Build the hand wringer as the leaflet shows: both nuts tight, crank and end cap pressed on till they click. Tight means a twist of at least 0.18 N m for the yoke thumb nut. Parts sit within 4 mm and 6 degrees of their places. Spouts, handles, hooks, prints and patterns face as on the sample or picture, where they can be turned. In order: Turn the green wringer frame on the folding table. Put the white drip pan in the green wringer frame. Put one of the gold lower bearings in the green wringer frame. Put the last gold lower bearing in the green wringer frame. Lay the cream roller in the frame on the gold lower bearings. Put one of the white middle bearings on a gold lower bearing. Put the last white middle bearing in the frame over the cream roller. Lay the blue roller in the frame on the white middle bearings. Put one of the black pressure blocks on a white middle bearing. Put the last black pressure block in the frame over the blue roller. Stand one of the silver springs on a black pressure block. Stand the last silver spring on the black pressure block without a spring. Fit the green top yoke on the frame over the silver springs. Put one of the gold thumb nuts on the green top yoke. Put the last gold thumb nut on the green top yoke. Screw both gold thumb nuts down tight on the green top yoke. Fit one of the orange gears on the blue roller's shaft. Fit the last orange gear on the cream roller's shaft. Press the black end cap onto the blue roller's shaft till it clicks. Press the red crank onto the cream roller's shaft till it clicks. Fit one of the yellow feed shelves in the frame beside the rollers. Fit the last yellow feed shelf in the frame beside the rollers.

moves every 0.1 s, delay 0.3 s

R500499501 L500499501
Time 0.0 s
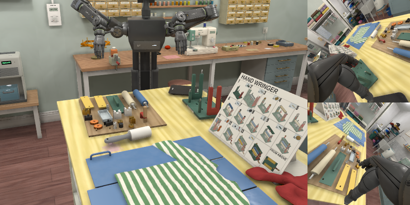C523 R426604674500600500511500401080t513490603i518589604m503590605r489590602l476588586e379537754 L540598678500600500489500599081t513510603i518411604m503410605r489410602l476412586e596549749

hold
Li501500500r500509501l500502501
Lm501500500r500536496l502520506
Li502500500m502500500r502553473l505545497
Lr502543457l506551473
Lr502519463l503531461
Ll501509472
Ll500500487
Lr500499496l501500495
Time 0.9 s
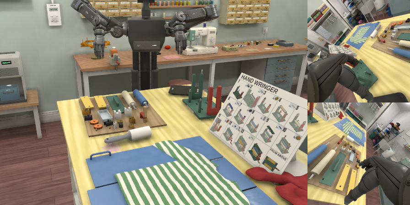C523 R426604674500600500511500401080t513490603i518589604m503590605r489590602l476588586e379537754 L540598678500600500489500599081t513510603i520411604m505410605r491466569l482465572e596549749

hold
Ri501500500r500491501l500498501 Lr500500498
Rm501500500r500464495l502480506 Lr500500499
Ri502500500m502500500r502447473l505455497
Rr502458456l506449473
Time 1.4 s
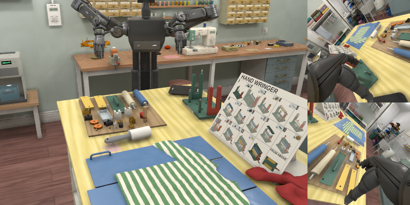C523 R426604674500600500511500401080t513490603i518589604m503590605r489590602l476588586e379537754 L540598678500600500489500599081t513511603i520411604m505410605r491466556l482467551e596549749

Rr502481463l503469461
Rl502491469
Rl500500489
Rr500501496l501500496
Rr500500498 L500500502
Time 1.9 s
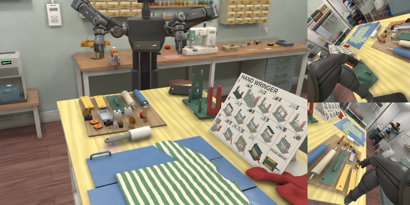C523 R426604674500600500511500401080t513490603i520589604m505590605r491533560l482532558e379537754 L540598678500600500489500599081t513511603i520411604m505410605r491466556l482467550e596549749

L495500502500503502500e501506497
Rr500500499 L489500502501507505500e503515494
L482499502502512508500e506526490
L479497501503516511500e508535489
L480494501502519514500e510543490
L486491501500519516500e512550494
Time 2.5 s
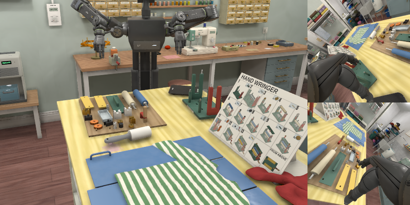C523 R426604674500600500511500401080t513489603i520589604m505590605r492533556l482532551e379537754 L537598678497600501493499600081t513511603i520411604m505410605r491466556l482467550e597553748

L495489500498518517500e513552499
L506488499496516517500e513553504
L515488499495513516500e512548508
Re501500498 L522489498494509514500e510542511
L523492499494506511500e509533513
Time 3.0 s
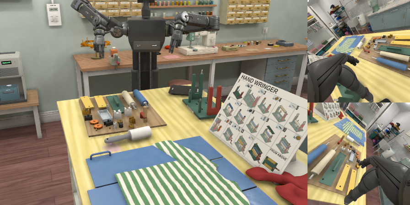C523 R426604674500600500511500401080t513489603i520589604m505590605r492533556l482532551e379537754 L530595678477597505521499598081t513511603i520411604m505410605r491466556l482467550e602573746

L519495499495504507500e506525510
L512497500497502504500e504514507
L505498501e501507502
hold
L500499501
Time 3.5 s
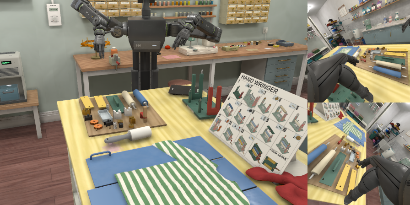C523 R426604674500600500511500401080t513489603i520589604m505590605r492533556l482532551e379537754 L538591677461592501531512594081t513511603i520411604m505410605r491466556l482467550e606586750

hold
hold
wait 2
L500499502
L500499503
hold
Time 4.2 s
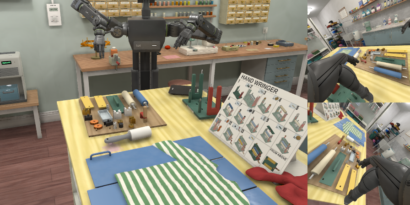C523 R426604674500600500511500401080t513489603i520589604m505590605r492533556l482532551e379537754 L538590677460592501531513594081t513511603i520411604m505410605r491466556l482467550e606587751

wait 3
R498499501
R493497501499502499500
R484493501498505497500
R473489501497507495500
R464487502496509493500
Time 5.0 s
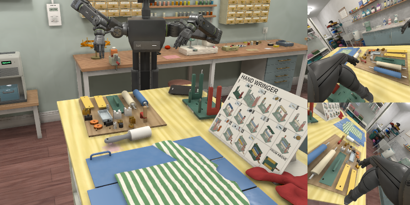C523 R426604674500600500511500401080t513489603i520589604m505590605r492533556l482532551e378538754 L538590677460592501531513594081t513511603i520411604m505410605r491466556l482467550e606587751

R459488503496511491500
R459492504496511489500
R463497504497510486500e473547524
R472503503498507484500e475558516
R486509500499503482500e479567506
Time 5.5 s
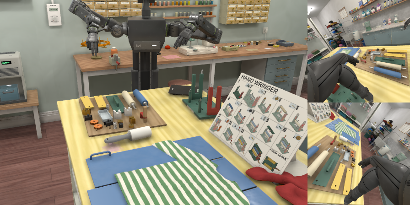C523 R413600674510599495499495400080t513489603i520589604m505590605r492533556l482532551e369548765 L538590677460592501531513594081t513511603i520411604m505410605r491466556l482467550e606587751

R504512496500498482500e486568493
R524512491500492482500
R543508486500486484500e502567463
R558502484499482487500e511556452
R571493484498478491500e519543444
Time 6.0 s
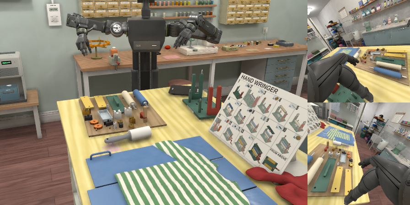C523 R406602673534594492491494401080t513489603i520589604m505590605r492533556l482532551e360574767 L538590677460592501531513594081t513511603i520411604m505410605r491466556l482467550e606587751

R579486487497476496500e525527440
R580480492495475499500e529514441
R577476497494476502500e532502443
R569475502494478504500e531495451
R559477505494482505500e528489459
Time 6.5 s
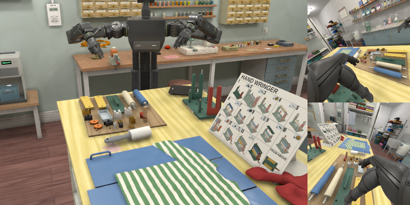C523 R433601667549587503520493402080t513489603i520589604m505590605r492533556l482532551e368592744 L538590677461592501531512594081t513511603i520411604m505410605r491466556l482467550e606587751

R546480506495485505500e523486469
R533486506496489505500e519489477
R520490504497493503500e512492486
hold
hold
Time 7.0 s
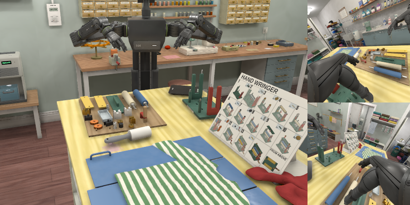C523 R460592668541591510548488413080t513489603i520589604m505590605r492533556l482532551e380588727 L539590677460592501531513594081t513511603i520411604m505410605r491466556l482467550e606587751

hold
hold
hold
hold
hold
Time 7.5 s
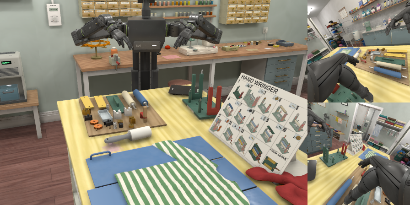C523 R464590668539592510552487415080t513489603i520589604m505590605r492533556l482532551e381587725 L538590677460592501531513594081t513511603i520411604m505410605r491466556l482467550e606587751

R500499502
R500498503
hold
R500499502
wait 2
B500502499
B498507497
B496516493
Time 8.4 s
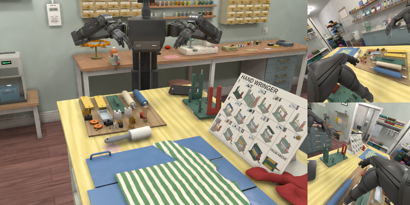C523 R464590668539592510552487415080t513489603i520589604m505590605r492533556l482532551e381587726 L538590677460592501531513594081t513511603i520411604m505410605r491466556l482467550e606587751

B494525489
B493533485
B491540482
B490547479
B489553476
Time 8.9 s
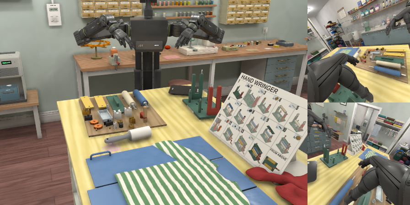C523 R468590672539592509549487414080t513489603i520589604m505590605r492533556l482532551e388587732 L543590679461592502534512593081t513511603i520411604m505410605r491466556l482467550e614587751

B488558474
B487562472
B486566471
B486568470
B486569469
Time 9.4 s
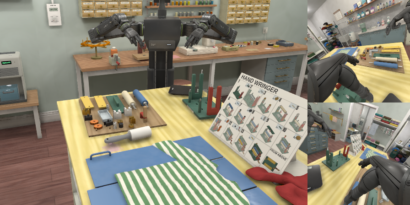C523 R485590683540592505541487410080t513489603i520589604m505590605r492533556l482532551e410587750 L560590683461592506543512590081t513511603i520411604m505410605r491466556l482467550e637587748

B486569469
B485569469
B486566470
B487563472
B488558474
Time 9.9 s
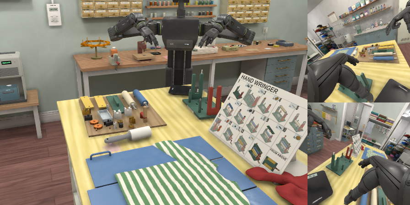C523 R507590695540592501531487406080t513489603i520589604m505590605r492533556l482532551e440587769 L582590685462592510552512584081t513511603i520411604m505410605r491466556l482467550e665587742

B488553476
B490547479
B491541482
B493533485
B494525489
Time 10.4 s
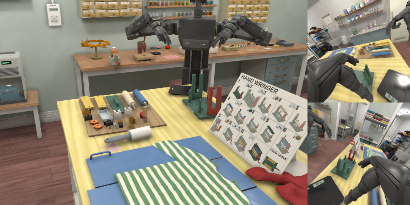C523 R527590702540592497522487403080t513489603i520589604m505590605r492533556l482532551e467587783 L601590686463592514560513579081t513511603i520411604m505410605r491466556l482467550e688587734

B496517493
B498508496
B501504497
B506507495
B511515491
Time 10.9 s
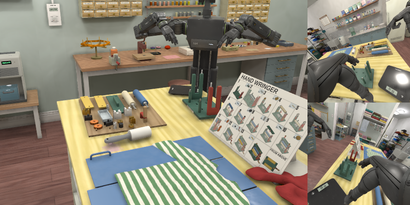C523 R535590705539592495518487402080t513489603i520589604m505590605r492533556l482532551e478587788 L608590686463592515563513577081t513511603i520411604m505410605r491466556l482467550e697587731

B517523487
B522530483
B526536478
B530541475
B534546472
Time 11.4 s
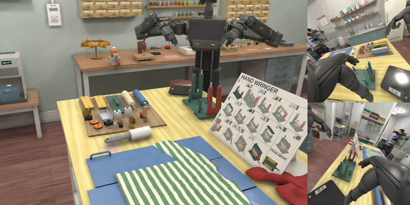C523 R537590699540592494514487402080t513489603i520589604m505590605r492533556l482532551e484587783 L609590677464592516566513574081t513511603i520411604m505410605r491466556l482467550e700587719

B538550469
B540553467
B542555466
B543557466
B544557465
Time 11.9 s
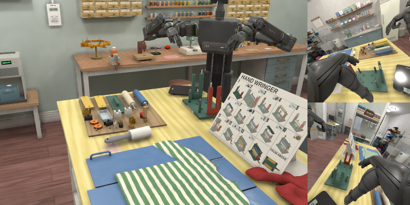C523 R543590682539592490504487401080t513489603i520589604m505590605r492533556l482532551e499587772 L612590653466592520573513567081t513511603i520411604m505410605r491466556l482467550e707587684

B543557465
B542555466
B540553468
B537550470
B534546472
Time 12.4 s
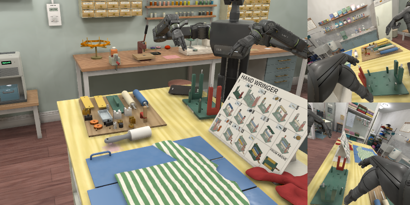C523 R548590658537592484490487401080t513489603i520589604m505590605r492533556l482532551e516587755 L613590620469592525582513556081t513511603i520411604m505410605r491466556l482467550e711587642

B530540475
B526535478
B521529482
B517522486
B511515491
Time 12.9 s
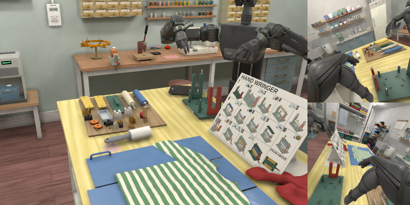C523 R550590643535592481481487403080t513489603i520589604m505590605r492533556l482532551e527587742 L611591599471592528586513549081t513511603i520411604m505410605r491466556l482467550e711587609

B506508496
hold
hold
hold
hold
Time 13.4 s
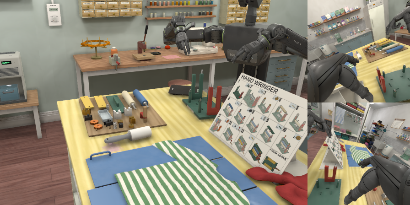C523 R550590638535592480479487403080t513489603i520589604m505590605r492533556l482532551e530587737 L610590592472592528588513546081t513511603i520411604m505410605r491466556l482467550e710587599

hold
hold
hold
hold
R501501501i500499500 L500500503i500501500
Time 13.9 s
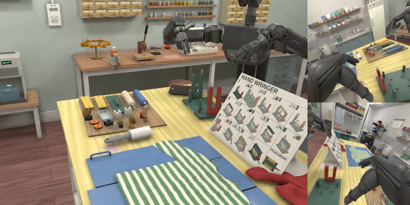C523 R550590638535592480479487403080t513489603i520589604m505590605r492533556l482532551e530587737 L610590592472592528588512546081t513511603i520411604m505410605r491466556l482467550e710587599

R503508496500497501500t500506501i500491501m500494500 L497507510500498499500t500494501i500509501m500506500
R506517490501493502500t500511501i500486501m500488500 L494516519501495497500t500489501i500514501m500512500
R509529482502487503500t500512501i500487500m500488500 L489527532502492495500t500488501i500514500m500512500
R511540477503483503500t500512500i500488500m500488500 L486535541502490494500t500488500i500512500m500512500
R513548473503480504500t500512500i500488500m500488500 L483540547502489493500t500488500i500512500m500512500
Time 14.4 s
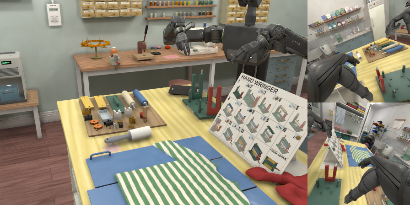C523 R551593637534592482482487402073t513495604i520580605m505583605r492533556l482532551e530588735 L609593595473592528587511548074t513505604i520420605m505417605r491466556l482467550e710587599

R515550472503480504500t500512500i500495500m500488500 L483541549502488493500t500488500i500505500m500512500e475501496
R515550471502479504500t500505500i500495500m500495500 L482541551503488493500t500495500i500505500m500505500e470492495
R515551471502479505500t500504500i500497500m500495500 L483541551503488494500t500496500i500503500m500505500e466483495
R515551471502479505500t500503500 L483542551503488493500t500497500e457482496
R516551471503480505500t499500500i500499500m500499500 L483542549503488493500t500501500i500501500m500501500e450479498
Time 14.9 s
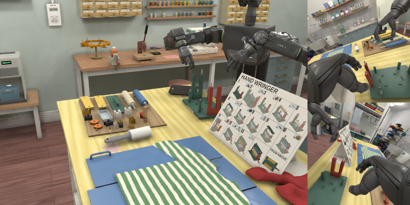C523 R556612626533594496510492401041t513512605i520566605m505566605r492533556l482532551e533596722 L602609614478594527578501562041t513488605i520435605m505434605r491466556l482467550e701589598

R515549471503480505500t500509499i500495499m500496499r500501499l500501499 L483541549503488493500t500491499i500505499m500504499r500500499l500500499e442480503
R515547473503481504500t500502500i500499500m500499500r500501500 L483542549503488493500t500498500i500501500m500501500l500499500e435479509
R512538479502484504500t501508499i500497500m500496499r500500499l500500499 L483541549502487493500t500493499i500503500m500504499e431479514
R509527485501489503500t500498500i500502500m500501500r500500501l500499500 L484540547502488493500t500502500i500498500m500499500e431480520
R505515492500494502500i500502500 L487533540502490494500i500498500e441483522
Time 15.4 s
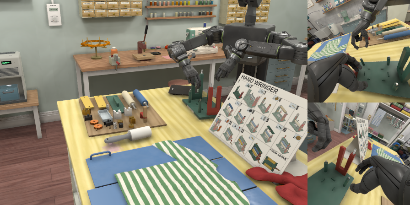C523 R562635613526596509541498409030t513518604i520560605m505562605r492534555l482533550e541603703 L594628636483595528566490575030t513482604i520440605m505438605r492466555l482467550e679580597

L490524530501492496500l500501500e455487520
L495514518e474493513
L499506509501498499500r500500501
hold
hold
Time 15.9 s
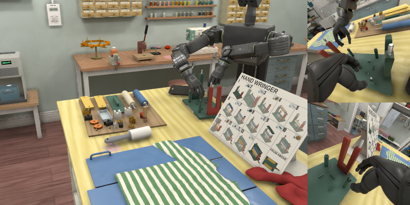C523 R564642609523596513550500414033t512517604i520563605m505562605r492534556l482532550e546605696 L588642651486595527553484583033t513484604i520438605m505438605r492466555l482467550e656574605

hold
R503507502 L499506502499500500500e494497504
R505515503500499501500 L498514505e488496507
R506522504 L497521506e485501509
R506523504 L497523507
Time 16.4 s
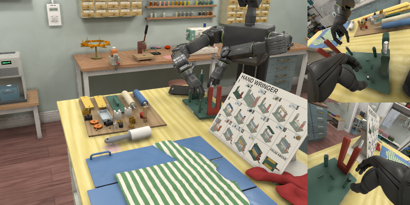C523 R564642609523597513550500413033t512517604i520563605m505562605r492534556l482532550e546605697 L588643652487595528553483583034t513484604i520438605m505438605r492466556l482468550e655573606

R506523504 L498522507
R506519504 L499519506
R505513503 L500512504
hold
L501501501
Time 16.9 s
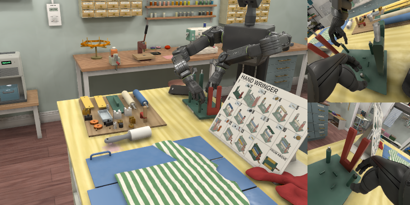C523 R566652611522597513551500414033t512516604i520563605m505562605r492534556l482532550e547610698 L586652654487595527553484583034t513484604i520438605m505438605r492466556l482468550e649576609

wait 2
Rt500505500i500496500m500496500 Lt500495500i500504500m500504500
R501498501 L501499501
Ri500496500m500496500 Li500504500m500504500
R501499501t500504500i500496500m500496500 Lt500496500i500504500m500504500
Ri500496500m500496500 Li500504500m500504500
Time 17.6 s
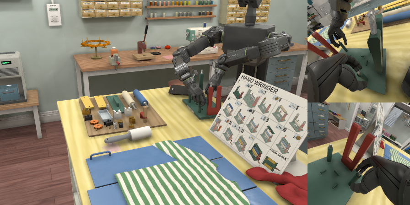C523 R567654611522597513551500414029t513519604i520561605m505561605r492534556l482532550e547611698 L586654655487595527553484583029t513482604i520440605m505440605r492466556l482468550e649578609

Rt500503500i500496500m500496500 L501499500t500497500i500504500m500504500
Rt500503500i500496500m500496500 Lt500496500i500504500m500504500
Rt500503500i500496500m500496500 L501500500i500504500m500504500
Rt500504500i500495500m500496500 Lt500496500i500505500m500504500
Rt500504500i500495500m500496500 L501499501t500498500i500505500m500504500
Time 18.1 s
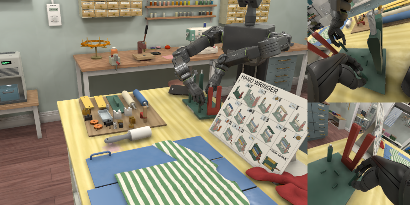C523 R567654611522597513551500414018t513524604i520554605m505554605r492534556l482532550e547611698 L586653655487595527553484583018t513476604i520446605m505446605r492466556l482468550e649578609

Rt500504500i500495500m500495500 L501499501t500501500i500505500m500504500
Rt500503499i500498499m500498499 L501500501i500501500m500505500
Rt501513495i499494497m500495497r500500498l500501499 Lt501490497i499504498m500503498r500500499l500500499
Rt503523490i498489495m499491494l501500498 L501500501t502480493i498509496m500507495r500500497l501500498
Rt503525489i497488495m499489494r500500497l501500498 Lt503473488i497513494m499511493
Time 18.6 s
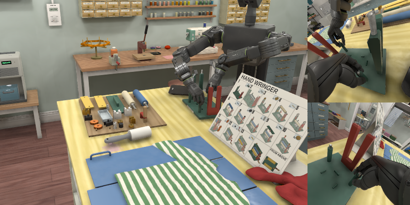C523 R567654611522597513551500414009t513527605i520549606m505550606r492534556l482532550e547611698 L586653654487595527553484583011t513475605i520451606m505451606r492466556l482468550e649578609

Ri497488495l501500498 Lt502478492i498510496m499511495r500500497l501499498
Rm500488494r500500498l501500498 Ll501500498
R500499500500501500500r500500498l500500498 Lt502478491m500512494r500500498
R499499499500503500500r500500498l500500498 L502500498500502500500i498511496r500500498l500500498
R496499499500505500500 L503500496500504500500t503477491r500500498l500500498
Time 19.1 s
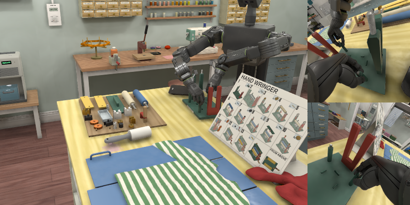C523 R567654611522597513551500414007t512530604i520549605m504550605r492534553l483533547e547611698 L586653655487595527553484583008t513472604i520452605m505450605r492466552l483467547e649578609

R493499498500508500500r500500498l500501498 L505499492500508500500t502477490r500500498
R489499497500510500500 L506499487500511500500t501475490i497512495m499512494r500500498l500499498
R485499497500514500500t502522490i497485494r500500498 L508500482500514500500t500475489r500499498e522491488
R481499497500517501500 L509500478500516500500m499505498e524489488
R477499497500520501500i495483494m500498499r500501498l500501499 L509500476501519500500t501476490i497516494m499502500l500499499
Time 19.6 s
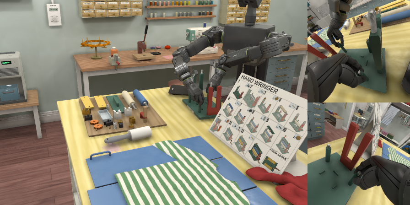C523 R566654611523597511544500410005t515531603i521551606m505548604r492534550l482533544e547611699 L587653654489595528560484579006t516473604i521451606m505457602r492467549l482467545e651577607

R475500500500522500500 L507500478500521500500t501487494i499509496m499502500r500499499
R479500508500522500500i497488495m500498500 L506499482500521500500t502485493i498511496m500503499
R483497512500522500500r500501499l500501500 L507498484499522500500t499505504i500502501m501497505r500501508l500502507
R485497514500522500500t498488506i500500501m501507506r500499508l500498507e488495521 L508498485500522500500t499505504
R486498513500522500500t498492506i500498501m501504506e489496521 L506499483500522500500t499502503
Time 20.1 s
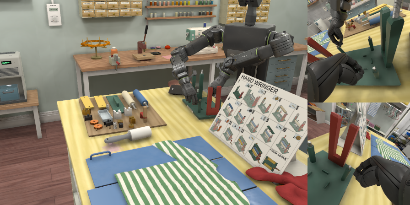C523 R557654610526597505517500401000t514544599i520546604m504539599r492535547l482535543e543611705 L591654644497595530579484559000t514460601i520456604m504461601r492465548l482465543e662573602

R486500514500521500500i500496501m501503505 L504500483500521500500t500492497i499508497m500501499r500499501l500500501
R490500511500515500500t499497502m500503502 L501500488500515500500t499494498i499506498m500502499r500500497l501500498e503491501
Rt499501499i498495498m500499499r500501499l501501499 L501499495t499498499i499504499m501500500
Rt499501500i498495498m500499500r500500498 Lt499498499m500500501
Rt499502499m500499500r500500498l500500498 Lt499498499r500499499l500499499
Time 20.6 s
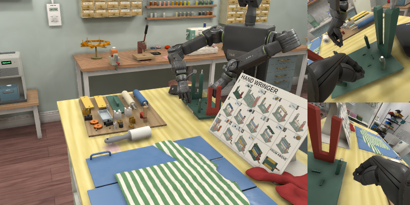C523 R550654615526597497486500401000t514538604i521545607m505541605r492533555l482532550e539610715 L593654637506595529593484532000t514462604i521457606m505460604r492466554l482468549e668567602

Rr500500498l500500498 Lt499498499m500499500
R501499501500501500500 Lm500499500r500499500
R496499509500509500500r500501498
R490500519499519500500 Lt499497499
R488499526499524500500l500500499
R489499528499524500500
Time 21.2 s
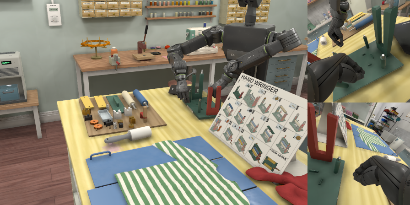C523 R550654616526597496483500401000t514539603i520545606m505539604r492534552l482533547e538610717 L593654637507595529594484530000t514463604i520457606m505460604r492466552l482467547e668567602

R491499528500523500500i499496499
R492500529501522500500
R494500530501522500500
R495500532501522500500t499501499 Lr499500499
R496499534500522500500
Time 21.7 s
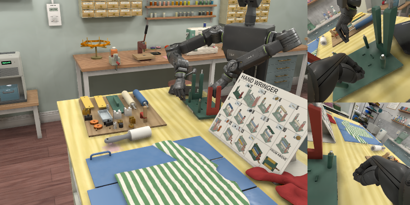C523 R545654626523597487452500412000t514539603i521545606m505539604r492535551l482533546e536610729 L593654637507595529594484531000t514463604i520457606m505460604r492465552l482467547e668567602

R497499536500522500500
R499499537500521500500m500501501
R500499537500521500500
R501500537500521500500e500495521 Li499503499
R501500536501520500500
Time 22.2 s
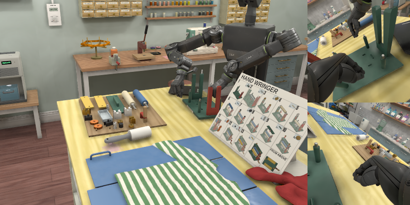C523 R542654641517597481426500433000t514538603i520544606m505539604r492535551l482533546e536611741 L593654637507595529594484530000t514463604i520457606m505460604r491466552l482467547e668567602

R502500533501517500500
R502500529501515500500 Lt499498499
R502500523501511500500 Li500502499
R502500517501509500500m499501500
R502500510
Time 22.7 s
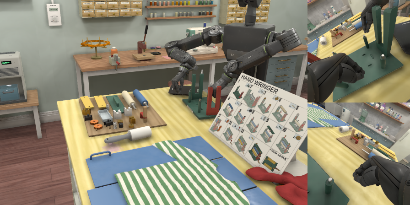C523 R542654657510597476409500459000t514538603i520544606m505539604r492535551l482533546e536609750 L593654637507595529594484531000t514463604i520457606m505460604r491466552l482467547e668567602

R502499505 Lt499497498l500500499
hold
R501499501500500500500
Ri500497499
L501499500
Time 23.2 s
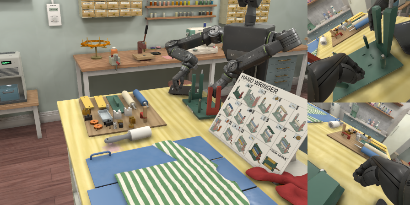C523 R542654661509597476406500466000t514538603i520544606m504540604r492535551l482533546e536608752 L593654637507595529594484531000t514464604i520459605m505460604r491466552l482467547e668567602

R499498498499497501500t499497500i500501499m501504501l500500501 L502490500498500502500t499501500i501496501m500495501l501500500
R496496495498493502500t499488501i501510501m500512502r500500502 L502479500496500504500t498510501i502488502m500487502r500500502l500500501
R491493490496487504500t499480501i501515500m501518501r500498503l500500503 L505466496491499507500t498517501i501481501m500482502r501501503l500501503
R487490486494482506500t499482501i500515500m501517501l500500503 L508459490487498510500t499516501m500483501l500501503
R482487482493476508500i499509499r500500502l500499502 L514465479482497514500t500510500i500486499m500490500r500500502
R480486480492473509500m500505500r500500501l500500501 L519478469478497517500i499495499e542508491
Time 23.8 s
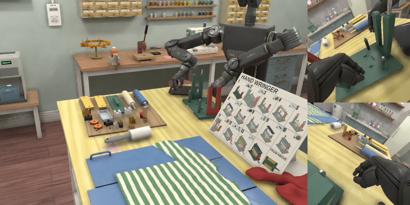C523 R540653660509596475408498460010t513528604i522552606m504550605r492534553l482533548e536607753 L593648636503597525594489531011t512473604i522450608m505449606r492466553l482467548e671564601

R479486481491471509500i499501500r500501501 L523492461476496519500i499499499e547523489
R481487483491470509500t500500501i499500500 L524500458475496520500e547534491
R483489488490469509500 L523512460476496520500t501500500i499501499e545546493
R485491492490469509500 L521524466477497519500t501499500e539556496
R487494497490470509500 L516539476481497515500e527563500
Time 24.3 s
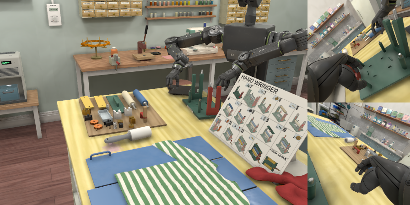C523 R532648651509594468432482429031t512517604i520561606m505561605r492534555l482533550e535602757 L600639622479598494591522534031t512483604i521439606m505439606r492466555l482468550e689568598

R489496500491472508500 L511549487485498511500e513561503
R490497503491475508500 L506548494490498508500e502550504
R491497504492478508500 L503537499494499505500
R492498505493480507500 L502526501496500503500
R495499506493478507500 L502516501498500502500
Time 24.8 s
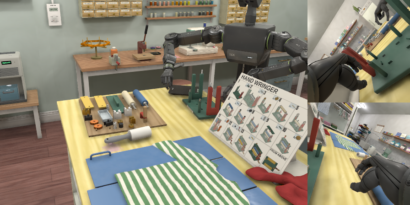C523 R527646649514591461471466411030t513518605i520561606m505561605r492534555l482533550e534596760 L605654611460586468583549528030t513482604i520440605m505439606r492466555l482468550e700592598

R498500508492474508500 L502509501
R500500511491471508500
R502501513490470509500
R504503517490469509500
R508505520490469509500
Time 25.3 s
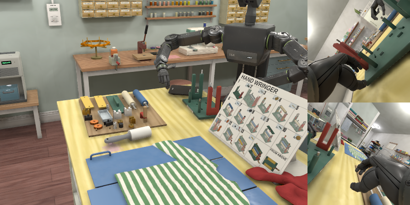C523 R524646652518588457507455411030t513518605i520561606m505561605r492534555l482533550e536601760 L605661611458583465581552527030t513482604i520440605m505439606r492466555l482468550e699598599

R512507524490469509500e501509493
R515508527491470509500
R516509527492471509500
R516509526493474508500
R514508521494478507500
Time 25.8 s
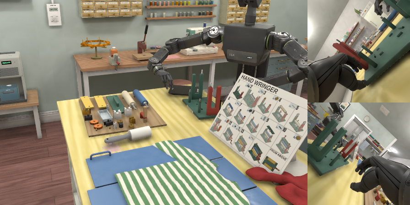C523 R528648662528584454554446435030t513518605i520561606m505561605r492534555l482533550e537607758 L605661611458583465581552527030t513482604i520440605m505439606r492466555l482468550e699598599

R510506516496484505500
R507503510498489503500
hold
hold
hold
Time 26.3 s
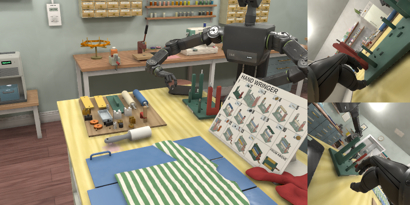C523 R532651669533583455572447455030t513518605i520561606m505561605r492534555l482533550e537608757 L605661611458583465581552527030t513482604i520440605m505439606r492466555l482468550e699598599

hold
hold
hold
R502500500 L501499499
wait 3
L499506500
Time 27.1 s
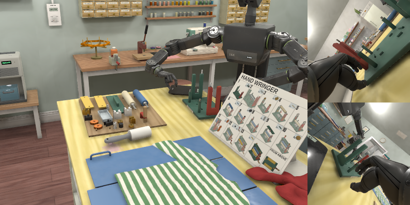C523 R533652670534583456573447457030t513518605i520561606m505561605r492534555l482533550e537609757 L605661611458583465581552527030t513482604i520440605m505439606r492466555l482468550e699598599

L498513500499499500500
R501499500 L496515500
L494513499499500500500
L493508498
L493503497500502500500
L492500496500502500500e492497499
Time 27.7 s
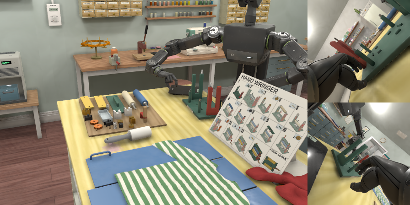C523 R533652670534583456573447457030t513518605i520561606m505561605r492534555l482533550e537609757 L604665611458583464581552527030t513482604i520440605m505439606r492466555l482468550e696601599

L491499494500504500500e492493498
L489499493500505500500
L488500491500506500500
L486501490500505500500t500494500m500501500
L485502489500505501500t500492499i500501500m500502499
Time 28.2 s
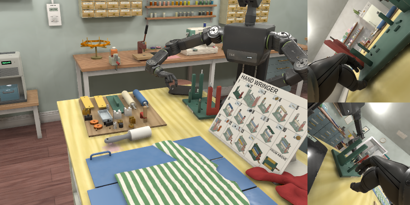C523 R533651670534583456573447457030t513518605i520561606m505561605r492534555l482533550e537609756 L600666609457583465582552524034t513486605i520440605m505439606r492466555l482468550e694600599

L486503489t499487499i500503500m500501499r500500499
L488504490499502501500l501499499
hold
Lm500496501r500500499
Ll500500499
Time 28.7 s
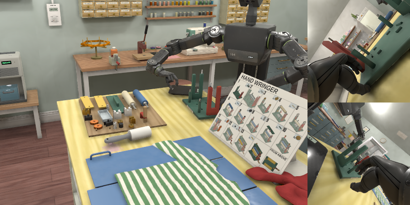C523 R534651670534583456574448457030t513518605i520561606m505561605r492534555l482533550e537609756 L598665608455584469583552519039t515496604i520442605m505447603r492466555l482467550e693599599

R499500497500500500500t500498500i500502500m500502500 L493504495
R503495491498498503500t500493500i500507500m500507500 L495503496t498488500i500495500m500492502
R510489482496495506500t500487500i500513500m500512500 L497502498t498495501i500488501m500484503r500500501l500500501
R518481470492491510500t500484500i500516500m500516500 L499501499t498501501i500484501m500479502r500500502
R526474460490488513500t500482500i500517500m500517500 L502499501t498502500i500484500m500477501
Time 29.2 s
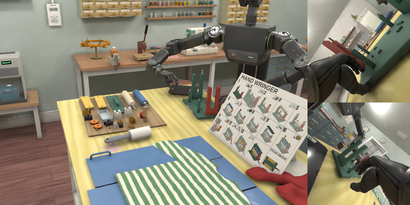C523 R534651670533583456574448457032t512517605i520562606m505562605r492534555l482533550e537609756 L597665607455584469584552518038t515496604i520442605m505447603r492466553l482467548e693599598

R531468455488486515500t500483498i500515499m500516500e494499472 L508498502t498503500i500483499m501475500l500500501
R533466454488485516500i500509498e494498466 L514497504t498504500i501482499m501475500
R534466454487485516500e495497462 L521490506t499505500i501484498m501476499
R536467454487486516500e497498458 L528483508m501482498e534494503
R538470454487486515500e499498455 L541480509501501499500t500501500i500500499m500496500
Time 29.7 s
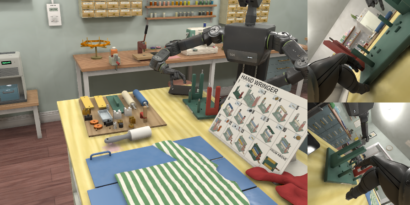C523 R544640652526582449589459478080t512491604i520587605m505588606r492534555l482533550e535609747 L600665608455583469583552518055t512495605i519426605m505429605r492466555l482467550e696599599

R542474454488486515500e501497452 L553481509502502498500t501499500i500506501m500508501
R545480454488487515500 L561483509503503497500i500507502m499511502e570488521
R547486454488487515500 L564486510503503496500i500505501
R549493455489488513500 L564487510503503496500
R548497458490489512500 L564487511503503496500m500502500
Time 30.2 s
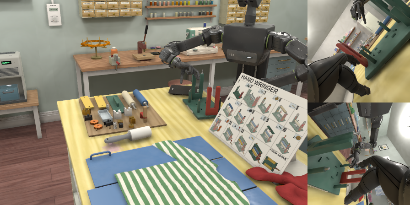C523 R558628634520578440597477502080t512489603i520586605m505589606r492534555l482533550e535607728 L615659611455584470584551517066t512498605i520421605m506418605r492466555l482467550e717594602

R541499465492491510500 L564487511504504496500
R530499475493493508500 L562488512504505494500
R518499486e507500485 L551492515507507490500e546478551
Re503498492 L537495517510510487500e523474529
Re501499498 L506499512510510488500e497485495
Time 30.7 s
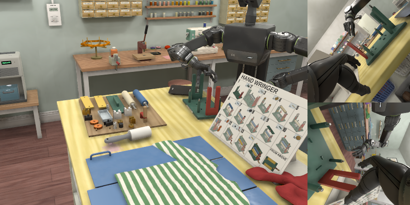C523 R579626614517572432598498522080t512489603i520586605m505589606r492534555l482533550e540608708 L645653616460589477589544515060t513497605i520425605m505424605r492466555l482467550e749587623

R498501501500500500500 L473503505508509491500
L448508499506506493500
L437509497504505495500
L435508496503504495500
L436507496503503496500
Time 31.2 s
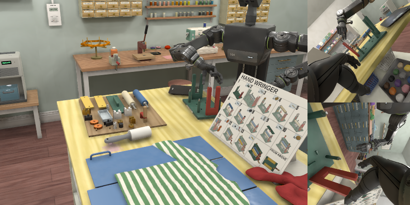C523 R581626613516571431597500523080t512489603i520586605m505589606r492534555l482533550e541607706 L646654620473596492596528508060t513497605i520425605m505424605r492466555l482467550e748587622

L444506497502503496500
L456505497502502497500
L472503498
hold
hold
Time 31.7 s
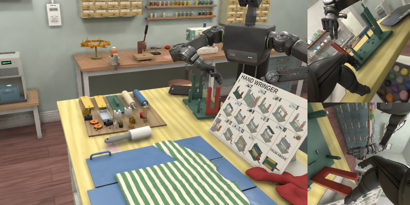C523 R581626613516571431597500523080t512489603i520586605m505589606r492534555l482533550e541607707 L623657618478598498598522504060t513497605i520425605m505424605r492466555l482467550e725603608

hold
L500499501
hold
hold
hold
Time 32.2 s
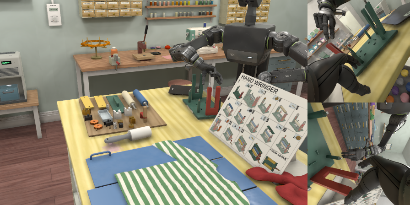C523 R581626613516571431597500523080t512489603i520586605m505589606r492534555l482533550e541607707 L618658617479598499598521504060t513497605i520425605m505424605r492466555l482467550e722604607

R500499502
R499499502 L499500502
hold
hold
L500499501
hold
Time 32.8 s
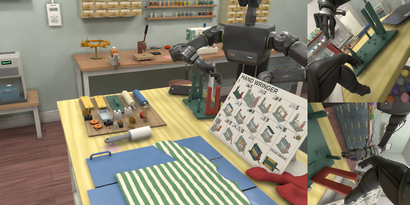C523 R581626613516571431597500523080t512489603i520586605m505589606r492534555l482533550e541607707 L617658617479598499598521504060t513497605i520425605m505424605r492466555l482467550e722604607

R501501500
R502507494
R503512489
R503516485
R503516485
R504515486
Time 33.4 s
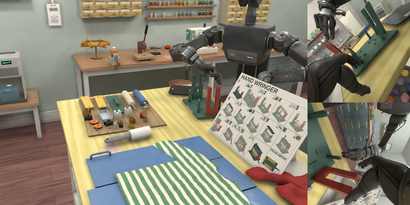C523 R581627612516571431597500523080t512489603i520586605m505589606r492534555l482533550e542608705 L617658617479598499598521504060t513497605i520425605m505424605r492466555l482467550e722604607

R503512489
R502507494
hold
hold
hold
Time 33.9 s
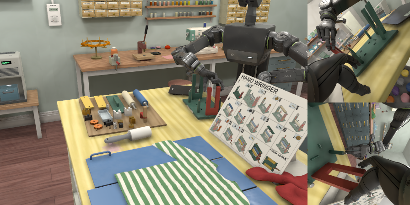C523 R582634605517571431597500523080t512489603i520586605m505589606r492534555l482533550e546611700 L617658617479598499598521504060t513497605i520425605m505424605r492466555l482467550e722604607

R500499501
Rt500501501i500501500m500499500
Rt500505501i500497500m500496499
R500500501
Rt500506501i500496500m500495500
R500498502i500496500m500494501
Rt500498500i500496500m500494500
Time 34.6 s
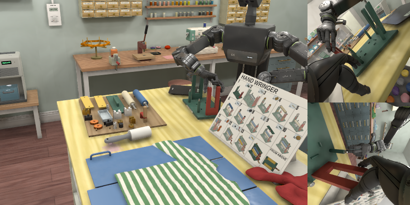C523 R582634605516571431597500523079t512492604i520583606m505586605r492534555l482533550e546611700 L617658617479598499598521504060t513497605i520425605m505424605r492466555l482467550e722604607

R501499501i500496500m500495500
R501499501i500496500m500495500
Ri500501500m500495500
Rt500502501i500499500m500499500
Rt501523503i499490500m500490499r500500499l501500499
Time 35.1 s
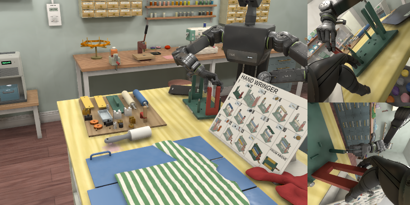C523 R583634605516571431597500523073t512492604i520578605m505578605r492534555l482533550e546611700 L617658617479598499598521504060t513497605i520425605m505424605r492466555l482467550e722604607

Rt502543500i499480499m500481497r500500497l501500498
Rt503551494i498474498m500475495
Rt502546493i498473497m500474494l500500498
Rt502546492i498471496m499472493r499500498l500500498
Rr499500498
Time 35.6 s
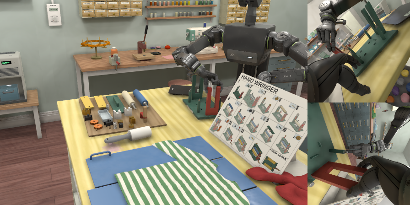C523 R582634605517571431597500523061t513502606i520576605m505576605r492534553l483533548e546611700 L617658617479598499598521504060t513497605i520425605m505424605r492466555l482467550e722604607

Rr500500498l500500498
hold
Rm500473493r500500498l500501498
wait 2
R500498501t502546492r500501499l500501499
R500496501
R500494501
R500493502
R500491502t500546492r500501499l500500499
R500490502
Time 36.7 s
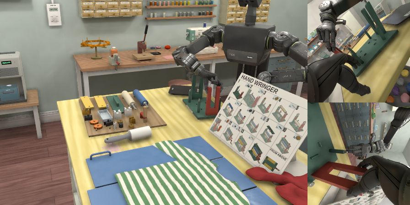C523 R583634605517571431597500523061t513502606i520576605m505576605r492535548l482535543e546610700 L617658617479598499598521504060t513497605i520425605m505424605r492466555l482467550e722604607

R500490502
R500490503t501548491i497474497m499475494r499501499
hold
hold
hold
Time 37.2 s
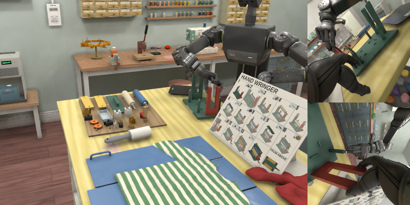C523 R583633604517571432597500524061t516502606i521576605m507576605r492536547l481535543e546610700 L617658617479598499598521504060t513497605i520425605m505424605r492466555l482467550e722604607

R497492502500502500500
R494493501500504500500
R490493499500506500500e496493501
R487493498500507500500
R484488499500508500500
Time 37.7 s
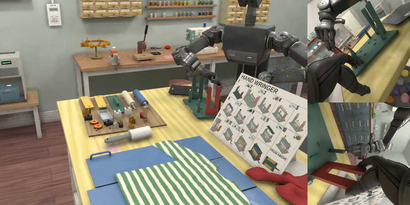C523 R582633604516571431597500522061t517502606i522576605m507576605r491536547l481535542e546610700 L617658617479598499598521504060t513497605i520425605m505424605r492466555l482467550e722604607

R483488499500509500500
R482488499499510500500
R484491498500509500500
R488492499500507500500
R494492501
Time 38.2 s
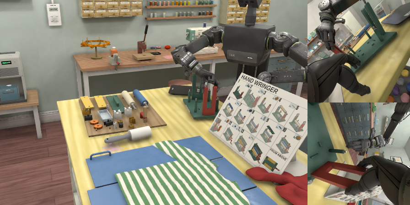C523 R576632602509571430599501513061t518502606i522577606m508576605r491536547l481535542e544608701 L617658617479598499598521504060t513497605i520425605m505424605r492466555l482467550e722604607

hold
hold
hold
R498492503500502499500
R493493502500504499500
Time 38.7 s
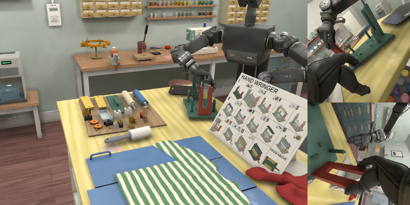C523 R572632600503571429600501506061t519502606i522577606m508576605r491536547l481535542e544607701 L617658617479598499598521504060t513497605i520425605m505424605r492466555l482467550e722604607

R487493500500507499500
R482493499500509500500
R478493499500511500500
R476492500500512499500
R476492501500512499500
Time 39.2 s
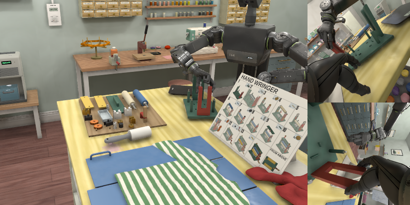C523 R569631599500571429600501501061t519502606i522577606m508576605r491536547l481535542e543607702 L617658617479598499598521504060t513497605i520425605m505424605r492466555l482467550e722604607

R476492501500512499500
R476492502500512500500
R476492503500512500500
R476492504500512499500
R476492504500512499500
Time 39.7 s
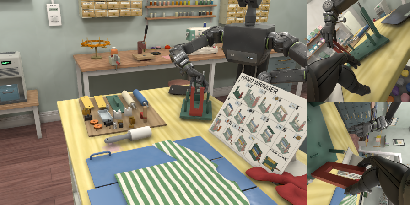C523 R558632598488571430599501484061t519502606i522577606m508576605r491536547l481535542e542606704 L617658617479598499598521504060t513497605i520425605m505424605r492466555l482467550e722604607

R478492505500511499500
R481492505499509499500e497495503
R485492506499507499500e497496502
R489492505499505499500e498496501
R494492505500503499500e499497499
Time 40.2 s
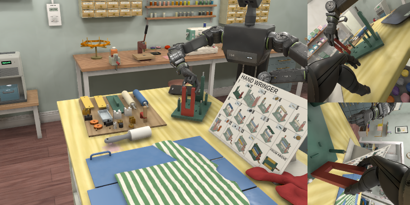C523 R547632598476571434594501467061t520502606i522577606m508576605r491536547l481535542e540606707 L617658617479598499598521504060t513497605i520425605m505424605r492466555l482467550e722604607

Re500498497
R501491504
hold
hold
R503494504 L497492510498501500500t500506500i500494500m500494500
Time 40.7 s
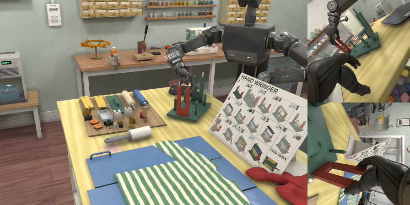C523 R543632598472571435592501461061t520502606i522577606m508576606r491536547l481535542e539605708 L617658617479598499598521504060t513497605i520425605m505424605r492466555l482467550e722604607

R503496504 L492485519495503500500t500511499i500488500m500488500
R502497505 L485476531492505499500t500512498i500489499m500487500
R502497505 L480469539490506499500i500493499
R503497506 L477464544489507499500
R503497506 L476463547489508499500t500501500
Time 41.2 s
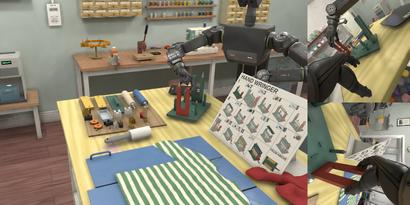C523 R543632598472571435592501461061t519502606i521577606m507576606r491536547l481535542e540605708 L614654621480598495598520501081t513507604i520413605m505414606r492466555l482467550e719605606

R503497506 L476463548489508499500e439500489
R503498507 L476462548488508499500
R503497507 L476462548488508499500e427484493
L476462548488508499500e423466495
L476462548488508499500e422445499
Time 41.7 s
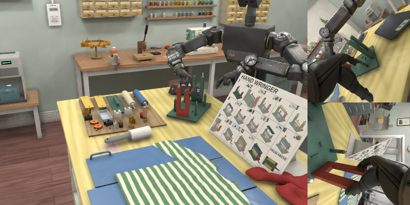C523 R542633597472571435592501461061t518502606i520577606m506576606r491536547l481535542e540606708 L604639639480596482598517487081t513510603i520412605m505410605r492466555l482467550e696607601

L474464547488508499500e424432507
Re501501499 L468469540486509499500e431425516
Re501500498 L461478531484510498500e442424525
L455491514482511498500e457441524
L454503499483511498500e471466520
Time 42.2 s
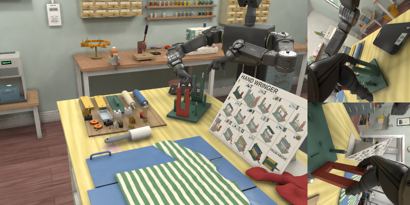C523 R542633597472571435592501461061t517503606i520577606m506576606r491536547l481535542e540606708 L591624658479592467595512472081t513510603i520412605m505410605r492466555l482467550e662585602

L461509491486510499500
L472509490490508500500e492505504
L484505494494505500500e496510501
Le500509498
hold
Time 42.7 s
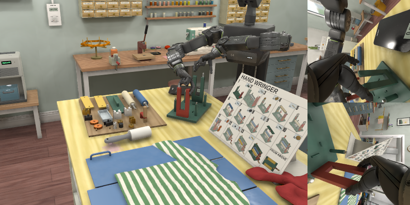C523 R542633597471571435592501460061t517503606i520577606m506576606r491536547l481535542e540606708 L573624658476583450590501457081t513510603i520412605m505410605r492466555l482467550e648570611

hold
hold
hold
hold
L502498503
L503498505
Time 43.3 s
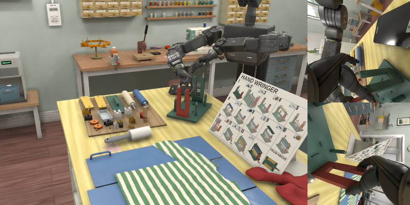C523 R542633597471571435592501460061t517503606i520577606m506576606r491536547l481535542e540606708 L571625656475582449589500455081t513510603i520412605m505410605r492466555l482467550e648572610

hold
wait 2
L502499502
L503504497499501501500
L503511492
L501516489499501501500
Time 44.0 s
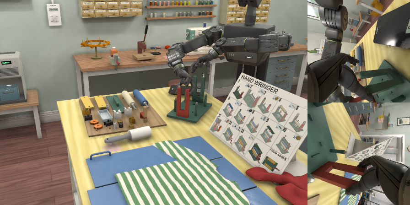C523 R543633597471571435592501460061t517503606i520577606m506577606r491536547l481535542e540606708 L572624657475582449589500455081t513510603i520412605m505410605r492466555l482467550e647572611

L499517489
L497516490
L497514493
L498510496
hold
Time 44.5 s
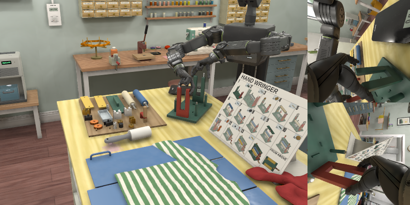C523 R543633597471571435592501460061t518503606i520577606m506577606r491536547l481535542e540606708 L571630652473581449589500454081t513510603i520412605m505410605r492466555l482467550e650576608

hold
hold
hold
Lt500491501i500505501m500505500
L501499503i500505501
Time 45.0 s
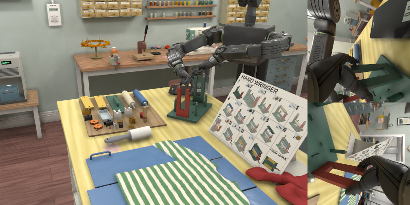C523 R543633597471571435592501460061t518503606i520577606m506577606r491536547l481535542e540606708 L570634650473581449589500454081t513510603i520412605m505410605r492466555l482467550e651578608

Lt500492501i500503500m500505500
L502498503t500494500i500499499m500505500
Lt500499500i500497498m500505500
Lm500505500
L501498504i500493498m500505500
Lm500505500
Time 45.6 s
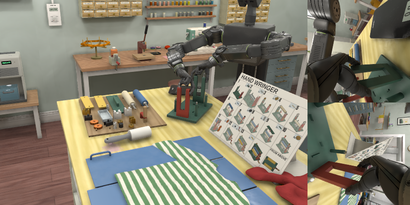C523 R543633597471571435592501460061t518503606i520577606m506577606r491536547l481535542e540606708 L570634650473581449589500454070t513501604i520420607m505418605r492466555l482467550e651578608

R503495508500498499500 Lm500505500
Lm500505500
Lt500489501i500501500
L501498503t501469499i500511502m500512498r500500498l501500499
Lt503452491i499520502m500521495l501500498
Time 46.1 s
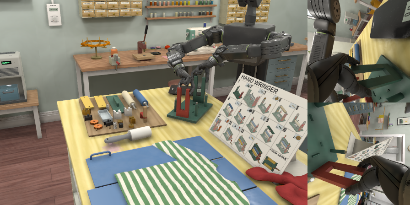C523 R543633597471570435592501460061t518503606i520577606m506577606r491536547l481535542e540606708 L570634650473581449589500454070t513503604i520416606m505425605r492466555l482467550e651578608

Lt504448487i499519501m500525494r500500497
L500499503t504448486m499526493l500500498
Li498517500r500500498l500500498
Li498517500r500500498
Lr500500498l500500498
hold
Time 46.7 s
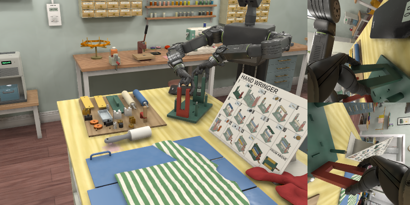C523 R543633597471570435592501460061t518503606i520577606m506577606r491536547l481535542e540606708 L571634650473582449589500454062t512499605i520424608m504425605r492466551l482467546e651578608

Lr500500498l500499498
R503494508 L501497503
R503492508 L501495503
R503491508 L500493503r500499498l500499499
R502490508 L500491503
R503490508 L501490503
R504490508 L502490503
R505490507 L502490503r500499499e501492500
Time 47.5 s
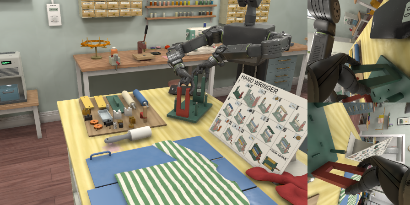C523 R542632598471571435592501460061t519503606i520577606m506576606r491536547l481535542e540605708 L570633650474582449589500454062t513499605i520424608m505425605r492466548l482465543e651578608

Re500497497 L502490502e502494501
Li497519500m499525494e501495500
hold
hold
hold
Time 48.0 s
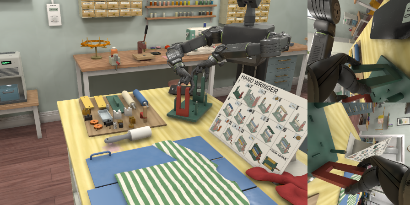C523 R542632598471571435592501460061t520503606i520577606m506576606r491536547l481535542e539605708 L570633650474582449588499453062t515498605i522423608m506424606r492465547l482465543e651576608

R504492507500500499500 L505491501500501502500
R503492509500502499500 L507491501500502502500
R502492512500505499500 L511491501500505502500
R502492514500507499500 L513491502500507502500
R502492516500509499500 L516491501500509502500
R501492519499511499500 L519485502500511502500
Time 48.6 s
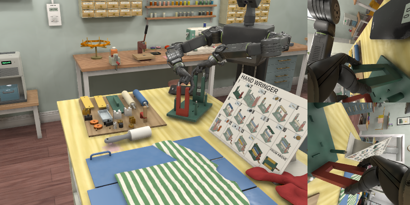C523 R542632599470571436591501458061t520503606i520577606m507576606r491536547l481535542e539604710 L571633650473582450587499451062t516498605i522423608m506424606r492465547l482465543e652576607

R500492521500512499500 L521485501500513502500
R499492523500514499500 L521486501500514502500
R499492525500515500500e494496518 L521490501500515502500
R500492526499515500500e495498519 L520491500500515502500
R500492526499515499500e496500519 L519491500500516502500
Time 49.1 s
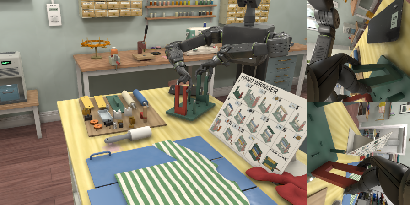C523 R539632604460571442583501444061t520503606i520577606m507576606r491536547l481535542e536604717 L577631651464582455578500438062t515498605i522423608m507424606r492465547l482465543e661574603

R500493527499515499500e497501518 L519491499500515501500
R501493528499515499500e498503517 L518491499500515501500
R502492529499515499500e498502518 L517491500500515501500e516478500
R502492530499515499500e499503517 L516491500500516502500e513474504
R502493530500515500500e499502517 L515491500500516502500e509468507
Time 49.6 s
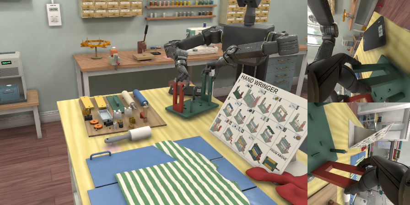C523 R536632615446571454565501424061t520503606i521577606m507576606r491536547l481535542e534604726 L584631650454582466559499420062t516498605i522423608m507424606r492465547l482465543e671570600

R502492531499515500500e499503516 L513491500501516502500e502461512
R503492531499515500500e500502516 L512491500501515501500e495452519
R503492532499515499500e500502516 L511491501501515501500
R503493532499515499500e500501516 L510490500501515502500e478440537
R504493532499515500500e499501515 L509490500500514502500e475448539
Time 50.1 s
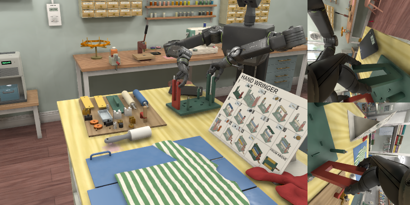C523 R534631627437570468546501411061t520503606i521577606m507576606r491536547l481535542e534606734 L589631650447582478538500407062t516498605i522423608m507424606r492465547l482465543e674557603

R506493530499514500500e499500513 L509491500500513501500e477463534
R507493527499512500500e500500511 L508492500500511501500e480475528
R506492523499510500500e500499510 L507492500501510501500e484484521
R507492518499507500500e500499508 L505492500501508501500e489492513
R506493514499505500500e500499505 L504492500501505501500e492497508
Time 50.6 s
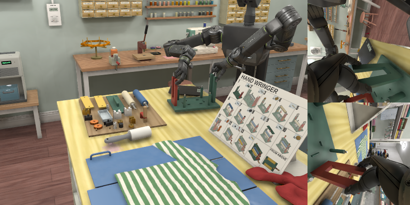C523 R533632639432571482527501404061t519503606i521577606m507576606r491536547l481535542e534606740 L591631650443582489519500402062t517498605i522423608m507424606r492465547l482465543e666538615

R506494509499503500500e500500503 L504493501
Re499499502 L503494501500501501500
R507495504 L503495501e499508497
R506496503 L503496501e500510495
R506496502 L503496501e501509494
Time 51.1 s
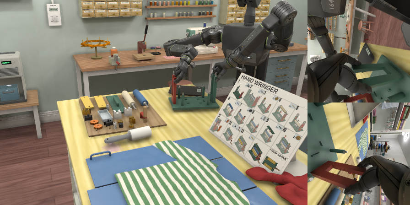C523 R533632644430571489517501401061t520503606i521577606m507576606r491536547l481535542e534606742 L592631650443582495509500400062t516498605i522423608m507424606r492465547l482465543e664536618

R506496502 L503495501e498506497
R506496502 L503496501e497505499
R507497503 L503497502e496505500
L503497502501499501500e497506500
Le495504500
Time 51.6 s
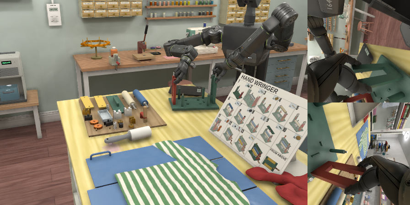C523 R533633645430571489517501401061t519503606i521577606m507576606r491536547l481535542e534606742 L592633650443582495509500400062t516498605i522423608m506424606r492465547l482465543e664539615

Le495503501
Le495502501
Le495502501
Le494502501
Le494502501
R504501503t499536496i499479499m499480496 L501501502t502461493i498514501m499520496e495502501
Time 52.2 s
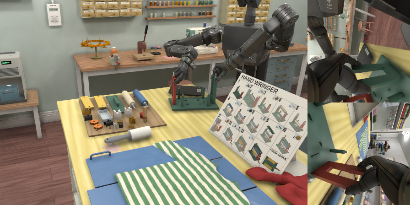C523 R533633644430571489516501401061t518503606i520577606m506577606r491536547l481535542e534607742 L592633650442582495509500400062t515498605i521423608m506424606r492465547l482465543e665540615

R502501502t499512500i500493500m500493499 L501500503t500486500i499505501m500507499
R501500502t500499500i500501500m500501500 L502499503t500501500i500499500m500499500
R501499501i500501500m500501500 L502498502i500498500m500498500
R501499501t500498500i500501500m500501500 L502497501t501500500m500497500
Ri499501500m500501500 Lt500499500m500497500
Rt498495499i499506500m500507500r500499501l500500501 Lt500504500i500497499m500493500r500500501l500501501
Rt496492498i499508499m499512499 Lt499510498i500493498m500489500r500502503
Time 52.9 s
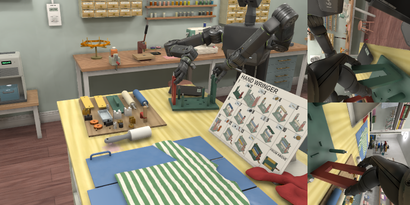C523 R533633644430570488517500401066t518501606i521580605m506579606r491536547l481535542e534607742 L592633651442581495509500400067t515503604i521422608m506423606r492465547l482465543e664540615

Rt496492498i500507499m499509499r500498505l500499503 Lt498509498i500491498r500501505l501502503
Rt497494498m499504499r500499504l501498505 Lt498504499i500490497m500495499r500501503l501501504
R502499501t498497499 L502498500r500500502l500500503
R506492502r500500502l501500501 L505491501i500495498r500499503l500500502
R510484502t499499500l500500501 L509482501r500500503
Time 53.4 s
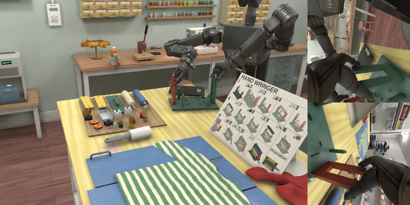C523 R533633644430571488517500402080t515492604i520589604m506590605r491534550l481534545e534607742 L593633651442581495509501400081t514511603i520417606m506411606r492466551l482467545e664540615

R514477503r500500502l500500501 L513474502r500500503l500500501
R516473503 L515469501l500500501e522477511
R516474503r500500502l501500501 L514468498502497499500l500500501e525479509
R514477502l501500501e496488491 L512468493504493498500l500500501e527482508
R509485501 L509467486508487497500e531487504
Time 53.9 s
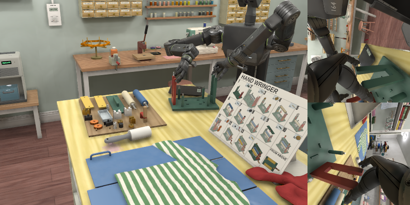C523 R536628645430571488517500402080t513490603i520589604m505590605r491534553l482533548e534605741 L595627651442581495509501400081t513511603i520415606m506411605r492466555l482467548e669533618

Rr500500501l500500501 L507466479511482495500e535493499
L506463474514478494500e540497496
L506461470516475494500i500496499e541500496
L506459469517474494500e540501498
L506459468517474493500e537501500
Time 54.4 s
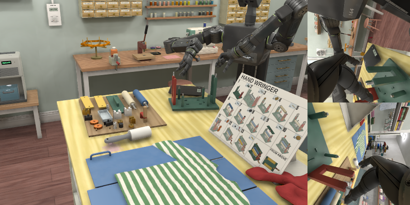C523 R540621646430571488517500402080t513490603i520589604m505590605r491534555l482533550e533602739 L599613646446584494526509404081t513511603i520415606m506411605r492466555l482467549e684528619

L505462471516475493500e532501501
L504466474514477494500e526501502
L503473481511482496500e518501502
L503481486507488497500e512501502
L502489493504493498500
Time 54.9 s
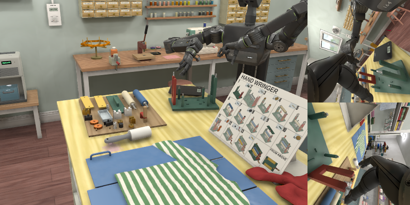C523 R540621646430571488517500402080t513490603i520589604m505590605r491534555l482533550e533602739 L602595631458591497563527427081t513511603i520411604m506411605r492466555l482467550e700528620

hold
hold
hold
hold
hold
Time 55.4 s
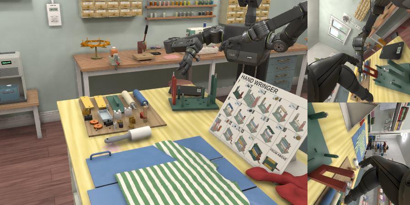C523 R540621646430571488517500402080t513490603i520589604m505590605r491534555l482533550e533602739 L603590627461592499572530437081t512511603i520411604m506411605r492466555l482467550e703528621

hold
R502499500 L501501499
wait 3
R501499501
hold
hold
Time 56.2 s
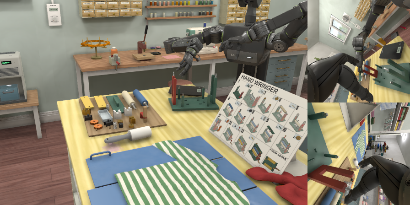C523 R540621645430571488517500402080t513490603i520589604m505590605r491534555l482533550e533602739 L603590627461592499572530437081t512511603i520411604m506411605r492466555l482467550e703528620

L500499501
L496497501501500502500
L487493502502498506500
L476487503504495511500
L465480502506490516500
L457472498509485519500
L455466490512480521500
L458464478516474520500
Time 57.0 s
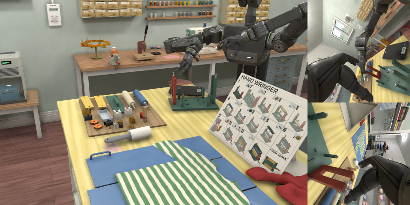C523 R540621645430571488517500402080t513490603i520589604m505590605r491534555l482533550e533602739 L597587628454589500571537440081t512511603i520411604m506411605r492466555l482467550e701532616

L468467465519469516500e494551469
L481476453522465509500e497557470
L497490444524464500500e500562473
L514505440526466492500e506566477
L529518443528471485500e510564483
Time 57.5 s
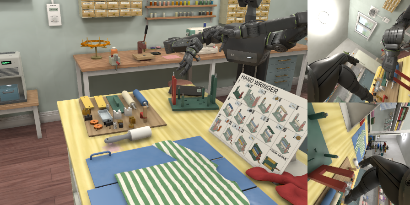C523 R540621645430571488517500402080t513490603i520589604m505590605r491534555l482533550e533602739 L578573620432573496572565476081t512511603i520411604m506411605r492466555l482467550e698548605

L541528451529478480500e513559489
L548533463528485478500e516550495
Re500503499 L552533475526492478500e517544499
Re500502499 L551530486522497480500e516537501
L546523493519501483500e513528502
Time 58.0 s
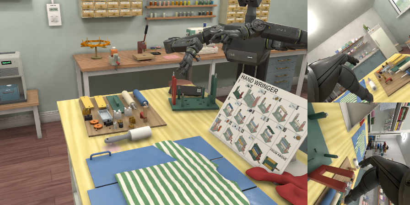C523 R540621645430571488517500402080t513490603i520589604m505590605r491534555l482533550e533602739 L587578596447585500580549534081t512511603i520411604m506411605r492466555l482467550e702574598

L538517497514502487500e512523503
L526511500510503491500e507515502
L515506500
hold
hold
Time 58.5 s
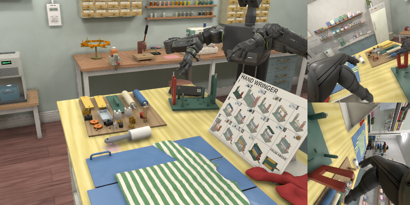C523 R541621645430571488517500402080t513490603i520589604m505590605r491534555l482533550e533602739 L606589591469592525587516547081t512511603i520411604m506411605r492466555l482467550e708586599

hold
R501495500500501496500 L501499502
R502491499499502492500e497490498
R504484497498503485500e495480497
R505479496497505479500e494473498
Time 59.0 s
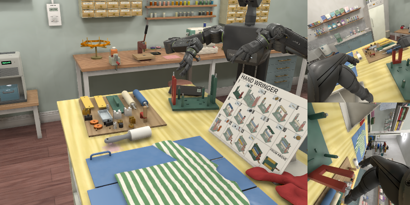C523 R541621645431571488517500401080t513490603i520589604m505590605r491534555l482533550e533602739 L609590592472592528588512546081t512511603i520411604m506411605r492466555l482467550e709586599

R505473495497506474500e494470499
R505470494497507471500e495469500
R505469494496507469500e497472500
R505469493496507468500
R505470494496507468500
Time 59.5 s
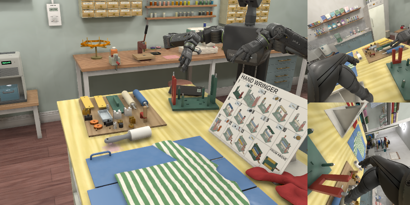C523 R543613643455589490509493401080t513490603i520589604m505590605r491534555l482533550e531591738 L609590592473592528588512546081t512511603i520411604m506411605r492466555l482467550e709587599

R505470494496507469500
R505470494496507469500 L500499501
R505471494496507469500
R505474494496507471500
R504477495496506475500
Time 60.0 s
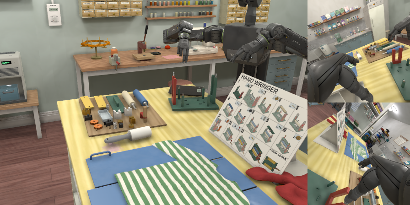C523 R546600640499599487493487401080t513490603i520589604m505590605r491534555l482533550e530586737 L609590592472592528588512546081t512511603i520411604m506411605r492466555l482467550e709586599

R503482497497505481500
R503487498498503486500
R502493499499502492500
hold
R501499501
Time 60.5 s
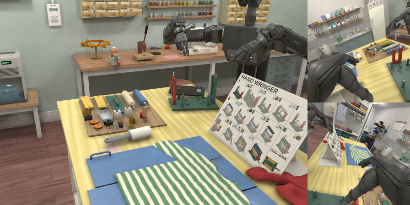C523 R549591637532593481480487403080t513490603i520589604m505590605r491534555l482533550e530586736 L609590592473592528588512546081t512511603i520411604m506411605r492466555l482467550e709586599

hold
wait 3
B497495499
B492487498
B487478496
B482470495
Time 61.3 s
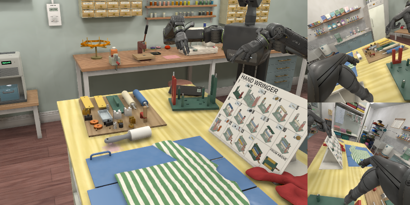C523 R549590637535592481479488403080t513490603i520589604m505590605r491534555l482533550e530586736 L609590592472592528588512546081t512511603i520411604m506411605r492466555l482467550e708586599

B477462493
B472455492
B469449491
B466445490
B465442489
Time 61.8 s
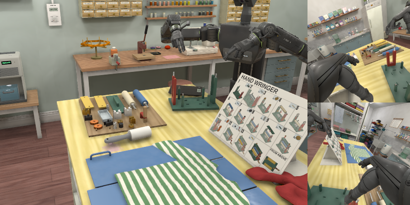C523 R541590655534592480477488403080t513490603i520589604m505590605r491534555l482533550e523586758 L600590609473592529589512544081t512511603i520411604m506411605r492466555l482467550e699586617

B464441489
B464441490
B465443490
B467446490
B469450490
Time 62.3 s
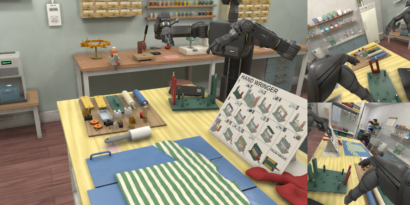C523 R527590693534592479473488404080t513490603i520589604m505590605r491534555l482533550e512586796 L584590644474592530590512541081t512511603i520411604m506411605r492466555l482467550e682586649

B472455492
B477462493
B482470495
B487479496
B493488498
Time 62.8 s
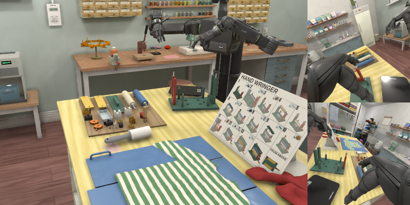C523 R514590727533592478470488405080t513490603i520589604m505590605r491534555l482533550e504586828 L570590677475592530592512538081t512511603i520411604m506411605r492466555l482467550e669586676

B498494500
B502493507
B506485516
B510474526
B513464534
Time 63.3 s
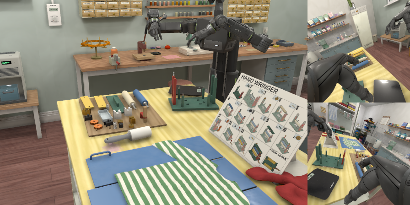C523 R511590737533592478469488406080t513490603i520589604m505590605r491534555l482533550e501586836 L566590685475592531592512537081t512511603i520411604m506411605r492466555l482467550e666587683

B516456542
B519450549
B522445555
B524440560
B526437563
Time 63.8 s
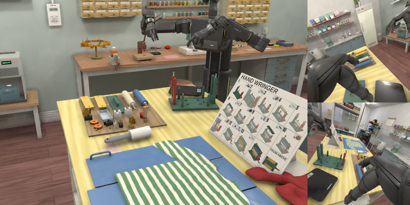C523 R503590730535592481481488403080t513490603i520589604m505590605r491534555l482533550e479586826 L564590686472592528587512548081t512511603i520411604m506411605r492466555l482467550e663586696

B526435564
B526435564
B526437563
B525440561
B522443556
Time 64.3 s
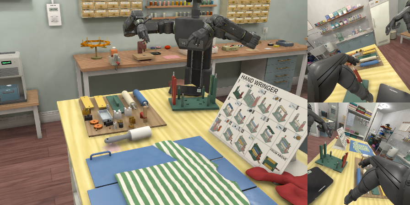C523 R491590714538592490503488401080t513490603i520589604m505590605r491534555l482533550e445586802 L560590685466592521574512566081t512511603i520411604m506411605r492466555l482467550e653586718

B520448551
B517455544
B514464537
B510472528
B507481519
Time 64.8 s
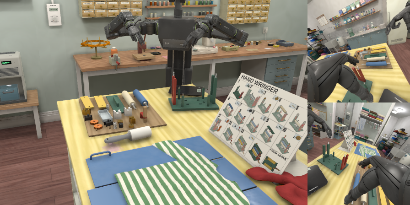C523 R482590698540592498524488404080t513490603i520589604m505590605r491534555l482533550e420586775 L555590683463592513559512580081t512511603i520411604m506411605r492466555l482467550e641586735

B504490509
B504496499
B508494490
B517488482
B525481474
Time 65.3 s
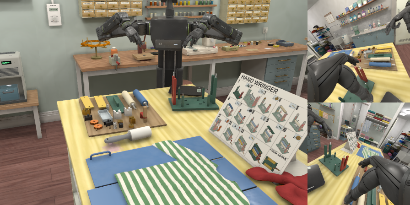C523 R479590691540592501531488406080t513490603i520589604m505590605r491534555l482533550e413586766 L554590682462592510552512584081t512511603i520411604m506411605r492466555l482467550e637586739

B533475466
B539469459
B544465453
B548462449
B550460446
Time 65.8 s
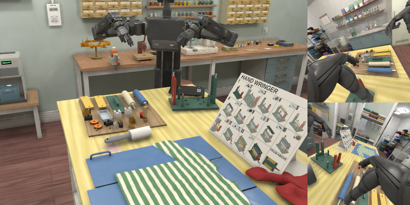C523 R454590685539592497521488403080t513490603i520589604m505590605r491534555l482533550e396586766 L527590668463592515561512578081t512511603i520411604m506411605r492466555l482467550e615587715

B552459444
B552458444
B551459445
B549461447
B546464451
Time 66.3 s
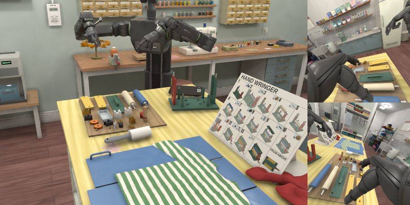C523 R409590681538592490503488401080t513490603i520589604m505590605r491534555l482533550e363586772 L478590651466592521574512566081t512511603i520411604m506411605r492466555l482467550e568586679

B541468456
B535473463
B528478470
B521484478
B513490486
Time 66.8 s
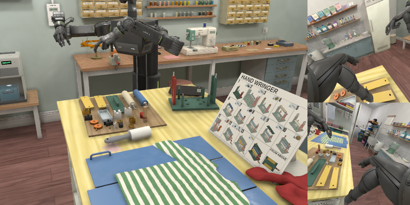C523 R363590685536592483485488402080t513490603i520589604m505590605r491534555l482533550e336586783 L425590643471592527585512552081t512511603i520411604m506411605r492466555l482467550e522586655

hold
hold
hold
hold
hold
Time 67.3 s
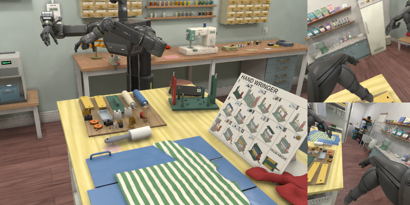C523 R349590688535592481480488403080t513490603i520589604m505590605r491534555l482533550e329586786 L409590643473592528588512547081t512511603i520411604m506411605r492466555l482467550e509586651

hold
hold
hold
hold
hold
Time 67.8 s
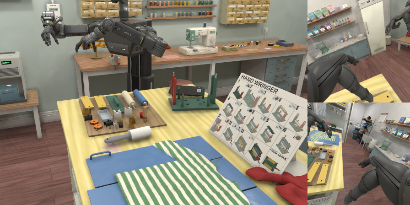C523 R349590688535592481480488403080t513490603i520589604m505590605r491534555l482533550e329586786 L409590643472592528588512547081t512511603i520411604m506411605r492466555l482467550e509586651

hold
hold
L501501500t500498501i500501500m500501500
L505507496499500499500t500490502i500506501m500506500
L509516489498500498500
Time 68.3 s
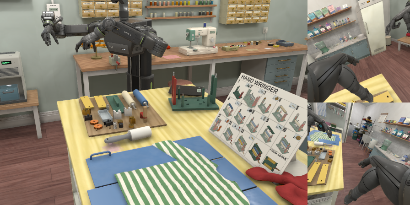C523 R349590688535592481480488403080t513490603i520589604m505590605r491534555l482533550e329586786 L409590643472592528588512547081t512511603i520411604m506411605r492466555l482467550e509586651

L514529480496501496500m500505500
L518539474495501495500t500497500i500498499m500505500
L521545469494501495500i500497498m500505500
L522547468493501495500i500497498
L522547468493502494500i500497498m500501500
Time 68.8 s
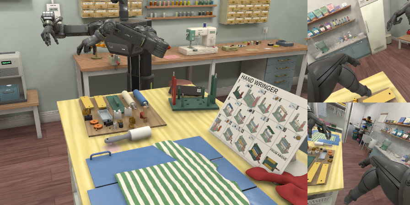C523 R349590688535592481480488403080t513490603i520589604m505590605r491534555l482533550e329586786 L412597638475593526588511546070t513501605i520420607m506417605r492466555l482467550e512589652

L522547468493502494500i500494498m500501500
L522547468493501494500t500495500i500495499m500503500
L522548468493501494500t500500499i501494498m499500500
L522548468493501494500t500501500i501499499m500499500
L522547468493501494500t500503500i500500499e500509502
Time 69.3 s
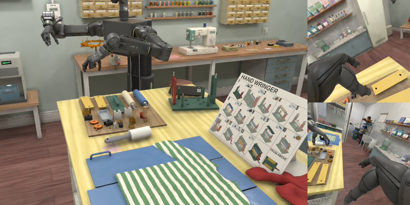C523 R349590688535592481480488403080t513490603i520589604m505590605r491534555l482533550e329586786 L422617623483597517590508543067t513500605i519420607m506421605r492466555l482467550e518595654

L522547468493501494500i500499499e497510501
L521547469493501494500i500497498e494511500
L521547469493501494500i500497498e492512500
L520545470494501494500t500498500i500493498m500501500
L517537475495501495500t500491501i500496499m500504500r500500499l501500499
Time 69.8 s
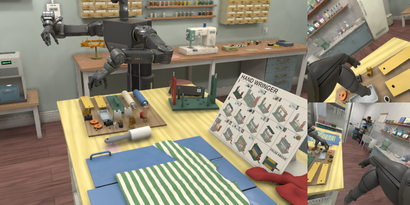C523 R349590688535592481480488403080t513490603i520589604m505590605r491534555l482533550e329586786 L432639609492599508591504541067t513500605i520421607m505421605r492466555l482467550e518599655

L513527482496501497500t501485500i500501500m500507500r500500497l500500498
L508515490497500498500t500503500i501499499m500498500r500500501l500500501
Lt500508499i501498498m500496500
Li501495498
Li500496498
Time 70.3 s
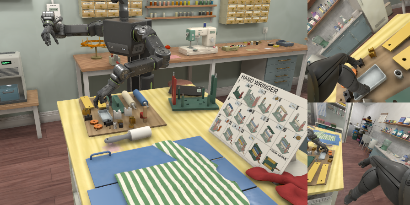C523 R349590688535592481480488403080t513490603i520589604m505590605r491534555l482533550e329586786 L439655597499600501592500539054t513490605i519421607m505426605r492466553l482467548e515603655

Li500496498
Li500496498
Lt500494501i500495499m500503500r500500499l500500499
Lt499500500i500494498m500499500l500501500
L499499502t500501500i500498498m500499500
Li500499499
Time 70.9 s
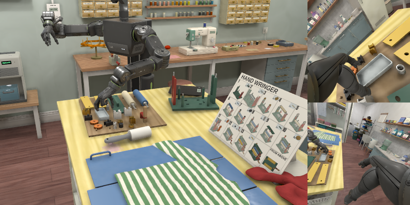C523 R349590688535592481480488403080t513490603i520589604m505590605r491534555l482533550e329586786 L440656596500600500592500539066t513499605i520420607m505422605r492466556l482467550e515604655

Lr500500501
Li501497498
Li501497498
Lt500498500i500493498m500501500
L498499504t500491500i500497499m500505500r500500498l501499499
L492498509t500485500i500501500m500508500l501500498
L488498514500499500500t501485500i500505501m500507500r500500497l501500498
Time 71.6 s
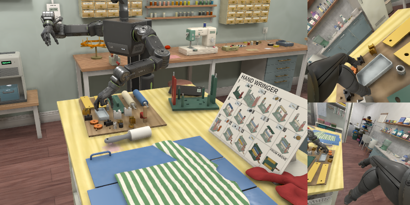C523 R349590688535592481480488403080t513490603i520589604m505590605r491534555l482533550e329586786 L439656597500600500592500539067t513500605i520421607m506421605r492466556l482468550e514604655

L486498516t500508500i500502499m500495500r499500501l500500501
L489499514499498501500i500501498m500493500l500500501
Li501496498r500500502
L498499504i501495498
L500499501500500500500i501496498
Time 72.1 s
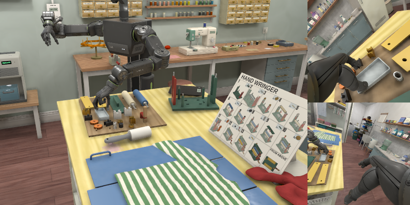C523 R349590688535592481480488403080t513490603i520589604m505590605r491534555l482533550e329586786 L435656601500600500592500540054t513492605i519426608m506425605r492466554l482467549e515604655

L500499501
hold
L500503501
L500509500
L500516500
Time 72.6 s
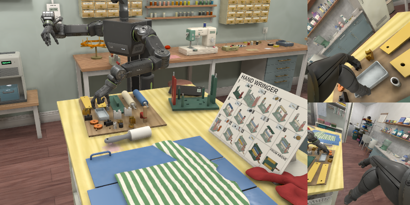C523 R349590688535592481480488403080t513490603i520589604m505590605r491534555l482533550e329586786 L434656602500600499591500541066t513500605i520421605m506421605r492466555l482467550e515604656

L500519500500501499500
L500519500
L500517501
L501513501
L501507501
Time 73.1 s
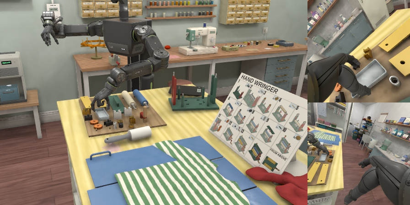C523 R349590688535592481480488403080t513490603i520589604m505590605r491534555l482533550e329586786 L434661602500600500592500540066t513500605i520421605m506421605r492466555l482467550e513606656

hold
hold
hold
Lt500496499i500507500m500505500
L500500501
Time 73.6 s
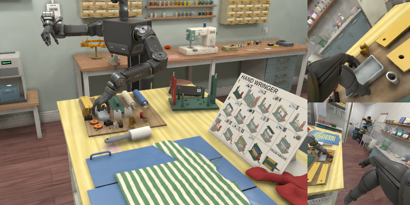C523 R349590688535592481480488403080t513490603i520589604m505590605r491534555l482533550e329586786 L434666601501600500592500540066t513500605i520421605m506421605r492466555l482467550e512608656

L501499501t500496500i500507500m500505500
L501498501t500494500i500506500m500505500
L501498501t500494500i500506500m500505500
L500499501t500495500i500506500m500505500
L500499501t500501500i499500500m500505500
Lt500498500i499501500m500501500
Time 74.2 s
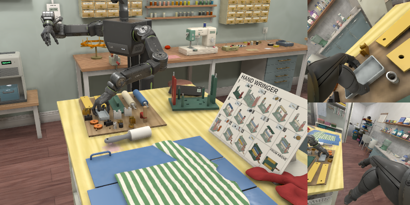C523 R349590688535592481480488403080t513490603i520589604m505590605r491534555l482533550e329586786 L434666601501600500592500540051t513493604i520431605m505429605r492466555l482467550e512608656

Lt500492500i499503500m500501500r500500499
Lt501486499i500505500m500503499r500500497l500500498
L501495501t501486499i500506500m500505499
L501490501i500508500m500506499l501500498
L501481501r500500498l501500498
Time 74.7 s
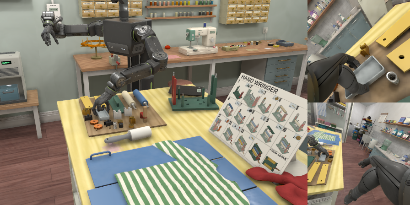C523 R349590688535592481480488403080t513490603i520589604m505590605r491534555l482533550e329586786 L434666601501600500592500540049t513492604i520431605m505430605r492466554l482467549e512608656

L500475501i499508499r500500498
L500473501r500500498l500500498
L500476502
L500484501r500500498l500500498
hold
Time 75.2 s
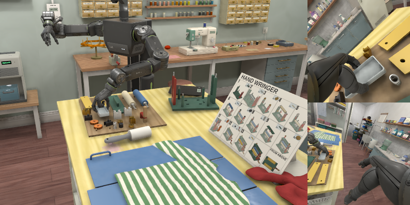C523 R349590688535592481480488403080t513490603i520589604m505590605r491534555l482533550e329586786 L434658601501600499592500540048t513492604i520431605m506431605r492466551l483467546e514605656

hold
L501499501r499499498l500499499
hold
L501498502
L500490502
L500479501e500491497
L500465501e501485496
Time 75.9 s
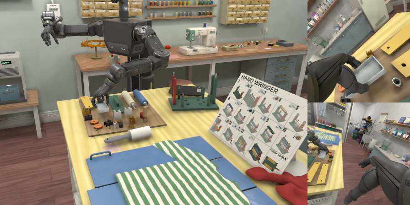C523 R349590688535592481480488403080t513490603i520589604m505590605r491534555l482533550e329586786 L434655601501600500592500540048t513492604i520431605m506431605r491466548l482466544e514604655

L501453501
L500446501
L501443501
L500443501
L500446501
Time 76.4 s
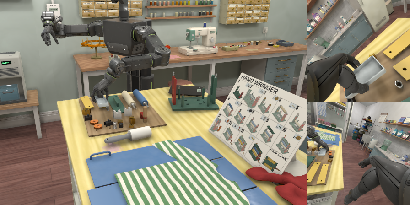C523 R349590688535592481480488403080t513490603i520589604m505590605r491534555l482533550e329586786 L434642601501600499592500540048t513492604i520431605m506431605r491466548l482466543e515598654

L500456501
L500467501
L501481501
L501491501
hold
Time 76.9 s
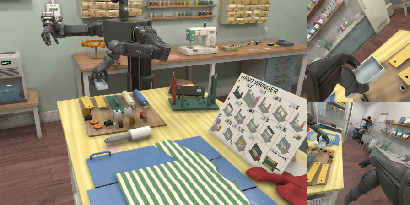C523 R349590688535592481480488403080t513490603i520589604m505590605r491534555l482533550e329586786 L434620601501600499592500540048t513492604i520431605m506431605r491466548l482466543e514592653

hold
hold
hold
B499500507
B498501518
B497501532
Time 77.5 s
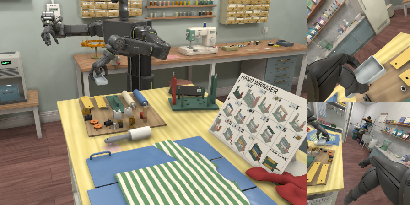C523 R349590688535592481480488403080t513490603i520589604m505590605r491534555l482533550e329586786 L434617601501600500592500540048t513492604i520431605m506431605r491465548l482466543e514591652

B496502544
B495502555
B494503564
B493503571
B492503575
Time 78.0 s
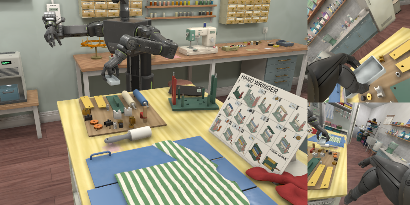C523 R362590675537592486492488401080t513490603i520589604m505590605r491534555l482533550e330586770 L457617601501600500586500551048t513492604i520431605m506431605r491465548l482466543e530591661

B492503577
B492503577
B493503575
B493502570
B494502563
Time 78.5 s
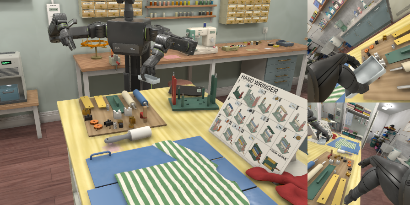C523 R396590655539592496519488403080t513490603i520589604m505590605r491534555l482533550e339586738 L507617609501600500569500573048t513492604i520431605m506431605r491466548l482466543e561591687

B495502554
B496502543
B497501530
B498501517
B500501508
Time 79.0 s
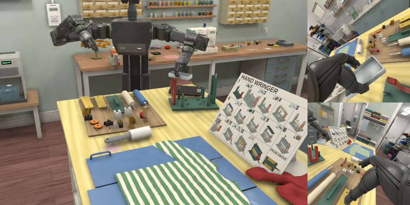C523 R425590646539592505540488409080t513490603i520589604m505590605r491534555l482533550e351586714 L544617625501600500551500586048t513492604i520431605m506431605r491465548l482466543e579591713

B500501510
B501502522
B500503537
B501505549
B501506559
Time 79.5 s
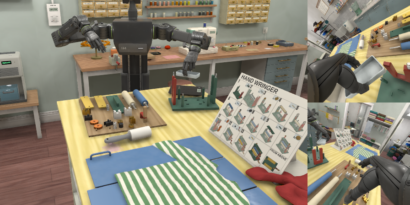C523 R433590644539592507545488412080t513490603i520589604m505590605r491534555l482533550e356586708 L553617630501600500546499589048t513492604i520431605m506431605r491465548l482466543e583591720

B501507567
B500507573
L499499502 B500507576
B501508578
B501508577
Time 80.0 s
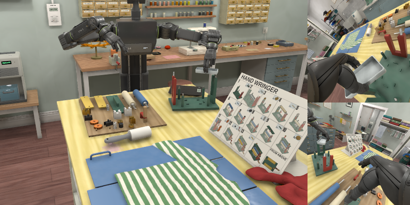C523 R467590640536592516564488424080t513490603i520589604m505590605r491534555l482533550e377586685 L587617653501600500525500597048t513492604i520431605m506431605r491465548l482466543e596591748

B501507573
B500506567
B500506559
B500505550
B501504538
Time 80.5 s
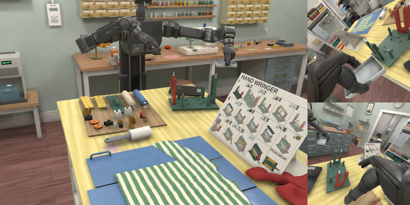C523 R508590646531592525582488444080t513490603i520589604m505590605r491534555l482533550e409586665 L620617691500600500498500600048t513492604i520431605m506431605r491465548l482466543e603591784

B501502525
B500501512
hold
hold
hold
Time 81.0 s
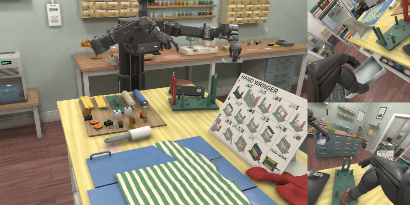C523 R526590652527592529588488455080t513490603i520589604m505590605r491534555l482533550e426586659 L632617711500600500486500599048t513492604i520431605m506431605r491465548l482466543e603591801

hold
hold
R498504499500503498500t500504501i500496501m500495500 L491498493
R496508496499507495500t500510501i500490501m500489500 L480497484
R494516492498514491500t500511501i500486501m500488500 L467495472
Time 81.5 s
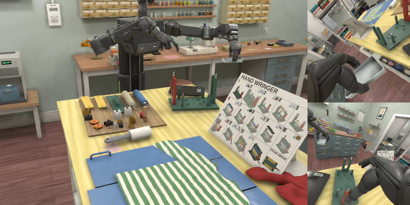C523 R526590652527592529588488455080t513490603i520589604m505590605r491534555l482533550e426586659 L631617711501600500486500599048t513492604i520431605m506431605r491465548l482466543e603591801

R492523488498519487500t500512500i500488500m500488500 L457495463501501500500
R492529486498523484500t500511500i500489500m500488500 L452494457
R491533485497525482500t500511500i500489500m500488500 L450494455e497492459
R491534485497527482500t500502500i500499500m500499500 L450494455501500500500e495487460
R492534486497527481500t500508500i500498500m500498500r500500499l500500499 L451494456e492488456
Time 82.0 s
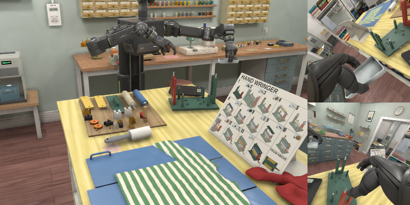C523 R524597648545587519574476438054t513506605i520572605m505573605r491534555l482533550e416590662 L618616699500600501486499599048t513492604i520431605m506431605r491465548l482466543e603591792

R492534486497527481500t500503500i500496500m500496500r501500500l501500500 L451493456e490484456
R492534485497528482500t500504500i500495500m500495500e496525508 L451494456500501501500e487486454
R489534482498529483500t500499500i500499500m500498500r500500501e502540512 L451494456e483488453
R487532479499530484500t500507499i500497499m500498499r499500500e507542513 L451495456
R483534476501531485500t500502500i500499500m500498500 L451500457501500500500
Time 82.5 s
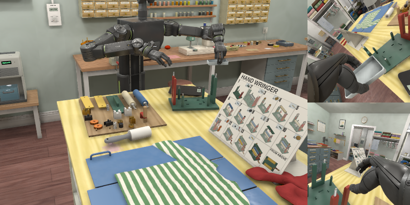C523 R522612640569572493535458416038t513514605i520564606m505565605r492534555l482533550e408601668 L597614679500600503487497599048t513492604i520431605m506431605r491465548l482466543e600586773

R480533473503532487500t500505500i500496500m500497500 L452508459
R476533470506532490500t500498500i500501500m500499500 L457522463
R472531466509532493500i500501500 L463536468500501500500
R468530463512531496500t500498500m500501500e513516503 L472549475
R465528461514531498500e514510500 L479557482500501500500
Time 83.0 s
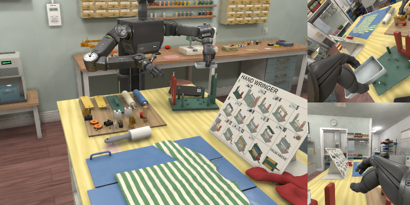C523 R515626628572558462487458410031t513518605i520562605m505562605r491534555l482533550e411617673 L576615659500600505487495599048t513492604i520431605m506431605r491465548l482466543e589584753

R464527460515531499500e516508498 L484562487
R464525460515530499500e519510498 L486562490500500500500
R471520465513526499500e526524506 L489555492
R475516470511522499500e540549524 L491546494500500500500
R477516474510520499500e553560536 L492540495
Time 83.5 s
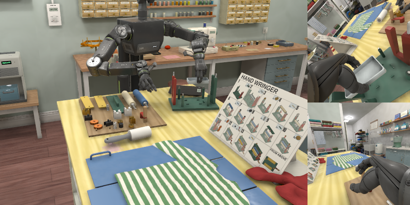C523 R500639610554564446446477419034t513516605i520563605m505563605r491534555l482533550e416622674 L567639650500600506488494599048t513492604i520431605m506431605r491465548l482466543e581595745

R471520472512522499500e567555538 L493535496
R466525467514526499500e576536527 L494531496500500500500
R465528465515528499500e575515512 L495523497
R469528466514527499500e565497497 L498513499
R476522473512522500500e551487490
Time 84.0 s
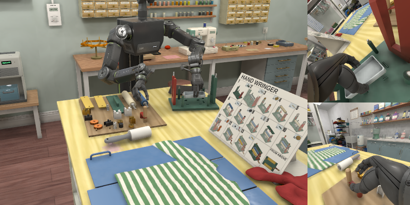C523 R487647596538572442422490438034t513516605i520563605m505563605r491534555l482533550e437642686 L563657647499600506488494599048t513492604i520432605m506431605r491465548l482466543e574603741

R483515481509516500500e538485488
R490508490506510500500e526488491 L500498502
R496503496
hold
hold
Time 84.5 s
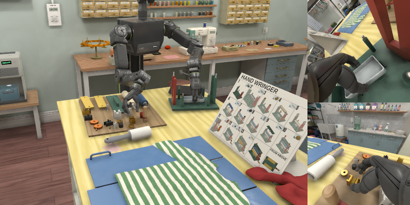C523 R476657584521582446407500464034t513516605i520563605m505563605r491534555l482533550e457640684 L562661646500600506488494599048t513492604i520432605m506431605r491465548l482466543e573605741

hold
hold
hold
L501499503
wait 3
R500500501 L500500502
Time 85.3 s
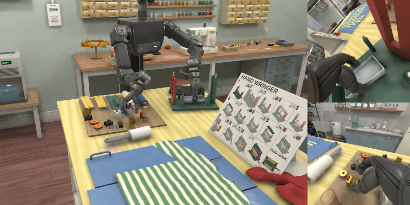C523 R476657584520582446407500464034t513516605i520563605m505563605r491534555l482533550e458639684 L563660646500600506488494599048t513492604i520432605m506431605r491465548l482466543e573605741

R499506501e505500502 L499502502
R499513502 L499505502
R499518502 L499506502
R499519502 L499506501
R499518502 L499505501
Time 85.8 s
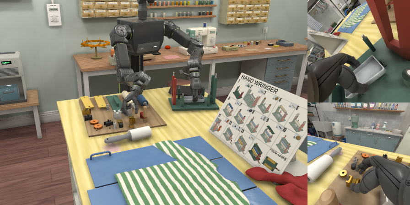C523 R476659584520582446407500464034t513516605i520563605m505563605r491534555l482533550e459639685 L562661647500600506488494599048t513492604i520432605m506431605r491465548l482466543e573605741

R500515502 L500504501
R500510502 L500503502
hold
Lt502487499m499505499r500499499l500499499
R500500501500500499500
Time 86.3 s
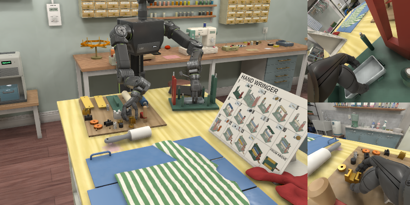C523 R475667584520582446407500464034t513516605i520563605m505563605r491534555l482533550e459641686 L562663646500600506488494599048t513492604i520432605m506431605r491465548l482466543e572606741

hold
Rm500500501
Rt500503500i500497500m500498501 Lt501490500i500505500m500504500r500499500
Rt500505500i500495500m500496501 Lt500497500i500502500m500501500r500499500
R501501501t500505500i500495500m500495500 L500502502t500501500i500499500m500499500r500501500
R501500501t500505500i500495500m500494500 Lt500501500i500499500m500499500r500501500
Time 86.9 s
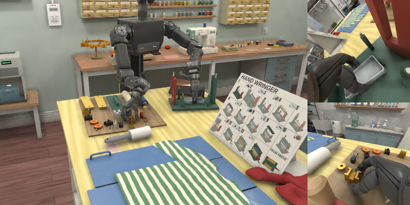C523 R475667584521582446407500464033t513516605i520563605m505563605r491534555l482533550e459641686 L562663646500600506488494599048t513492604i520432605m505431605r491464547l482465543e572606741

R501499501t500504500i500495500m500494500 L500501502t500502500i500498500m500498500
Rt500504500i500495500m499494500 L500499502t500502500i500498500m500498500
R500500501t500499500i500499500m499494500 L500497502t500505500i500494500m500495500r500500501l500500501
R500500501t500501499i500498499m500499499 L500491501t500506500i500492500m500493500r500501503l500501503
Rt500507498i500496499m500498499 L500485501m500494500l500501505
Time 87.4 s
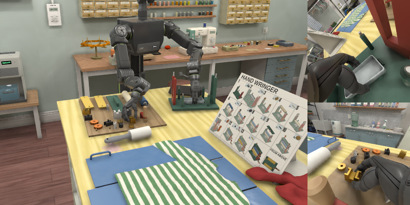C523 R475667584521582446407500464021t513522605i520556606m506557606r491534555l482533550e459641686 L562664647500600506488494599053t513495604i520429605m505429605r492465547l482465542e572607741

Rt501512497i499495499m500496498r500500497l500500498 L500479501t500502500r500501506
Rt501513497i499494498m499495498 L500477502
R500495502 L500483502l500500501
R500488502r500500498l501500498 Lr500500502l500500501
R500477501t501509498i499495499m500496499r500500498 Ll500500501
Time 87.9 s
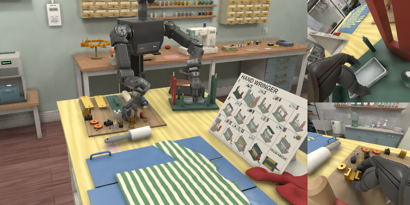C523 R475667584521582446407500464019t513523604i520555605m506556605r491534553l482533548e459641686 L562658647500600506488494599067t512501604i520421605m505422605r492467553l482466547e574604741

R500466501t501508498r500500498l501500498 L500498502
R500458501r500500498l500500498 L500498502l501501502
R500452502t501509498r500500498e518490495
R500450502t502510498i500494499r500501498l500500498e531488498
R501451502t502511497i500494498m500495498r500501498l500501498e539485500 Le499497498
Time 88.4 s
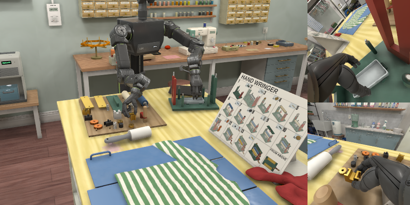C523 R476657584521582447407501464019t512523604i520555605m505555605r491534550l482533546e459639685 L562656647500600506488494599067t512501604i520421605m505422605r492467555l482467549e574603741

R501460502e534484499
R500469502i499494498r500501499e526485499 L500499502500501500500
R500481502r500501499l500501499e515490499
hold
hold
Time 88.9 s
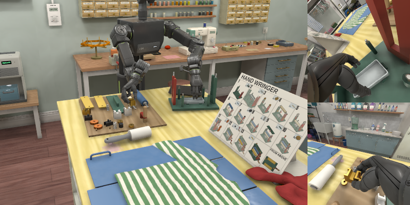C523 R476639584521582447407501464019t513523604i520555605m506555605r492535548l482534543e472634685 L562656647500600506488494599067t512501604i520421605m505422605r492467555l482467550e574602741

hold
hold
L504490510499499502500
L507481519498499504500
L513468530496498506500
L517459538495498507500
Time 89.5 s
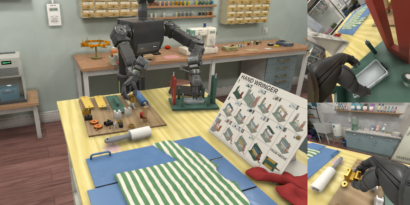C523 R476637584521582447407501464019t513523604i520555605m506555605r492535547l482535543e474633685 L562656647500600506489494599067t512501604i520421605m505422605r492467555l482467550e575602741

R500498502 L519453544494498508500
L520451546494498509500
L519451546494498509500e532485548
L519450546495498509500
L519450546495498509500
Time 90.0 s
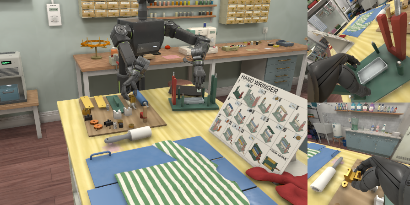C523 R476637584521582447407501464019t513523604i520555605m506555605r492535547l482535543e474633685 L568641660491600499486499599067t512501604i520421605m505422605r492467555l482467550e591599759

L519451546495498509500
L520451545494498509500
L519451545494498509500
L519451545495498509500
L518453544495499508500
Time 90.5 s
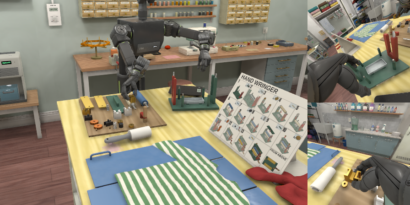C523 R476637584521582446407501464019t513523604i520555605m506555605r492535547l482535543e474633684 L576620679478597490483506598067t512501604i520421605m505422605r492467555l482467550e601593781

L515460537496499507500
L511470528497499506500
L506482516
L502492507499500502500
L500497502
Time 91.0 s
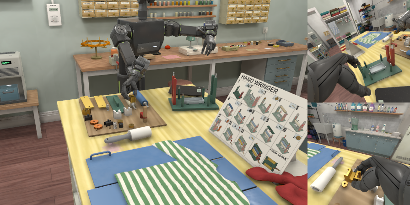C523 R476637584521582446407501464019t513523604i520555605m506555605r492535547l482535543e474633684 L583601696468593481479512597067t512501604i520421605m505422605r492467555l482467550e603588798

hold
hold
hold
hold
hold
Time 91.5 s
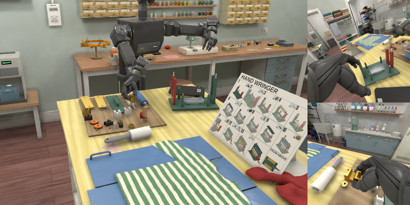C523 R476637584521582446407501464019t513523604i520555605m506555605r492535547l482535543e474633684 L584598699465592480478513597067t512501604i520421605m505422605r492467555l482467550e603587800

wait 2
L498500501 B499498505
B497492518
L498499501 B494484537
B492477552
B491473560
B491473559
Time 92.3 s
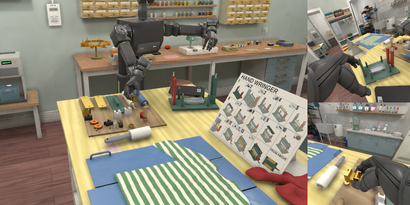C523 R483637584523582448409500460019t513523604i520555605m506555605r492535547l482535543e475633684 L586598704466592478473513596067t512501604i520421605m505422605r492467555l482467550e599587806

B492477551
B494484536
B497493518
Rt502512497m500496499r500501500
hold
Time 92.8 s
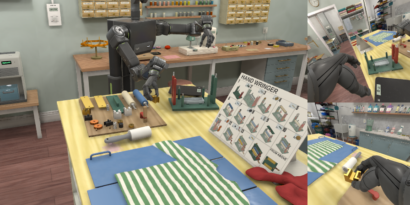C523 R507637584533582453418501443019t513523604i520555605m506555605r492535547l482535543e482633681 L585598721471592472456513589067t512501604i520421605m505422605r492467555l482467550e579587824

hold
hold
hold
hold
hold
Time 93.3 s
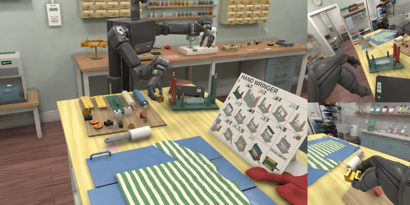C523 R509637584533582453418500442019t513523604i520555605m506555605r492536547l482535543e482633681 L586598722471592472455513588067t512501604i520421605m505422605r492467555l482467550e579587825

hold
hold
hold
R491494492500497500500e503495497
R483490481500493500500e500492490
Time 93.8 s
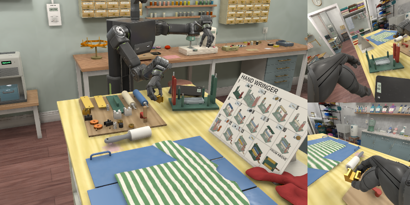C523 R509637584534582453418501442019t513523604i520555605m506555605r492536547l482535543e482633681 L586598722471592472455513588067t512501604i520421605m505422605r492467555l482467550e579587825

R472484468500488499500e492488478
R464479458500484499500
R459476453500482499500
R459475454500479499500
R465477465500475499500
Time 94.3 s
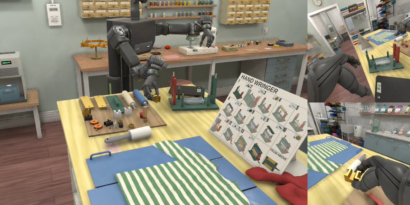C523 R502633575539582458426501433019t513523604i520555605m506555605r492536547l482535543e480630675 L586598722471592472455513588067t512501604i520421605m505422605r492467555l482467550e579587825

R474480478500471499500
R485484495499468499500
R494488507499466498500
R502491518500465498500e477501492
R507493524500465498500e454506489
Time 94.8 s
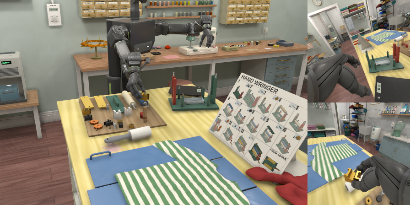C523 R489625562553582476456503410019t513523604i520555605m506555605r492536547l482535543e468622661 L585598722471592472455513588067t512501604i520421605m505422605r492467555l482467550e579587825

R511496529500465499500e438506489
R513500533501465499500e435502489
R514501536502465499500e446495491
R515501537502465499500e458489491
R516500536501464498500e467485491
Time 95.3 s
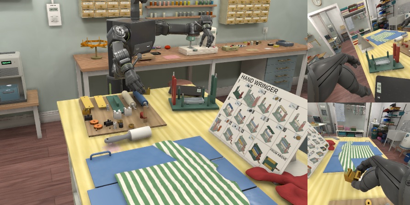C523 R493622572559581505505502400019t513523604i520555605m506555605r492536547l482535543e449624657 L585598722471592472455513588067t512501604i520421605m505422605r492467555l482467550e579587825

R517499536501464498500e474481491
R516500536501465498500e480479490
R516499536502465499500e485474489
R517499537502465499500e490472489
R519499539502465499500e495468487
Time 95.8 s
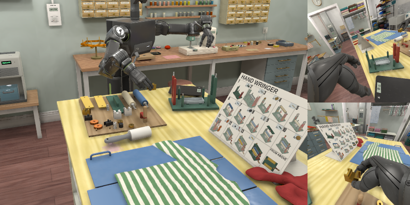C523 R500622587549580534554503416019t513523604i520555605m506555605r492536547l482535543e434618653 L585598722471592472455513588067t512501604i520421605m505422605r492467555l482467550e579587825

R522499542501465499500e501469488
R525499545501466499500e506469489
R529500549501467499500e512473491
R532499552501470499500e517478492
R537499554501473499500e522482494
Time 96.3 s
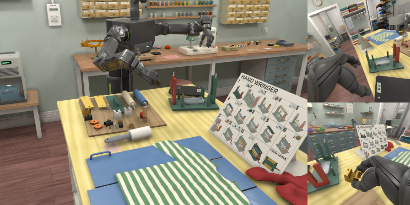C523 R508622605526579555589503454019t513523604i520555605m506555605r492536547l482535543e432605648 L585598722471592472455513588067t512501604i520421605m505422605r492467555l482467550e579588825

R540499556501476499500e525485495
R542500556501479499500e528486496
R541500554501481499500e530489498
R534499546501485500500e528490499
R525499536501489500500e523490499
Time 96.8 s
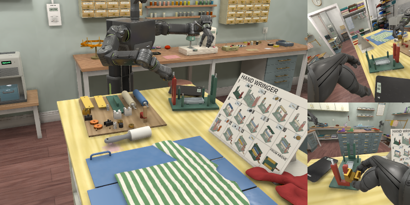C523 R523622627504579562600501492019t513523604i520555605m506555605r492536547l482535543e440597645 L585598722471592472455513588067t512501604i520421605m505422605r492467555l482467550e579587825

R514499522501493500500
hold
hold
hold
hold
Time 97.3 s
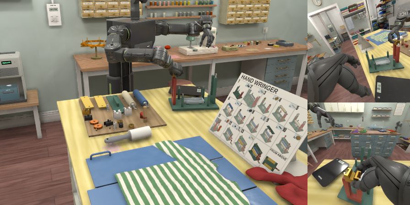C523 R534623641494578562600501508019t513523604i520555605m506555605r492536547l482535543e447594645 L585598722471592472455513588067t512501604i520421605m505422605r492467555l482467550e579587825

R499502501
R499506501501501500500
R499508501
R499508501
R499507501
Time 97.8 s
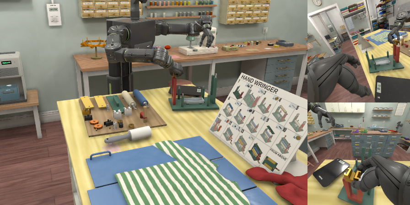C523 R534623641494578563600501508019t513523604i520555605m506555605r492536547l482535543e448594645 L585598722471592472455513588067t512501604i520421605m505422605r492467555l482467550e579587825

R499506501
hold
R499501501
hold
hold
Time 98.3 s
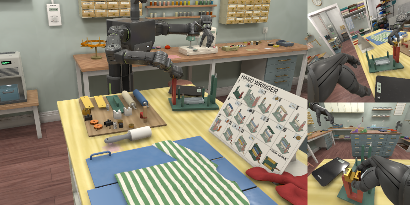C523 R534627641494577563600501507019t513523604i520555605m506555605r492536547l482535543e447596645 L585598722471592472455513588067t512501604i520421605m505422605r492467555l482467550e579587825

R499507501
R499515501
R499522501
R499524501
R499526501
R499526501
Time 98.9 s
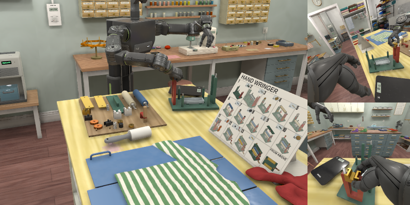C523 R533631641494577563600501507019t513523604i520555605m506555605r492536547l482535543e448598646 L585598722471592472455513588067t512501604i520421605m505422605r492467555l482467550e579587825

R499527501t503511497i499493498
R499526501
R499526501e508509503
R499526501e508507503
R499525501e508509504
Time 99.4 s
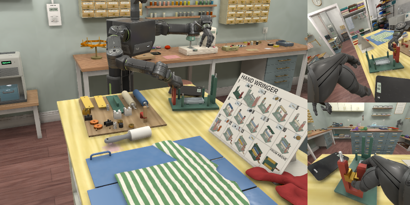C523 R533643641494577564600501507019t513523604i520555605m506555605r492536547l482535543e449603647 L585598722471592472455513588067t512501604i520421605m505422605r492467555l482467550e579587825

R500522501e509509504
R500516501
R499510501
R499505501
hold
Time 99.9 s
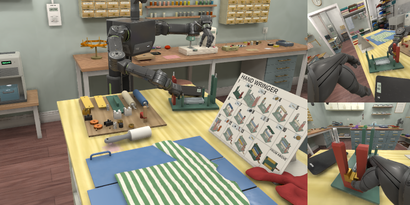C523 R534654641494577563600501507019t513523604i520555605m506555605r492536547l482535543e452606649 L585598722471592472455513588067t512501604i520421605m505422605r492467555l482467550e579587825

hold
hold
R499500501t501506498i499497499m500498499
Rt499500500i500499500m500499500
Rt500499500i500501500m500501500
R499499501t500499500i500502500m500502500
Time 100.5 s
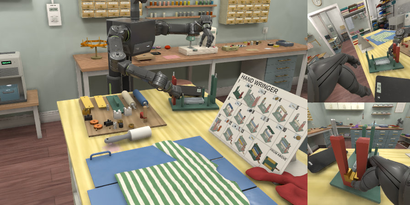C523 R533655641494577563600501507019t514523604i520555605m506555605r492536547l482535543e452607649 L585598722471592472455513588067t512501604i520421605m505422605r492467555l482467550e579587825

Rt500498500i500503500m500503500
R499497500t500498500i500503500m500503500
R500493497t500496500i500505500m500505500r500498502l500499503
R500487491r500499503
R501477483m499502500r500498506l501499505
R501469476t499499500l501499503
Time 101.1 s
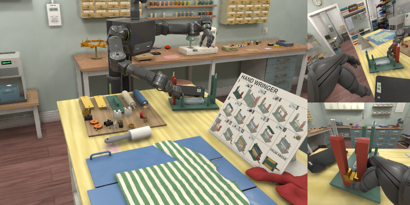C523 R534654640494577563600501507029t513518604i520560605m506561605r492535548l482534544e452607649 L585598722471592472455513588067t512501604i520421605m505422605r492467555l482467550e579587825

R502467475r500500503l500500501
R501472478r500500502l500500501e524480500
R500482487r500500502
R499490494
Rl500500501
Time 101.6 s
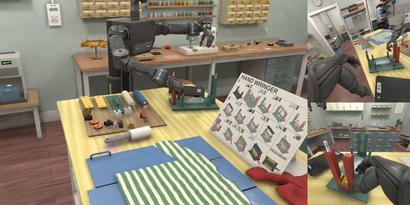C523 R534644631495577564600501507032t512517604i520562605m505562605r492534554l482533547e459601648 L585598722471592472455513588067t512501604i520421605m505422605r492467555l482467550e579587825

Rl500500501
Rl500500501
B500499499
B496494490
B489484473
B482473454
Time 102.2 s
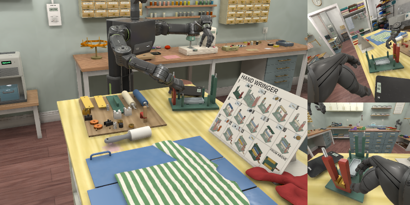C523 R534641629494577563600501507032t512517604i520562605m505562605r492534555l482533549e460599648 L585598722471592472455513588067t512501604i520421605m505422605r492467555l482467550e579587825

B477465442
B475462438
B477464442
B482471453
B488482470
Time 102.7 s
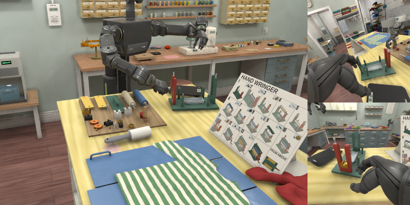C523 R499641616503577563600501493032t512517604i520562605m505562605r492534555l482533549e423599645 L563598700468592477468513594067t512501604i520421605m505422605r492467555l482467550e569587800

B495492485
B500490485
B501479471
B499466453
B498457442
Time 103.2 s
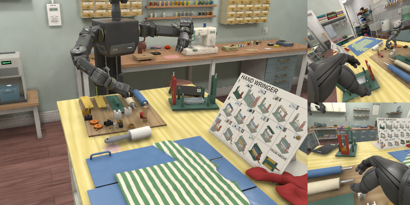C523 R467641608512577563598501481032t512517604i520562605m505562605r492534555l482533549e399599645 L540598684465592481480513597067t512501604i520421605m505422605r492467555l482467550e561587783

B498454439
B499458444
B499468456
B500481474
hold
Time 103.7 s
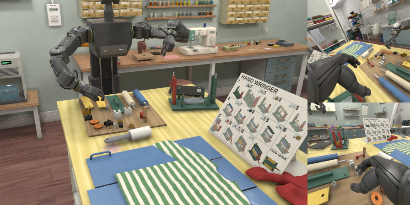C523 R414642591524577559592501461032t512517604i520562605m505562605r492534555l482533549e358599643 L501597651462592489500512599067t512501604i520421605m505422605r492467555l482467550e544587747

hold
hold
hold
hold
hold
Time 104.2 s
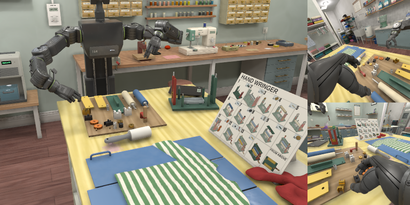C523 R405641590526577558590501457032t512517604i520562605m505562605r492534555l482533549e349599644 L495598646461592490505513599067t512501604i520421605m505422605r492467555l482467550e540587739

hold
hold
hold
hold
hold
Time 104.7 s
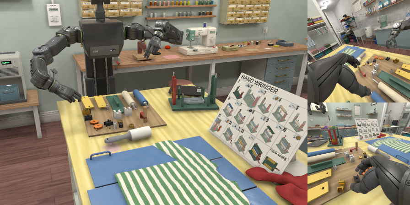C523 R404641590527577558590501457032t512517604i520562605m505562605r492534555l482533549e349599644 L494598646461592490505513599067t512501604i520421605m505422605r492467555l482467550e540587739

L490506497500500501500t500497500i500503500m500503500
L480514491501500501500t500492500i500509500m500508500
L466525484502500502500t500488500i500513500m500512500
L457531479502500503500t500488500i500512500m500512500
L451536477502500504500t500497500i500501500m500501500
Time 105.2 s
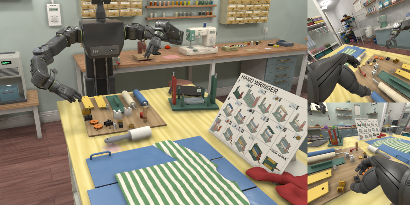C523 R404641590527577558590501457032t512517604i520562605m505562605r492534555l482533549e349599643 L493599645461591490505513599063t513499604i520423605m505423605r492467555l482467550e539588737

L449537477502500504500t500493500i499503500m500503500r500499499l500500499
L449537477502500504500t500498500i500503500m500503500r500499500l500499500
L449537476502500504500t500496500r500500501l500499500e475519462
L449537476502500504500t500497500r500500501
L449538476502500504500t500499500l500501500
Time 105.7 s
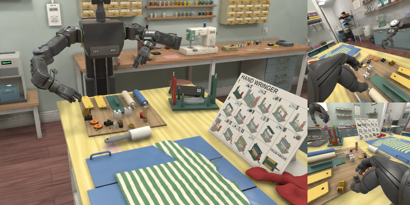C523 R404641590526577558590501457032t512517604i520562605m505562605r492534555l482533549e349599644 L474613636456590494504509600039t513486605i520435605m505434605r492466555l482467550e532596722

L449538476502500504500l500501500
L449538476502500504500
L449538476502500504500
L449538476502500504500
L449537476502500504500e454517472
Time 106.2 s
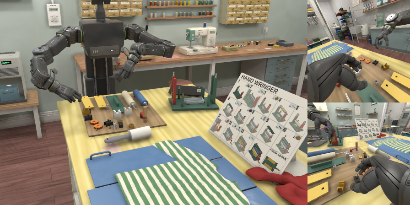C523 R404641590527577558590501457032t512517604i520562605m505562605r492534555l482533549e349599644 L452629625451587498505505600034t513484605i520437605m505437605r492466556l482467550e519605707

L450538476502500504500
L450537476501500504500
L452536477501499503500
L460530481501499503500
L470523486
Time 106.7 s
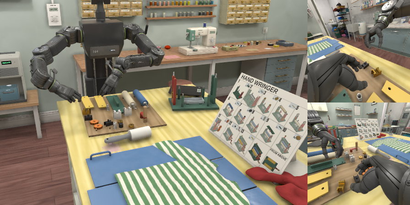C523 R404641590527577558590501457032t512517604i520562605m505562605r492534555l482533549e349599644 L430646613446584502505501600034t513484605i520437605m505437605r492466556l482467550e499613695

L483513493
hold
hold
hold
hold
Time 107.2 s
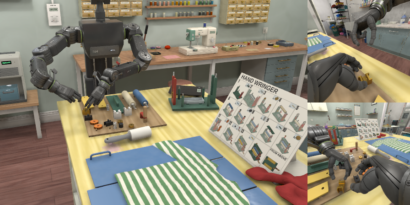C523 R404641590527577558590501457032t512517604i520562605m505562605r492534555l482533549e349599644 L415657606443582503505500600034t513484605i520437605m505437605r492466556l482467550e485616691

hold
hold
L501499501
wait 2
L501499502
hold
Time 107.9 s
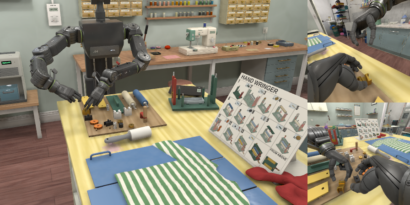C523 R404641590527577558590501457032t512517604i520562605m505562605r492534555l482533549e349599644 L415657606443582502504500600034t513484605i520437605m505437605r492466556l482467550e485616691

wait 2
L501505502
L502512502
L501518502
L501519502
L501518502
L501515502
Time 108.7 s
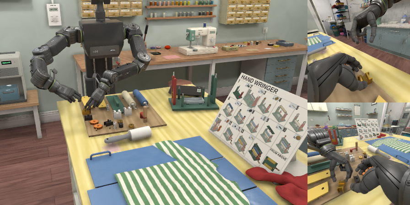C523 R404641590527577558590501457032t512517604i520562605m505562605r492534555l482533549e349599644 L416660606443582503505500600034t513484605i520437605m505437605r492466556l482467550e484618691

L501510502
L500504502500500500500
hold
hold
hold
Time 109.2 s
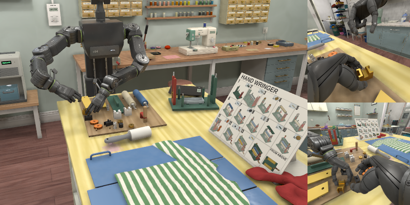C523 R404641590527577558590501457032t512517604i520562605m505562605r492534555l482533549e349599644 L416666606443582502505500600034t513484605i520437605m505437605r492466556l482467550e482620692

Lt500495500i500505500m500505500e500495497
hold
Lt500495500i500505500m500505500e501492496
L501498502t500495500i500505500m500505500
Lt500496500i500505500m500505500
Lt500495500i500505500m500505500
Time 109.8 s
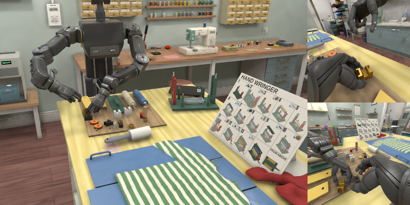C523 R404641590527577558590501457032t512517604i520562605m505562605r492534555l482533549e349599644 L415667606443582503505500600025t513480605i520442605m505442605r492466556l482467550e482619691

Lt500497499i499501499m500501499
Lt501492498i499503499m500502499r500500498l500500499
Lt501487496i499505498m500504498l501500498
Lt501488497r500500497
L500495502i499507498m500506498l501499498
L500489502r500500498l501500498
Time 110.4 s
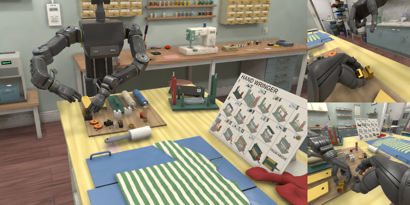C523 R404641590527577558590501457032t512517604i520562605m505562605r492534555l482533549e349599644 L416666606443582503505500600020t513477605i520445605m505445605r492466555l482467549e483618691

L501480502r500500498l500500498
L501474502e508487495
L501472502i499506499r500500498l500500498
L500475502
L500483502r500500498l500499498
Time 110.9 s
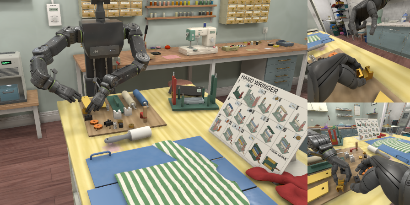C523 R404641590527577558590501457032t512517604i520562605m505562605r492534555l482533549e349599644 L416663606443582503504500600019t512477604i520445605m505445605r492466551l483467546e485616690

hold
hold
Lr500499499l500499499
hold
Rt500497500i500503500m500503500 L502498503
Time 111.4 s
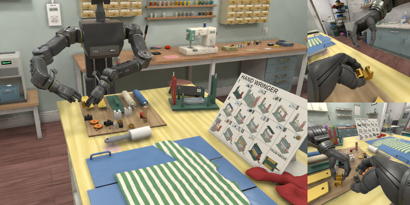C523 R404641590527577558590501457032t512517604i520562605m505562605r492534555l482533549e349599644 L416655606443582503505500600019t512477604i520445606m505445605r492466549l482466544e487613689

Rt500492500i500508500m500509500 L510493507500497501500r499499499
Rt500488500i500512500m500512500 L521487512500494501500
L535479518499490501500
R502499504 L545473524499487500500
R509500510498497500500 L551469527499485500500
R517502519497494500500 L553467529500484501500e548493528
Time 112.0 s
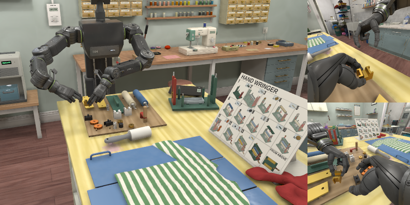C523 R404641590527577558590501457054t512506605i520573605m505573605r492534555l482533549e349599644 L421652609443582499499500600019t512477604i520445606m505445605r491465547l482465543e494613692

R529505529495490500500 L554467529500484501500e545491530
R538507538494487500500 L554467529500484501500e542489531
R544507543493485500500 L554467528500484501500e538489532
R546508546493484500500 L554467528499484501500e535488533
R547508546493483500500 L554467528499484501500e533486534
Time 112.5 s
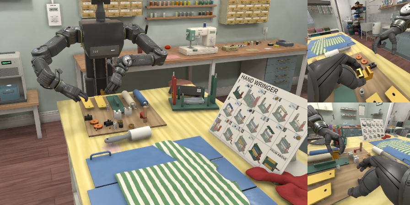C523 R412643598521580556594499466057t512504604i520574605m505574605r492534555l482533549e346600645 L444638620444581485475501597019t512477604i520445606m505445605r491465547l482465543e515611705

R547508546493483500500 L554468529499484500500e531484535
R546508546493484500500 L553468529500484500500e528483535
R546508546492484500500 L553468528500483500500e526482536
R546508546492484500500 L553467528500483501500e523480536
R546509546493484500500 L554468527500484501500
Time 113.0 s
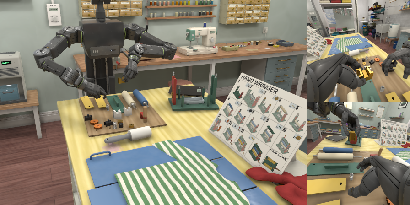C523 R432647617507586551600498491057t512504604i520574605m505574605r492534555l482533549e351603644 L467625631449581470452502588019t512477604i520445606m505445605r491465547l482465543e529605721

R546509546493484500500 L555471526500484501500
R545509545493484500500 L557475524500483500500
R545508545493484499500e541502499 L559481522499482500500
R542507543493485499500 L562487518499482500500
R535506536494487499500 L563495514499482501500
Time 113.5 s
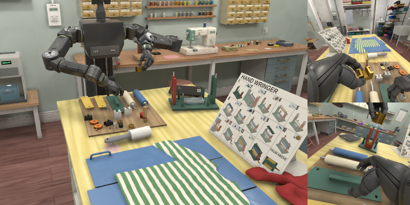C523 R452652636495591541599498515057t512504604i520574605m505574605r492534555l482533549e364605643 L491612642457580458432502574019t512477604i520445606m505445605r491465547l482465543e538597737

R525505527495490500500 L564501511500482501500
R514503515 L564506508500482500500e503492524
R505501507 L564508507500483500500
L563509506499483500500
L563509506499482500500
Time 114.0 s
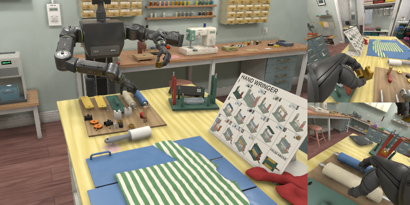C523 R466655650488594532594500533057t512504604i520574605m505574605r492534555l482533549e378605644 L519610648468579447415501553019t512477604i520445606m505445605r491465547l482465543e541593752

L563509506499482500500
L564509506499482500500
L563510506499482500500
L563510505499482500500
L563510505499482500500
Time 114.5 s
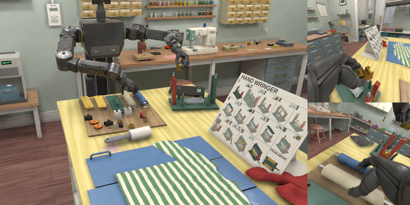C523 R466655651489594532594500533057t512504604i520574605m505574605r492534555l482533549e378605644 L548615650482578440404501530019t512477604i520445606m505445605r491465547l482465543e541592759

L563509505499483500500e500502487
L562508505499483500500
L560508505499483500500
L549507505499485500500
L536505504500489499500
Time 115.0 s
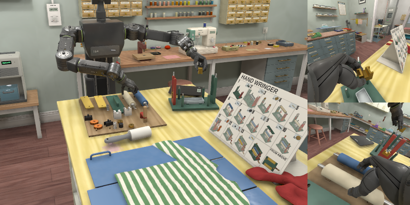C523 R466655651489594532594500533057t512504604i520574605m505574605r492534555l482533549e378605644 L576620652497577437400500504019t512477604i520445606m505445605r491465547l482465543e541593756

L520502502500493499500
hold
hold
Lt503489497i500506498m499506498r500499499
hold
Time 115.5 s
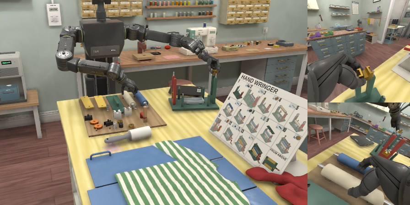C523 R466655651489594532594500533057t512504604i520574605m505574605r492534555l482533549e378605644 L592622654507577437401500489019t512477604i520445606m505445605r491465547l482465543e541594751

hold
hold
hold
R497499501 L496498500
Lt500488497m500504498
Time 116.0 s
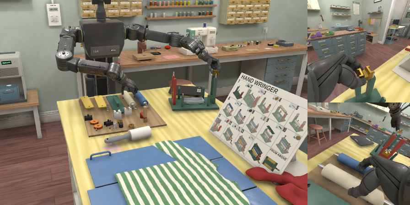C523 R466655651489594532594500533057t512504604i520574605m505574605r492534555l482533549e378605644 L592622653507577437401500489019t514477605i521445605m505446605r491464547l482465543e541594751

L497498500
hold
hold
R499507500 L498500501498501499500
R499514499500499500500 L497502501497502498500
R499519499 L497504501
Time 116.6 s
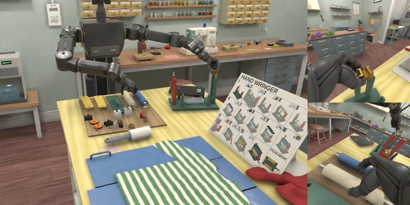C523 R466655651489594532594500533057t512504604i520574605m505574605r492534555l482533549e378605644 L592622653507577437401500489019t512477604i521445605m505445605r491464547l482465543e541595751

R499520500 L498504501
R499519501500500499500 L498505501
R499516501 L498505501
R499510501 L498505501
L499504501
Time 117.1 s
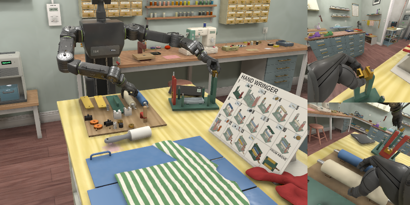C523 R466661650488594532594500534057t512504604i520574605m505574605r492534555l482533549e379609645 L591624653508575435400502491019t512477604i521445605m505445605r491464547l482465543e541595752

hold
hold
Rr500500502
R497502501
hold
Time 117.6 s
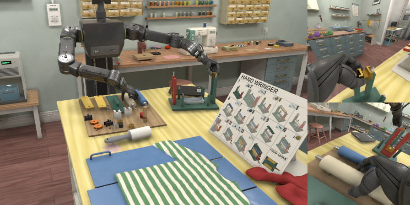C523 R466664650489594532594499534057t512504604i520574605m505574605r492534554l482533549e380611646 L591626653508575435400502490019t512477604i521445605m505445605r491464547l482465543e541596752

Rt500503500i500497500m500497500l501500501 L498499501t502486496i499507498m500506498
Rt500505500i500495500m500495500r500500501 L498506501t503478492i498511496m500510496r500500501
R498501501t500505500m500495500 L498514501t504474490i498513495m500512495
Rt500505500i500495500m500495500 L498521501i498514495m500512495
R498502501t500505500i500495500m500495500 L498525501r500500499
Rt500505500i500495500m500495500 L499525501m499512495
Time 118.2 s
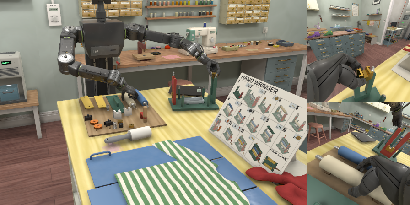C523 R466664650489594532594499534050t512507604i520571605m505571605r492534554l482533550e379611646 L591628653508575435400502491018t513476604i521446605m505445605r491464547l482465543e540597752

R498501501t500504500i500495500m500495500 L499526501
Rt500499500i500495500m500495500 L499526501
R498502501i500495500m501500500 L498527501
Rt501506499i500497499m500498499 L498526501e497508495
R497501501t501517497i499493498m500493497r500500499l500500498 L498525501e497508494
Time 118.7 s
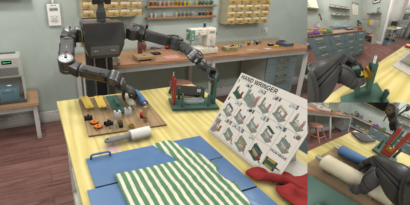C523 R466664650489594532594499534039t512512605i520564605m505564605r492534554l482533550e379611646 L591639653507575435400502491017t513476604i522447605m504446605r492464547l482465543e539601751

Rt502526494i499488497m499488496r500500498 L498523501e497508493
Rt502527493i499487497m500488496r500500498l500500498 L498522501e497509493
R498497501t502528493i499486497m500488497r500500498l500500498 L499516501
R498491501i498487497r500500498 L499510501
R498482501m499488497r500500498l501500498
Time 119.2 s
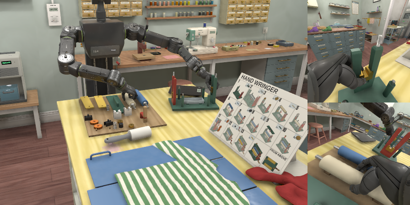C523 R466665650489594532594499534035t513513604i520562605m505562604r492534553l482533548e379611646 L591651653507575435400502491017t513476604i522447605m504446605r492464547l482465543e538604749

R498474501m499487496r500500498e499485494
R499472501
R499474500i499486497r500501498l500500498
R499482500
L498499501
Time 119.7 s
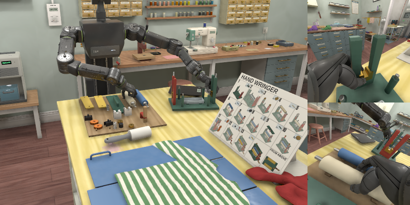C523 R466659650489594532594500534035t511514604i520562605m505562605r492534550l483533546e378607644 L591654653508575435400502491017t513476604i522447605m504446605r492464547l482465543e538606749

hold
Rt504527493r499501499l500501499
hold
Lt502480493i497510497m500509497
L499500501t501493498i499503499m500503499
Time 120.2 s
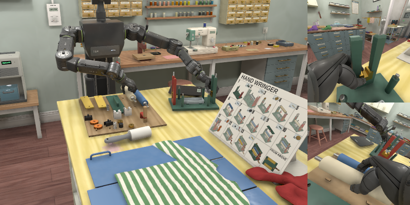C523 R466654650489594532594500534035t511514604i520562605m505562605r492535548l482533544e378605644 L591655653508575435400502491017t513476604i522447605m504446605r492464547l482465543e538606749

Lt500501500i500499500m500499500
Lt500501500
L498499500t500501500i500498500m500498500
L498498500t500501500i500498500m500498500
L498497501t500505500i500494500m500494500r500501501l500500501
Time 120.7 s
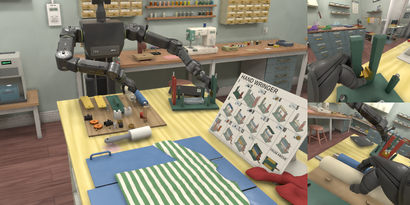C523 R466654650489594532594499534035t512514604i520562605m505562605r491535547l482534543e378605644 L591655653508575435400502491020t513478604i522445605m504445605r492464547l482465543e538606749

L498493505t500507500i499493500m500494500r500502503l501502502
L498487511t500505500m501495500r500501505l500501504
L496477521t500502500m501498500l500501503
L496466528i499499500r500500502
L499455528500502500500r500500502l500500501
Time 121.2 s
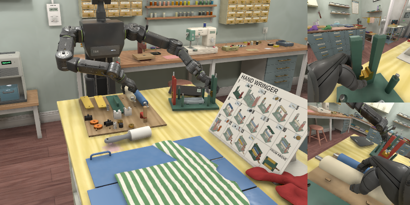C523 R466654650489594532594500534035t512514604i520562605m505562605r491535547l482534543e378605644 L591654654508575435400502490033t513484605i521439605m504438605r492466549l482467544e538605751

L504446522499505500500l500500501
L509439515499507501500r500500502l501500501
L512435509499509501500r500500502l501500501
L514433507499510501500l500500501
L514432506498511501500l500500501
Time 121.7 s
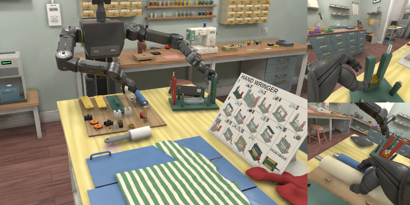C523 R466654650489594532594500534035t512514604i520562605m505562605r491535547l482534543e378605644 L592637663506575434400502493035t512485605i520437605m505437605r492466553l482467547e541595763

L512432505498511501500l500500501
L507433502498512501500l500500501
L492441495498515501500r500501501e502489489
L474452486497519502500e501490490
L457470478497520502500l501500501e501494491
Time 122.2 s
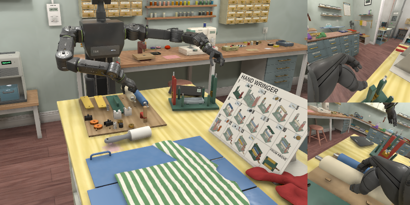C523 R466654650489594532594500534035t512514604i520562605m505562605r491535547l482534543e378605644 L598609666494574433400500508035t512485605i520437605m505437605r492466555l482467549e541588764

L446486474497519502500e500501493
L441499471497518501500e500505493
L439504471497518502500
L439507470498518502500
L439507471498517502500
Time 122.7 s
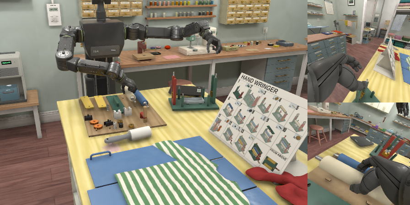C523 R466654650489594532594500534035t512514604i520562605m505562605r491535547l482534543e378605644 L583594658475571434406498534035t512485605i520437605m505437605r492467556l482467550e542586761

L439507471498517502500
L441506472497516502500
L450504476498514502500
L462503482498511501500
L478501491
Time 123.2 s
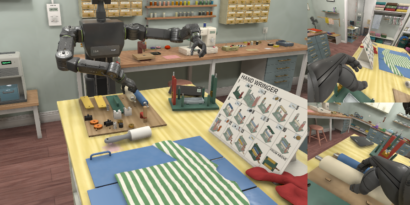C523 R466654650489594532594500534035t512514604i520562605m505562605r491535547l482534543e378605644 L557597645457568441418497557035t512485605i520437605m505437605r492467556l482467550e542589755

L489500497
hold
hold
hold
R495498508 L490505497500502500500
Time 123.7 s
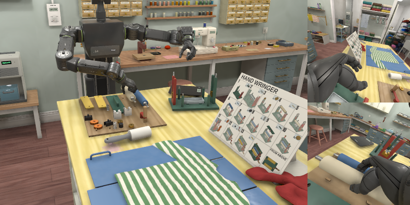C523 R466654650489594532594500534035t512514604i520562605m505562605r491535547l482534543e378605644 L545598639449566445425498566035t512485605i520437605m505437605r492467556l482467550e541591751

R492498517 L481513493500503500500
R486498530 L468522487499506501500e498508490
R483498539 L459529483499507501500
R480498544 L453533481499508501500
R481498544 L451535480499508501500
R484498537e487498499 L451535480498508501500
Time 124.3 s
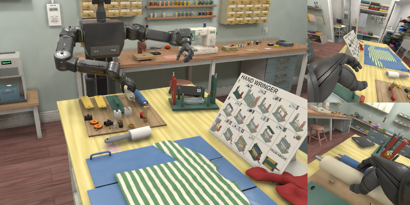C523 R463654657489594532594500534035t512514604i520562605m505562605r491535547l482534543e373605643 L538603636446566447428498570035t512485605i520437605m505437605r492467556l482467550e541593749

R488498528 L451536480498508501500
R493498516 L451536479499508501500
R496498507 L451536479499509501500
L451535479499509501500
L451536480498508501500e483520472
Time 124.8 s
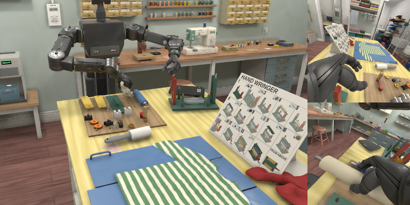C523 R457654672489594532594500534035t512514605i520562605m505562605r491535547l482534543e367605643 L518618627439564453437498578035t512485605i520437605m505437605r492467556l482467550e537602740

L451535480498508501500
L451536480499508500500
L451535480499508500500
L451535479499508501500
L452535480498508501500
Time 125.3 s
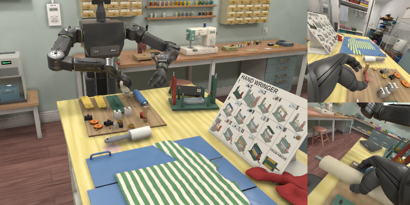C523 R456654673489594532594500534035t512514605i520562605m505562605r491535547l482534543e366605643 L497634617432562460448498585035t512485605i520437605m505437605r492467556l482467550e530611728

L454534481498508501500
L461528485499506500500
L471520489499504500500
L483511494
L492504498500501500500
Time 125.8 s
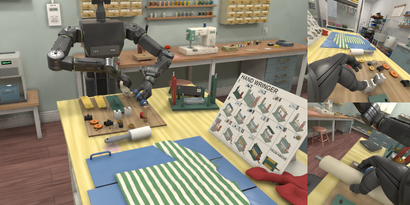C523 R456654673489594532594500534035t512514605i520562605m505562605r491535547l482534543e367605643 L476650608427560468459499591035t512485605i520437605m505437605r492467556l482467550e518619716

hold
hold
hold
hold
hold
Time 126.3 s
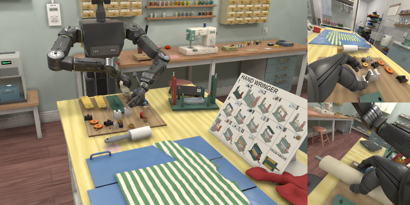C523 R456654673489594532594499534035t512514605i520562605m505562605r491535547l482534543e366605643 L471654606426560470462500592035t512485605i520437605m505437605r492467556l482467550e515621713

L500499502
hold
hold
L500499502
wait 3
L499505502
L499512502499499500500
L499518502
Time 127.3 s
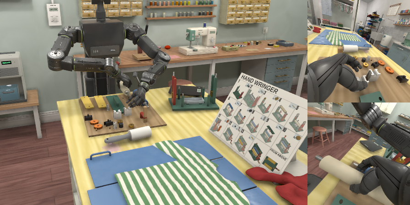C523 R456654673489594532594499534035t512514605i520562605m505562605r491535547l482534543e366605643 L471654606426560470462500592035t512485605i520437605m505437605r492467556l482467550e515621713

L499519502500499499500e495505498
L499518502500499499500e495503497
L499515502
L499509501
hold
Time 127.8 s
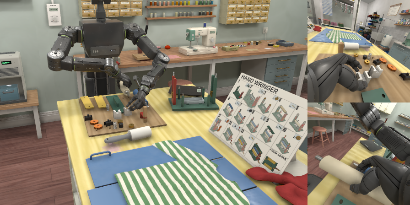C523 R456654673489594532594499534035t512514605i520562605m505562605r491535547l482534543e367605643 L471661606427561469461500592035t512485605i520437605m505437605r492467556l482467550e514623713

L499501501
hold
hold
L499499502t500497500i500502500m500503500
Rt502528492i498487497m500488497r500501499l500501499 Lt500495500i500504500m500505500
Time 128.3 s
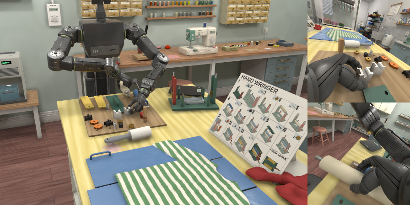C523 R456654673489594532594499534035t512514605i520562605m505562605r491535547l482534543e366605643 L471664606427561468460500592035t512485605i520437605m505437605r492467556l482467550e513623713

Lt500495500i500504500m500505500
L499498502t500495500i500504500m500505500
Lt500496500i500504500m500505500
Lt500496500i500504500m500505500
Lt500501500i500504500m501500500
L499498501i500504501m500499500
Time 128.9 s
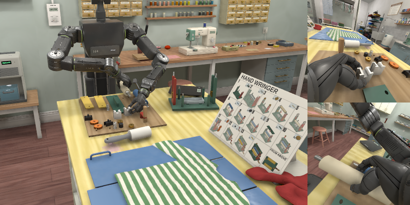C523 R456654673489594532594499534035t511514604i519562605m506562606r491536546l482535543e366605643 L471664606427561468460500592024t513479605i520442605m505443605r492467556l482467550e513623713

L499499501t500498499i500499500m500502499
Lt501492498i500501499m500504499r500500499l500500499
L499495501t501487497i499503498m500506498r500500497l500500498
L499489502t501487497i499505498m499506498
Rt504527493m499487496 L499480502r500500497l501500498
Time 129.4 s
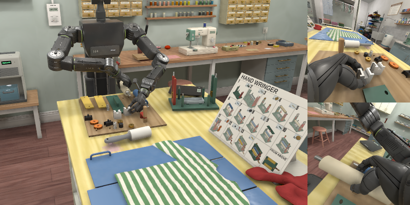C523 R456654673489594532594499534035t511514604i519562605m506562606r491536546l482535543e366605643 L471664606427561468460500592022t513479604i520445606m505445605r492467556l482467550e513623713

L499474502m500507498l501500498
L499473501r500500498
L498476501r500500498l500500498
L499484501
Lt500489497r500500498l500500498
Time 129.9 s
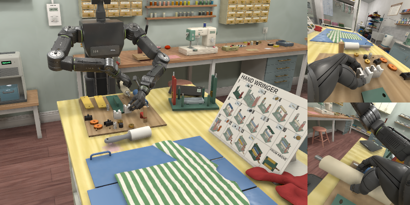C523 R456654673489594532594499534035t512514604i519562605m505562606r491536546l482535543e366605643 L471657606427561468460500592019t513477604i520445605m505445605r492467552l483467547e515622714

hold
hold
L495499509r500499498l500499499
L492499518
L487499531
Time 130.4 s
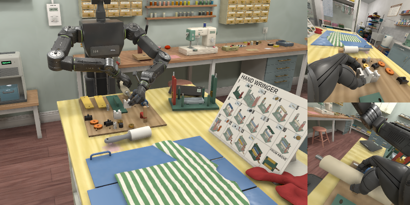C523 R456654673489594532594499534035t512514604i519562605m505562606r491536546l482535543e366605643 L471652606427561468460500592019t513477604i520445605m506445606r492467549l482467545e516621714

L483499540
L481498546
L481498545r499499499l500499499e508513531
L484499537
L488499527
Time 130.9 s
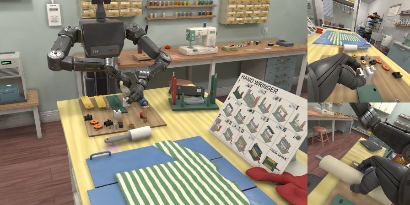C523 R456654673489594532594499534035t512514604i519562605m505562606r491536546l482535543e366605643 L467652617427561468460500592019t513477604i520445605m506445606r492466548l482466544e519626724

L493500516
L496499508m499507497r500498500
hold
hold
hold
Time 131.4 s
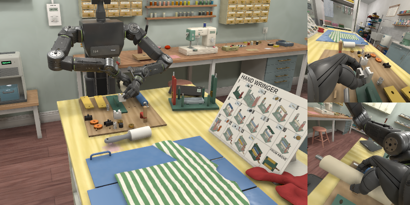C523 R456654673489594532594499534035t512514604i519562605m505562606r491536546l482535543e367605643 L462652629427561468460501592019t513477604i520445605m506445606r491465547l482465543e520629731

B500502505
B499509518
B498517536
B497525551
B496529560
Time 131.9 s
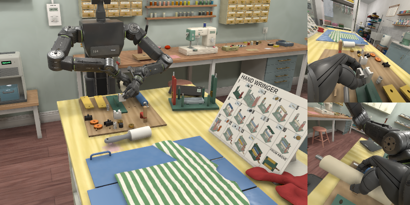C523 R457654674489594532594499535035t512514604i519562605m505562606r491536546l482535543e370605643 L463652630428561468460500591019t513477604i520445605m505446605r491463547l482465543e522629734

B495530560
B496526554
B498519540
B499510522
Rt502527492i500487497m500487495 B501505512
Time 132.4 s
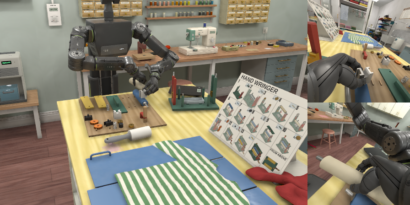C523 R486654695482594529584500554035t512514604i519562605m505562606r491536546l482535543e405605645 L501652653436560453441500581019t513477604i520445605m505446605r491463547l482465543e535629765

B505507519
B509515537
B512522553
B514526561
B514526560
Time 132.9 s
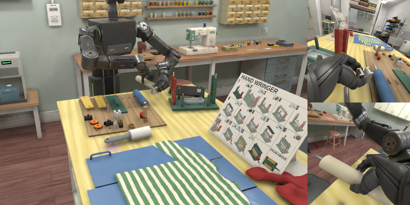C523 R493653700481594528580499560035t512514604i520562605m505562605r491536546l482535543e421605646 L511652660440561449435500576019t513477604i520445605m505446605r491463547l482465543e540629777

B513523552
B509516539
B505508521
hold
hold
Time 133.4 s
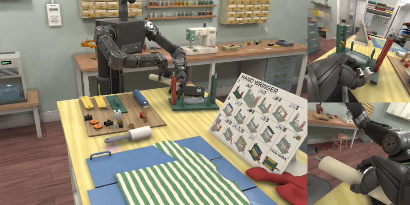C523 R521654720474594523566500575035t512514604i520562605m505562605r491536546l482535543e458605650 L546652684451560437421500562019t513477604i520445605m505446605r491463547l482465543e548629803

hold
hold
hold
hold
hold
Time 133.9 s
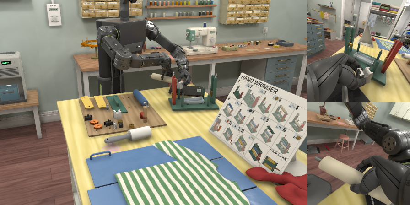C523 R522654721474594523565499576035t512514604i520562605m505562605r491536546l482535543e459605650 L548652686453561436420500560019t513477604i520445605m505446605r491463547l482465543e548629804

hold
R500491493500504500500 Lt499490497i500504499
R503483484500509500500
R506472472500516500500
R508463463500521500500
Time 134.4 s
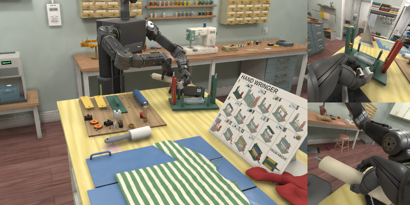C523 R522654721474594523565499576035t512514604i520562605m505562605r491536546l482535543e459605650 L548652686453561436420500560019t513477604i520445605m505446605r491463547l482465543e548629804

R509457456500525500500
R510454453500526500500t508526493i498487497m499485495 Lt500493499i499502500m500505498
R511453452500527500500t511526493m498483494 Lt499492499i499503500m500506498
R512453449499528500500e479470489 Li499507498m500509496
R511453451499529500500t514526493i496489498m498482493e481469491 Lt499492497
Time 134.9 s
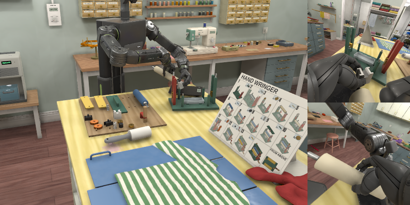C523 R525641708481594529582500557034t506516604i522561605m507565606r491536546l482535543e450596644 L549652686453561436420500560018t513476604i520444605m505445606r491463547l482465543e549629803

R510452453499528500500t505527492i497487497m500487494 Lt500490497i499505499
R510452454499528500500 Lt501488497i500503500m500506498
R511453453499528500500t498528492m500490497
R511453454500527500500
R510454452499527500500
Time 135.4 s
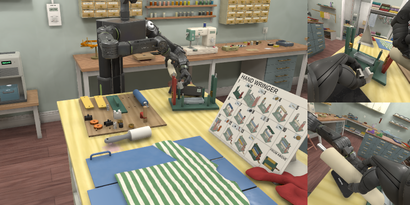C523 R531621687494594534598500519034t518514605i519562605m505560604r491536546l482535543e441584640 L548652686453561436420500560019t512478605i520446605m505446604r491463547l482465543e548629804

R510455452500527500500t498526492m500488496
R510454453499527500500e500475502
R510453455499527500500e505473504
R510453456499528500500t498526493i499485497
R512460458499529500500
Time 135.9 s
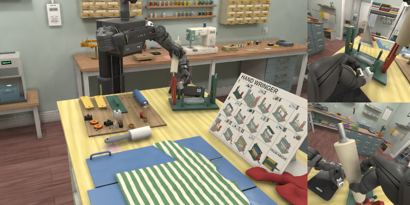C523 R537601666507594534598500478034t515515604i519563605m505561605r491536546l482535543e438575639 L548652686453561436420500560019t512477605i520445605m506446605r491463547l482465543e548629804

R514471461499531500500
R517491470499532500500 Lt502489497i499504498
R520510480499533500500
R522531492499533500500
R523546501499532500500e531502510
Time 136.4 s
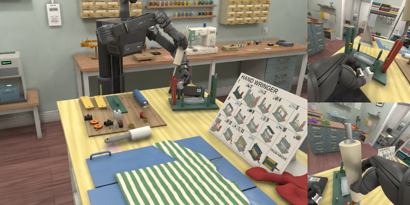C523 R543585647521594528579501439034t511515604i520562606m505560604r491536546l482535543e443565642 L548652686453561436420500560019t512477605i520446605m506446605r491463547l482465543e548629804

R524556507499531500500e536500514
R524559509499530500500e541496519
R522559510499529500500e546497524
R520555510499527500500t507527492e547500527
R515544508500521500500e539500525
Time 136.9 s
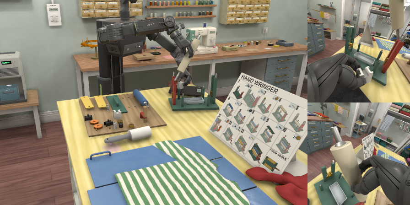C523 R553601644531594515542501409033t509515604i520562606m505561604r491536546l482535543e456565647 L548652686453561436420500560019t513477605i520445605m506446605r491463547l482465543e548629804

R510531506500515500500t512526493i499488497
R504518505500509500500
Rt515525493m498486496
Rt516525493m498485496
Rt517525493
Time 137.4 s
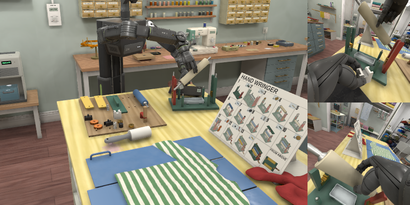C523 R562620646534594503510499401032t503516603i521560606m507563605r491536546l482535543e470565655 L549652686453561436420500560019t513477605i520445605m506446605r491463547l482465543e548629804

Rt518526493
R497501502502500501500t519526492i497487496
R498501499502498501500
R498501494502496501500
R499501491501494500500t519526492
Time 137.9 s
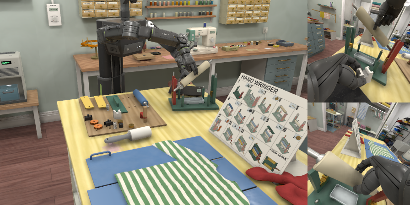C523 R562621646534594501508499400032t504517603i521560606m507563605r491536546l482535543e471565656 L548652686453561436420500560019t513477605i520445605m506446605r491463547l482465543e548629804

R500501489501493500500
R504501490501493500500
R508500492501494500500
R515500498
R519500503501499500500m498488496
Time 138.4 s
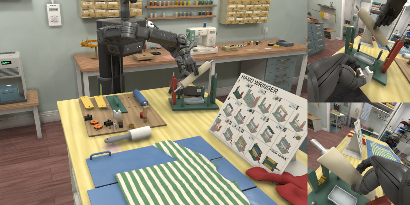C523 R562622642533594504516499401033t511516604i520562606m506562605r491536546l482535543e469566654 L548652686453561436420500560019t513477605i520445605m506446605r491463547l482465543e548629804

R521500508501502500500
R518500511501504500500m499491497
R511499515500507500500t498525492i499483495m500494498
R503499518500509500500t494525493
R498498518500510500500e512497513
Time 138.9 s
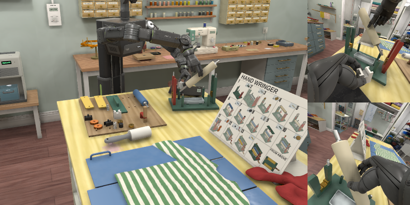C523 R570622641533594506518500402031t525516604i519563606m504557604r491536546l482535543e476569659 L548652686453561436420500560019t513477605i520445605m506446605r491463547l482465543e548629804

R497498516500509499500t493525493i500483496e509497510
R497498511500506499500e507498507
hold
Rt498525493m501491498
hold
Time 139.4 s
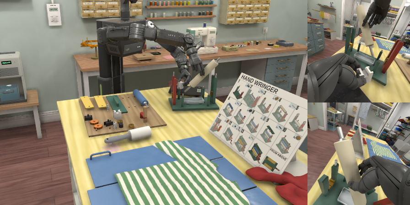C523 R572622647534594502506500400032t518516604i519563606m504559604r491536546l482535543e480568664 L548652686453561436420500560019t513477605i520445605m506446605r491463547l482465543e548629804

hold
R493494499500497500500
R489490498500493500500
R485485497500490500500
R483484497500489500500
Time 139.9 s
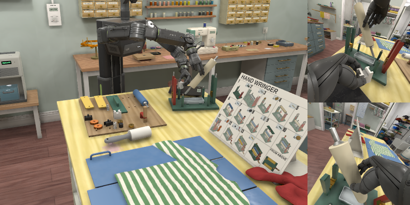C523 R571622648534594502504500400032t512516604i520562606m505560605r491536546l482535543e480568663 L548652686453561436420500560019t513477605i520445605m506446605r491463547l482465543e548629804

R481485497500490500500
R481486498500491500500
R482490498500493500500
R482492499
R482496499501498500500
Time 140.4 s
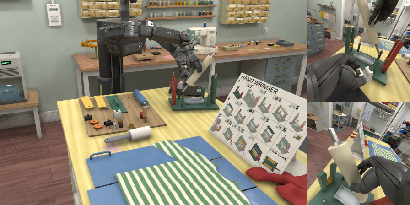C523 R565617647533594506518500402032t512516604i520562606m505560605r491536546l482535543e470564656 L548652686453561436420500560019t513477605i520445605m506446605r491463547l482465543e548629804

R482497499
R483498499e488495494
R485498499
R489498500
Lt500489497i499504499
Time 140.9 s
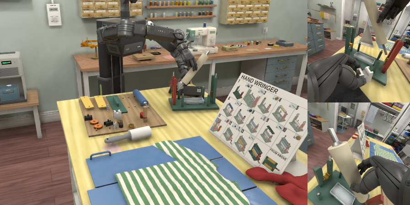C523 R558615646533594508523500403032t512516604i520562606m505560605r491536546l482535543e463562651 L548652686453561436420500560019t513477605i520445605m506446605r491463547l482465543e548629804

hold
hold
hold
hold
hold
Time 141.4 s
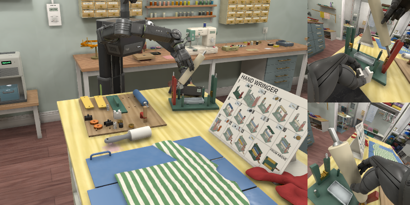C523 R555615646533594508523501403032t512516604i520562606m505560605r491536546l482535543e461561650 L548652686453561436420500560019t513477605i520445605m506446605r491463547l482465543e548629804

R499498502
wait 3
R496499500499503500500
R494500500499506500500
R493501500500509500500
R494502500500509499500e505496504
R495504501e505496504
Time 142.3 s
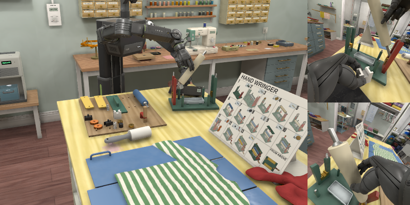C523 R555615646533594507521500402032t512516604i520562606m505560605r491536546l482535543e461561651 L548652686453561436420500560019t513477605i520445605m506446605r491463547l482465543e548629804

R496507501500503500500e505494505
R497509501
R499509501
R502508501
R505508501
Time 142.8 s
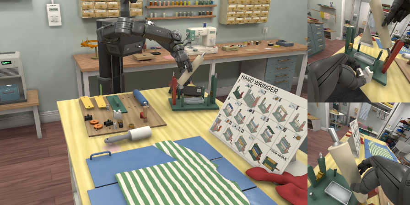C523 R553618645534594504512500401032t512516604i520562606m505560605r491536546l482535543e463559652 L548652686453561436420500560019t513477605i520445605m506446605r491463547l482465543e548629804

R508508502
R509508502
R509508502
R508509502
R508509502
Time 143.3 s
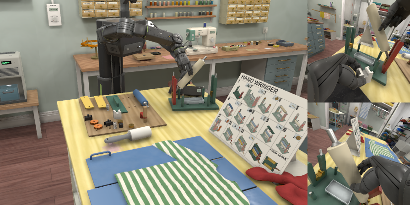C523 R556622646533594505512501401032t512516604i520562606m505560605r491536546l482535543e466562653 L548652686453561436420500560019t513477605i520445605m506446605r491463547l482465543e548629804

R507509502
R507509501
R506508501
R504505501
hold
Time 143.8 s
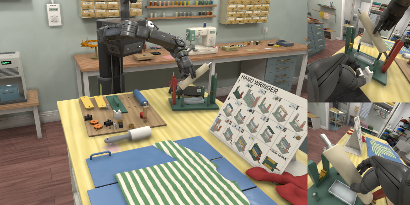C523 R560627646533594504512501401032t512516604i520562606m505560605r491536546l482535543e470565655 L548652686453561436420500560019t513477605i520445605m506446605r491463547l482465543e548629804

hold
hold
R497502501t502525492i498486496
R496506500
R496510500
R497510500
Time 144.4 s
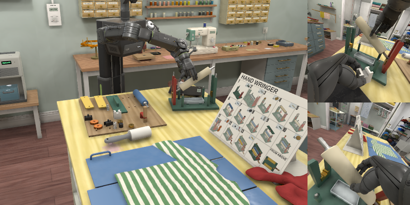C523 R562629646533594504512500401032t512516604i520562606m505560605r491536546l482535543e471567656 L548652686453561436420500560019t513477605i520445605m506446605r491463547l482465543e548629804

R497510500
R497509501e504503502
Re503501502
R498501501500500499500
hold
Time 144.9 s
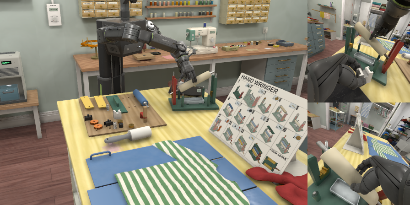C523 R561634646533594504512500401031t512516604i519561605m505560605r491536546l482535543e472569655 L548652686453561436420500560019t513477605i520445605m506446605r491463547l482465543e548629804

hold
hold
R500503501501500501500
R500508501502500503500
R501511501502500505500
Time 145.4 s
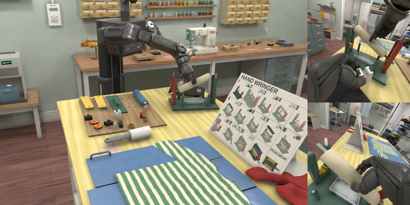C523 R561635646533594504512500401031t512517604i519561605m505560605r491536546l482535543e472569656 L548652686453561436420500560019t513477605i520445605m506446605r491463547l482465543e548629804

R500512500502500506500
R500513500503500506500
R499513500503500506500
R499512500503501505500
R499512499503501505500
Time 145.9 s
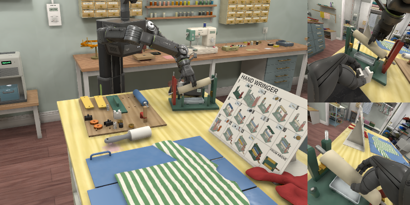C523 R561641646525596508512505401031t512517604i519561605m505561605r491536546l482535543e475572657 L548652686453561436420500560019t513477605i520445605m506446605r491463547l482465543e548629804

R500512500503501505500t502524493m500489496
R500511500503500505500
hold
R499502501
R498499501500500500500
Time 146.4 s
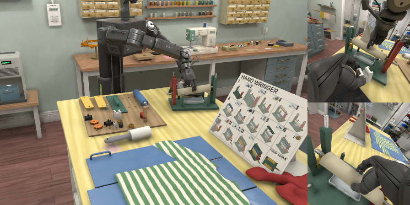C523 R561647646517598512510511401031t511517604i519561605m505561605r491536546l482535543e478577660 L548652686453561436420500560019t513477605i520445605m506446605r491463547l482465543e548629804

hold
hold
R499503500
R499507500
R499507500
hold
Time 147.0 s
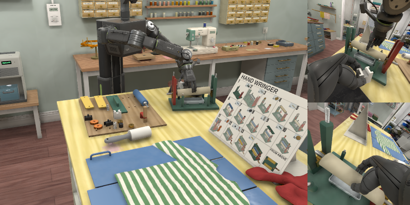C523 R561647646516598512510511401031t511517604i519560605m505561605r491536546l482535543e479578661 L548652686453561436420500560019t513477605i520445605m506446605r491463547l482465543e548629804

hold
hold
R499500500500500500500t501512498i500494499m500494499
R499501500t499500500i500500501m500499500
R499500501t500499500i500501500m500501500
R499500501500500500500t500499500i500502500m500502500
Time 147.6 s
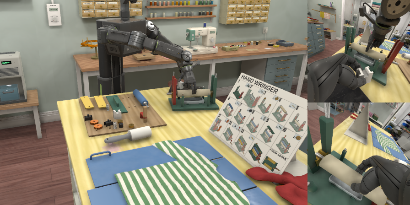C523 R561650646516598512510511401030t511517604i519560605m505561605r491536546l482535543e479580661 L548652686453561436420500560019t513477605i520445605m506446605r491463547l482465543e548629804

R499499501t500499500i500502500m500502500
R499497501t500498500i500503500m500503500
R498491501t501492500i500508500m500509500r500499503l500499503
R498484499501500499500t501490500i500511500m500511500e499490499
R495477489506499497500t501492500i501508500r500498506l501498505
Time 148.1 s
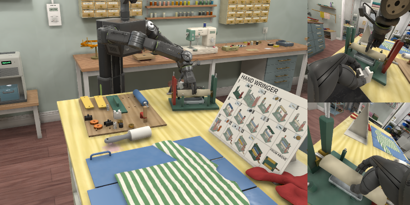C523 R562650646516598512510511401036t511514604i519563606m505563605r491536546l482535543e479580661 L548652686453561436420500560019t513477605i520445605m506446605r491463547l482465543e548629804

R492472478512497493500i501504500r500499503l500500503
R488470465520495489500t501499500l500500502
R484469455525493486500r500500502l500500501
R477470448526493484500l500500501
R469473447525493484500 Lt499489497i500503500
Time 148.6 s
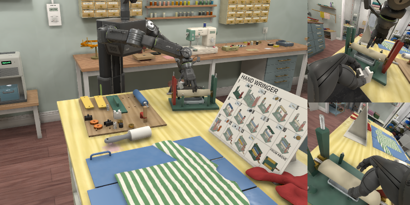C523 R560642642520596521513519403057t512504604i520573606m505574605r492534552l482534548e473576655 L548652686453561436420500560019t513477605i520445605m506446605r491463547l482465543e548629804

R458479452519495486500r500500502l501500501
R449486458513496489500e450509478
R441493465507497491500e445506479
R438496469503498493500l500499501e442504483
R436499472501499494500e442505487
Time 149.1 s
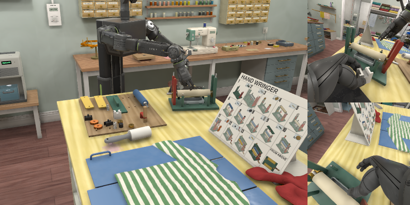C523 R549630622534577554528547416057t513504604i520574606m505574605r492534554l482534549e453581643 L548652686453561436420500560019t512477604i520445605m506445605r491463547l482465543e548629804

R436499472500499495500e445505492
R436500472500499495500e448505496
R436500473501499495500
R436501474500499495500
R436502475499499495500 Lt501489497i500504499m499507497
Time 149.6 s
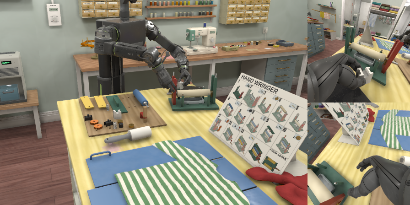C523 R523629608541570558535547419057t513504604i520574606m505574605r492534555l482533550e427582638 L548652686453561436420500560019t512477604i520445605m506445605r491463547l482465543e548629804

R436507479496500496500
R435512483493501496500
R436519489490502497500
R437525496486503498500
R439530501484504498500
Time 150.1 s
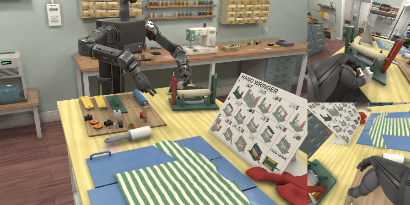C523 R495631596546568557539542418057t513504604i520574606m505574605r492534555l482533550e405585640 L548652686453561436420500560019t512477604i521445605m505446605r491463547l482465543e548629804

R441533505482505498500
R442535507481505498500
R445535508481505499500
R453530507484504499500
R465522506488503499500
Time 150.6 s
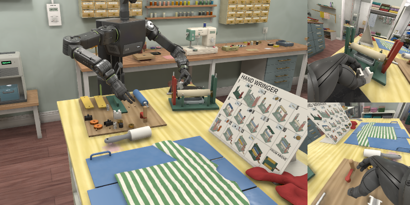C523 R469643594551577538535521409057t513504604i520574606m505574605r492534555l482533550e383584649 L548652686453561436420500560019t512477604i521445605m505446605r491463547l482465543e548629804

R479512503493502500500
Lt502489497i499504499
hold
hold
hold
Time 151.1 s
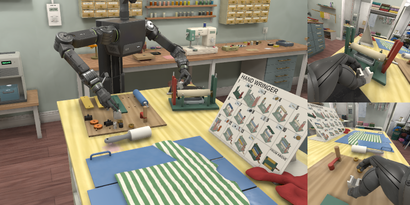C523 R452654595554582519531502405057t513504604i520574606m505574605r492534555l482533550e375582655 L548652686453561436420500560019t512477604i521445605m505446605r491463547l482465543e548629804

R500499502
R500500501499500500500t500504500i500499499m500497500
R501505500498500499500t500509500i500493499m500492500 Lt500493498i499503499m500504499
R502511499t500503500i500497500m500495500
R502516499498500499500t500508500i500496501m500496500l500500499 Lr500501500
R501518500t500502500i500498500l501500500
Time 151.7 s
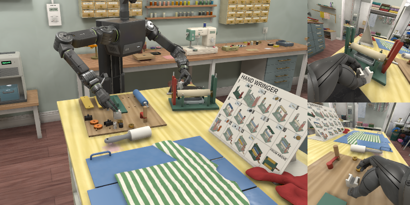C523 R452654595554582519531502405054t513506604i520573605m505573605r492534555l482533550e375582655 L548652686453561436420500560019t513477604i520445605m505446605r491463547l482465543e548629804

R501518501t500504500i500495500m500495500
R500516501t500503500i500495500
Rt500507499m500497499
R499504501t501518496i499491498m500492498r500500498l500500498
Rt500501500i500498500m500499500r500499500l499500500
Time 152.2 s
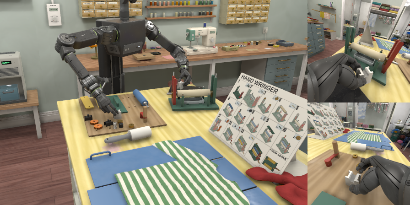C523 R453662594554582517531500405039t513513604i520566605m505565605r492534555l483533550e379585652 L548652686453561436420500560019t513477604i520445605m505446605r491464547l482465543e548629804

Rt500495501i500502500r500500501l500500501
Rt499491502l500500501
Rt500500501i500497500m500498501
Rt500505500m500496500
Rt500506500i500495500m500495500 Lt499492498l500500501
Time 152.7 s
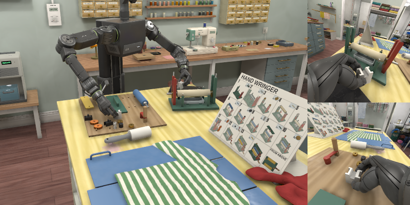C523 R453664594554582517531500405032t513517604i520563605m505562605r492534556l482533550e379585652 L548652686453561436420500560019t513477604i520445605m505446605r491464547l482465543e548629804

R500498502500500501500t500505500i500495500m500495500
Rt500504500i500496500m500495500
Rt500502500i500495500m500495500
R500498501t500503499i500499499m500499499
R500494501t500508498i500498499m500498499r500500498l500500499
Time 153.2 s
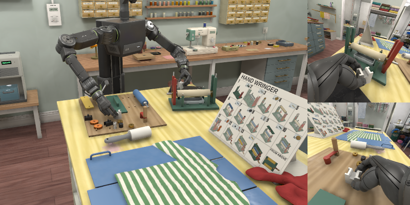C523 R453663594554582517531500405021t513522605i520556605m505557605r492534556l482533550e379585652 L548652686453561436420500560019t512477604i520445605m505446605r491464547l481465543e548629804

R500489501t501513496i499496499m500497498l501500498
R500481501t501512497m500496498r500500497
R500474502i499494499m500494498l501500498
R500473502r500500498l501500498
R500476502r500500498
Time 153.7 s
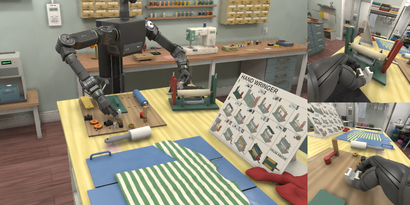C523 R453661594554583517531500405019t513524604i520556605m505556605r492534554l482533549e378584653 L548652686453561436420500560019t512477604i520445605m505446605r491464547l481465544e548629804

R501484502r500500498l500500498
R500491501
Rr500500498l500500498
hold
R500499502r500500498l500501498
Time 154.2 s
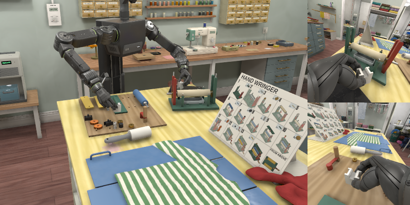C523 R453652594554583517530500405019t513524604i520555606m505556605r492534551l483533546e375581655 L548652686453561436420500560019t512477604i520445605m505446605r491464547l481465544e548629804

R502498503
R509493506500496499500
R519486509500491499500r500501499l500501499
R533476514500485499500
R544468518500480499500
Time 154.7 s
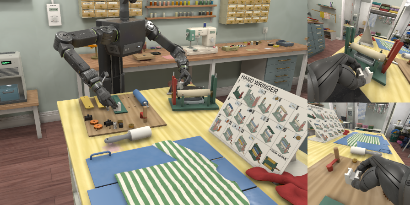C523 R454652595554583518531500405019t513524604i520555606m505556605r492534548l482534543e375581655 L548652686453561436420500560019t512477604i520445605m505446605r491464547l481465544e548629804

R551463521500477499500
R553462522501476499500r499501499l500501500
R553462522501476499500
R553462522501475499500
R554462523501475499500
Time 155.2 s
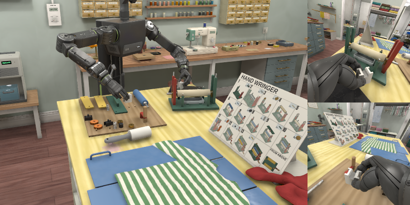C523 R472639602547582533557500418019t513524604i520555606m505556605r492535547l482535543e381583651 L548652686453561436420500560019t512477604i520445605m505446605r491464547l481465544e548629804

R554462523501475498500
R554464524501476498500
R554466526501475498500e552498482
R555472530501475499500e558497484
R556479534500474499500e561498488
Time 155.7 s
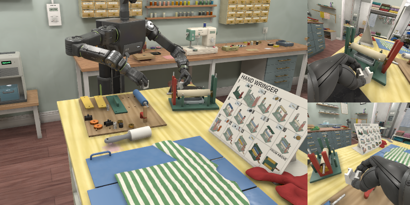C523 R497622613532580551585500447019t513524604i520555606m505556605r491535547l482535543e397585642 L548652686453561436420500560019t512477604i520445605m505446605r491464547l481465544e548629804

R555489538500474499500
R554497542501474498500
R551505544501475498500 Lt501493499m500505498
R548508544501477499500
R539508537500481499500
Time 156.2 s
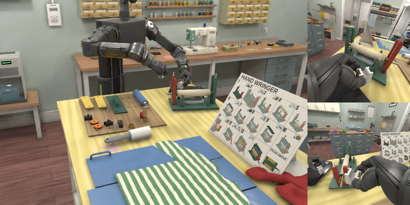C523 R518616626513580559598499480019t513524604i520555606m505556605r491535547l482535543e423585638 L548652686453561436420500560019t512477604i520445605m505446605r491464547l481465544e548629804

R529506528500486499500
R516503517500492499500
hold
hold
hold
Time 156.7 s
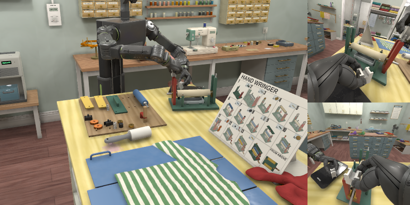C523 R533619640497579561600498507019t513524604i520555606m505556605r491535547l482535543e443589640 L548652686453561436420500560020t513478605i520445605m505446605r491464547l481465544e548629804

hold
R498500500
R498502500
R498504501
R498506501
R498507501
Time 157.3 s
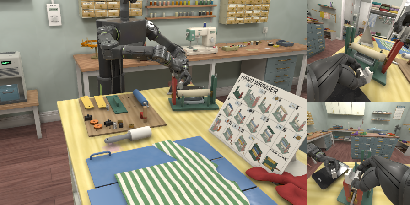C523 R533619641497579561600498507019t513524604i520555606m505556605r491535547l482535543e443589640 L548652686453561436420500560020t513478605i520445605m505446605r491464547l481465544e548629804

R499507501
R499506501
R500505502
R499503501e504498500
hold
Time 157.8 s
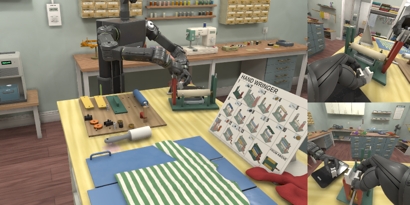C523 R533622641497579562600498507019t513524604i520555606m505556605r491535547l482535543e443590641 L548652686453561436420500560020t513478605i520445605m505446605r491464547l481465544e548629804

R499500501
hold
hold
hold
hold
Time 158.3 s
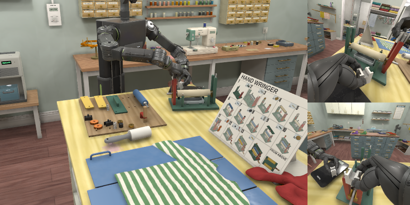C523 R533624641497579561600498507019t513524604i520555606m505556605r491535547l482535543e443590641 L548652686453561436420500560020t513478605i520445605m505446605r491464547l481465544e548629804

R499507501
R499516501
R499525501
R499528501
R499529501499500501500
R499529501
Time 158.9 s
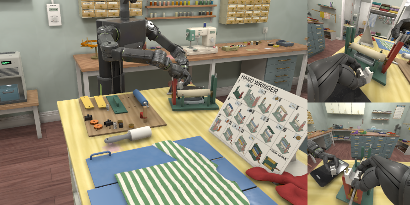C523 R533627641497579562600498507019t513524604i520555606m505556605r491535547l482535543e444592641 L548652686453561436420500560020t513478605i520445605m505446605r491464547l481465544e548629804

R499528502
R499526502 Lt499492498i499504499m500504499
R499520501
R499513501
hold
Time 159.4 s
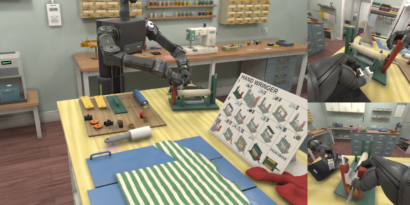C523 R533640641496579561600499507019t513524604i520555606m505556605r491535547l482535543e445598642 L548652686453561436420500560020t513478605i520445605m505446605r491464547l481465544e548629804

hold
hold
R499500501t501508498i500495498m500496499r500501500 L506492496500497500500
Rt500503500i500498500m500499500r500501500 L513484490500494500500
Rt500499500i500501500m500501500r500499500 L523472482500490499500
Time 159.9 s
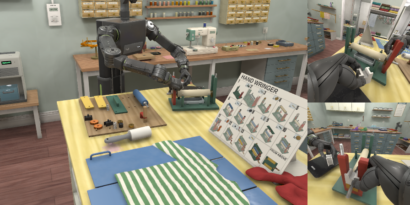C523 R533645641497579561600499507019t513524604i520555606m505556605r491535547l482535543e446600643 L548652686453561436420500560019t511478605i519445605m505445605r491464547l481465544e548629804

Rt500499500i500501500m500501500r500499500 L530465476500488499500t502492498
R499499501t500498500i500502500m500502500 L535459473500486498500
R500497501t500498500i500503500m500502500 L536457471500484499500t502491498m500505498
R500493497t500495500i499506500m500505500r500500501l500499501 L536457471499484499500t501490498i500505499l500500499e506484460
R500487493t500490500i500510500m500510500r500498502l500500502 L536457471499484499500t500489497m500506498r500499500
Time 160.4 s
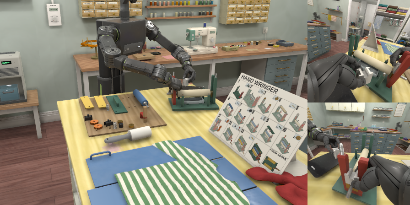C523 R533645641496579561600499507023t513521605i520558606m505558605r491535547l482535543e446600643 L560639677464561430412501547019t512478605i519445605m505446605r491464547l481465544e550627795

R500477484r500499505l500499503 L537456472499484498500
R499467477r500499503l501498505e519482501 L537457472500484498500i499505498
R497458474499499499500r500500502e519477501 L536461472500482498500
R493453477497497499500r500501503l500500502e515473500 L535468472500481498500
R482449489492493499500t500499500l500500501 L530484475500478498500
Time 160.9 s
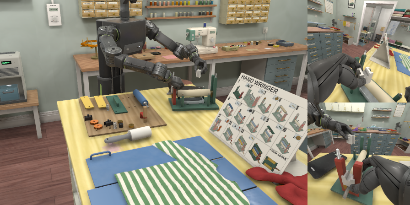C523 R533638636497579561600499507043t513512605i520568606m505568605r491534551l482534546e448597643 L575623665480561424404502527019t512477604i520446605m505446605r492464547l481465543e552619777

R470451502487490499500r500501503l500500501 L525500479500477498500
R458472516486489498500r500500502 L517509485500480498500
R452498525488490498500l500500501 L511509491499485498500
R451522529492492499500 L505506496
R454535531494494499500e446510498 L503504499500496499500
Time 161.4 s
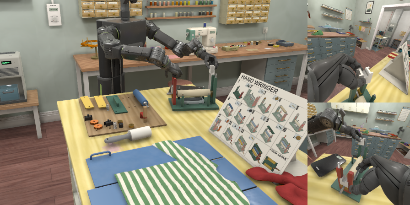C523 R525620631493586550598498517044t513511605i520568606m505568605r492534555l482533549e441586640 L589617654504562422400504498019t512477604i520446605m505446605r492464547l481465543e548612760

R456541531496495500500e452509501 Lt501493498i499503499m500504498
R456543531496496500500 L501500502500499500500
R456543531496496500500
R456543531496496499500 Lm500504499l501500501
R456542531496496499500
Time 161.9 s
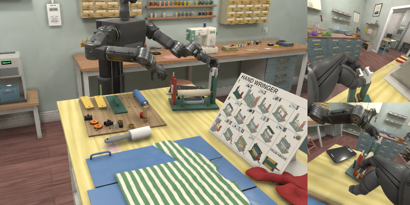C523 R505633642490591540596499526044t513511605i520568606m505568605r492534555l482533550e417589638 L591619653511562422401505490019t512478604i519446605m505446605r492464547l481465543e545612757

R458540529496496500500
R465533525497497500500
R474525519497497500500
R485514511
R493506506
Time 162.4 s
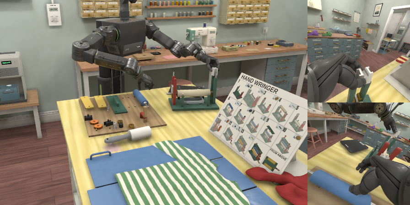C523 R487651654489594534595500531044t513511605i520568606m505568605r492534555l482533550e400591642 L591619653511562422401505490019t512478604i519446605m505446605r492464547l482465543e545612757

hold
hold
hold
hold
hold
R501499502 L500499503
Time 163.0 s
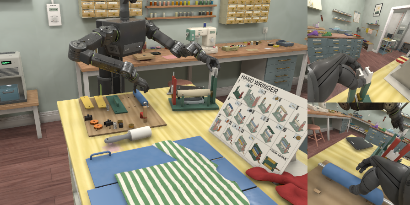C523 R483655656489594532594500533044t513511605i520568606m505568605r492534555l482533550e397591643 L591619653511562422401505490019t512478604i519446605m505446605r492464547l482465543e545612757

hold
R501500502
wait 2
R500499501
hold
R500503501t500494500i500506500m500505500 L500499502501500499500
R499509501m500506500 L500499502502501499500
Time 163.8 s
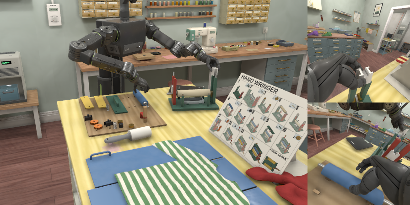C523 R483655656489594532594500533044t513511605i520568606m505568605r492534555l482533550e397591643 L591619653511562422401505490019t512478604i519446605m505446605r492464547l482465543e545612757

R499516502t500495500 L500499501504501499500
R499519502 L500500501504501499500
R500519502 L500501501504501498500
R500518502 L500503501
R500513501500500500500 L500505502
L499507502500500500500
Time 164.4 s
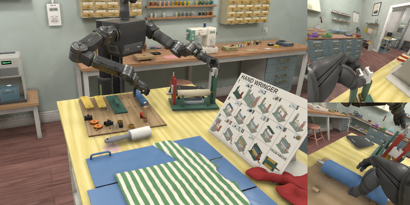C523 R483661656488594532594500533056t513505605i520574606m505574605r492534555l482533550e399594643 L591620653511565425401507491019t512478604i519446605m505446605r492464547l482465543e546611756

L499507502
L499506501
R500501501r500499501 L500505501
hold
hold
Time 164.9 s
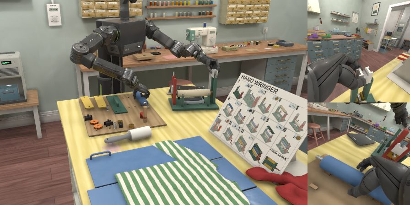C523 R483664656489594532594500533056t513505605i520574606m505574605r492534555l482533550e400595643 L591623653512566426401508492020t513478604i519446605m505446605r492464547l482465543e545612756

Rr500500502
R499501501
hold
Rt500504500i500496500m500495500 L499504501t501487497i500505499m500507497r500501501
R500502502r500500501 L499512501t501482495i500508498m499510496r500501500
Rt500504500i500496500m500495500 L499521501t501481495i499508498
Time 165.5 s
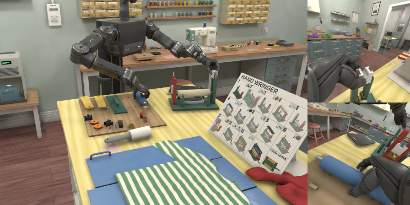C523 R483664656489594532594500533056t513505605i520574606m505574605r492533555l482533550e400595643 L591623653512566426401508492020t513478604i519446605m505446605r492464547l482465543e545612756

R499501501t500504500i500496500m500495500 L500526502r500500499l500500499e497507501
R499500501t500504500i500496500m500495500 L500529502
Rt500504500i500495500m500495500 L500529502r500499499
Rt500504500i500495500m500495500 L500529502t501481494i499509497m500511495
Rt500504500i500494500m500495500 L500527502t501483494m500510495
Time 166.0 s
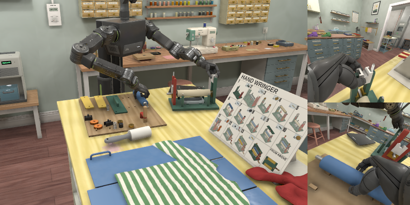C523 R483664656489594532594500533043t513510605i520567606m505566605r492533554l482533550e400595643 L591632653512566426401508492018t513476605i520446605m504446605r492464547l482465543e544615757

Rt500499500i500494500m500500499 L500523502
Rt500509499i499495499m500495498r500501500l501500500 L500516502t501481494m500511496
R499499501t501520496i499491498m500490497r500501498l501500498 L499509502t501482494i499508498m500510496
R499494501t502528493i498487497m500486496r500500498 L499504502t501479493i498509497m500511495
R499487501i499487497r500500498 Lt501482495i499508498m500510496
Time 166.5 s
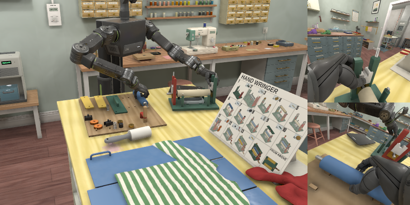C523 R484664656489594532594500533037t513513605i520563606m505563605r492534554l482533550e400595643 L591644653512566426401508492018t512477604i520446605m505446605r492464547l482465543e541619756

R500477502t502523494i499488497m499488496r500500498l500500498
R500471502t503526493i499487497m499487496r500500498 Lt501479493i499509497m500511495
R501469501r500500498l500500498 Lt502477492i498510497m499512495
R501476501r500500498l501501498 Lt502474490i498511496m499513494
R500485501r500500498 Lt501482494i498508498m499510496
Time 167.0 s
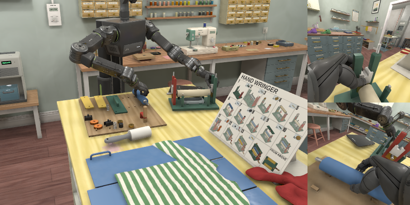C523 R483659656488594532594500533035t512514605i520562605m505562605r492534551l482533547e398593643 L591644653512566426401508492018t513477605i521446605m505446605r492464547l482465543e541619756

Lt501480493i498509497m500511495
Rr500501498l500500498 Lt502477492i498510497m500512495
Lt502475491i498512496m500513494
Lt502475490
R502492501500502501500 Lt501487496i499506498m500507497
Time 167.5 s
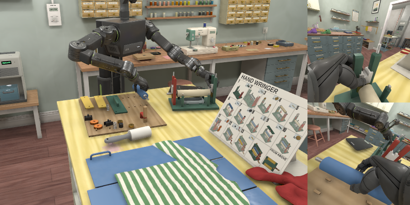C523 R483653656488594532594500533035t512514605i520562605m505562605r492534548l482534544e397591643 L591644653512566426401508492018t513476604i520446605m505446605r492464547l482465543e541619756

R506482500501505503500e503495498 L500500502t500501500i500499500m499500500
R511467499502509505500t504526493r499501500l500501500e507489496 Lm500499500
R516453499503513508500e511487495 Lt500501500i500498500m500498500
R519443498504515510500 L500499502t500501500i500498500m500498500
R521438498504517511500 L499498502t500502500i500497500m500497500
R522437497504518512500 L499496504t499506500i500494500m500495500r500502502l500501503
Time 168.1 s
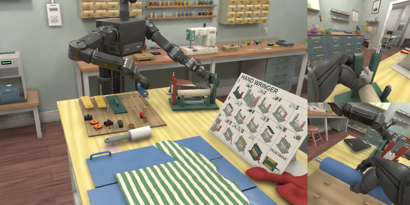C523 R486647656487593535596503527035t512514605i520562605m505562605r491535547l482535543e398588642 L591645653512566426401508492021t513479605i520445605m505445605r492464547l482465543e541620757

R524438498504519512500 L498492508t500504500i500495500m500495500r500501503
R529442497504521511500 L497486516r500502506l501501505
R536448496503523510500 L496479526r500500504
R545459495502526508500 L495473533500502500500r500500502l500500502e519503533
R553470494500528506500e547482496 L493469538502506499500r500500502l500500501
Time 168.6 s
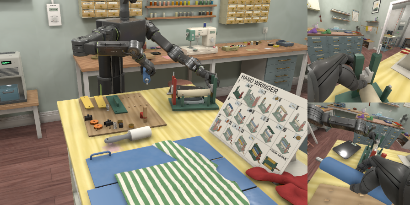C523 R495621654482588544598519502035t512514605i520562605m505562605r491535547l482535543e407583639 L591643654512566426401508492032t513483605i520438605m505439605r492465549l482466545e542620759

R558482494499529505500 L490467541504512497500l500500501
R561490494497529504500 L486467543507519495500
R562495494497530503500 L484466545509525494500r500500501l500500501e525481553
R562498494496530502500 L483466547510528493500r500500501e525473555
R559501494495530501500 L482465548510529493500
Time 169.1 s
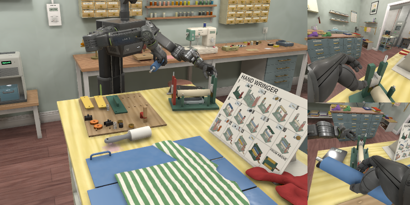C523 R516608652491585551589531465035t512514605i520562605m505563605r491535547l482535543e427576638 L588632668507568427401510500033t513483605i520438605m505438605r492466554l482466549e551621776

R554506495493530500500 L481466548510530493500
R546510496490531498500 L481464548511530493500
R538515497488531496500 L481464547511530493500
R531519499487530495500 L481464547511530493500
R527522499486530494500 L481464547510530494500
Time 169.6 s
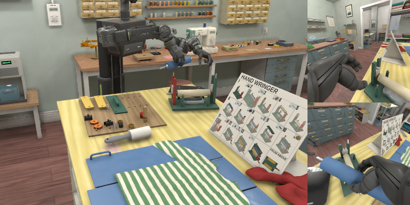C523 R543608649509588546564530429035t512515605i520562606m505563605r491535547l482535543e449571642 L580618688488578439410517540033t513483605i520438605m505438605r492466555l482466549e560609799

R524522500486528494500e536500518 L481466545510529494500
R521521501486526494500e536494521 L483468541509527494500
R516517501488521495500e532491521 L485474534508523495500
R511512500491516496500e527491519 L488480525506517497500
R506507500495510498500 L491487516504511498500
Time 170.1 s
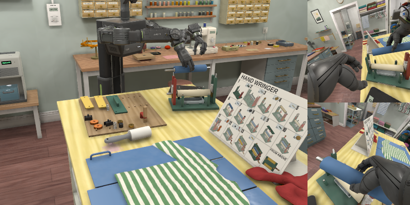C523 R557617647531593519527511404035t513515605i520562606m505563605r491535547l482535543e463570649 L572604708475588460437516576033t513483605i520438605m505438605r492466555l482466549e562596815

R502502499497505499500
L497496503
hold
hold
L498499500
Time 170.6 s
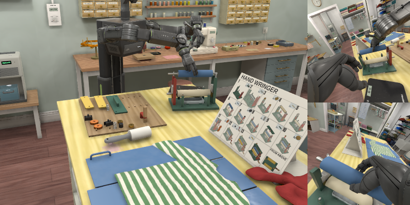C523 R562622647536593503509500400035t513514605i520562606m505562605r491535547l482535543e470568654 L569598717472592472454513588033t513483605i520438605m505438605r492466555l482466549e562593818

hold
R497497501
R496497500 L497499499
L497499498
hold
hold
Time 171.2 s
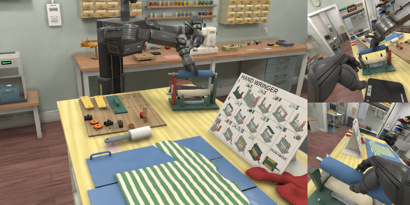C523 R562622647536593503509500400035t513514605i520562606m505562605r491535547l482535543e470568654 L569598717472592472454513588033t513483605i520438605m505438605r492466555l482466549e562593817

hold
R497503501501499500500
R496509501501498499500
R496517501
R497522500
R498526500
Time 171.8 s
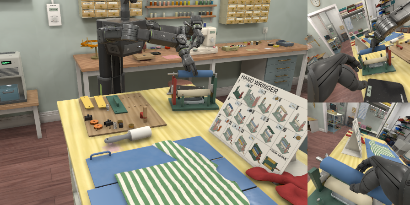C523 R562623647536593503509500400035t513514605i520562606m505562605r491535547l482535543e469569654 L569598716472592472454513588033t513483605i520438605m505438605r492466555l482466549e562593817

R498527500e506514502
R498523501
R498516501
R498511501
R497508500
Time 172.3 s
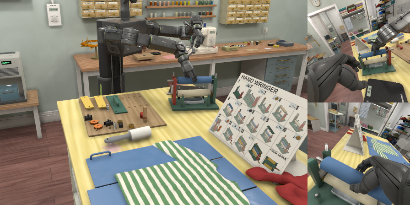C523 R561634646537593504510500401035t513514605i520562606m505562605r491535547l482535543e470575653 L569598716472592472454513588033t513483605i520438605m505438605r492466555l482466549e562593817

R497507500
R498506500
R498503501
hold
L498499501
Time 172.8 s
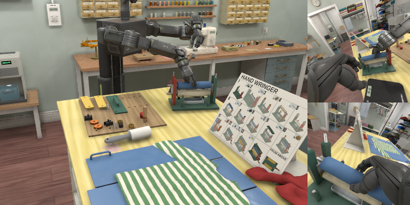C523 R561640646537593504510500401035t513514605i520562606m505562605r491535547l482535543e471578654 L569598716472592472454513588033t513483605i520438605m505438605r492466555l482466549e562593817

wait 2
R499499500t503520495i499490498m500490497
R499500500t501507499i500497499m500497499
Rt500499500i500501500m500501500
R498499500t500499500i500501500
R498498500t500499500i500502500m500502500
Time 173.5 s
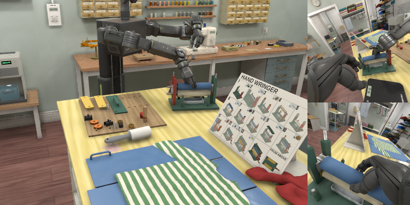C523 R561641646537593504510500401036t513514605i520563605m505563605r491535547l482535543e471578654 L568598716472592472454513588033t513483605i520438605m505438605r492466555l482466549e562593817

R498497500t500498500i500502500m500502500
R498494501t500495500i500505500m500505500r500500501l500499501
R498489501t500491500i500510500m500510500r500500503l500499503
R498479500t500493500i500508500m500508500r500499503
R499469500t500497500r500499506l501498503e497484500
R499460500l501498503e498479501
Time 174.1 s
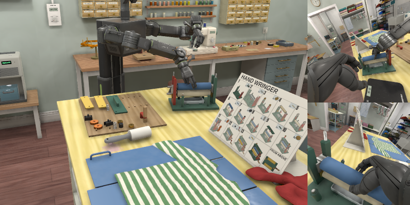C523 R561640647537593504510500401046t513509605i520568606m505568606r491535548l482534544e471577654 L568598717472592472454513588033t513483605i520438605m505438605r492466555l482466549e562593817

R499456500e496477501
R498461500r500500502e496480501
R498471500l500500501e500483503
R498483500e501489503
R499492500l500501501
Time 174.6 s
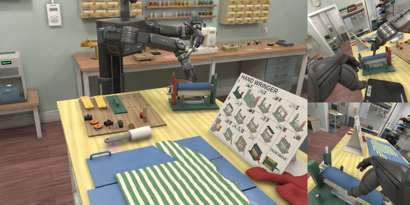C523 R561626647537593504510500401057t513504605i520574606m505574606r491534554l482532549e469569653 L568598717472592472454513588033t513483605i520438605m505438605r492466555l482466549e562593817

hold
hold
hold
B499499496
B498496485
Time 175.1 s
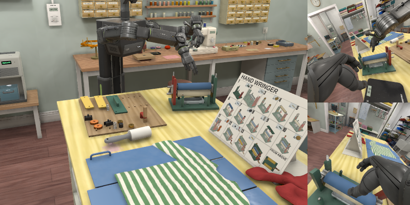C523 R561620646537593504510500401057t513504605i520574606m505574606r491534556l482533550e468566654 L568598716472592472454513588033t513483605i520438605m505438605r492466555l482466549e562593817

B495491468
B493487452
B491484440
B489482433
B488481430
B489482433
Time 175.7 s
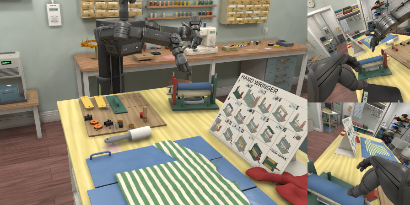C523 R544620633537593500500500400057t513504605i520574606m505574606r491534556l482533550e448566649 L558598702469592475464513592033t513483605i520438605m505438605r492466555l482466549e562593798

B491484439
B492487450
B494491464
B497495481
B500497489
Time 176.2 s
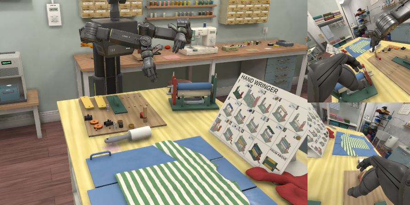C523 R498620609536593491476500403057t513504605i520574606m505574606r491534556l482533550e411566648 L528597672464592484487513598033t513483605i520438605m505438605r492466555l482466549e556593767

B502495483
B503490468
B504485452
B505481440
B505479432
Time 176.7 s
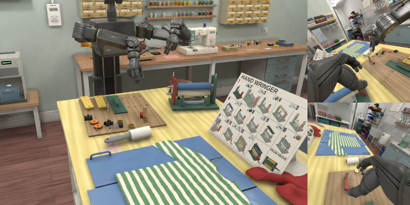C523 R483620603535593488468500405057t513504605i520574606m505574606r491534556l482533550e399566648 L519598664462592486495513599033t513483605i520438605m505438605r492466555l482466549e553593755

B505478430
B505479433
B504482440
B503486451
B502490465
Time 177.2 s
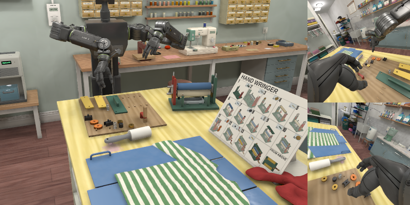C523 R436620587532593481447501415057t513504605i520574606m505574606r491534556l482533550e364566650 L484598637461592495518512598033t513483605i520438605m505438605r492466555l482466549e539593718

B502494483
hold
hold
hold
hold
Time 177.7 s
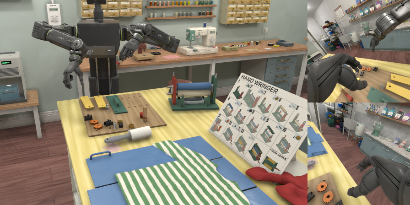C523 R407620583529593477437501423057t513504605i520574606m505574606r491534556l482533550e348566654 L462597627461592501531512594033t513483605i520438605m505438605r492466555l482466549e530593702

hold
R501503502501496500500m500499500 L495508494500496501500t500501500i499499500m500499500
R505508504501492500500t500505500i500494500m500493500 L494518486501492502500
R512515506503486499500t500510500i500489500m500489500 L492531475501486503500
R516521508504481499500t500510500m500495500 L490540466502481504500
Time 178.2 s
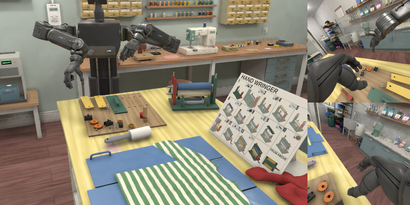C523 R409620583529593477437500423057t513504605i520574606m505574606r491534556l482533550e349566654 L464598627460592500530513594033t513483605i520438605m505438605r492466555l482466549e530593702

R520527510505475499500t500503500i500495500m500495500 L488546461502478505500
R522531511505472499500t500503500i500498500 L487548460502477505500
R520534511504470499500i500498499m500498499e499520498 L487549460502477505500
R516536509503469499500t500508499i500495499m500496499r500500499l501500499e499523498 L487549460501477505500
R506539506500469499500t500501500i500499500m500499500r501500500l501500500e495524499 L487550460501476505500
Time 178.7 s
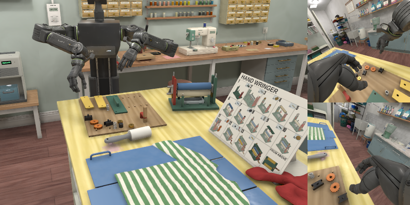C523 R415629586534594490459505409038t513513605i520564606m505565606r491534556l482533550e347572653 L460613614456590493507511599035t513484605i519437605m505437605r492466555l482466549e524601696

R497542503497469499500i500502501 L487550459501476505500
R488542501495472499500t500498500m500501500l500500501 L486549459501476506500
R485539499494475499500i500501500r499500500 L486549459501476505500
R485530499494482500500r499500500 L486549460502477505500e450519478
R489521500495487500500 L487546462502478505500e447514478
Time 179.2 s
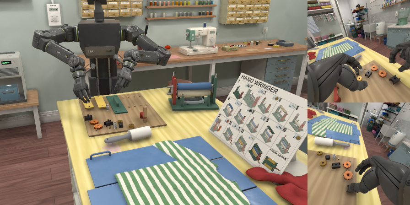C523 R420645589535594507503507400033t513516605i520562606m505562605r492534555l483533550e344582653 L455634596453586481472506596035t513484605i519437605m505437605r492466555l482466549e510612687

R494511501 L490539469501481504500e453509482
R497505501 L493529478500485503500
L496517488500491501500
R500499502500500500500
hold
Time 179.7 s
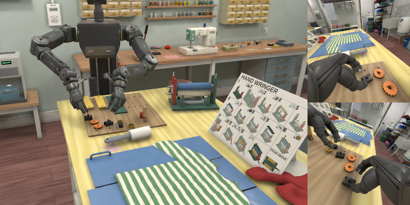C523 R415657588533594509526500403034t513516604i520563605m505562605r491534555l482533550e341588654 L449655578455583468443500582035t513484605i519437605m505437605r492466555l482466549e491619679

hold
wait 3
R501499501
L501498501
hold
hold
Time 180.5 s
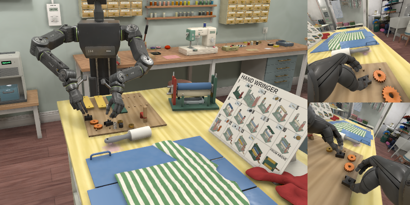C523 R415657588533594509526500403034t513516604i520563605m505562605r491534555l482533550e341588654 L449657576456583467440500580035t513484605i519437605m505437605r492466555l482466549e488619678

L501499501
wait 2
R501506503 L501506502500499500500
R502513503499499500500 L501513503
R502519503 L501518503
R501520502 L500519502
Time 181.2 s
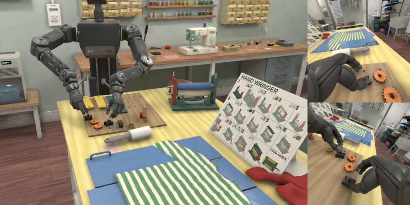C523 R415657588533594509526500403034t513516604i520563605m505562605r491534555l482533550e342588654 L450657576456583467439500580035t513484605i519437605m505437605r492466555l482466549e488619678

R500519502 L500518502
R500516502 L500516502
R500510502 L500510502
hold
hold
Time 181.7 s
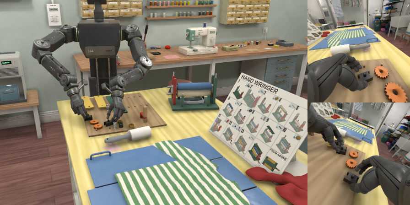C523 R416665589533594509527500404034t513516604i520563605m505562605r491534555l482533550e344594654 L450664576456583466439500579035t513484605i519437605m505437605r492466555l482466549e486622679

hold
R500500502t500503500i500497500m500498500 L500499501t500497500i500502500m500503500l501501501
Rt500505500i500495500m500496500 Lt500494500i500504500m500505500
R500499502t500505500i500495500m500496500 Lm500505500
R500498502t500505500i500495500m500496500 L500498501t500495500i500504500m500505500
Rt500504500i500495500m500496500 Lt500496500i500504500m500505500
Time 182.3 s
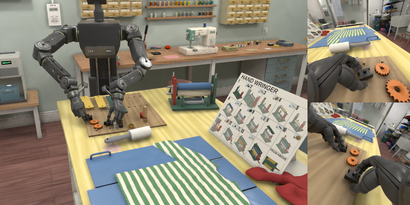C523 R416667589533594509527500404031t513517605i520561605m505561605r491534555l482533550e344595654 L450666576456583466439500579032t513483605i519438605m505439605r492466555l482467550e485622679

Rt500504500i500495500m500496500 Lt500496500i500504500m500505500
Rt500499500i500499500m500496500 Lt500501500i500504501m500500499
Rt500502499i500498499m501500500 Li500504500m500499499
Rt501508498i499496499m500499499r500500499l500500499 Lt500494499i500500499m500503499l500500499
Rt501513497i499494499m500497499r500500497l500500498 Lt501487497i500501499m500506499r500500498l500500498
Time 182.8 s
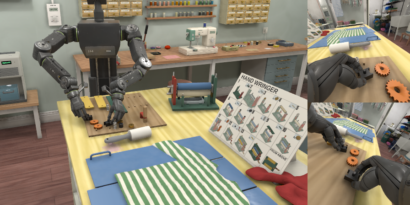C523 R415666589533594509527500404021t513522605i520555606m505556605r491534555l482533550e344595654 L450666576456583466439500579021t513478605i520444605m505445606r492466555l482467550e485622679

R500495502t501513497i499494498m499495498l501500498 L500495502t501485496i500503499m500507498
R500490502i499493498l501500498e500493499 L500490502i499505499r500500498l501500498
R500481502r500500498l501500498e499487498 L500481502t501489497r500500498l501500498
R500475502r500500498 L500474502m499508497r500500498
R500473502r500500498l500500498 L500473501r500500498l500500498
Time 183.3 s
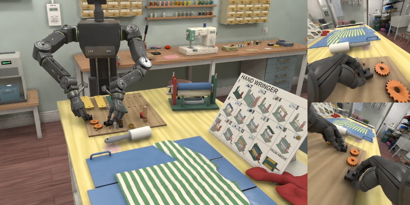C523 R415666589533594509527500404019t512523604i520555606m505556605r491534553l482533548e344594654 L450665576456583466439500579019t513476604i520444605m506445605r492466553l482467549e486622679

R501476502 L501477502
R500484502r500500498l500500498 L500485501t500489497m500507498r500500498l500500498
hold
L500497501r500500498l500499498
Rr500501498l500501499
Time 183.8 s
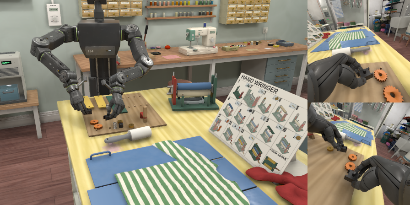C523 R416656589533594509527499404019t512523604i520554605m505555605r492534551l482533546e342588654 L450656577456583466439500579019t514476605i519444605m505445605r492466551l483467546e489619679

hold
Lr499499499l500499499
hold
R500494501r500501499l500501499 L500494501
R500485501 L500485501
R500472501 L500471501t499489497m499507497r500499499l500499500e505488495
R501459502 L500459502e507483493
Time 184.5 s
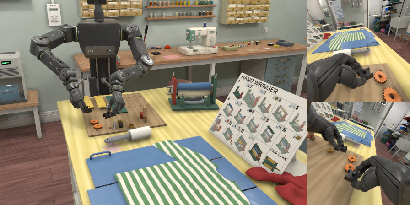C523 R415655589533594509527500404019t512523604i520554605m505555605r492534548l482534544e341587654 L450655576456583466439500579019t514476605i519444605m506445606r491465548l482466543e489619679

R500449502 L500449502e507479492
R500444502 L500444502e505477491
R500443502 L500442501e503475491
R500444502 L500443501e501475491
R500450502 L500450501e500477492
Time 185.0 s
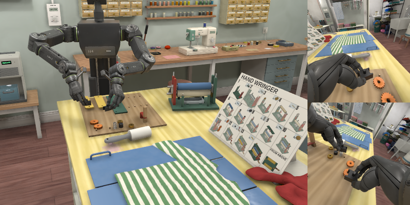C523 R415641589533594508526499404019t512523604i520554605m505555605r492535547l482535543e338579655 L450640576456583466439500579019t513476604i519444605m505445605r491464547l482465543e492612676

R500461502 L500461502
R501474502 L500475502
L500487501
hold
R500499501
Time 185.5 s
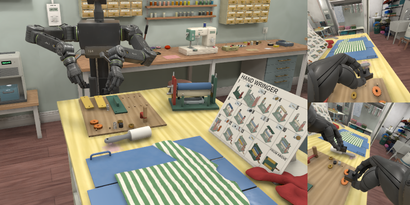C523 R415620589533594509527499404019t512523604i520554605m505555605r492535547l482535543e337570656 L450619576456583466439500579019t513476604i519444605m505445605r491464547l482465543e493604673

hold
hold
B500502504
B498507516
B496514532
B494521547
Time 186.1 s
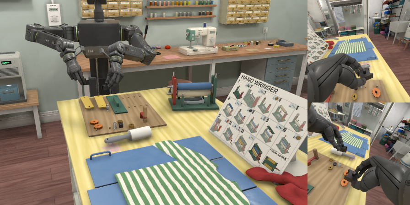C523 R416618589533594509527500404019t512523604i520554605m505555605r492535547l482535543e337569656 L450617576456583466439500579019t513476604i519444605m505445605r491464547l482465543e493603673

B493527559
B492530567
B491531570
B491530568
B492527561
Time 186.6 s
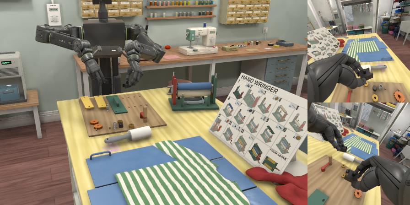C523 R450618596531594514541500409019t512523604i520554605m505555605r492535547l482535543e366569650 L486617589462583460427500569019t513476604i519444605m505445605r491464547l482465543e517603694

B494522551
B496516536
B498509519
B500504510
B503506517
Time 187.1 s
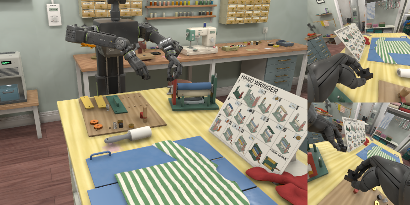C523 R498618615527594520560500420019t512523604i520554605m505555605r492535547l482535543e400569649 L534617616471583452414500551019t513476604i519444605m505445605r491464547l482465543e538603723

B507513533
Lm500508497 B510521549
L508501505 B512527561
B513530569
L500498503499500500500 B513530570
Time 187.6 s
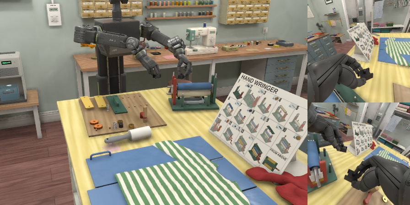C523 R513618621526594523567499426019t512523604i520554605m505555605r492535547l482535543e418570647 L549617625476584451410500544019t513476604i519444605m505445605r491464547l482465543e548603734

B512528567
B511525560
B509520548
B507514533
B503507516
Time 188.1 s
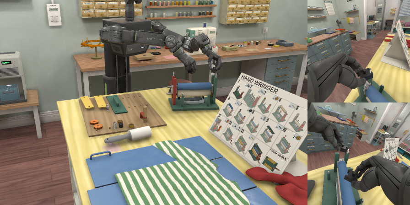C523 R564618649519594528583500444019t512523604i520554605m505555605r492535547l482535543e463569650 L598617662489583445402500520019t513476604i519444605m505445605r491464547l482465543e568603766

hold
hold
hold
hold
hold
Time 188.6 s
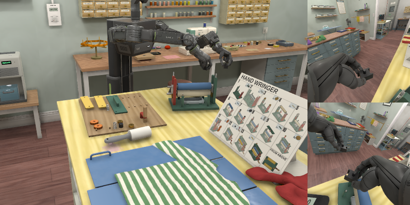C523 R578618661517594529587500451019t512523604i520554605m505555605r492535547l482535543e474569652 L611617677493583445401500512019t513476605i519444605m505445605r491464547l482465543e572603775

hold
hold
hold
hold
hold
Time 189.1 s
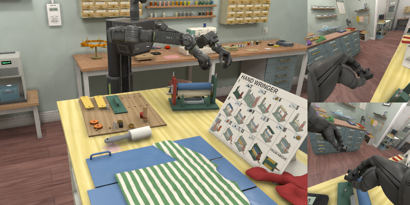C523 R578618661517594530587500451019t512523604i520554605m505555605r492535547l482535543e474569652 L611617676493583445401500512019t513476604i519444605m505445605r491464547l482465543e572603775

hold
R492499492500496500500
R483499480500492500500
R472499465501487500500
R465500455501483499500
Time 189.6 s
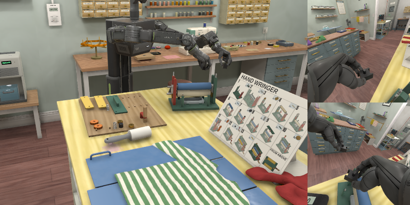C523 R578618661517594530587500451019t512523604i520554605m505555605r492535547l482535543e474570652 L611617676493583445401500512019t513476604i519444605m505445605r491464547l482465543e572603775

R460500450502480499500
R456501452501478499500
R450502462501478499500e475516492
R444505477501478500500
R440507496501480500500
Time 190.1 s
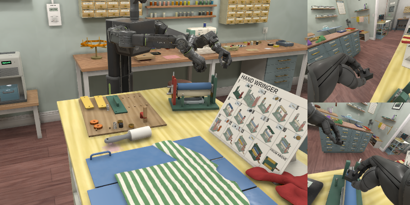C523 R565618644510593534596500471019t512523604i520554605m505555605r492535547l482535543e463578646 L611617676493583445401500512019t513476605i519444605m505445605r491464547l482465543e572603775

R440508510501482500500
R450507517500486500500
R462506516500490500500
R479504512
R490502507
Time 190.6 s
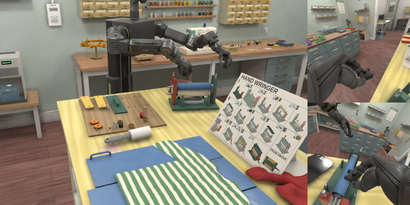C523 R541621638501593537600499501019t512523604i520554605m505555605r492535547l482535543e445583643 L611617676493583445401500512019t513476604i519444605m505445605r491464547l482465543e572603775

hold
R500499502501499501500
R500499502
hold
hold
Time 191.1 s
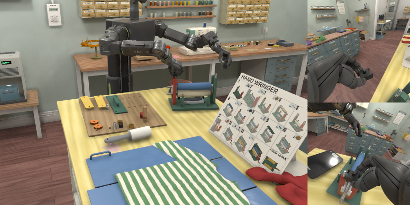C523 R533622641499593537600499507019t512523604i520554605m505555605r492535547l482535543e440584643 L611617676493583445401500512019t513476605i519444605m505445605r491464547l482465543e572603775

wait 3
R500499502
hold
hold
R500503502499501500500
R500506502
R500508501
R499507501e502500500
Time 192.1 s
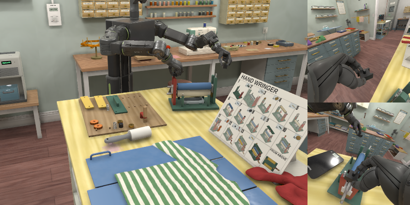C523 R533622641498593538600499507019t512523604i520554605m505555605r492535547l482535543e440584643 L611617676493583445401500512019t513476604i519444605m505445605r491464547l482465543e572603775

R499507501
R499506502
hold
hold
hold
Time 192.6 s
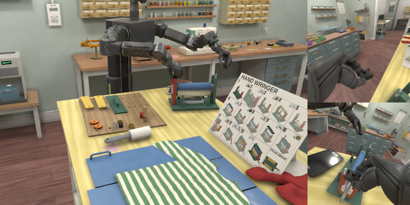C523 R533626641498593537600499507019t512523604i520554605m505555605r492535547l482535543e440584643 L611617676493583445401500512019t513476604i519444605m505445605r491464547l482465543e572603775

hold
R500507501
R500515501
R500522502
R500522502
R499517502
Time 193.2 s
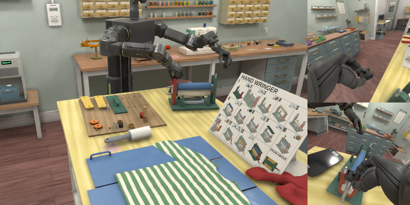C523 R533629641498593537600499507019t512523604i520554605m505555605r492535547l482535543e440585643 L611617676493583445401500512019t513476605i519444605m505445605r491464547l482465543e572603775

R499511501
hold
R500502502
hold
hold
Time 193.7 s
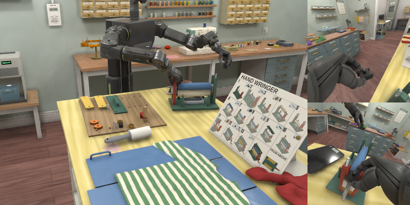C523 R533636641498593537600499507019t512523604i520554605m505555605r492535547l482535543e440588643 L611617676493583445401500512019t513476604i519444605m505445605r491464547l482465543e572603775

hold
Rt501508498i499494499m500496499r500501500 L493500494500498499500
R499500501t500503500i500498500m500499500 L485502485500496499500
R499499501t500499500i500501500m500501500r500499500 L473505473500493498500e487496471
Rt500499500i500502500m500502500r500499500 L465507464500491497500e485486464
Rt500499500i500503500m500502500 L461507459500489497500e480480457
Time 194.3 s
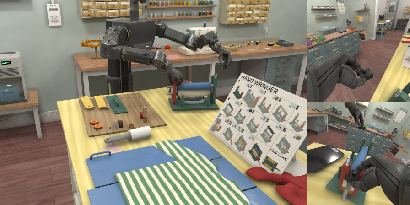C523 R534636641498593537600499507019t512523604i520554606m505555605r492536547l482535543e441588643 L610617675494583445401500511019t513476604i519444605m505445605r491464547l482465543e571603773

R500497501t500498500i500503500m500503500 L462506459500489497500e473484454
R500491502t500496500i500507500m500505500r500500501l500500501 L468505467500491497500e472490459
R500482502t501496500i500507500m500504500r500498502 L476504476500493498500
R500468501499501500500i500504500r500499505l501498504 L486502488
R501458496498502500500r500499504l500499503
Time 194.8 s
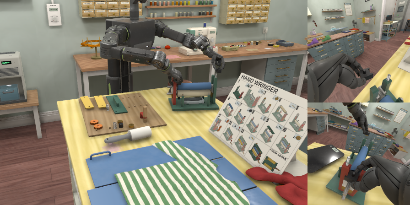C523 R533636641498593537600499507025t512520605i520557606m505559605r492535547l482535543e441588643 L596621659505583445400504497019t513476605i519444605m505445605r491464547l482465543e562598756

R504459480494507502500i500499500l500499504
R507467462490513504500r500501503l500499503e513480501
R504479447487518505500r500500503l501499503e513479501
R497487441485520505500r500500503e511484500
R482499444486519505500e495492501 L499499501
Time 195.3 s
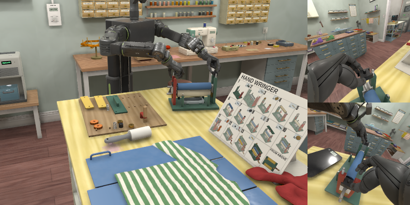C523 R534622637499594534600501502032t513517605i520562606m505562605r492533552l482533548e442582643 L591622654509583445400505492019t513476605i519444605m505445605r491464547l482465543e559597752

R467508450487517505500e484497500
R454517458489514504500
R448521463490512504500
R446524467491511503500
R446525468491511503500
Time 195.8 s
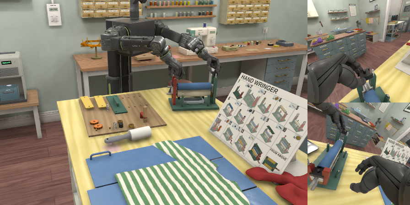C523 R529620612498599516597506475032t513517605i520562606m505562605r492533555l482533550e438578643 L591622653509583445400505492019t513476605i519444605m505445605r491464547l482465543e559597751

R445525468491510503500
R445524469492510504500
R445524469492510504500
R446524468492511504500
R446524468492511503500
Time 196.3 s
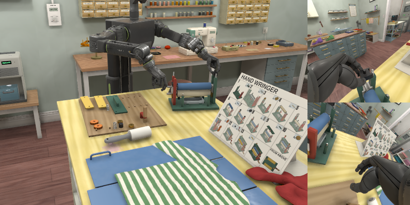C523 R505631596495600503591505459032t513517605i520562606m505562605r492533555l482533550e422582645 L591622653509583445400505492019t513476605i519444605m505445605r491464547l482465543e559597752

R446524468492510503500
R447523469492510503500e486502504
R446523468491510503500
R446523468491511504500
R448523470492510504500
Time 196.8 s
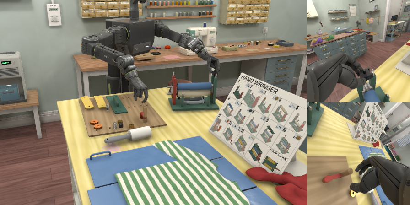C523 R482642581490599493583504444032t513517605i520562606m505562605r492533555l482533550e413584648 L591622653509583445400505492019t513476605i519444605m505445605r491464547l482465543e559597752

R457519475493509503500
R467514481495506502500
R481508489496504501500
hold
hold
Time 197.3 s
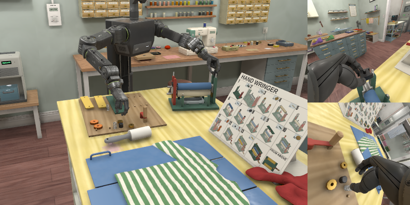C523 R460652568484597484574501433032t513517605i520562606m505562605r492533555l482533550e410586649 L591622653509583445400505492019t513476605i519444605m505445605r491464547l482465543e559597752

hold
hold
hold
R499505502501500500500t500502500i500498500m501498500 L499503502499500499500
R499512502t500506499i500496499 L499506502498499499500
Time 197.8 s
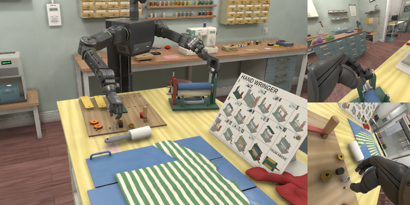C523 R457654565483597482572499431032t513517605i520562606m505562605r492533555l482533550e410586649 L591622653509583445400505492019t513476605i519444605m505445605r491464547l482465543e559597752

R499517502t500502500i500499500 L499508502
R500519502500499500500 L499508502
R500518502i500501500 L499507502
R499515502t500499500 L500506502
R500509502
hold
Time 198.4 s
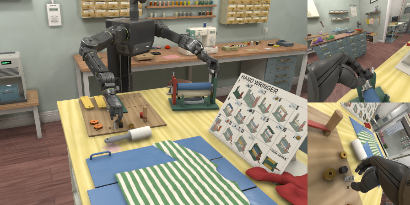C523 R457661565483597483573500431028t513519605i520560606m506560605r492533555l482533550e413589648 L591625653510582444401506491019t513476604i519444605m505445605r491464547l482465543e559600752

hold
L499499502
hold
hold
hold
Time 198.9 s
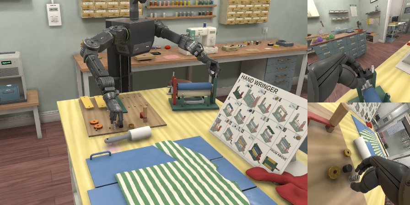C523 R457663565483597483573500431028t513519605i520560605m506560605r492533555l482533550e414590648 L591626653510582444401506491019t513476605i519444605m505445605r491464547l482465543e558600752

hold
R500498503 L499499503
hold
hold
hold
Rt500505500i500495500m500495500 L500507502
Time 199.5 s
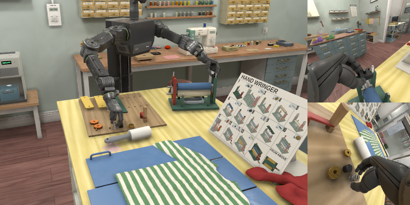C523 R457663565483597482573500431028t513518605i520560605m506560605r492533555l482533550e414590648 L591626653510582444401506491019t513476604i519444605m505445605r491464547l482465543e559600752

R500499502 L500515502
R500498502t500505500i500495500m500495500 L500522502
Rt500505500i500495500m500495500 L499522503
Rt500504500i500495500m500495500 L499517503
Rt500504500i500495500m500495500 L499511503
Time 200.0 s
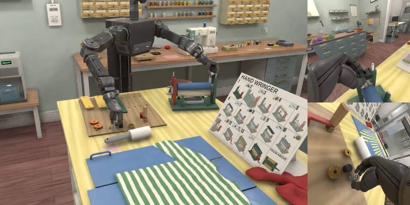C523 R457663565483597483573500431019t513523605i520555605m506555605r492533555l482533550e414590648 L591630653510582444401506491019t513476605i519444605m505445605r491464547l482465543e558602752

Rt500505500i500495500m500495500 L499506502
Rt500500499i500495500m499500500
Rt500504499i500499499m499498499
Rt501509497i499498498m499496498r500500499l500500499
R500495502t501511497i499498498r500500497l500500498
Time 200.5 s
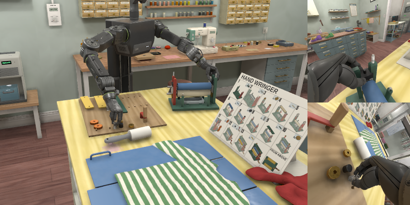C523 R457663565483597482573500431011t513526605i520549606m506550606r492533555l482533550e414590648 L591635653510582444401506491019t513476604i519444605m505445605r491464547l482465543e557605752

R500489502t501508498i499497499
R499480502t501508498i499495499r500500497l501500498
R499473503l501500498
R500472502r500500498
R500475502t500508498r500500498l500500498
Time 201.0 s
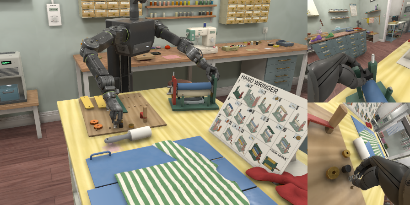C523 R457660565483597483573500431009t513528604i520550605m505550605r492533552l482533548e412589648 L591636653510582444401506491019t513476604i519444605m505445605r491464547l482465543e557605752

R500484502
Lt499490497i500506498m500509496
Rr499501499l500501499
hold
hold
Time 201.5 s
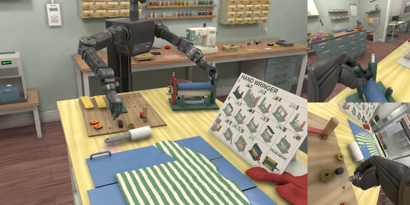C523 R457652565483597482573500431009t512528604i520549605m505550605r492533550l483533545e410586649 L591636653510582444401506491019t513476604i519444605m505445605r491464547l482465543e557605752

R508495509500499500500 Lt500495499i499503499m500504498
R518490517500497500500t501508498r500501499l500501499 L499499503t500499500i499500500m500500501
R532485528500495500500 Lt500501500i500499500m500499500
R541481535500493500500m500496498 L500498502t500502500i500499500m500499500
R546479540501492500500t501510497i499495498m500495498r500501499 L500498502t499503500i500498500m500498499
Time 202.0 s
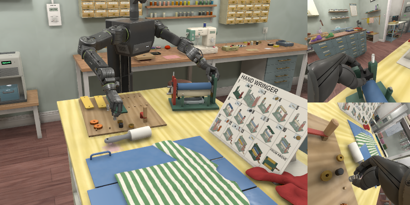C523 R459651567484597482574500432009t512528604i520549605m505550605r492534549l482534544e409586650 L591636653510582444401506491020t513477604i520444605m506444605r491464547l482465543e557605753

R548478542501492500500t501511497i499494498e502493497 L500496502t499504500i500497500m500498500
R549478542501492499500m500495498r500501499 L499491502t499507500i500495500m500495500r500500502l500502502
R549478542501492499500l500501499 L499483502i500497500r500501503l500501502
R548478542501492499500 L500471505500502500500t500503500r500502504l500502504e508486503
R548478541501492499500 L500461511500505499500r500501505l500500503e517481511
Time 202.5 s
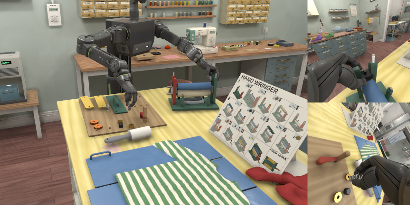C523 R478643583486597481580500441008t512528605i520549605m505550605r492536548l482535544e408583650 L591635654510582444401506491028t513481604i520439605m506441605r491464548l482465543e557604753

R549478541501491500500 L499460527501512498500r500500503l500500502e532480531
R549478542500491500500 L498466544503520497500r500499503l501500501e543478553
R549477542500491500500 L496473557504527496500r500500502l501500501e546479569
R549478543500492499500 L495476564505530496500l500500501e539484575
R548478542501492499500 L494476566505531496500m499500500l500500501e530486575
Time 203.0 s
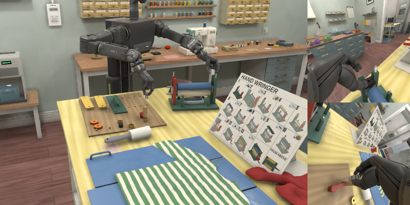C523 R499634600488597480587501451008t512528605i520549605m505550605r492536547l482536543e414582647 L590621660505583444400508503033t513484604i520438605m506438605r492466553l481466547e567597762

R548479541501492499500 L494475565505531496500l500500501
R548479540501492500500e539491493 L495476564504531496500r500500501
R548478540500492500500e540488495 L495476564504531496500e508489570
R548478541500492499500 L495475564504532496500e502491566
R548479542500492499500 L495475564505532496500e498489559
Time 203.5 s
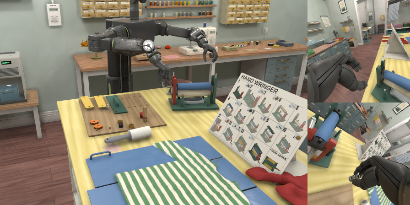C523 R521625618491598480592500462008t512528605i520549605m505550605r492536547l482536543e428579644 L588611687488587452412513546033t513484604i520438605m505438605r492466555l482466549e580591794

R548478541501492499500 L495475561504530496500
R548480541501491499500 L495477556504528497500
R550481539501491499500 L496481544503522498500
R552486536500490499500 L496486532502517498500
R556494530500489499500e554495513 L498492518
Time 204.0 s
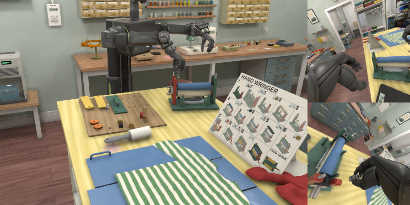C523 R542616635494598480596500473008t512528605i520549605m505550605r492536547l482536543e446574644 L585601714475591466441514580033t513484604i520438605m505438605r492466556l482466549e579586820

R558502525501488499500
R559511518501487499500
R559518512501486499500
R559523507500486498500
R556524504500486498500
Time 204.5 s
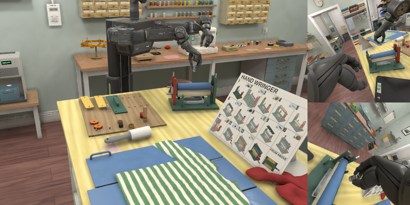C523 R566614648498598480599500490008t512528605i520549605m505550605r492536547l482536543e469573650 L585598722472592471454514588033t513484604i520438605m505438605r492466556l482466549e577585826

R546521502500489498500
R534516501500491498500
R519510500
Rt502511497 L497499500
R500501499
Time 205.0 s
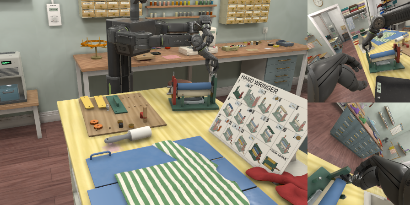C523 R590623651502598482600499509008t512528605i520549605m505550605r492536547l482536543e491580662 L585598722472592471454513588033t513484604i520438605m505438605r492466556l482466549e577585827

hold
hold
Rt501509497m500496498
Rt501507498i499495499
R497500500l500499500
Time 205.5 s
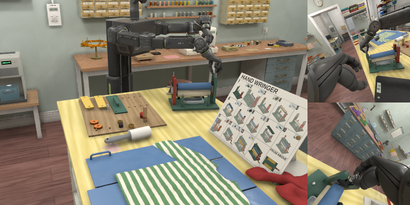C523 R592624650504598481599498511008t513528605i520549605m505550605r492536547l482536543e493582665 L585598722472592471454513588033t513484604i520438605m505438605r492466556l482466549e577585827

R496500499i499495498m500497499 L498500499
R495500498 L498500498
hold
hold
hold
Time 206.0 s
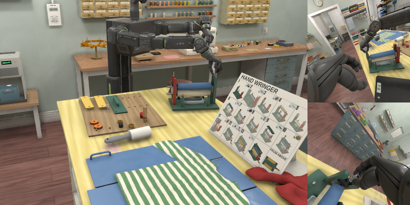C523 R591624650504598481599498510009t513527605i520549605m505550605r492536547l481535543e493582664 L585598722472592471454513588033t513484604i520438605m505438605r492466556l482466549e577585826

hold
R499500501500500501500
R499501502500499502500
R499503502
R499505501
R498506500
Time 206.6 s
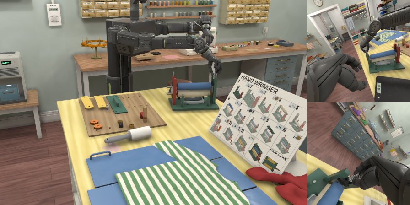C523 R591625650502598481599500511009t513527605i520549605m505550605r492536547l481535543e493582665 L585598722472592471454513588033t513484604i520438605m505438605r492466556l482466549e577585826

R498506500 L498499500
R498506500
R498506500
R498506501
R498505501
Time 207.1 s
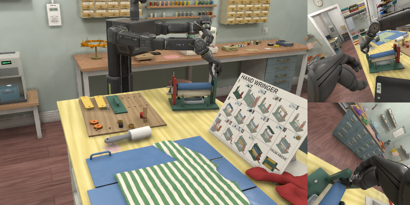C523 R592627650502598481599500511009t513527605i520549605m505550605r492536547l481535543e494583665 L585598722472592471454513588033t513484604i520438605m505438605r492466556l482466549e577585826

hold
hold
hold
R498500500t500506498i499497499m500498499
Rt500502500i500499500m500499500
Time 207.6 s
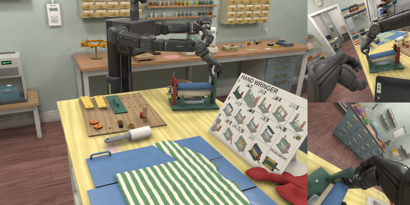C523 R592629650502598481599500511009t513527605i520549605m505550605r492536547l481535543e494584665 L585598722472592471454513588033t513484604i520438605m505438605r492466556l482466549e577585826

Rt500499500i500501500m500501500
Rt500499500i500501500m500501500
R497499501t500498500i500502500m500502500
R498497501t500498500i500503500m500503500
R498492500t500495500i500506500m500506500r500499501l500500501
R498486500t500495500i500507500m500506500r500499504l501498502
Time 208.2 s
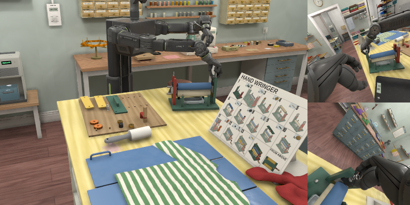C523 R592629650502598481599500511012t513526605i520551605m505551605r492536547l481535543e494584665 L585598722472592471454513588033t513484604i520438605m505438605r492466556l482466549e577585826

R498480501r500499503l501499504
R497477501r500499505
R498482501r500499504l500500502
R498490500r500499504l500500501
Rr500500502l500500501
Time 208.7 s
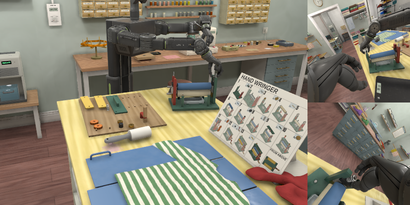C523 R592625650502598481599500511025t512520605i520558605m505558605r492535550l482533546e494582665 L585598722472592471454513588033t513484604i520438605m505438605r492466556l482466549e577585826

R498499500l500500501
Rr500500501l500500501
Rl500500501 B499499499
Rl501500502 B494493490
B484482474
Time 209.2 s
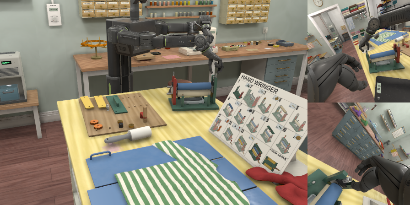C523 R592621650502598481599500511025t512520605i520559605m505558605r492534555l482533548e494581665 L585598722472592471454513588033t513484604i520438605m505438605r492466556l482466549e577585826

Rl500500501 B475472460
B473469457
B478474464
B488486480
L510503505500500501500 B496490487
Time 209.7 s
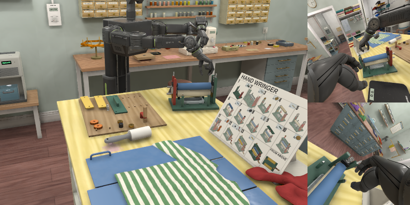C523 R565621635500598481600500502026t512520605i520559605m505558605r492534556l482533550e469581659 L565598707469592474463513592033t513484604i520438605m505438605r492466556l482466549e569585812

B499481479
B497467464
B495460456
B495464461
B497478476
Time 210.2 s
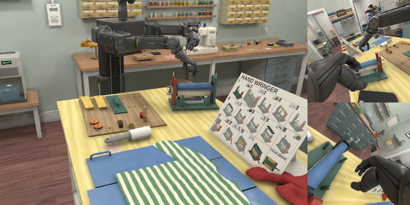C523 R547622622497598480600502492026t512520605i520559605m505558605r492534556l482533550e450581653 L554599694466591477471513595033t513484604i520438605m505438605r492466556l482466549e562585795

hold
hold
hold
hold
hold
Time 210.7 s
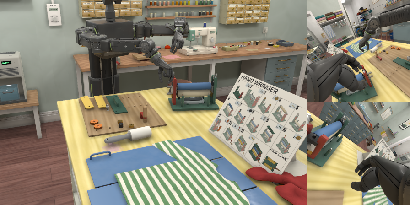C523 R523621607497598481599500485026t512520605i520559605m505558605r492534556l482533550e433581647 L535598678466592480479513597033t513484604i520438605m505438605r492466556l482466549e555585780

hold
hold
hold
hold
hold
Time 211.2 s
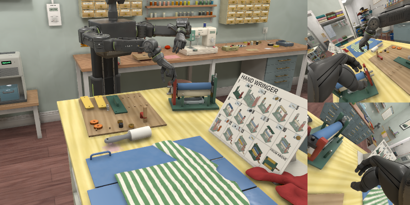C523 R522621606497598482599500485026t512520605i520559605m505558605r492534556l482533550e433581647 L534598677466592480479513597033t513484604i520438605m505438605r492466556l482466549e556585780

hold
R495500500t500501500i500499500
R487503502t500499500i500501500m501502500
R476508505501499500500
R460514507503499500500
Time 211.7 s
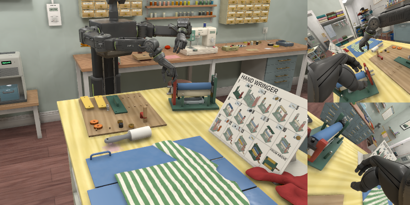C523 R523621606497598481599500485025t512520605i520559605m505558605r492534556l482533550e433581647 L535598677466592480479513597033t513484604i520438605m505438605r492466556l482466549e556585780

R447519509504498499500
R439521509505498499500
R436522510505498499500
R436522511505498500500e436510493
R437523511505498500500e440507497
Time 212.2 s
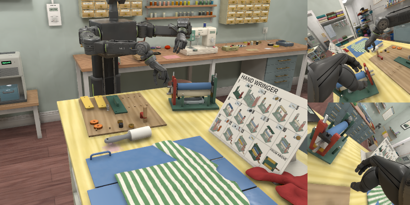C523 R507628609498599484599500486028t512519605i520560605m506560605r492534556l482533550e413584639 L535598678465592480479513597033t513484604i520438605m505438605r492466556l482466549e556585780

R437523511505498500500e440508502
R437523511505498500500e441508506
R437523510505498500500
R437523510505498500500
R437523510504498500500
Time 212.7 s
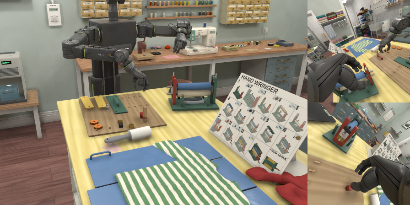C523 R480637613500600491599499489028t512519605i520560605m506560605r492534556l482533550e385588638 L535598678465592480479513597033t513484604i520438605m505438605r492466556l482466549e556585780

R437523511504498500500
R438523511504498500500
R441522510505498500500
R450518508
R462513506503499501500
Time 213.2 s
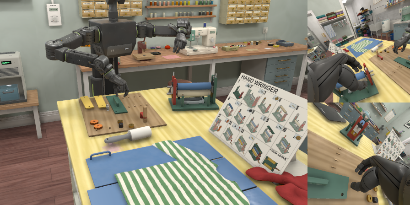C523 R454648618500600496600499492028t512519605i520560605m506560605r492534556l482533550e361590645 L535598677466592480479513597033t513484604i520438605m505438605r492466556l482466549e556585780

R478507504
hold
hold
R500500501500500500500
hold
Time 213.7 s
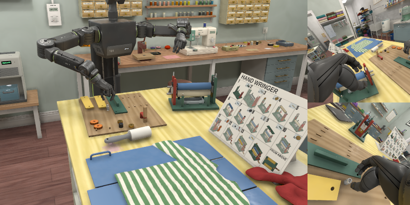C523 R439653620500600500600500493028t512519605i520560605m506560605r492534556l482533550e351590651 L535598677466592480479513597033t513484604i520438605m505438605r492466556l482466549e556585779

hold
R500506501
R501513501
R501519501
R501521501
R501520501
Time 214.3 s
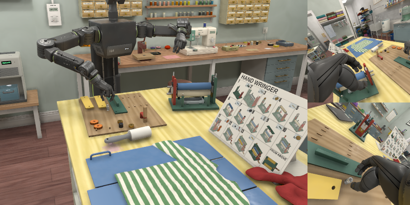C523 R439655620500600500600500493028t512519605i520560605m506560605r492534556l482533550e352590651 L535598677466592480479513597033t513484604i520438605m505438605r492466556l482466549e556585779

R500517501
R500511501
hold
hold
hold
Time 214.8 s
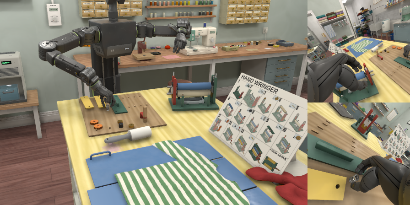C523 R439663620500600500600500493028t512519605i520560605m506560605r492534556l482533550e353593650 L535598677466592480479513597033t513484604i520438605m505438605r492466556l482466549e556585779

hold
hold
hold
R501499502
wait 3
R500499501t500504500i500497500m500497500
Rt500507500i500495500m500494500
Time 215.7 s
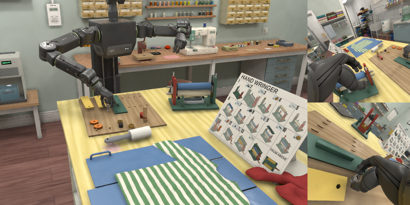C523 R440664620500600500600500493028t512519605i520560605m506560605r492534556l482533550e354593650 L535598677466592480479513597033t513484604i520438605m505438605r492466556l482466549e556585779

Ri500495500
R500498501t500506500i500494500m500494500
Rt500506500i500494500m500494500
R500499501t500506500i500494500m500494500
Rt500501499i500494499m499499499
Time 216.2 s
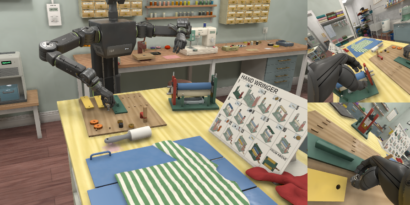C523 R440664620500600500600500493015t512526605i520554606m506554606r492534556l482533550e354593650 L535598677466592480479513597033t513484604i520438605m505438605r492466556l482466549e556585779

R500499501t501507498i499498499m499497498
Rt501512496i499497499m499496498r500500498l501500499
Rt501513496i499497499m500495498l501500498
R499496501t501509497r500500497
R499490501i499495498l500500498
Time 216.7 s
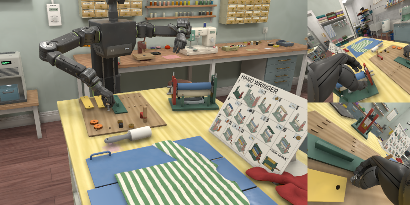C523 R440663620500600500600500493009t513528605i520550606m505551605r492534555l482533550e354593649 L535598677466592480479513597033t513484604i520438605m505438605r492466556l482466549e556585779

R499481501r500500498l500500498
R500475501t500509497r500500498l500500498
R500473501r500500498l500500498
R500477501r500500498
R500484501t500510497r500500498l500501498
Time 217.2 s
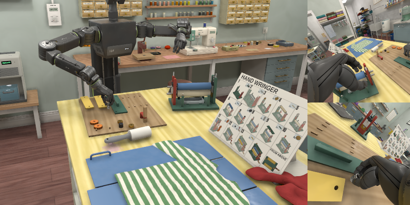C523 R440658620500600500600500493009t513529604i520550605m505551605r492534552l482533546e353592650 L535598677466592480479513597033t513484604i520438605m505438605r492466556l482466549e556585779

Rr500500498
Rr500501498
Rl500501499
hold
R498500501t500511497i498495498m500494498r499501499 L498500501t500497500i500502500m500503500l501501501
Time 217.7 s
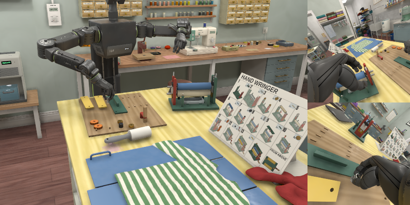C523 R440652620500600500600500493009t513529604i521550605m505551605r492534548l482534544e351590651 L535598677466592480479513597033t513484604i520438605m505438605r492466556l482466549e556585779

R491500498 L492505498500504499500t500496500i500501500m500502500
R482499495 L482511494499508497500t500492499i500504500m500504499r500500498l500500499
R469499489t500512496r500501499 L469519488499514496500t500499500i501500500m500501500r500501500l500500501
R459499486i499494498 L458525484499519494500t500496499i500503499m500503499r500500499l500500499
R453499484 L451530481499522493500t500502500i500500501m500499500r500500501l500500501
R453500484 L448532479498523493500i500500501
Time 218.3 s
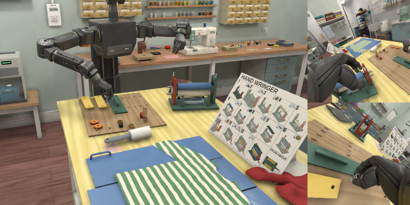C523 R436652619500600500600500493009t513529605i520550605m505551605r491535547l482535543e349589652 L532600676466592482485514598025t513478604i520441605m505441605r492466555l482467549e556586776

R461500487 L447533479498523493500e492514460
R472499490 L447533480498524493500
R484499495 L448533480498524493500i500500499
L448533480498524493500
L448532480498524493500
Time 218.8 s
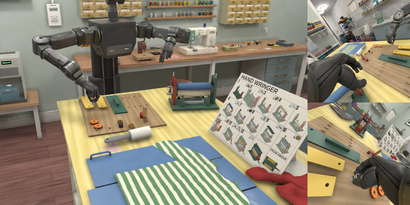C523 R418652612501600500600500493008t512529605i520550605m505551606r492536547l482535543e341586658 L511614667472595491519515597026t513480604i520441606m505440605r492466556l482467550e553593760

L447532480498524493500
L447532480498523493500
L448532481498523492500e469511454
L448533481498523492500e465510455
L448532481498524493500e461509456
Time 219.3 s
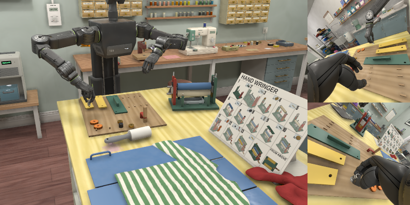C523 R415652611500600500600500493008t512529605i520550605m505551606r491536547l482535543e341586659 L488628658480598498554513583027t513480604i520441605m505440605r492466556l482467550e544600740

L448532480498524493500
L448532480498523493500
L449531481498523493500
L451530483498522493500e447501465
L460524486498518494500e453496471
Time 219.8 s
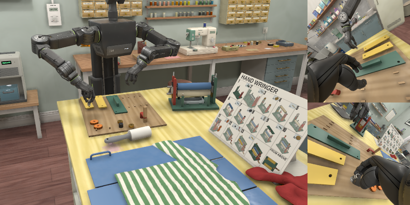C523 R415652611500600500600500493008t512529605i520550605m505551606r492536547l482535543e341586659 L466643648491600501581507559027t513480604i520441605m505440605r492466556l482467550e527604721

Rt499511496m500494497 L471517490498513496500
L484509495
hold
hold
L501499502499500500500
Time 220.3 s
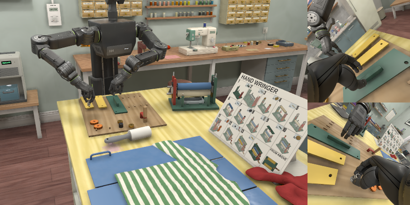C523 R415652611500600500600500493008t511529604i520550605m505551605r492536547l482535543e341586659 L448654641500600501594500533027t513480604i520441605m505440605r492466556l482467550e509605710

hold
hold
L502506502
L503513502
L503518503
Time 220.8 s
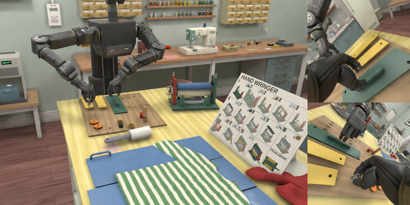C523 R415652611500600500600500493009t511529604i520550605m506551605r491536547l482535543e341586659 L447655641500600500594500533027t513480604i520441605m505440605r492466556l482467550e508605710

L502519502
L501518502
Rt501511497i499495499 L501516502499500499500
L500510502
hold
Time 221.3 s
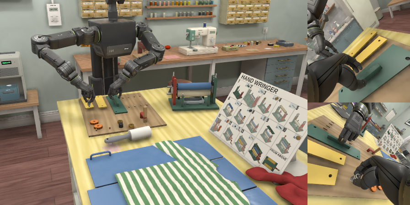C523 R415652611500600500600500493009t511529604i520550605m506551605r492536547l482535543e341586659 L448661641500600500594500533027t513480604i520441605m505440605r492466556l482467550e507609711

hold
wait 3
L501499502
L502499502
Rt502512496
L501499502
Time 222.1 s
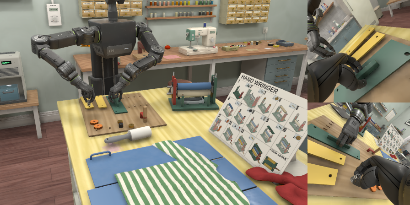C523 R415652611500600500600500493009t511529605i520550605m506551605r492536547l482535543e341586659 L448664641500600499594500533027t513480604i520441605m505440605r492466556l482467550e507610711

hold
hold
Lt500496500i500504500m500504500
L500500502
L500499502i500504500m500504500
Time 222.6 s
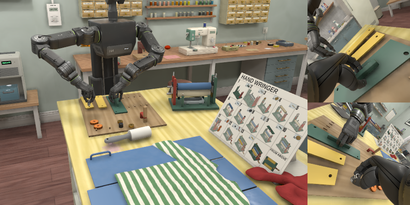C523 R415652611500600500600500493008t512529605i520550606m506551605r492536547l482535543e341586659 L449664641500600499594500533027t513480604i520441605m505440605r492466556l482467550e507610711

L500498502t500497500i500504500m500504500
Li500504500m500504500
Lt500497500i500504500m500504500
Lm500504500
Lt500497500i500499500m500499500
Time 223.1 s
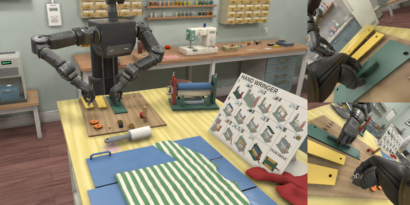C523 R415652611500600500600500493008t512529605i520550606m506551605r492536547l482535543e341586659 L449664642500600499594500533016t513475604i520447605m505447605r492466556l482467550e507610711

Lt500497500
hold
L500495501i499503499m500503499r500500499
L500490501t500494498i499505499m500506499r500500498l501500498
L500481502t500491497i499506499m500507498r500500497
L500475502m500505498l501500498
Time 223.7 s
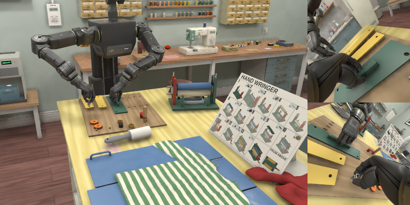C523 R415652611500600500600500493008t512529605i520550606m506551605r491536547l482535543e341586659 L449664642500600499594500533012t513472604i520447605m505447605r492466556l482467550e507610711

Rt500511497i499494498 L500472502t501491497i500505499m500506498r500500498l501500498e505484496
L500476502i500503499r500500498l500500498
L501485502r500500498l500500498
Lt499505503i500501501m500501502r500500503l500500503
Lt499504503m500502502r500500504
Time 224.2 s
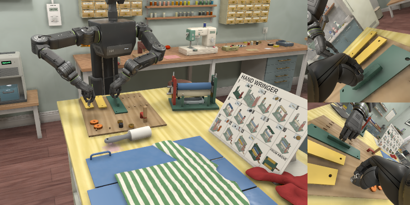C523 R415652611500600500600500493009t512529605i520550606m506551605r491536547l482535543e341586659 L448656642500600499594500533000t513463601i519453604m505454603r492466552l483467547e510605710

L500499501t499502502i501502501m500503501
Lt500498501i500504500m500503500l500500501
Lt500496500i500504500
Lt500497499i499502499m500502499
Lt501492497i499504498m500505498r500500498l500500499
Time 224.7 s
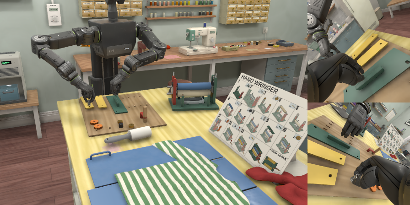C523 R415652611500600500600500493009t512529605i520550605m506551605r492536547l482535543e341586659 L449653642500600499594500533000t513467604i520455605m505457605r492466555l482467550e510604710

L500500502t501492497
L500503502t500499499i500497500m500498499r500500499
L500505502501500500500t500510500i501489501m501488500r500500501
Lt500516501i501485501m501483501l500500501
L500502502i500487501m500486501
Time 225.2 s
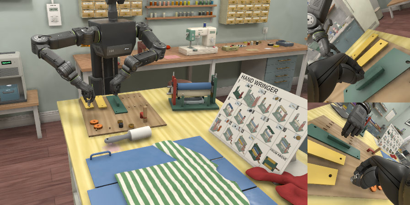C523 R415652611500600500600500493009t512529605i520550605m506551605r492536547l482535543e341586659 L448653641500600499594500533000t513464604i520457605m506459605r492466554l482467549e510604710

Li500493500r500500501
hold
hold
L501505501
L501512501499499500500
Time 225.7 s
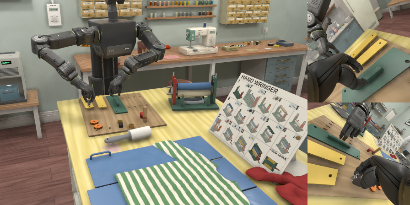C523 R415652611500600500600500493009t512529605i520550605m506551605r492536547l482535543e341586659 L448655642500600500594500533026t513480605i520441606m506441606r492466555l482467550e509605710

L500518501
L500519501
L500518502
L500515502
L500510502
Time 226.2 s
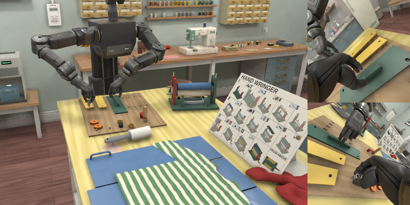C523 R415652611500600500600500493009t512529605i520550605m506551605r492536547l482535543e341586659 L449659641500600500594500534027t513480605i520441606m506441606r492466555l482467550e508608711

hold
hold
hold
Lt500495500i500504500m500504500
L501500501t500493500i500506500m500506500
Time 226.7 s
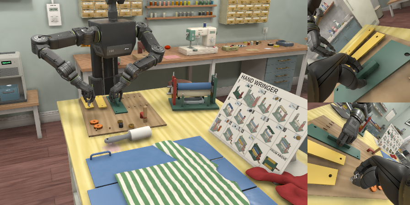C523 R415652611500600500600500493009t512529605i520550605m506551605r492536547l482535543e341586659 L449664642500600500594500534027t513480605i520441606m506441606r492466555l482467550e507610711

L501499501t500493500i500506500m500506500
L500498502t500494500i499506500m500506500
L500498502t500494500i499506500m500506500
Lt500494500i500506500m500506500
Lt500493498i500504499m499504498
Lt502481492i498510496m499509495r500500498l501500498
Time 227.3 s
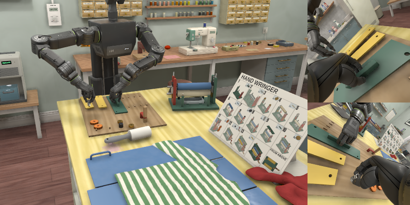C523 R415652611500600500600500493009t512529605i520550605m506551605r492536547l482535543e341586659 L449664641500600500594500534012t513472605i520448606m506448606r492466555l482467550e507610711

Lt503470484i497514493m499514492
Lt504468482i497516492m499515491r500500497
L500495501t504468483i497517492m498516491l500500498
L500489502m498516492r500500498
L500479502i496517493r500500498l500500498
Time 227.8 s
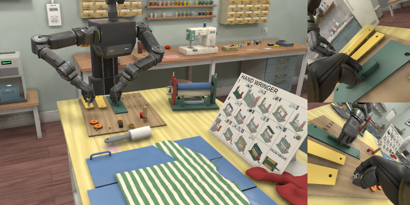C523 R415652611500600500600500493009t512529605i520550605m506551605r492536547l482535543e341586659 L449664641500600500594500534007t513470604i520450605m506450605r492466554l482467548e507610711

L500472502i496515494r500500498l501499498
Rt502512496m499494498 L500470502
L500473502t506468483m495517491r500500498l500500498e503486496
L500482502e501491497
Le500494498
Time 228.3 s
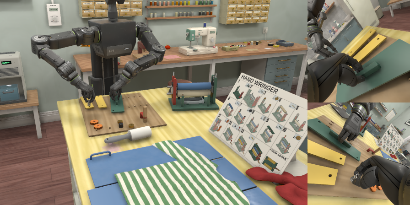C523 R415652611500600500600500493009t512529605i520550605m506551605r492536547l482535543e341586659 L449658642500600499594500534007t512470604i522452605m509450606r492467551l483466545e509607711

Lt507468483m495518490r500499499l500499499
Rt500511497
hold
R502498502 L501498503i495515493m498517491r499499499l500499499
R511495505 L506497511
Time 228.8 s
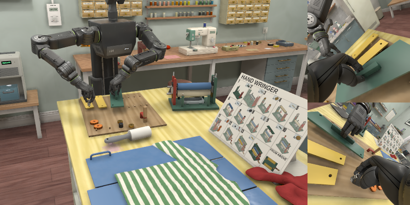C523 R415652611500600500600500493008t513529605i520550606m505551605r491536547l482535543e341586659 L449653642500600500594500534007t512470604i522452605m507450606r492466549l482466544e510604711

R524491508500499500500 L512497521
R540485513 L521497535
R552481516500498500500 L528498546500500501500t502467483i499517493m496514492r500499499e544501529
R559479519 L532498553e548500536
R561478519500498500500 L533498556e547499540
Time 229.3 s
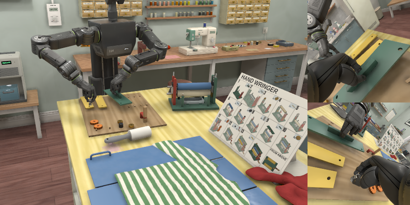C523 R420651612500600500600500494008t512529605i520550606m505551605r492536547l482535543e343587657 L451653645501600499594500534007t517471605i518450606m508452605r491465547l482465543e517605714

R562478519500498499500 L533498557e543500543
R561478519500498499500 L532498557t500468483e540497545
R562478519500498499500 L532497556
R561478519499498500500 L531498554
R562478519499498500500 L526498545
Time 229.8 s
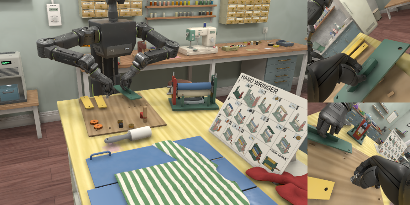C523 R445642619500600501600500497008t512529605i520550606m505551605r492536547l482535543e357590647 L465653667500600499594501534007t517471605i520450606m508452605r491464547l482465542e537605732

R562478519500498499500t499511496e553498482 L520498534
R561478518500498499500e555495485 L511498520
R561478518500498499500e557492488
R561478518
R561478519500498499500
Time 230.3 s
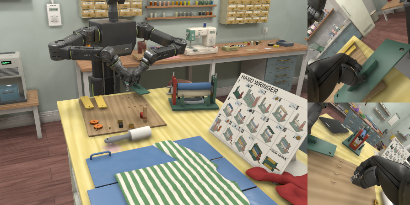C523 R472633627500600501600500500008t512529605i520550605m505551606r491536547l482535543e378590639 L476653687500600499594501534007t516471605i520450606m508452605r491464547l482465542e547603749

R561478519500498499500
R561479519499498499500
R561483519499498499500
R562488519499497499500 Lt500468483i497516493
R562498519500496499500e564495519
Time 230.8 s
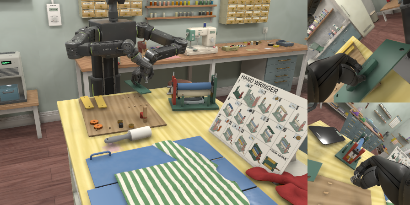C523 R499624634500600502600500503008t511529605i520550605m505551606r491536547l482535543e404586637 L476653688500600499594500534007t516471605i520450606m508452605r491464547l482465542e547603750

R559507518500496499500e562499523
R549511515500496499500
R536511511 Li495514494m496516491
R520507506 Lm495518490
hold
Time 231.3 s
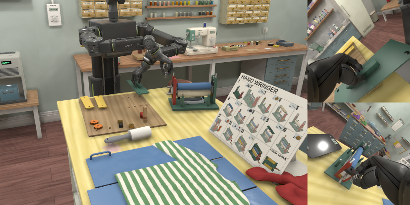C523 R526622642500600502600500508008t511529605i520550605m505551606r492536547l482535543e430585645 L477653688500600499594500534007t513470605i522451605m509450606r491464547l482465542e547604749

Lt507469484i498516493m501517491
R498499501
L499498501
hold
hold
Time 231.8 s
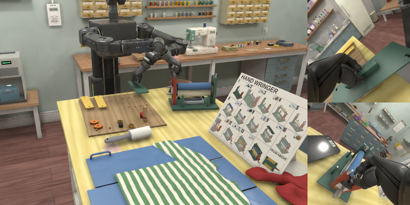C523 R533625644501600502600499510008t511529605i520550605m505551606r492536547l482535543e436586648 L477653688500600499594500534007t512470604i520451606m504450606r491464547l482465542e547604749

Rt502511497i499493498
R497499500 L498499500
hold
hold
hold
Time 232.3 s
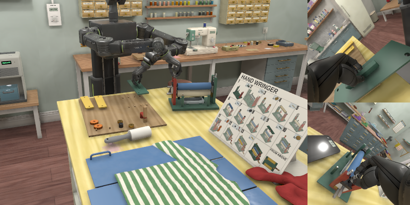C523 R533625644501600501600499510008t511529605i520549605m505551606r492536547l482535543e436586648 L477653688500600499594501534007t512470604i521451606m503450606r491464547l482465542e547604749

hold
R499502502500499500500
R499505502500499501500
R499507502
R499507501
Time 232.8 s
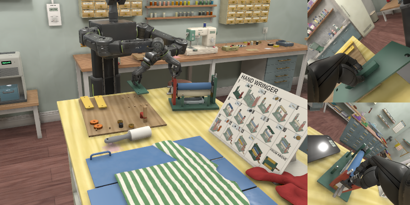C523 R533625644501600501600499510008t512529605i520549606m505551606r492536547l482535543e435586648 L476653688500600499594500534007t512470604i521451606m503450606r491464547l482465542e547604749

R498507501
R498506501
R498506501
R499505501
hold
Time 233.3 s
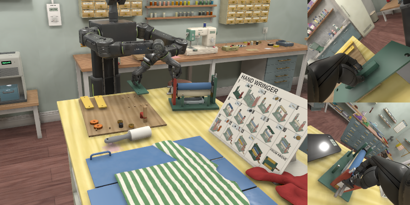C523 R533628644500600502599500510008t512529605i520549606m505551606r492536547l482535543e436588649 L476653688500600499594501534007t512470604i521451606m503450606r491464547l482465542e547604749

hold
Li496517492
R498500501
hold
Rt500509498i499495498m500496499
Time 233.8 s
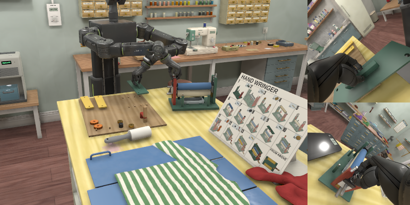C523 R533630644500600502599500510008t512529605i520549606m505551605r492536547l482535543e436589649 L476653688500600499594501534007t512470604i521451606m503450606r491464547l482465542e547604749

Rt500503499i500498499m500499499
Rt500499500i500501500m500501500
Rt500499500i500502500m500501500
Rt500499500i500502500m500502500
R499499501t500498500i500503500m500503500
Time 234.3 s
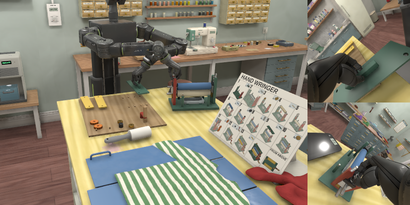C523 R533630644500600502599500510009t512528605i521549605m505551605r492536547l482535543e436589649 L476653688500600499594500534007t512470604i520450606m502451606r491464547l482465542e547604749

R499497501t501494499i500506500m500506500r500499501l500499501
R499492501t501490499i499510500m500510500r500498503l500500502
R499486502t501489500i499511500m500511500r500499505l500499504 L500496500
R504479504500505500500t500492500m501506500l500499502 L503489495500497500500
R508476504500509500500t500496500i500504500r500500502l501498503 L508480488500493500500
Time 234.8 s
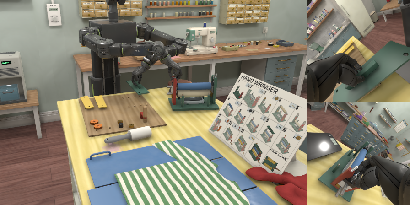C523 R533629644500600502599500510019t512523605i520555605m505556605r492535547l482535544e436588649 L476653688500600499594501534007t512470604i520450606m502451606r491464547l482465542e547604749

R503482496500513500500r500500502l501499503 L513468478500488500500i497518492
R491490485499515500500l501499503 L518460471499484500500
R473497473499513500500r500500502e476495485 L521453465499481500500
R460499464499510500500r500500502l500500501e464497480 L521451464499480500500
R452499459500507500500e458499479 L521450464500480500500
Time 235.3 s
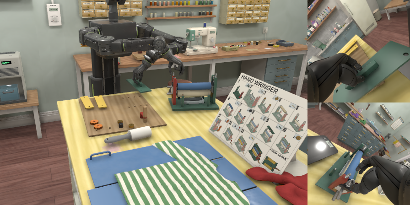C523 R535622644500600502600500500037t512514605i520565605m505564606r492534553l482533548e436584649 L480646683500600500591501542007t512470604i520451606m502450606r491464547l482465542e548600748

R450499458500507500500r500500501 L521450464499480500500
R450499458500507500500 L523451464499480500500
R451500458500507500500 L525452465499480500500
R451502458500506500500 L531456467499479500500i496519491m502517491e496475490
R452506459500506501500 L538461470499478500500e497478494
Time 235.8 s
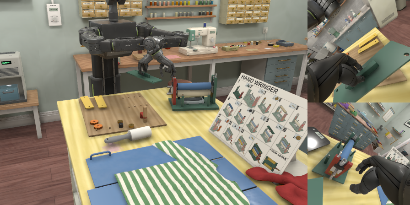C523 R518622627500600501599500485038t512514605i520565605m506564606r492534555l482533550e419583640 L490626667499600499574501567007t512470604i520451606m502450606r491464547l482465542e548589743

R452512460499506501500 L547471476499477500500e500483500
R453518462499506501500 L554480481499477500500e502488505
R455524464499506500500e471511498 L560490487499478500500e504494509
R457530466500506500500 L563498492499479500500e505498510
R459534468500506500500 L564503495499480500500e506501512
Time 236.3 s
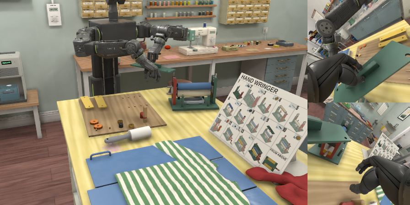C523 R497625609500600500597500476038t512514605i520565605m506564606r492534555l482533550e402586637 L506610653499600498549502587007t512471605i522452605m502451605r491464547l482465542e547580742

R460538469500505501500 L564505497499480500500
R460539470499505501500 L564505497499480499500
R460540470499505500500 L564506497500480499500i495519491
R460539470499505500500 L563506496500481500500
R462537471500505500500 L560505496499482500500
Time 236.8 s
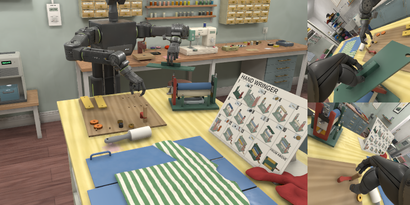C523 R479639593500600501595500468038t512514605i520565605m506564606r492534555l482533550e392591637 L533610649499600497520503598007t512471605i522452605m502451605r491464547l482465542e549580746

R468530477500504500500 L549504498499484499500i499518492m502516491
R477522483499503500500 L537502499499488499500
R486512491 L521500501500493499500t502467483m501513492
Li501518492m500511494
hold
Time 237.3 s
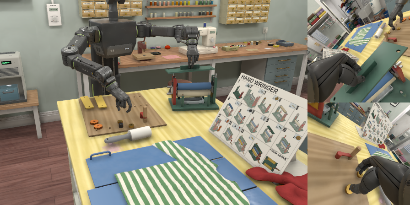C523 R464655581500600501592500462038t512514605i520565605m506564606r492534555l482533550e388599639 L558613647499600496493504600007t514471605i516450606m504453605r491464547l482465542e549581746

Lt500468483i501517492m498510494
hold
hold
Li496519491m498513493
R500498503 Lt506469485m498517492
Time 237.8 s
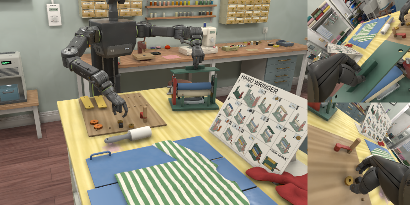C523 R461657579500600500592500461038t512514605i520565605m506564606r492534555l482533550e388599639 L562613647500600497489503599007t513471605i520451605m506451605r491464547l482465542e549581745

L499497502t511470485i496515492m498519490
R500498503 Lt513470485i498514493
hold
Lt515468484i495513493m502521488
Li492516492m504517491
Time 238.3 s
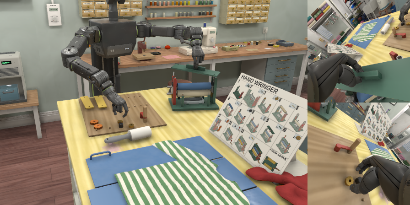C523 R461657579500600500592500461038t512514605i520565605m506564606r492534555l482533550e388599639 L562613647500600497489503599005t503469603i520456604m504447606r491464547l482465542e549581745

Lt510465482i495516492m502515492
R499502501 L499498501501498501500i499514494m500512494
R499509501500501500500 L499498500502495502500
R499516500 L498499499504493503500
R499520500 L498499498505492503500t504466482i496519491m498510495
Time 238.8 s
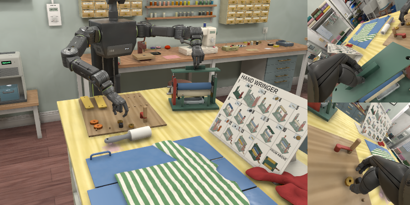C523 R462657579500600500592500461038t512514605i520565605m506564606r492534555l482533550e388599639 L562613647500600497489503599007t512473605i517453605m505453605r491464547l482465542e549581745

R499520501 L498499499504494503500
R499518502500500500500
R499513502 Li494519490m497512493
R499506502
Lt510467483m496515492
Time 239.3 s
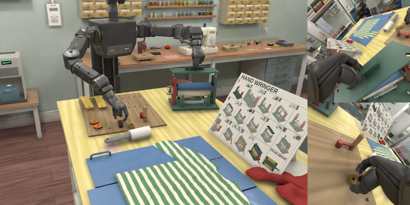C523 R462665579500600500592500460038t512514605i520565605m506564606r492534555l482533550e391604640 L562614646496600502480497598007t512471605i522452605m508451606r491464547l482465542e547580742

Li496516492
L499498501t512467483m498517491
Li496517492m500518490
Li494519491
Rt500505500i500495500m500494500 L499498502499499499500
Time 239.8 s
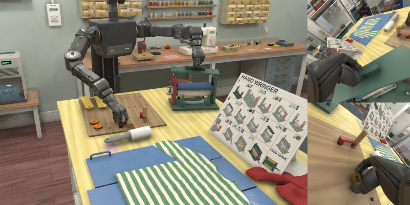C523 R461667578500600500592500460038t512514605i520565605m506564606r492534555l482533550e391605640 L562614646495600502479497598007t510471604i522453605m503450606r491464547l482465542e547580741

R499499502 L499498503497499498500t506466482i498518492m499511493
Rt500505500i500495500m500494500 L499498504495499497500t502466482m499508495
R499498502t500505500i500495500m500494500 L499498505494500496500t498466483i496521490m500506497
Rt500504500i500495500m500494500 L500499505495500497500t497466483i491523488
R500498502t500505500i500494500m500494500 L499502503m498513493
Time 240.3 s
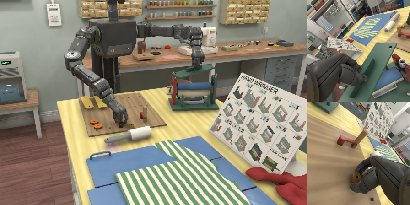C523 R461667578500600500592500460029t512518605i520560605m505559606r492534555l482533550e391605640 L562614646497600500479499598006t521472605i523450606m505457603r491464547l482465542e548580743

Rt500500499i500496500m500500499 L499504502i494520489m498513493
Rt501514496i499495498m499494497r500500499l500500499 L498505501t505467482i496519490
R499498502t503526491i498490496m499488494r500500497l500500498 L499505501
R499498502t504534486i498485494m499484493l501500498 L499504502t505467483i497518492m498512494
R499496502t503531487r500500498l501501498 L499503502
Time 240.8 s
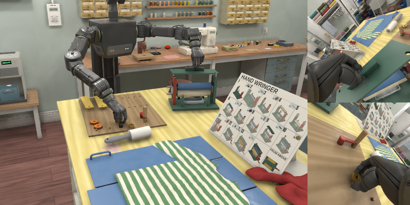C523 R461667579500600500592500460023t512519605i520555606m506555606r492534555l482533550e391605640 L562615647500600495478505598007t514471605i520452605m506452605r491464547l482465542e549582746

R499492502i498484494r500500498l501501498 L499500502
R499485502r500500498
R499477502r500500498l500500498 Lt503466482i496519490
R499473502
R499473502r500500498l500500498
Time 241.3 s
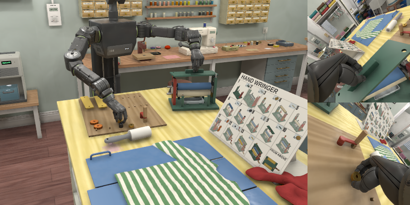C523 R461666579500600500592500460019t513523604i520555605m505554605r492534551l483533547e390604640 L562618647500600495478505598007t515471605i520451606m506452605r491464547l482465542e549583746

R499480502 Lt503467483
R500487501
Rr500501499l500501499
hold
hold
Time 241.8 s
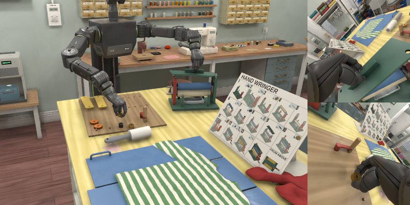C523 R461657579500600500592500460019t513523604i520555605m505554605r492534549l482534544e388600639 L562618647500600495478505598007t514471605i521452605m506452605r491464547l482465542e549583746

L499493502
Ri498483494r499501499l500501499 L499488502
L499485502
L499485502
hold
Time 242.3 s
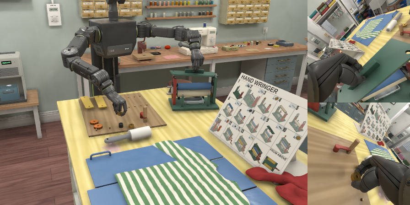C523 R462656578500600500592500460019t513523604i520555605m505554605r492535548l482535543e388600639 L562617646500600495478505598007t514471605i521452605m506452605r491464547l482465542e549583746

hold
hold
L499497502
hold
hold
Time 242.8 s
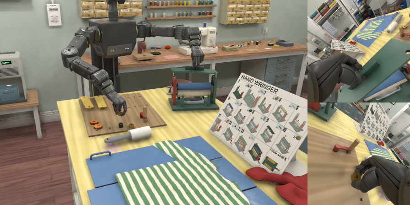C523 R462656579500600500592500460019t513523604i520555605m505554605r491536547l482535543e388600639 L562613647500600495478505598007t514471605i521452605m506452605r491464547l482465542e549581746

L499497502499502498500
L499498502499504496500
L500498502499506494500
L500498502499508494500
L500498502499508494500
L499498502500506495500
L499501502
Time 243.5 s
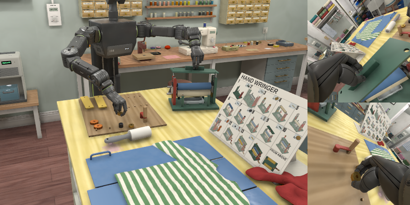C523 R461656579500600500592500460019t513523604i520555605m505554605r491536547l482535543e388600639 L562613647505600494485507599007t515472605i521452605m506452605r491464547l482465542e549581746

Rt502530488 L499503502
L499505502
L499505502t504466482i495519491
L499505502
L499504502
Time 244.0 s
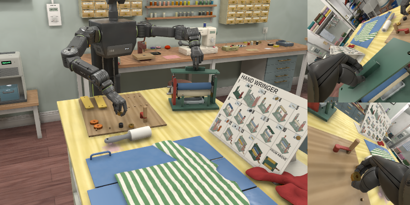C523 R461656579500600500592500460019t512523604i520555605m505554605r491536547l482535543e388600639 L562615647509599494490507599007t513471605i521452605m506451605r491464547l482465542e549582747

L500505502i498517492
L500504501500500500500
Li500516494
Li503514495
Li501515494
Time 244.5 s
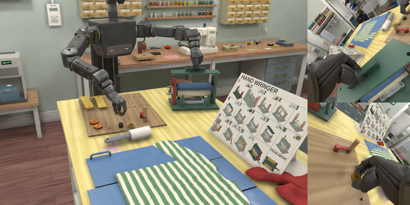C523 R461656579500600500592500460019t511522604i520555605m505554605r491536547l482535543e388600639 L562616647509599493490508599007t511471605i515452605m505451605r491464547l482465542e549583747

Li498518492
L500499502
L500495502i500517493
L501491502i503515494e500494498
L500487502e499493498
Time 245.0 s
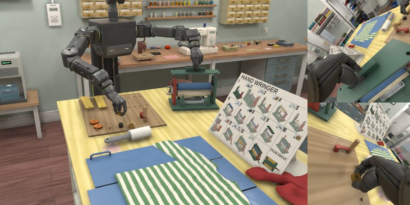C523 R461656579500600500592500460019t511522604i520555605m505554605r491536547l482535543e388600639 L562616647509599493490508599007t511471605i514451605m505451605r491464547l482465542e549583747

Rt504531487m500486494e502499500 Li498518491m499514493e499493497
R498498503
hold
Li501515493m497512494
hold
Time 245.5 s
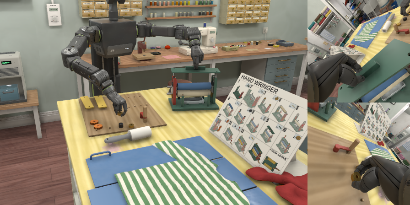C523 R461656579500600500592500460019t511522604i520555605m505554605r491536547l482535543e388599639 L562613647509599494490507599007t512471605i515451605m507451605r491464547l482465542e549581747

hold
L499498502500502500500t504468483i500518493m500514493
L499499502500503501500
L499500502500504501500
L499500501500503501500t501468483i500519492m498512494
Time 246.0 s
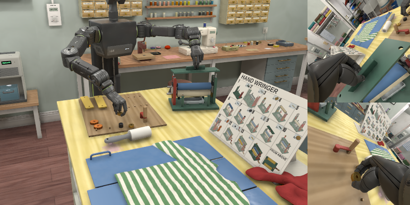C523 R461656579500600500592500460019t511522604i520555605m505554605r491536547l482535543e388599639 L562613647509599494491507599007t514470605i517449606m505451605r491464547l482465542e549581747

L499502501500502501500
Rt505531487i497483493 L498504501
L498505502
L499505502m499514493
L499504502
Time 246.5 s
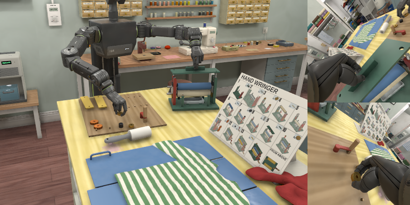C523 R461656579500600500592500460019t512522604i520555605m505554605r491536547l482535543e388599639 L562614647507600494495507600007t514470605i517450606m506451605r491464547l482465542e549582746

L499505502
L499505502t501468483m497512494
hold
hold
hold
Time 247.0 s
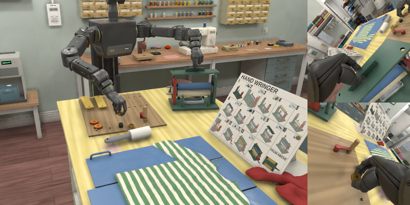C523 R461656579500600500592500460019t512522604i520555605m505554605r491536547l482535543e388599639 L562616647507599493495507600007t514470605i517450606m507451605r491464547l482465542e549583747

L500500501m498513493
L500496502
L500492502
L500488502t501469483m500514493
L499488502
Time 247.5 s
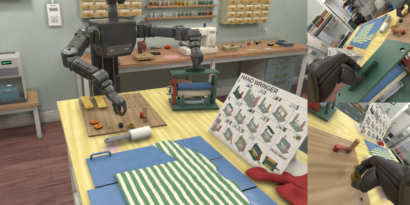C523 R461656579500600500592500460019t512522604i520555605m505554605r491536547l482535543e388599639 L562615647507600493495507600007t513470605i517450606m504451605r491464547l482465542e549583746

hold
hold
Lm502515492
hold
hold
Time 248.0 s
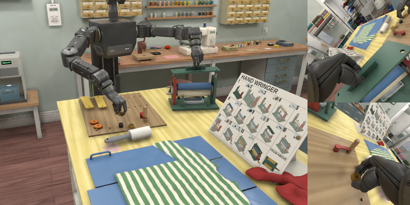C523 R461656579500600500592500460019t512522604i520555605m505554605r491536547l482535543e388599639 L562613647507600494495507600007t512470604i516450606m502451605r491464547l482465542e549582746

L499498502499502500500
L499499503498503501500t501468483i500519491m504515492
L499500503498504502500
L499501503498504502500m502514493
L499502502i495514493m499513493
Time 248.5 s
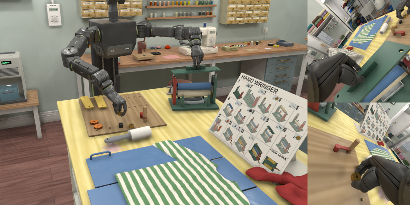C523 R461656579500600500592500460019t512522604i520555605m505554605r491536547l482535543e388599639 L562613647507600493496508600007t512471605i518450606m502452605r491464547l482465542e549582747

L499504502t508468484i495509496m499517491
L499505502t514469485m501520489
L499505502
L499504502t515468485i497511495
L499503502
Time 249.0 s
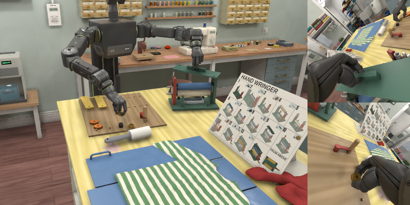C523 R461656579500600500592500460019t512522604i520555605m505554605r491536547l482535543e388599639 L562615647504599491500509600005t502470603i520456604m502448606r491464547l482465542e550584747

L499502502t514469484i496512494m499519490
hold
Lt514468484i495513493
Lt516468484m502520489
Lt517467483m503521489
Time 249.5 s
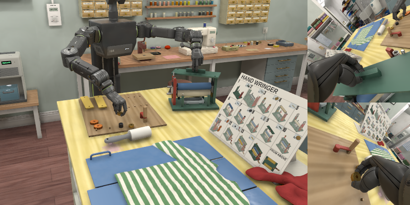C523 R461656579500600500592500460019t512522604i520555605m505554605r491536547l482535543e388599639 L562617647505599491500509600006t504470604i521455604m502448606r491464547l482465542e550585748

hold
L499500501t516467483i495514493m498518491
L499504502
L499506502t516467482i497513493
L499507502t517465481i501510495m497515492
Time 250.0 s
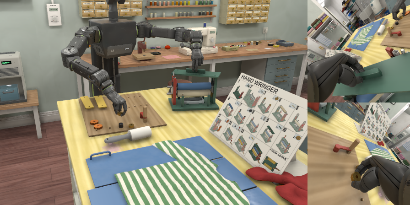C523 R461656579500600500592500460019t512522604i520555605m505554605r491536547l482535543e388599639 L562618647505599491500509600006t507471604i520455604m507449606r491464547l482465542e550585748

L499509501
L500510501
L500510500t517466481i499512495
Lt518466481m495517491
hold
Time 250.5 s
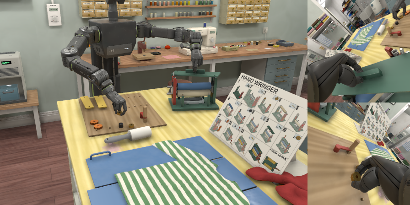C523 R461656579500600500592500460019t512522604i520555605m505554605r491536547l482535543e388599639 L562619647505599490500510599006t507471604i518454604m509450605r491464547l482465542e550586748

hold
Lt519466481m496519490
Lt519469484i499512495m497517491
L501507501t516475489i500509497m497515493
L502504502t515479492i500507498m498513494
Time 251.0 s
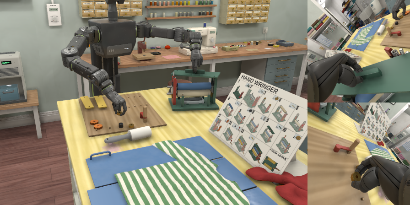C523 R461656579500600500592500460019t512522604i520555605m505554605r491536547l482535543e389599639 L561619647505599490500510599006t507470604i518453605m508449606r491464547l482465542e549586747

L502502501t514481493i499505498m499512495
L501499502t512484495
L501497502t511486495i499504498m498510495
L501495502t511485496i500503499e500494498
L501494502t512483495i499504499m498512495
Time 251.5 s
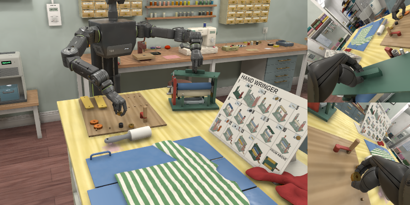C523 R461656579500600500592500460019t512522604i520555605m505554605r491536547l482535543e388599639 L561618647505599491500509600008t508471604i519453605m506448606r491464547l482465542e549586747

L499493502t514479492i499506498m498514493
L498493502t514480493m499513494
Lt513482493i499504498m499511494
Lt512483495m499510495
Lt511485495i499503499
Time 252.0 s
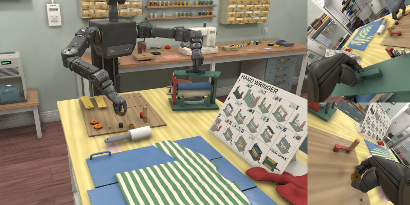C523 R462656579500600500592500460019t512522604i520555605m505554605r491536547l482535543e388599639 L562617647504599491500509600008t508471605i519453605m505448606r491464547l482465542e550584748

Lt512484495
L499497501m499511495
Rt503531486m500487494 L499494501499500501500m499510495
L499491501t511484495
L499488501499499502500
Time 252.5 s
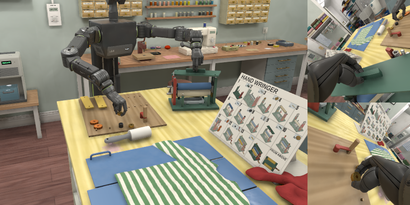C523 R462656579500600500592500460019t512522604i520555605m505554605r491536547l482535543e388599639 L562617647504599491500509600008t508472605i519453605m505448606r491464547l482465542e550584748

L499487501500499502500
L499487501500499502500t511485496i500503499m500509496
L499487501500499502500
L499488502
L499489502499500502500t510486496
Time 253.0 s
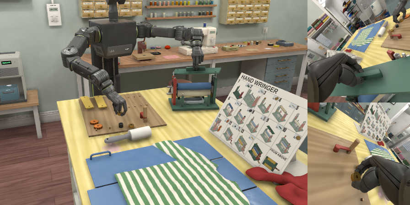C523 R461656579500600500592500460019t512522604i520555605m506554605r491536547l482535543e388599639 L562613647502600491500509600009t508472605i519453605m505448606r491464547l482465542e550583747

L499492502t509488496i499502499m499508496
Lt509489497
Lt508490497i500501499m499507497r500500501l500500501
L499497501500499500500t510487496i500503499m499509496
Lt511484495i499504499m499510495
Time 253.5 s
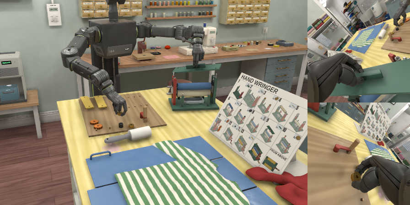C523 R461656579500600500592500460019t512522604i520555605m506554605r491536547l482535543e388599639 L562610647500600490500510600009t508472605i519452605m506448606r491464547l482465542e549582747

Lt512481493i499506498m498512494
L499498502500501500500r500499499
Rt505531487i497482493m498487495 L499498502501507500500t508482493m499510495l500500499
L500498502503513500500t501480493i498510497m500505498
L499496501504518499500t495479492i498514495m501501500
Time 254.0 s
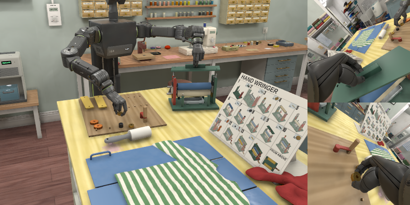C523 R461656579500600500592500460019t512522604i520555605m506554605r491536547l482535543e388599639 L562610647499600490500510600008t517472605i520450606m504453604r491464548l481465543e549582747

L499496501504520499500t493479492m500501500
L498493501504518499500t494481493i498512496
L498492501504515499500t496483494i498510496
L498491502504509499500t498485495i498509497
L498492502503503498500t500486495i499507497
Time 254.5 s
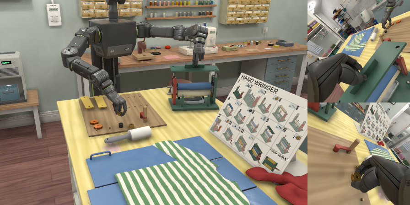C523 R461656579500600500592500460019t513522604i518555605m504553605r491536547l482535543e388599639 L562610647499600496523504597008t516471605i520450606m505451605r492463547l481465542e546581740

Rt502531486i499482493m500487494 L499494502502497499500t500487495i499506498m500506497
L499496502501492499500t500487496
L499498502500488500500
L499499502500485500500t500483494i498508497m500507497
L499500502499483500500t500482493e506497508
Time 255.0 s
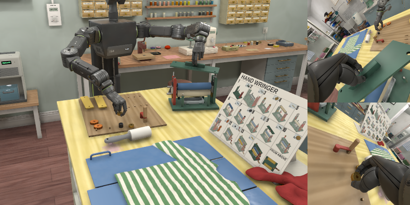C523 R461656579500600500592500460019t513522604i518555605m504553605r491536547l482535543e388599639 L562608647500600500527500596009t514472605i520450606m505450605r492463547l481465542e544579736

L499501502499483500500
Rt502531487 L500502502499483500500t500483494
L499502502500485500500t500482493m500508497
L499502502500487500500t500481493i499509497
L499501502500490500500
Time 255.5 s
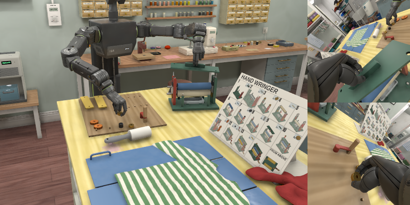C523 R461656579500600500592500460019t513522604i518555605m504553605r491536547l482535543e388599639 L562609647500600500504500600008t514471605i520450606m505450605r492463547l481465542e547578741

Lt499482493
L499499502500497500500i498508497
L499498502t499484494m499507496
Lm499507497
Li498507498
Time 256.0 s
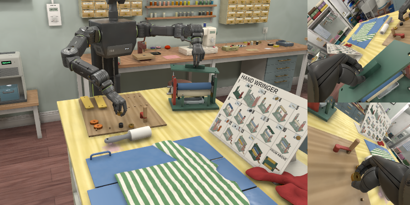C523 R461656579500600500592500460019t512522604i518555605m504553605r491536547l482535543e388599639 L562610647500600500490500599008t513471605i521451606m505450606r492463547l481465542e548578743

Rt501531487 L499497502500499500500t500481493i498508497m500508496
L499498502498493499500
L499498503496487497500
L499499503495482496500m500508497
L499500503495481496500
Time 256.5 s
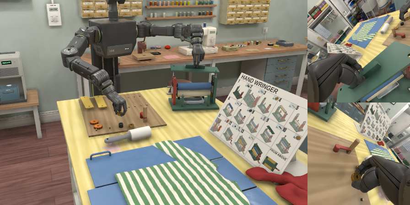C523 R461656579500600500592500460019t511522604i518555605m504554605r491536547l482535543e388599639 L562610647500600500487500599008t513472605i520451605m505450605r492463547l481465542e548578743

L499502503495483496500t501480492i499509497m500509496
L498504502495486496500
Rt506530488i499483494 L498507502496492497500
L498511503497496498500t501482493i498508497
L499514503498499499500m499508496e501506502
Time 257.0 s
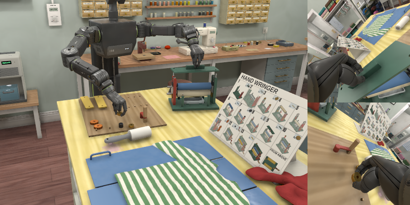C523 R461656579500600500592500460019t509523604i518555605m504554606r491536547l482535543e388599639 L562612647507600493463509593008t513471605i520451606m506450606r492463547l481465542e550578747

L499515502t500483494i498507497m499508497e500506501
L499513502e500506498
L499511502t501482493e500506498
L499507502e499504498
L499505501t501481493i499508497e499502497
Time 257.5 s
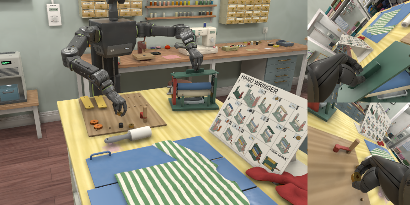C523 R461656579500600500592500460019t510522604i520555605m504554606r491536547l482535543e388599639 L562619647509599491460512591009t513472605i520451605m505450606r492463547l481465542e550581749

hold
hold
Rt506531487i497483493
hold
hold
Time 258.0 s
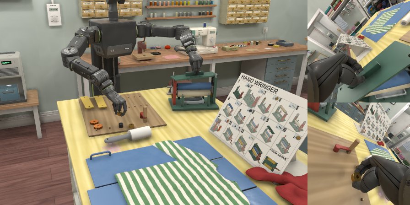C523 R461656579500600500592500460019t510522604i520555605m504554606r491536547l482535543e388599639 L562621647509599490460513591008t513471605i520451605m505450606r492463547l481465542e550582749

L500500502t500490497i499504499m500504498
Lt501500500i500500501m500501500
Lt500501500i500499500m500499500
L500501502t500501500i500499500m500498500
L499501501503501502500t500502500i500498499m500498500
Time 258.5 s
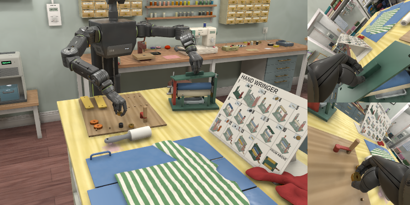C523 R461656579500600500592500460019t512522604i518555605m504553605r491536547l482535543e388599639 L562621647509599490460513591010t513472605i520450606m506449606r492463547l481465542e550582749

L500501501505503504500t500503500i500497500m500497500
L499501500507504506500t500507500i500493500m500494500r500502502l500501503
L500503501507504507500t500505500i500495500r500501503
L500505501505503505500t500503499m500497499r500502506l501502505
L500506501r500500504l501500503
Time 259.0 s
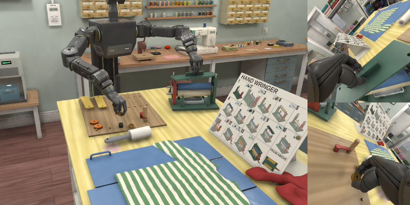C523 R461656579500600500592500460019t512522604i518555605m504553605r491536547l482535543e388599639 L562622647505600495462507592019t513477605i520446606m506445606r492464547l481465543e549582747

Rt503531487 L500504502r500500502l500500502
Lr500500502l500500501
Ll500500501
hold
Lr500500501l501500501
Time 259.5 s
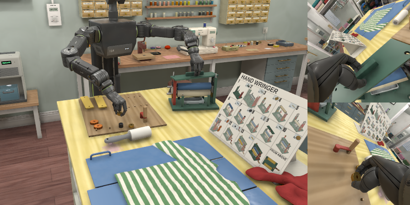C523 R461656579500600500592500460019t512522604i518555605m504553605r491536547l482535543e388599639 L562623647501600499465501594024t513479604i520443606m506442605r492465553l481466548e549582745

Lt499498501i500503500m500502501r500501502l501501502
Lt500493501i500506500m500508501
L499501501t500490500
Rt502531487 L500501501t500493499i500506499m500506499
L500500501t500491497i499505498m499505497r500500499
Lt502477490i498512496m499512494r500500498l500500498
Lt505465479i497518492m499518490r500500497
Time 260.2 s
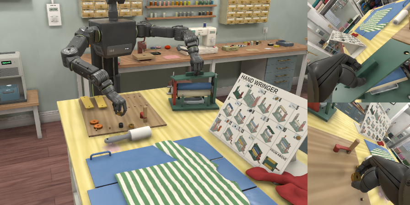C523 R461656579500600500592500460019t512522604i518555605m504553605r491536547l482535543e388599639 L562623647501600499465501594013t513473605i520447606m506448606r492467556l482467550e548582745

Lt506461475i496520490m499520488l501500498
Lt506463476r500500498l501500498
Lt505464477i494518491m501518489r500500498
Lt505466480i495517492m500517491r500500498l500500498
L500496501t505470483i498516493m500516492r500500498l500500498
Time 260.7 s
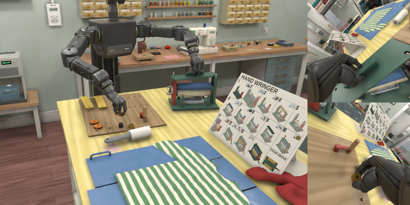C523 R461656579500600500592500460019t511522604i518555605m504554605r491536547l482535543e388599639 L562624647501600500465501593007t513470604i523451605m504450605r492467553l483467548e549582745

L500492501t505471484m500515492r500500498
L499487501t503473486i494513494m500513493r500500498l500500498
L499482502500500500500t503475488i496512495m502512494r500499498l500499498
L499479502500501500500t503476488
L499477502500502500500
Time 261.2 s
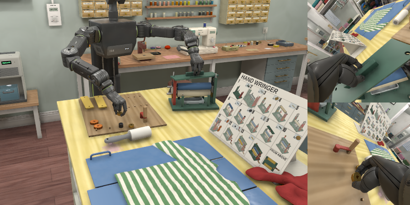C523 R462656579500600500592500460019t511522604i518555605m504554605r491536547l482535543e388599639 L562623647501600500465501593007t512470604i521450605m501450605r492467550l482467545e549582745

L499480501500504500500r500499499l500499499
L499484501500507500500
L499489501500509500500t502474487i497514494
L499492502500511500500
L499495502500512500500m499513493r499499499l500499500
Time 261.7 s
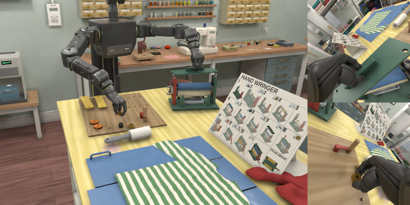C523 R461656579500600500592500460019t511522604i518555605m504554605r491536547l482535543e388599639 L562615647501600500467500595007t513470604i520450605m505450605r492465548l482466543e548579744

L500497502500512500500
L499498502499511500500
L499498502499508500500t503472486i498516494m501514493r500499500
L499498502500505500500t503472485i498516493m501514492
Li497516493
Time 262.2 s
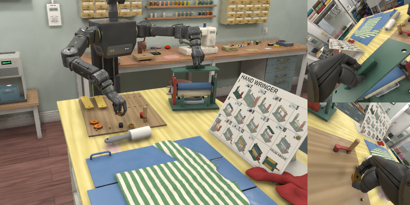C523 R461656579500600500592500460019t511522604i518555605m504554605r491536547l482535543e388599639 L562613647501600500483500599007t513470603i520449605m503450605r491464547l482465543e548580744

Lt503472486
hold
hold
L499499502499501500500t503471485m503514493
L498500502498503501500
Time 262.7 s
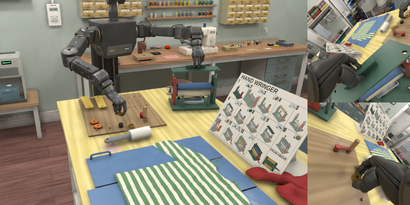C523 R461656579500600500592500460019t511522604i518555605m504554605r491536547l482535543e388599639 L562613647500600500489500599007t512470604i520450605m501451604r491464547l482464543e548580743

L498502502498504501500i497516493m504515492
L498503502498503501500
L499503502498502501500
L498503502t502471485m500512493
L499501502499501500500t502472486i499515494m499512494
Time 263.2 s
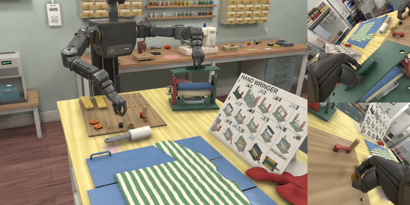C523 R461656579500600500592500460019t511522604i518555605m504554605r491536547l482535543e388599639 L562614647500600498493502600007t512470604i519450605m503451605r491464547l482464543e548582744

L499500502
Lt502473487i499515494
hold
Lt502475488i498513494
Lt502476489m501512494
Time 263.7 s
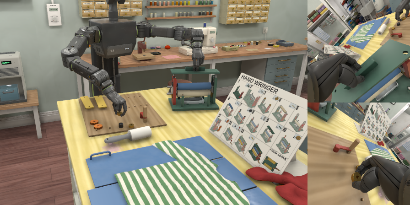C523 R461656579500600500592500460019t511522604i518555605m504554605r491536547l482535543e388599639 L562616647499600497494503600007t512470604i519450605m504450605r491464547l482464543e548583745

Lt503477490i497512495
Li497511495m500511494
L499497502500500502500m498510495
L499497502500500503500t504478490i498510496
L499497502500499504500t505476489i499511495m499512494
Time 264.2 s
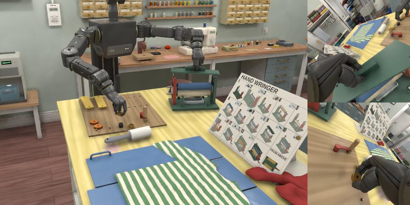C523 R461656579500600500592500460019t511522604i518555605m504554605r491536547l482535543e388599639 L562616647499600497494503600007t510471604i520451605m507449605r491464547l482464543e548583745

L500498502500498504500t505474488i499512495m500514493e498499497
L499498502499498503500t505473487i498513494m499514493
L499498502499497502500t505472487i497515494
L499497502500497501500i498514494
L499497502500496500500t506472487m499516493
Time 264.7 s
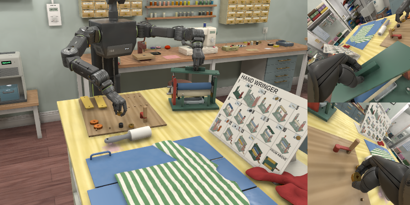C523 R461656579500600500592500460019t511522604i518555605m504554605r491536547l482535543e388599639 L562616647494600497493503600007t511470604i520451605m507449605r491464547l482464543e548583745

L499497501500496500500
L499498502500496500500t505474488
L500498502500496500500t505475488i497514494
L500498502500496500500t503476489i497513494m504512493
L499497502500496500500t502477490i498512495m504511494
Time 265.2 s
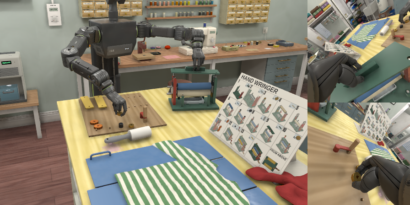C523 R461656579500600500592500460019t511522604i518555605m504554605r491536547l482535543e388599639 L562616647493600496487503599007t512471604i520451605m501451605r491464547l482464543e549582745

L499497502500497500500m503509495
L499497502500497500500t501478491m500507497
L499498502500497500500t500479492i499511496m499507497
L499498502499497500500t500480492i499510496m499507497
L499497502499497500500t500481493
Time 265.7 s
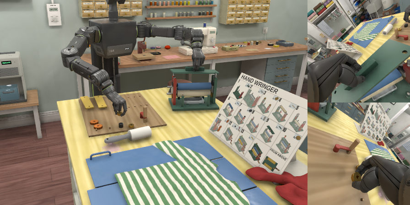C523 R461656579500600500592500460019t511522604i518555605m504554605r491536547l482535543e388599639 L562616647494600496482503598008t513471604i519451605m506451605r491464547l482464543e549582745

Lt500482493
Lt500483494i498509497m499506497
hold
L499498501
hold
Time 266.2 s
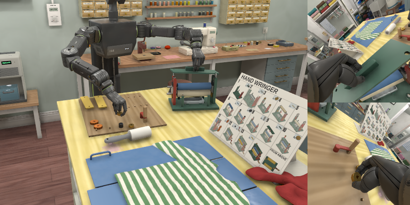C523 R461656579500600500592500460019t511522604i518555605m504554605r491536547l482535543e388599639 L562616647494600495478503598008t512472604i520451605m506451606r491464547l482464543e549582746

hold
L499496502t501484494
L499494502
L499492502
L499491502
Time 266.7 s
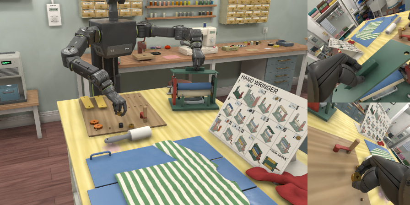C523 R461656579500600500592500460019t511522604i518555605m504554605r491536547l482535543e388599639 L562616647494600495478503598008t512471604i520450605m505450606r491464547l482464543e549582746

L499492502
L499494501500501500500
L499495501
L500496501500502500500
L500497502
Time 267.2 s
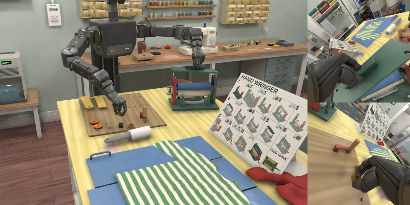C523 R461656579500600500592500460019t511522604i518555605m504554605r491536547l482535543e388599639 L562614647494600495479503598008t512471604i520450605m505450606r491464547l482464543e549581746

L500498502500502500500t502483494i498509496m500509496
L499499502500502500500
L499500502
L499501502500501499500
L499503502500501499500t503481493
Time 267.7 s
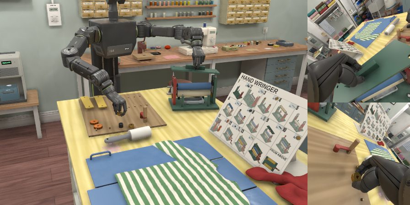C523 R461656579500600500592500460019t511522604i518555605m504554605r491536547l482535543e388599639 L562614647493600496481503598008t511471604i519451605m506450606r491464547l482464543e549581745

L499503502
L499502502
L499500502t504481493
L499499502
hold
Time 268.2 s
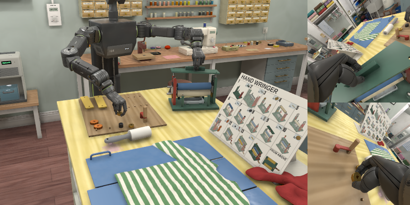C523 R461656579500600500592500460019t511522604i518555605m504554605r491536547l482535543e388599639 L562616647494600496483503598008t511471604i519451605m506450606r491464547l482464543e549582745

hold
hold
Rt505531487i500483494m500486493 L499498502
L499499502
L499500502
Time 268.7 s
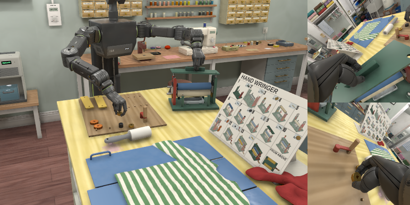C523 R461656579500600500592500460019t511522604i518555605m504554605r491536547l482535543e388599639 L562616647494600496483503598008t512471604i519451605m506450606r491464547l482464543e549582745

L500501502
L500501502
hold
L499499502t503482493m498510495
hold
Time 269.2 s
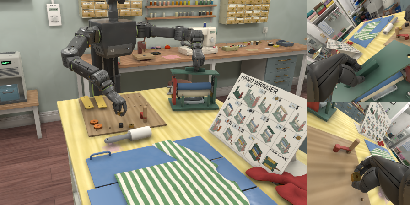C523 R461656579500600500592500460018t511522604i521554605m504553605r491536547l482535543e388599639 L562617647494600496483503598008t512471604i519451605m506450606r491464547l482464543e549583745

hold
Lt504481492
Lt504480492m500511495
Lt504479491i499510496
Lm499511494
L499498503500500499500
hold
L498499503500500498500
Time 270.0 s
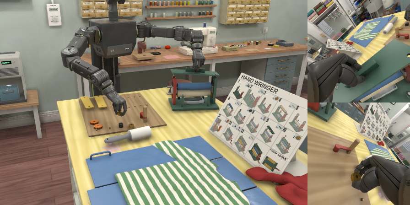C523 R461656579500600500592500460018t511522604i521554605m504553605r491536547l482535543e388599639 L562618647494600496483503598008t512471604i520451605m506450606r491464547l482464543e549583745

L498499502500501497500
L498500502501501496500e499496497
Rt506531487i496483493m500487494 L498499501501501496500
L498499501501500496500
hold
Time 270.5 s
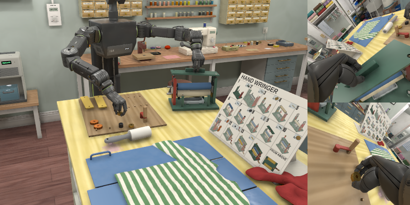C523 R461656579500600500592500460018t511522604i521554605m504553605r491536547l482535543e388599639 L562619647497600497484503599008t512471604i520451605m505450606r491464547l482464543e549583746

L499498502500500499500
L499498502
hold
hold
L499501502
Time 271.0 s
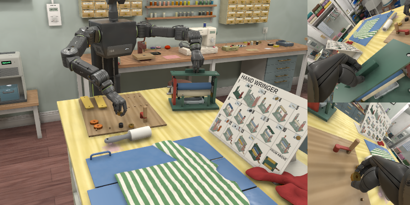C523 R461656579500600500592500460019t513522604i519555605m504553605r491536547l482535543e388599639 L562619647500600497484503599008t512471604i520451605m505450606r491464547l482464543e549582746

L499504502
Rt502531487m501488495 L499506502500501500500
L499507502
L499506502
L499504502t504478491i498511496m500512495
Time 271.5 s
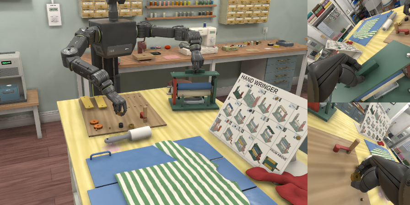C523 R461656579500600500592500460019t514522604i519555605m504553605r491536547l482535543e388599639 L562621647500600497484503599008t512471604i520451605m505450605r491464547l482464543e549583746

L499502502
L499501502m500512494
Lt503479491m499511494
Lt503481492i498510496m499511495
Lm499510495
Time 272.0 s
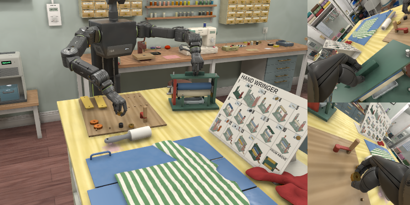C523 R461656579500600500592500460019t513522604i519555605m506553605r491536547l482535543e388599639 L562623647500600497485503599008t512471604i520451605m505450606r491464547l482464543e549584746

hold
Lm500511495
R499499503 L500501502t503485494i499508497m500508496
R495499508 L500502502t501495499i500503499m500503499
R489498516 Lt500501500i500499500m499500500
R481498526 Lt500501500i500499500m499499500
R474499535 L499501502t500502500i499498500m500498500
R471499540e455491510 L500500502t500503500i500498500m500498500
R471499540e458488511 L500499502t500507500i500494500m500494500r500501501l500501501
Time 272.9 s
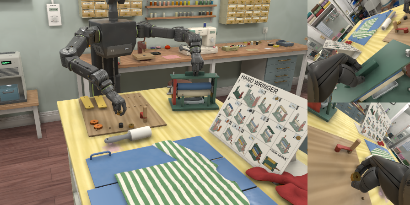C523 R459656582500600500592500460019t513522604i519555605m506553605r491536547l482535543e382599640 L562623647500600497485503599010t512472604i520449605m505449606r491464547l482464543e549584746

R476499533e468491510 L500496502t501510500i500493500m500492499r500500503l500500502
R483499525 L500491502t501510500m500494499r500502505l500501503
R490499515 L500483501t500505500m500498500r500501503l501502505
L500478501t500500501r500502503
L499477501t500498500r500501503l500500502
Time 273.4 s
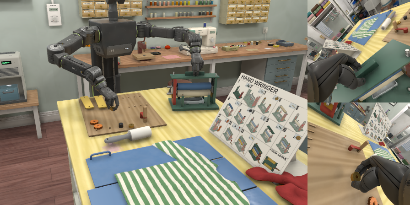C523 R448656596500600499592500460019t513522604i519555605m506553605r491536547l482535543e364595644 L562623647500600498485502599025t512480604i520442605m505441605r492464549l481465544e549584746

L499480502t500498500l500500502
L499486502r500500502
R500499502
hold
hold
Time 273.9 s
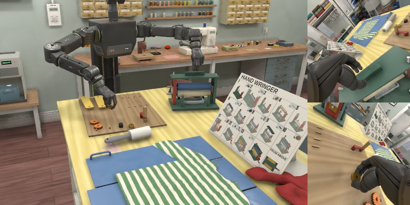C523 R446656598500600500592500460019t513522604i519555605m506553605r491536547l482535543e363595645 L562615647500600498485502599028t513481604i520441605m505441605r492467554l482467549e549580745

hold
hold
hold
L501500502
hold
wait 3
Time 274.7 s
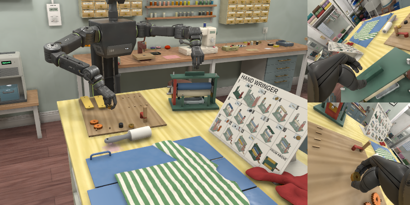C523 R446656599500600500592500460019t513522604i519555605m506553605r491536547l482535543e363595645 L562614647500600498485502599028t513481604i520441605m505441605r492466555l482467550e549580745

B500500498
B500500492
B500500482
B500500472
Rt502531487 B500500462
B500500454
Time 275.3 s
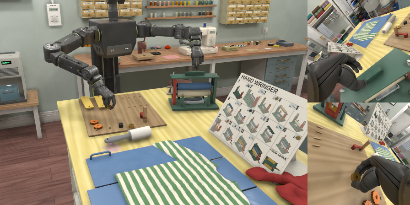C523 R442656598500600500591500458019t513522604i519555605m506553605r491536547l482535543e360595647 L560614644500600497487503599028t513481604i520441605m505441605r492466555l482467550e548580742

B500500446
B500499439
B500499432
L499499501 B500500427
B500500423
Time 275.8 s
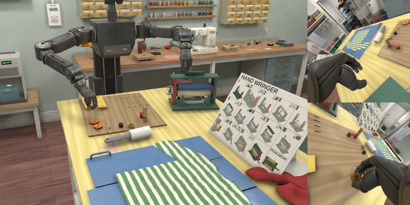C523 R409656598500600500580500440019t511522604i520555605m506554606r491536547l482535543e341595660 L533614619500600498508503600028t513481604i520441605m505441605r492466555l482467550e543580721

B500500419
B500499417
B499500416
B499500417
B500500418
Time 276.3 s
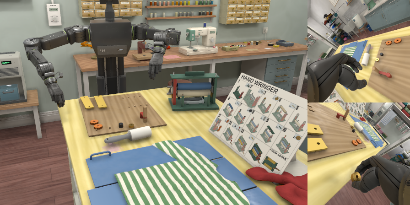C523 R368656608500600500562500422019t511522604i520555605m506554606r491536547l482535543e316595688 L493614596499600498533502594028t513481604i520441605m505441605r492466555l482467550e527580689

B500499421
B500499425
B500500430
B500500436
Rt505531487 B500500443
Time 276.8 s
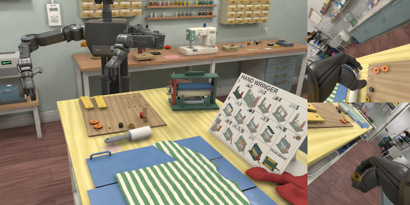C523 R326656632500600500536500407019t511522604i520555605m506554606r491536547l482535543e300595724 L442614584499600498559502580028t513481604i520441605m505441605r492466555l482467550e502580663

B500500450
B500500458
B500500467
B500500477
B500500487
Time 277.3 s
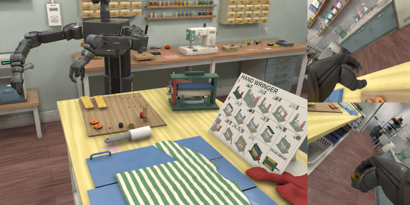C523 R302656655500600500517500401019t512522604i520555605m506553606r491536547l482535543e295595750 L406614584498600498574502567028t513481604i520441605m505441605r492466555l482467550e481580649

hold
hold
hold
hold
hold
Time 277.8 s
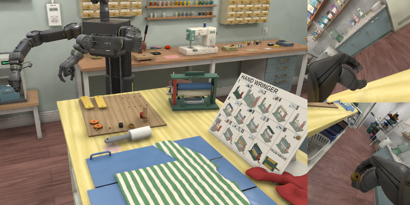C523 R297656660500600500512500401019t512522604i520555605m506553606r491536547l482535543e295595756 L398614585498600498577502563028t513481604i520441605m505441605r492466555l482467550e476580647

L511505499500498500500t500505500i500495500m501495500
L523511496500495500500
L538520493500491500500i500496500m500496500
L549525490500489500500
L555529489501487500500
L558530488501487500500
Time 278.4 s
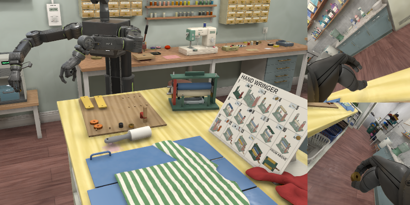C523 R297656660500600500512500401019t512522604i520555605m506553606r491536547l482535543e295595756 L404617584498600498574502567036t513485604i520436605m506436605r492466555l482467550e480582647

L558531488501486500500e531511510
L558531488500486499500e529509511
L557531488500486499500e526507511
L557531488500487499500
L558531488500487500500
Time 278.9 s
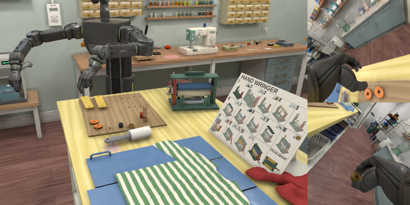C523 R298656660500600500512500401019t512522604i520555605m506553606r491536547l482535543e295595756 L426629579498600499561502579037t513486604i520436605m505436605r492466555l482467550e495587652

L558530488500487500500
L558531489501486499500
L557531489501486499500
L556530488500486499500
L555529488500487499500
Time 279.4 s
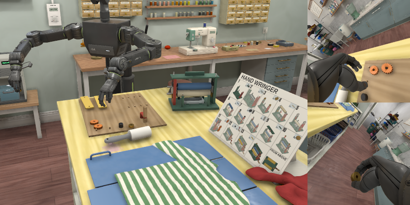C523 R298656660500600500512500401019t512522604i520555605m506553606r491536547l482535543e295595756 L451643573499600499544501590037t513486604i520436605m505436605r492466555l482467550e505591657

L546524491500489500500
L534518494500492500500
L520510497
hold
hold
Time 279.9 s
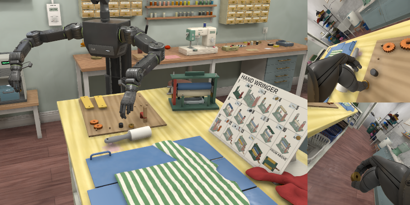C523 R298656660500600500512500401019t512522604i520555605m506553606r491536547l482535543e295595756 L473655569499600500526500596037t513486604i520436605m505436605r492466555l482467550e508596659

hold
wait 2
L499499501
L498498501
hold
hold
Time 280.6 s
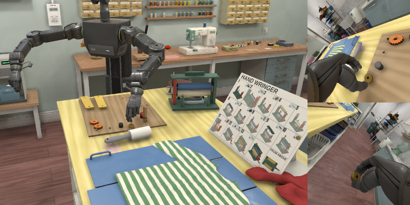C523 R298656660500600500512500401019t512522604i520555605m506553606r491536547l482535543e295595756 L477657568500600500524500597037t513486604i520436605m505436605r492466555l482467550e508596659

hold
L500506502499499499500e497499498
L500513503
L500518503
L500519502
L500518501
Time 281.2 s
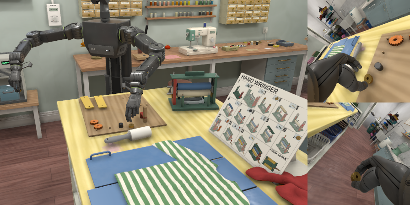C523 R298656660500600500512500401019t512522604i520555605m506553606r491536547l482535543e295595756 L476658568500600500523500597037t513486604i520436605m505436605r492466555l482467550e507596659

L501516501
L501510501
hold
L500501502
hold
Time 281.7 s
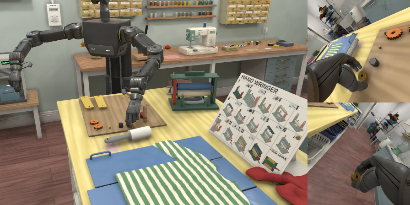C523 R298656660500600500512500401019t512522604i520555605m506553606r491536547l482535543e295595756 L476666568501600499523500597037t513486604i520436605m505436605r492466555l482467550e505599658

hold
Lt500497500i500503500m500503500
Lt500495500i500505500m500505500
Lt500495500m500505500
L500498501t500496500i500505500m500505500
Lt500496500i500505500m500505500
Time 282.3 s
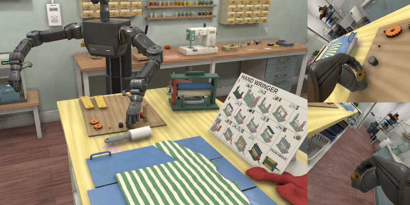C523 R298656660500600500512500401019t512522604i520555605m506553606r491536547l482535543e295595756 L476667568501600499523500597032t513483604i520438605m505438605r492466555l482467550e505600658

Lt500496500i500505500m500505500
Lt500501500i500505500
Rt505531487i498484494m499486494 Lt500497499i500501499m500502499
Lt501491498i500502499m500503498r500500499l500500499
Lt501486497i499503499m500504498r500500497l501500498
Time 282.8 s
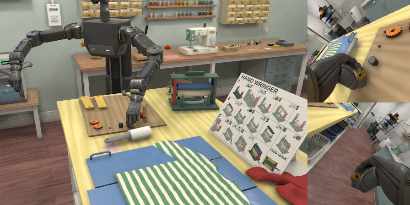C523 R298656660500600500512500401019t512522604i520555605m506553606r491536547l482535543e295595756 L476667568501600499523500597024t513480605i520444606m505444606r492466555l482467550e505600658

L500495501t501488497
L500490502i499506499m500506498l501500498
L500481502r500500498l500500498
L500474502t500490498r500500498l500500498
L500472501r500500498l500500498
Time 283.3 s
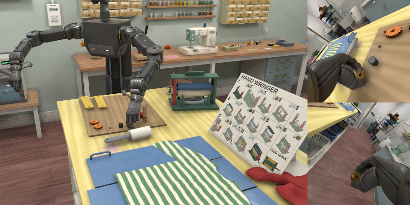C523 R298656660500600500512500401019t514522604i520555605m505553605r491536547l482535543e295595756 L476666568501600499523500597021t513478604i520444605m505444605r492467552l483467548e506599659

L501475501
L500485501r500500498l500499498
Rt502531487m499487494 L501492501
hold
Lt501489497r500499499l500499499
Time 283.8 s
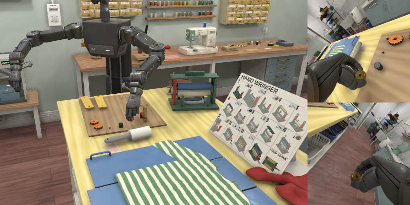C523 R298656660500600500512500401019t514522604i520555605m505553605r491536547l482535543e295595756 L476656568501600499523501597021t513479604i520445605m505444605r492467550l482466545e508595659

hold
L500498501
L500490501
L500479501r500499499l500500499
L500464502
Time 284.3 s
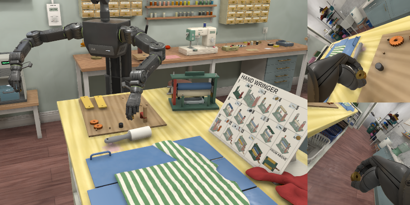C523 R298656660500600500512500401019t513522604i520555605m504553605r491536547l482535543e295595756 L477656568501600499523500597021t513478604i520445605m505444605r492466548l482465543e509595659

L500453502
L500446502e504478499
L500443501
L500443501
L500446501
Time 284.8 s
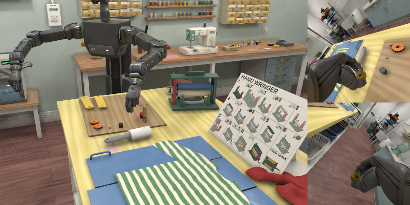C523 R298656660500600500512500401019t513522604i520555605m504553605r491536547l482535543e295595756 L476641568501600499523501597021t513478604i520445605m505444605r492465547l482465543e511590660

Rt502531487 L500455502
L500467502
L500481501
hold
hold
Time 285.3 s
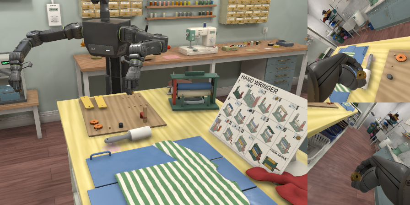C523 R298656660500600500512500401019t512522604i520555605m504553605r491536547l482535543e295595756 L476620568501600499523501597021t513478604i520445605m505444605r492465547l482465543e512582660

hold
hold
hold
Rt503523492i498487496m501491496r500501499 B499501504
Rt503522493i498488496 B496503516
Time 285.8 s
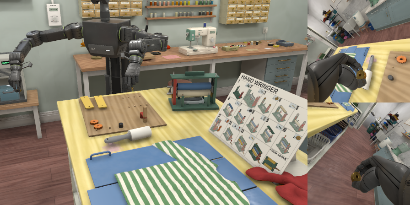C523 R298656660500600500512500401018t511522604i520555605m504553605r491536547l482535543e295595756 L476618568501600499523500597021t513478604i520445605m505444605r492465547l482465543e511582660

B492507532
B488511548
L505499502 B485513560
Rt503524492 B483514567
B483515569
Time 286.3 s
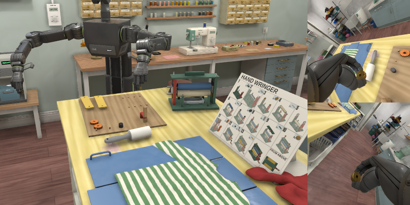C523 R309656652500600500521500402019t511522604i520555605m505554606r491536546l482535543e299595747 L495618575501600499515500599021t513478604i520445605m505444605r492465547l482465543e523582669

Rt503525491i498487495m500489495 B483514567
Ri498486495 B485512560
Rt504526490 B488510548
B492507533
Rt504527489i498486495m499488495 B496504516
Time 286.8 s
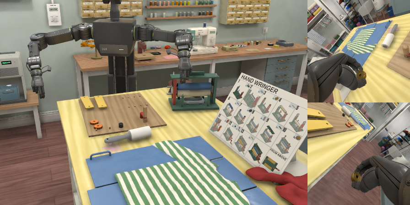C523 R350656633500600500544500410019t511522604i520555605m505554605r491536546l482535543e316595722 L548618603500600500491500600021t513478604i520445605m505444605r492465547l482465543e551582701

Rt504528489i498485495 B499503510
B501506519
Rt504528488i497484494m500487494 B501512537
B500517552
B499521563
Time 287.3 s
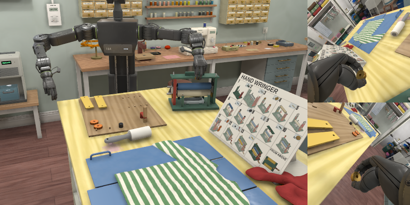C523 R363656628500600500551500414019t512523604i521555605m505554605r491536546l482535543e323595714 L564618615501600500482500598021t513478604i520445605m505444605r492465547l482465543e560582713

B499523569
Rt503529488 B499523570
Ri497483493 B499521565
Rt503530488 Lt502489497r499499500 B499518556
Rt504530487i498482493 B500514544
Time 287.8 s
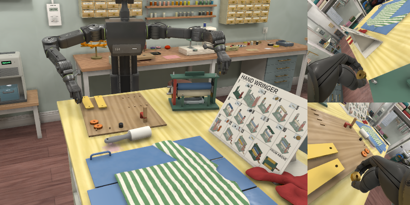C523 R409656615500600500569500428019t512523604i520555605m505554605r491536546l482535543e349595690 L608619648501600500460500592021t513478604i520445605m505444605r492465547l482465543e580582742

B500509528
B500504512
hold
hold
hold
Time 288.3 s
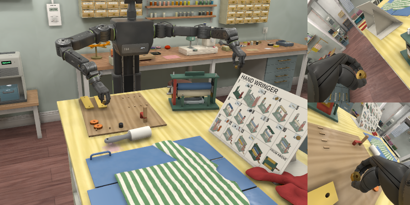C523 R437656613499600500578500438019t512523604i521555605m505553605r491536546l482535543e368595679 L630619673500600500448500585021t513478604i520445606m505444605r491464547l481465543e589582762

hold
hold
hold
hold
hold
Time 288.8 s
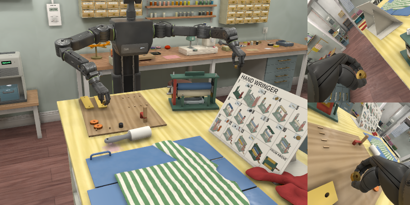C523 R436656613500600500578500438019t512523604i521555605m505553605r491536546l482535543e367595679 L629618672501600500448500586021t514478604i520445606m505444605r491464547l481465543e589582762

R508493504500497500500 L489495494500497500500
R519485509500493500500 L479491486500493500500
R534475514500489500500 L465485474499489501500
R543468517500486500500 L455483467499486501500t500490498
R549464518500483499500 L448486462499483502500
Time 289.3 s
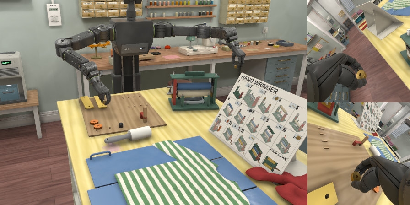C523 R439654614500600500580500440019t512523604i521555605m505553605r491536546l482535543e368594678 L626617670501600500446500584021t514478604i520445606m505444605r491464547l481465543e589581761

R551462520500482499500 L446492460499482501500
R552462520500482499500 L445501460499482501500e481490454
R552462521499482500500e531490480 L448508461499483501500e478486455
R551462521499483500500e534488480 L456510469499486501500e479484462
R551462521500483500500e537487481 L467508477499489501500e481487469
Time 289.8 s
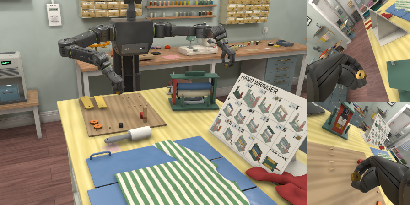C523 R459639621500600500592500461019t512523604i521555605m505553605r491536546l482535543e376593672 L605613654499600499427500569021t513479604i520445606m505444605r491464547l481465543e584579746

R552462521500483499500 L481505488e488492482
R553463521500482499500
R554465521500482500500 L498500500
R555468522500481500500
R557475523500481500500
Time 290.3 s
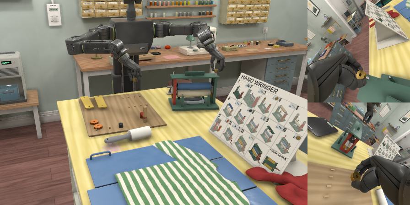C523 R482624629500600499599499486019t512523604i521555605m505553605r491536546l482535543e392587664 L592617644498600498418500557021t513479604i520445606m505444605r491464547l481465543e578574735

R558483524500481499500
R560492525499481499500e561496497
R560499526499481499500e563497501
R560505526499481499500
R557508525500482499500
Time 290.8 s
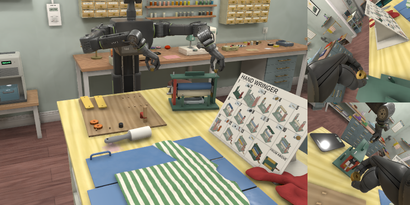C523 R507614639500600500599500515019t512523604i521555605m505553605r491536546l482535543e416584660 L592617643498600498418500557021t513479604i520445606m505444605r491464547l481465543e578574735

R548508521500485499500
R535507516500489499500e543500512
R519504509499493499500e526497508
R507501504
Li500506498m500505499
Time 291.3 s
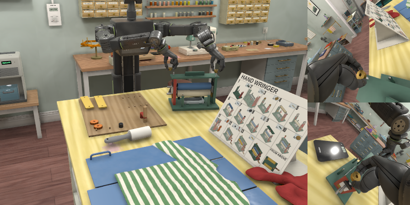C523 R530617649501600500592499539019t512523604i521555605m505553605r491536546l482535543e441584664 L592617644498600498418500557021t513479604i520445606m505444605r491464547l481465543e578574735

hold
hold
hold
hold
R497499501t505530487i496481493m499486494
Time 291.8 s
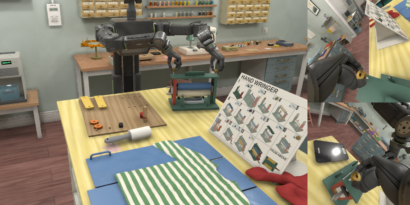C523 R532617649502600499591499542019t512523604i521555605m505553605r491536546l482535543e443583665 L592617644498600498418500557021t513479604i521445605m505444606r491464547l481465543e578574735

R496499500
hold
hold
hold
R499500502500501501500t500531487i499482493m500488494 L499502501501500500500
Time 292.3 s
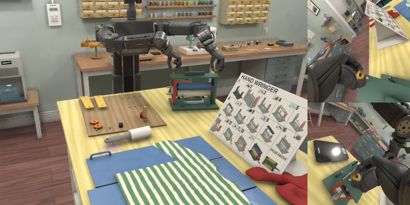C523 R532617649502600499591499542019t515522604i519555605m504552605r491536546l482535543e443584665 L592617644498600498418500557021t513479604i521446605m505444606r491464547l481465543e578574735

R500500502 L499506501
R500502502 L498508501
R499505501 L498507501t502489497
R498506501t501530487i497481492
R498506501
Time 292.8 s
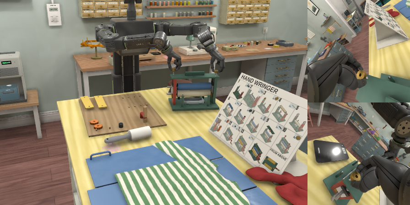C523 R532618649501600499591500541018t514523604i520555605m504552605r491536546l482535543e443583665 L592619644498600499418499557021t513479604i521445605m505444606r491464547l481465543e578575735

Rt502527489i496483493m501490495
hold
R498500501
hold
Rt503528489i499483494
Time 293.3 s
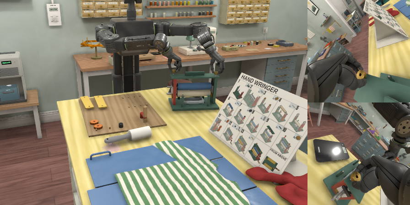C523 R533620649501600499591500541019t511522604i518555605m506554605r491536546l482535543e443585665 L592620644498600499418499557021t514479604i521445605m505444606r491464547l481465543e578575735

R498500501t503529488m499488495 L498500501
R498503501 L498503501
R498505501500501500500t504530487i499482493m499487494 L498505501500501499500
R498505501500505500500 L499504501500505499500
R498502501500510500500 L499502501500510500500
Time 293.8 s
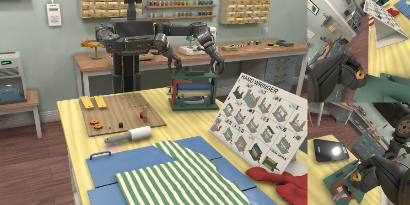C523 R533621649501600499591500541019t512523604i518555605m505554605r491536546l482535543e443585665 L592620644498600499418499557021t514479604i521445605m505444606r491464547l481465543e578575735

R497500501500517500500 L498500501500517500500
R497499501500523500500 L498500501500523500500
R497499501500528500500e483490495 L498500501500528500500
R497499501500531500500 L498500501500531500500
R497499501500532500500 L498500501500532500500
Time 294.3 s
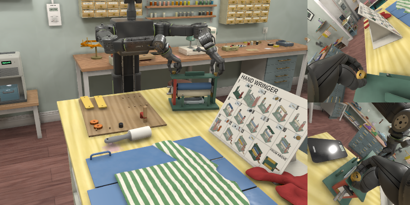C523 R533622649500600499597500525018t511523604i520555605m505554605r491536546l482535543e440585664 L592622644498600499429499571021t514479604i521445605m505445606r491464547l481465543e579577737

R497499501500533499500i497481493m500486494 L498500501500532500500e503506506
R497499501500533499500 L498500501500532500500
R497499502500533500500 L498500501500532500500t499489498i498506498m500505498
R497499502500530500500t506529488i495481492m499487494 L498500501499530500500
R497499502500527500500 L498500501500527500500
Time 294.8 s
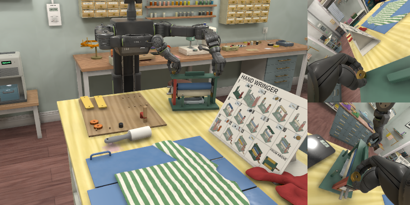C523 R532622649500600499597500478018t510523604i522555605m506554605r491536546l482535543e434579662 L592622643498600501469499595021t514479604i521445605m505445606r491464547l481465543e582579741

R497499502500521500500 L498500502500521500500
R497499501500515500500 L498500502500515500500
R498499501500509500500t505530488i499481493 L498499501500509500500
hold
hold
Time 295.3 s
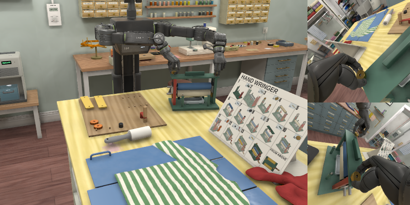C523 R532622649500600499583500444019t513523604i518556605m506554605r491536546l482535543e436575663 L592622643498600501505499600021t514479605i519445605m505445605r491464547l481465543e581582739

hold
Rt502530487
Rt501523492i499485495m499490496 Lt500491498i500504499m500503499
R498499502t500508498i500495499m500497499 Lt500497500i500501500m500501500
Rt500499500i500501500m500501500 Lt500501500i500499500m500499500
Rt500499500i499501500 Lt500501500i500499500m500499500
Rt500498500i499501500m500501500 L498500502t500502500i500498500m500498500
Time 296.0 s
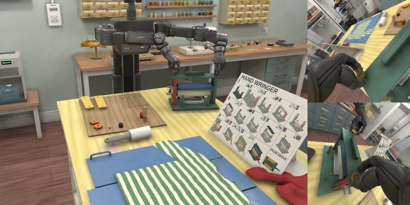C523 R532622649500600499581500441020t514522604i519556605m505554605r491536546l482535543e437575663 L592622643498600501509499600022t513479605i520445605m505444605r491464547l481465543e580582739

Rt500498500i499501500m500502500 Lt500502500i500497500m500497500
Rt500494500i500505500m501506500r500499501l500499501 L499499502t500505500i500494500m500493500r500501501l500500501
Rt500490500i501512499m500513499r500497503l501498502 Lt500510500i500489500m500489500r500501504
R498500500499499500500t499487500i501516499m500516499r500499504l501498504 L499499501499499500500t500514500i500485501m500485500r500501503l500501503
R498499500498496498500t499485500i501517500m499516500r500499503l500499503 L498498501497496500500t499516500i500482501m500484500r500501506l501502505
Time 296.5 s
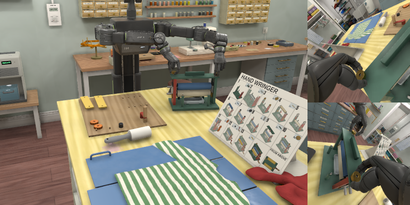C523 R532622650500600499581500441028t514519604i518560606m506558606r491536547l482535543e437575663 L592622644498600501509499600030t513483605i520441605m505440605r491464547l481465543e581582739

R498497501497492495500t499484500i501515500m500515500r500500505l500501503 L498497501494492500500t499514500i500485500m500486500r500501504
R498496501497490493500i501508500l500500504 L498496502492490500500r500501504l500500503
R497495502497489492500i500502500m500505500r500500504 L498495502491489499500r500500502l500500501
R497496501496489492500r500500502 L498495502491488499500l500500501
R498495501496488492500 L498496502491488499500
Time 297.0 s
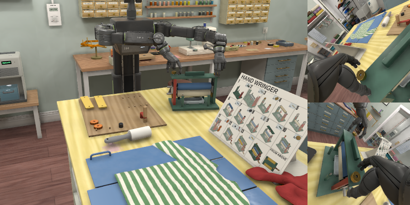C523 R532622650504600497585495447073t512497605i520583605m506582605r491534553l482534548e434576662 L592621643499600495501505600073t512504605i520418606m505418606r491466554l482467548e582582742

R498496501496488492500 L498496501491488499500l501500501
R498496501496488492500 L498496502491489499500
R498496501496488491500 L498495501491489500500
R497496500497489492500 L498496502492489500500
R498497500498493494500 L498496501494492500500
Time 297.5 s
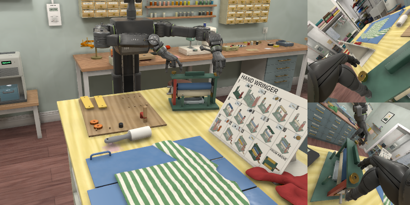C523 R532620650517598493591482463075t512495604i520583605m505583605r491534555l482533550e428579661 L592620643502598482484518597075t512504605i520417606m505417606r491466555l482467550e585583749

hold
R499499501
hold
hold
R504499492 L492499492
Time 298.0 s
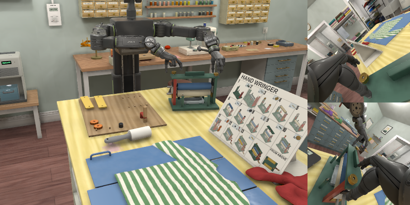C523 R532619649525597492593474473075t512495604i520583605m505583605r491534555l482533550e424581660 L592619643504597475474525593075t512504605i520417606m505417606r491466555l482467550e586583752

R511499484 L487499483
R518499482500499500500 L489499476
R519499487 L497499477
R511499501 L506499490
R503499514 L511498504
R500498521 L516498510
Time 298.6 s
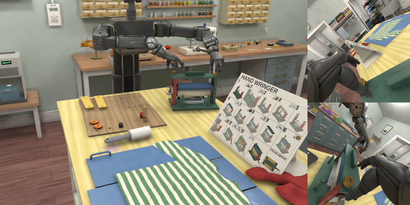C523 R536619645525597492593474474075t512495604i520583605m505583605r491534555l482533550e430581661 L589619637504597475474525593075t512504605i520417606m505417606r491466555l482467550e583584745

R505498522 L519498507
R514499515t504502501 L519499497t496498500
R521500506 L516500487t495496500
R524500494t504505501 L506500476
R521500483t501507501 L495500471t498491501
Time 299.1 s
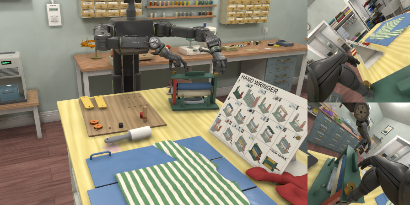C523 R539618650525597492593474474077t510493604i520583605m505583605r491534555l482533550e432581662 L595618637504597475474525593078t516508604i520417606m505417606r491466555l482467550e584584745

R506500474t499507501 L480499478t501492501
R490500474t498503500 L470498492500500499500t504494501
R476499486t498499500 L473498511t503500501
R471498502 L484498525t502503501
R476499515t499498500 L498499528
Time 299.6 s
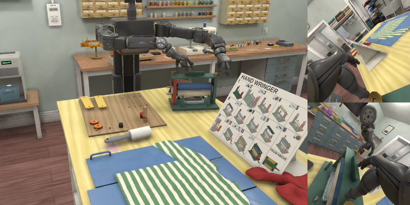C523 R547619645524597493593475474072t515498605i520583605m505583605r491534555l482533550e439582663 L596619628504597475474525593072t510502604i520417606m505417606r491466555l482467550e579584736

R485500521e484497496 L509500524
R496500522t502497500 L516500515t499503499e505501510
R506499521t504498500 L520500507e501499501
R515499515 L520499496t495501499
R521500507t505502500 L516499486t494498499
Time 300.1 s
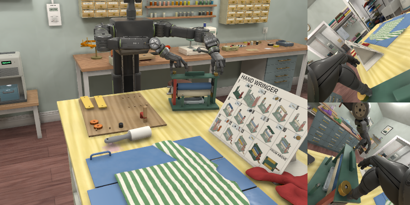C523 R538619646525596492593474474074t509496604i520583605m505583605r491534555l482533550e430582661 L592619636505597475474526593074t516503605i520417606m505417606r491466555l482467550e584585745

R523500494 L506500477t495495500
R521500483t501506501 L496500472t498492501
R507500474 L481500478t501493501
R490499473t497504501 L471499491t504496501
R476498486t497501501 L472498510t504499501
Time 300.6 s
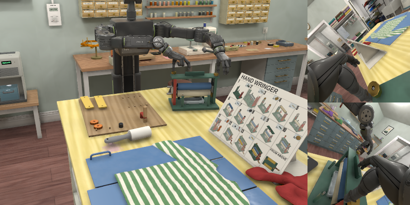C523 R546619650524597492593474474078t516492604i520583605m505583605r491534555l482533550e439582663 L599619633504597475474525593077t508507603i520417606m505417606r491466555l482467550e580584738

R471498502t498499500 L483498525t503501501
R476499516e477496494 L498499529t502502501
R485500521 L509500524
R496500522 L516500514
R506500521 L520500506t497501499
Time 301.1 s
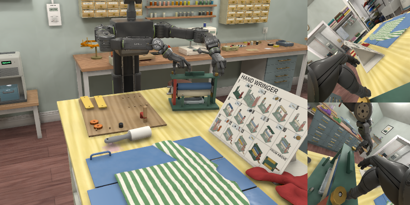C523 R540619644525596492593474474072t511498605i520583605m505583605r491534555l482533550e432582662 L590619634505597475475526593073t513503605i520417606m505417606r491466555l482467550e582584743

R514500515t505500500 L519499496t495500499
R521500507t505502501 L516499486t494497500
R524500494t504504501 L506499476
R522500483t501506502 L496500472t498492502
R507500474t499506502 L481500478t502492502e487497479
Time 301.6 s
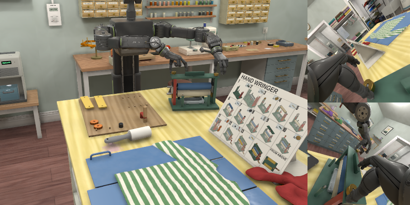C523 R541619651525597492593474474079t512491603i520583605m505583605r491534555l482533550e434582662 L597619637505597475474525593080t514510603i520417606m505417606r491466555l482467550e583585743

R490499474t497505501 L471499491t504493502e496495494
R476498486t498501500 L472498510t505497501
R471498502t498499499 L483497525t503501500
R476499515 L498498529t502503500
R485499521e485497496 L509500524
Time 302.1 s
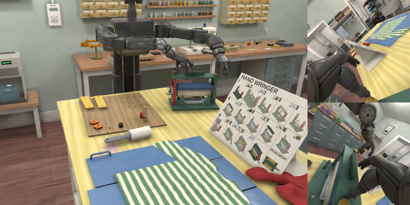C523 R546619642524597493593475474072t515498605i520583605m505583605r491534555l482533550e437583663 L593619628504597475475525593072t510502605i520417606m505417606r491466555l482467550e580584738

R496500522t502496500e496496499 L516500514
R506500521 L520500506t496502499
R514500515t505500500 L519500496
R520500507 L516500487t494498500
R524500494t504504501 L506500476t495495501
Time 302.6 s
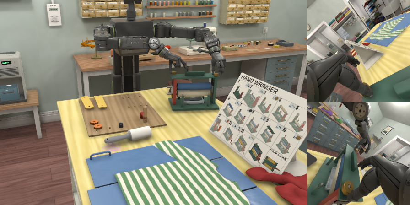C523 R538619648525596492593474474077t510494604i520583605m505583605r491534555l482533550e431581661 L593619637505597475474525593076t517506605i520417606m505417606r491466555l482467550e584584745

R522500483t501506501 L496500471t498492502
R507500474 L481500478t501491502
R490499473t497504501 L471499491t504492502
R475498486t498500500 L472498510t505497501
R471498502t498499500 L483498525t503501500
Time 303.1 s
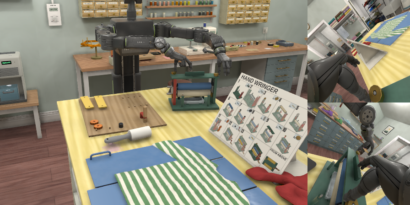C523 R548619648524597493593475474075t516495604i520583605m505583605r491534555l482533550e440582664 L598619630504597475475525593076t506506604i520417606m505417606r491466555l482467550e579584736

R477499515e477496494 L498499529t502503500e513499522
R486500521 L509500524e510497518
R496500522 L517500514
R504500521t504498500 L520499507t497503499
R506499515t505500500 L516499503
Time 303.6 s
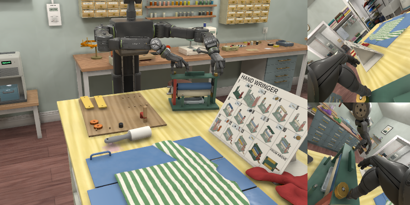C523 R539619644525596492593474474073t510497605i520583605m505583605r491534555l482533550e431582661 L591619635505597475474526593072t514502605i520417606m505417606r491466555l482467550e583584744

Rt505502501 Lt495498500
Rt504503501 Lt496496500
Rt502503501
R498499501t501503501 Lt500499501
Lt501499501
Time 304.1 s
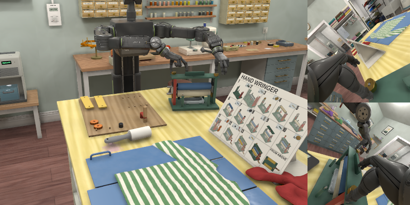C523 R540619651525597492593474474077t514493604i520583605m505583605r491534555l482533550e432582661 L597619638504597475474525593077t512507604i520417606m505417606r491466555l482467550e584583745

Rt499502500 Lt502499501
R503499501 L501499497
R511499500t498502500 L504499490t502499500
R518499496t498502500 L503500481t502498500
R522500487 L499500473
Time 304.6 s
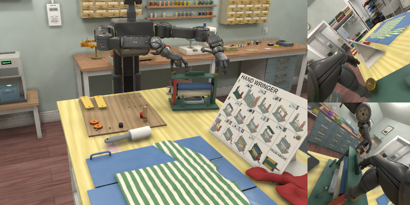C523 R540619651525597492593474474074t515496605i520583605m505583605r491534555l482533550e432582662 L597619638505597475475525593076t511505605i520417606m505417606r491466555l482467550e584583745

R515500478t497504501 L488500474t504493501
R499500472t496503501 L474499484t506493501
R482500479t498500500 L470499501t508495501
R471499494t500499500 L477498519t502500501
R473498510 L491498528t499503500
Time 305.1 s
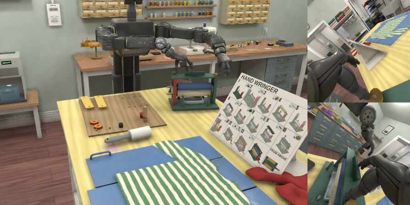C523 R548619646524597493593475474073t513497605i520583605m505583605r491534555l482533550e440583664 L597619629504597475475525594074t509504604i520417606m505417606r491466555l482467550e579584736

R481499519t501499500e480497496 L504499527t498503500
R492500522e491497498 L513500519
R501500522t503498500e501497500 L518500510
R510500518t505500500e511499502 L519500501t496500500
R517500512t505501500e519499504 L518500491t495498500e497499493
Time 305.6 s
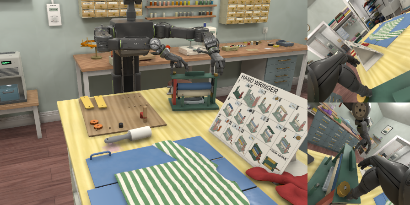C523 R538619645525596492593474474074t509496605i520583605m505583605r491534555l482533550e431582661 L591619636505597475474526593074t515504605i520417606m505417606r491466555l482467550e584584745

R523500501t505503501 L512500481t494495501
R524500488t503505501 L502500472t496492502
R515499477t501506501 L489499473t499491502
R498500472t498505501 L474499483t503492502
R482499479t497501500 L470498501t504495501
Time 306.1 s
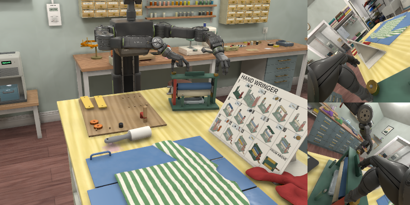C523 R544619651524597492593474474078t515492604i520583605m505583605r491534555l482533550e438582663 L599619634504597475474525593080t509510603i520417606m505417606r491466555l482467550e581583740

R472498494t497499500 L477497519t503501500
R474498510 L491498528t502503500
R481499519 L504499527
R491500522t501498500 L513500519t500502499
R501501522e501498500 L519500510t498503499
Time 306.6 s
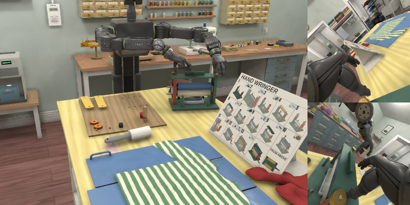C523 R542619642525597492593474474073t512497605i520583605m505583605r491534555l482533550e433583662 L590619631505597475474525593072t512502605i520417606m505417606r491466555l482467550e582583741

R510500518t505499500e511498502 L520500501t496502499
R518500512t505501500e519497504 L519500491t494499500e497499493
R522500501t505503501 L512500481t494496500e487502475
R524500488t503505501 L502500472t496493501
R515500477t501506501 L488500473t499492501
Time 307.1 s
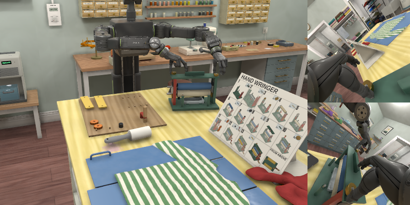C523 R540619650525597492593474474079t511491604i520583605m505583605r491534555l482533550e433582662 L596619637505597475474525593080t515510603i520417606m505417606r491466555l482467550e583583744

R499499472 L474499483t503493502
R482499479t497502500 L471498501t505495502
R471498494t497499500 L477497519t504500501
R473499510 L491498527t502502500
R481499519 L504499527
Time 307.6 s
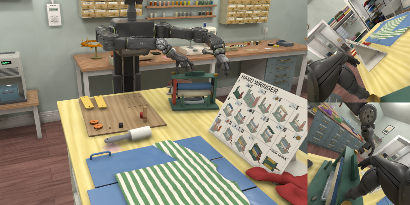C523 R547620643524597493593475474073t515497604i520583605m505583605r491534555l482533550e438583663 L594620628504597476475525594073t510503604i520417606m505417606r491466555l482467550e579583737

R491500522t501497500 L513500519
R501500522 L519500511t498503500
R510500518t505499500e511497502 L520500501
R518500512 L519500491t494499500
R522500501t505503501 L511500481t494496500
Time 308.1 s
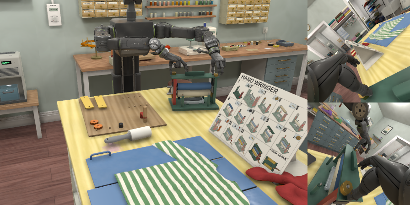C523 R538620647525596492593474474076t509494604i520583605m505583605r491534555l482533550e431583661 L592619637505597475474525593075t517505605i520417606m505417606r491466555l482467550e584583745

R524500488t503505501 L503500473t492491502
R516500477t501505501 L491500473t492484503
R500500471t499504501 L477501480t497480504
R483501476t498501500 L471501496t505480504
R471499492t497500500 L474499515t509490502e511496517
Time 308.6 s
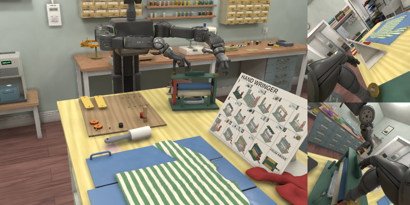C523 R547619650524597492593474474076t516494604i520583605m505583605r491534555l482533550e440583664 L598619633504597476474525593081t508519600i520417606m505417606r491466555l482467550e580583737

R472497510t498499500 L488496528t505502501e513495525
R480497521e481497495 L503497529t503507500
R492499523e491497498 L513499521t502508500
R502500522e501498500 L520501511t498509499
R510500518t504500500e511500501 L521501501t495506499
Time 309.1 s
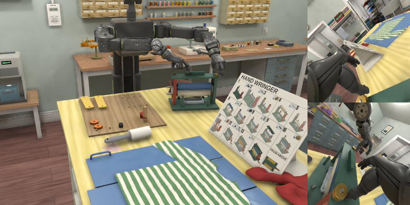C523 R539620645525596492593474474073t510497605i520583605m505583605r491534555l482533550e431583661 L590619635505597475475526593067t514497605i520417606m505417606r491466555l482467550e583582743

R518500512t505501500e519499504 L520501492t490504499e497503493
R516500510t505503501 L516500492t488499500
R506500511t504505501 L515500502t487494501
R491500510t502505501 L508501514t485488503
R476500504t499502500 L495501523t485484504
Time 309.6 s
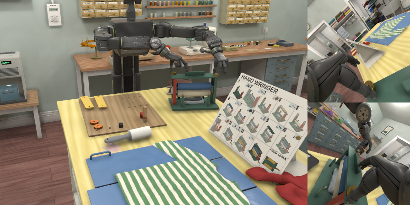C523 R542620652525597492593474474078t514492604i520583605m505583605r491534555l482533550e435582662 L597619635504597475474525593081t524516601i520417606m505417606r491466555l482467550e583582743

R472499499t498500500 L484499523t497493501
Rt498499500 L484497516t502499501
R489499499 Lt504501500
R497500500
hold
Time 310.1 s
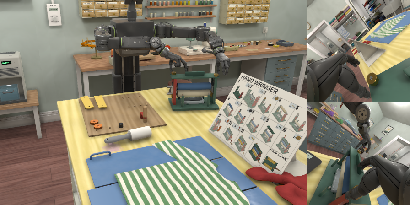C523 R536620653525597492593474474074t513496604i520583605m505583605r491534555l482533550e427582661 L597620642505597475474526593073t509503604i520417606m505417606r491466555l482467550e586582751

hold
hold
hold
L497498501
R498499501 L498498501
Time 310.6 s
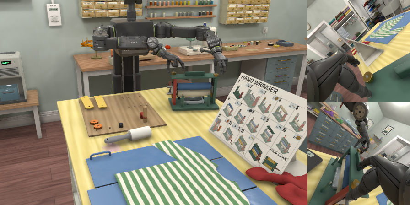C523 R535620653525597492593474474074t513496604i520583605m505583605r491534555l482533550e427582661 L596620642504597475474525593074t512504604i520417606m505417606r491466555l482467550e586582751

hold
hold
R498499500500496501500t500503500i500497500m500497500 L497499501501496501500t500497500i500502500m500502500
R498500500499492503500t500505500i500495500m500495500 L497500501502491502500t500495500i500504500m500504500
R497501498499485505500t500505500i500495500m500495500 L496501501504484503500t500495500i500504500m500504500
R497502498499478507500t499505500i500496500m500495500 L495501501505478504500t500495500i500504500m500504500
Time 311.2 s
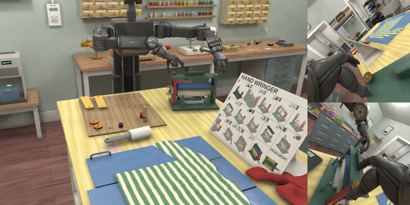C523 R535620653525597492593474474074t513496604i520583605m505583605r491534555l482533550e427582661 L595620643505597475474525593074t512504604i520417606m505417606r491466555l482467550e586582751

R496502496499472508500t499505500i500495500m500495500 L494502501507472505500t500495500i500504500m500504500
R496503497499468509500t500505500i500495500m500495500 L494502501508468506500t500495500i500504500m500505500e488493475
R496503497498466510500t500505500i500495500m500495500 L494502501508466506500t500495500i500504500m500505500e485491469
R496503498498465510500t500504500i500495500m500495500 L494502501508466506500t500495500i500504500m500505500
R497503498499467509500t500504500i500495500m500495500 L495502501508468505500t500496500i500504500m500505500
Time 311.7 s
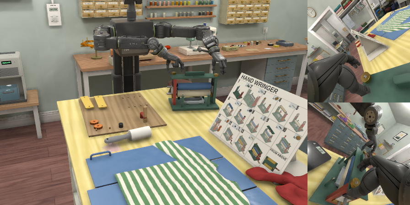C523 R534621651517599497599483501058t512504605i519575605m505575605r491534555l482533550e431583661 L594621643504599484447516583060t512496604i520424606m505424606r491466555l482467550e584581745

R497503499499471508500t500504500i500495500m500495500 L495503502507472505500t500496500i500504500m500505500e481490470
R497502500499478506500t500504500i500495500m500495500 L496502502506479504500t500496500i500504500m500505500e483487476
R497501500499485505500t500504500i500495500m500495500e523493510 L497500502504485503500t500496500i500504500m500505500e486487481
R498500501499492503500t500504500i500495500m500495500 Lt500496500i500504500m500506500
R498500500t500504500i500495500m500495500 L497499501t500496500i500505500m500506500
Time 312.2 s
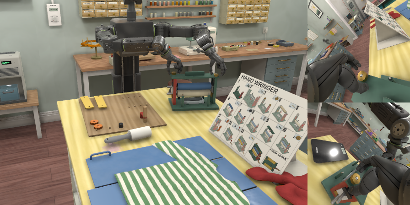C523 R533623650504600500588496547044t513510605i519567605m505567605r491534555l482533550e444585665 L592622644500600496414502551046t512489604i520430606m505432606r491466555l482467550e577577734

R498499501t500504500i500495500m500495500 Lt500496500i500505500m500506500e496495495
R498498501t500504500i500495500m500495500 L498498500t500496500i500506500m500506500
R498498501t500504500i500495500m500495500 Lt500496500i500506500m500506500
Rt500505500i500495500m500495500 Lt500496500i500506500m500506500e497496496
Rt500505500i500499500m500495500 Lt500496500i500506500m500501499
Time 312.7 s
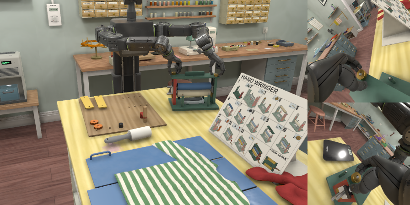C523 R532623650500600500583500556029t513516605i519558605m505559605r491534555l482533550e447584666 L592623644498600498409499542031t512483604i520438606m505441606r491466555l482467550e575573731

Rt500505500m500499500 Lt500496500i500506500e496493496
Rt500507499i500495499m500497499 Lt500499500i500502500m500504499
Rt502518495i499488497m500491496r500500498l501500498 L498499501t501488497i499507498m500510497r500500499l500500499
R498500501500504500500t503528489i498482494m499484493 L498499501500504500500t502478492i498512495m499515494r500500497l500500498e499496500
R498500501500509500500t504530487i497482493m499484492r500500498 L498499502500509500500t504469487i498517494m499519492
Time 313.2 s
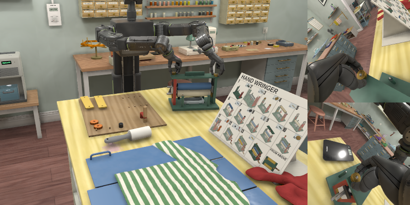C523 R533623650500600499583500556023t513520605i520557606m505556606r491534555l482533550e447583666 L592622644498600499409499543024t512479605i520444606m505443606r491466555l482467550e574571731

R498499501500517499500t504532486i497481493m499483492r500500498l500500498 L498499502500516500500m499518492l501500498
R498499501500523499500r500500498 L498499501500523500500r500500498l501500498
R498499501500529499500r500500498l500500498 L498499501500528500500t501471488i497516494m500517492r500500498
R498499501500531500500r500500498l501501498 L498499501500532500500r500500498l500500498
R498499501500533500500e484484496 L497499501500533500500t497471488m500515493r500500498l500500498
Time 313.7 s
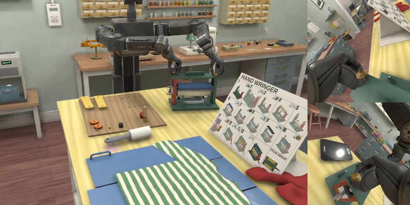C523 R533623650500600499589500545019t511522604i520555605m505553605r492534552l482533547e443583664 L592623644498600499415499553019t515477604i521445605m504445606r491466553l482467547e576570734

R498499500500533500500t508532486r500500498l500501498 L497499500499533500500
R498499500500531499500 L496499500499532500500t493472487i498518493r500499498l500499498
R498499500500528499500t511532486r500501498l500500498 L497499500499529500500
R498499500500523499500e500484502 L496499500500524500500t490472487r500499498
R497499500500517500500 L496498500500517500500
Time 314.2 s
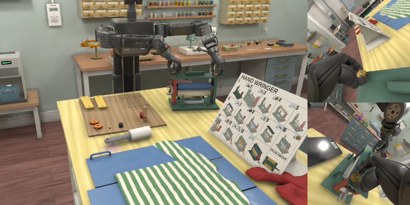C523 R533623650500600499600500500018t508522604i521553605m505554605r492534550l482534544e436576663 L593623644498600500448499585018t521476604i519444606m504447605r492466550l482467544e581573740

Rt513533485r500501499l500501500 L495498500500510500500t489472488m501513494r500499499l500499499
hold
hold
Rt515533485r500501499 Lt488472487m500512494r500499499
hold
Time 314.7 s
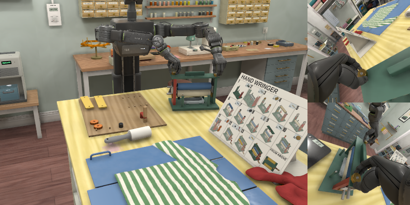C523 R533623650500600499596500474018t507522604i521552605m506554605r492535548l482535543e435571663 L593623644498600500472499596018t520476604i518443605m504448605r492465547l482465543e582575742

Rt512526491i497488496m499487495 Lt492477491i500515495m500509496
Rt504509498i499495498m500495498 L494494500t497492498i500505499m501503499
R498500501t499500500i500500499m500501500r500499501 L494489500t502500500i500499500m501500500r500501501
Rt499499500i500501500 L494486500t501501500i500499500m500499500
R497499501500501500500t500499500i500502500m500502500 L494484500t500502500i500499500m500498500
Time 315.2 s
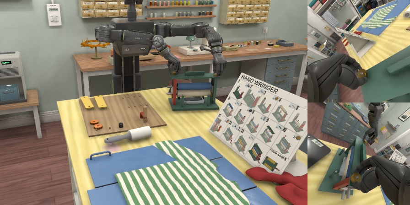C523 R533623650500600499596500473019t508522604i521553605m506554606r492536547l482535543e435571663 L593623644499600500472500596019t518477604i518443605m504448605r492464547l482465542e582575742

R497498501t501498500i500502500m500502500 L496489501500501500500m500500499
R498497500t501495500i499505500m500505500r500500501l500499501 Lt499501500i500501500m500497499r500500501l500501501
R499493500t503492500i499510500m499509499r500498502 L500498501t497500500i501502500l500502504
R499486501t504494500i498510499r500499505l500499502 Lt496500500m501498500r500501505l500501503
R499480501t504497500i499505499m500504499l501499505 Lt496500500m501499500r500501504l501502503
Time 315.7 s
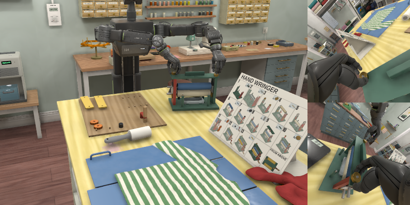C523 R532623650500600499596500472026t507519604i522557605m506559606r492535548l482535543e435571663 L592618644498600500474499596023t519479604i518441606m505446605r492465548l482465542e581574741

R499477502i499501500r500500503 Lt497500500i501500499l501501504
R498483501m500499500r500500502l500499503 Lr500500502
Rt501501500r500500502 Li501500500
Ri500499500l500500501 Lt499500500r500500502l500500501
Rr500500502 Ll500500501
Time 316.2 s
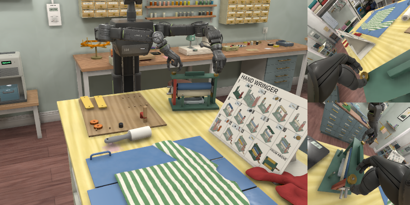C523 R532616650499600499596500472040t512513604i520566605m505566605r492534553l482533548e435568664 L592618644498600500474499597023t514479604i519443605m505443605r492466552l482468548e581574742

Lr500500502
hold
hold
R499499501
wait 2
R499501500500496499500t500499500i500501500m500501500 Lt500506500i500494500m500494500
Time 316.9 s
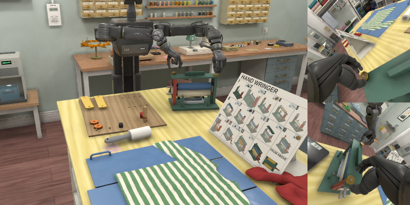C523 R532615650499600499596500472039t513513604i520565605m505565605r492534556l482533550e435568664 L592618644498600500474499596023t513479604i520443605m505443605r492466555l482468550e581574742

R498502500500492499500 L498500501t500508500i500492500m500492500
R498503500500485500500
R498504501500480500500 L498499500
R499506501500474500500e508519499
R499507502500471500500e511521500 L499497501
R498507501500471500500e512519502 L499494501
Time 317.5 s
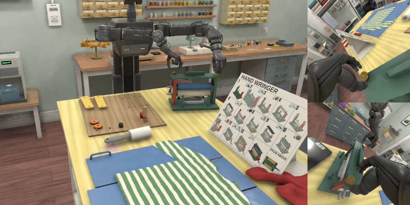C523 R532616650500600499599500487040t513513604i520566605m505566605r492534556l482533550e435572663 L592618644498600500474499596039t513486604i520435605m506435605r492466555l482468550e581574742

R498506502500474499500 L498492501
R498506501500480499500 L498489501
R499507501500486499500 L498488501
R498509501500492500500 L498491501
R498511501 L498495501
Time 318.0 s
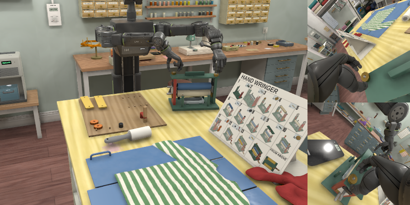C523 R533619650500600499597500526040t513513604i520566605m505566605r492534556l482533550e439579663 L592616644498600500474500596039t513487604i520435605m506435605r492466555l482468550e581574742

hold
hold
hold
R499500501
hold
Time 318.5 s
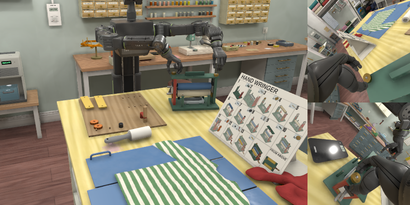C523 R532623650500600500594500533040t513513604i520566605m505566605r492534556l482533550e441582664 L592614644498600500474499596039t513487604i520435605m506435605r492466555l482468550e581573741

hold
hold
R498499501
L499500501
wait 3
Rt500503500i500498500m500498500
R498500501t500505500i500495500m500495500
R498499501
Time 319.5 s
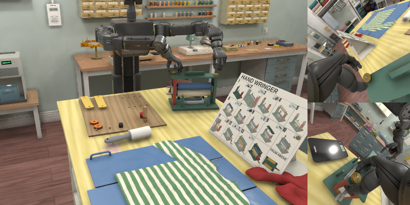C523 R533623650500600499595500533040t513513604i520566605m505566605r492534556l482533550e441582664 L592614644498600500474499596039t513487604i520435605m506435605r492466555l482468550e581573741

Rt500504500i500495500m500495500
Rt500503500i500496500m500496500
Rt500503500i500496500m500496500
Rt500504500i500496500m500496500
Ri500496500m500496500
Rt500499500i500496500m500495500
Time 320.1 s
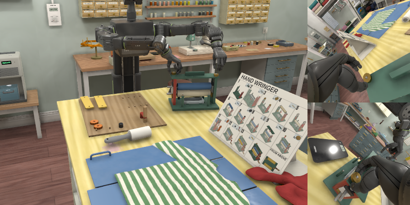C523 R532623650500600499595500533027t513519604i520559605m505559605r492534556l482533550e441582664 L592614644498600500474499596039t513487604i520435605m506435605r492466555l482468550e581573741

R499499501500501500500t500505499i500498499m500498499
R498500501500503500500t501519495i499492498m500493497r500500498l500500499
R498500501500507500500t503530489i498488496m499488495l500500498
R498499501500513500500t503532487i498486495m499487494r500500497
R499499501500518500500i498484495m500485494l501500498
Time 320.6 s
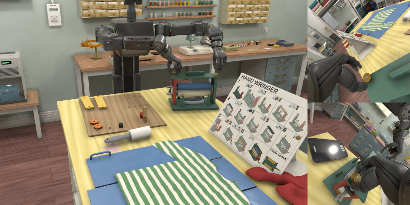C523 R533623650500600500595500531021t513521604i520555605m505555605r492534555l482533549e440582664 L592614644498600500474499596039t513487604i520435605m506435605r492466555l482468550e581573741

R499499501499522500500t504530487m500485493r500500498l501501498e490487498
R499499500499525499500r500500498
R499499500500525499500t507528489i497487495m499487494r500500498l500500498
R499499500500522499500t509529488i497486495m500486494r500500498l500500498
R499499499500517500500t511531487m500485494r500500498
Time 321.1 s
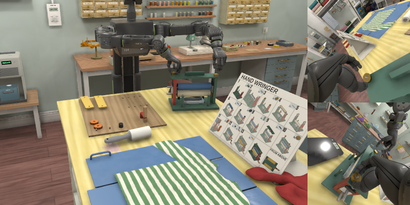C523 R532623650500600499600500506018t509523604i521554605m505555605r492534552l483534546e436578663 L592614644498600500474499596039t513487604i520435605m506435605r492466555l482468550e581573741

R499499499500512500500m500485493r500500498l500500498
R499499498500508500500t514531487
hold
Rt515531486i497487495m499484493r499501499l500501499
R498499499
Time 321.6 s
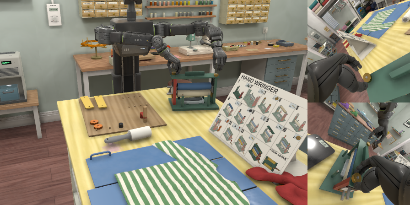C523 R533623650500600499598500482018t506523604i521553605m506555605r492534549l482534543e435574663 L592614644498600500474499596039t513487604i520435605m506435605r492466555l482468550e581573741

Rt517532486
hold
Rt513525491i497489496m498488495r500501499
R499495499t504509498i499496499m499496499r500501500e503496501
R499490499t499500500i500501500m500501500r500499500e501492502
R498486499t499499500i500501500m501501500r500499500e501491502
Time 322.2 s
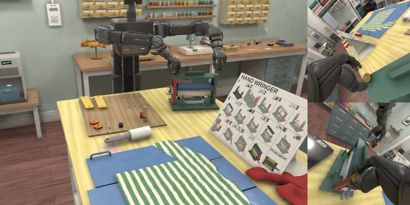C523 R533623650500600499598500481018t507523604i521553605m507555605r491535548l482535543e435573663 L592614644498600500474499596039t513487604i520435605m506435605r492466555l482468550e581573741

R498485500t500499500i499502500m501502500e502495501
R498490502t500498500i500502500m500503500e501497501
Rt503498500i499503500r500500502l500500502
Rt504499500m499501500r500500505l500499503
Rt505500500i499502500m499500500l501498505
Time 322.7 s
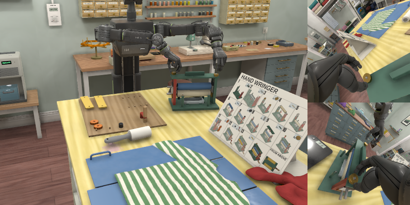C523 R532619650500600499598500481022t506521604i521555605m507557605r492534547l482535543e435570663 L592614644498600500474499597039t513487604i520435605m506435605r492466555l482468550e581573741

Rl500499503
Rt502497500i499504500m499503500r500500502
Rt501494500i500507500m500507500r500500502l500500501
R498500501i500506500m500506500
Rr500500502l500500501
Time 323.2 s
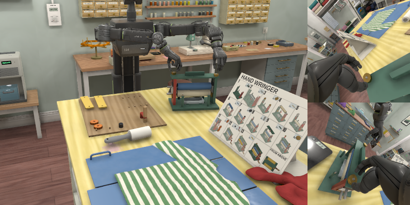C523 R533619650500600499598500481026t512520604i520558605m506559605r492534552l482533547e435570663 L592614644498600500474499596039t513487604i520435605m506435605r492466555l482468550e581573741

R498499500l500500501
Rl500500501
R499497501
R499495501l501500501
R499492501
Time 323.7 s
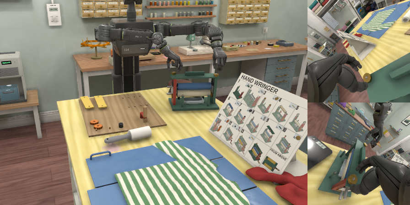C523 R532619650500600499598500481038t512514604i520565605m506565605r492534555l482533549e435570663 L592614644498600500474499596039t513487604i520435605m506435605r492466555l482468550e581573741

R498489501
R498489501
R498491501
hold
hold
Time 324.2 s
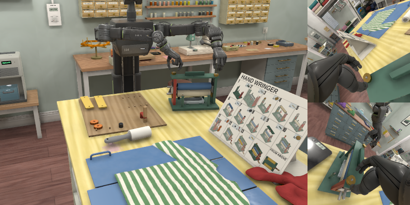C523 R533615650500600499598500481038t512514604i520565605m506565605r492534555l482533550e435569663 L592614644498600500474499596039t513487604i520435605m506435605r492466555l482468550e581573741

hold
B500499501
B499493505
B498480514
B496466524
B495453533
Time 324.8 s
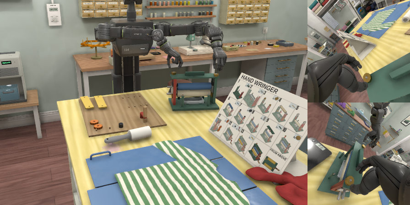C523 R533614650500600499598500481038t512514604i520565605m506565605r492534555l482533550e435568663 L593615644498600500473499596039t513487604i520435605m506435605r492466555l482468550e580573742

B495444539
B495439543
B494439543
B494442542
B495448537
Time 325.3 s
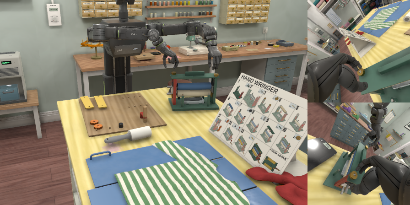C523 R524614652500600499600500491038t512514604i520565605m506565605r492534555l482533550e424568653 L584614652498600500463500593039t513487604i520435605m506435605r492466555l482468550e560573749

B496457530
B497470521
B499484512
hold
hold
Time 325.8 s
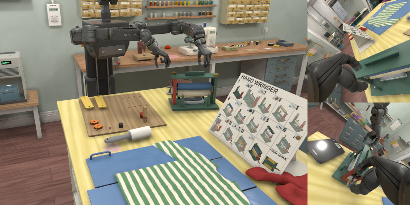C523 R513614652501600499600499506038t512514604i520565605m506565605r492534555l482533550e416569642 L572614661499600500451499587039t513487604i520435605m506435605r492466555l482468550e538573754

hold
hold
hold
hold
hold
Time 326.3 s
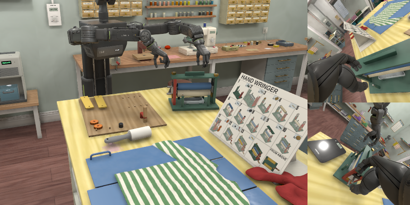C523 R514615653500600499600500506038t512514604i520565605m506565605r492534555l482533550e416568641 L573615663498600500450499587039t513487604i520435605m506435605r492466555l482468550e537573754

hold
hold
hold
hold
hold
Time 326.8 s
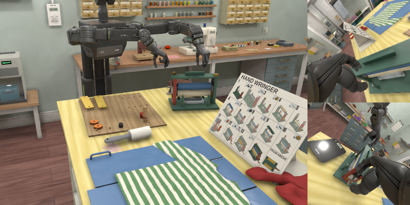C523 R513614653500600499600500506038t512514604i520565605m506565605r492534555l482533550e416569641 L573614662498600500450499587039t513487604i520435605m506435605r492466555l482468550e537573754

R492504492501501500500t500496500i500504500m500503500 L487496503498502502500
R485509482501502499500t500493500i500507500m500507500 L475492505497504504500
R476516469502503499500 L459486509495507506500
R469520460503503499500 L447482510493509508500
R464523453503504499500e467520484 L440480512492511510500
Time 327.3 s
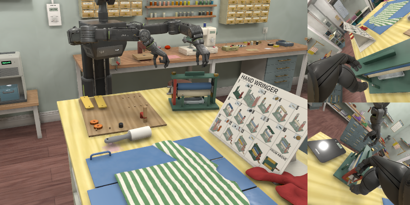C523 R512615652500600500600500506042t512512604i520567605m506567605r492534555l482533550e414570640 L571614663497600499451500587039t513487604i520435605m506435605r492466555l482468550e537573756

R463524451503504499500e467520486 L438480512491511511500
R463525451503504498500e468519488 L438479513491512511500
R463525452503504498500 L438480513492512511500
R462525452503504499500 L438480513492512511500
R461524453502504499500 L440481512492511511500
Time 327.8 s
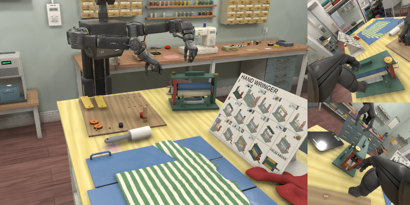C523 R500624633502600504600498500052t512507604i520572605m506572605r492534555l482533550e399577633 L548607666484598489463505593039t513487604i520435605m505435605r492466555l482468550e539572769

R458524455501505500500 L449484510493509509500
R456523458501505500500 L461487508495507507500
R453523462500505500500e470513498 L477493505
R450521464499504501500e469509499
R448521467498504501500 Le499499498
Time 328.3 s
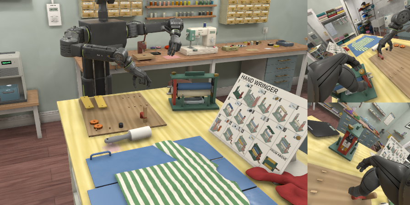C523 R483635613504600507600496494052t512507604i520572605m506572605r492534555l482533550e386586631 L523599671469593481477512597039t513487604i520435605m505435605r492466555l482468550e539573776

R447519469498504502500 L498498501500501501500
R446520471497504502500 L499498501
R445520471497505502500
R445520471497505502500e473507505
R446520471498505502500e477506505
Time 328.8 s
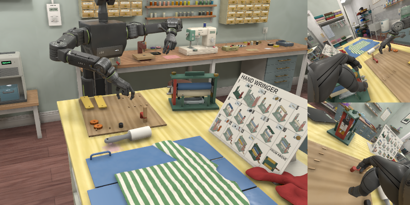C523 R462645597504600506599497488052t512507604i520572605m506572605r492534555l482533550e371590631 L519598671465592481479512597039t513487604i520435605m505435605r492466555l482468550e539573776

R447519471498504502500e481507505
R449519473498504502500e482507506 L499500501
R457515477498503501500
R468511483498502501500
R481506491
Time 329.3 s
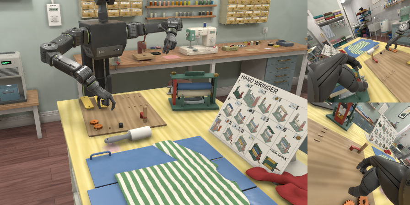C523 R439654584501600502598499481052t512507604i520572605m506572605r492534555l482533550e359593633 L519598671465592481479512597039t513487604i520435605m505435605r492466555l482468550e539573776

R492502497499501501500
hold
hold
hold
hold
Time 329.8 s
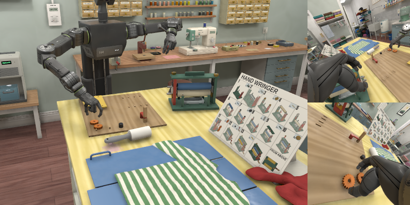C523 R428658578500600500598500478052t512507604i520572605m506572605r492534555l482533550e357595634 L519598671465592481479512597039t513487604i520435605m505435605r492466555l482468550e539573776

hold
L500500501
R501499502 L501500502
hold
hold
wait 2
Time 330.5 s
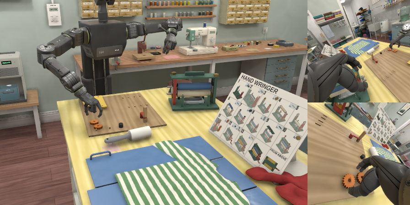C523 R428658578500600500598500478052t512507604i520572605m506572605r492534555l482533550e357595634 L519598671465592481479512597039t513487604i520435605m505435605r492466555l482468550e539573777

R500506501
R500513501
R500519501
R500520501
R499520501
R499516501
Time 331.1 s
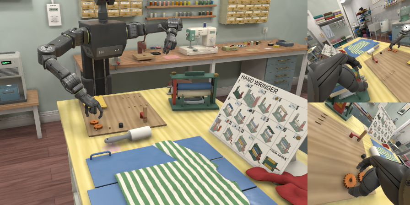C523 R428661578500600500598500478052t512507604i520572605m506572605r492534555l482533550e358596634 L519598672465592481479512597039t513487604i520435605m505435605r492466555l482468550e539573777

R499511501 L499499501
hold
hold
hold
Rt501507500i500495500m500495500
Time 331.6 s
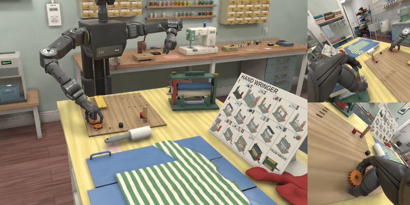C523 R428668578500600500598500478052t512507604i520572605m506572605r492534555l482533550e360600635 L519598671465592481479512597039t513487604i520435605m505435605r492466555l482468550e539573777

hold
Ri500495500
R500499502t500504500i500495500m500495500
Rt500504500i500495500m500495500
Ri500495500m500495500
Rt500499500i499500500m500495500
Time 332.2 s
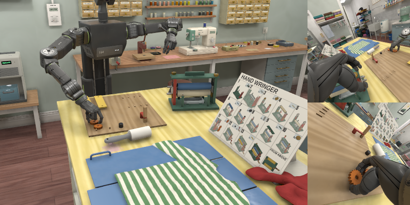C523 R428668578500600500598500478041t513513604i520567605m505568605r492534555l482533550e360600635 L519598671465592481479512597039t513487604i520435605m505435605r492466555l482468550e539573776

Ri499500500m499500500
Rt500505500i499498500m500499500
Rt501511498i500495499m500498499r500500498l500500498
R499495501t501512498i500494499m500496499
R499490501m500495499r500500497
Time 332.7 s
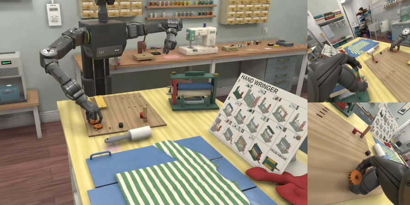C523 R428668578500600500598500478037t513514604i520564605m505563605r492534555l482533550e360600635 L519598671465592481479512597039t513487604i520435605m505435605r492466555l482468550e539573776

R499481501t500510499i499493499m500494499l500500498
R500475501r500500498
R500472501t500511498r500500498l501500498e496486499
R500476501e497487499
R500484501r500500498l500501498
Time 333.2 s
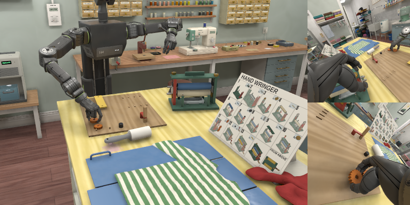C523 R428663578500600500598500478034t513515604i520563605m505563605r492534552l482533547e358597635 L519598671465592481479512597039t513487604i520435605m505435605r492466555l482468550e539573776

hold
Rt501511498r500500498l500500498
hold
Rr500501498l500501499
R499498501
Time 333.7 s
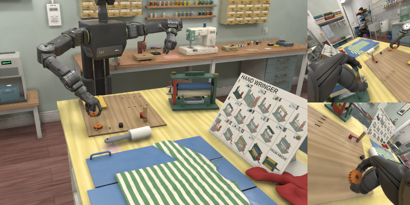C523 R428657578500600500598500478034t512516604i520563605m505563605r492534549l482534544e357594634 L519598671465592481479512597039t513487604i520435605m505435605r492466555l482468550e539573776

R499494501e502496500 L500494501e500496499
R500485501e501488500 L500486501e501488498
R500477501e501480500 L499478501e501480498
R500474502r499501499e501476500 L499474502e500476499
R499476502e502478500 L499476502e500477499
R500483501e503483500 L500483501e500482499
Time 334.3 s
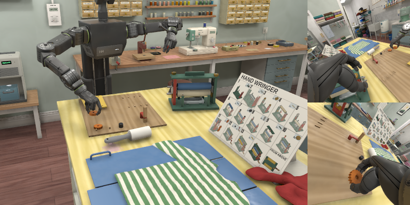C523 R428653578500600500598500478034t512516604i520563605m505563605r492535548l482535543e357590634 L520594671465592481479512597039t513487604i520435605m505435605r492466555l482468550e539570776

R500492501 L500492501
hold
hold
hold
hold
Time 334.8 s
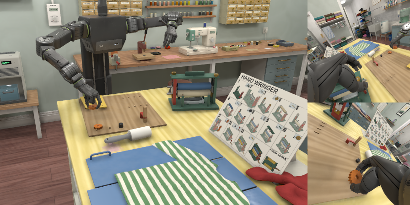C523 R428647578500600500598500478034t512516604i520563605m505563605r491535547l482535543e357584634 L519588671465592481479512597039t513487604i520435605m505435605r492466556l482468550e539563776

R499487501
R499473501
R499456501
R500444502
R500436502e496477500
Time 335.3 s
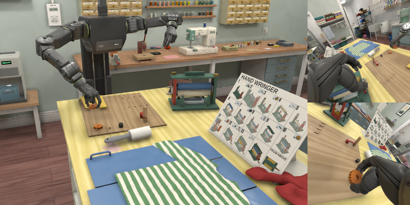C523 R428643578500600500598500478034t512516604i520563605m505563605r491535547l482535543e356583634 L519587671465592481479512597039t513487604i520435605m505435605r492466555l482468550e539563777

R499434502e498476499
R500433501e501476500
R500434501e503478500
R500433501e507476499
R500436501
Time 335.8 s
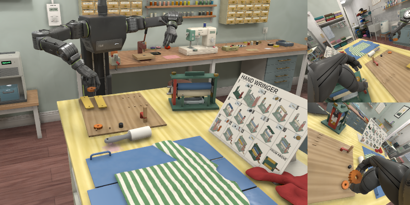C523 R428617578500600500598500478034t512516604i520563605m505563605r491535547l482535543e353573635 L519588671465592481479512597039t513487604i520435605m505435605r492466556l482468550e539562777

R499446502
R500459502
R499476502
hold
hold
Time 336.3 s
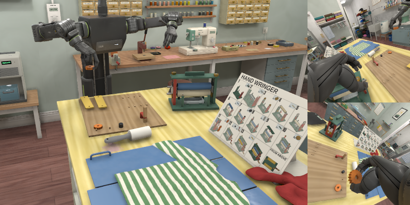C523 R428592578500600500598500478034t512516604i520563605m505563605r491535547l482535543e356564634 L520587671465592481479512597039t513487604i520435605m505435605r492466555l482468550e539563776

hold
R500500501
R501501501500502499500
R503505500501505498500t502511498r500501500
R506510498503510496500
R511516495505516494500
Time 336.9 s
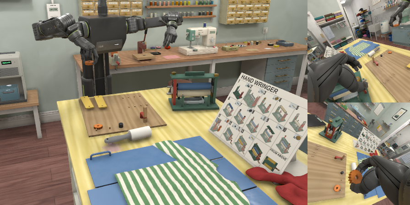C523 R428590578500600500597500478034t512516604i520563605m505563605r491535547l482535543e356564634 L519587671465592481479512597039t513487604i520435605m505435605r492466555l482468550e539563776

R516521492507521491500e501516499
R522523491507526487500e502520497
R529522492508529484500e503523497
R536518494507530481500e504520498
R542513499506528478500e507518498
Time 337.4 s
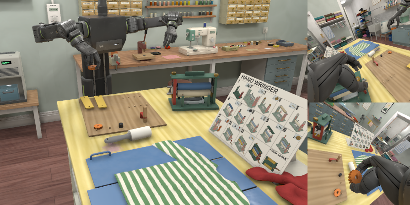C523 R434597576511599506589493455034t514515604i520563605m505562605r491536547l482535543e356568634 L519587671465592481479512597039t513487604i520435605m505435605r492466555l482468550e539562776

R546507504505526477500e508515498 Le500502498
R547502510503522477500
R545499516502518479500
R543498521501515481500
R542497525500512481500e514509497
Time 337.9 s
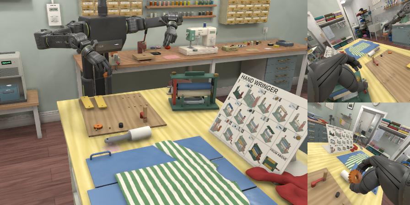C523 R453602575542590505558477422034t514515604i520563605m505562605r491536547l482535543e358575633 L520587671465592481479512597039t513487604i520435605m505435605r492466555l482468550e539563776

R543495529499510481500e516509497
R545493535499507481500t500511498e520513497
R546492542499504480500e523514497
R548489551499501479500e524516498
R548488562499496478500e526513498
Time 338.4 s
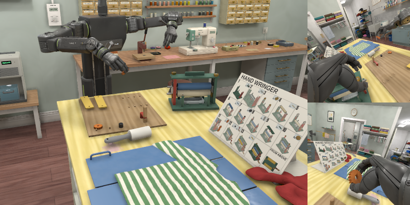C523 R472601585565576495535464414034t513515604i520563605m505562605r491536547l482535543e364579632 L519588671465592481479512597039t513487604i520435605m505435605r492466555l482468550e539563777

R545486571499491478500e525513499
R539485577500486479500e523508499
R531485578501483481500e519507500
R523487572501482484500e516503500
R515489561501483488500e512501500
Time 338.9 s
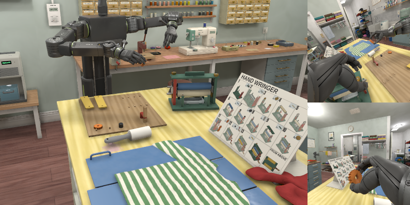C523 R493595611585552500528454416034t513516604i520563605m505562605r491536547l482535543e374585631 L520588672465592481479512597039t513487604i520435605m505435605r492466555l482468550e539563777

R508492545501486492500e508500500
R503495528501491495500e505500500
R500497514
hold
R499499501
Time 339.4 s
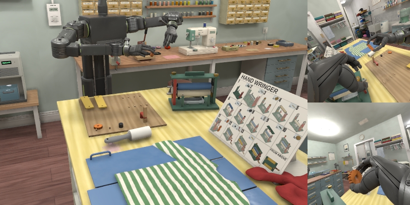C523 R500591636591537521538449423034t513516604i520563605m505562605r491536547l482535543e378585631 L520587672465592481479512597039t513487604i520435605m505435605r492466555l482468550e539562777

hold
hold
hold
hold
R498499500
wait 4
Re499517503
Rt499511498e500536508
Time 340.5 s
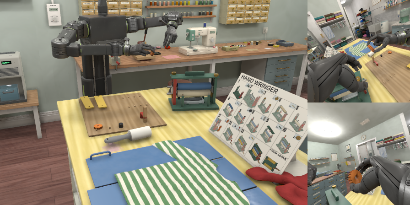C523 R500590637591536522539449423034t513516604i520563605m505562605r491536547l482535543e378585631 L520587672465592481479512597039t513487604i520435605m505435605r492466555l482468550e539562777

Re501549513
Re503551516
Re506551520
Re509550523
R498499501500500499500e512550527
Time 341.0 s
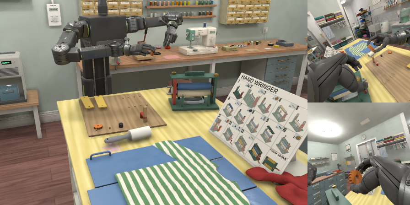C523 R500590638591536522539449423034t512516604i520563605m505563605r491536547l482535543e378598635 L520587672465592481479512597039t513487604i520435605m505435605r492466555l482468550e539562777

Re516549530
Rt502511498m500495498e520548534
R499500500e525546539
Re530543545
Re536540550
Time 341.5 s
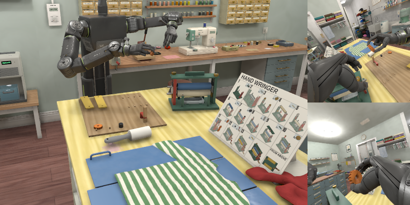C523 R500590638591536522539450423034t512516604i520563605m505563605r491536547l482535543e383619646 L520588672465592481479512597039t513487604i520435605m505435605r492466556l482468550e539563777

R498502500e536534552
R495511497500501498500e521526542
R492523493501502496500e501519529
R488537487502504493500e481516519
R486549483503505490500e472514515
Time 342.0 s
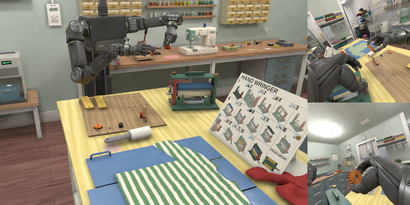C523 R500591637591535523539450423034t513515604i520563605m505562605r491536547l482535543e396635666 L520587672465592481479512597039t513487604i520435605m505435605r492466556l482468550e539563776

R489557485503505489500e471512513
R496560490503505489500e478509511
R508559500503505489500e492506511
R519556508503504490500
R529551516502504490500
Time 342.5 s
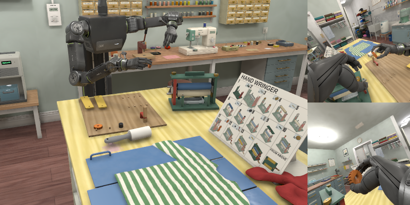C523 R497611631596522518527448419034t513515604i520563605m505562605r491536547l482535543e386641673 L520587672465592481479512597039t513487604i520435605m505435605r492466555l482468550e539563776

R535547521502504491500
R538543524502504492500e537498512
R536539523502503493500e539495508
R529532519502503495500e535493506
R520523514502502496500e528493505
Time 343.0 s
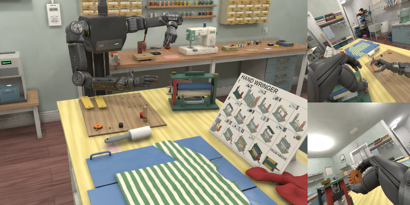C523 R509634637599507513514448416034t513515604i520563605m505562605r491536547l482535543e394643679 L520588672465592481479512597039t513487604i520435605m505435605r492466556l482468550e539562776

R511512508501501498500e518495503
hold
hold
hold
hold
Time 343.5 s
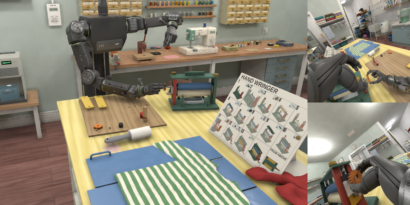C523 R518643643599501510509449414034t513515604i520563605m505562605r491536547l482535543e404640681 L520588672465592481479512597039t513487604i520435605m505435605r492466556l482468550e539563776

R501499500
R504499500
R506499500
R506499500
R505499501
R503499501
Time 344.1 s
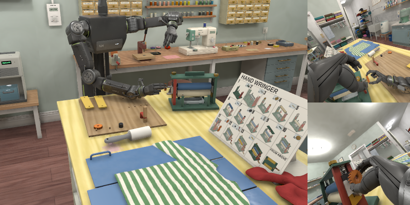C523 R519643643599501510509449414034t513515604i520563605m505562605r491536547l482535543e406640681 L520587672465592481479512597039t513487604i520435605m505435605r492466555l482468550e539563776

R502499501
hold
hold
hold
hold
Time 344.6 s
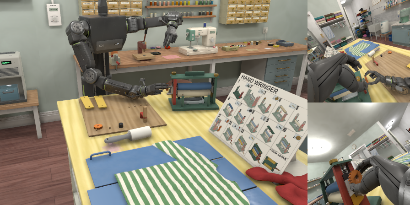C523 R522643643599501510509449414034t513516604i520563605m505562605r491536547l482535543e408639680 L520587672465592481479512597039t513487604i520435605m505435605r492466556l482468550e539563776

hold
R503499501e505495494
R507499501
R510499501
R510499501
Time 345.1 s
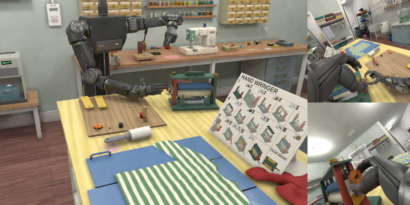C523 R522643643599501510509449414034t513516604i520563605m505562605r491536547l482535543e408638680 L520587672465592481479512597039t513487604i520435605m505435605r492466556l482468550e539563776

R509499502
R506499501e510492494
R504499501
hold
hold
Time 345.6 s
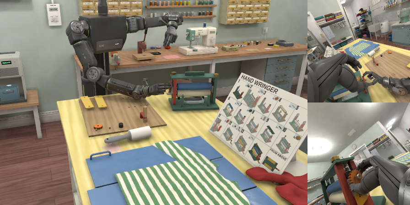C523 R526643643599501510509449414034t513516604i520563605m505562605r491536547l482535543e413635679 L520587672465592481479512597039t513487604i520435605m505435605r492466555l482468550e539563776

hold
Rt501509499i499495500m500497500
R499499500t500503500i500498500m500499500
Rt500499500i500501500m500501500
Rt500499500e501497494
R498499501t500498500i500502500m500502500
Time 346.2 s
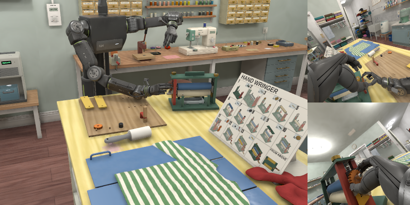C523 R527643643599501510509449414035t513515604i519563606m505563605r491536547l482535543e414635678 L520587672465592481479512597039t513487604i520435605m505435605r492466555l482468550e539562776

R496499500t500498500i500502500m500502500
R491499499t500495500i500506500m500506500r500499501l500499501e493500493
R484499498t500494500i500506500m500507500r500500503l500500502
R471499494500500503500i500505500r500499504l500499503
R459499489500500507500
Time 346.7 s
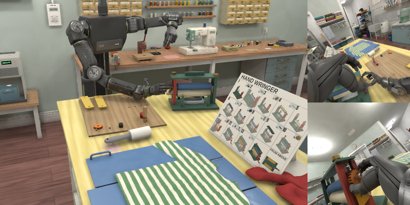C523 R527643643599501510509450414040t513512604i520566605m505565605r491536547l482535543e413635676 L520588672465592481479512597039t513487604i520435605m505435605r492466556l482468550e539563776

R449497483499500513500r500498504l501499504
R445495480498500519500
R443493477498500522500r500499503l501499502
R441494476497500523500l500500501e481521552
R440496475497500524500r500500502l500500501e486514539
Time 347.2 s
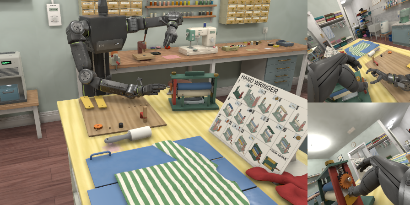C523 R512643639599512510514451414052t513507604i520572605m505572605r491534553l482533548e393642677 L520587672465592481479512597039t513487604i520435605m505435605r492466555l482468550e539562776

R439499473498501525500l500500501e477506510
R441499471499502526500e466499485
R442499469499502526500
R446500466498501525500
R450502463498501525500
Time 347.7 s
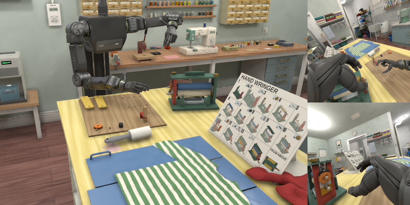C523 R487643628588546509532456416052t513507604i520572605m505572605r491534556l482533550e383648689 L520588672465592481479512597039t513487604i520435605m505435605r492466555l482468550e539563776

R455504460498501525500
R459507456498501524500
R463509452498501524500
R466511449499501523500
R468512448499501523500
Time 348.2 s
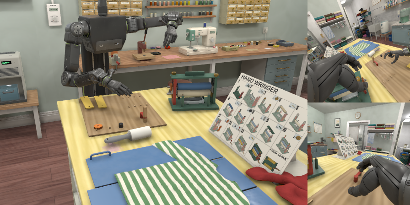C523 R465645612565576506545468416052t513507604i520572605m505572605r491534556l482533550e370642674 L520587672465592481479512597039t513487604i520435605m505435605r492466556l482468550e539563776

R469512448498501523500
R469513449498501524500
R470513449498501523500
R470513449498501523500
R471512451498501522500
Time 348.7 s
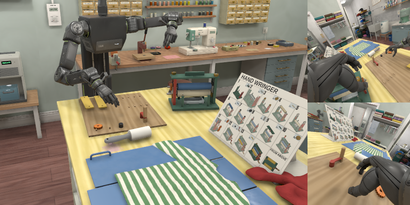C523 R450651590536593503553483417052t513507604i520572605m505572605r491534556l482533550e370631657 L520587671465592481479512597039t513487604i520435605m505435605r492466556l482468550e539563776

R476510460498501518500
R483507471498500513500
R490504485498500508500
hold
hold
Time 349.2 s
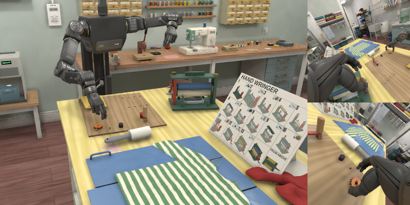C523 R437657569505600501555498416052t513507604i520572605m505572605r491534556l482533550e377620646 L520587671465592481479512597039t513487604i520435605m505435605r492466555l482468550e539563777

hold
hold
hold
hold
R500499501
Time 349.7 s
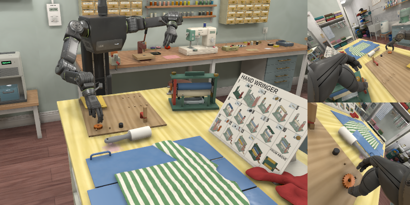C523 R435658566500600500555500416052t513507604i520572605m505572605r491534556l482533550e377619645 L520587671465592481479512597039t513487604i520435605m505435605r492466556l482468550e539563777

R501499501
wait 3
R499506501
R498513501
R498519501
R499520501
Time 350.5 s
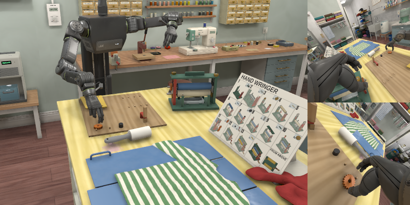C523 R436658566500600500555500416052t513507604i520572605m505572605r491534556l482533550e378619645 L520587671465592481479512597039t513487604i520435605m505435605r492466556l482468550e539563777

R500518501
R500516502
R499510502
hold
hold
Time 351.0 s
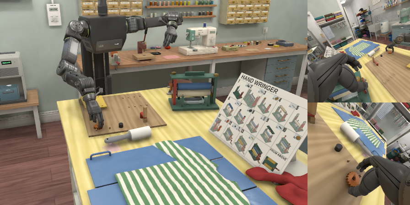C523 R436666566500600500555500416052t513507604i520572605m505572605r491534556l482533550e379620647 L520587671465592481479512597039t513487604i520435605m505435605r492466555l482468550e539563777

hold
hold
R499500501t500505500i500496500m500495500
hold
Rt500505500i500495500m500495500
R500498501t500504500i500495500m500495500
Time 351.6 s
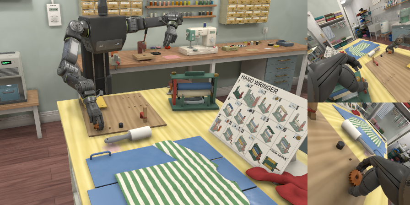C523 R435668566500600500555500416050t513508605i520571606m505571605r491534556l482533550e380621647 L520587671465592481479512597039t513487604i520435605m505435605r492466555l482468550e539563777

Rt500504500i500495500m500495500
R500499500t500504500i500495500m500495500
R499499501t500504500i500495500m500495500
Rt500499500i500494500m500501500
Rt500504499i500498499m500499499r500500499
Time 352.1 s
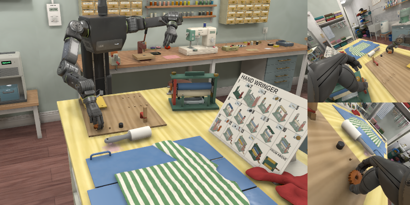C523 R436668566500600500555500416037t513513605i520563606m505563605r491534556l482533550e380621647 L520587671465592481479512597039t513487604i520435605m505435605r492466555l482468550e539563777

Rt500510499i500497499m500497499r500500498l500500498
R499495501t501512498m500495499r500500497l501500498
R499490501t501508499m500497499
R499481501t501508499i499495499m500496499r500500498l501500498
R500475501r500500498
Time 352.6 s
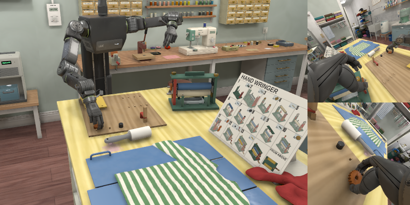C523 R435667566500600500555500416035t513514604i520562605m505562605r491534554l482533548e379621647 L520587671465592481479512597039t513487604i520435605m505435605r492466555l482468550e539563777

R500473501m500495499r500500498l500500498
R500476501t501509499r500500498l500500498
R499484501r500500498
Rr500500498l500501498
Rr500501498
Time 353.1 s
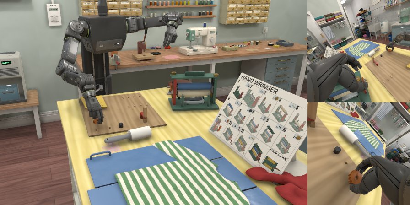C523 R436658566500600500555500416035t513514604i520562605m505562605r492533551l482533546e378619646 L520587671465592481479512597039t513487604i520435605m505435605r492466555l482468550e539563777

Rt500510498
Rr500501499l500501499
R499497501t500511498i499495499r500501499
R499488501m500495499l500501499
R500475501r500501499
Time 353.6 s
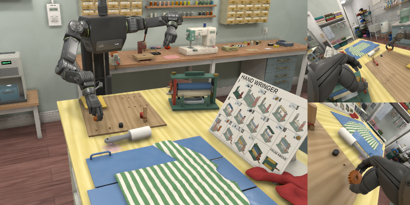C523 R435656566500600500555500416034t513514604i520562605m505562605r492534548l482534544e377619645 L520587671465592481479512597039t513487604i520435605m505435605r492466556l482468550e539563777

R500459501
R500446501i500494499r500501499
R499438501t501512498e498476485
R499434501e493466481
R499434501e490459479
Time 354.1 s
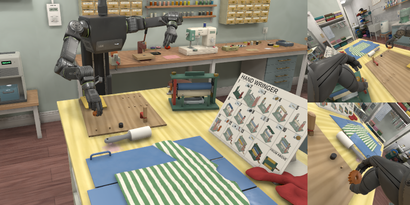C523 R436645566500600500555500416034t513514604i520562605m505562605r492535547l482535543e377616643 L520587671465592481479512597039t513487604i520435605m505435605r492466556l482468550e539563777

R499434501e489453479
R499435501e491450481
R499435501e493449484
R499435501e496448487
R499438501e499447489
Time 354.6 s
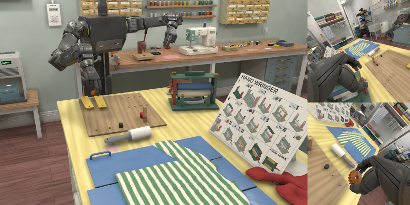C523 R436617566500600499555500416034t513514604i520562605m505562605r492536547l482535543e372599635 L520587671465592481479512597039t513487604i520435605m505435605r492466555l482468550e539563777

R499447501e500454493
R498460501e501465496
R498477501e502480498
R499489501
hold
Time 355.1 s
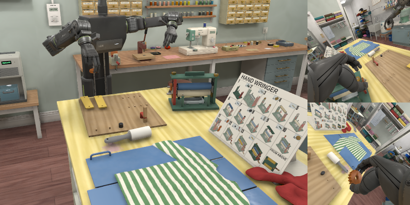C523 R436593566500600500555500416034t513514604i520562605m505562605r492536547l482535543e370578631 L520588672465592481479512597039t513487604i520435605m505435605r492466555l482468550e539563777

hold
hold
R500499502500501500500
R505500503501503498500
R516500504503507494500
R529501507505511489500e516499498
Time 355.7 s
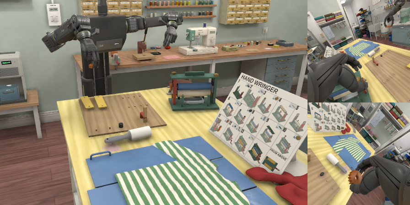C523 R436590566500600500554500416034t513514604i520562605m505562605r492536547l482535543e370576631 L520587671465592481479512597039t513487604i520435605m505435605r492466555l482468550e539562777

R543501511507515484500e518498499
R554501518509518478500t502511498i499494499m500494498e518500499
R562500527509518472500e516506499
R567499537509517468500e511509500
R568500547508514465500e504513501
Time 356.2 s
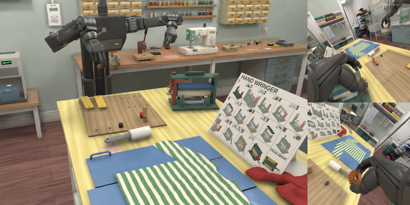C523 R450591569518598506539499408034t513514604i520562605m505562605r492536547l482535543e376576630 L520587671465592481479512597039t513487604i520435605m505435605r492466556l482468550e539563777

R566500557507511464500e501512501
R562501566507507463500e501514501
R556501574506502465500e502512501
R549502580506496467500e501514502
R541503583506492470500e504514502
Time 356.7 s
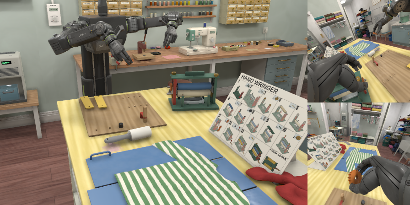C523 R480590589564577509518496402034t514514604i520562605m505561605r492536547l482535543e378580631 L520587671465592481479512597039t513487604i520435605m505435605r492466556l482468550e539563777

R532503583506489474500e506513502
R523503577505487478500t500512498e507512502
R515502567504487483500e504507501
R508502550503489488500e503505501
R503501530
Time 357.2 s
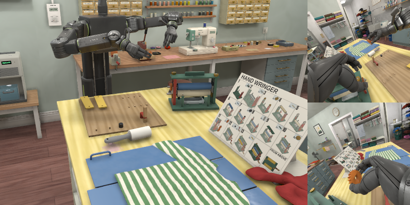C523 R498590624588542521525496403034t514514604i520562605m505561605r492536547l482535543e379586631 L520588672465592481479512597039t513487604i520435605m505435605r492466556l482468550e539563777

R500500514501497497500
hold
hold
hold
hold
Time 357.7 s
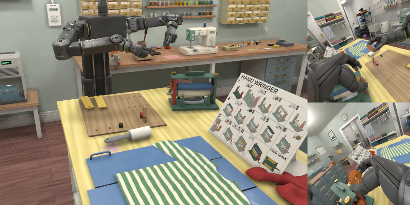C523 R501591637590532531534496406034t514514604i520562605m505561605r492536547l482535543e380587632 L520587672465592481479512597039t513487604i520435605m505435605r492466556l482468550e539562777

Rt499511498
R498499500
R497499499
hold
R498499500
hold
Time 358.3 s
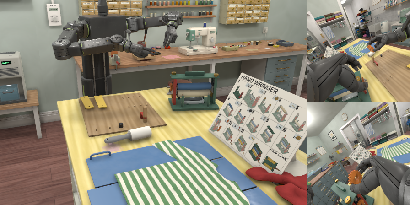C523 R501590637589532531534495406034t512514604i520561605m505561605r492536547l482535543e380587632 L520587672465592481479512597039t513487604i520435605m505435605r492466556l482468550e539562777

hold
R497508499504501500500t501512498
R495518496508503499500
R491533491514505498500
R488544487519507498500e490529508
R488554486523508498500e490537512
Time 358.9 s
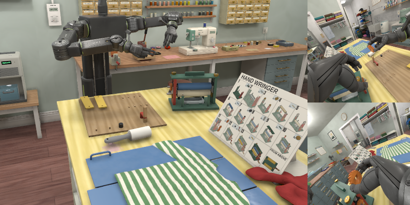C523 R500593636590531531533499406034t512514604i520561605m505561605r492536547l482535543e379589632 L520587672465592481479512597039t513487604i520435605m505435605r492466555l482468550e539562777

R490558488525509498500e493548518
R497561492525510498500e500559527
R504561498526510497500t502512498e509561533
R514559505525510497500e519559538
R521556512523510498500e528555542
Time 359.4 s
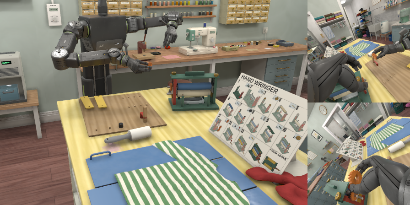C523 R497615631594518528522529407034t512514604i520561605m505561605r492536547l482535543e376607638 L520587671465592481479512597039t513487604i520435605m505435605r492466556l482468550e539563777

R529552518522509498500e536550545
R533549522521509498500e541544550
R535547523520508498500e543534548
R534545523519508498500e541524543
R528537519515506499500
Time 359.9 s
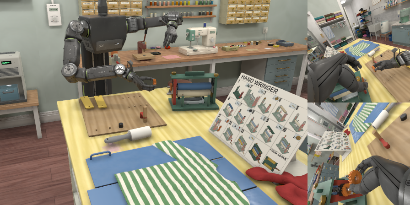C523 R506638635598506520512560421034t513514604i520562605m505561605r492536547l482535543e387630656 L520587672465592481479512597039t513487604i520435605m505435605r492466555l482468550e539563776

R521526515511505499500
R512514509507503500500
hold
hold
hold
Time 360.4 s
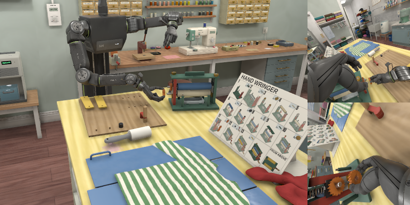C523 R518654642599501512507575434034t513514604i520562605m505561605r492536547l482535543e400637670 L520588672465592481479512597039t513487604i520435605m505435605r492466555l482468550e539563776

hold
hold
hold
R499498500
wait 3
R499500500
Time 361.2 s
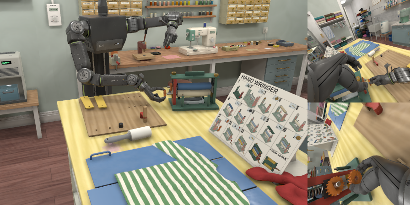C523 R518654642599501511507576435034t513514604i520562605m505561605r492536547l482535543e400637670 L520587672465592481479512597039t513487604i520435605m505435605r492466555l482468550e539563776

R500500499500499500500
R502500499
R503499500
R504499501
R504499501
R504499501t500512498
R504499501
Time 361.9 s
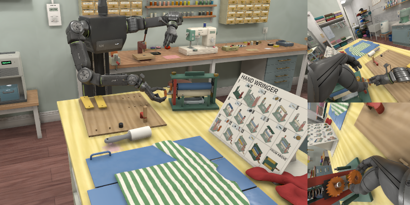C523 R519654642599501512507576435034t513514604i520562605m505561605r492536547l482535543e402636670 L520588672465592481479512597039t513487604i520435605m505435605r492466556l482468550e539563776

hold
hold
hold
hold
hold
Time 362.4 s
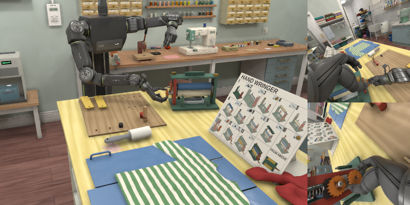C523 R521654643599501512507576435034t513514604i520561605m505561605r492536547l482535543e404636670 L520587672465592481479512597039t513487604i520435605m505435605r492466555l482468550e539563776

hold
hold
R499500500
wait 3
R502500501
R507500502
R510499502
R511499502
R510500501
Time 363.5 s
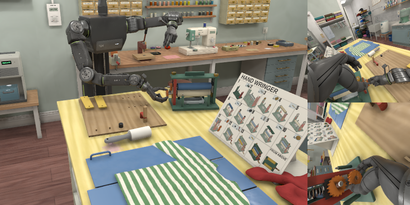C523 R522654643599501512507576435034t513514604i520561605m506561605r492536547l482535543e405635670 L520587672465592481479512597039t513487604i520435605m505435605r492466556l482468550e539563776

R508499501
hold
hold
hold
hold
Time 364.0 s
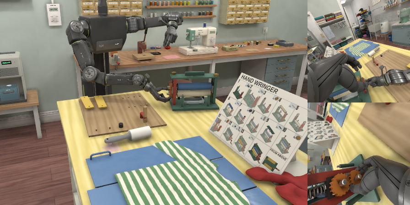C523 R527654643599501512507576435034t513514604i520561605m505561605r492536547l482535543e409634671 L520587672465592481479512597039t513487604i520435605m505435605r492466556l482468550e539563776

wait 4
Rt500511499
R499500501t500505500i500498500m500497500
R500500501t500500499i500501500m500501500
Rt500499500
R499499500t500499500i500502500m500502500
R498499500t500498500i500503500m500502500
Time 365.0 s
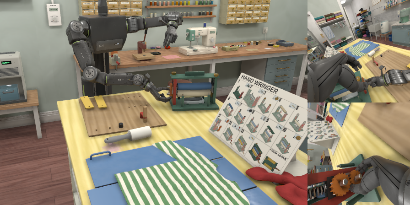C523 R527654643599501512507576435036t513513604i520562605m506561605r492536547l482535543e409634672 L520587672465592481479512597039t513487604i520435605m505435605r492466556l482468550e539563776

R496499500t500497500i500504500m500504500
R491499499t500495500i500508500m500508500r500498502l500499501
R483499498499499501500t499497500r500498505l500498504
R472499493497498503500r500499504l500499503e475501485
R462498489493496507500r500500503l501499505e466498476
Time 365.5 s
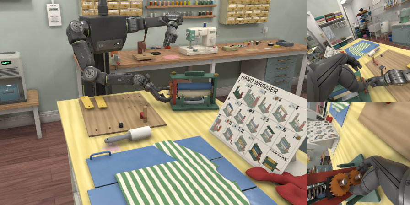C523 R526654643599501512507576435045t513509604i520567605m506567605r492535547l482535543e408634671 L520588672465592481479512597039t513487604i520435605m505435605r492466556l482468550e539563776

R456498482488492512500e462490466
R454498477483489517500r500500502l501499503e462482461
R454498474480487520500e464474458
R454498473479486521500r500500502l500500501
R454497472478486522500
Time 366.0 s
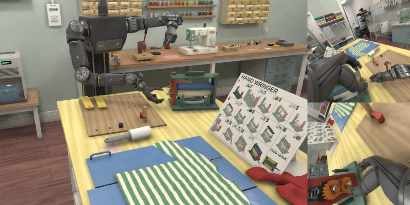C523 R511654638597516519503568427051t512507604i520571605m506571605r492534552l482533549e394633661 L520587672465592481479512597039t513487604i520435605m505435605r492466556l482468550e539563776

R454497471478486523500r500500502
R456497469478486523500
R458498466478486523500e479467475
R462498462478486522500e484467478
R465498458478486522500
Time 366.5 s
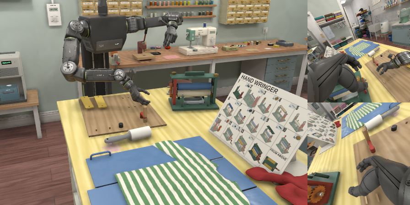C523 R492655625581552525502541409051t512507604i520571605m506571605r492534555l482533550e381620647 L520587672465592481479512597039t513487604i520435605m505435605r492466556l482468550e539563777

R470498454478486522500
R474498450478486522500
R477498445478487522500
R479499443478487522500
R480499442478487522500
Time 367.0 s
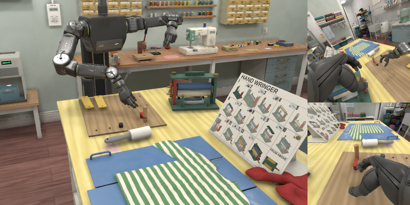C523 R477655606554582517513512402051t512507604i520571605m506571605r492534555l482533550e376608639 L520587672465592481479512597039t513487604i520435605m505435605r492466556l482468550e539562777

R481499443478487522500e519482492
R482499447479487521500
R483499452481489519500
R487500463485491515500
R491500474489494510500
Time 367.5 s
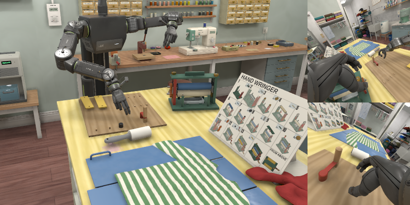C523 R467656581523597495533488406051t512507604i520571605m506571605r492534555l482533550e381600635 L520588671465592481479512597039t513487604i520435605m505435605r492466556l482468550e539563777

R495500486494497506500
R497499495497499502500
hold
hold
hold
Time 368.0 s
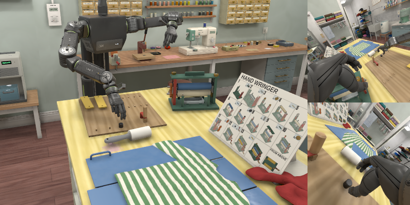C523 R463656569509598482544480412051t512507604i520571605m506571605r492534555l482533550e386598635 L520587671465592481479512597039t513487604i520435605m505435605r492466556l482468550e539563777

hold
hold
R500500501
R500500502
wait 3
R499506500t500504500i500497500m500498500
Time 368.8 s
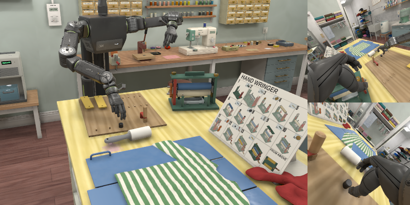C523 R464656569510598482544480412051t512507604i520571605m506571605r492534555l482533550e386598635 L520587671465592481479512597039t513487604i520435605m505435605r492466556l482468550e539563777

R499513500t500506500i500495500m500495500
R499518500t500506500i500495500
R499519501t500505500i500495500m500496500
R499518501t500501500i500499500m500500501
R498516501499500501500t500506500i499497500m500497500r500500499l500500499
R499510501t500500501i500499500m500499500r499500500l500500501
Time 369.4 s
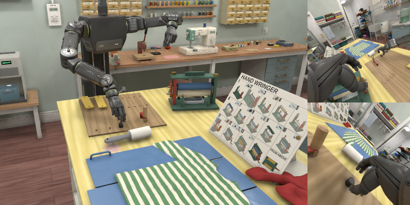C523 R464662569510598482544480412039t513514604i520566605m506566605r492534555l482533550e388601636 L520587671465592481479512597039t513487604i520435605m505435605r492466556l482468550e539563777

Rt500506499i500496500m500496499l500500499
Rt500499500i500499500m500499500r500500501l500500501
hold
hold
Rt500504500i500496500m500495500
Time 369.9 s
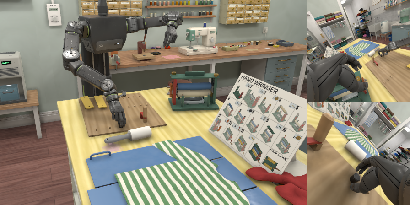C523 R463666569509598481544479413033t513517604i520563605m506563605r492534556l482533550e389603637 L520587672465592481479512597039t513487604i520435605m505435605r492466556l482468550e539563777

hold
Ri500495500m500495500
Rt500504500i500495500m500495500
Rt500504500i500496500m500495500
Rt500504500i500495500m500495500
Rt500504500i500495500m500495500
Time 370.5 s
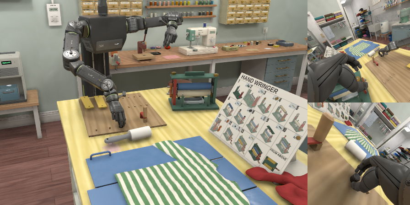C523 R463666569509598481544479413023t513521604i520557605m506557605r492534556l482533551e389603637 L520587672465592481479512597039t513487604i520435605m505435605r492466556l482468550e539563777

Rt500501500i500499500m500499500l500500499
R499495501t500506498i499499499m500498499r500500499
R499490501t501511497i499497499m499497498r500500497l501500498
R499481501t501512497i499495499m499496498l501500498
R499475501i499494498m500494498l501500498
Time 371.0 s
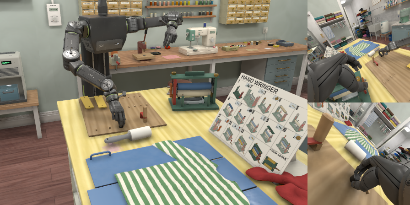C523 R463666569509598481544479413018t513523605i520554605m506554605r492534556l482533550e389603637 L520587672465592481479512597039t513487604i520435605m505435605r492466556l482468550e539563777

R499473501i499493498r500500498l501500498e494486494
R499476501r500500498l500500498e496487495
R499484501r500500498l500500498
hold
Rr500500498l500500498
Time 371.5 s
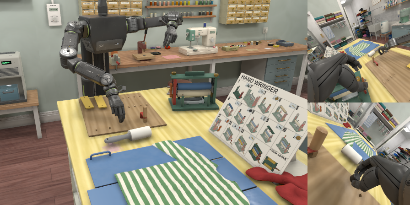C523 R463657569509598481544479413016t513524604i519554605m505553605r492534552l483533547e386598635 L520587672465592481479512597039t513487604i520435605m505435605r492466556l482468550e539563777

hold
hold
R503498507502502496500r500501498l500501499 L507504501498497502500t500498500i500501500
R508497515504504492500 L516509501496493505500t500493500i500504500m500503500r500500499l500499499
R516495526508506486500 L531518501494489509500t500498500i500501500m500501500r499500500l500499500
R523494535511508481500 L542524502492485512500t500493499i499504499m500504499r500500499
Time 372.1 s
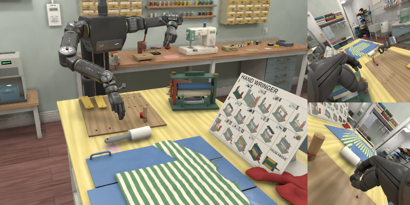C523 R464655569510598482543479412016t513524604i520554605m506553605r492534549l482533544e385597635 L520588671465592480479513597039t513487604i520435605m505435605r492466556l482468550e539563777

R529493543513510477500 L551529502491482514500t500501500i499500500m500501500r500500501l500500501
R532493548514511474500t500511497r499501499l500501499e497516506 L554532502490480515500i500499500
R533492550515512473500 L556533502490480515500i501499501
R533492550516512472500 L556533501489479515500i501500500
R533493551516512472500 L556533501489479515500
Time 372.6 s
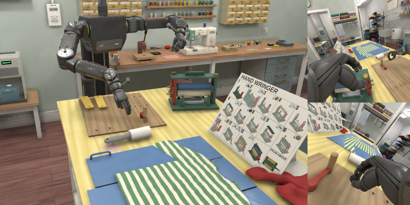C523 R476652587538592495524485404016t513524604i520554605m506553605r492535547l482535543e383602636 L540599671455579459453517586033t513483604i520437605m505438605r492466556l482467550e538570783

R533493551516512472500 L555533501489479515500
R534493551516512472500e512531520 L555534501489479515500
R534494551516512472500e515532523 L555533500489479516500
R534494551515512472500e519534527 L555533500490479516500
R534495552515513472500e522537534 L554533500490479516500
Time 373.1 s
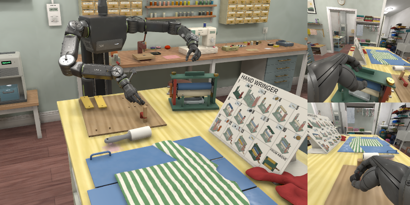C523 R490649607569572504505501400016t512524604i520554605m506553605r491535547l482535543e384614643 L562611671454562437428516568033t513484604i520438605m505438605r492466556l482467550e538580784

R534494552515513472500 L552532500490480515500
R534494551515512473500 L547530500490481514500
R532494549515511474500 L537525500492485511500e489534474
R529495544513510476500 L525518500494488508500e491526479
R522496534510508481500 L513510500
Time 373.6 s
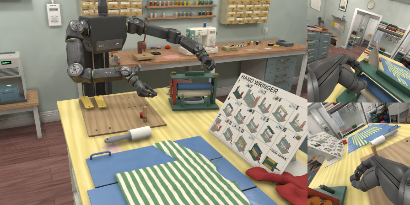C523 R507645629593538502492525404016t512524604i520554605m506553605r491535547l482535543e393629657 L586625670463541417409505542033t513484604i520438605m505438605r492466556l482467550e536595775

R515497524507506487500e518510527
R507498514504504493500e511504514
hold
hold
hold
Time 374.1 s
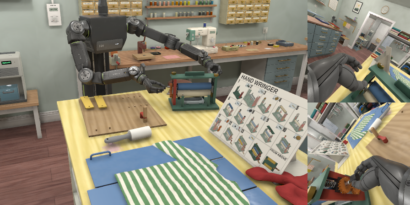C523 R516643643599513494489541410016t512524604i520554605m506553605r491535547l482535543e402637673 L594630670470534411405500532033t513484604i520438605m505438605r492466556l482467550e534602770

L498498500
hold
hold
L498498500
R498499499 L497497499
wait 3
R501499500499500500500 L496501494
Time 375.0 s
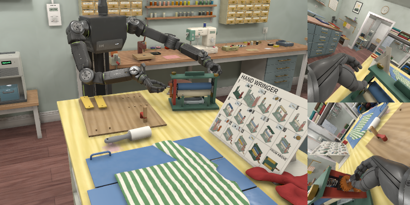C523 R517643643599513494489542410016t512524604i520554605m506553605r491535547l482535543e402637673 L593629670470534411405500532033t513484604i520438605m505438605r492466556l482467550e534601770

R503499500498499500500 L494504488
R505499500 L492506483
R505499500498500499500 L491507481
R505499501 L491506481
R504499502 L491505483500500501500
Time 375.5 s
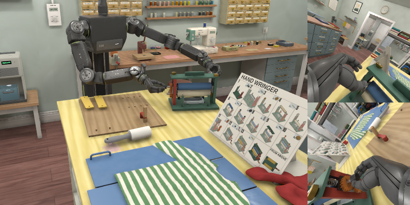C523 R518643642599513494489540409016t512524604i520554605m506553605r491535547l482535543e403637673 L592631666470534411405500532033t513484604i520438605m505438605r492466556l482467550e533602767

R503499501500500500500 L494503489
hold
hold
hold
R500499501t501515496i500493498m499493497r500501500 L497498500
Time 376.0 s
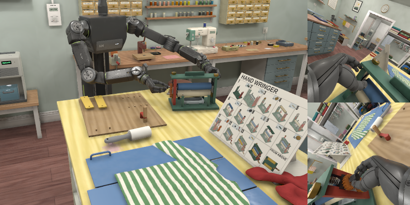C523 R520643643599512494489539409016t512524604i520554605m506553605r491535547l482535543e405637674 L590633660469534411405499532033t513484604i520438605m505438605r492466556l482467550e532604761

R502499501t503526489i499487495m499488494r500500501l500500501
R503499501t505536481i497481492m499482490 L497499500
R504499501m499483491 L497499500
R504499500i496480492m500483491r500501499 L496499501
R504500500t504534482m503485493l500500499
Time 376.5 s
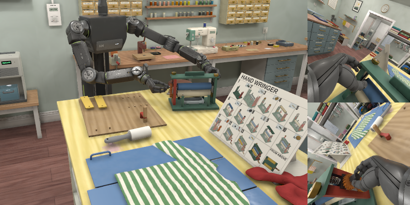C523 R521643643599512494489539409013t513526604i520553605m504552604r491535548l481535543e406637674 L590633660469534411405499532033t513484604i520438605m505438605r492466556l482467550e532604761

R505500500t502533482i499478490 L496499500
R505499501 L494499500
R506498501 L493498499i499501500
R507498501t497534482i502476490 L492499499
R509498501 L492499499i499504500
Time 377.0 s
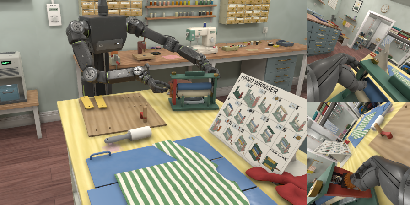C523 R523643643599512494489539409012t517527604i514555605m503549604r491536547l481535543e408636675 L588633660470534411405500532035t513484604i520435605m505437605r492466556l482467550e532604762

R510498501 L492499498i500506500
R511499500t502534482i498479492m501485492 L491500497i500508500m500504500
R512499500 L491500497500501500500i500510499m500506499
R512498500 L491500496i500512499m500508499
Li500515498m500510498
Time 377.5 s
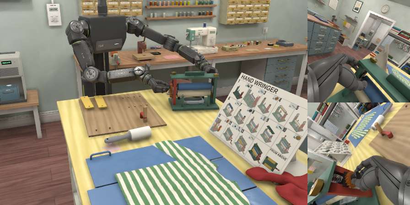C523 R524643643599512493489540409011t516528603i521554605m503550604r491536547l481535543e409636675 L587633661471534411405500531040t513484604i520430606m505432606r492466556l482467550e533603764

Li500517498m500513498
Li500519497m500514498
Li500520497m500515498
Li499521496m500516497
R510498500 L493500497i499522496m500516496
R508498500 L494500497500502500500i499523496m500517496
R506498500 L495499498500501500500i498524496m500518496
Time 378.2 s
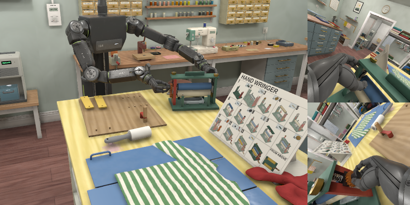C523 R524643644599512493489540409010t516528603i524554605m503550604r491536547l481535543e410636675 L587633661472534411405500530040t513484604i520430605m505432606r492466556l482467550e533603765

R504499500 L496499499i498524495m500518496
R502499500 L496498500i498524495
R501499500 L497498501500501500500i498523494m500516495
R500499500 L496498502i498522494
L495498502i498521494m499514495
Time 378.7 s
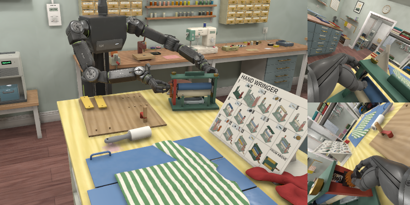C523 R524643644599512494489540409010t516528603i524554605m504549604r491536547l481535543e409636675 L588633660472534410405500530035t513484604i520436606m506437606r492466556l482467550e533603764

hold
Lm499512495
Li497519494m499511495
hold
R500499500 Lm499510496
R498499500 Lm500509496
R496499500e500498496 Li498518494
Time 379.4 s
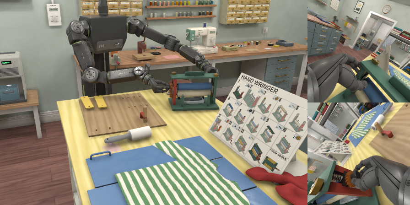C523 R523643644599512494490540409010t516529603i524554606m504550604r491536547l481535543e408636675 L589633661472534410405500530032t513484604i520439605m505440605r492466556l482467550e533603765

R495499499 Lm500508497
R494499499 Li497517495
Lm500506498
hold
Li499516496m500505499
R496499500 Li499515496m500504499
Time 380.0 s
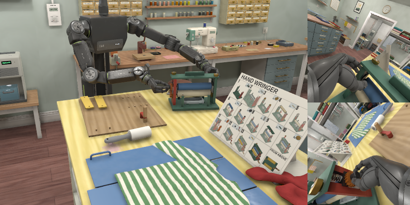C523 R523643644599512494490539409010t516529603i524554606m504550604r491536547l481535543e407636674 L589633661472534410405499530031t513484604i519440605m505441604r492466556l482467550e533603765

hold
R497499500t501527487i493483493m501487493 Li499515496m500503499
R500499500t500521491i494486495m501490495 Li499514496m500503500
R502498500t500517494i495487496m500491496 Lm500502500
Rt499515494i497488496m500493496
Rt498514496i497489497m500494497 Li499514496m501501500
Rt498512496i498490497
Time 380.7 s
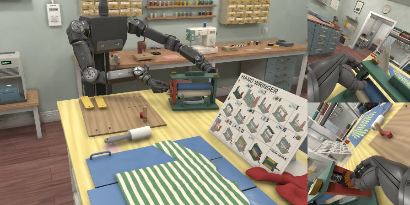C523 R523643644599512494490539409012t516528603i522556606m505550605r491536547l481535543e408636674 L589633661472534410405500530031t513484604i519439605m505440604r492466556l482467550e533603765

Rt498511496i498491497m500494497
Rt499511497i498492498 Li499514497m500501500
Rt499510497
Ri498493498m500495498 Lm500500501
hold
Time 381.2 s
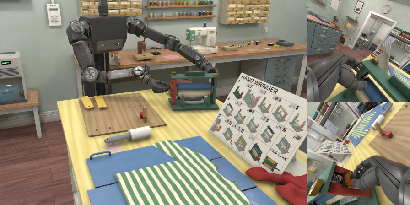C523 R523643643599512494489539409013t516527603i521555606m505551605r491536547l481535543e408636675 L589633661472534410405499530032t513484604i520438605m506439605r492466556l482467550e533603765

Rt499509498 Li499514497
Lm500499500
hold
hold
Ri499494499 Li498514497
hold
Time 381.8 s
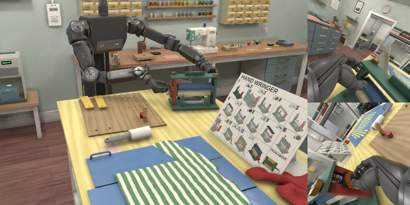C523 R523643643599512494489539409014t516526604i521555606m504551605r491536547l481535543e408636675 L589633661472534410405499530033t513484604i520438605m506438605r492466556l482467550e533603765

hold
hold
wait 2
Lm499500499
hold
Li499514496
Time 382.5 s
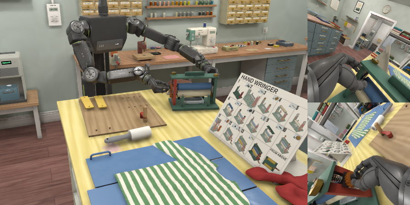C523 R523643643599512494489540409014t516527604i522555606m504551605r491536547l481535543e408636675 L589633661472534410405499530034t513484604i519437605m506437605r492466556l482467550e533603765

hold
Lm501500500
Lm501500501
hold
Rt499508498i499495498m500496498
R500499501t499503499i499498499m500498499 L492495503501503498500
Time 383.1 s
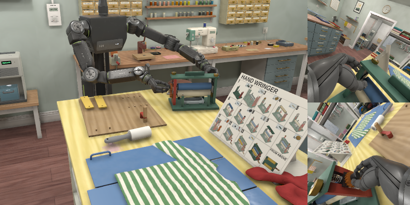C523 R523643643599512494489540409014t516527604i522555606m504551605r491536547l481535543e408636675 L589633661472534410405499530034t513484604i520437605m505437605r492466556l482467550e533603765

Rt500499500i500501500m500501500 L488491507502506496500i500514497
Rt500499500m500501500 L481483513505511491500
Rt500498500i500502500m500502500 L474474520508516487500
R497497501t500498500i500503500m500503500 L465466525510521484500i499521496m500505498
R496497501t499495501i500505500m500505500 L460461527511525482500i500526496m500503499
R492496502t497487501i499508499m500510500r500500503l500500501 L453454526510527480500i505532496m500501500e505468532
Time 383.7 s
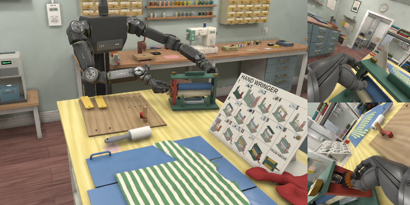C523 R524644643599512494489540409017t516525604i522557606m504552605r491536547l481535543e408636675 L587631664468540414407503536039t513484604i520431606m506433606r492466556l482467550e535599771

R497497502t496482503i499505500m501509501r500498505l501498504 L499500496497495502500t500505500m501495500e498509489
Rt495476504i498502499r500499503l501499503 L512513486i508536495e496521477
Rt495471505r500499504l501499505 Li506531493e495525476
Rt498488501r500499504 Li504515494
R496498500t501503500l500499503 Li504500500m502492502
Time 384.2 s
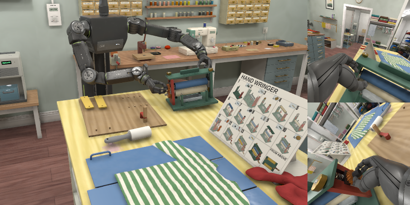C523 R520643643599511494490539409023t515528601i521565606m504563605r491535550l482534545e406637674 L579625671460553426415508552037t513486604i515437605m504436605r492466556l482467550e536594777

Rt501508500l500500501 Li502482506m502490503
Rt501507500r500500501l500500501 Li501479506m502490502
Li499484503m503490502
Li500484502
Li500483502m504492501
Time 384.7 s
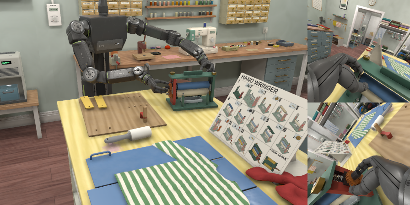C523 R522643644599512494489539409039t512512605i520565605m505564606r492534555l482533549e407636674 L582628669463549421411506546034t513489604i521447603m503437605r492466556l482467550e536595776

Li500481501
Li500480501m505493500
Li501480500
Li501480500m505495499
Li502481500
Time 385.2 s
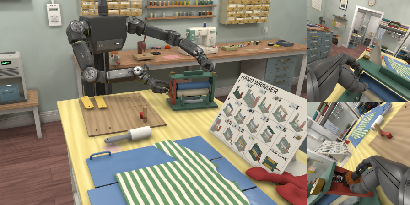C523 R522643644599512494489539409037t513514605i520565605m505564606r492534555l482533550e408636674 L581628670463549421411506546040t513489604i519440604m504432606r492466556l482467550e536595775

Li503481500m503497500
Lm502498500
Li504481499m501499500
Li504480499m499500500
Li504480499m499501500
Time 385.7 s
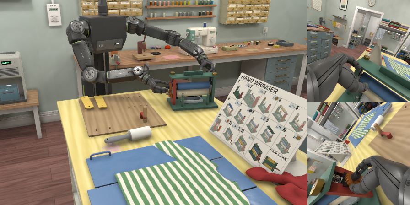C523 R522643644599512494489539409037t513514605i520565605m505564606r492534555l482533550e408636674 L582628669463549421411507546044t513489604i518435605m508429605r492466556l482467550e536595775

Li505480499m498503500
Lm498504500
Lm498503500
hold
hold
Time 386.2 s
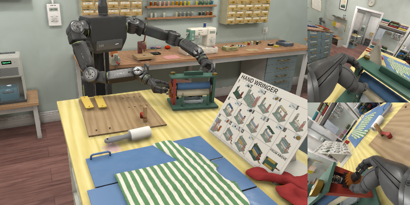C523 R522643644599512494489539409037t513514605i520565605m505564606r492534555l482533550e408636674 L581628669463549421412507546045t513489604i519432605m507430605r492466556l482467550e536596775

Li504484498
hold
Li504487499
Li503490499
Li502491499
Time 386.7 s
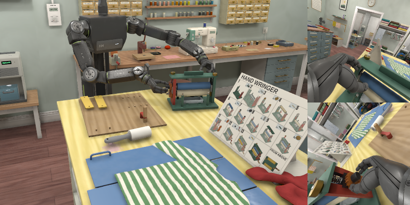C523 R522643644599512494489539409037t513514605i520565605m505564606r492534555l482533550e408636674 L582628669463549421411507546046t513489604i521428605m505432605r492466556l482467550e536595775

Li502492499
Li501494500
Li500492499m500501500
R494499500 L497498502t500498500i499498500m500503500
R487499499 L497498509t500495500i498502500m500503499r500500499l500500499
R475498497499499500500 L495497519500501500500t501489499i499507500m500505499r500500497l500500498
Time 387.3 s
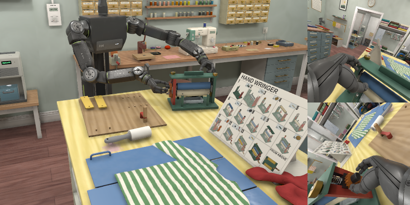C523 R522643643599512494489539409037t513514605i520565605m505564606r492534555l482533550e408636674 L582628669463549421412507546047t513489604i521426606m505432605r492466556l482467550e536596775

R464495497497498501500 L492494530500501499500t501484497i499511499m500507498l501500498
R462485498492493504500 L481487529502505496500t501485497i499509499m500507498r500500498l501500498
R467475501486488507500 L467480517505511492500t499505501i500502500m500499501r500500502l500500502
R474465502481483510500e470486466 L455474503508517488500t499509503i500500501m500497502l500500502
R477461503478480512500 L448473494510520486500t499510502i501502500
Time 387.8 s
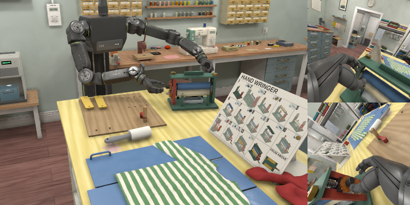C523 R512642643599514496491536407037t513514605i520564605m505564606r492534555l482533550e397639672 L579626677462550422412508548023t514473602i520435605m505441603r492466553l482467548e536593784

R478460503477479513500 L445471491510521485500i500503500
R478461503476478514500 L443470491510522484500i500502500m500499500e504478498
R479465500476478514500 L442469491510522484500t500501500
R480469495476478514500 L441469491511522484500
R481474490476478514500 L441470491511522484500
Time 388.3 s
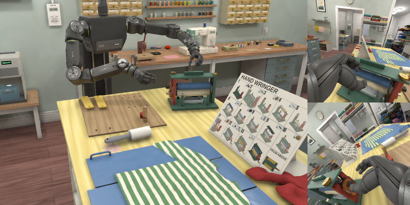C523 R502627644593532516514507401037t513514605i520564605m505564606r492534555l482533550e385629655 L558616676455567441431516571033t512483604i520438605m505438605r492466555l482467550e537583789

R482479485476478514500e478442464 L442470490511522484500
R483483482476478514500 L443471491510521485500
R483487478476478514500 L447472491509520486500
R483490476476478513500 L455477493507517488500
R484493474477478513500 L466483495506513491500
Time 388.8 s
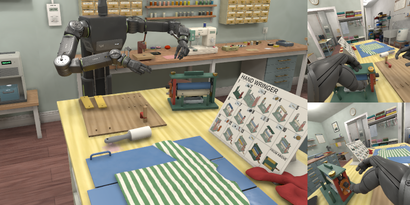C523 R494617641577558527546479414037t513514605i520564605m505564606r492534555l482533550e375607638 L534604673458585467461516591034t512484604i520438605m505437605r492466555l482467550e538577784

R486496473477478513500 L479489498504508495500
R487499472476479514500
R489504472476479514500
R490508471476479514500 L499499501
R493514470476479513500
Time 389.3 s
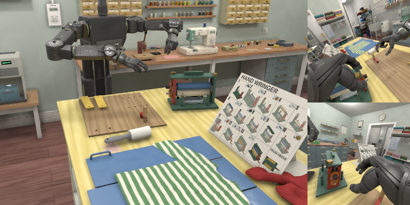C523 R487616629554581524576466445037t513514605i520564605m505564606r492534555l482533550e371583631 L521597671465592481479512597034t512484604i520438605m505437605r492466555l482467550e539574776

R495520470476479513500
R499530471476479513500
R503540472476478514500
R506549472476478514500e534528503
R507554472476478514500e540530505
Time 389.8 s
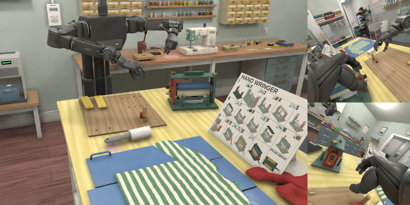C523 R484624615532595505594469483037t513514605i520564605m505564606r492534555l482533550e377573630 L521597671465592481480512597034t512484604i520438605m505437605r492466555l482467550e539574776

R508554472476479513500e542529508
R507552474477481512500
R506543479481484510500
R504532485486488507500
R502520491491493505500
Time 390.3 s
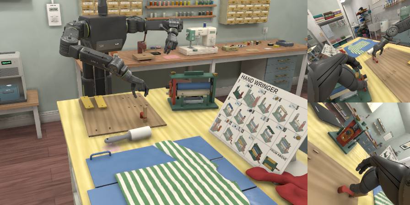C523 R487646602515597479597490521037t513514605i520564605m505564606r492534555l482533550e393585633 L521597671465592481480512597034t512484604i520438605m505437605r492466555l482467550e539574776

R500509496495497502500
hold
hold
hold
hold
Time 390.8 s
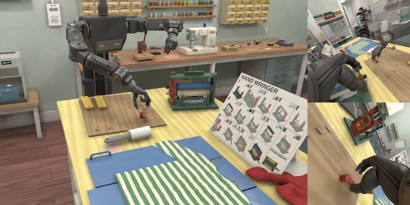C523 R488655597511594468594500533037t513514605i520564605m505564606r492534555l482533550e400591636 L521597671464592481480512597034t512484604i520438605m505437605r492466555l482467550e539574776

hold
L499501501
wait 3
R498500501m500499500
R499506502t500502499m500498499
R499513502t500508499i500497500m500496499r500500499l501500499
R499518502t500502500i500500501m500499500r500500501l501500500
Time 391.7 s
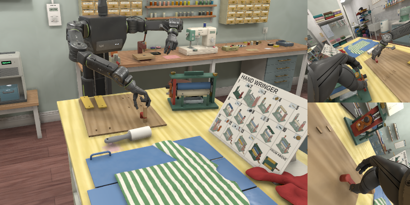C523 R488655597511594468594500533037t513514605i520564605m505564606r492534555l482533550e400591635 L521598671464592481480512597034t512484604i520438605m505437605r492466555l482467550e539574776

R499520502499500500500t500499500i500499500m500501500
R499518501r500500501
R499516501t500498500i500499500
R499510501
hold
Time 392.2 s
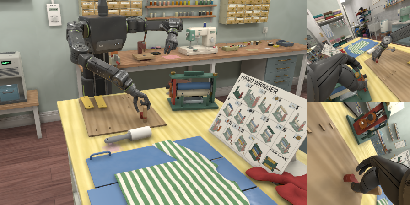C523 R488661597511594468594500533032t513517604i520563605m505562605r492534556l482533550e402595637 L521598671464592481480512597034t512484604i520438605m505437605r492466555l482467550e539574776

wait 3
R498499501
Rt500504500i500495500m500496500
hold
Rt500504500i500495500m500496500
R499498501t500504500i500495500m500496500
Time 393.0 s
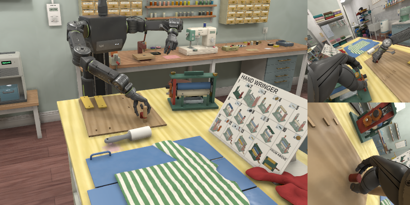C523 R488665597511594467594500533033t512516604i520563605m505563605r492534556l482533550e403597638 L521598671464592481480512597034t512484604i520438605m505437605r492466555l482467550e539574776

Ri500495500m500496500
Rt500503500i500495500m500496500
Rt500504500i500494500m500496500
Rt500499500i500499499m500496500
Ri500500499m500496500
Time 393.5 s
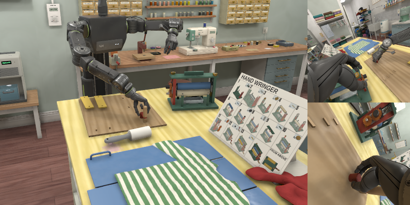C523 R488665597511594467594500533020t513522604i520554606m505556605r492534556l482533550e403597638 L521598671464592481480512597034t512484604i520438605m505437605r492466555l482467550e539574776

Rm500495500
R498497501t501508498i499495499m500499499r500500499
R498493501t501513497i499493499m500497498r500500497l500500498
R498486501t501510498i499495499m500499498
R498477501t500509498i499494498m500496498l500500498
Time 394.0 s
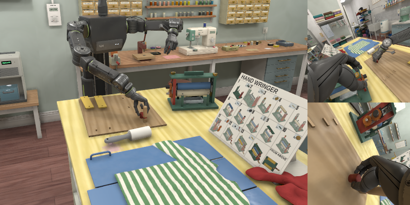C523 R489665597511594467594500533019t512521604i520553605m505551606r492534556l482533550e403597638 L521598671464592481480512597034t512484604i520438605m505437605r492466555l482467550e539574776

R498473501t501510498i499493498m500495498r500500498l501500498e495482493
R498473501t501512497m500494498r500500498
R499480501t502514497i499492498r500500498l501500498
R499488502t502516496m500493497r500500498l500500498
Rt502516495i498491497r500500498
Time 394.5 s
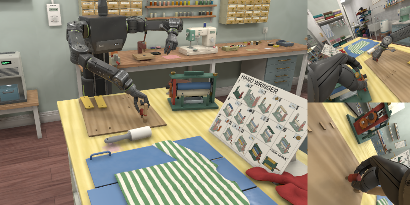C523 R488657597511594467594500533016t512523604i520552605m505552605r492534552l483533547e400591636 L521598671464592481480512597034t512484604i520438605m505437605r492466555l482467550e539574776

Rr500500498l500500498
Rr500500498
hold
R499497501501502500500 L503501501499498501500
R499495501502505499500 L511505501497495503500
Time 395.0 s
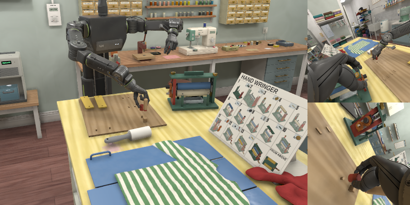C523 R488654597511594467594500533015t512524604i520552606m506552605r492534549l482533544e399590635 L521598671464592481480512597034t512484604i520438605m505437605r492466555l482467550e539574776

R500490502505511498500 L525511502495490507500
R500485503507517496500 L539518503492485511500
R503482506510523494500 L551523504490480515500e497513520
R505483511513525492500 L558527504488477517500e497512517
R509487517516526490500 L562529504488476517500
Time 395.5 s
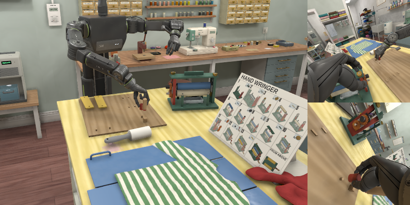C523 R489651597509595471598497522015t512524604i520552606m506552605r492533548l482533544e398587634 L528601671460588473469515594034t512484604i520438605m505437605r492466555l482467550e539576780

R512492523518525488500e501483499 L562530504487475518500
R515496528519524487500e506486500 L563530504487475518500
R516499531520523486500 L562530504487474518500
R516500533520523485500 L562530504487474518500
R515500533521523485500 L561530503487474518500
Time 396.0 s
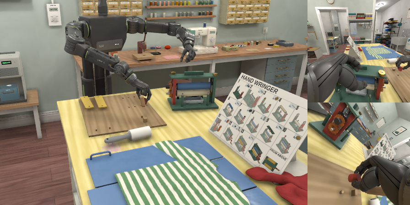C523 R493646605516598488597482483015t512524604i520552606m506552605r492533548l482533544e397579633 L554613672453568444435517574034t512484604i520438605m505437605r492466555l482467550e538582786

R515500532520523485500 L559529503488475517500
R515500531520523485500 L556528502489477516500
R515500531519523484500 L547525502490480514500
R515500531519524484500 L535519502492484511500
R515500531519524484500 L521512501495489507500
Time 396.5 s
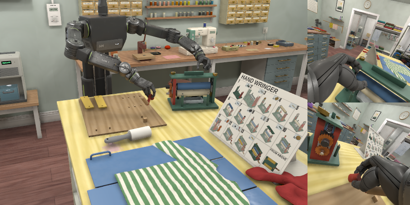C523 R501647620536593509580475446015t512524604i520552606m506552605r492533548l482533544e395591634 L581624672464544418410507543034t512484604i520438605m505437605r492466555l482467550e536595780

R515500531520523485500e508544523
R515501531520523485500e511541526
R515502531519522484500e513540529
R512505527519522483500e511542533
R509509521518521481500e507542536
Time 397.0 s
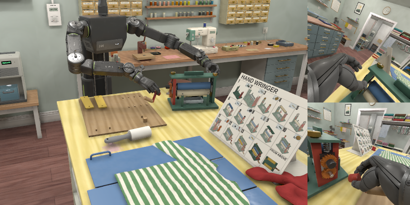C523 R509647633560578518550481416015t512524604i520552606m506552605r492533548l482533544e395611643 L592630673473535410404500529034t512484604i520438605m505437605r492466555l482467550e534602775

R505513515517518479500e503540537
R501515509515516479500
R499514505512512482500
R498511503509509486500
R498507502505506491500
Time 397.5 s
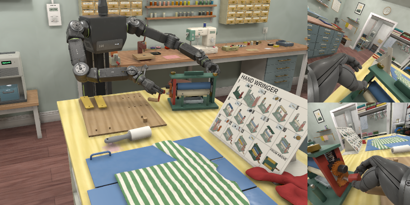C523 R514650642583554515520497402015t512524604i520552606m506552605r492533548l482533544e397629658 L592630672473535410404500529034t512484604i520438605m505437605r492466555l482467550e534602775

R499504502
hold
hold
Rt503515496i499490497r500501499l500501500
L498499501
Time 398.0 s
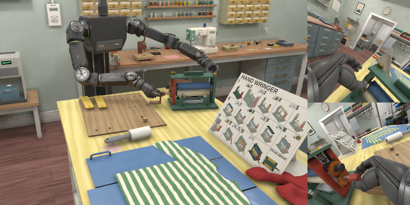C523 R514653643590541511511503401015t512524604i520552606m506552605r492533548l482533544e397635665 L592630672473535410404500529034t512484604i520438605m505437605r492466555l482467550e534602775

R499499500500501499500 L497500497
R499498499500501498500 L496502491
R501499499501501498500 L494503485
R502499499r499501499l500501499 L492505481
R504499500500501499500 L491505480
R504498500 L492505481500500500500
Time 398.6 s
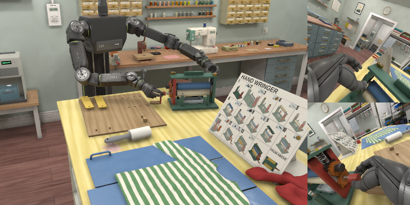C523 R515653642591540510510503401015t513523604i520551606m506552605r492534548l482534544e397635666 L591631670473535410404500529034t512484604i520438605m505437605r492466555l482467550e534602773

R504498501 L494504486
R504499501
R503499501 L497500497
hold
hold
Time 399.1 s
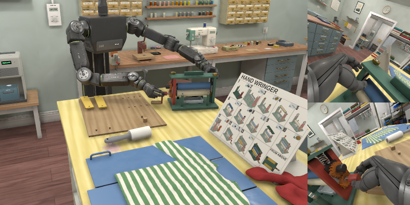C523 R517653642592539510509503400015t513523604i520551606m506552605r491535547l482535543e400635667 L589633663473535410404500529034t512484604i520438605m505437605r492466555l482467550e533604767

hold
hold
hold
L498497501
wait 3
R500499500t503519494i498489496m499491496r500501500 L497499500
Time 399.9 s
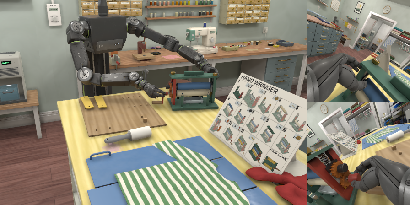C523 R518653642592539510509503400015t513523604i520551606m506552605r491535547l482535543e400635668 L589633663473535410404500529034t512484604i520438605m505437605r492466555l482467550e533604767

R502499501t504531486i497483492m498485492l500500501
R504499501t505536482i496480490m498483490 L496499500
R504499501t506537481i495480491m500483491
R504499501 L497498500
R504498501i493483492m497482490l500500499 L497498500
R504499501t507532485i492489495m501485492 L495498500
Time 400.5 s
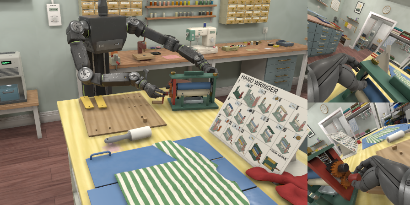C523 R519653643592539510509503400013t512524604i522550605m507551604r491536547l481535543e402635668 L588633662473535410404500529034t512484604i520438605m505437605r492466555l482467550e533604767

R505500501i492489495m502484491 L494498500
R506499501t508535482i492485493m501482490 L493498500
R507500501t509535482i494482491 L493499499
R509501502i496481491m499480489e510495499 L492500498i500505500m500502500
R510501502t511536482e511494499 L492500497m500504499
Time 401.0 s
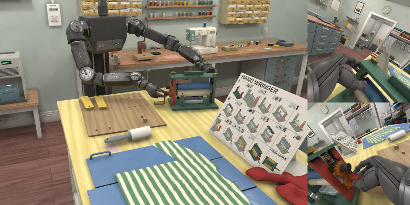C523 R521653643592539510509503400012t510525604i521549605m503552605r491536547l481535543e404635669 L587633663473535410404500529036t512484604i520435606m505436605r492466555l482467550e533603768

R512500503t508537481i495484493m497481490e512494501 L491500497i501508499m500505499
R512500503e513496503 L490500497i501511499m500507499
R512501503e513497504 Li500513499m500509499
R512500503e512497504 Li500516498m500511498
Re512497504 Li500518498m500513498
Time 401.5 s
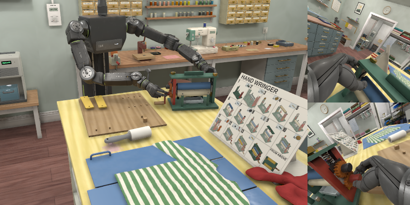C523 R521653643592539509509503400012t509525604i522548604m507552605r491536547l481535543e405634668 L585633663474535410404500528042t512484604i520429606m505430606r492466555l482467550e534602769

Li500520497m500515497
L493500496i500521497m500516497
Li499522497m500517497
R510500503 Li499523496m500518496
R508500503 L494499497i499524496m500518496
R506500502 L495499498i499525495m500519495
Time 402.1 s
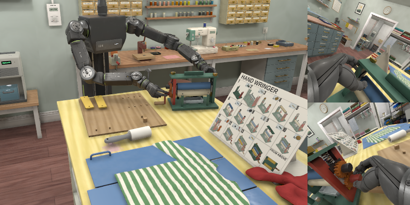C523 R521653643591539509509503400012t508525604i522547604m507552604r491536547l481535543e405633668 L586633663475535410404500527041t512484604i520430605m505431606r492466555l482467550e534602769

R504500502 L496498499500501500500i498525495m499519495
R502499501500500500500 L496498500i498525494m499518494
R500499501 L496497501
R500499500 L495497502500501500500
L494497502i497521494
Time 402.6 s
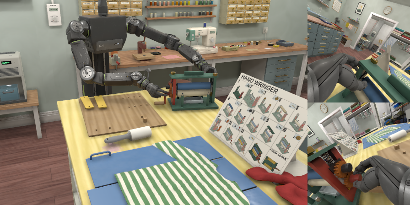C523 R521653642591539510509503400012t508525604i522547604m507552605r491536547l481535543e404634668 L587633663475535410404500527035t512484604i521436606m505437606r492466555l482467550e534601769

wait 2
Lm500511496
hold
R499499500 Lm500510496
R497499500 Li497519493
R496499500 Lm499509497
R494499500 Li498518494m499508497
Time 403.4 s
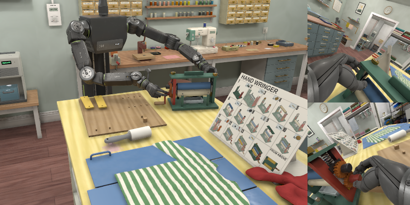C523 R521652642591539510509504400012t508525604i522547604m507552605r491536547l481535543e403634667 L588633663475535410404500527032t512484604i521439606m505440605r492466555l482467550e534601769

R494499499
R494499499 Li498516495m500506498
Li498516495
Li498515495m500505498
Lm500504499
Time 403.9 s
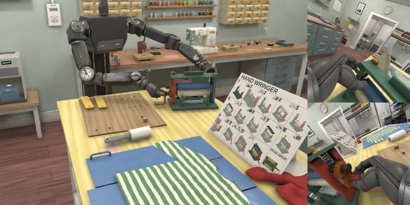C523 R521653642591539510509504400012t509525604i522547604m508553605r491536547l481535543e402634667 L588633663475535410404500527030t512484604i520440605m505441604r492466555l482467550e534601770

Lm500503499
R497499500t506531486i495487494m497484492 Li499514496m501503499
R500499500t505527489i495489495m497486493 Lm501502499
R502499500t505524491i495490496m497487494 Li499514496
Rt505522493i496491497m498488495 Lm500502500
R500500500t505521493i497492497m499489495 Li499514497m500502500
Rt505520494i498492497
Rt505519494m500490496 Lm500502500
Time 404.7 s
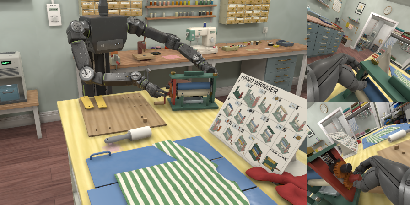C523 R521652642592539510509503400013t508524604i520548605m505553605r491536547l481535543e403634668 L587632663475535410404500527032t512484604i519438605m505439604r492466555l482467550e534601770

Rt505518495
Rt502509498i499496499m500495498 L496498502t500506500i500510498m500496500
R500500500t500501500i499500500m499500500 L501498507t500511500i500503499m500489500
Rt500499500i500501500m500501500 L502498519t500516500i500495501m500481500
Rt500499500i500502500m500502500 L499498534t500517500i500485502m500480500
R499501501t501499500i500503500m500502500 L489501538500503497500t500517499i500479501m500483500
Rt500498500i500503500m500503500 L474503529500509493500i500483499
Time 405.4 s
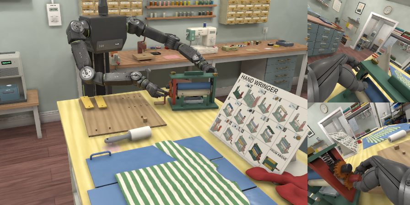C523 R521652642591539510509503400016t508522604i521549605m505553606r491536547l481535543e404634668 L587632664474535410404500528044t512491605i520437605m505431605r492466555l482467550e534602771

R494500500t502493500i500512500m500508500r500498502l501499503 L458505515500516488500i500489497e488518526
R487500498t503493500i500516500m500508500r500497503 L445506504501522484500i500494498
R476496495500499500500t504495500i499512500r500499505l501499505 L439507498501525482500
R464491492498497502500i499504500r500500504l500499503e466498481 L435508496501527481500
R457480490495492505500i499499500r500500502e456486465 L434508496500528480500
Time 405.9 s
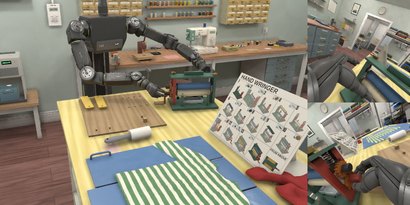C523 R521653643591539510509503400028t509517604i521558605m505560606r491535548l482534544e403634668 L578634676467538413408508538081t512510603i520415606m505411605r492466555l482467550e531606785

R454467488491485509500t501500500r500500502l500500501e452469450 L434508495500528480500
R454457487488480512500l501500501e452451442 L434508495501528480500
R454451487486477515500r500500502l501500501 L434509494501527481500
R454449487485476515500r500500502l500500501 L434509494501527481500
R454448487485476516500l500500501 L434509495501527481500
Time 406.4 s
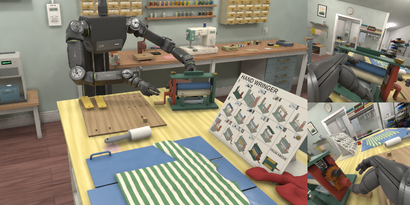C523 R505645639587546516519498402037t512514604i520564605m505564606r491534553l482533548e385627652 L551638675450552431435530570081t512511603i520412605m505411605r492466555l482467550e526613788

R454448487485476515500l500500501 L434508494501526481500
R454448487486476516500 L434507492501525482500e504499483
R454448487486476516500 L434507490501524483500
R454447487486476516500 L435507488501523484500
R456448487486476515500 L435506487501521485500
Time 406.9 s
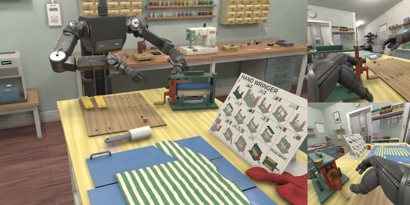C523 R485625633566569529553485416037t513514604i520564605m505564606r491534555l482533550e367596635 L523643673444568453477542588081t512511603i520412605m505411605r492466555l482467550e526614785

R458450489486477514500 L434505485501520486500
R464457492488480512500 L435505484501519486500
R472466494491484509500 L435506483501518486500
R482478496495489506500 L436506483501518486500e495504454
Re499492500 L436505483501518487500e491504451
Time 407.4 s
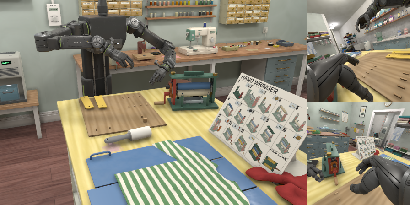C523 R466605627538587530580485442037t513514604i520564605m505564606r491534555l482533550e354574634 L495646668450582472516541590081t512511603i520412605m505411605r492466555l482467550e527616772

R497495500 L436505484501518487500e487503449
L435505484500518487500e482504447
L435505484500518487500
L435505484500518487500
L435505484501518487500
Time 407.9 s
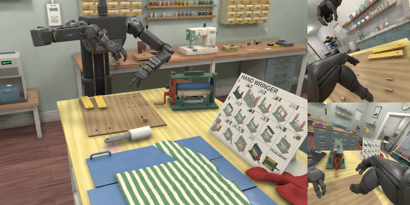C523 R460598626528592529588488453037t513514604i520564605m505564606r491534555l482533550e353571635 L468650660461591486547533582081t512511603i520412605m505411605r492466555l482467550e522617752

L435506484501518487500
L435506484501518487500
R500499502 L435505485500518487500
L435505485500518486500e449484448
R500499502499500500500 L436505486500517487500e447475449
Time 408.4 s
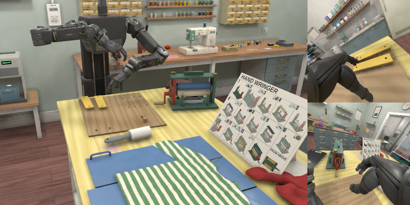C523 R459598626528591529588488453037t513514604i520564605m505564606r491534555l482533550e353571635 L440653653477597496573520566081t512511603i520412605m505411605r492466555l482467550e508617727

L443505487500515488500e448474456
L455504490500512491500e454480469
L470502494499508494500
hold
L495499501499502499500
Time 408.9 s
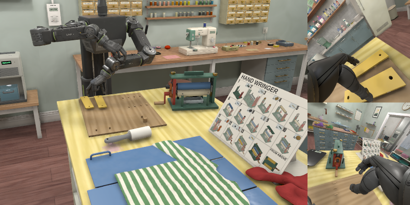C523 R459598626528592528588487454037t513514604i520564605m505564606r491534555l482533550e353571635 L414656646496600501589503545081t512511603i520412605m505411605r492466555l482467550e486609707

hold
hold
hold
hold
hold
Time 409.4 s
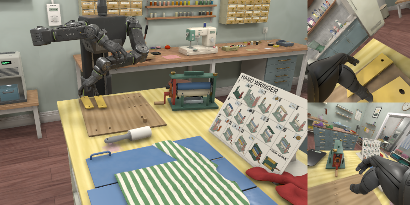C523 R459598626528592528588487454037t513514604i520564605m505564606r491534555l482533550e353570635 L408656644500600500592500540081t512511603i520412605m505411605r492466555l482467550e482607705

R502499503 L502500502
L503501502
hold
hold
hold
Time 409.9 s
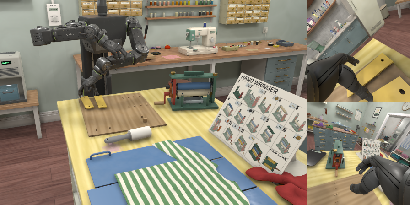C523 R460598626528592528588487454037t513514604i520564605m505564606r491534555l482533550e353570635 L408656644500600500592500540081t512511603i520412605m505411605r492466555l482467550e482607705

Lt500494501i498499499m498503500
Lt499491502m498504500
Lt498486502
Lt499485501
Lt500488501
Lt501489500
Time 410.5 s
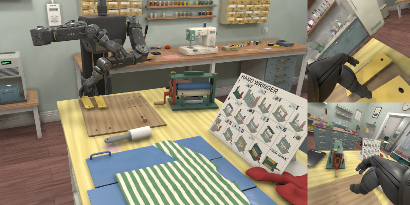C523 R460598626528592528588487454037t513514604i520564605m505564606r491534555l482533550e353570635 L409657644500600500592500540075t511502605i518414605m504414605r492466555l482467550e482607705

Lt501491499
hold
Lt501497499
L500499502
hold
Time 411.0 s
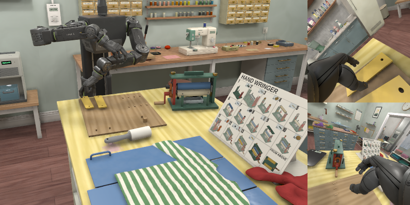C523 R460598626528592528588487454037t513514604i520564605m505564606r491534555l482533550e353570635 L409657644500600500592500540056t513484604i518415605m503414605r492466555l482467550e482607705

hold
L497506500i500498499
L494512499499500500500
L493518500
L496520501
L499519502
L502516502
L504510503
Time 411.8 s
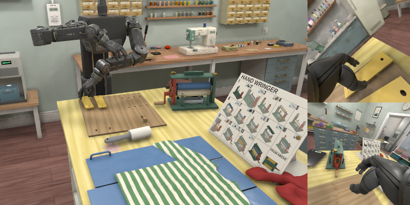C523 R460598626528592528588487454037t513514604i520564605m505564606r491534555l482533550e353570635 L407661644500600500592500540056t513484604i518416606m503414605r492466555l482467550e479610705

L506504504
hold
Li500496499
hold
Li500498499
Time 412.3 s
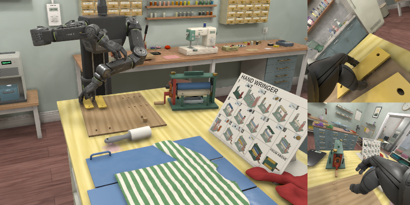C523 R460598626528592528588487454037t513514604i520564605m505564606r491534555l482533550e353570635 L408666644500600499592500540056t513484604i518416606m503414605r492466555l482467550e479612707

Li500501500
Lt500499500
Lt500486500i500501500
Lt500485500
hold
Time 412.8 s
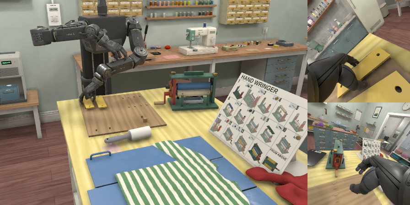C523 R460598626528592528588487454037t513514604i520564605m505564606r491534555l482533550e353570635 L408666644500600499592500540057t513484604i518414605m503414605r492466555l482467550e480612707

Lt500492499
Lt501488497i500501501
Lt501484495i500504502m500502500
Lt501485494i500506502m500504500
Lt501487495i499510503m500507500
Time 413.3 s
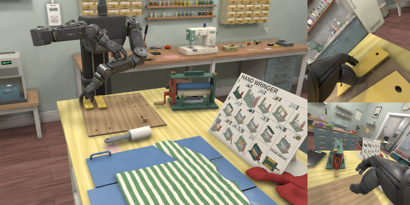C523 R460598626528592528588487454037t513514604i520564605m505564606r491534555l482533550e353570635 L408666644500600499592500540045t513471605i518413605m503413605r492466555l482467550e480612707

Lt501489496m500510501
Lt500490496m500512501
hold
hold
L501496502
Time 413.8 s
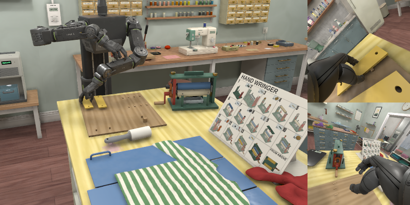C523 R460598626528592528588487454037t513514604i520564605m505564606r491534555l482533550e353570635 L408666644500600499592500540043t513468604i517412605m503413605r492466555l482467550e480612707

L501490502
L500481501
L500474501
L500473501
L500476502
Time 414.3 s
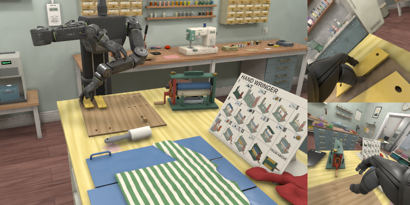C523 R460598626528592528588487454037t513514604i520564605m505564606r491534555l482533550e353570635 L408664645500600499592500540043t512471605i517415606m503416605r492466555l482467550e481611706

L500485502
L500492502
hold
hold
hold
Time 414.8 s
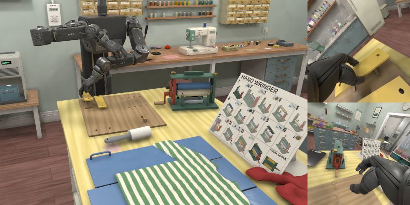C523 R460598626528592528588487454037t513514604i520564605m505564606r491534555l482533550e353570635 L408655644500600499592500540043t512471605i517415606m503416605r492466555l482467550e482608705

R495508505499497501500t500495500i500505500m500506499 L494499509
R488517508497493502500t500489500i500511500m500512499 L487499519e502501501
R479530512494488503500t500484500i500516500m500516500 L478499531e502503502
R473539515492484503500t500482500i500517500m500517500 L471499540e500504502
R469546517491482503500t500485499i500514499m500515500 L466499547e494515507
R468548518491481504500 L465499549e489522510
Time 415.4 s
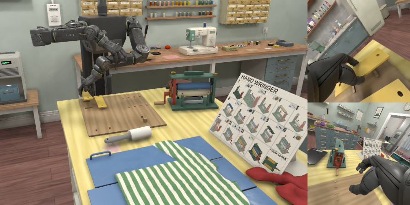C523 R457601627526593528590488458052t513507605i520572605m505572605r491534555l482533550e350572636 L406655648500600499592500540043t512471605i517415606m503416605r492466555l482467550e483608705

R468548518491481504500 L465499550e483529514
R468549518490481504500 L465499549e480529514
R468549518490481504500 L465499548e476528515
R468549518490481504500 L467499546e476523513
R467549518491481505500 L473498538e481514509
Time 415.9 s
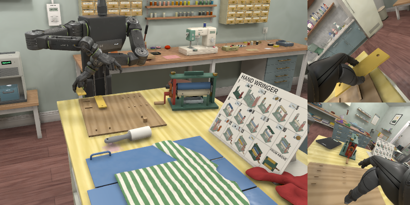C523 R443621633515597520598488485080t513490603i520589604m505590605r491534555l482533550e340577641 L391655667500600499592500540043t512471605i517415606m503416605r492466555l482467550e478617710

R467549518491480505500 L480499529e487504501
R468548518491481505500 L489499517e494498497
R470546517491482504500
R475537514492485503500
R481527511494489502500
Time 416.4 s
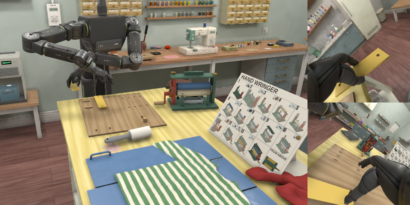C523 R429643640505600509599494515080t513490603i520589604m505590605r491534555l482533550e334581645 L379655684500600499592500540043t512471605i517415606m503416605r492466555l482467550e471623713

R489515507497493502500
hold
R499501502
hold
hold
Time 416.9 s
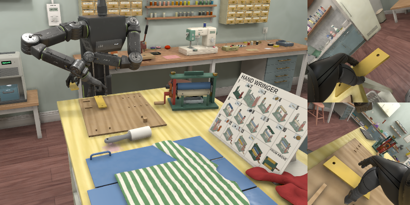C523 R420657644500600500594500533080t513490603i520589604m505590605r491534555l482533550e332583647 L378655684500600499592500540043t512471605i517415606m503416605r492466555l482467550e471622712

Rt499506501i498499500m498496500
Rt498513502
Rt498513502i498498501m499496500
Rt500514501i499497501
Rt501512500
Rt501510499
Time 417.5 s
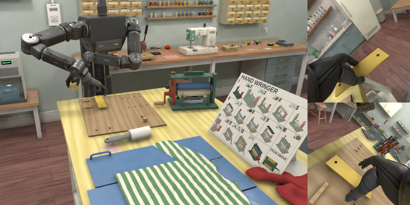C523 R419657644500600500594500534076t511498605i518588604m503586605r491534555l482533550e332583647 L378655684500600499592500540043t512471605i517415606m503416605r492466555l482467550e471622712

Rt501508499
hold
hold
R504506503
R507513503
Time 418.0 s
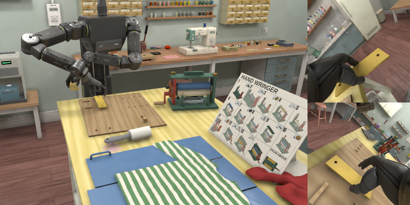C523 R419657644500600500594500534058t512515605i517585605m503585605r491534555l482533550e332583647 L378655684500600499592500540043t512471605i517415606m503416605r492466555l482467550e471622712

R507519503
R504521503499501499500
R501519502
R498516502
R496510500500500500500
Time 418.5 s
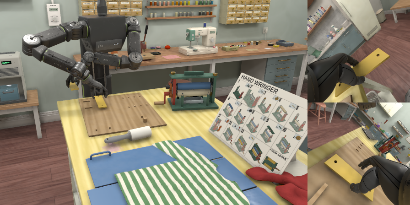C523 R421661645500600500594500534056t513516605i517585605m503585605r491534555l482533550e335585645 L378655684500600499592500540043t512471605i517415606m503416605r492466555l482467550e471622712

R495505499
hold
R498499500
hold
hold
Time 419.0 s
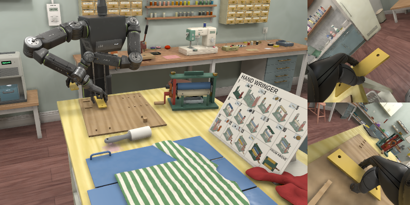C523 R420667644500600500594500533056t513516605i517585605m503585605r491534555l482533550e335587645 L378655684500600499592500540043t512471605i517415606m503416605r492466555l482467550e471622712

R500499502
hold
Rt500505500
Rt500516500
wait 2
Rt501509498
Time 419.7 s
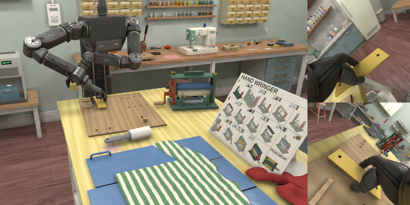C523 R420667644500600500594500533053t513519605i517585605m503585605r491534555l482533550e335587645 L378655684500600499592500540043t512471605i517415606m503416605r492466555l482467550e471622712

Rt502514495i500498500
Rt501514495
Rt501514495i501495501m500497501
Rt501514494i500491502m500494501
Ri500489503m500491501
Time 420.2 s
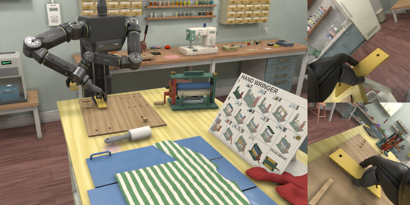C523 R420667644500600500594500533043t513531604i518588604m503587605r491534555l482533550e335587645 L378655684500600499592500540043t512471605i517415606m503416605r492466555l482467550e471622712

hold
hold
R500494501
R500489501
R501480501
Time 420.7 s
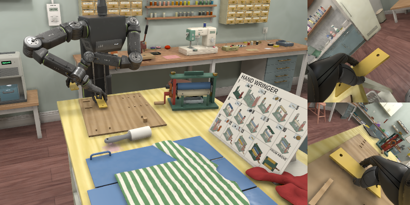C523 R420667644500600500594500533042t513531604i518587605m503587605r491534555l482533550e335587645 L378655684500600499592500540043t512471605i517415606m503416605r492466555l482467550e471622712

R501475502
R500474502
R500477502
R500484502
hold
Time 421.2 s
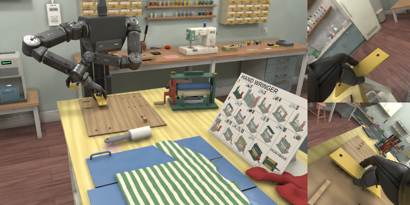C523 R420660644500600500594500533042t513531604i518587605m503586605r491534555l482533550e333584646 L378655684500600499592500540043t512471605i517415606m503416605r492466555l482467550e471622712

hold
R501499501
hold
hold
B501504502
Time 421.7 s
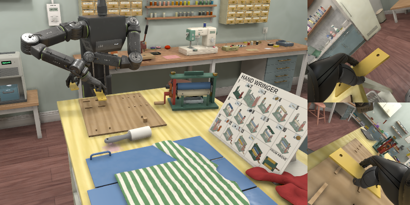C523 R420656644500600500594500533042t513531604i518587605m503586605r491534555l482533550e332583647 L378655684500600499592500540043t512471605i517415606m503416605r492466555l482467550e471622712

B503510505
L501499502 B506517508
B508524512
B510531516
B511537519
B513543522
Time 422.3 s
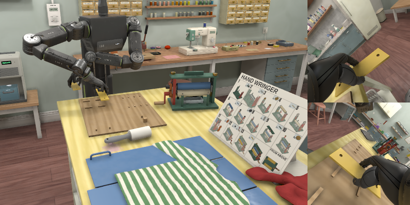C523 R426656646501600500594499534042t513531604i518587605m503586605r491534555l482533550e341583647 L384655686500600499591500541043t512471605i517415606m503416605r492466555l482467550e479622716

B514548525
B516553528
B517558530
B519562531
B519565533
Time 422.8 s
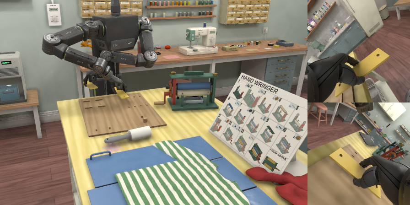C523 R456656656500600500591500542042t513531604i518587605m503586605r491534555l482533550e373583651 L411655692500600499588500548043t512471605i517415606m503416605r492466555l482467550e504622731

B520568535
B520570536
B521571536
B520571536
B520571536
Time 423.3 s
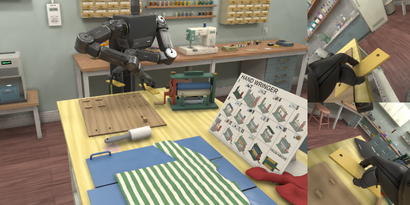C523 R501656676500600500585500553042t513531604i518587605m503586605r491534555l482533550e419583661 L451655706500600499581500559043t512471605i517415606m503416605r492466555l482467550e540622757

B520570536
B520568535
B519565534
B518562532
B518558530
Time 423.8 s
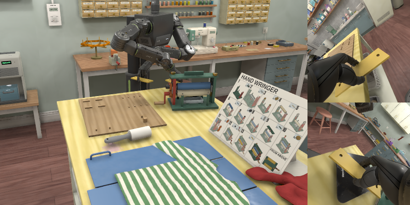C523 R546656704500600500577500563042t513531604i518587605m503586605r491534555l482533550e467583678 L493655727500600499573500569043t512471605i517415606m503416605r492466555l482467550e574622789

B517554527
B515549525
B513543522
B511537519
B509531516
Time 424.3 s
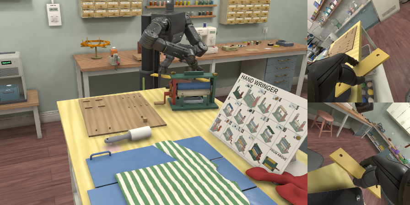C523 R581656732500600500570500572042t513531604i518587605m503586605r491534555l482533550e504583696 L526655749500600499565500576043t512471605i517415606m503416605r492466555l482467550e598622818

B507524513
B506517509
B504510505
hold
B502503496
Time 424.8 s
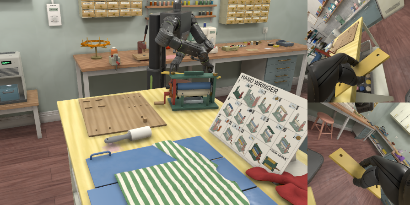C523 R599656749500600500565500576042t513531604i518587605m503586605r491534555l482533550e522583707 L543655763500600499559501580043t512471605i517415606m503416605r492466555l482467550e609622834

B505505489
B509509481
B512512475
B516515468
B520518462
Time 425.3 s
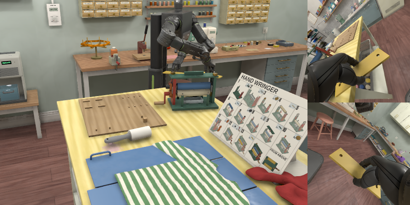C523 R599656749501600500566499575042t513531604i518587605m503586605r491534555l482533550e522583709 L543655764501600500561500579043t512471605i517415606m503416605r492466555l482467550e612622834

B523521455
B526524449
B529526443
B531528438
B534530434
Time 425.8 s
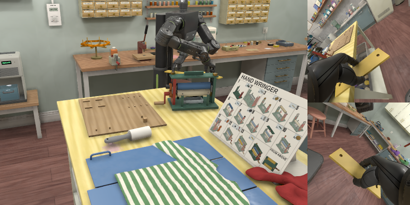C523 R600656746500600500576500565042t513531604i518587605m503586605r491534555l482533550e517583718 L547655768500600500571500570043t512471605i517415606m503416605r492466555l482467550e625622827

B536532430
B539534425
B541535422
B542536419
B543537417
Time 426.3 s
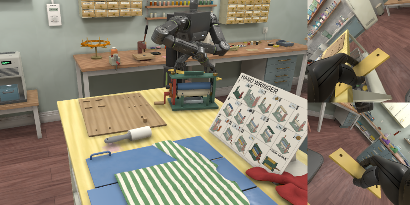C523 R598656739500600500591500542042t513531604i518587605m503586605r491534555l482533550e511583733 L553655775500600499587500549043t512471605i517415606m503416605r492466555l482467550e643622812

B544538415
B545538414
B545538413
B546538413
B545538414
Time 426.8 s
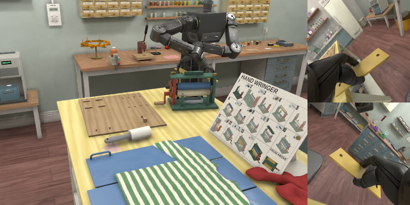C523 R595656733500600500599500516042t513531604i518587605m503586605r491534555l482533550e509583753 L561655780500600499597500523043t512471605i517415606m503416605r492466555l482467550e659622788

B544538415
B543537416
B542536419
B540535422
B539534425
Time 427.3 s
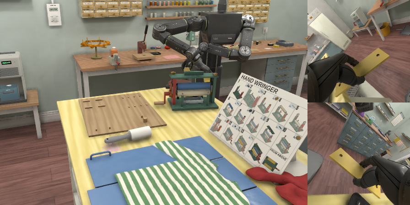C523 R589656727500600500599500484042t513531604i518587605m503586605r491534555l482533550e514583773 L572655782500600500600500491043t512471605i517415606m503416605r492466555l482467550e667622760

B537532429
B534530434
B531528439
B529526444
B526523449
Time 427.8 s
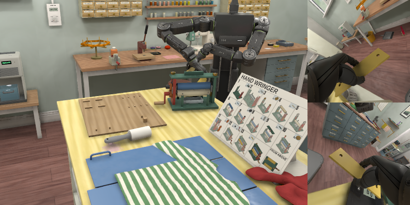C523 R583656724500600500591500458042t513531604i518587605m503586605r491534555l482533550e523583788 L581655781500600500593500464043t512471605i517415606m503416605r492466555l482467550e667622734

B522520455
B519518462
B516515469
B512512475
B508509482
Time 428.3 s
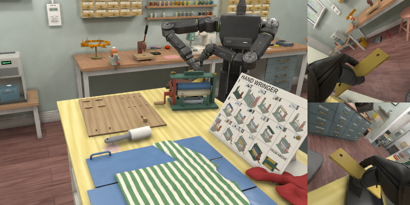C523 R578656722500600500581500441042t513531604i518587605m503586605r491534555l482533550e530583797 L587655780499600500585500447043t512471605i517415606m503416605r492466555l482467550e662622718

B505505489
hold
hold
hold
hold
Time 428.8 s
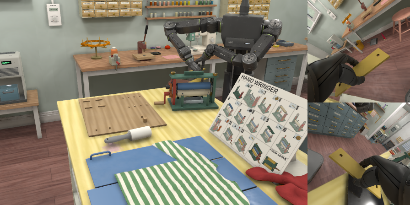C523 R576656722500600500576500436042t513531604i518587605m503586605r491534555l482533550e533583800 L589655779499600500581500441043t512471605i517415606m503416605r492466555l482467550e661622713

hold
B501501499
B505504494
B513509486
B523516476
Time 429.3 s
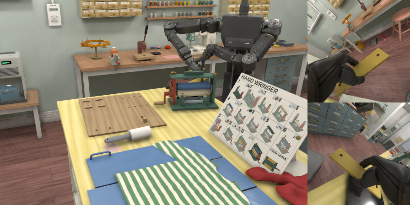C523 R576656722500600500577500436042t513531604i518587605m503586605r491534555l482533550e533583799 L589655779499600500581500441043t512471605i517415606m503416605r492466555l482467550e661622713

B532522467
B540527459
B547531453
B552535448
B555537444
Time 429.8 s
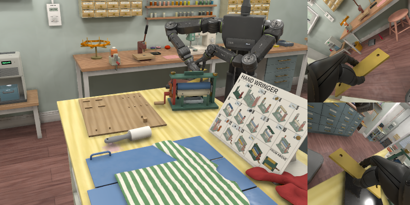C523 R574656717500600499571500430042t513531604i518587605m503586605r491534555l482533550e538583796 L592655772499600500576500435043t512471605i517415606m503416605r492466555l482467550e657622698

B557537441
B557537441
B555536443
B552534447
B547531452
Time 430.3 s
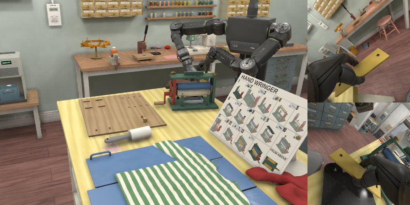C523 R567656703500600500556500417042t513531604i518587605m503586605r491534555l482533550e548583787 L595655753499600500561500421043t512471605i517415606m503416605r492466555l482467550e644622667

B541527458
B533523466
B525517474
B515511484
B506504493
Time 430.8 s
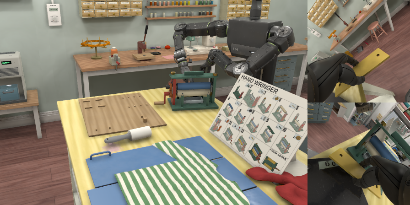C523 R558656692500600500540500408042t513531604i518587605m503586605r491534555l482533550e554583779 L595655736499600500546500411043t512471605i517415606m503416605r492466555l482467550e628622645

hold
hold
hold
hold
hold
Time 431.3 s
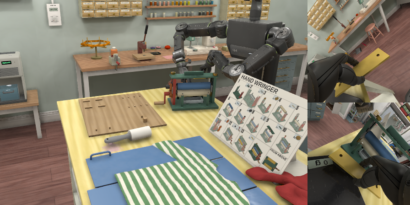C523 R556656690500600500536500407042t513531604i518587605m503586605r491534555l482533550e555583778 L594655733499600500543500410043t512471605i517415606m503416605r492466555l482467550e625622641

hold
hold
hold
R502497500 L501497500
R501492499e500493499 L501492499e500492500
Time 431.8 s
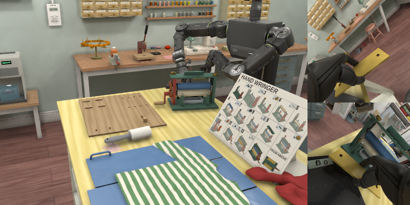C523 R555656690500600500536500407042t513531604i518587605m503586605r491534555l482533550e555583778 L594655733499600500543500410043t512471605i517415606m503416605r492466555l482467550e625622641

R501483499e500484499 L501483499e500483500
R502474500e500475500 L502475500e500475500
R502468500e501471501 L502468500e498471501
R502467500e501471501 L502467500e498471501
R502469499e500473500 L501469500e499472501
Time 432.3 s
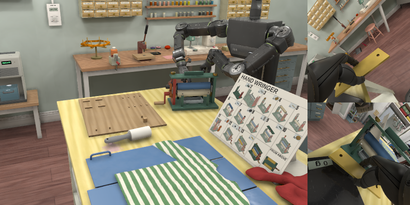C523 R555652690500600500536500407042t513531604i518587605m503586605r491534555l482533550e555578778 L594651733499600500543500410043t512471605i517415606m503416605r492466555l482467550e625618641

R502472499e500473500 L501472500e500473501
R502473500e500473500 L501473500e500473501
R501473500e500473500 L502473500e500473500
R501474500e500474500 L502475500e500474500
R501480500e499477498 L502480499e501476500
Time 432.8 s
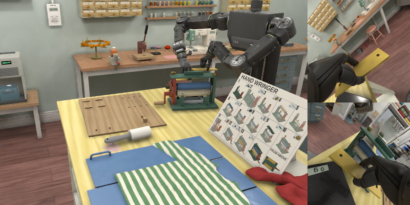C523 R556639690500600500536500407042t513531604i518587605m503586605r491534555l482533550e555566778 L594638733499600500543500410043t512471605i517415606m503416605r492466555l482467550e625606641

R502488500
hold
hold
hold
hold
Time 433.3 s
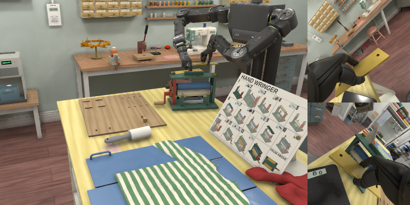C523 R556631690500600500536500407042t513531604i518587605m503586605r491534555l482533550e555558778 L594630733499600500543500410043t512471605i517415606m503416605r492466555l482467550e625597641

hold
R494500506499501500500 L497489494e501500499
R485501513498503500500 L492478487501501500500e498496494
R476503520498505500500 L485464479e492486486
R472503523497506501500 L481456472501502500500e482468475
R470504525497506501500 L478451466501502500500e476450465
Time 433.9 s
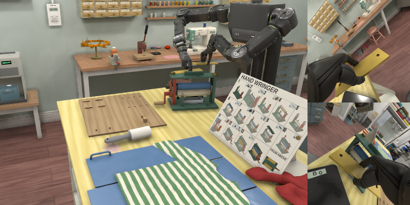C523 R554631691500600499536499407042t513531604i518587605m503586605r491534555l482533550e556557779 L594628732499600500543500410043t512471605i517415606m503416605r492466555l482467550e625597640

R470504525497506501500 L477452461501503500500e477438458
R473506520497507500500 L479459454502503500500e485436453
R478508512497508500500 L481468447502503500500e498447450
R491508499497507501500 L483480440502503500500e511466451
R503507488497505501500 L485489436502503500500e521486455
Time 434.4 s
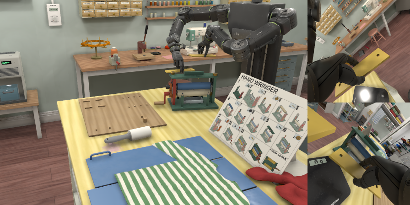C523 R541633701499600495527495404042t513531604i518587605m503586605r491534555l482533550e560555784 L584610718499600502540502408043t512471605i517415606m503416605r492466555l482467550e618578625

R513506480498503501500 L487495434502503500500
R517506478499503500500 L487498433502503500500
R517505478499502500500 L487499433502503499500
R517505478498502500500 L487499434502503499500
R517505478498502500500 L487500435502503499500
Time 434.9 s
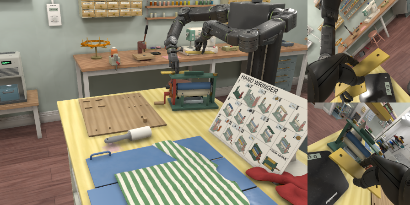C523 R539637698499600491519491402042t513531604i518587605m503586605r491534555l482533550e558557782 L577603692499600505535505407043t512471605i517415606m503416605r492466555l482467550e626570605

R517505478499503500500 L487500435501503500500
R517505478499502501500 L486502434501503500500
R517505478498502501500 L486503434501503500500e513497488
R518505478498502500500 L485504435502503500500e508488489
R517505478498503500500 L485505435502504500500e503482491
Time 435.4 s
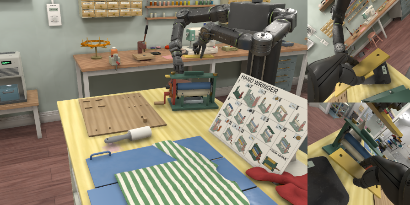C523 R546639689499599489516490402042t513531604i518587605m503586605r491534555l482533550e555560777 L571603664501600509531508405043t512471605i517415606m503416605r492466555l482467550e637571595

R517505478 L484505436502504500500e499476494
R517505478499503500500 L485508437501503500500e492477499
R517505478499503500500 L488518443501503500500e490484504
R517505478 L493532452501503501500e487496508
R516505479498502500500 L500547470502504501500e490513512
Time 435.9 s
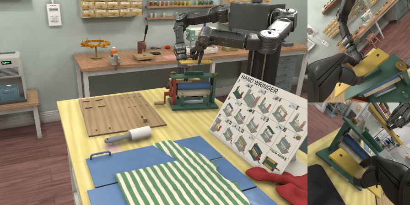C523 R552642679498599487513488402042t513531604i518587605m503586605r491534555l482533550e553565771 L564606636502599512526511404043t512471605i517415606m503416605r492466555l482467550e638564591

R514504482 L506557487501504501500e493524513
R510503488 L511562499501503500500e495531514
R506501494499501501500 L512561505501503500500e496531516
L511550511
L508538516
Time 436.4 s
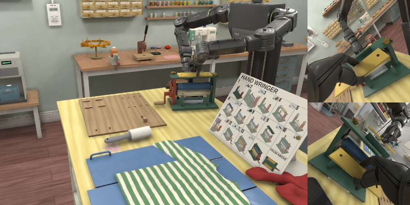C523 R559645670498599486509486401042t513531604i518587605m503586605r491534555l482533550e552573766 L562626620502599515520515403043t512471605i517415606m503416605r492466555l482467550e635569595

R502499501500500500500 L506526519
L505518519
R502499500 L504510514
hold
hold
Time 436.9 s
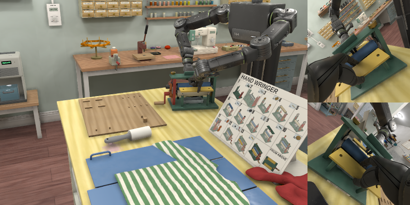C523 R559645670497599485509485401042t513531604i518587605m503586605r491534555l482533550e552573766 L565642626503599516519515403043t512471605i517415606m503416605r492466555l482467550e635578600

hold
R501499500
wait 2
R502502500 L502502500501501500500
R502504500 L501504500
R502506500 L501506500
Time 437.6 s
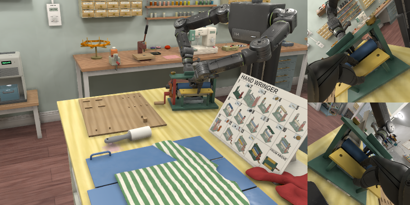C523 R559645669497599485509486401042t513531604i518587605m503586605r491534555l482533550e552573766 L565644628503599516519515403043t512471605i517415606m503416605r492466555l482467550e635579600

R502505500 L501505500
R502504500 L502504500
R502504500 L502503500
L502502500
hold
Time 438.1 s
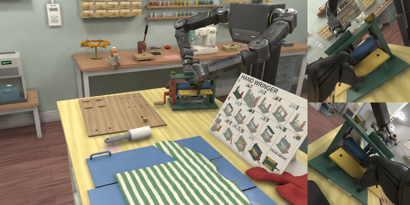C523 R559647670497599485509486401042t513531604i518587605m503586605r491534555l482533550e552574765 L565646628503599517518516403043t512471605i517415606m503416605r492466555l482467550e634580602

hold
hold
R502500500501499499500 L501500501500502500500
R501501499 L501501501500503499500
R501501499501498498500 L501501502500503499500
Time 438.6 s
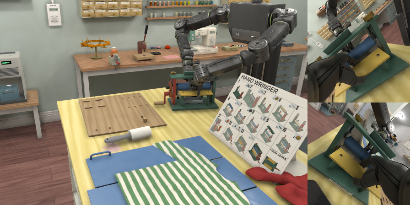C523 R559648670497599485509485401042t513531604i518587605m503586605r491534555l482533550e553575765 L565647628503599517518516403043t512471605i517415606m503416605r492466555l482467550e634580602

R501501499500497499500 L501501502500503499500
R501500498500497499500 L501500502500503499500
R502500498500497500500 L501499502500503500500
R501499498500497500500 L501499502500503500500
R502499499500497500500 L501499501500503500500
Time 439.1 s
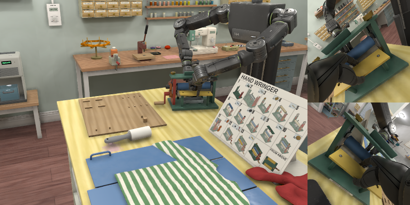C523 R559649669500599486511486402042t513531604i518587605m503586605r491534555l482533550e551574764 L565648629505598517514516402043t512471605i517415606m503416605r492466555l482467550e631581605

R502500500500499499500 L502500500500501499500
R502502500501501499500 L502501500500499499500
R502502500503501499500 L502502501497498499500
R502502500506501500500 L502501501495499499500
R502501500 L502500501495500499500
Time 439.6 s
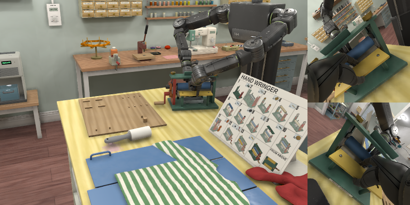C523 R559649669501599486514486402042t513531604i518587605m503586605r491534555l482533550e550573762 L565648629506598517512516402043t512471605i517415606m503416605r492466555l482467550e630581607

hold
R502499500501500500500t500502500i499496501m500498500
Rt501505499i499494502m500496500
Rt502509497i499492502m500495500
Rt502513496i499490503m500493501
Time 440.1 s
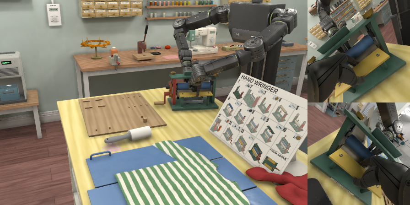C523 R559650669501600491513491401043t513531604i518587605m503587605r491534555l482533550e550573761 L565649629508599512513511401043t512471605i517415606m503416605r492466555l482467550e630580607

Rt502514495i500487503m501492501
R501500500t501507498i500494502m500496501 Lt500499500i500503501m500499500
R501501500t500499500i500501500m500501500 L502500501t500499500i500499500m500501500
Rt500499500 Lt500501500m500499500
R502499500t500498500i500501500m500502500 L501499501i500498499m500499500
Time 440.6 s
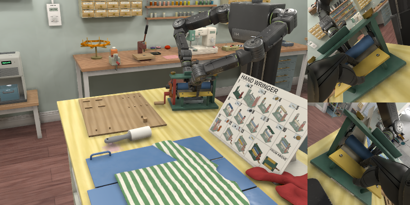C523 R559650668501600492513492401043t513531604i518587605m504586605r491534555l482533550e550573761 L565649629508599512513511401043t512471605i517415606m503416605r492466555l482467550e630580607

R502498500t500498500i500502500m500502500 L501498501t500501500m500497500
Rt500497500m500502500 Lt500502500m500496500
R501497500t500486500i501500500e498497497 L502496501t500514499i501497499m501495500
R501492500t500475500m501501500e497493498 L502492500t501527498i502495498m502495499
R501488503t500467499i502501500m502500500 L503487496t501532498
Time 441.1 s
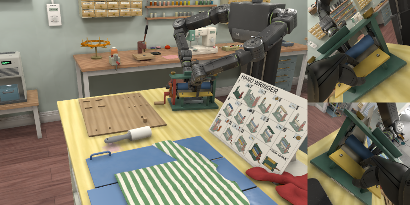C523 R559650669501600492513492401049t513528605i518589604m503589605r491534555l482533550e550573761 L565649629507599512513511401047t512474605i517415606m503414606r492466555l482467550e629580607

R501485510t500474499 L504484489t501524498i502496499m502496499
R500483520t500485498i501501500 L505481479m502496499
R499480531 L506478469500499500500m501500500
R498473537 L508471464500495500500m500502500e509484480
R498466538 L509461466500489500500e520477469
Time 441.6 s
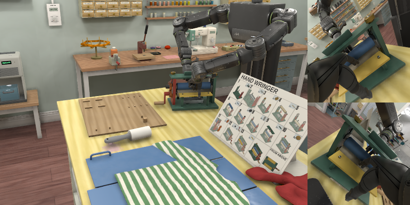C523 R559645672501600492513492401080t513491604i520590604m505589605r491534555l482533550e550569764 L565644626507599512513511401081t513509603i519412605m506408605r492466555l482467550e631578603

R499459536 L510453471500484500500m499501500
R500455534 L511449475500480500500
R501457529 L510453480501481500500
R501465523 L508463485501485500500
R501477515 L505476491501490500500
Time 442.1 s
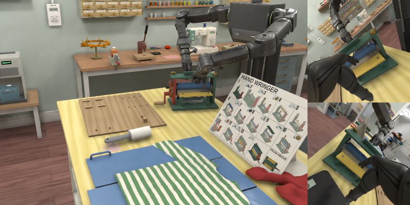C523 R557630687501600491513491401080t512490603i520588605m505589605r491534555l482533550e557557781 L568628612505599512529510405081t513510603i520411604m505410605r492466555l482467550e641568590

hold
R501496502
hold
L502499500
hold
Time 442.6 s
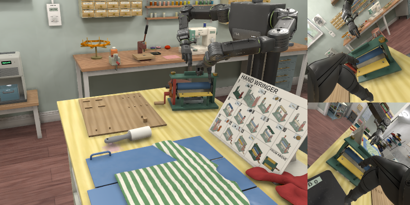C523 R557621694501600492513491401080t512490603i520588605m505589605r491534555l482533550e563552788 L570618609504599514543511410081t513510603i520411604m505410605r492466555l482467550e648564585

hold
hold
hold
hold
hold
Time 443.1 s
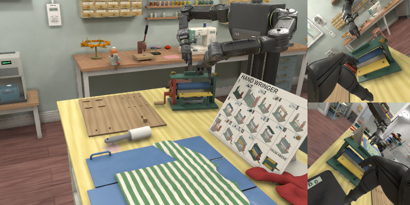C523 R557621694501600492513492401080t512490603i520588605m505589605r491534555l482533550e563552788 L570617609504599514543511410081t513510603i520411604m505410605r492466555l482467550e648564585

hold
hold
hold
hold
hold
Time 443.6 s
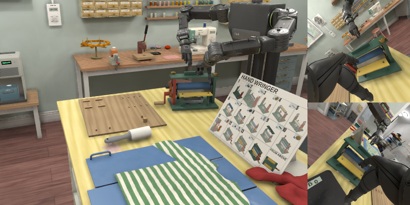C523 R557621694501600492513492401080t512490603i520588605m505589605r491534555l482533550e563552788 L570617609504599514543511410081t513510603i520411604m505410605r492466555l482467550e648564585

hold
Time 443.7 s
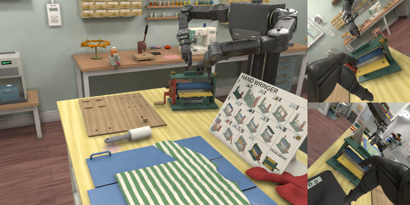C523 R557621694501600492513492401080t512490603i520588605m505589605r491534555l482533550e563552788 L570617609504599514543511410081t513510603i520411604m505410605r492466555l482467550e648564585

hold
hold
hold
hold
hold
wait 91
done
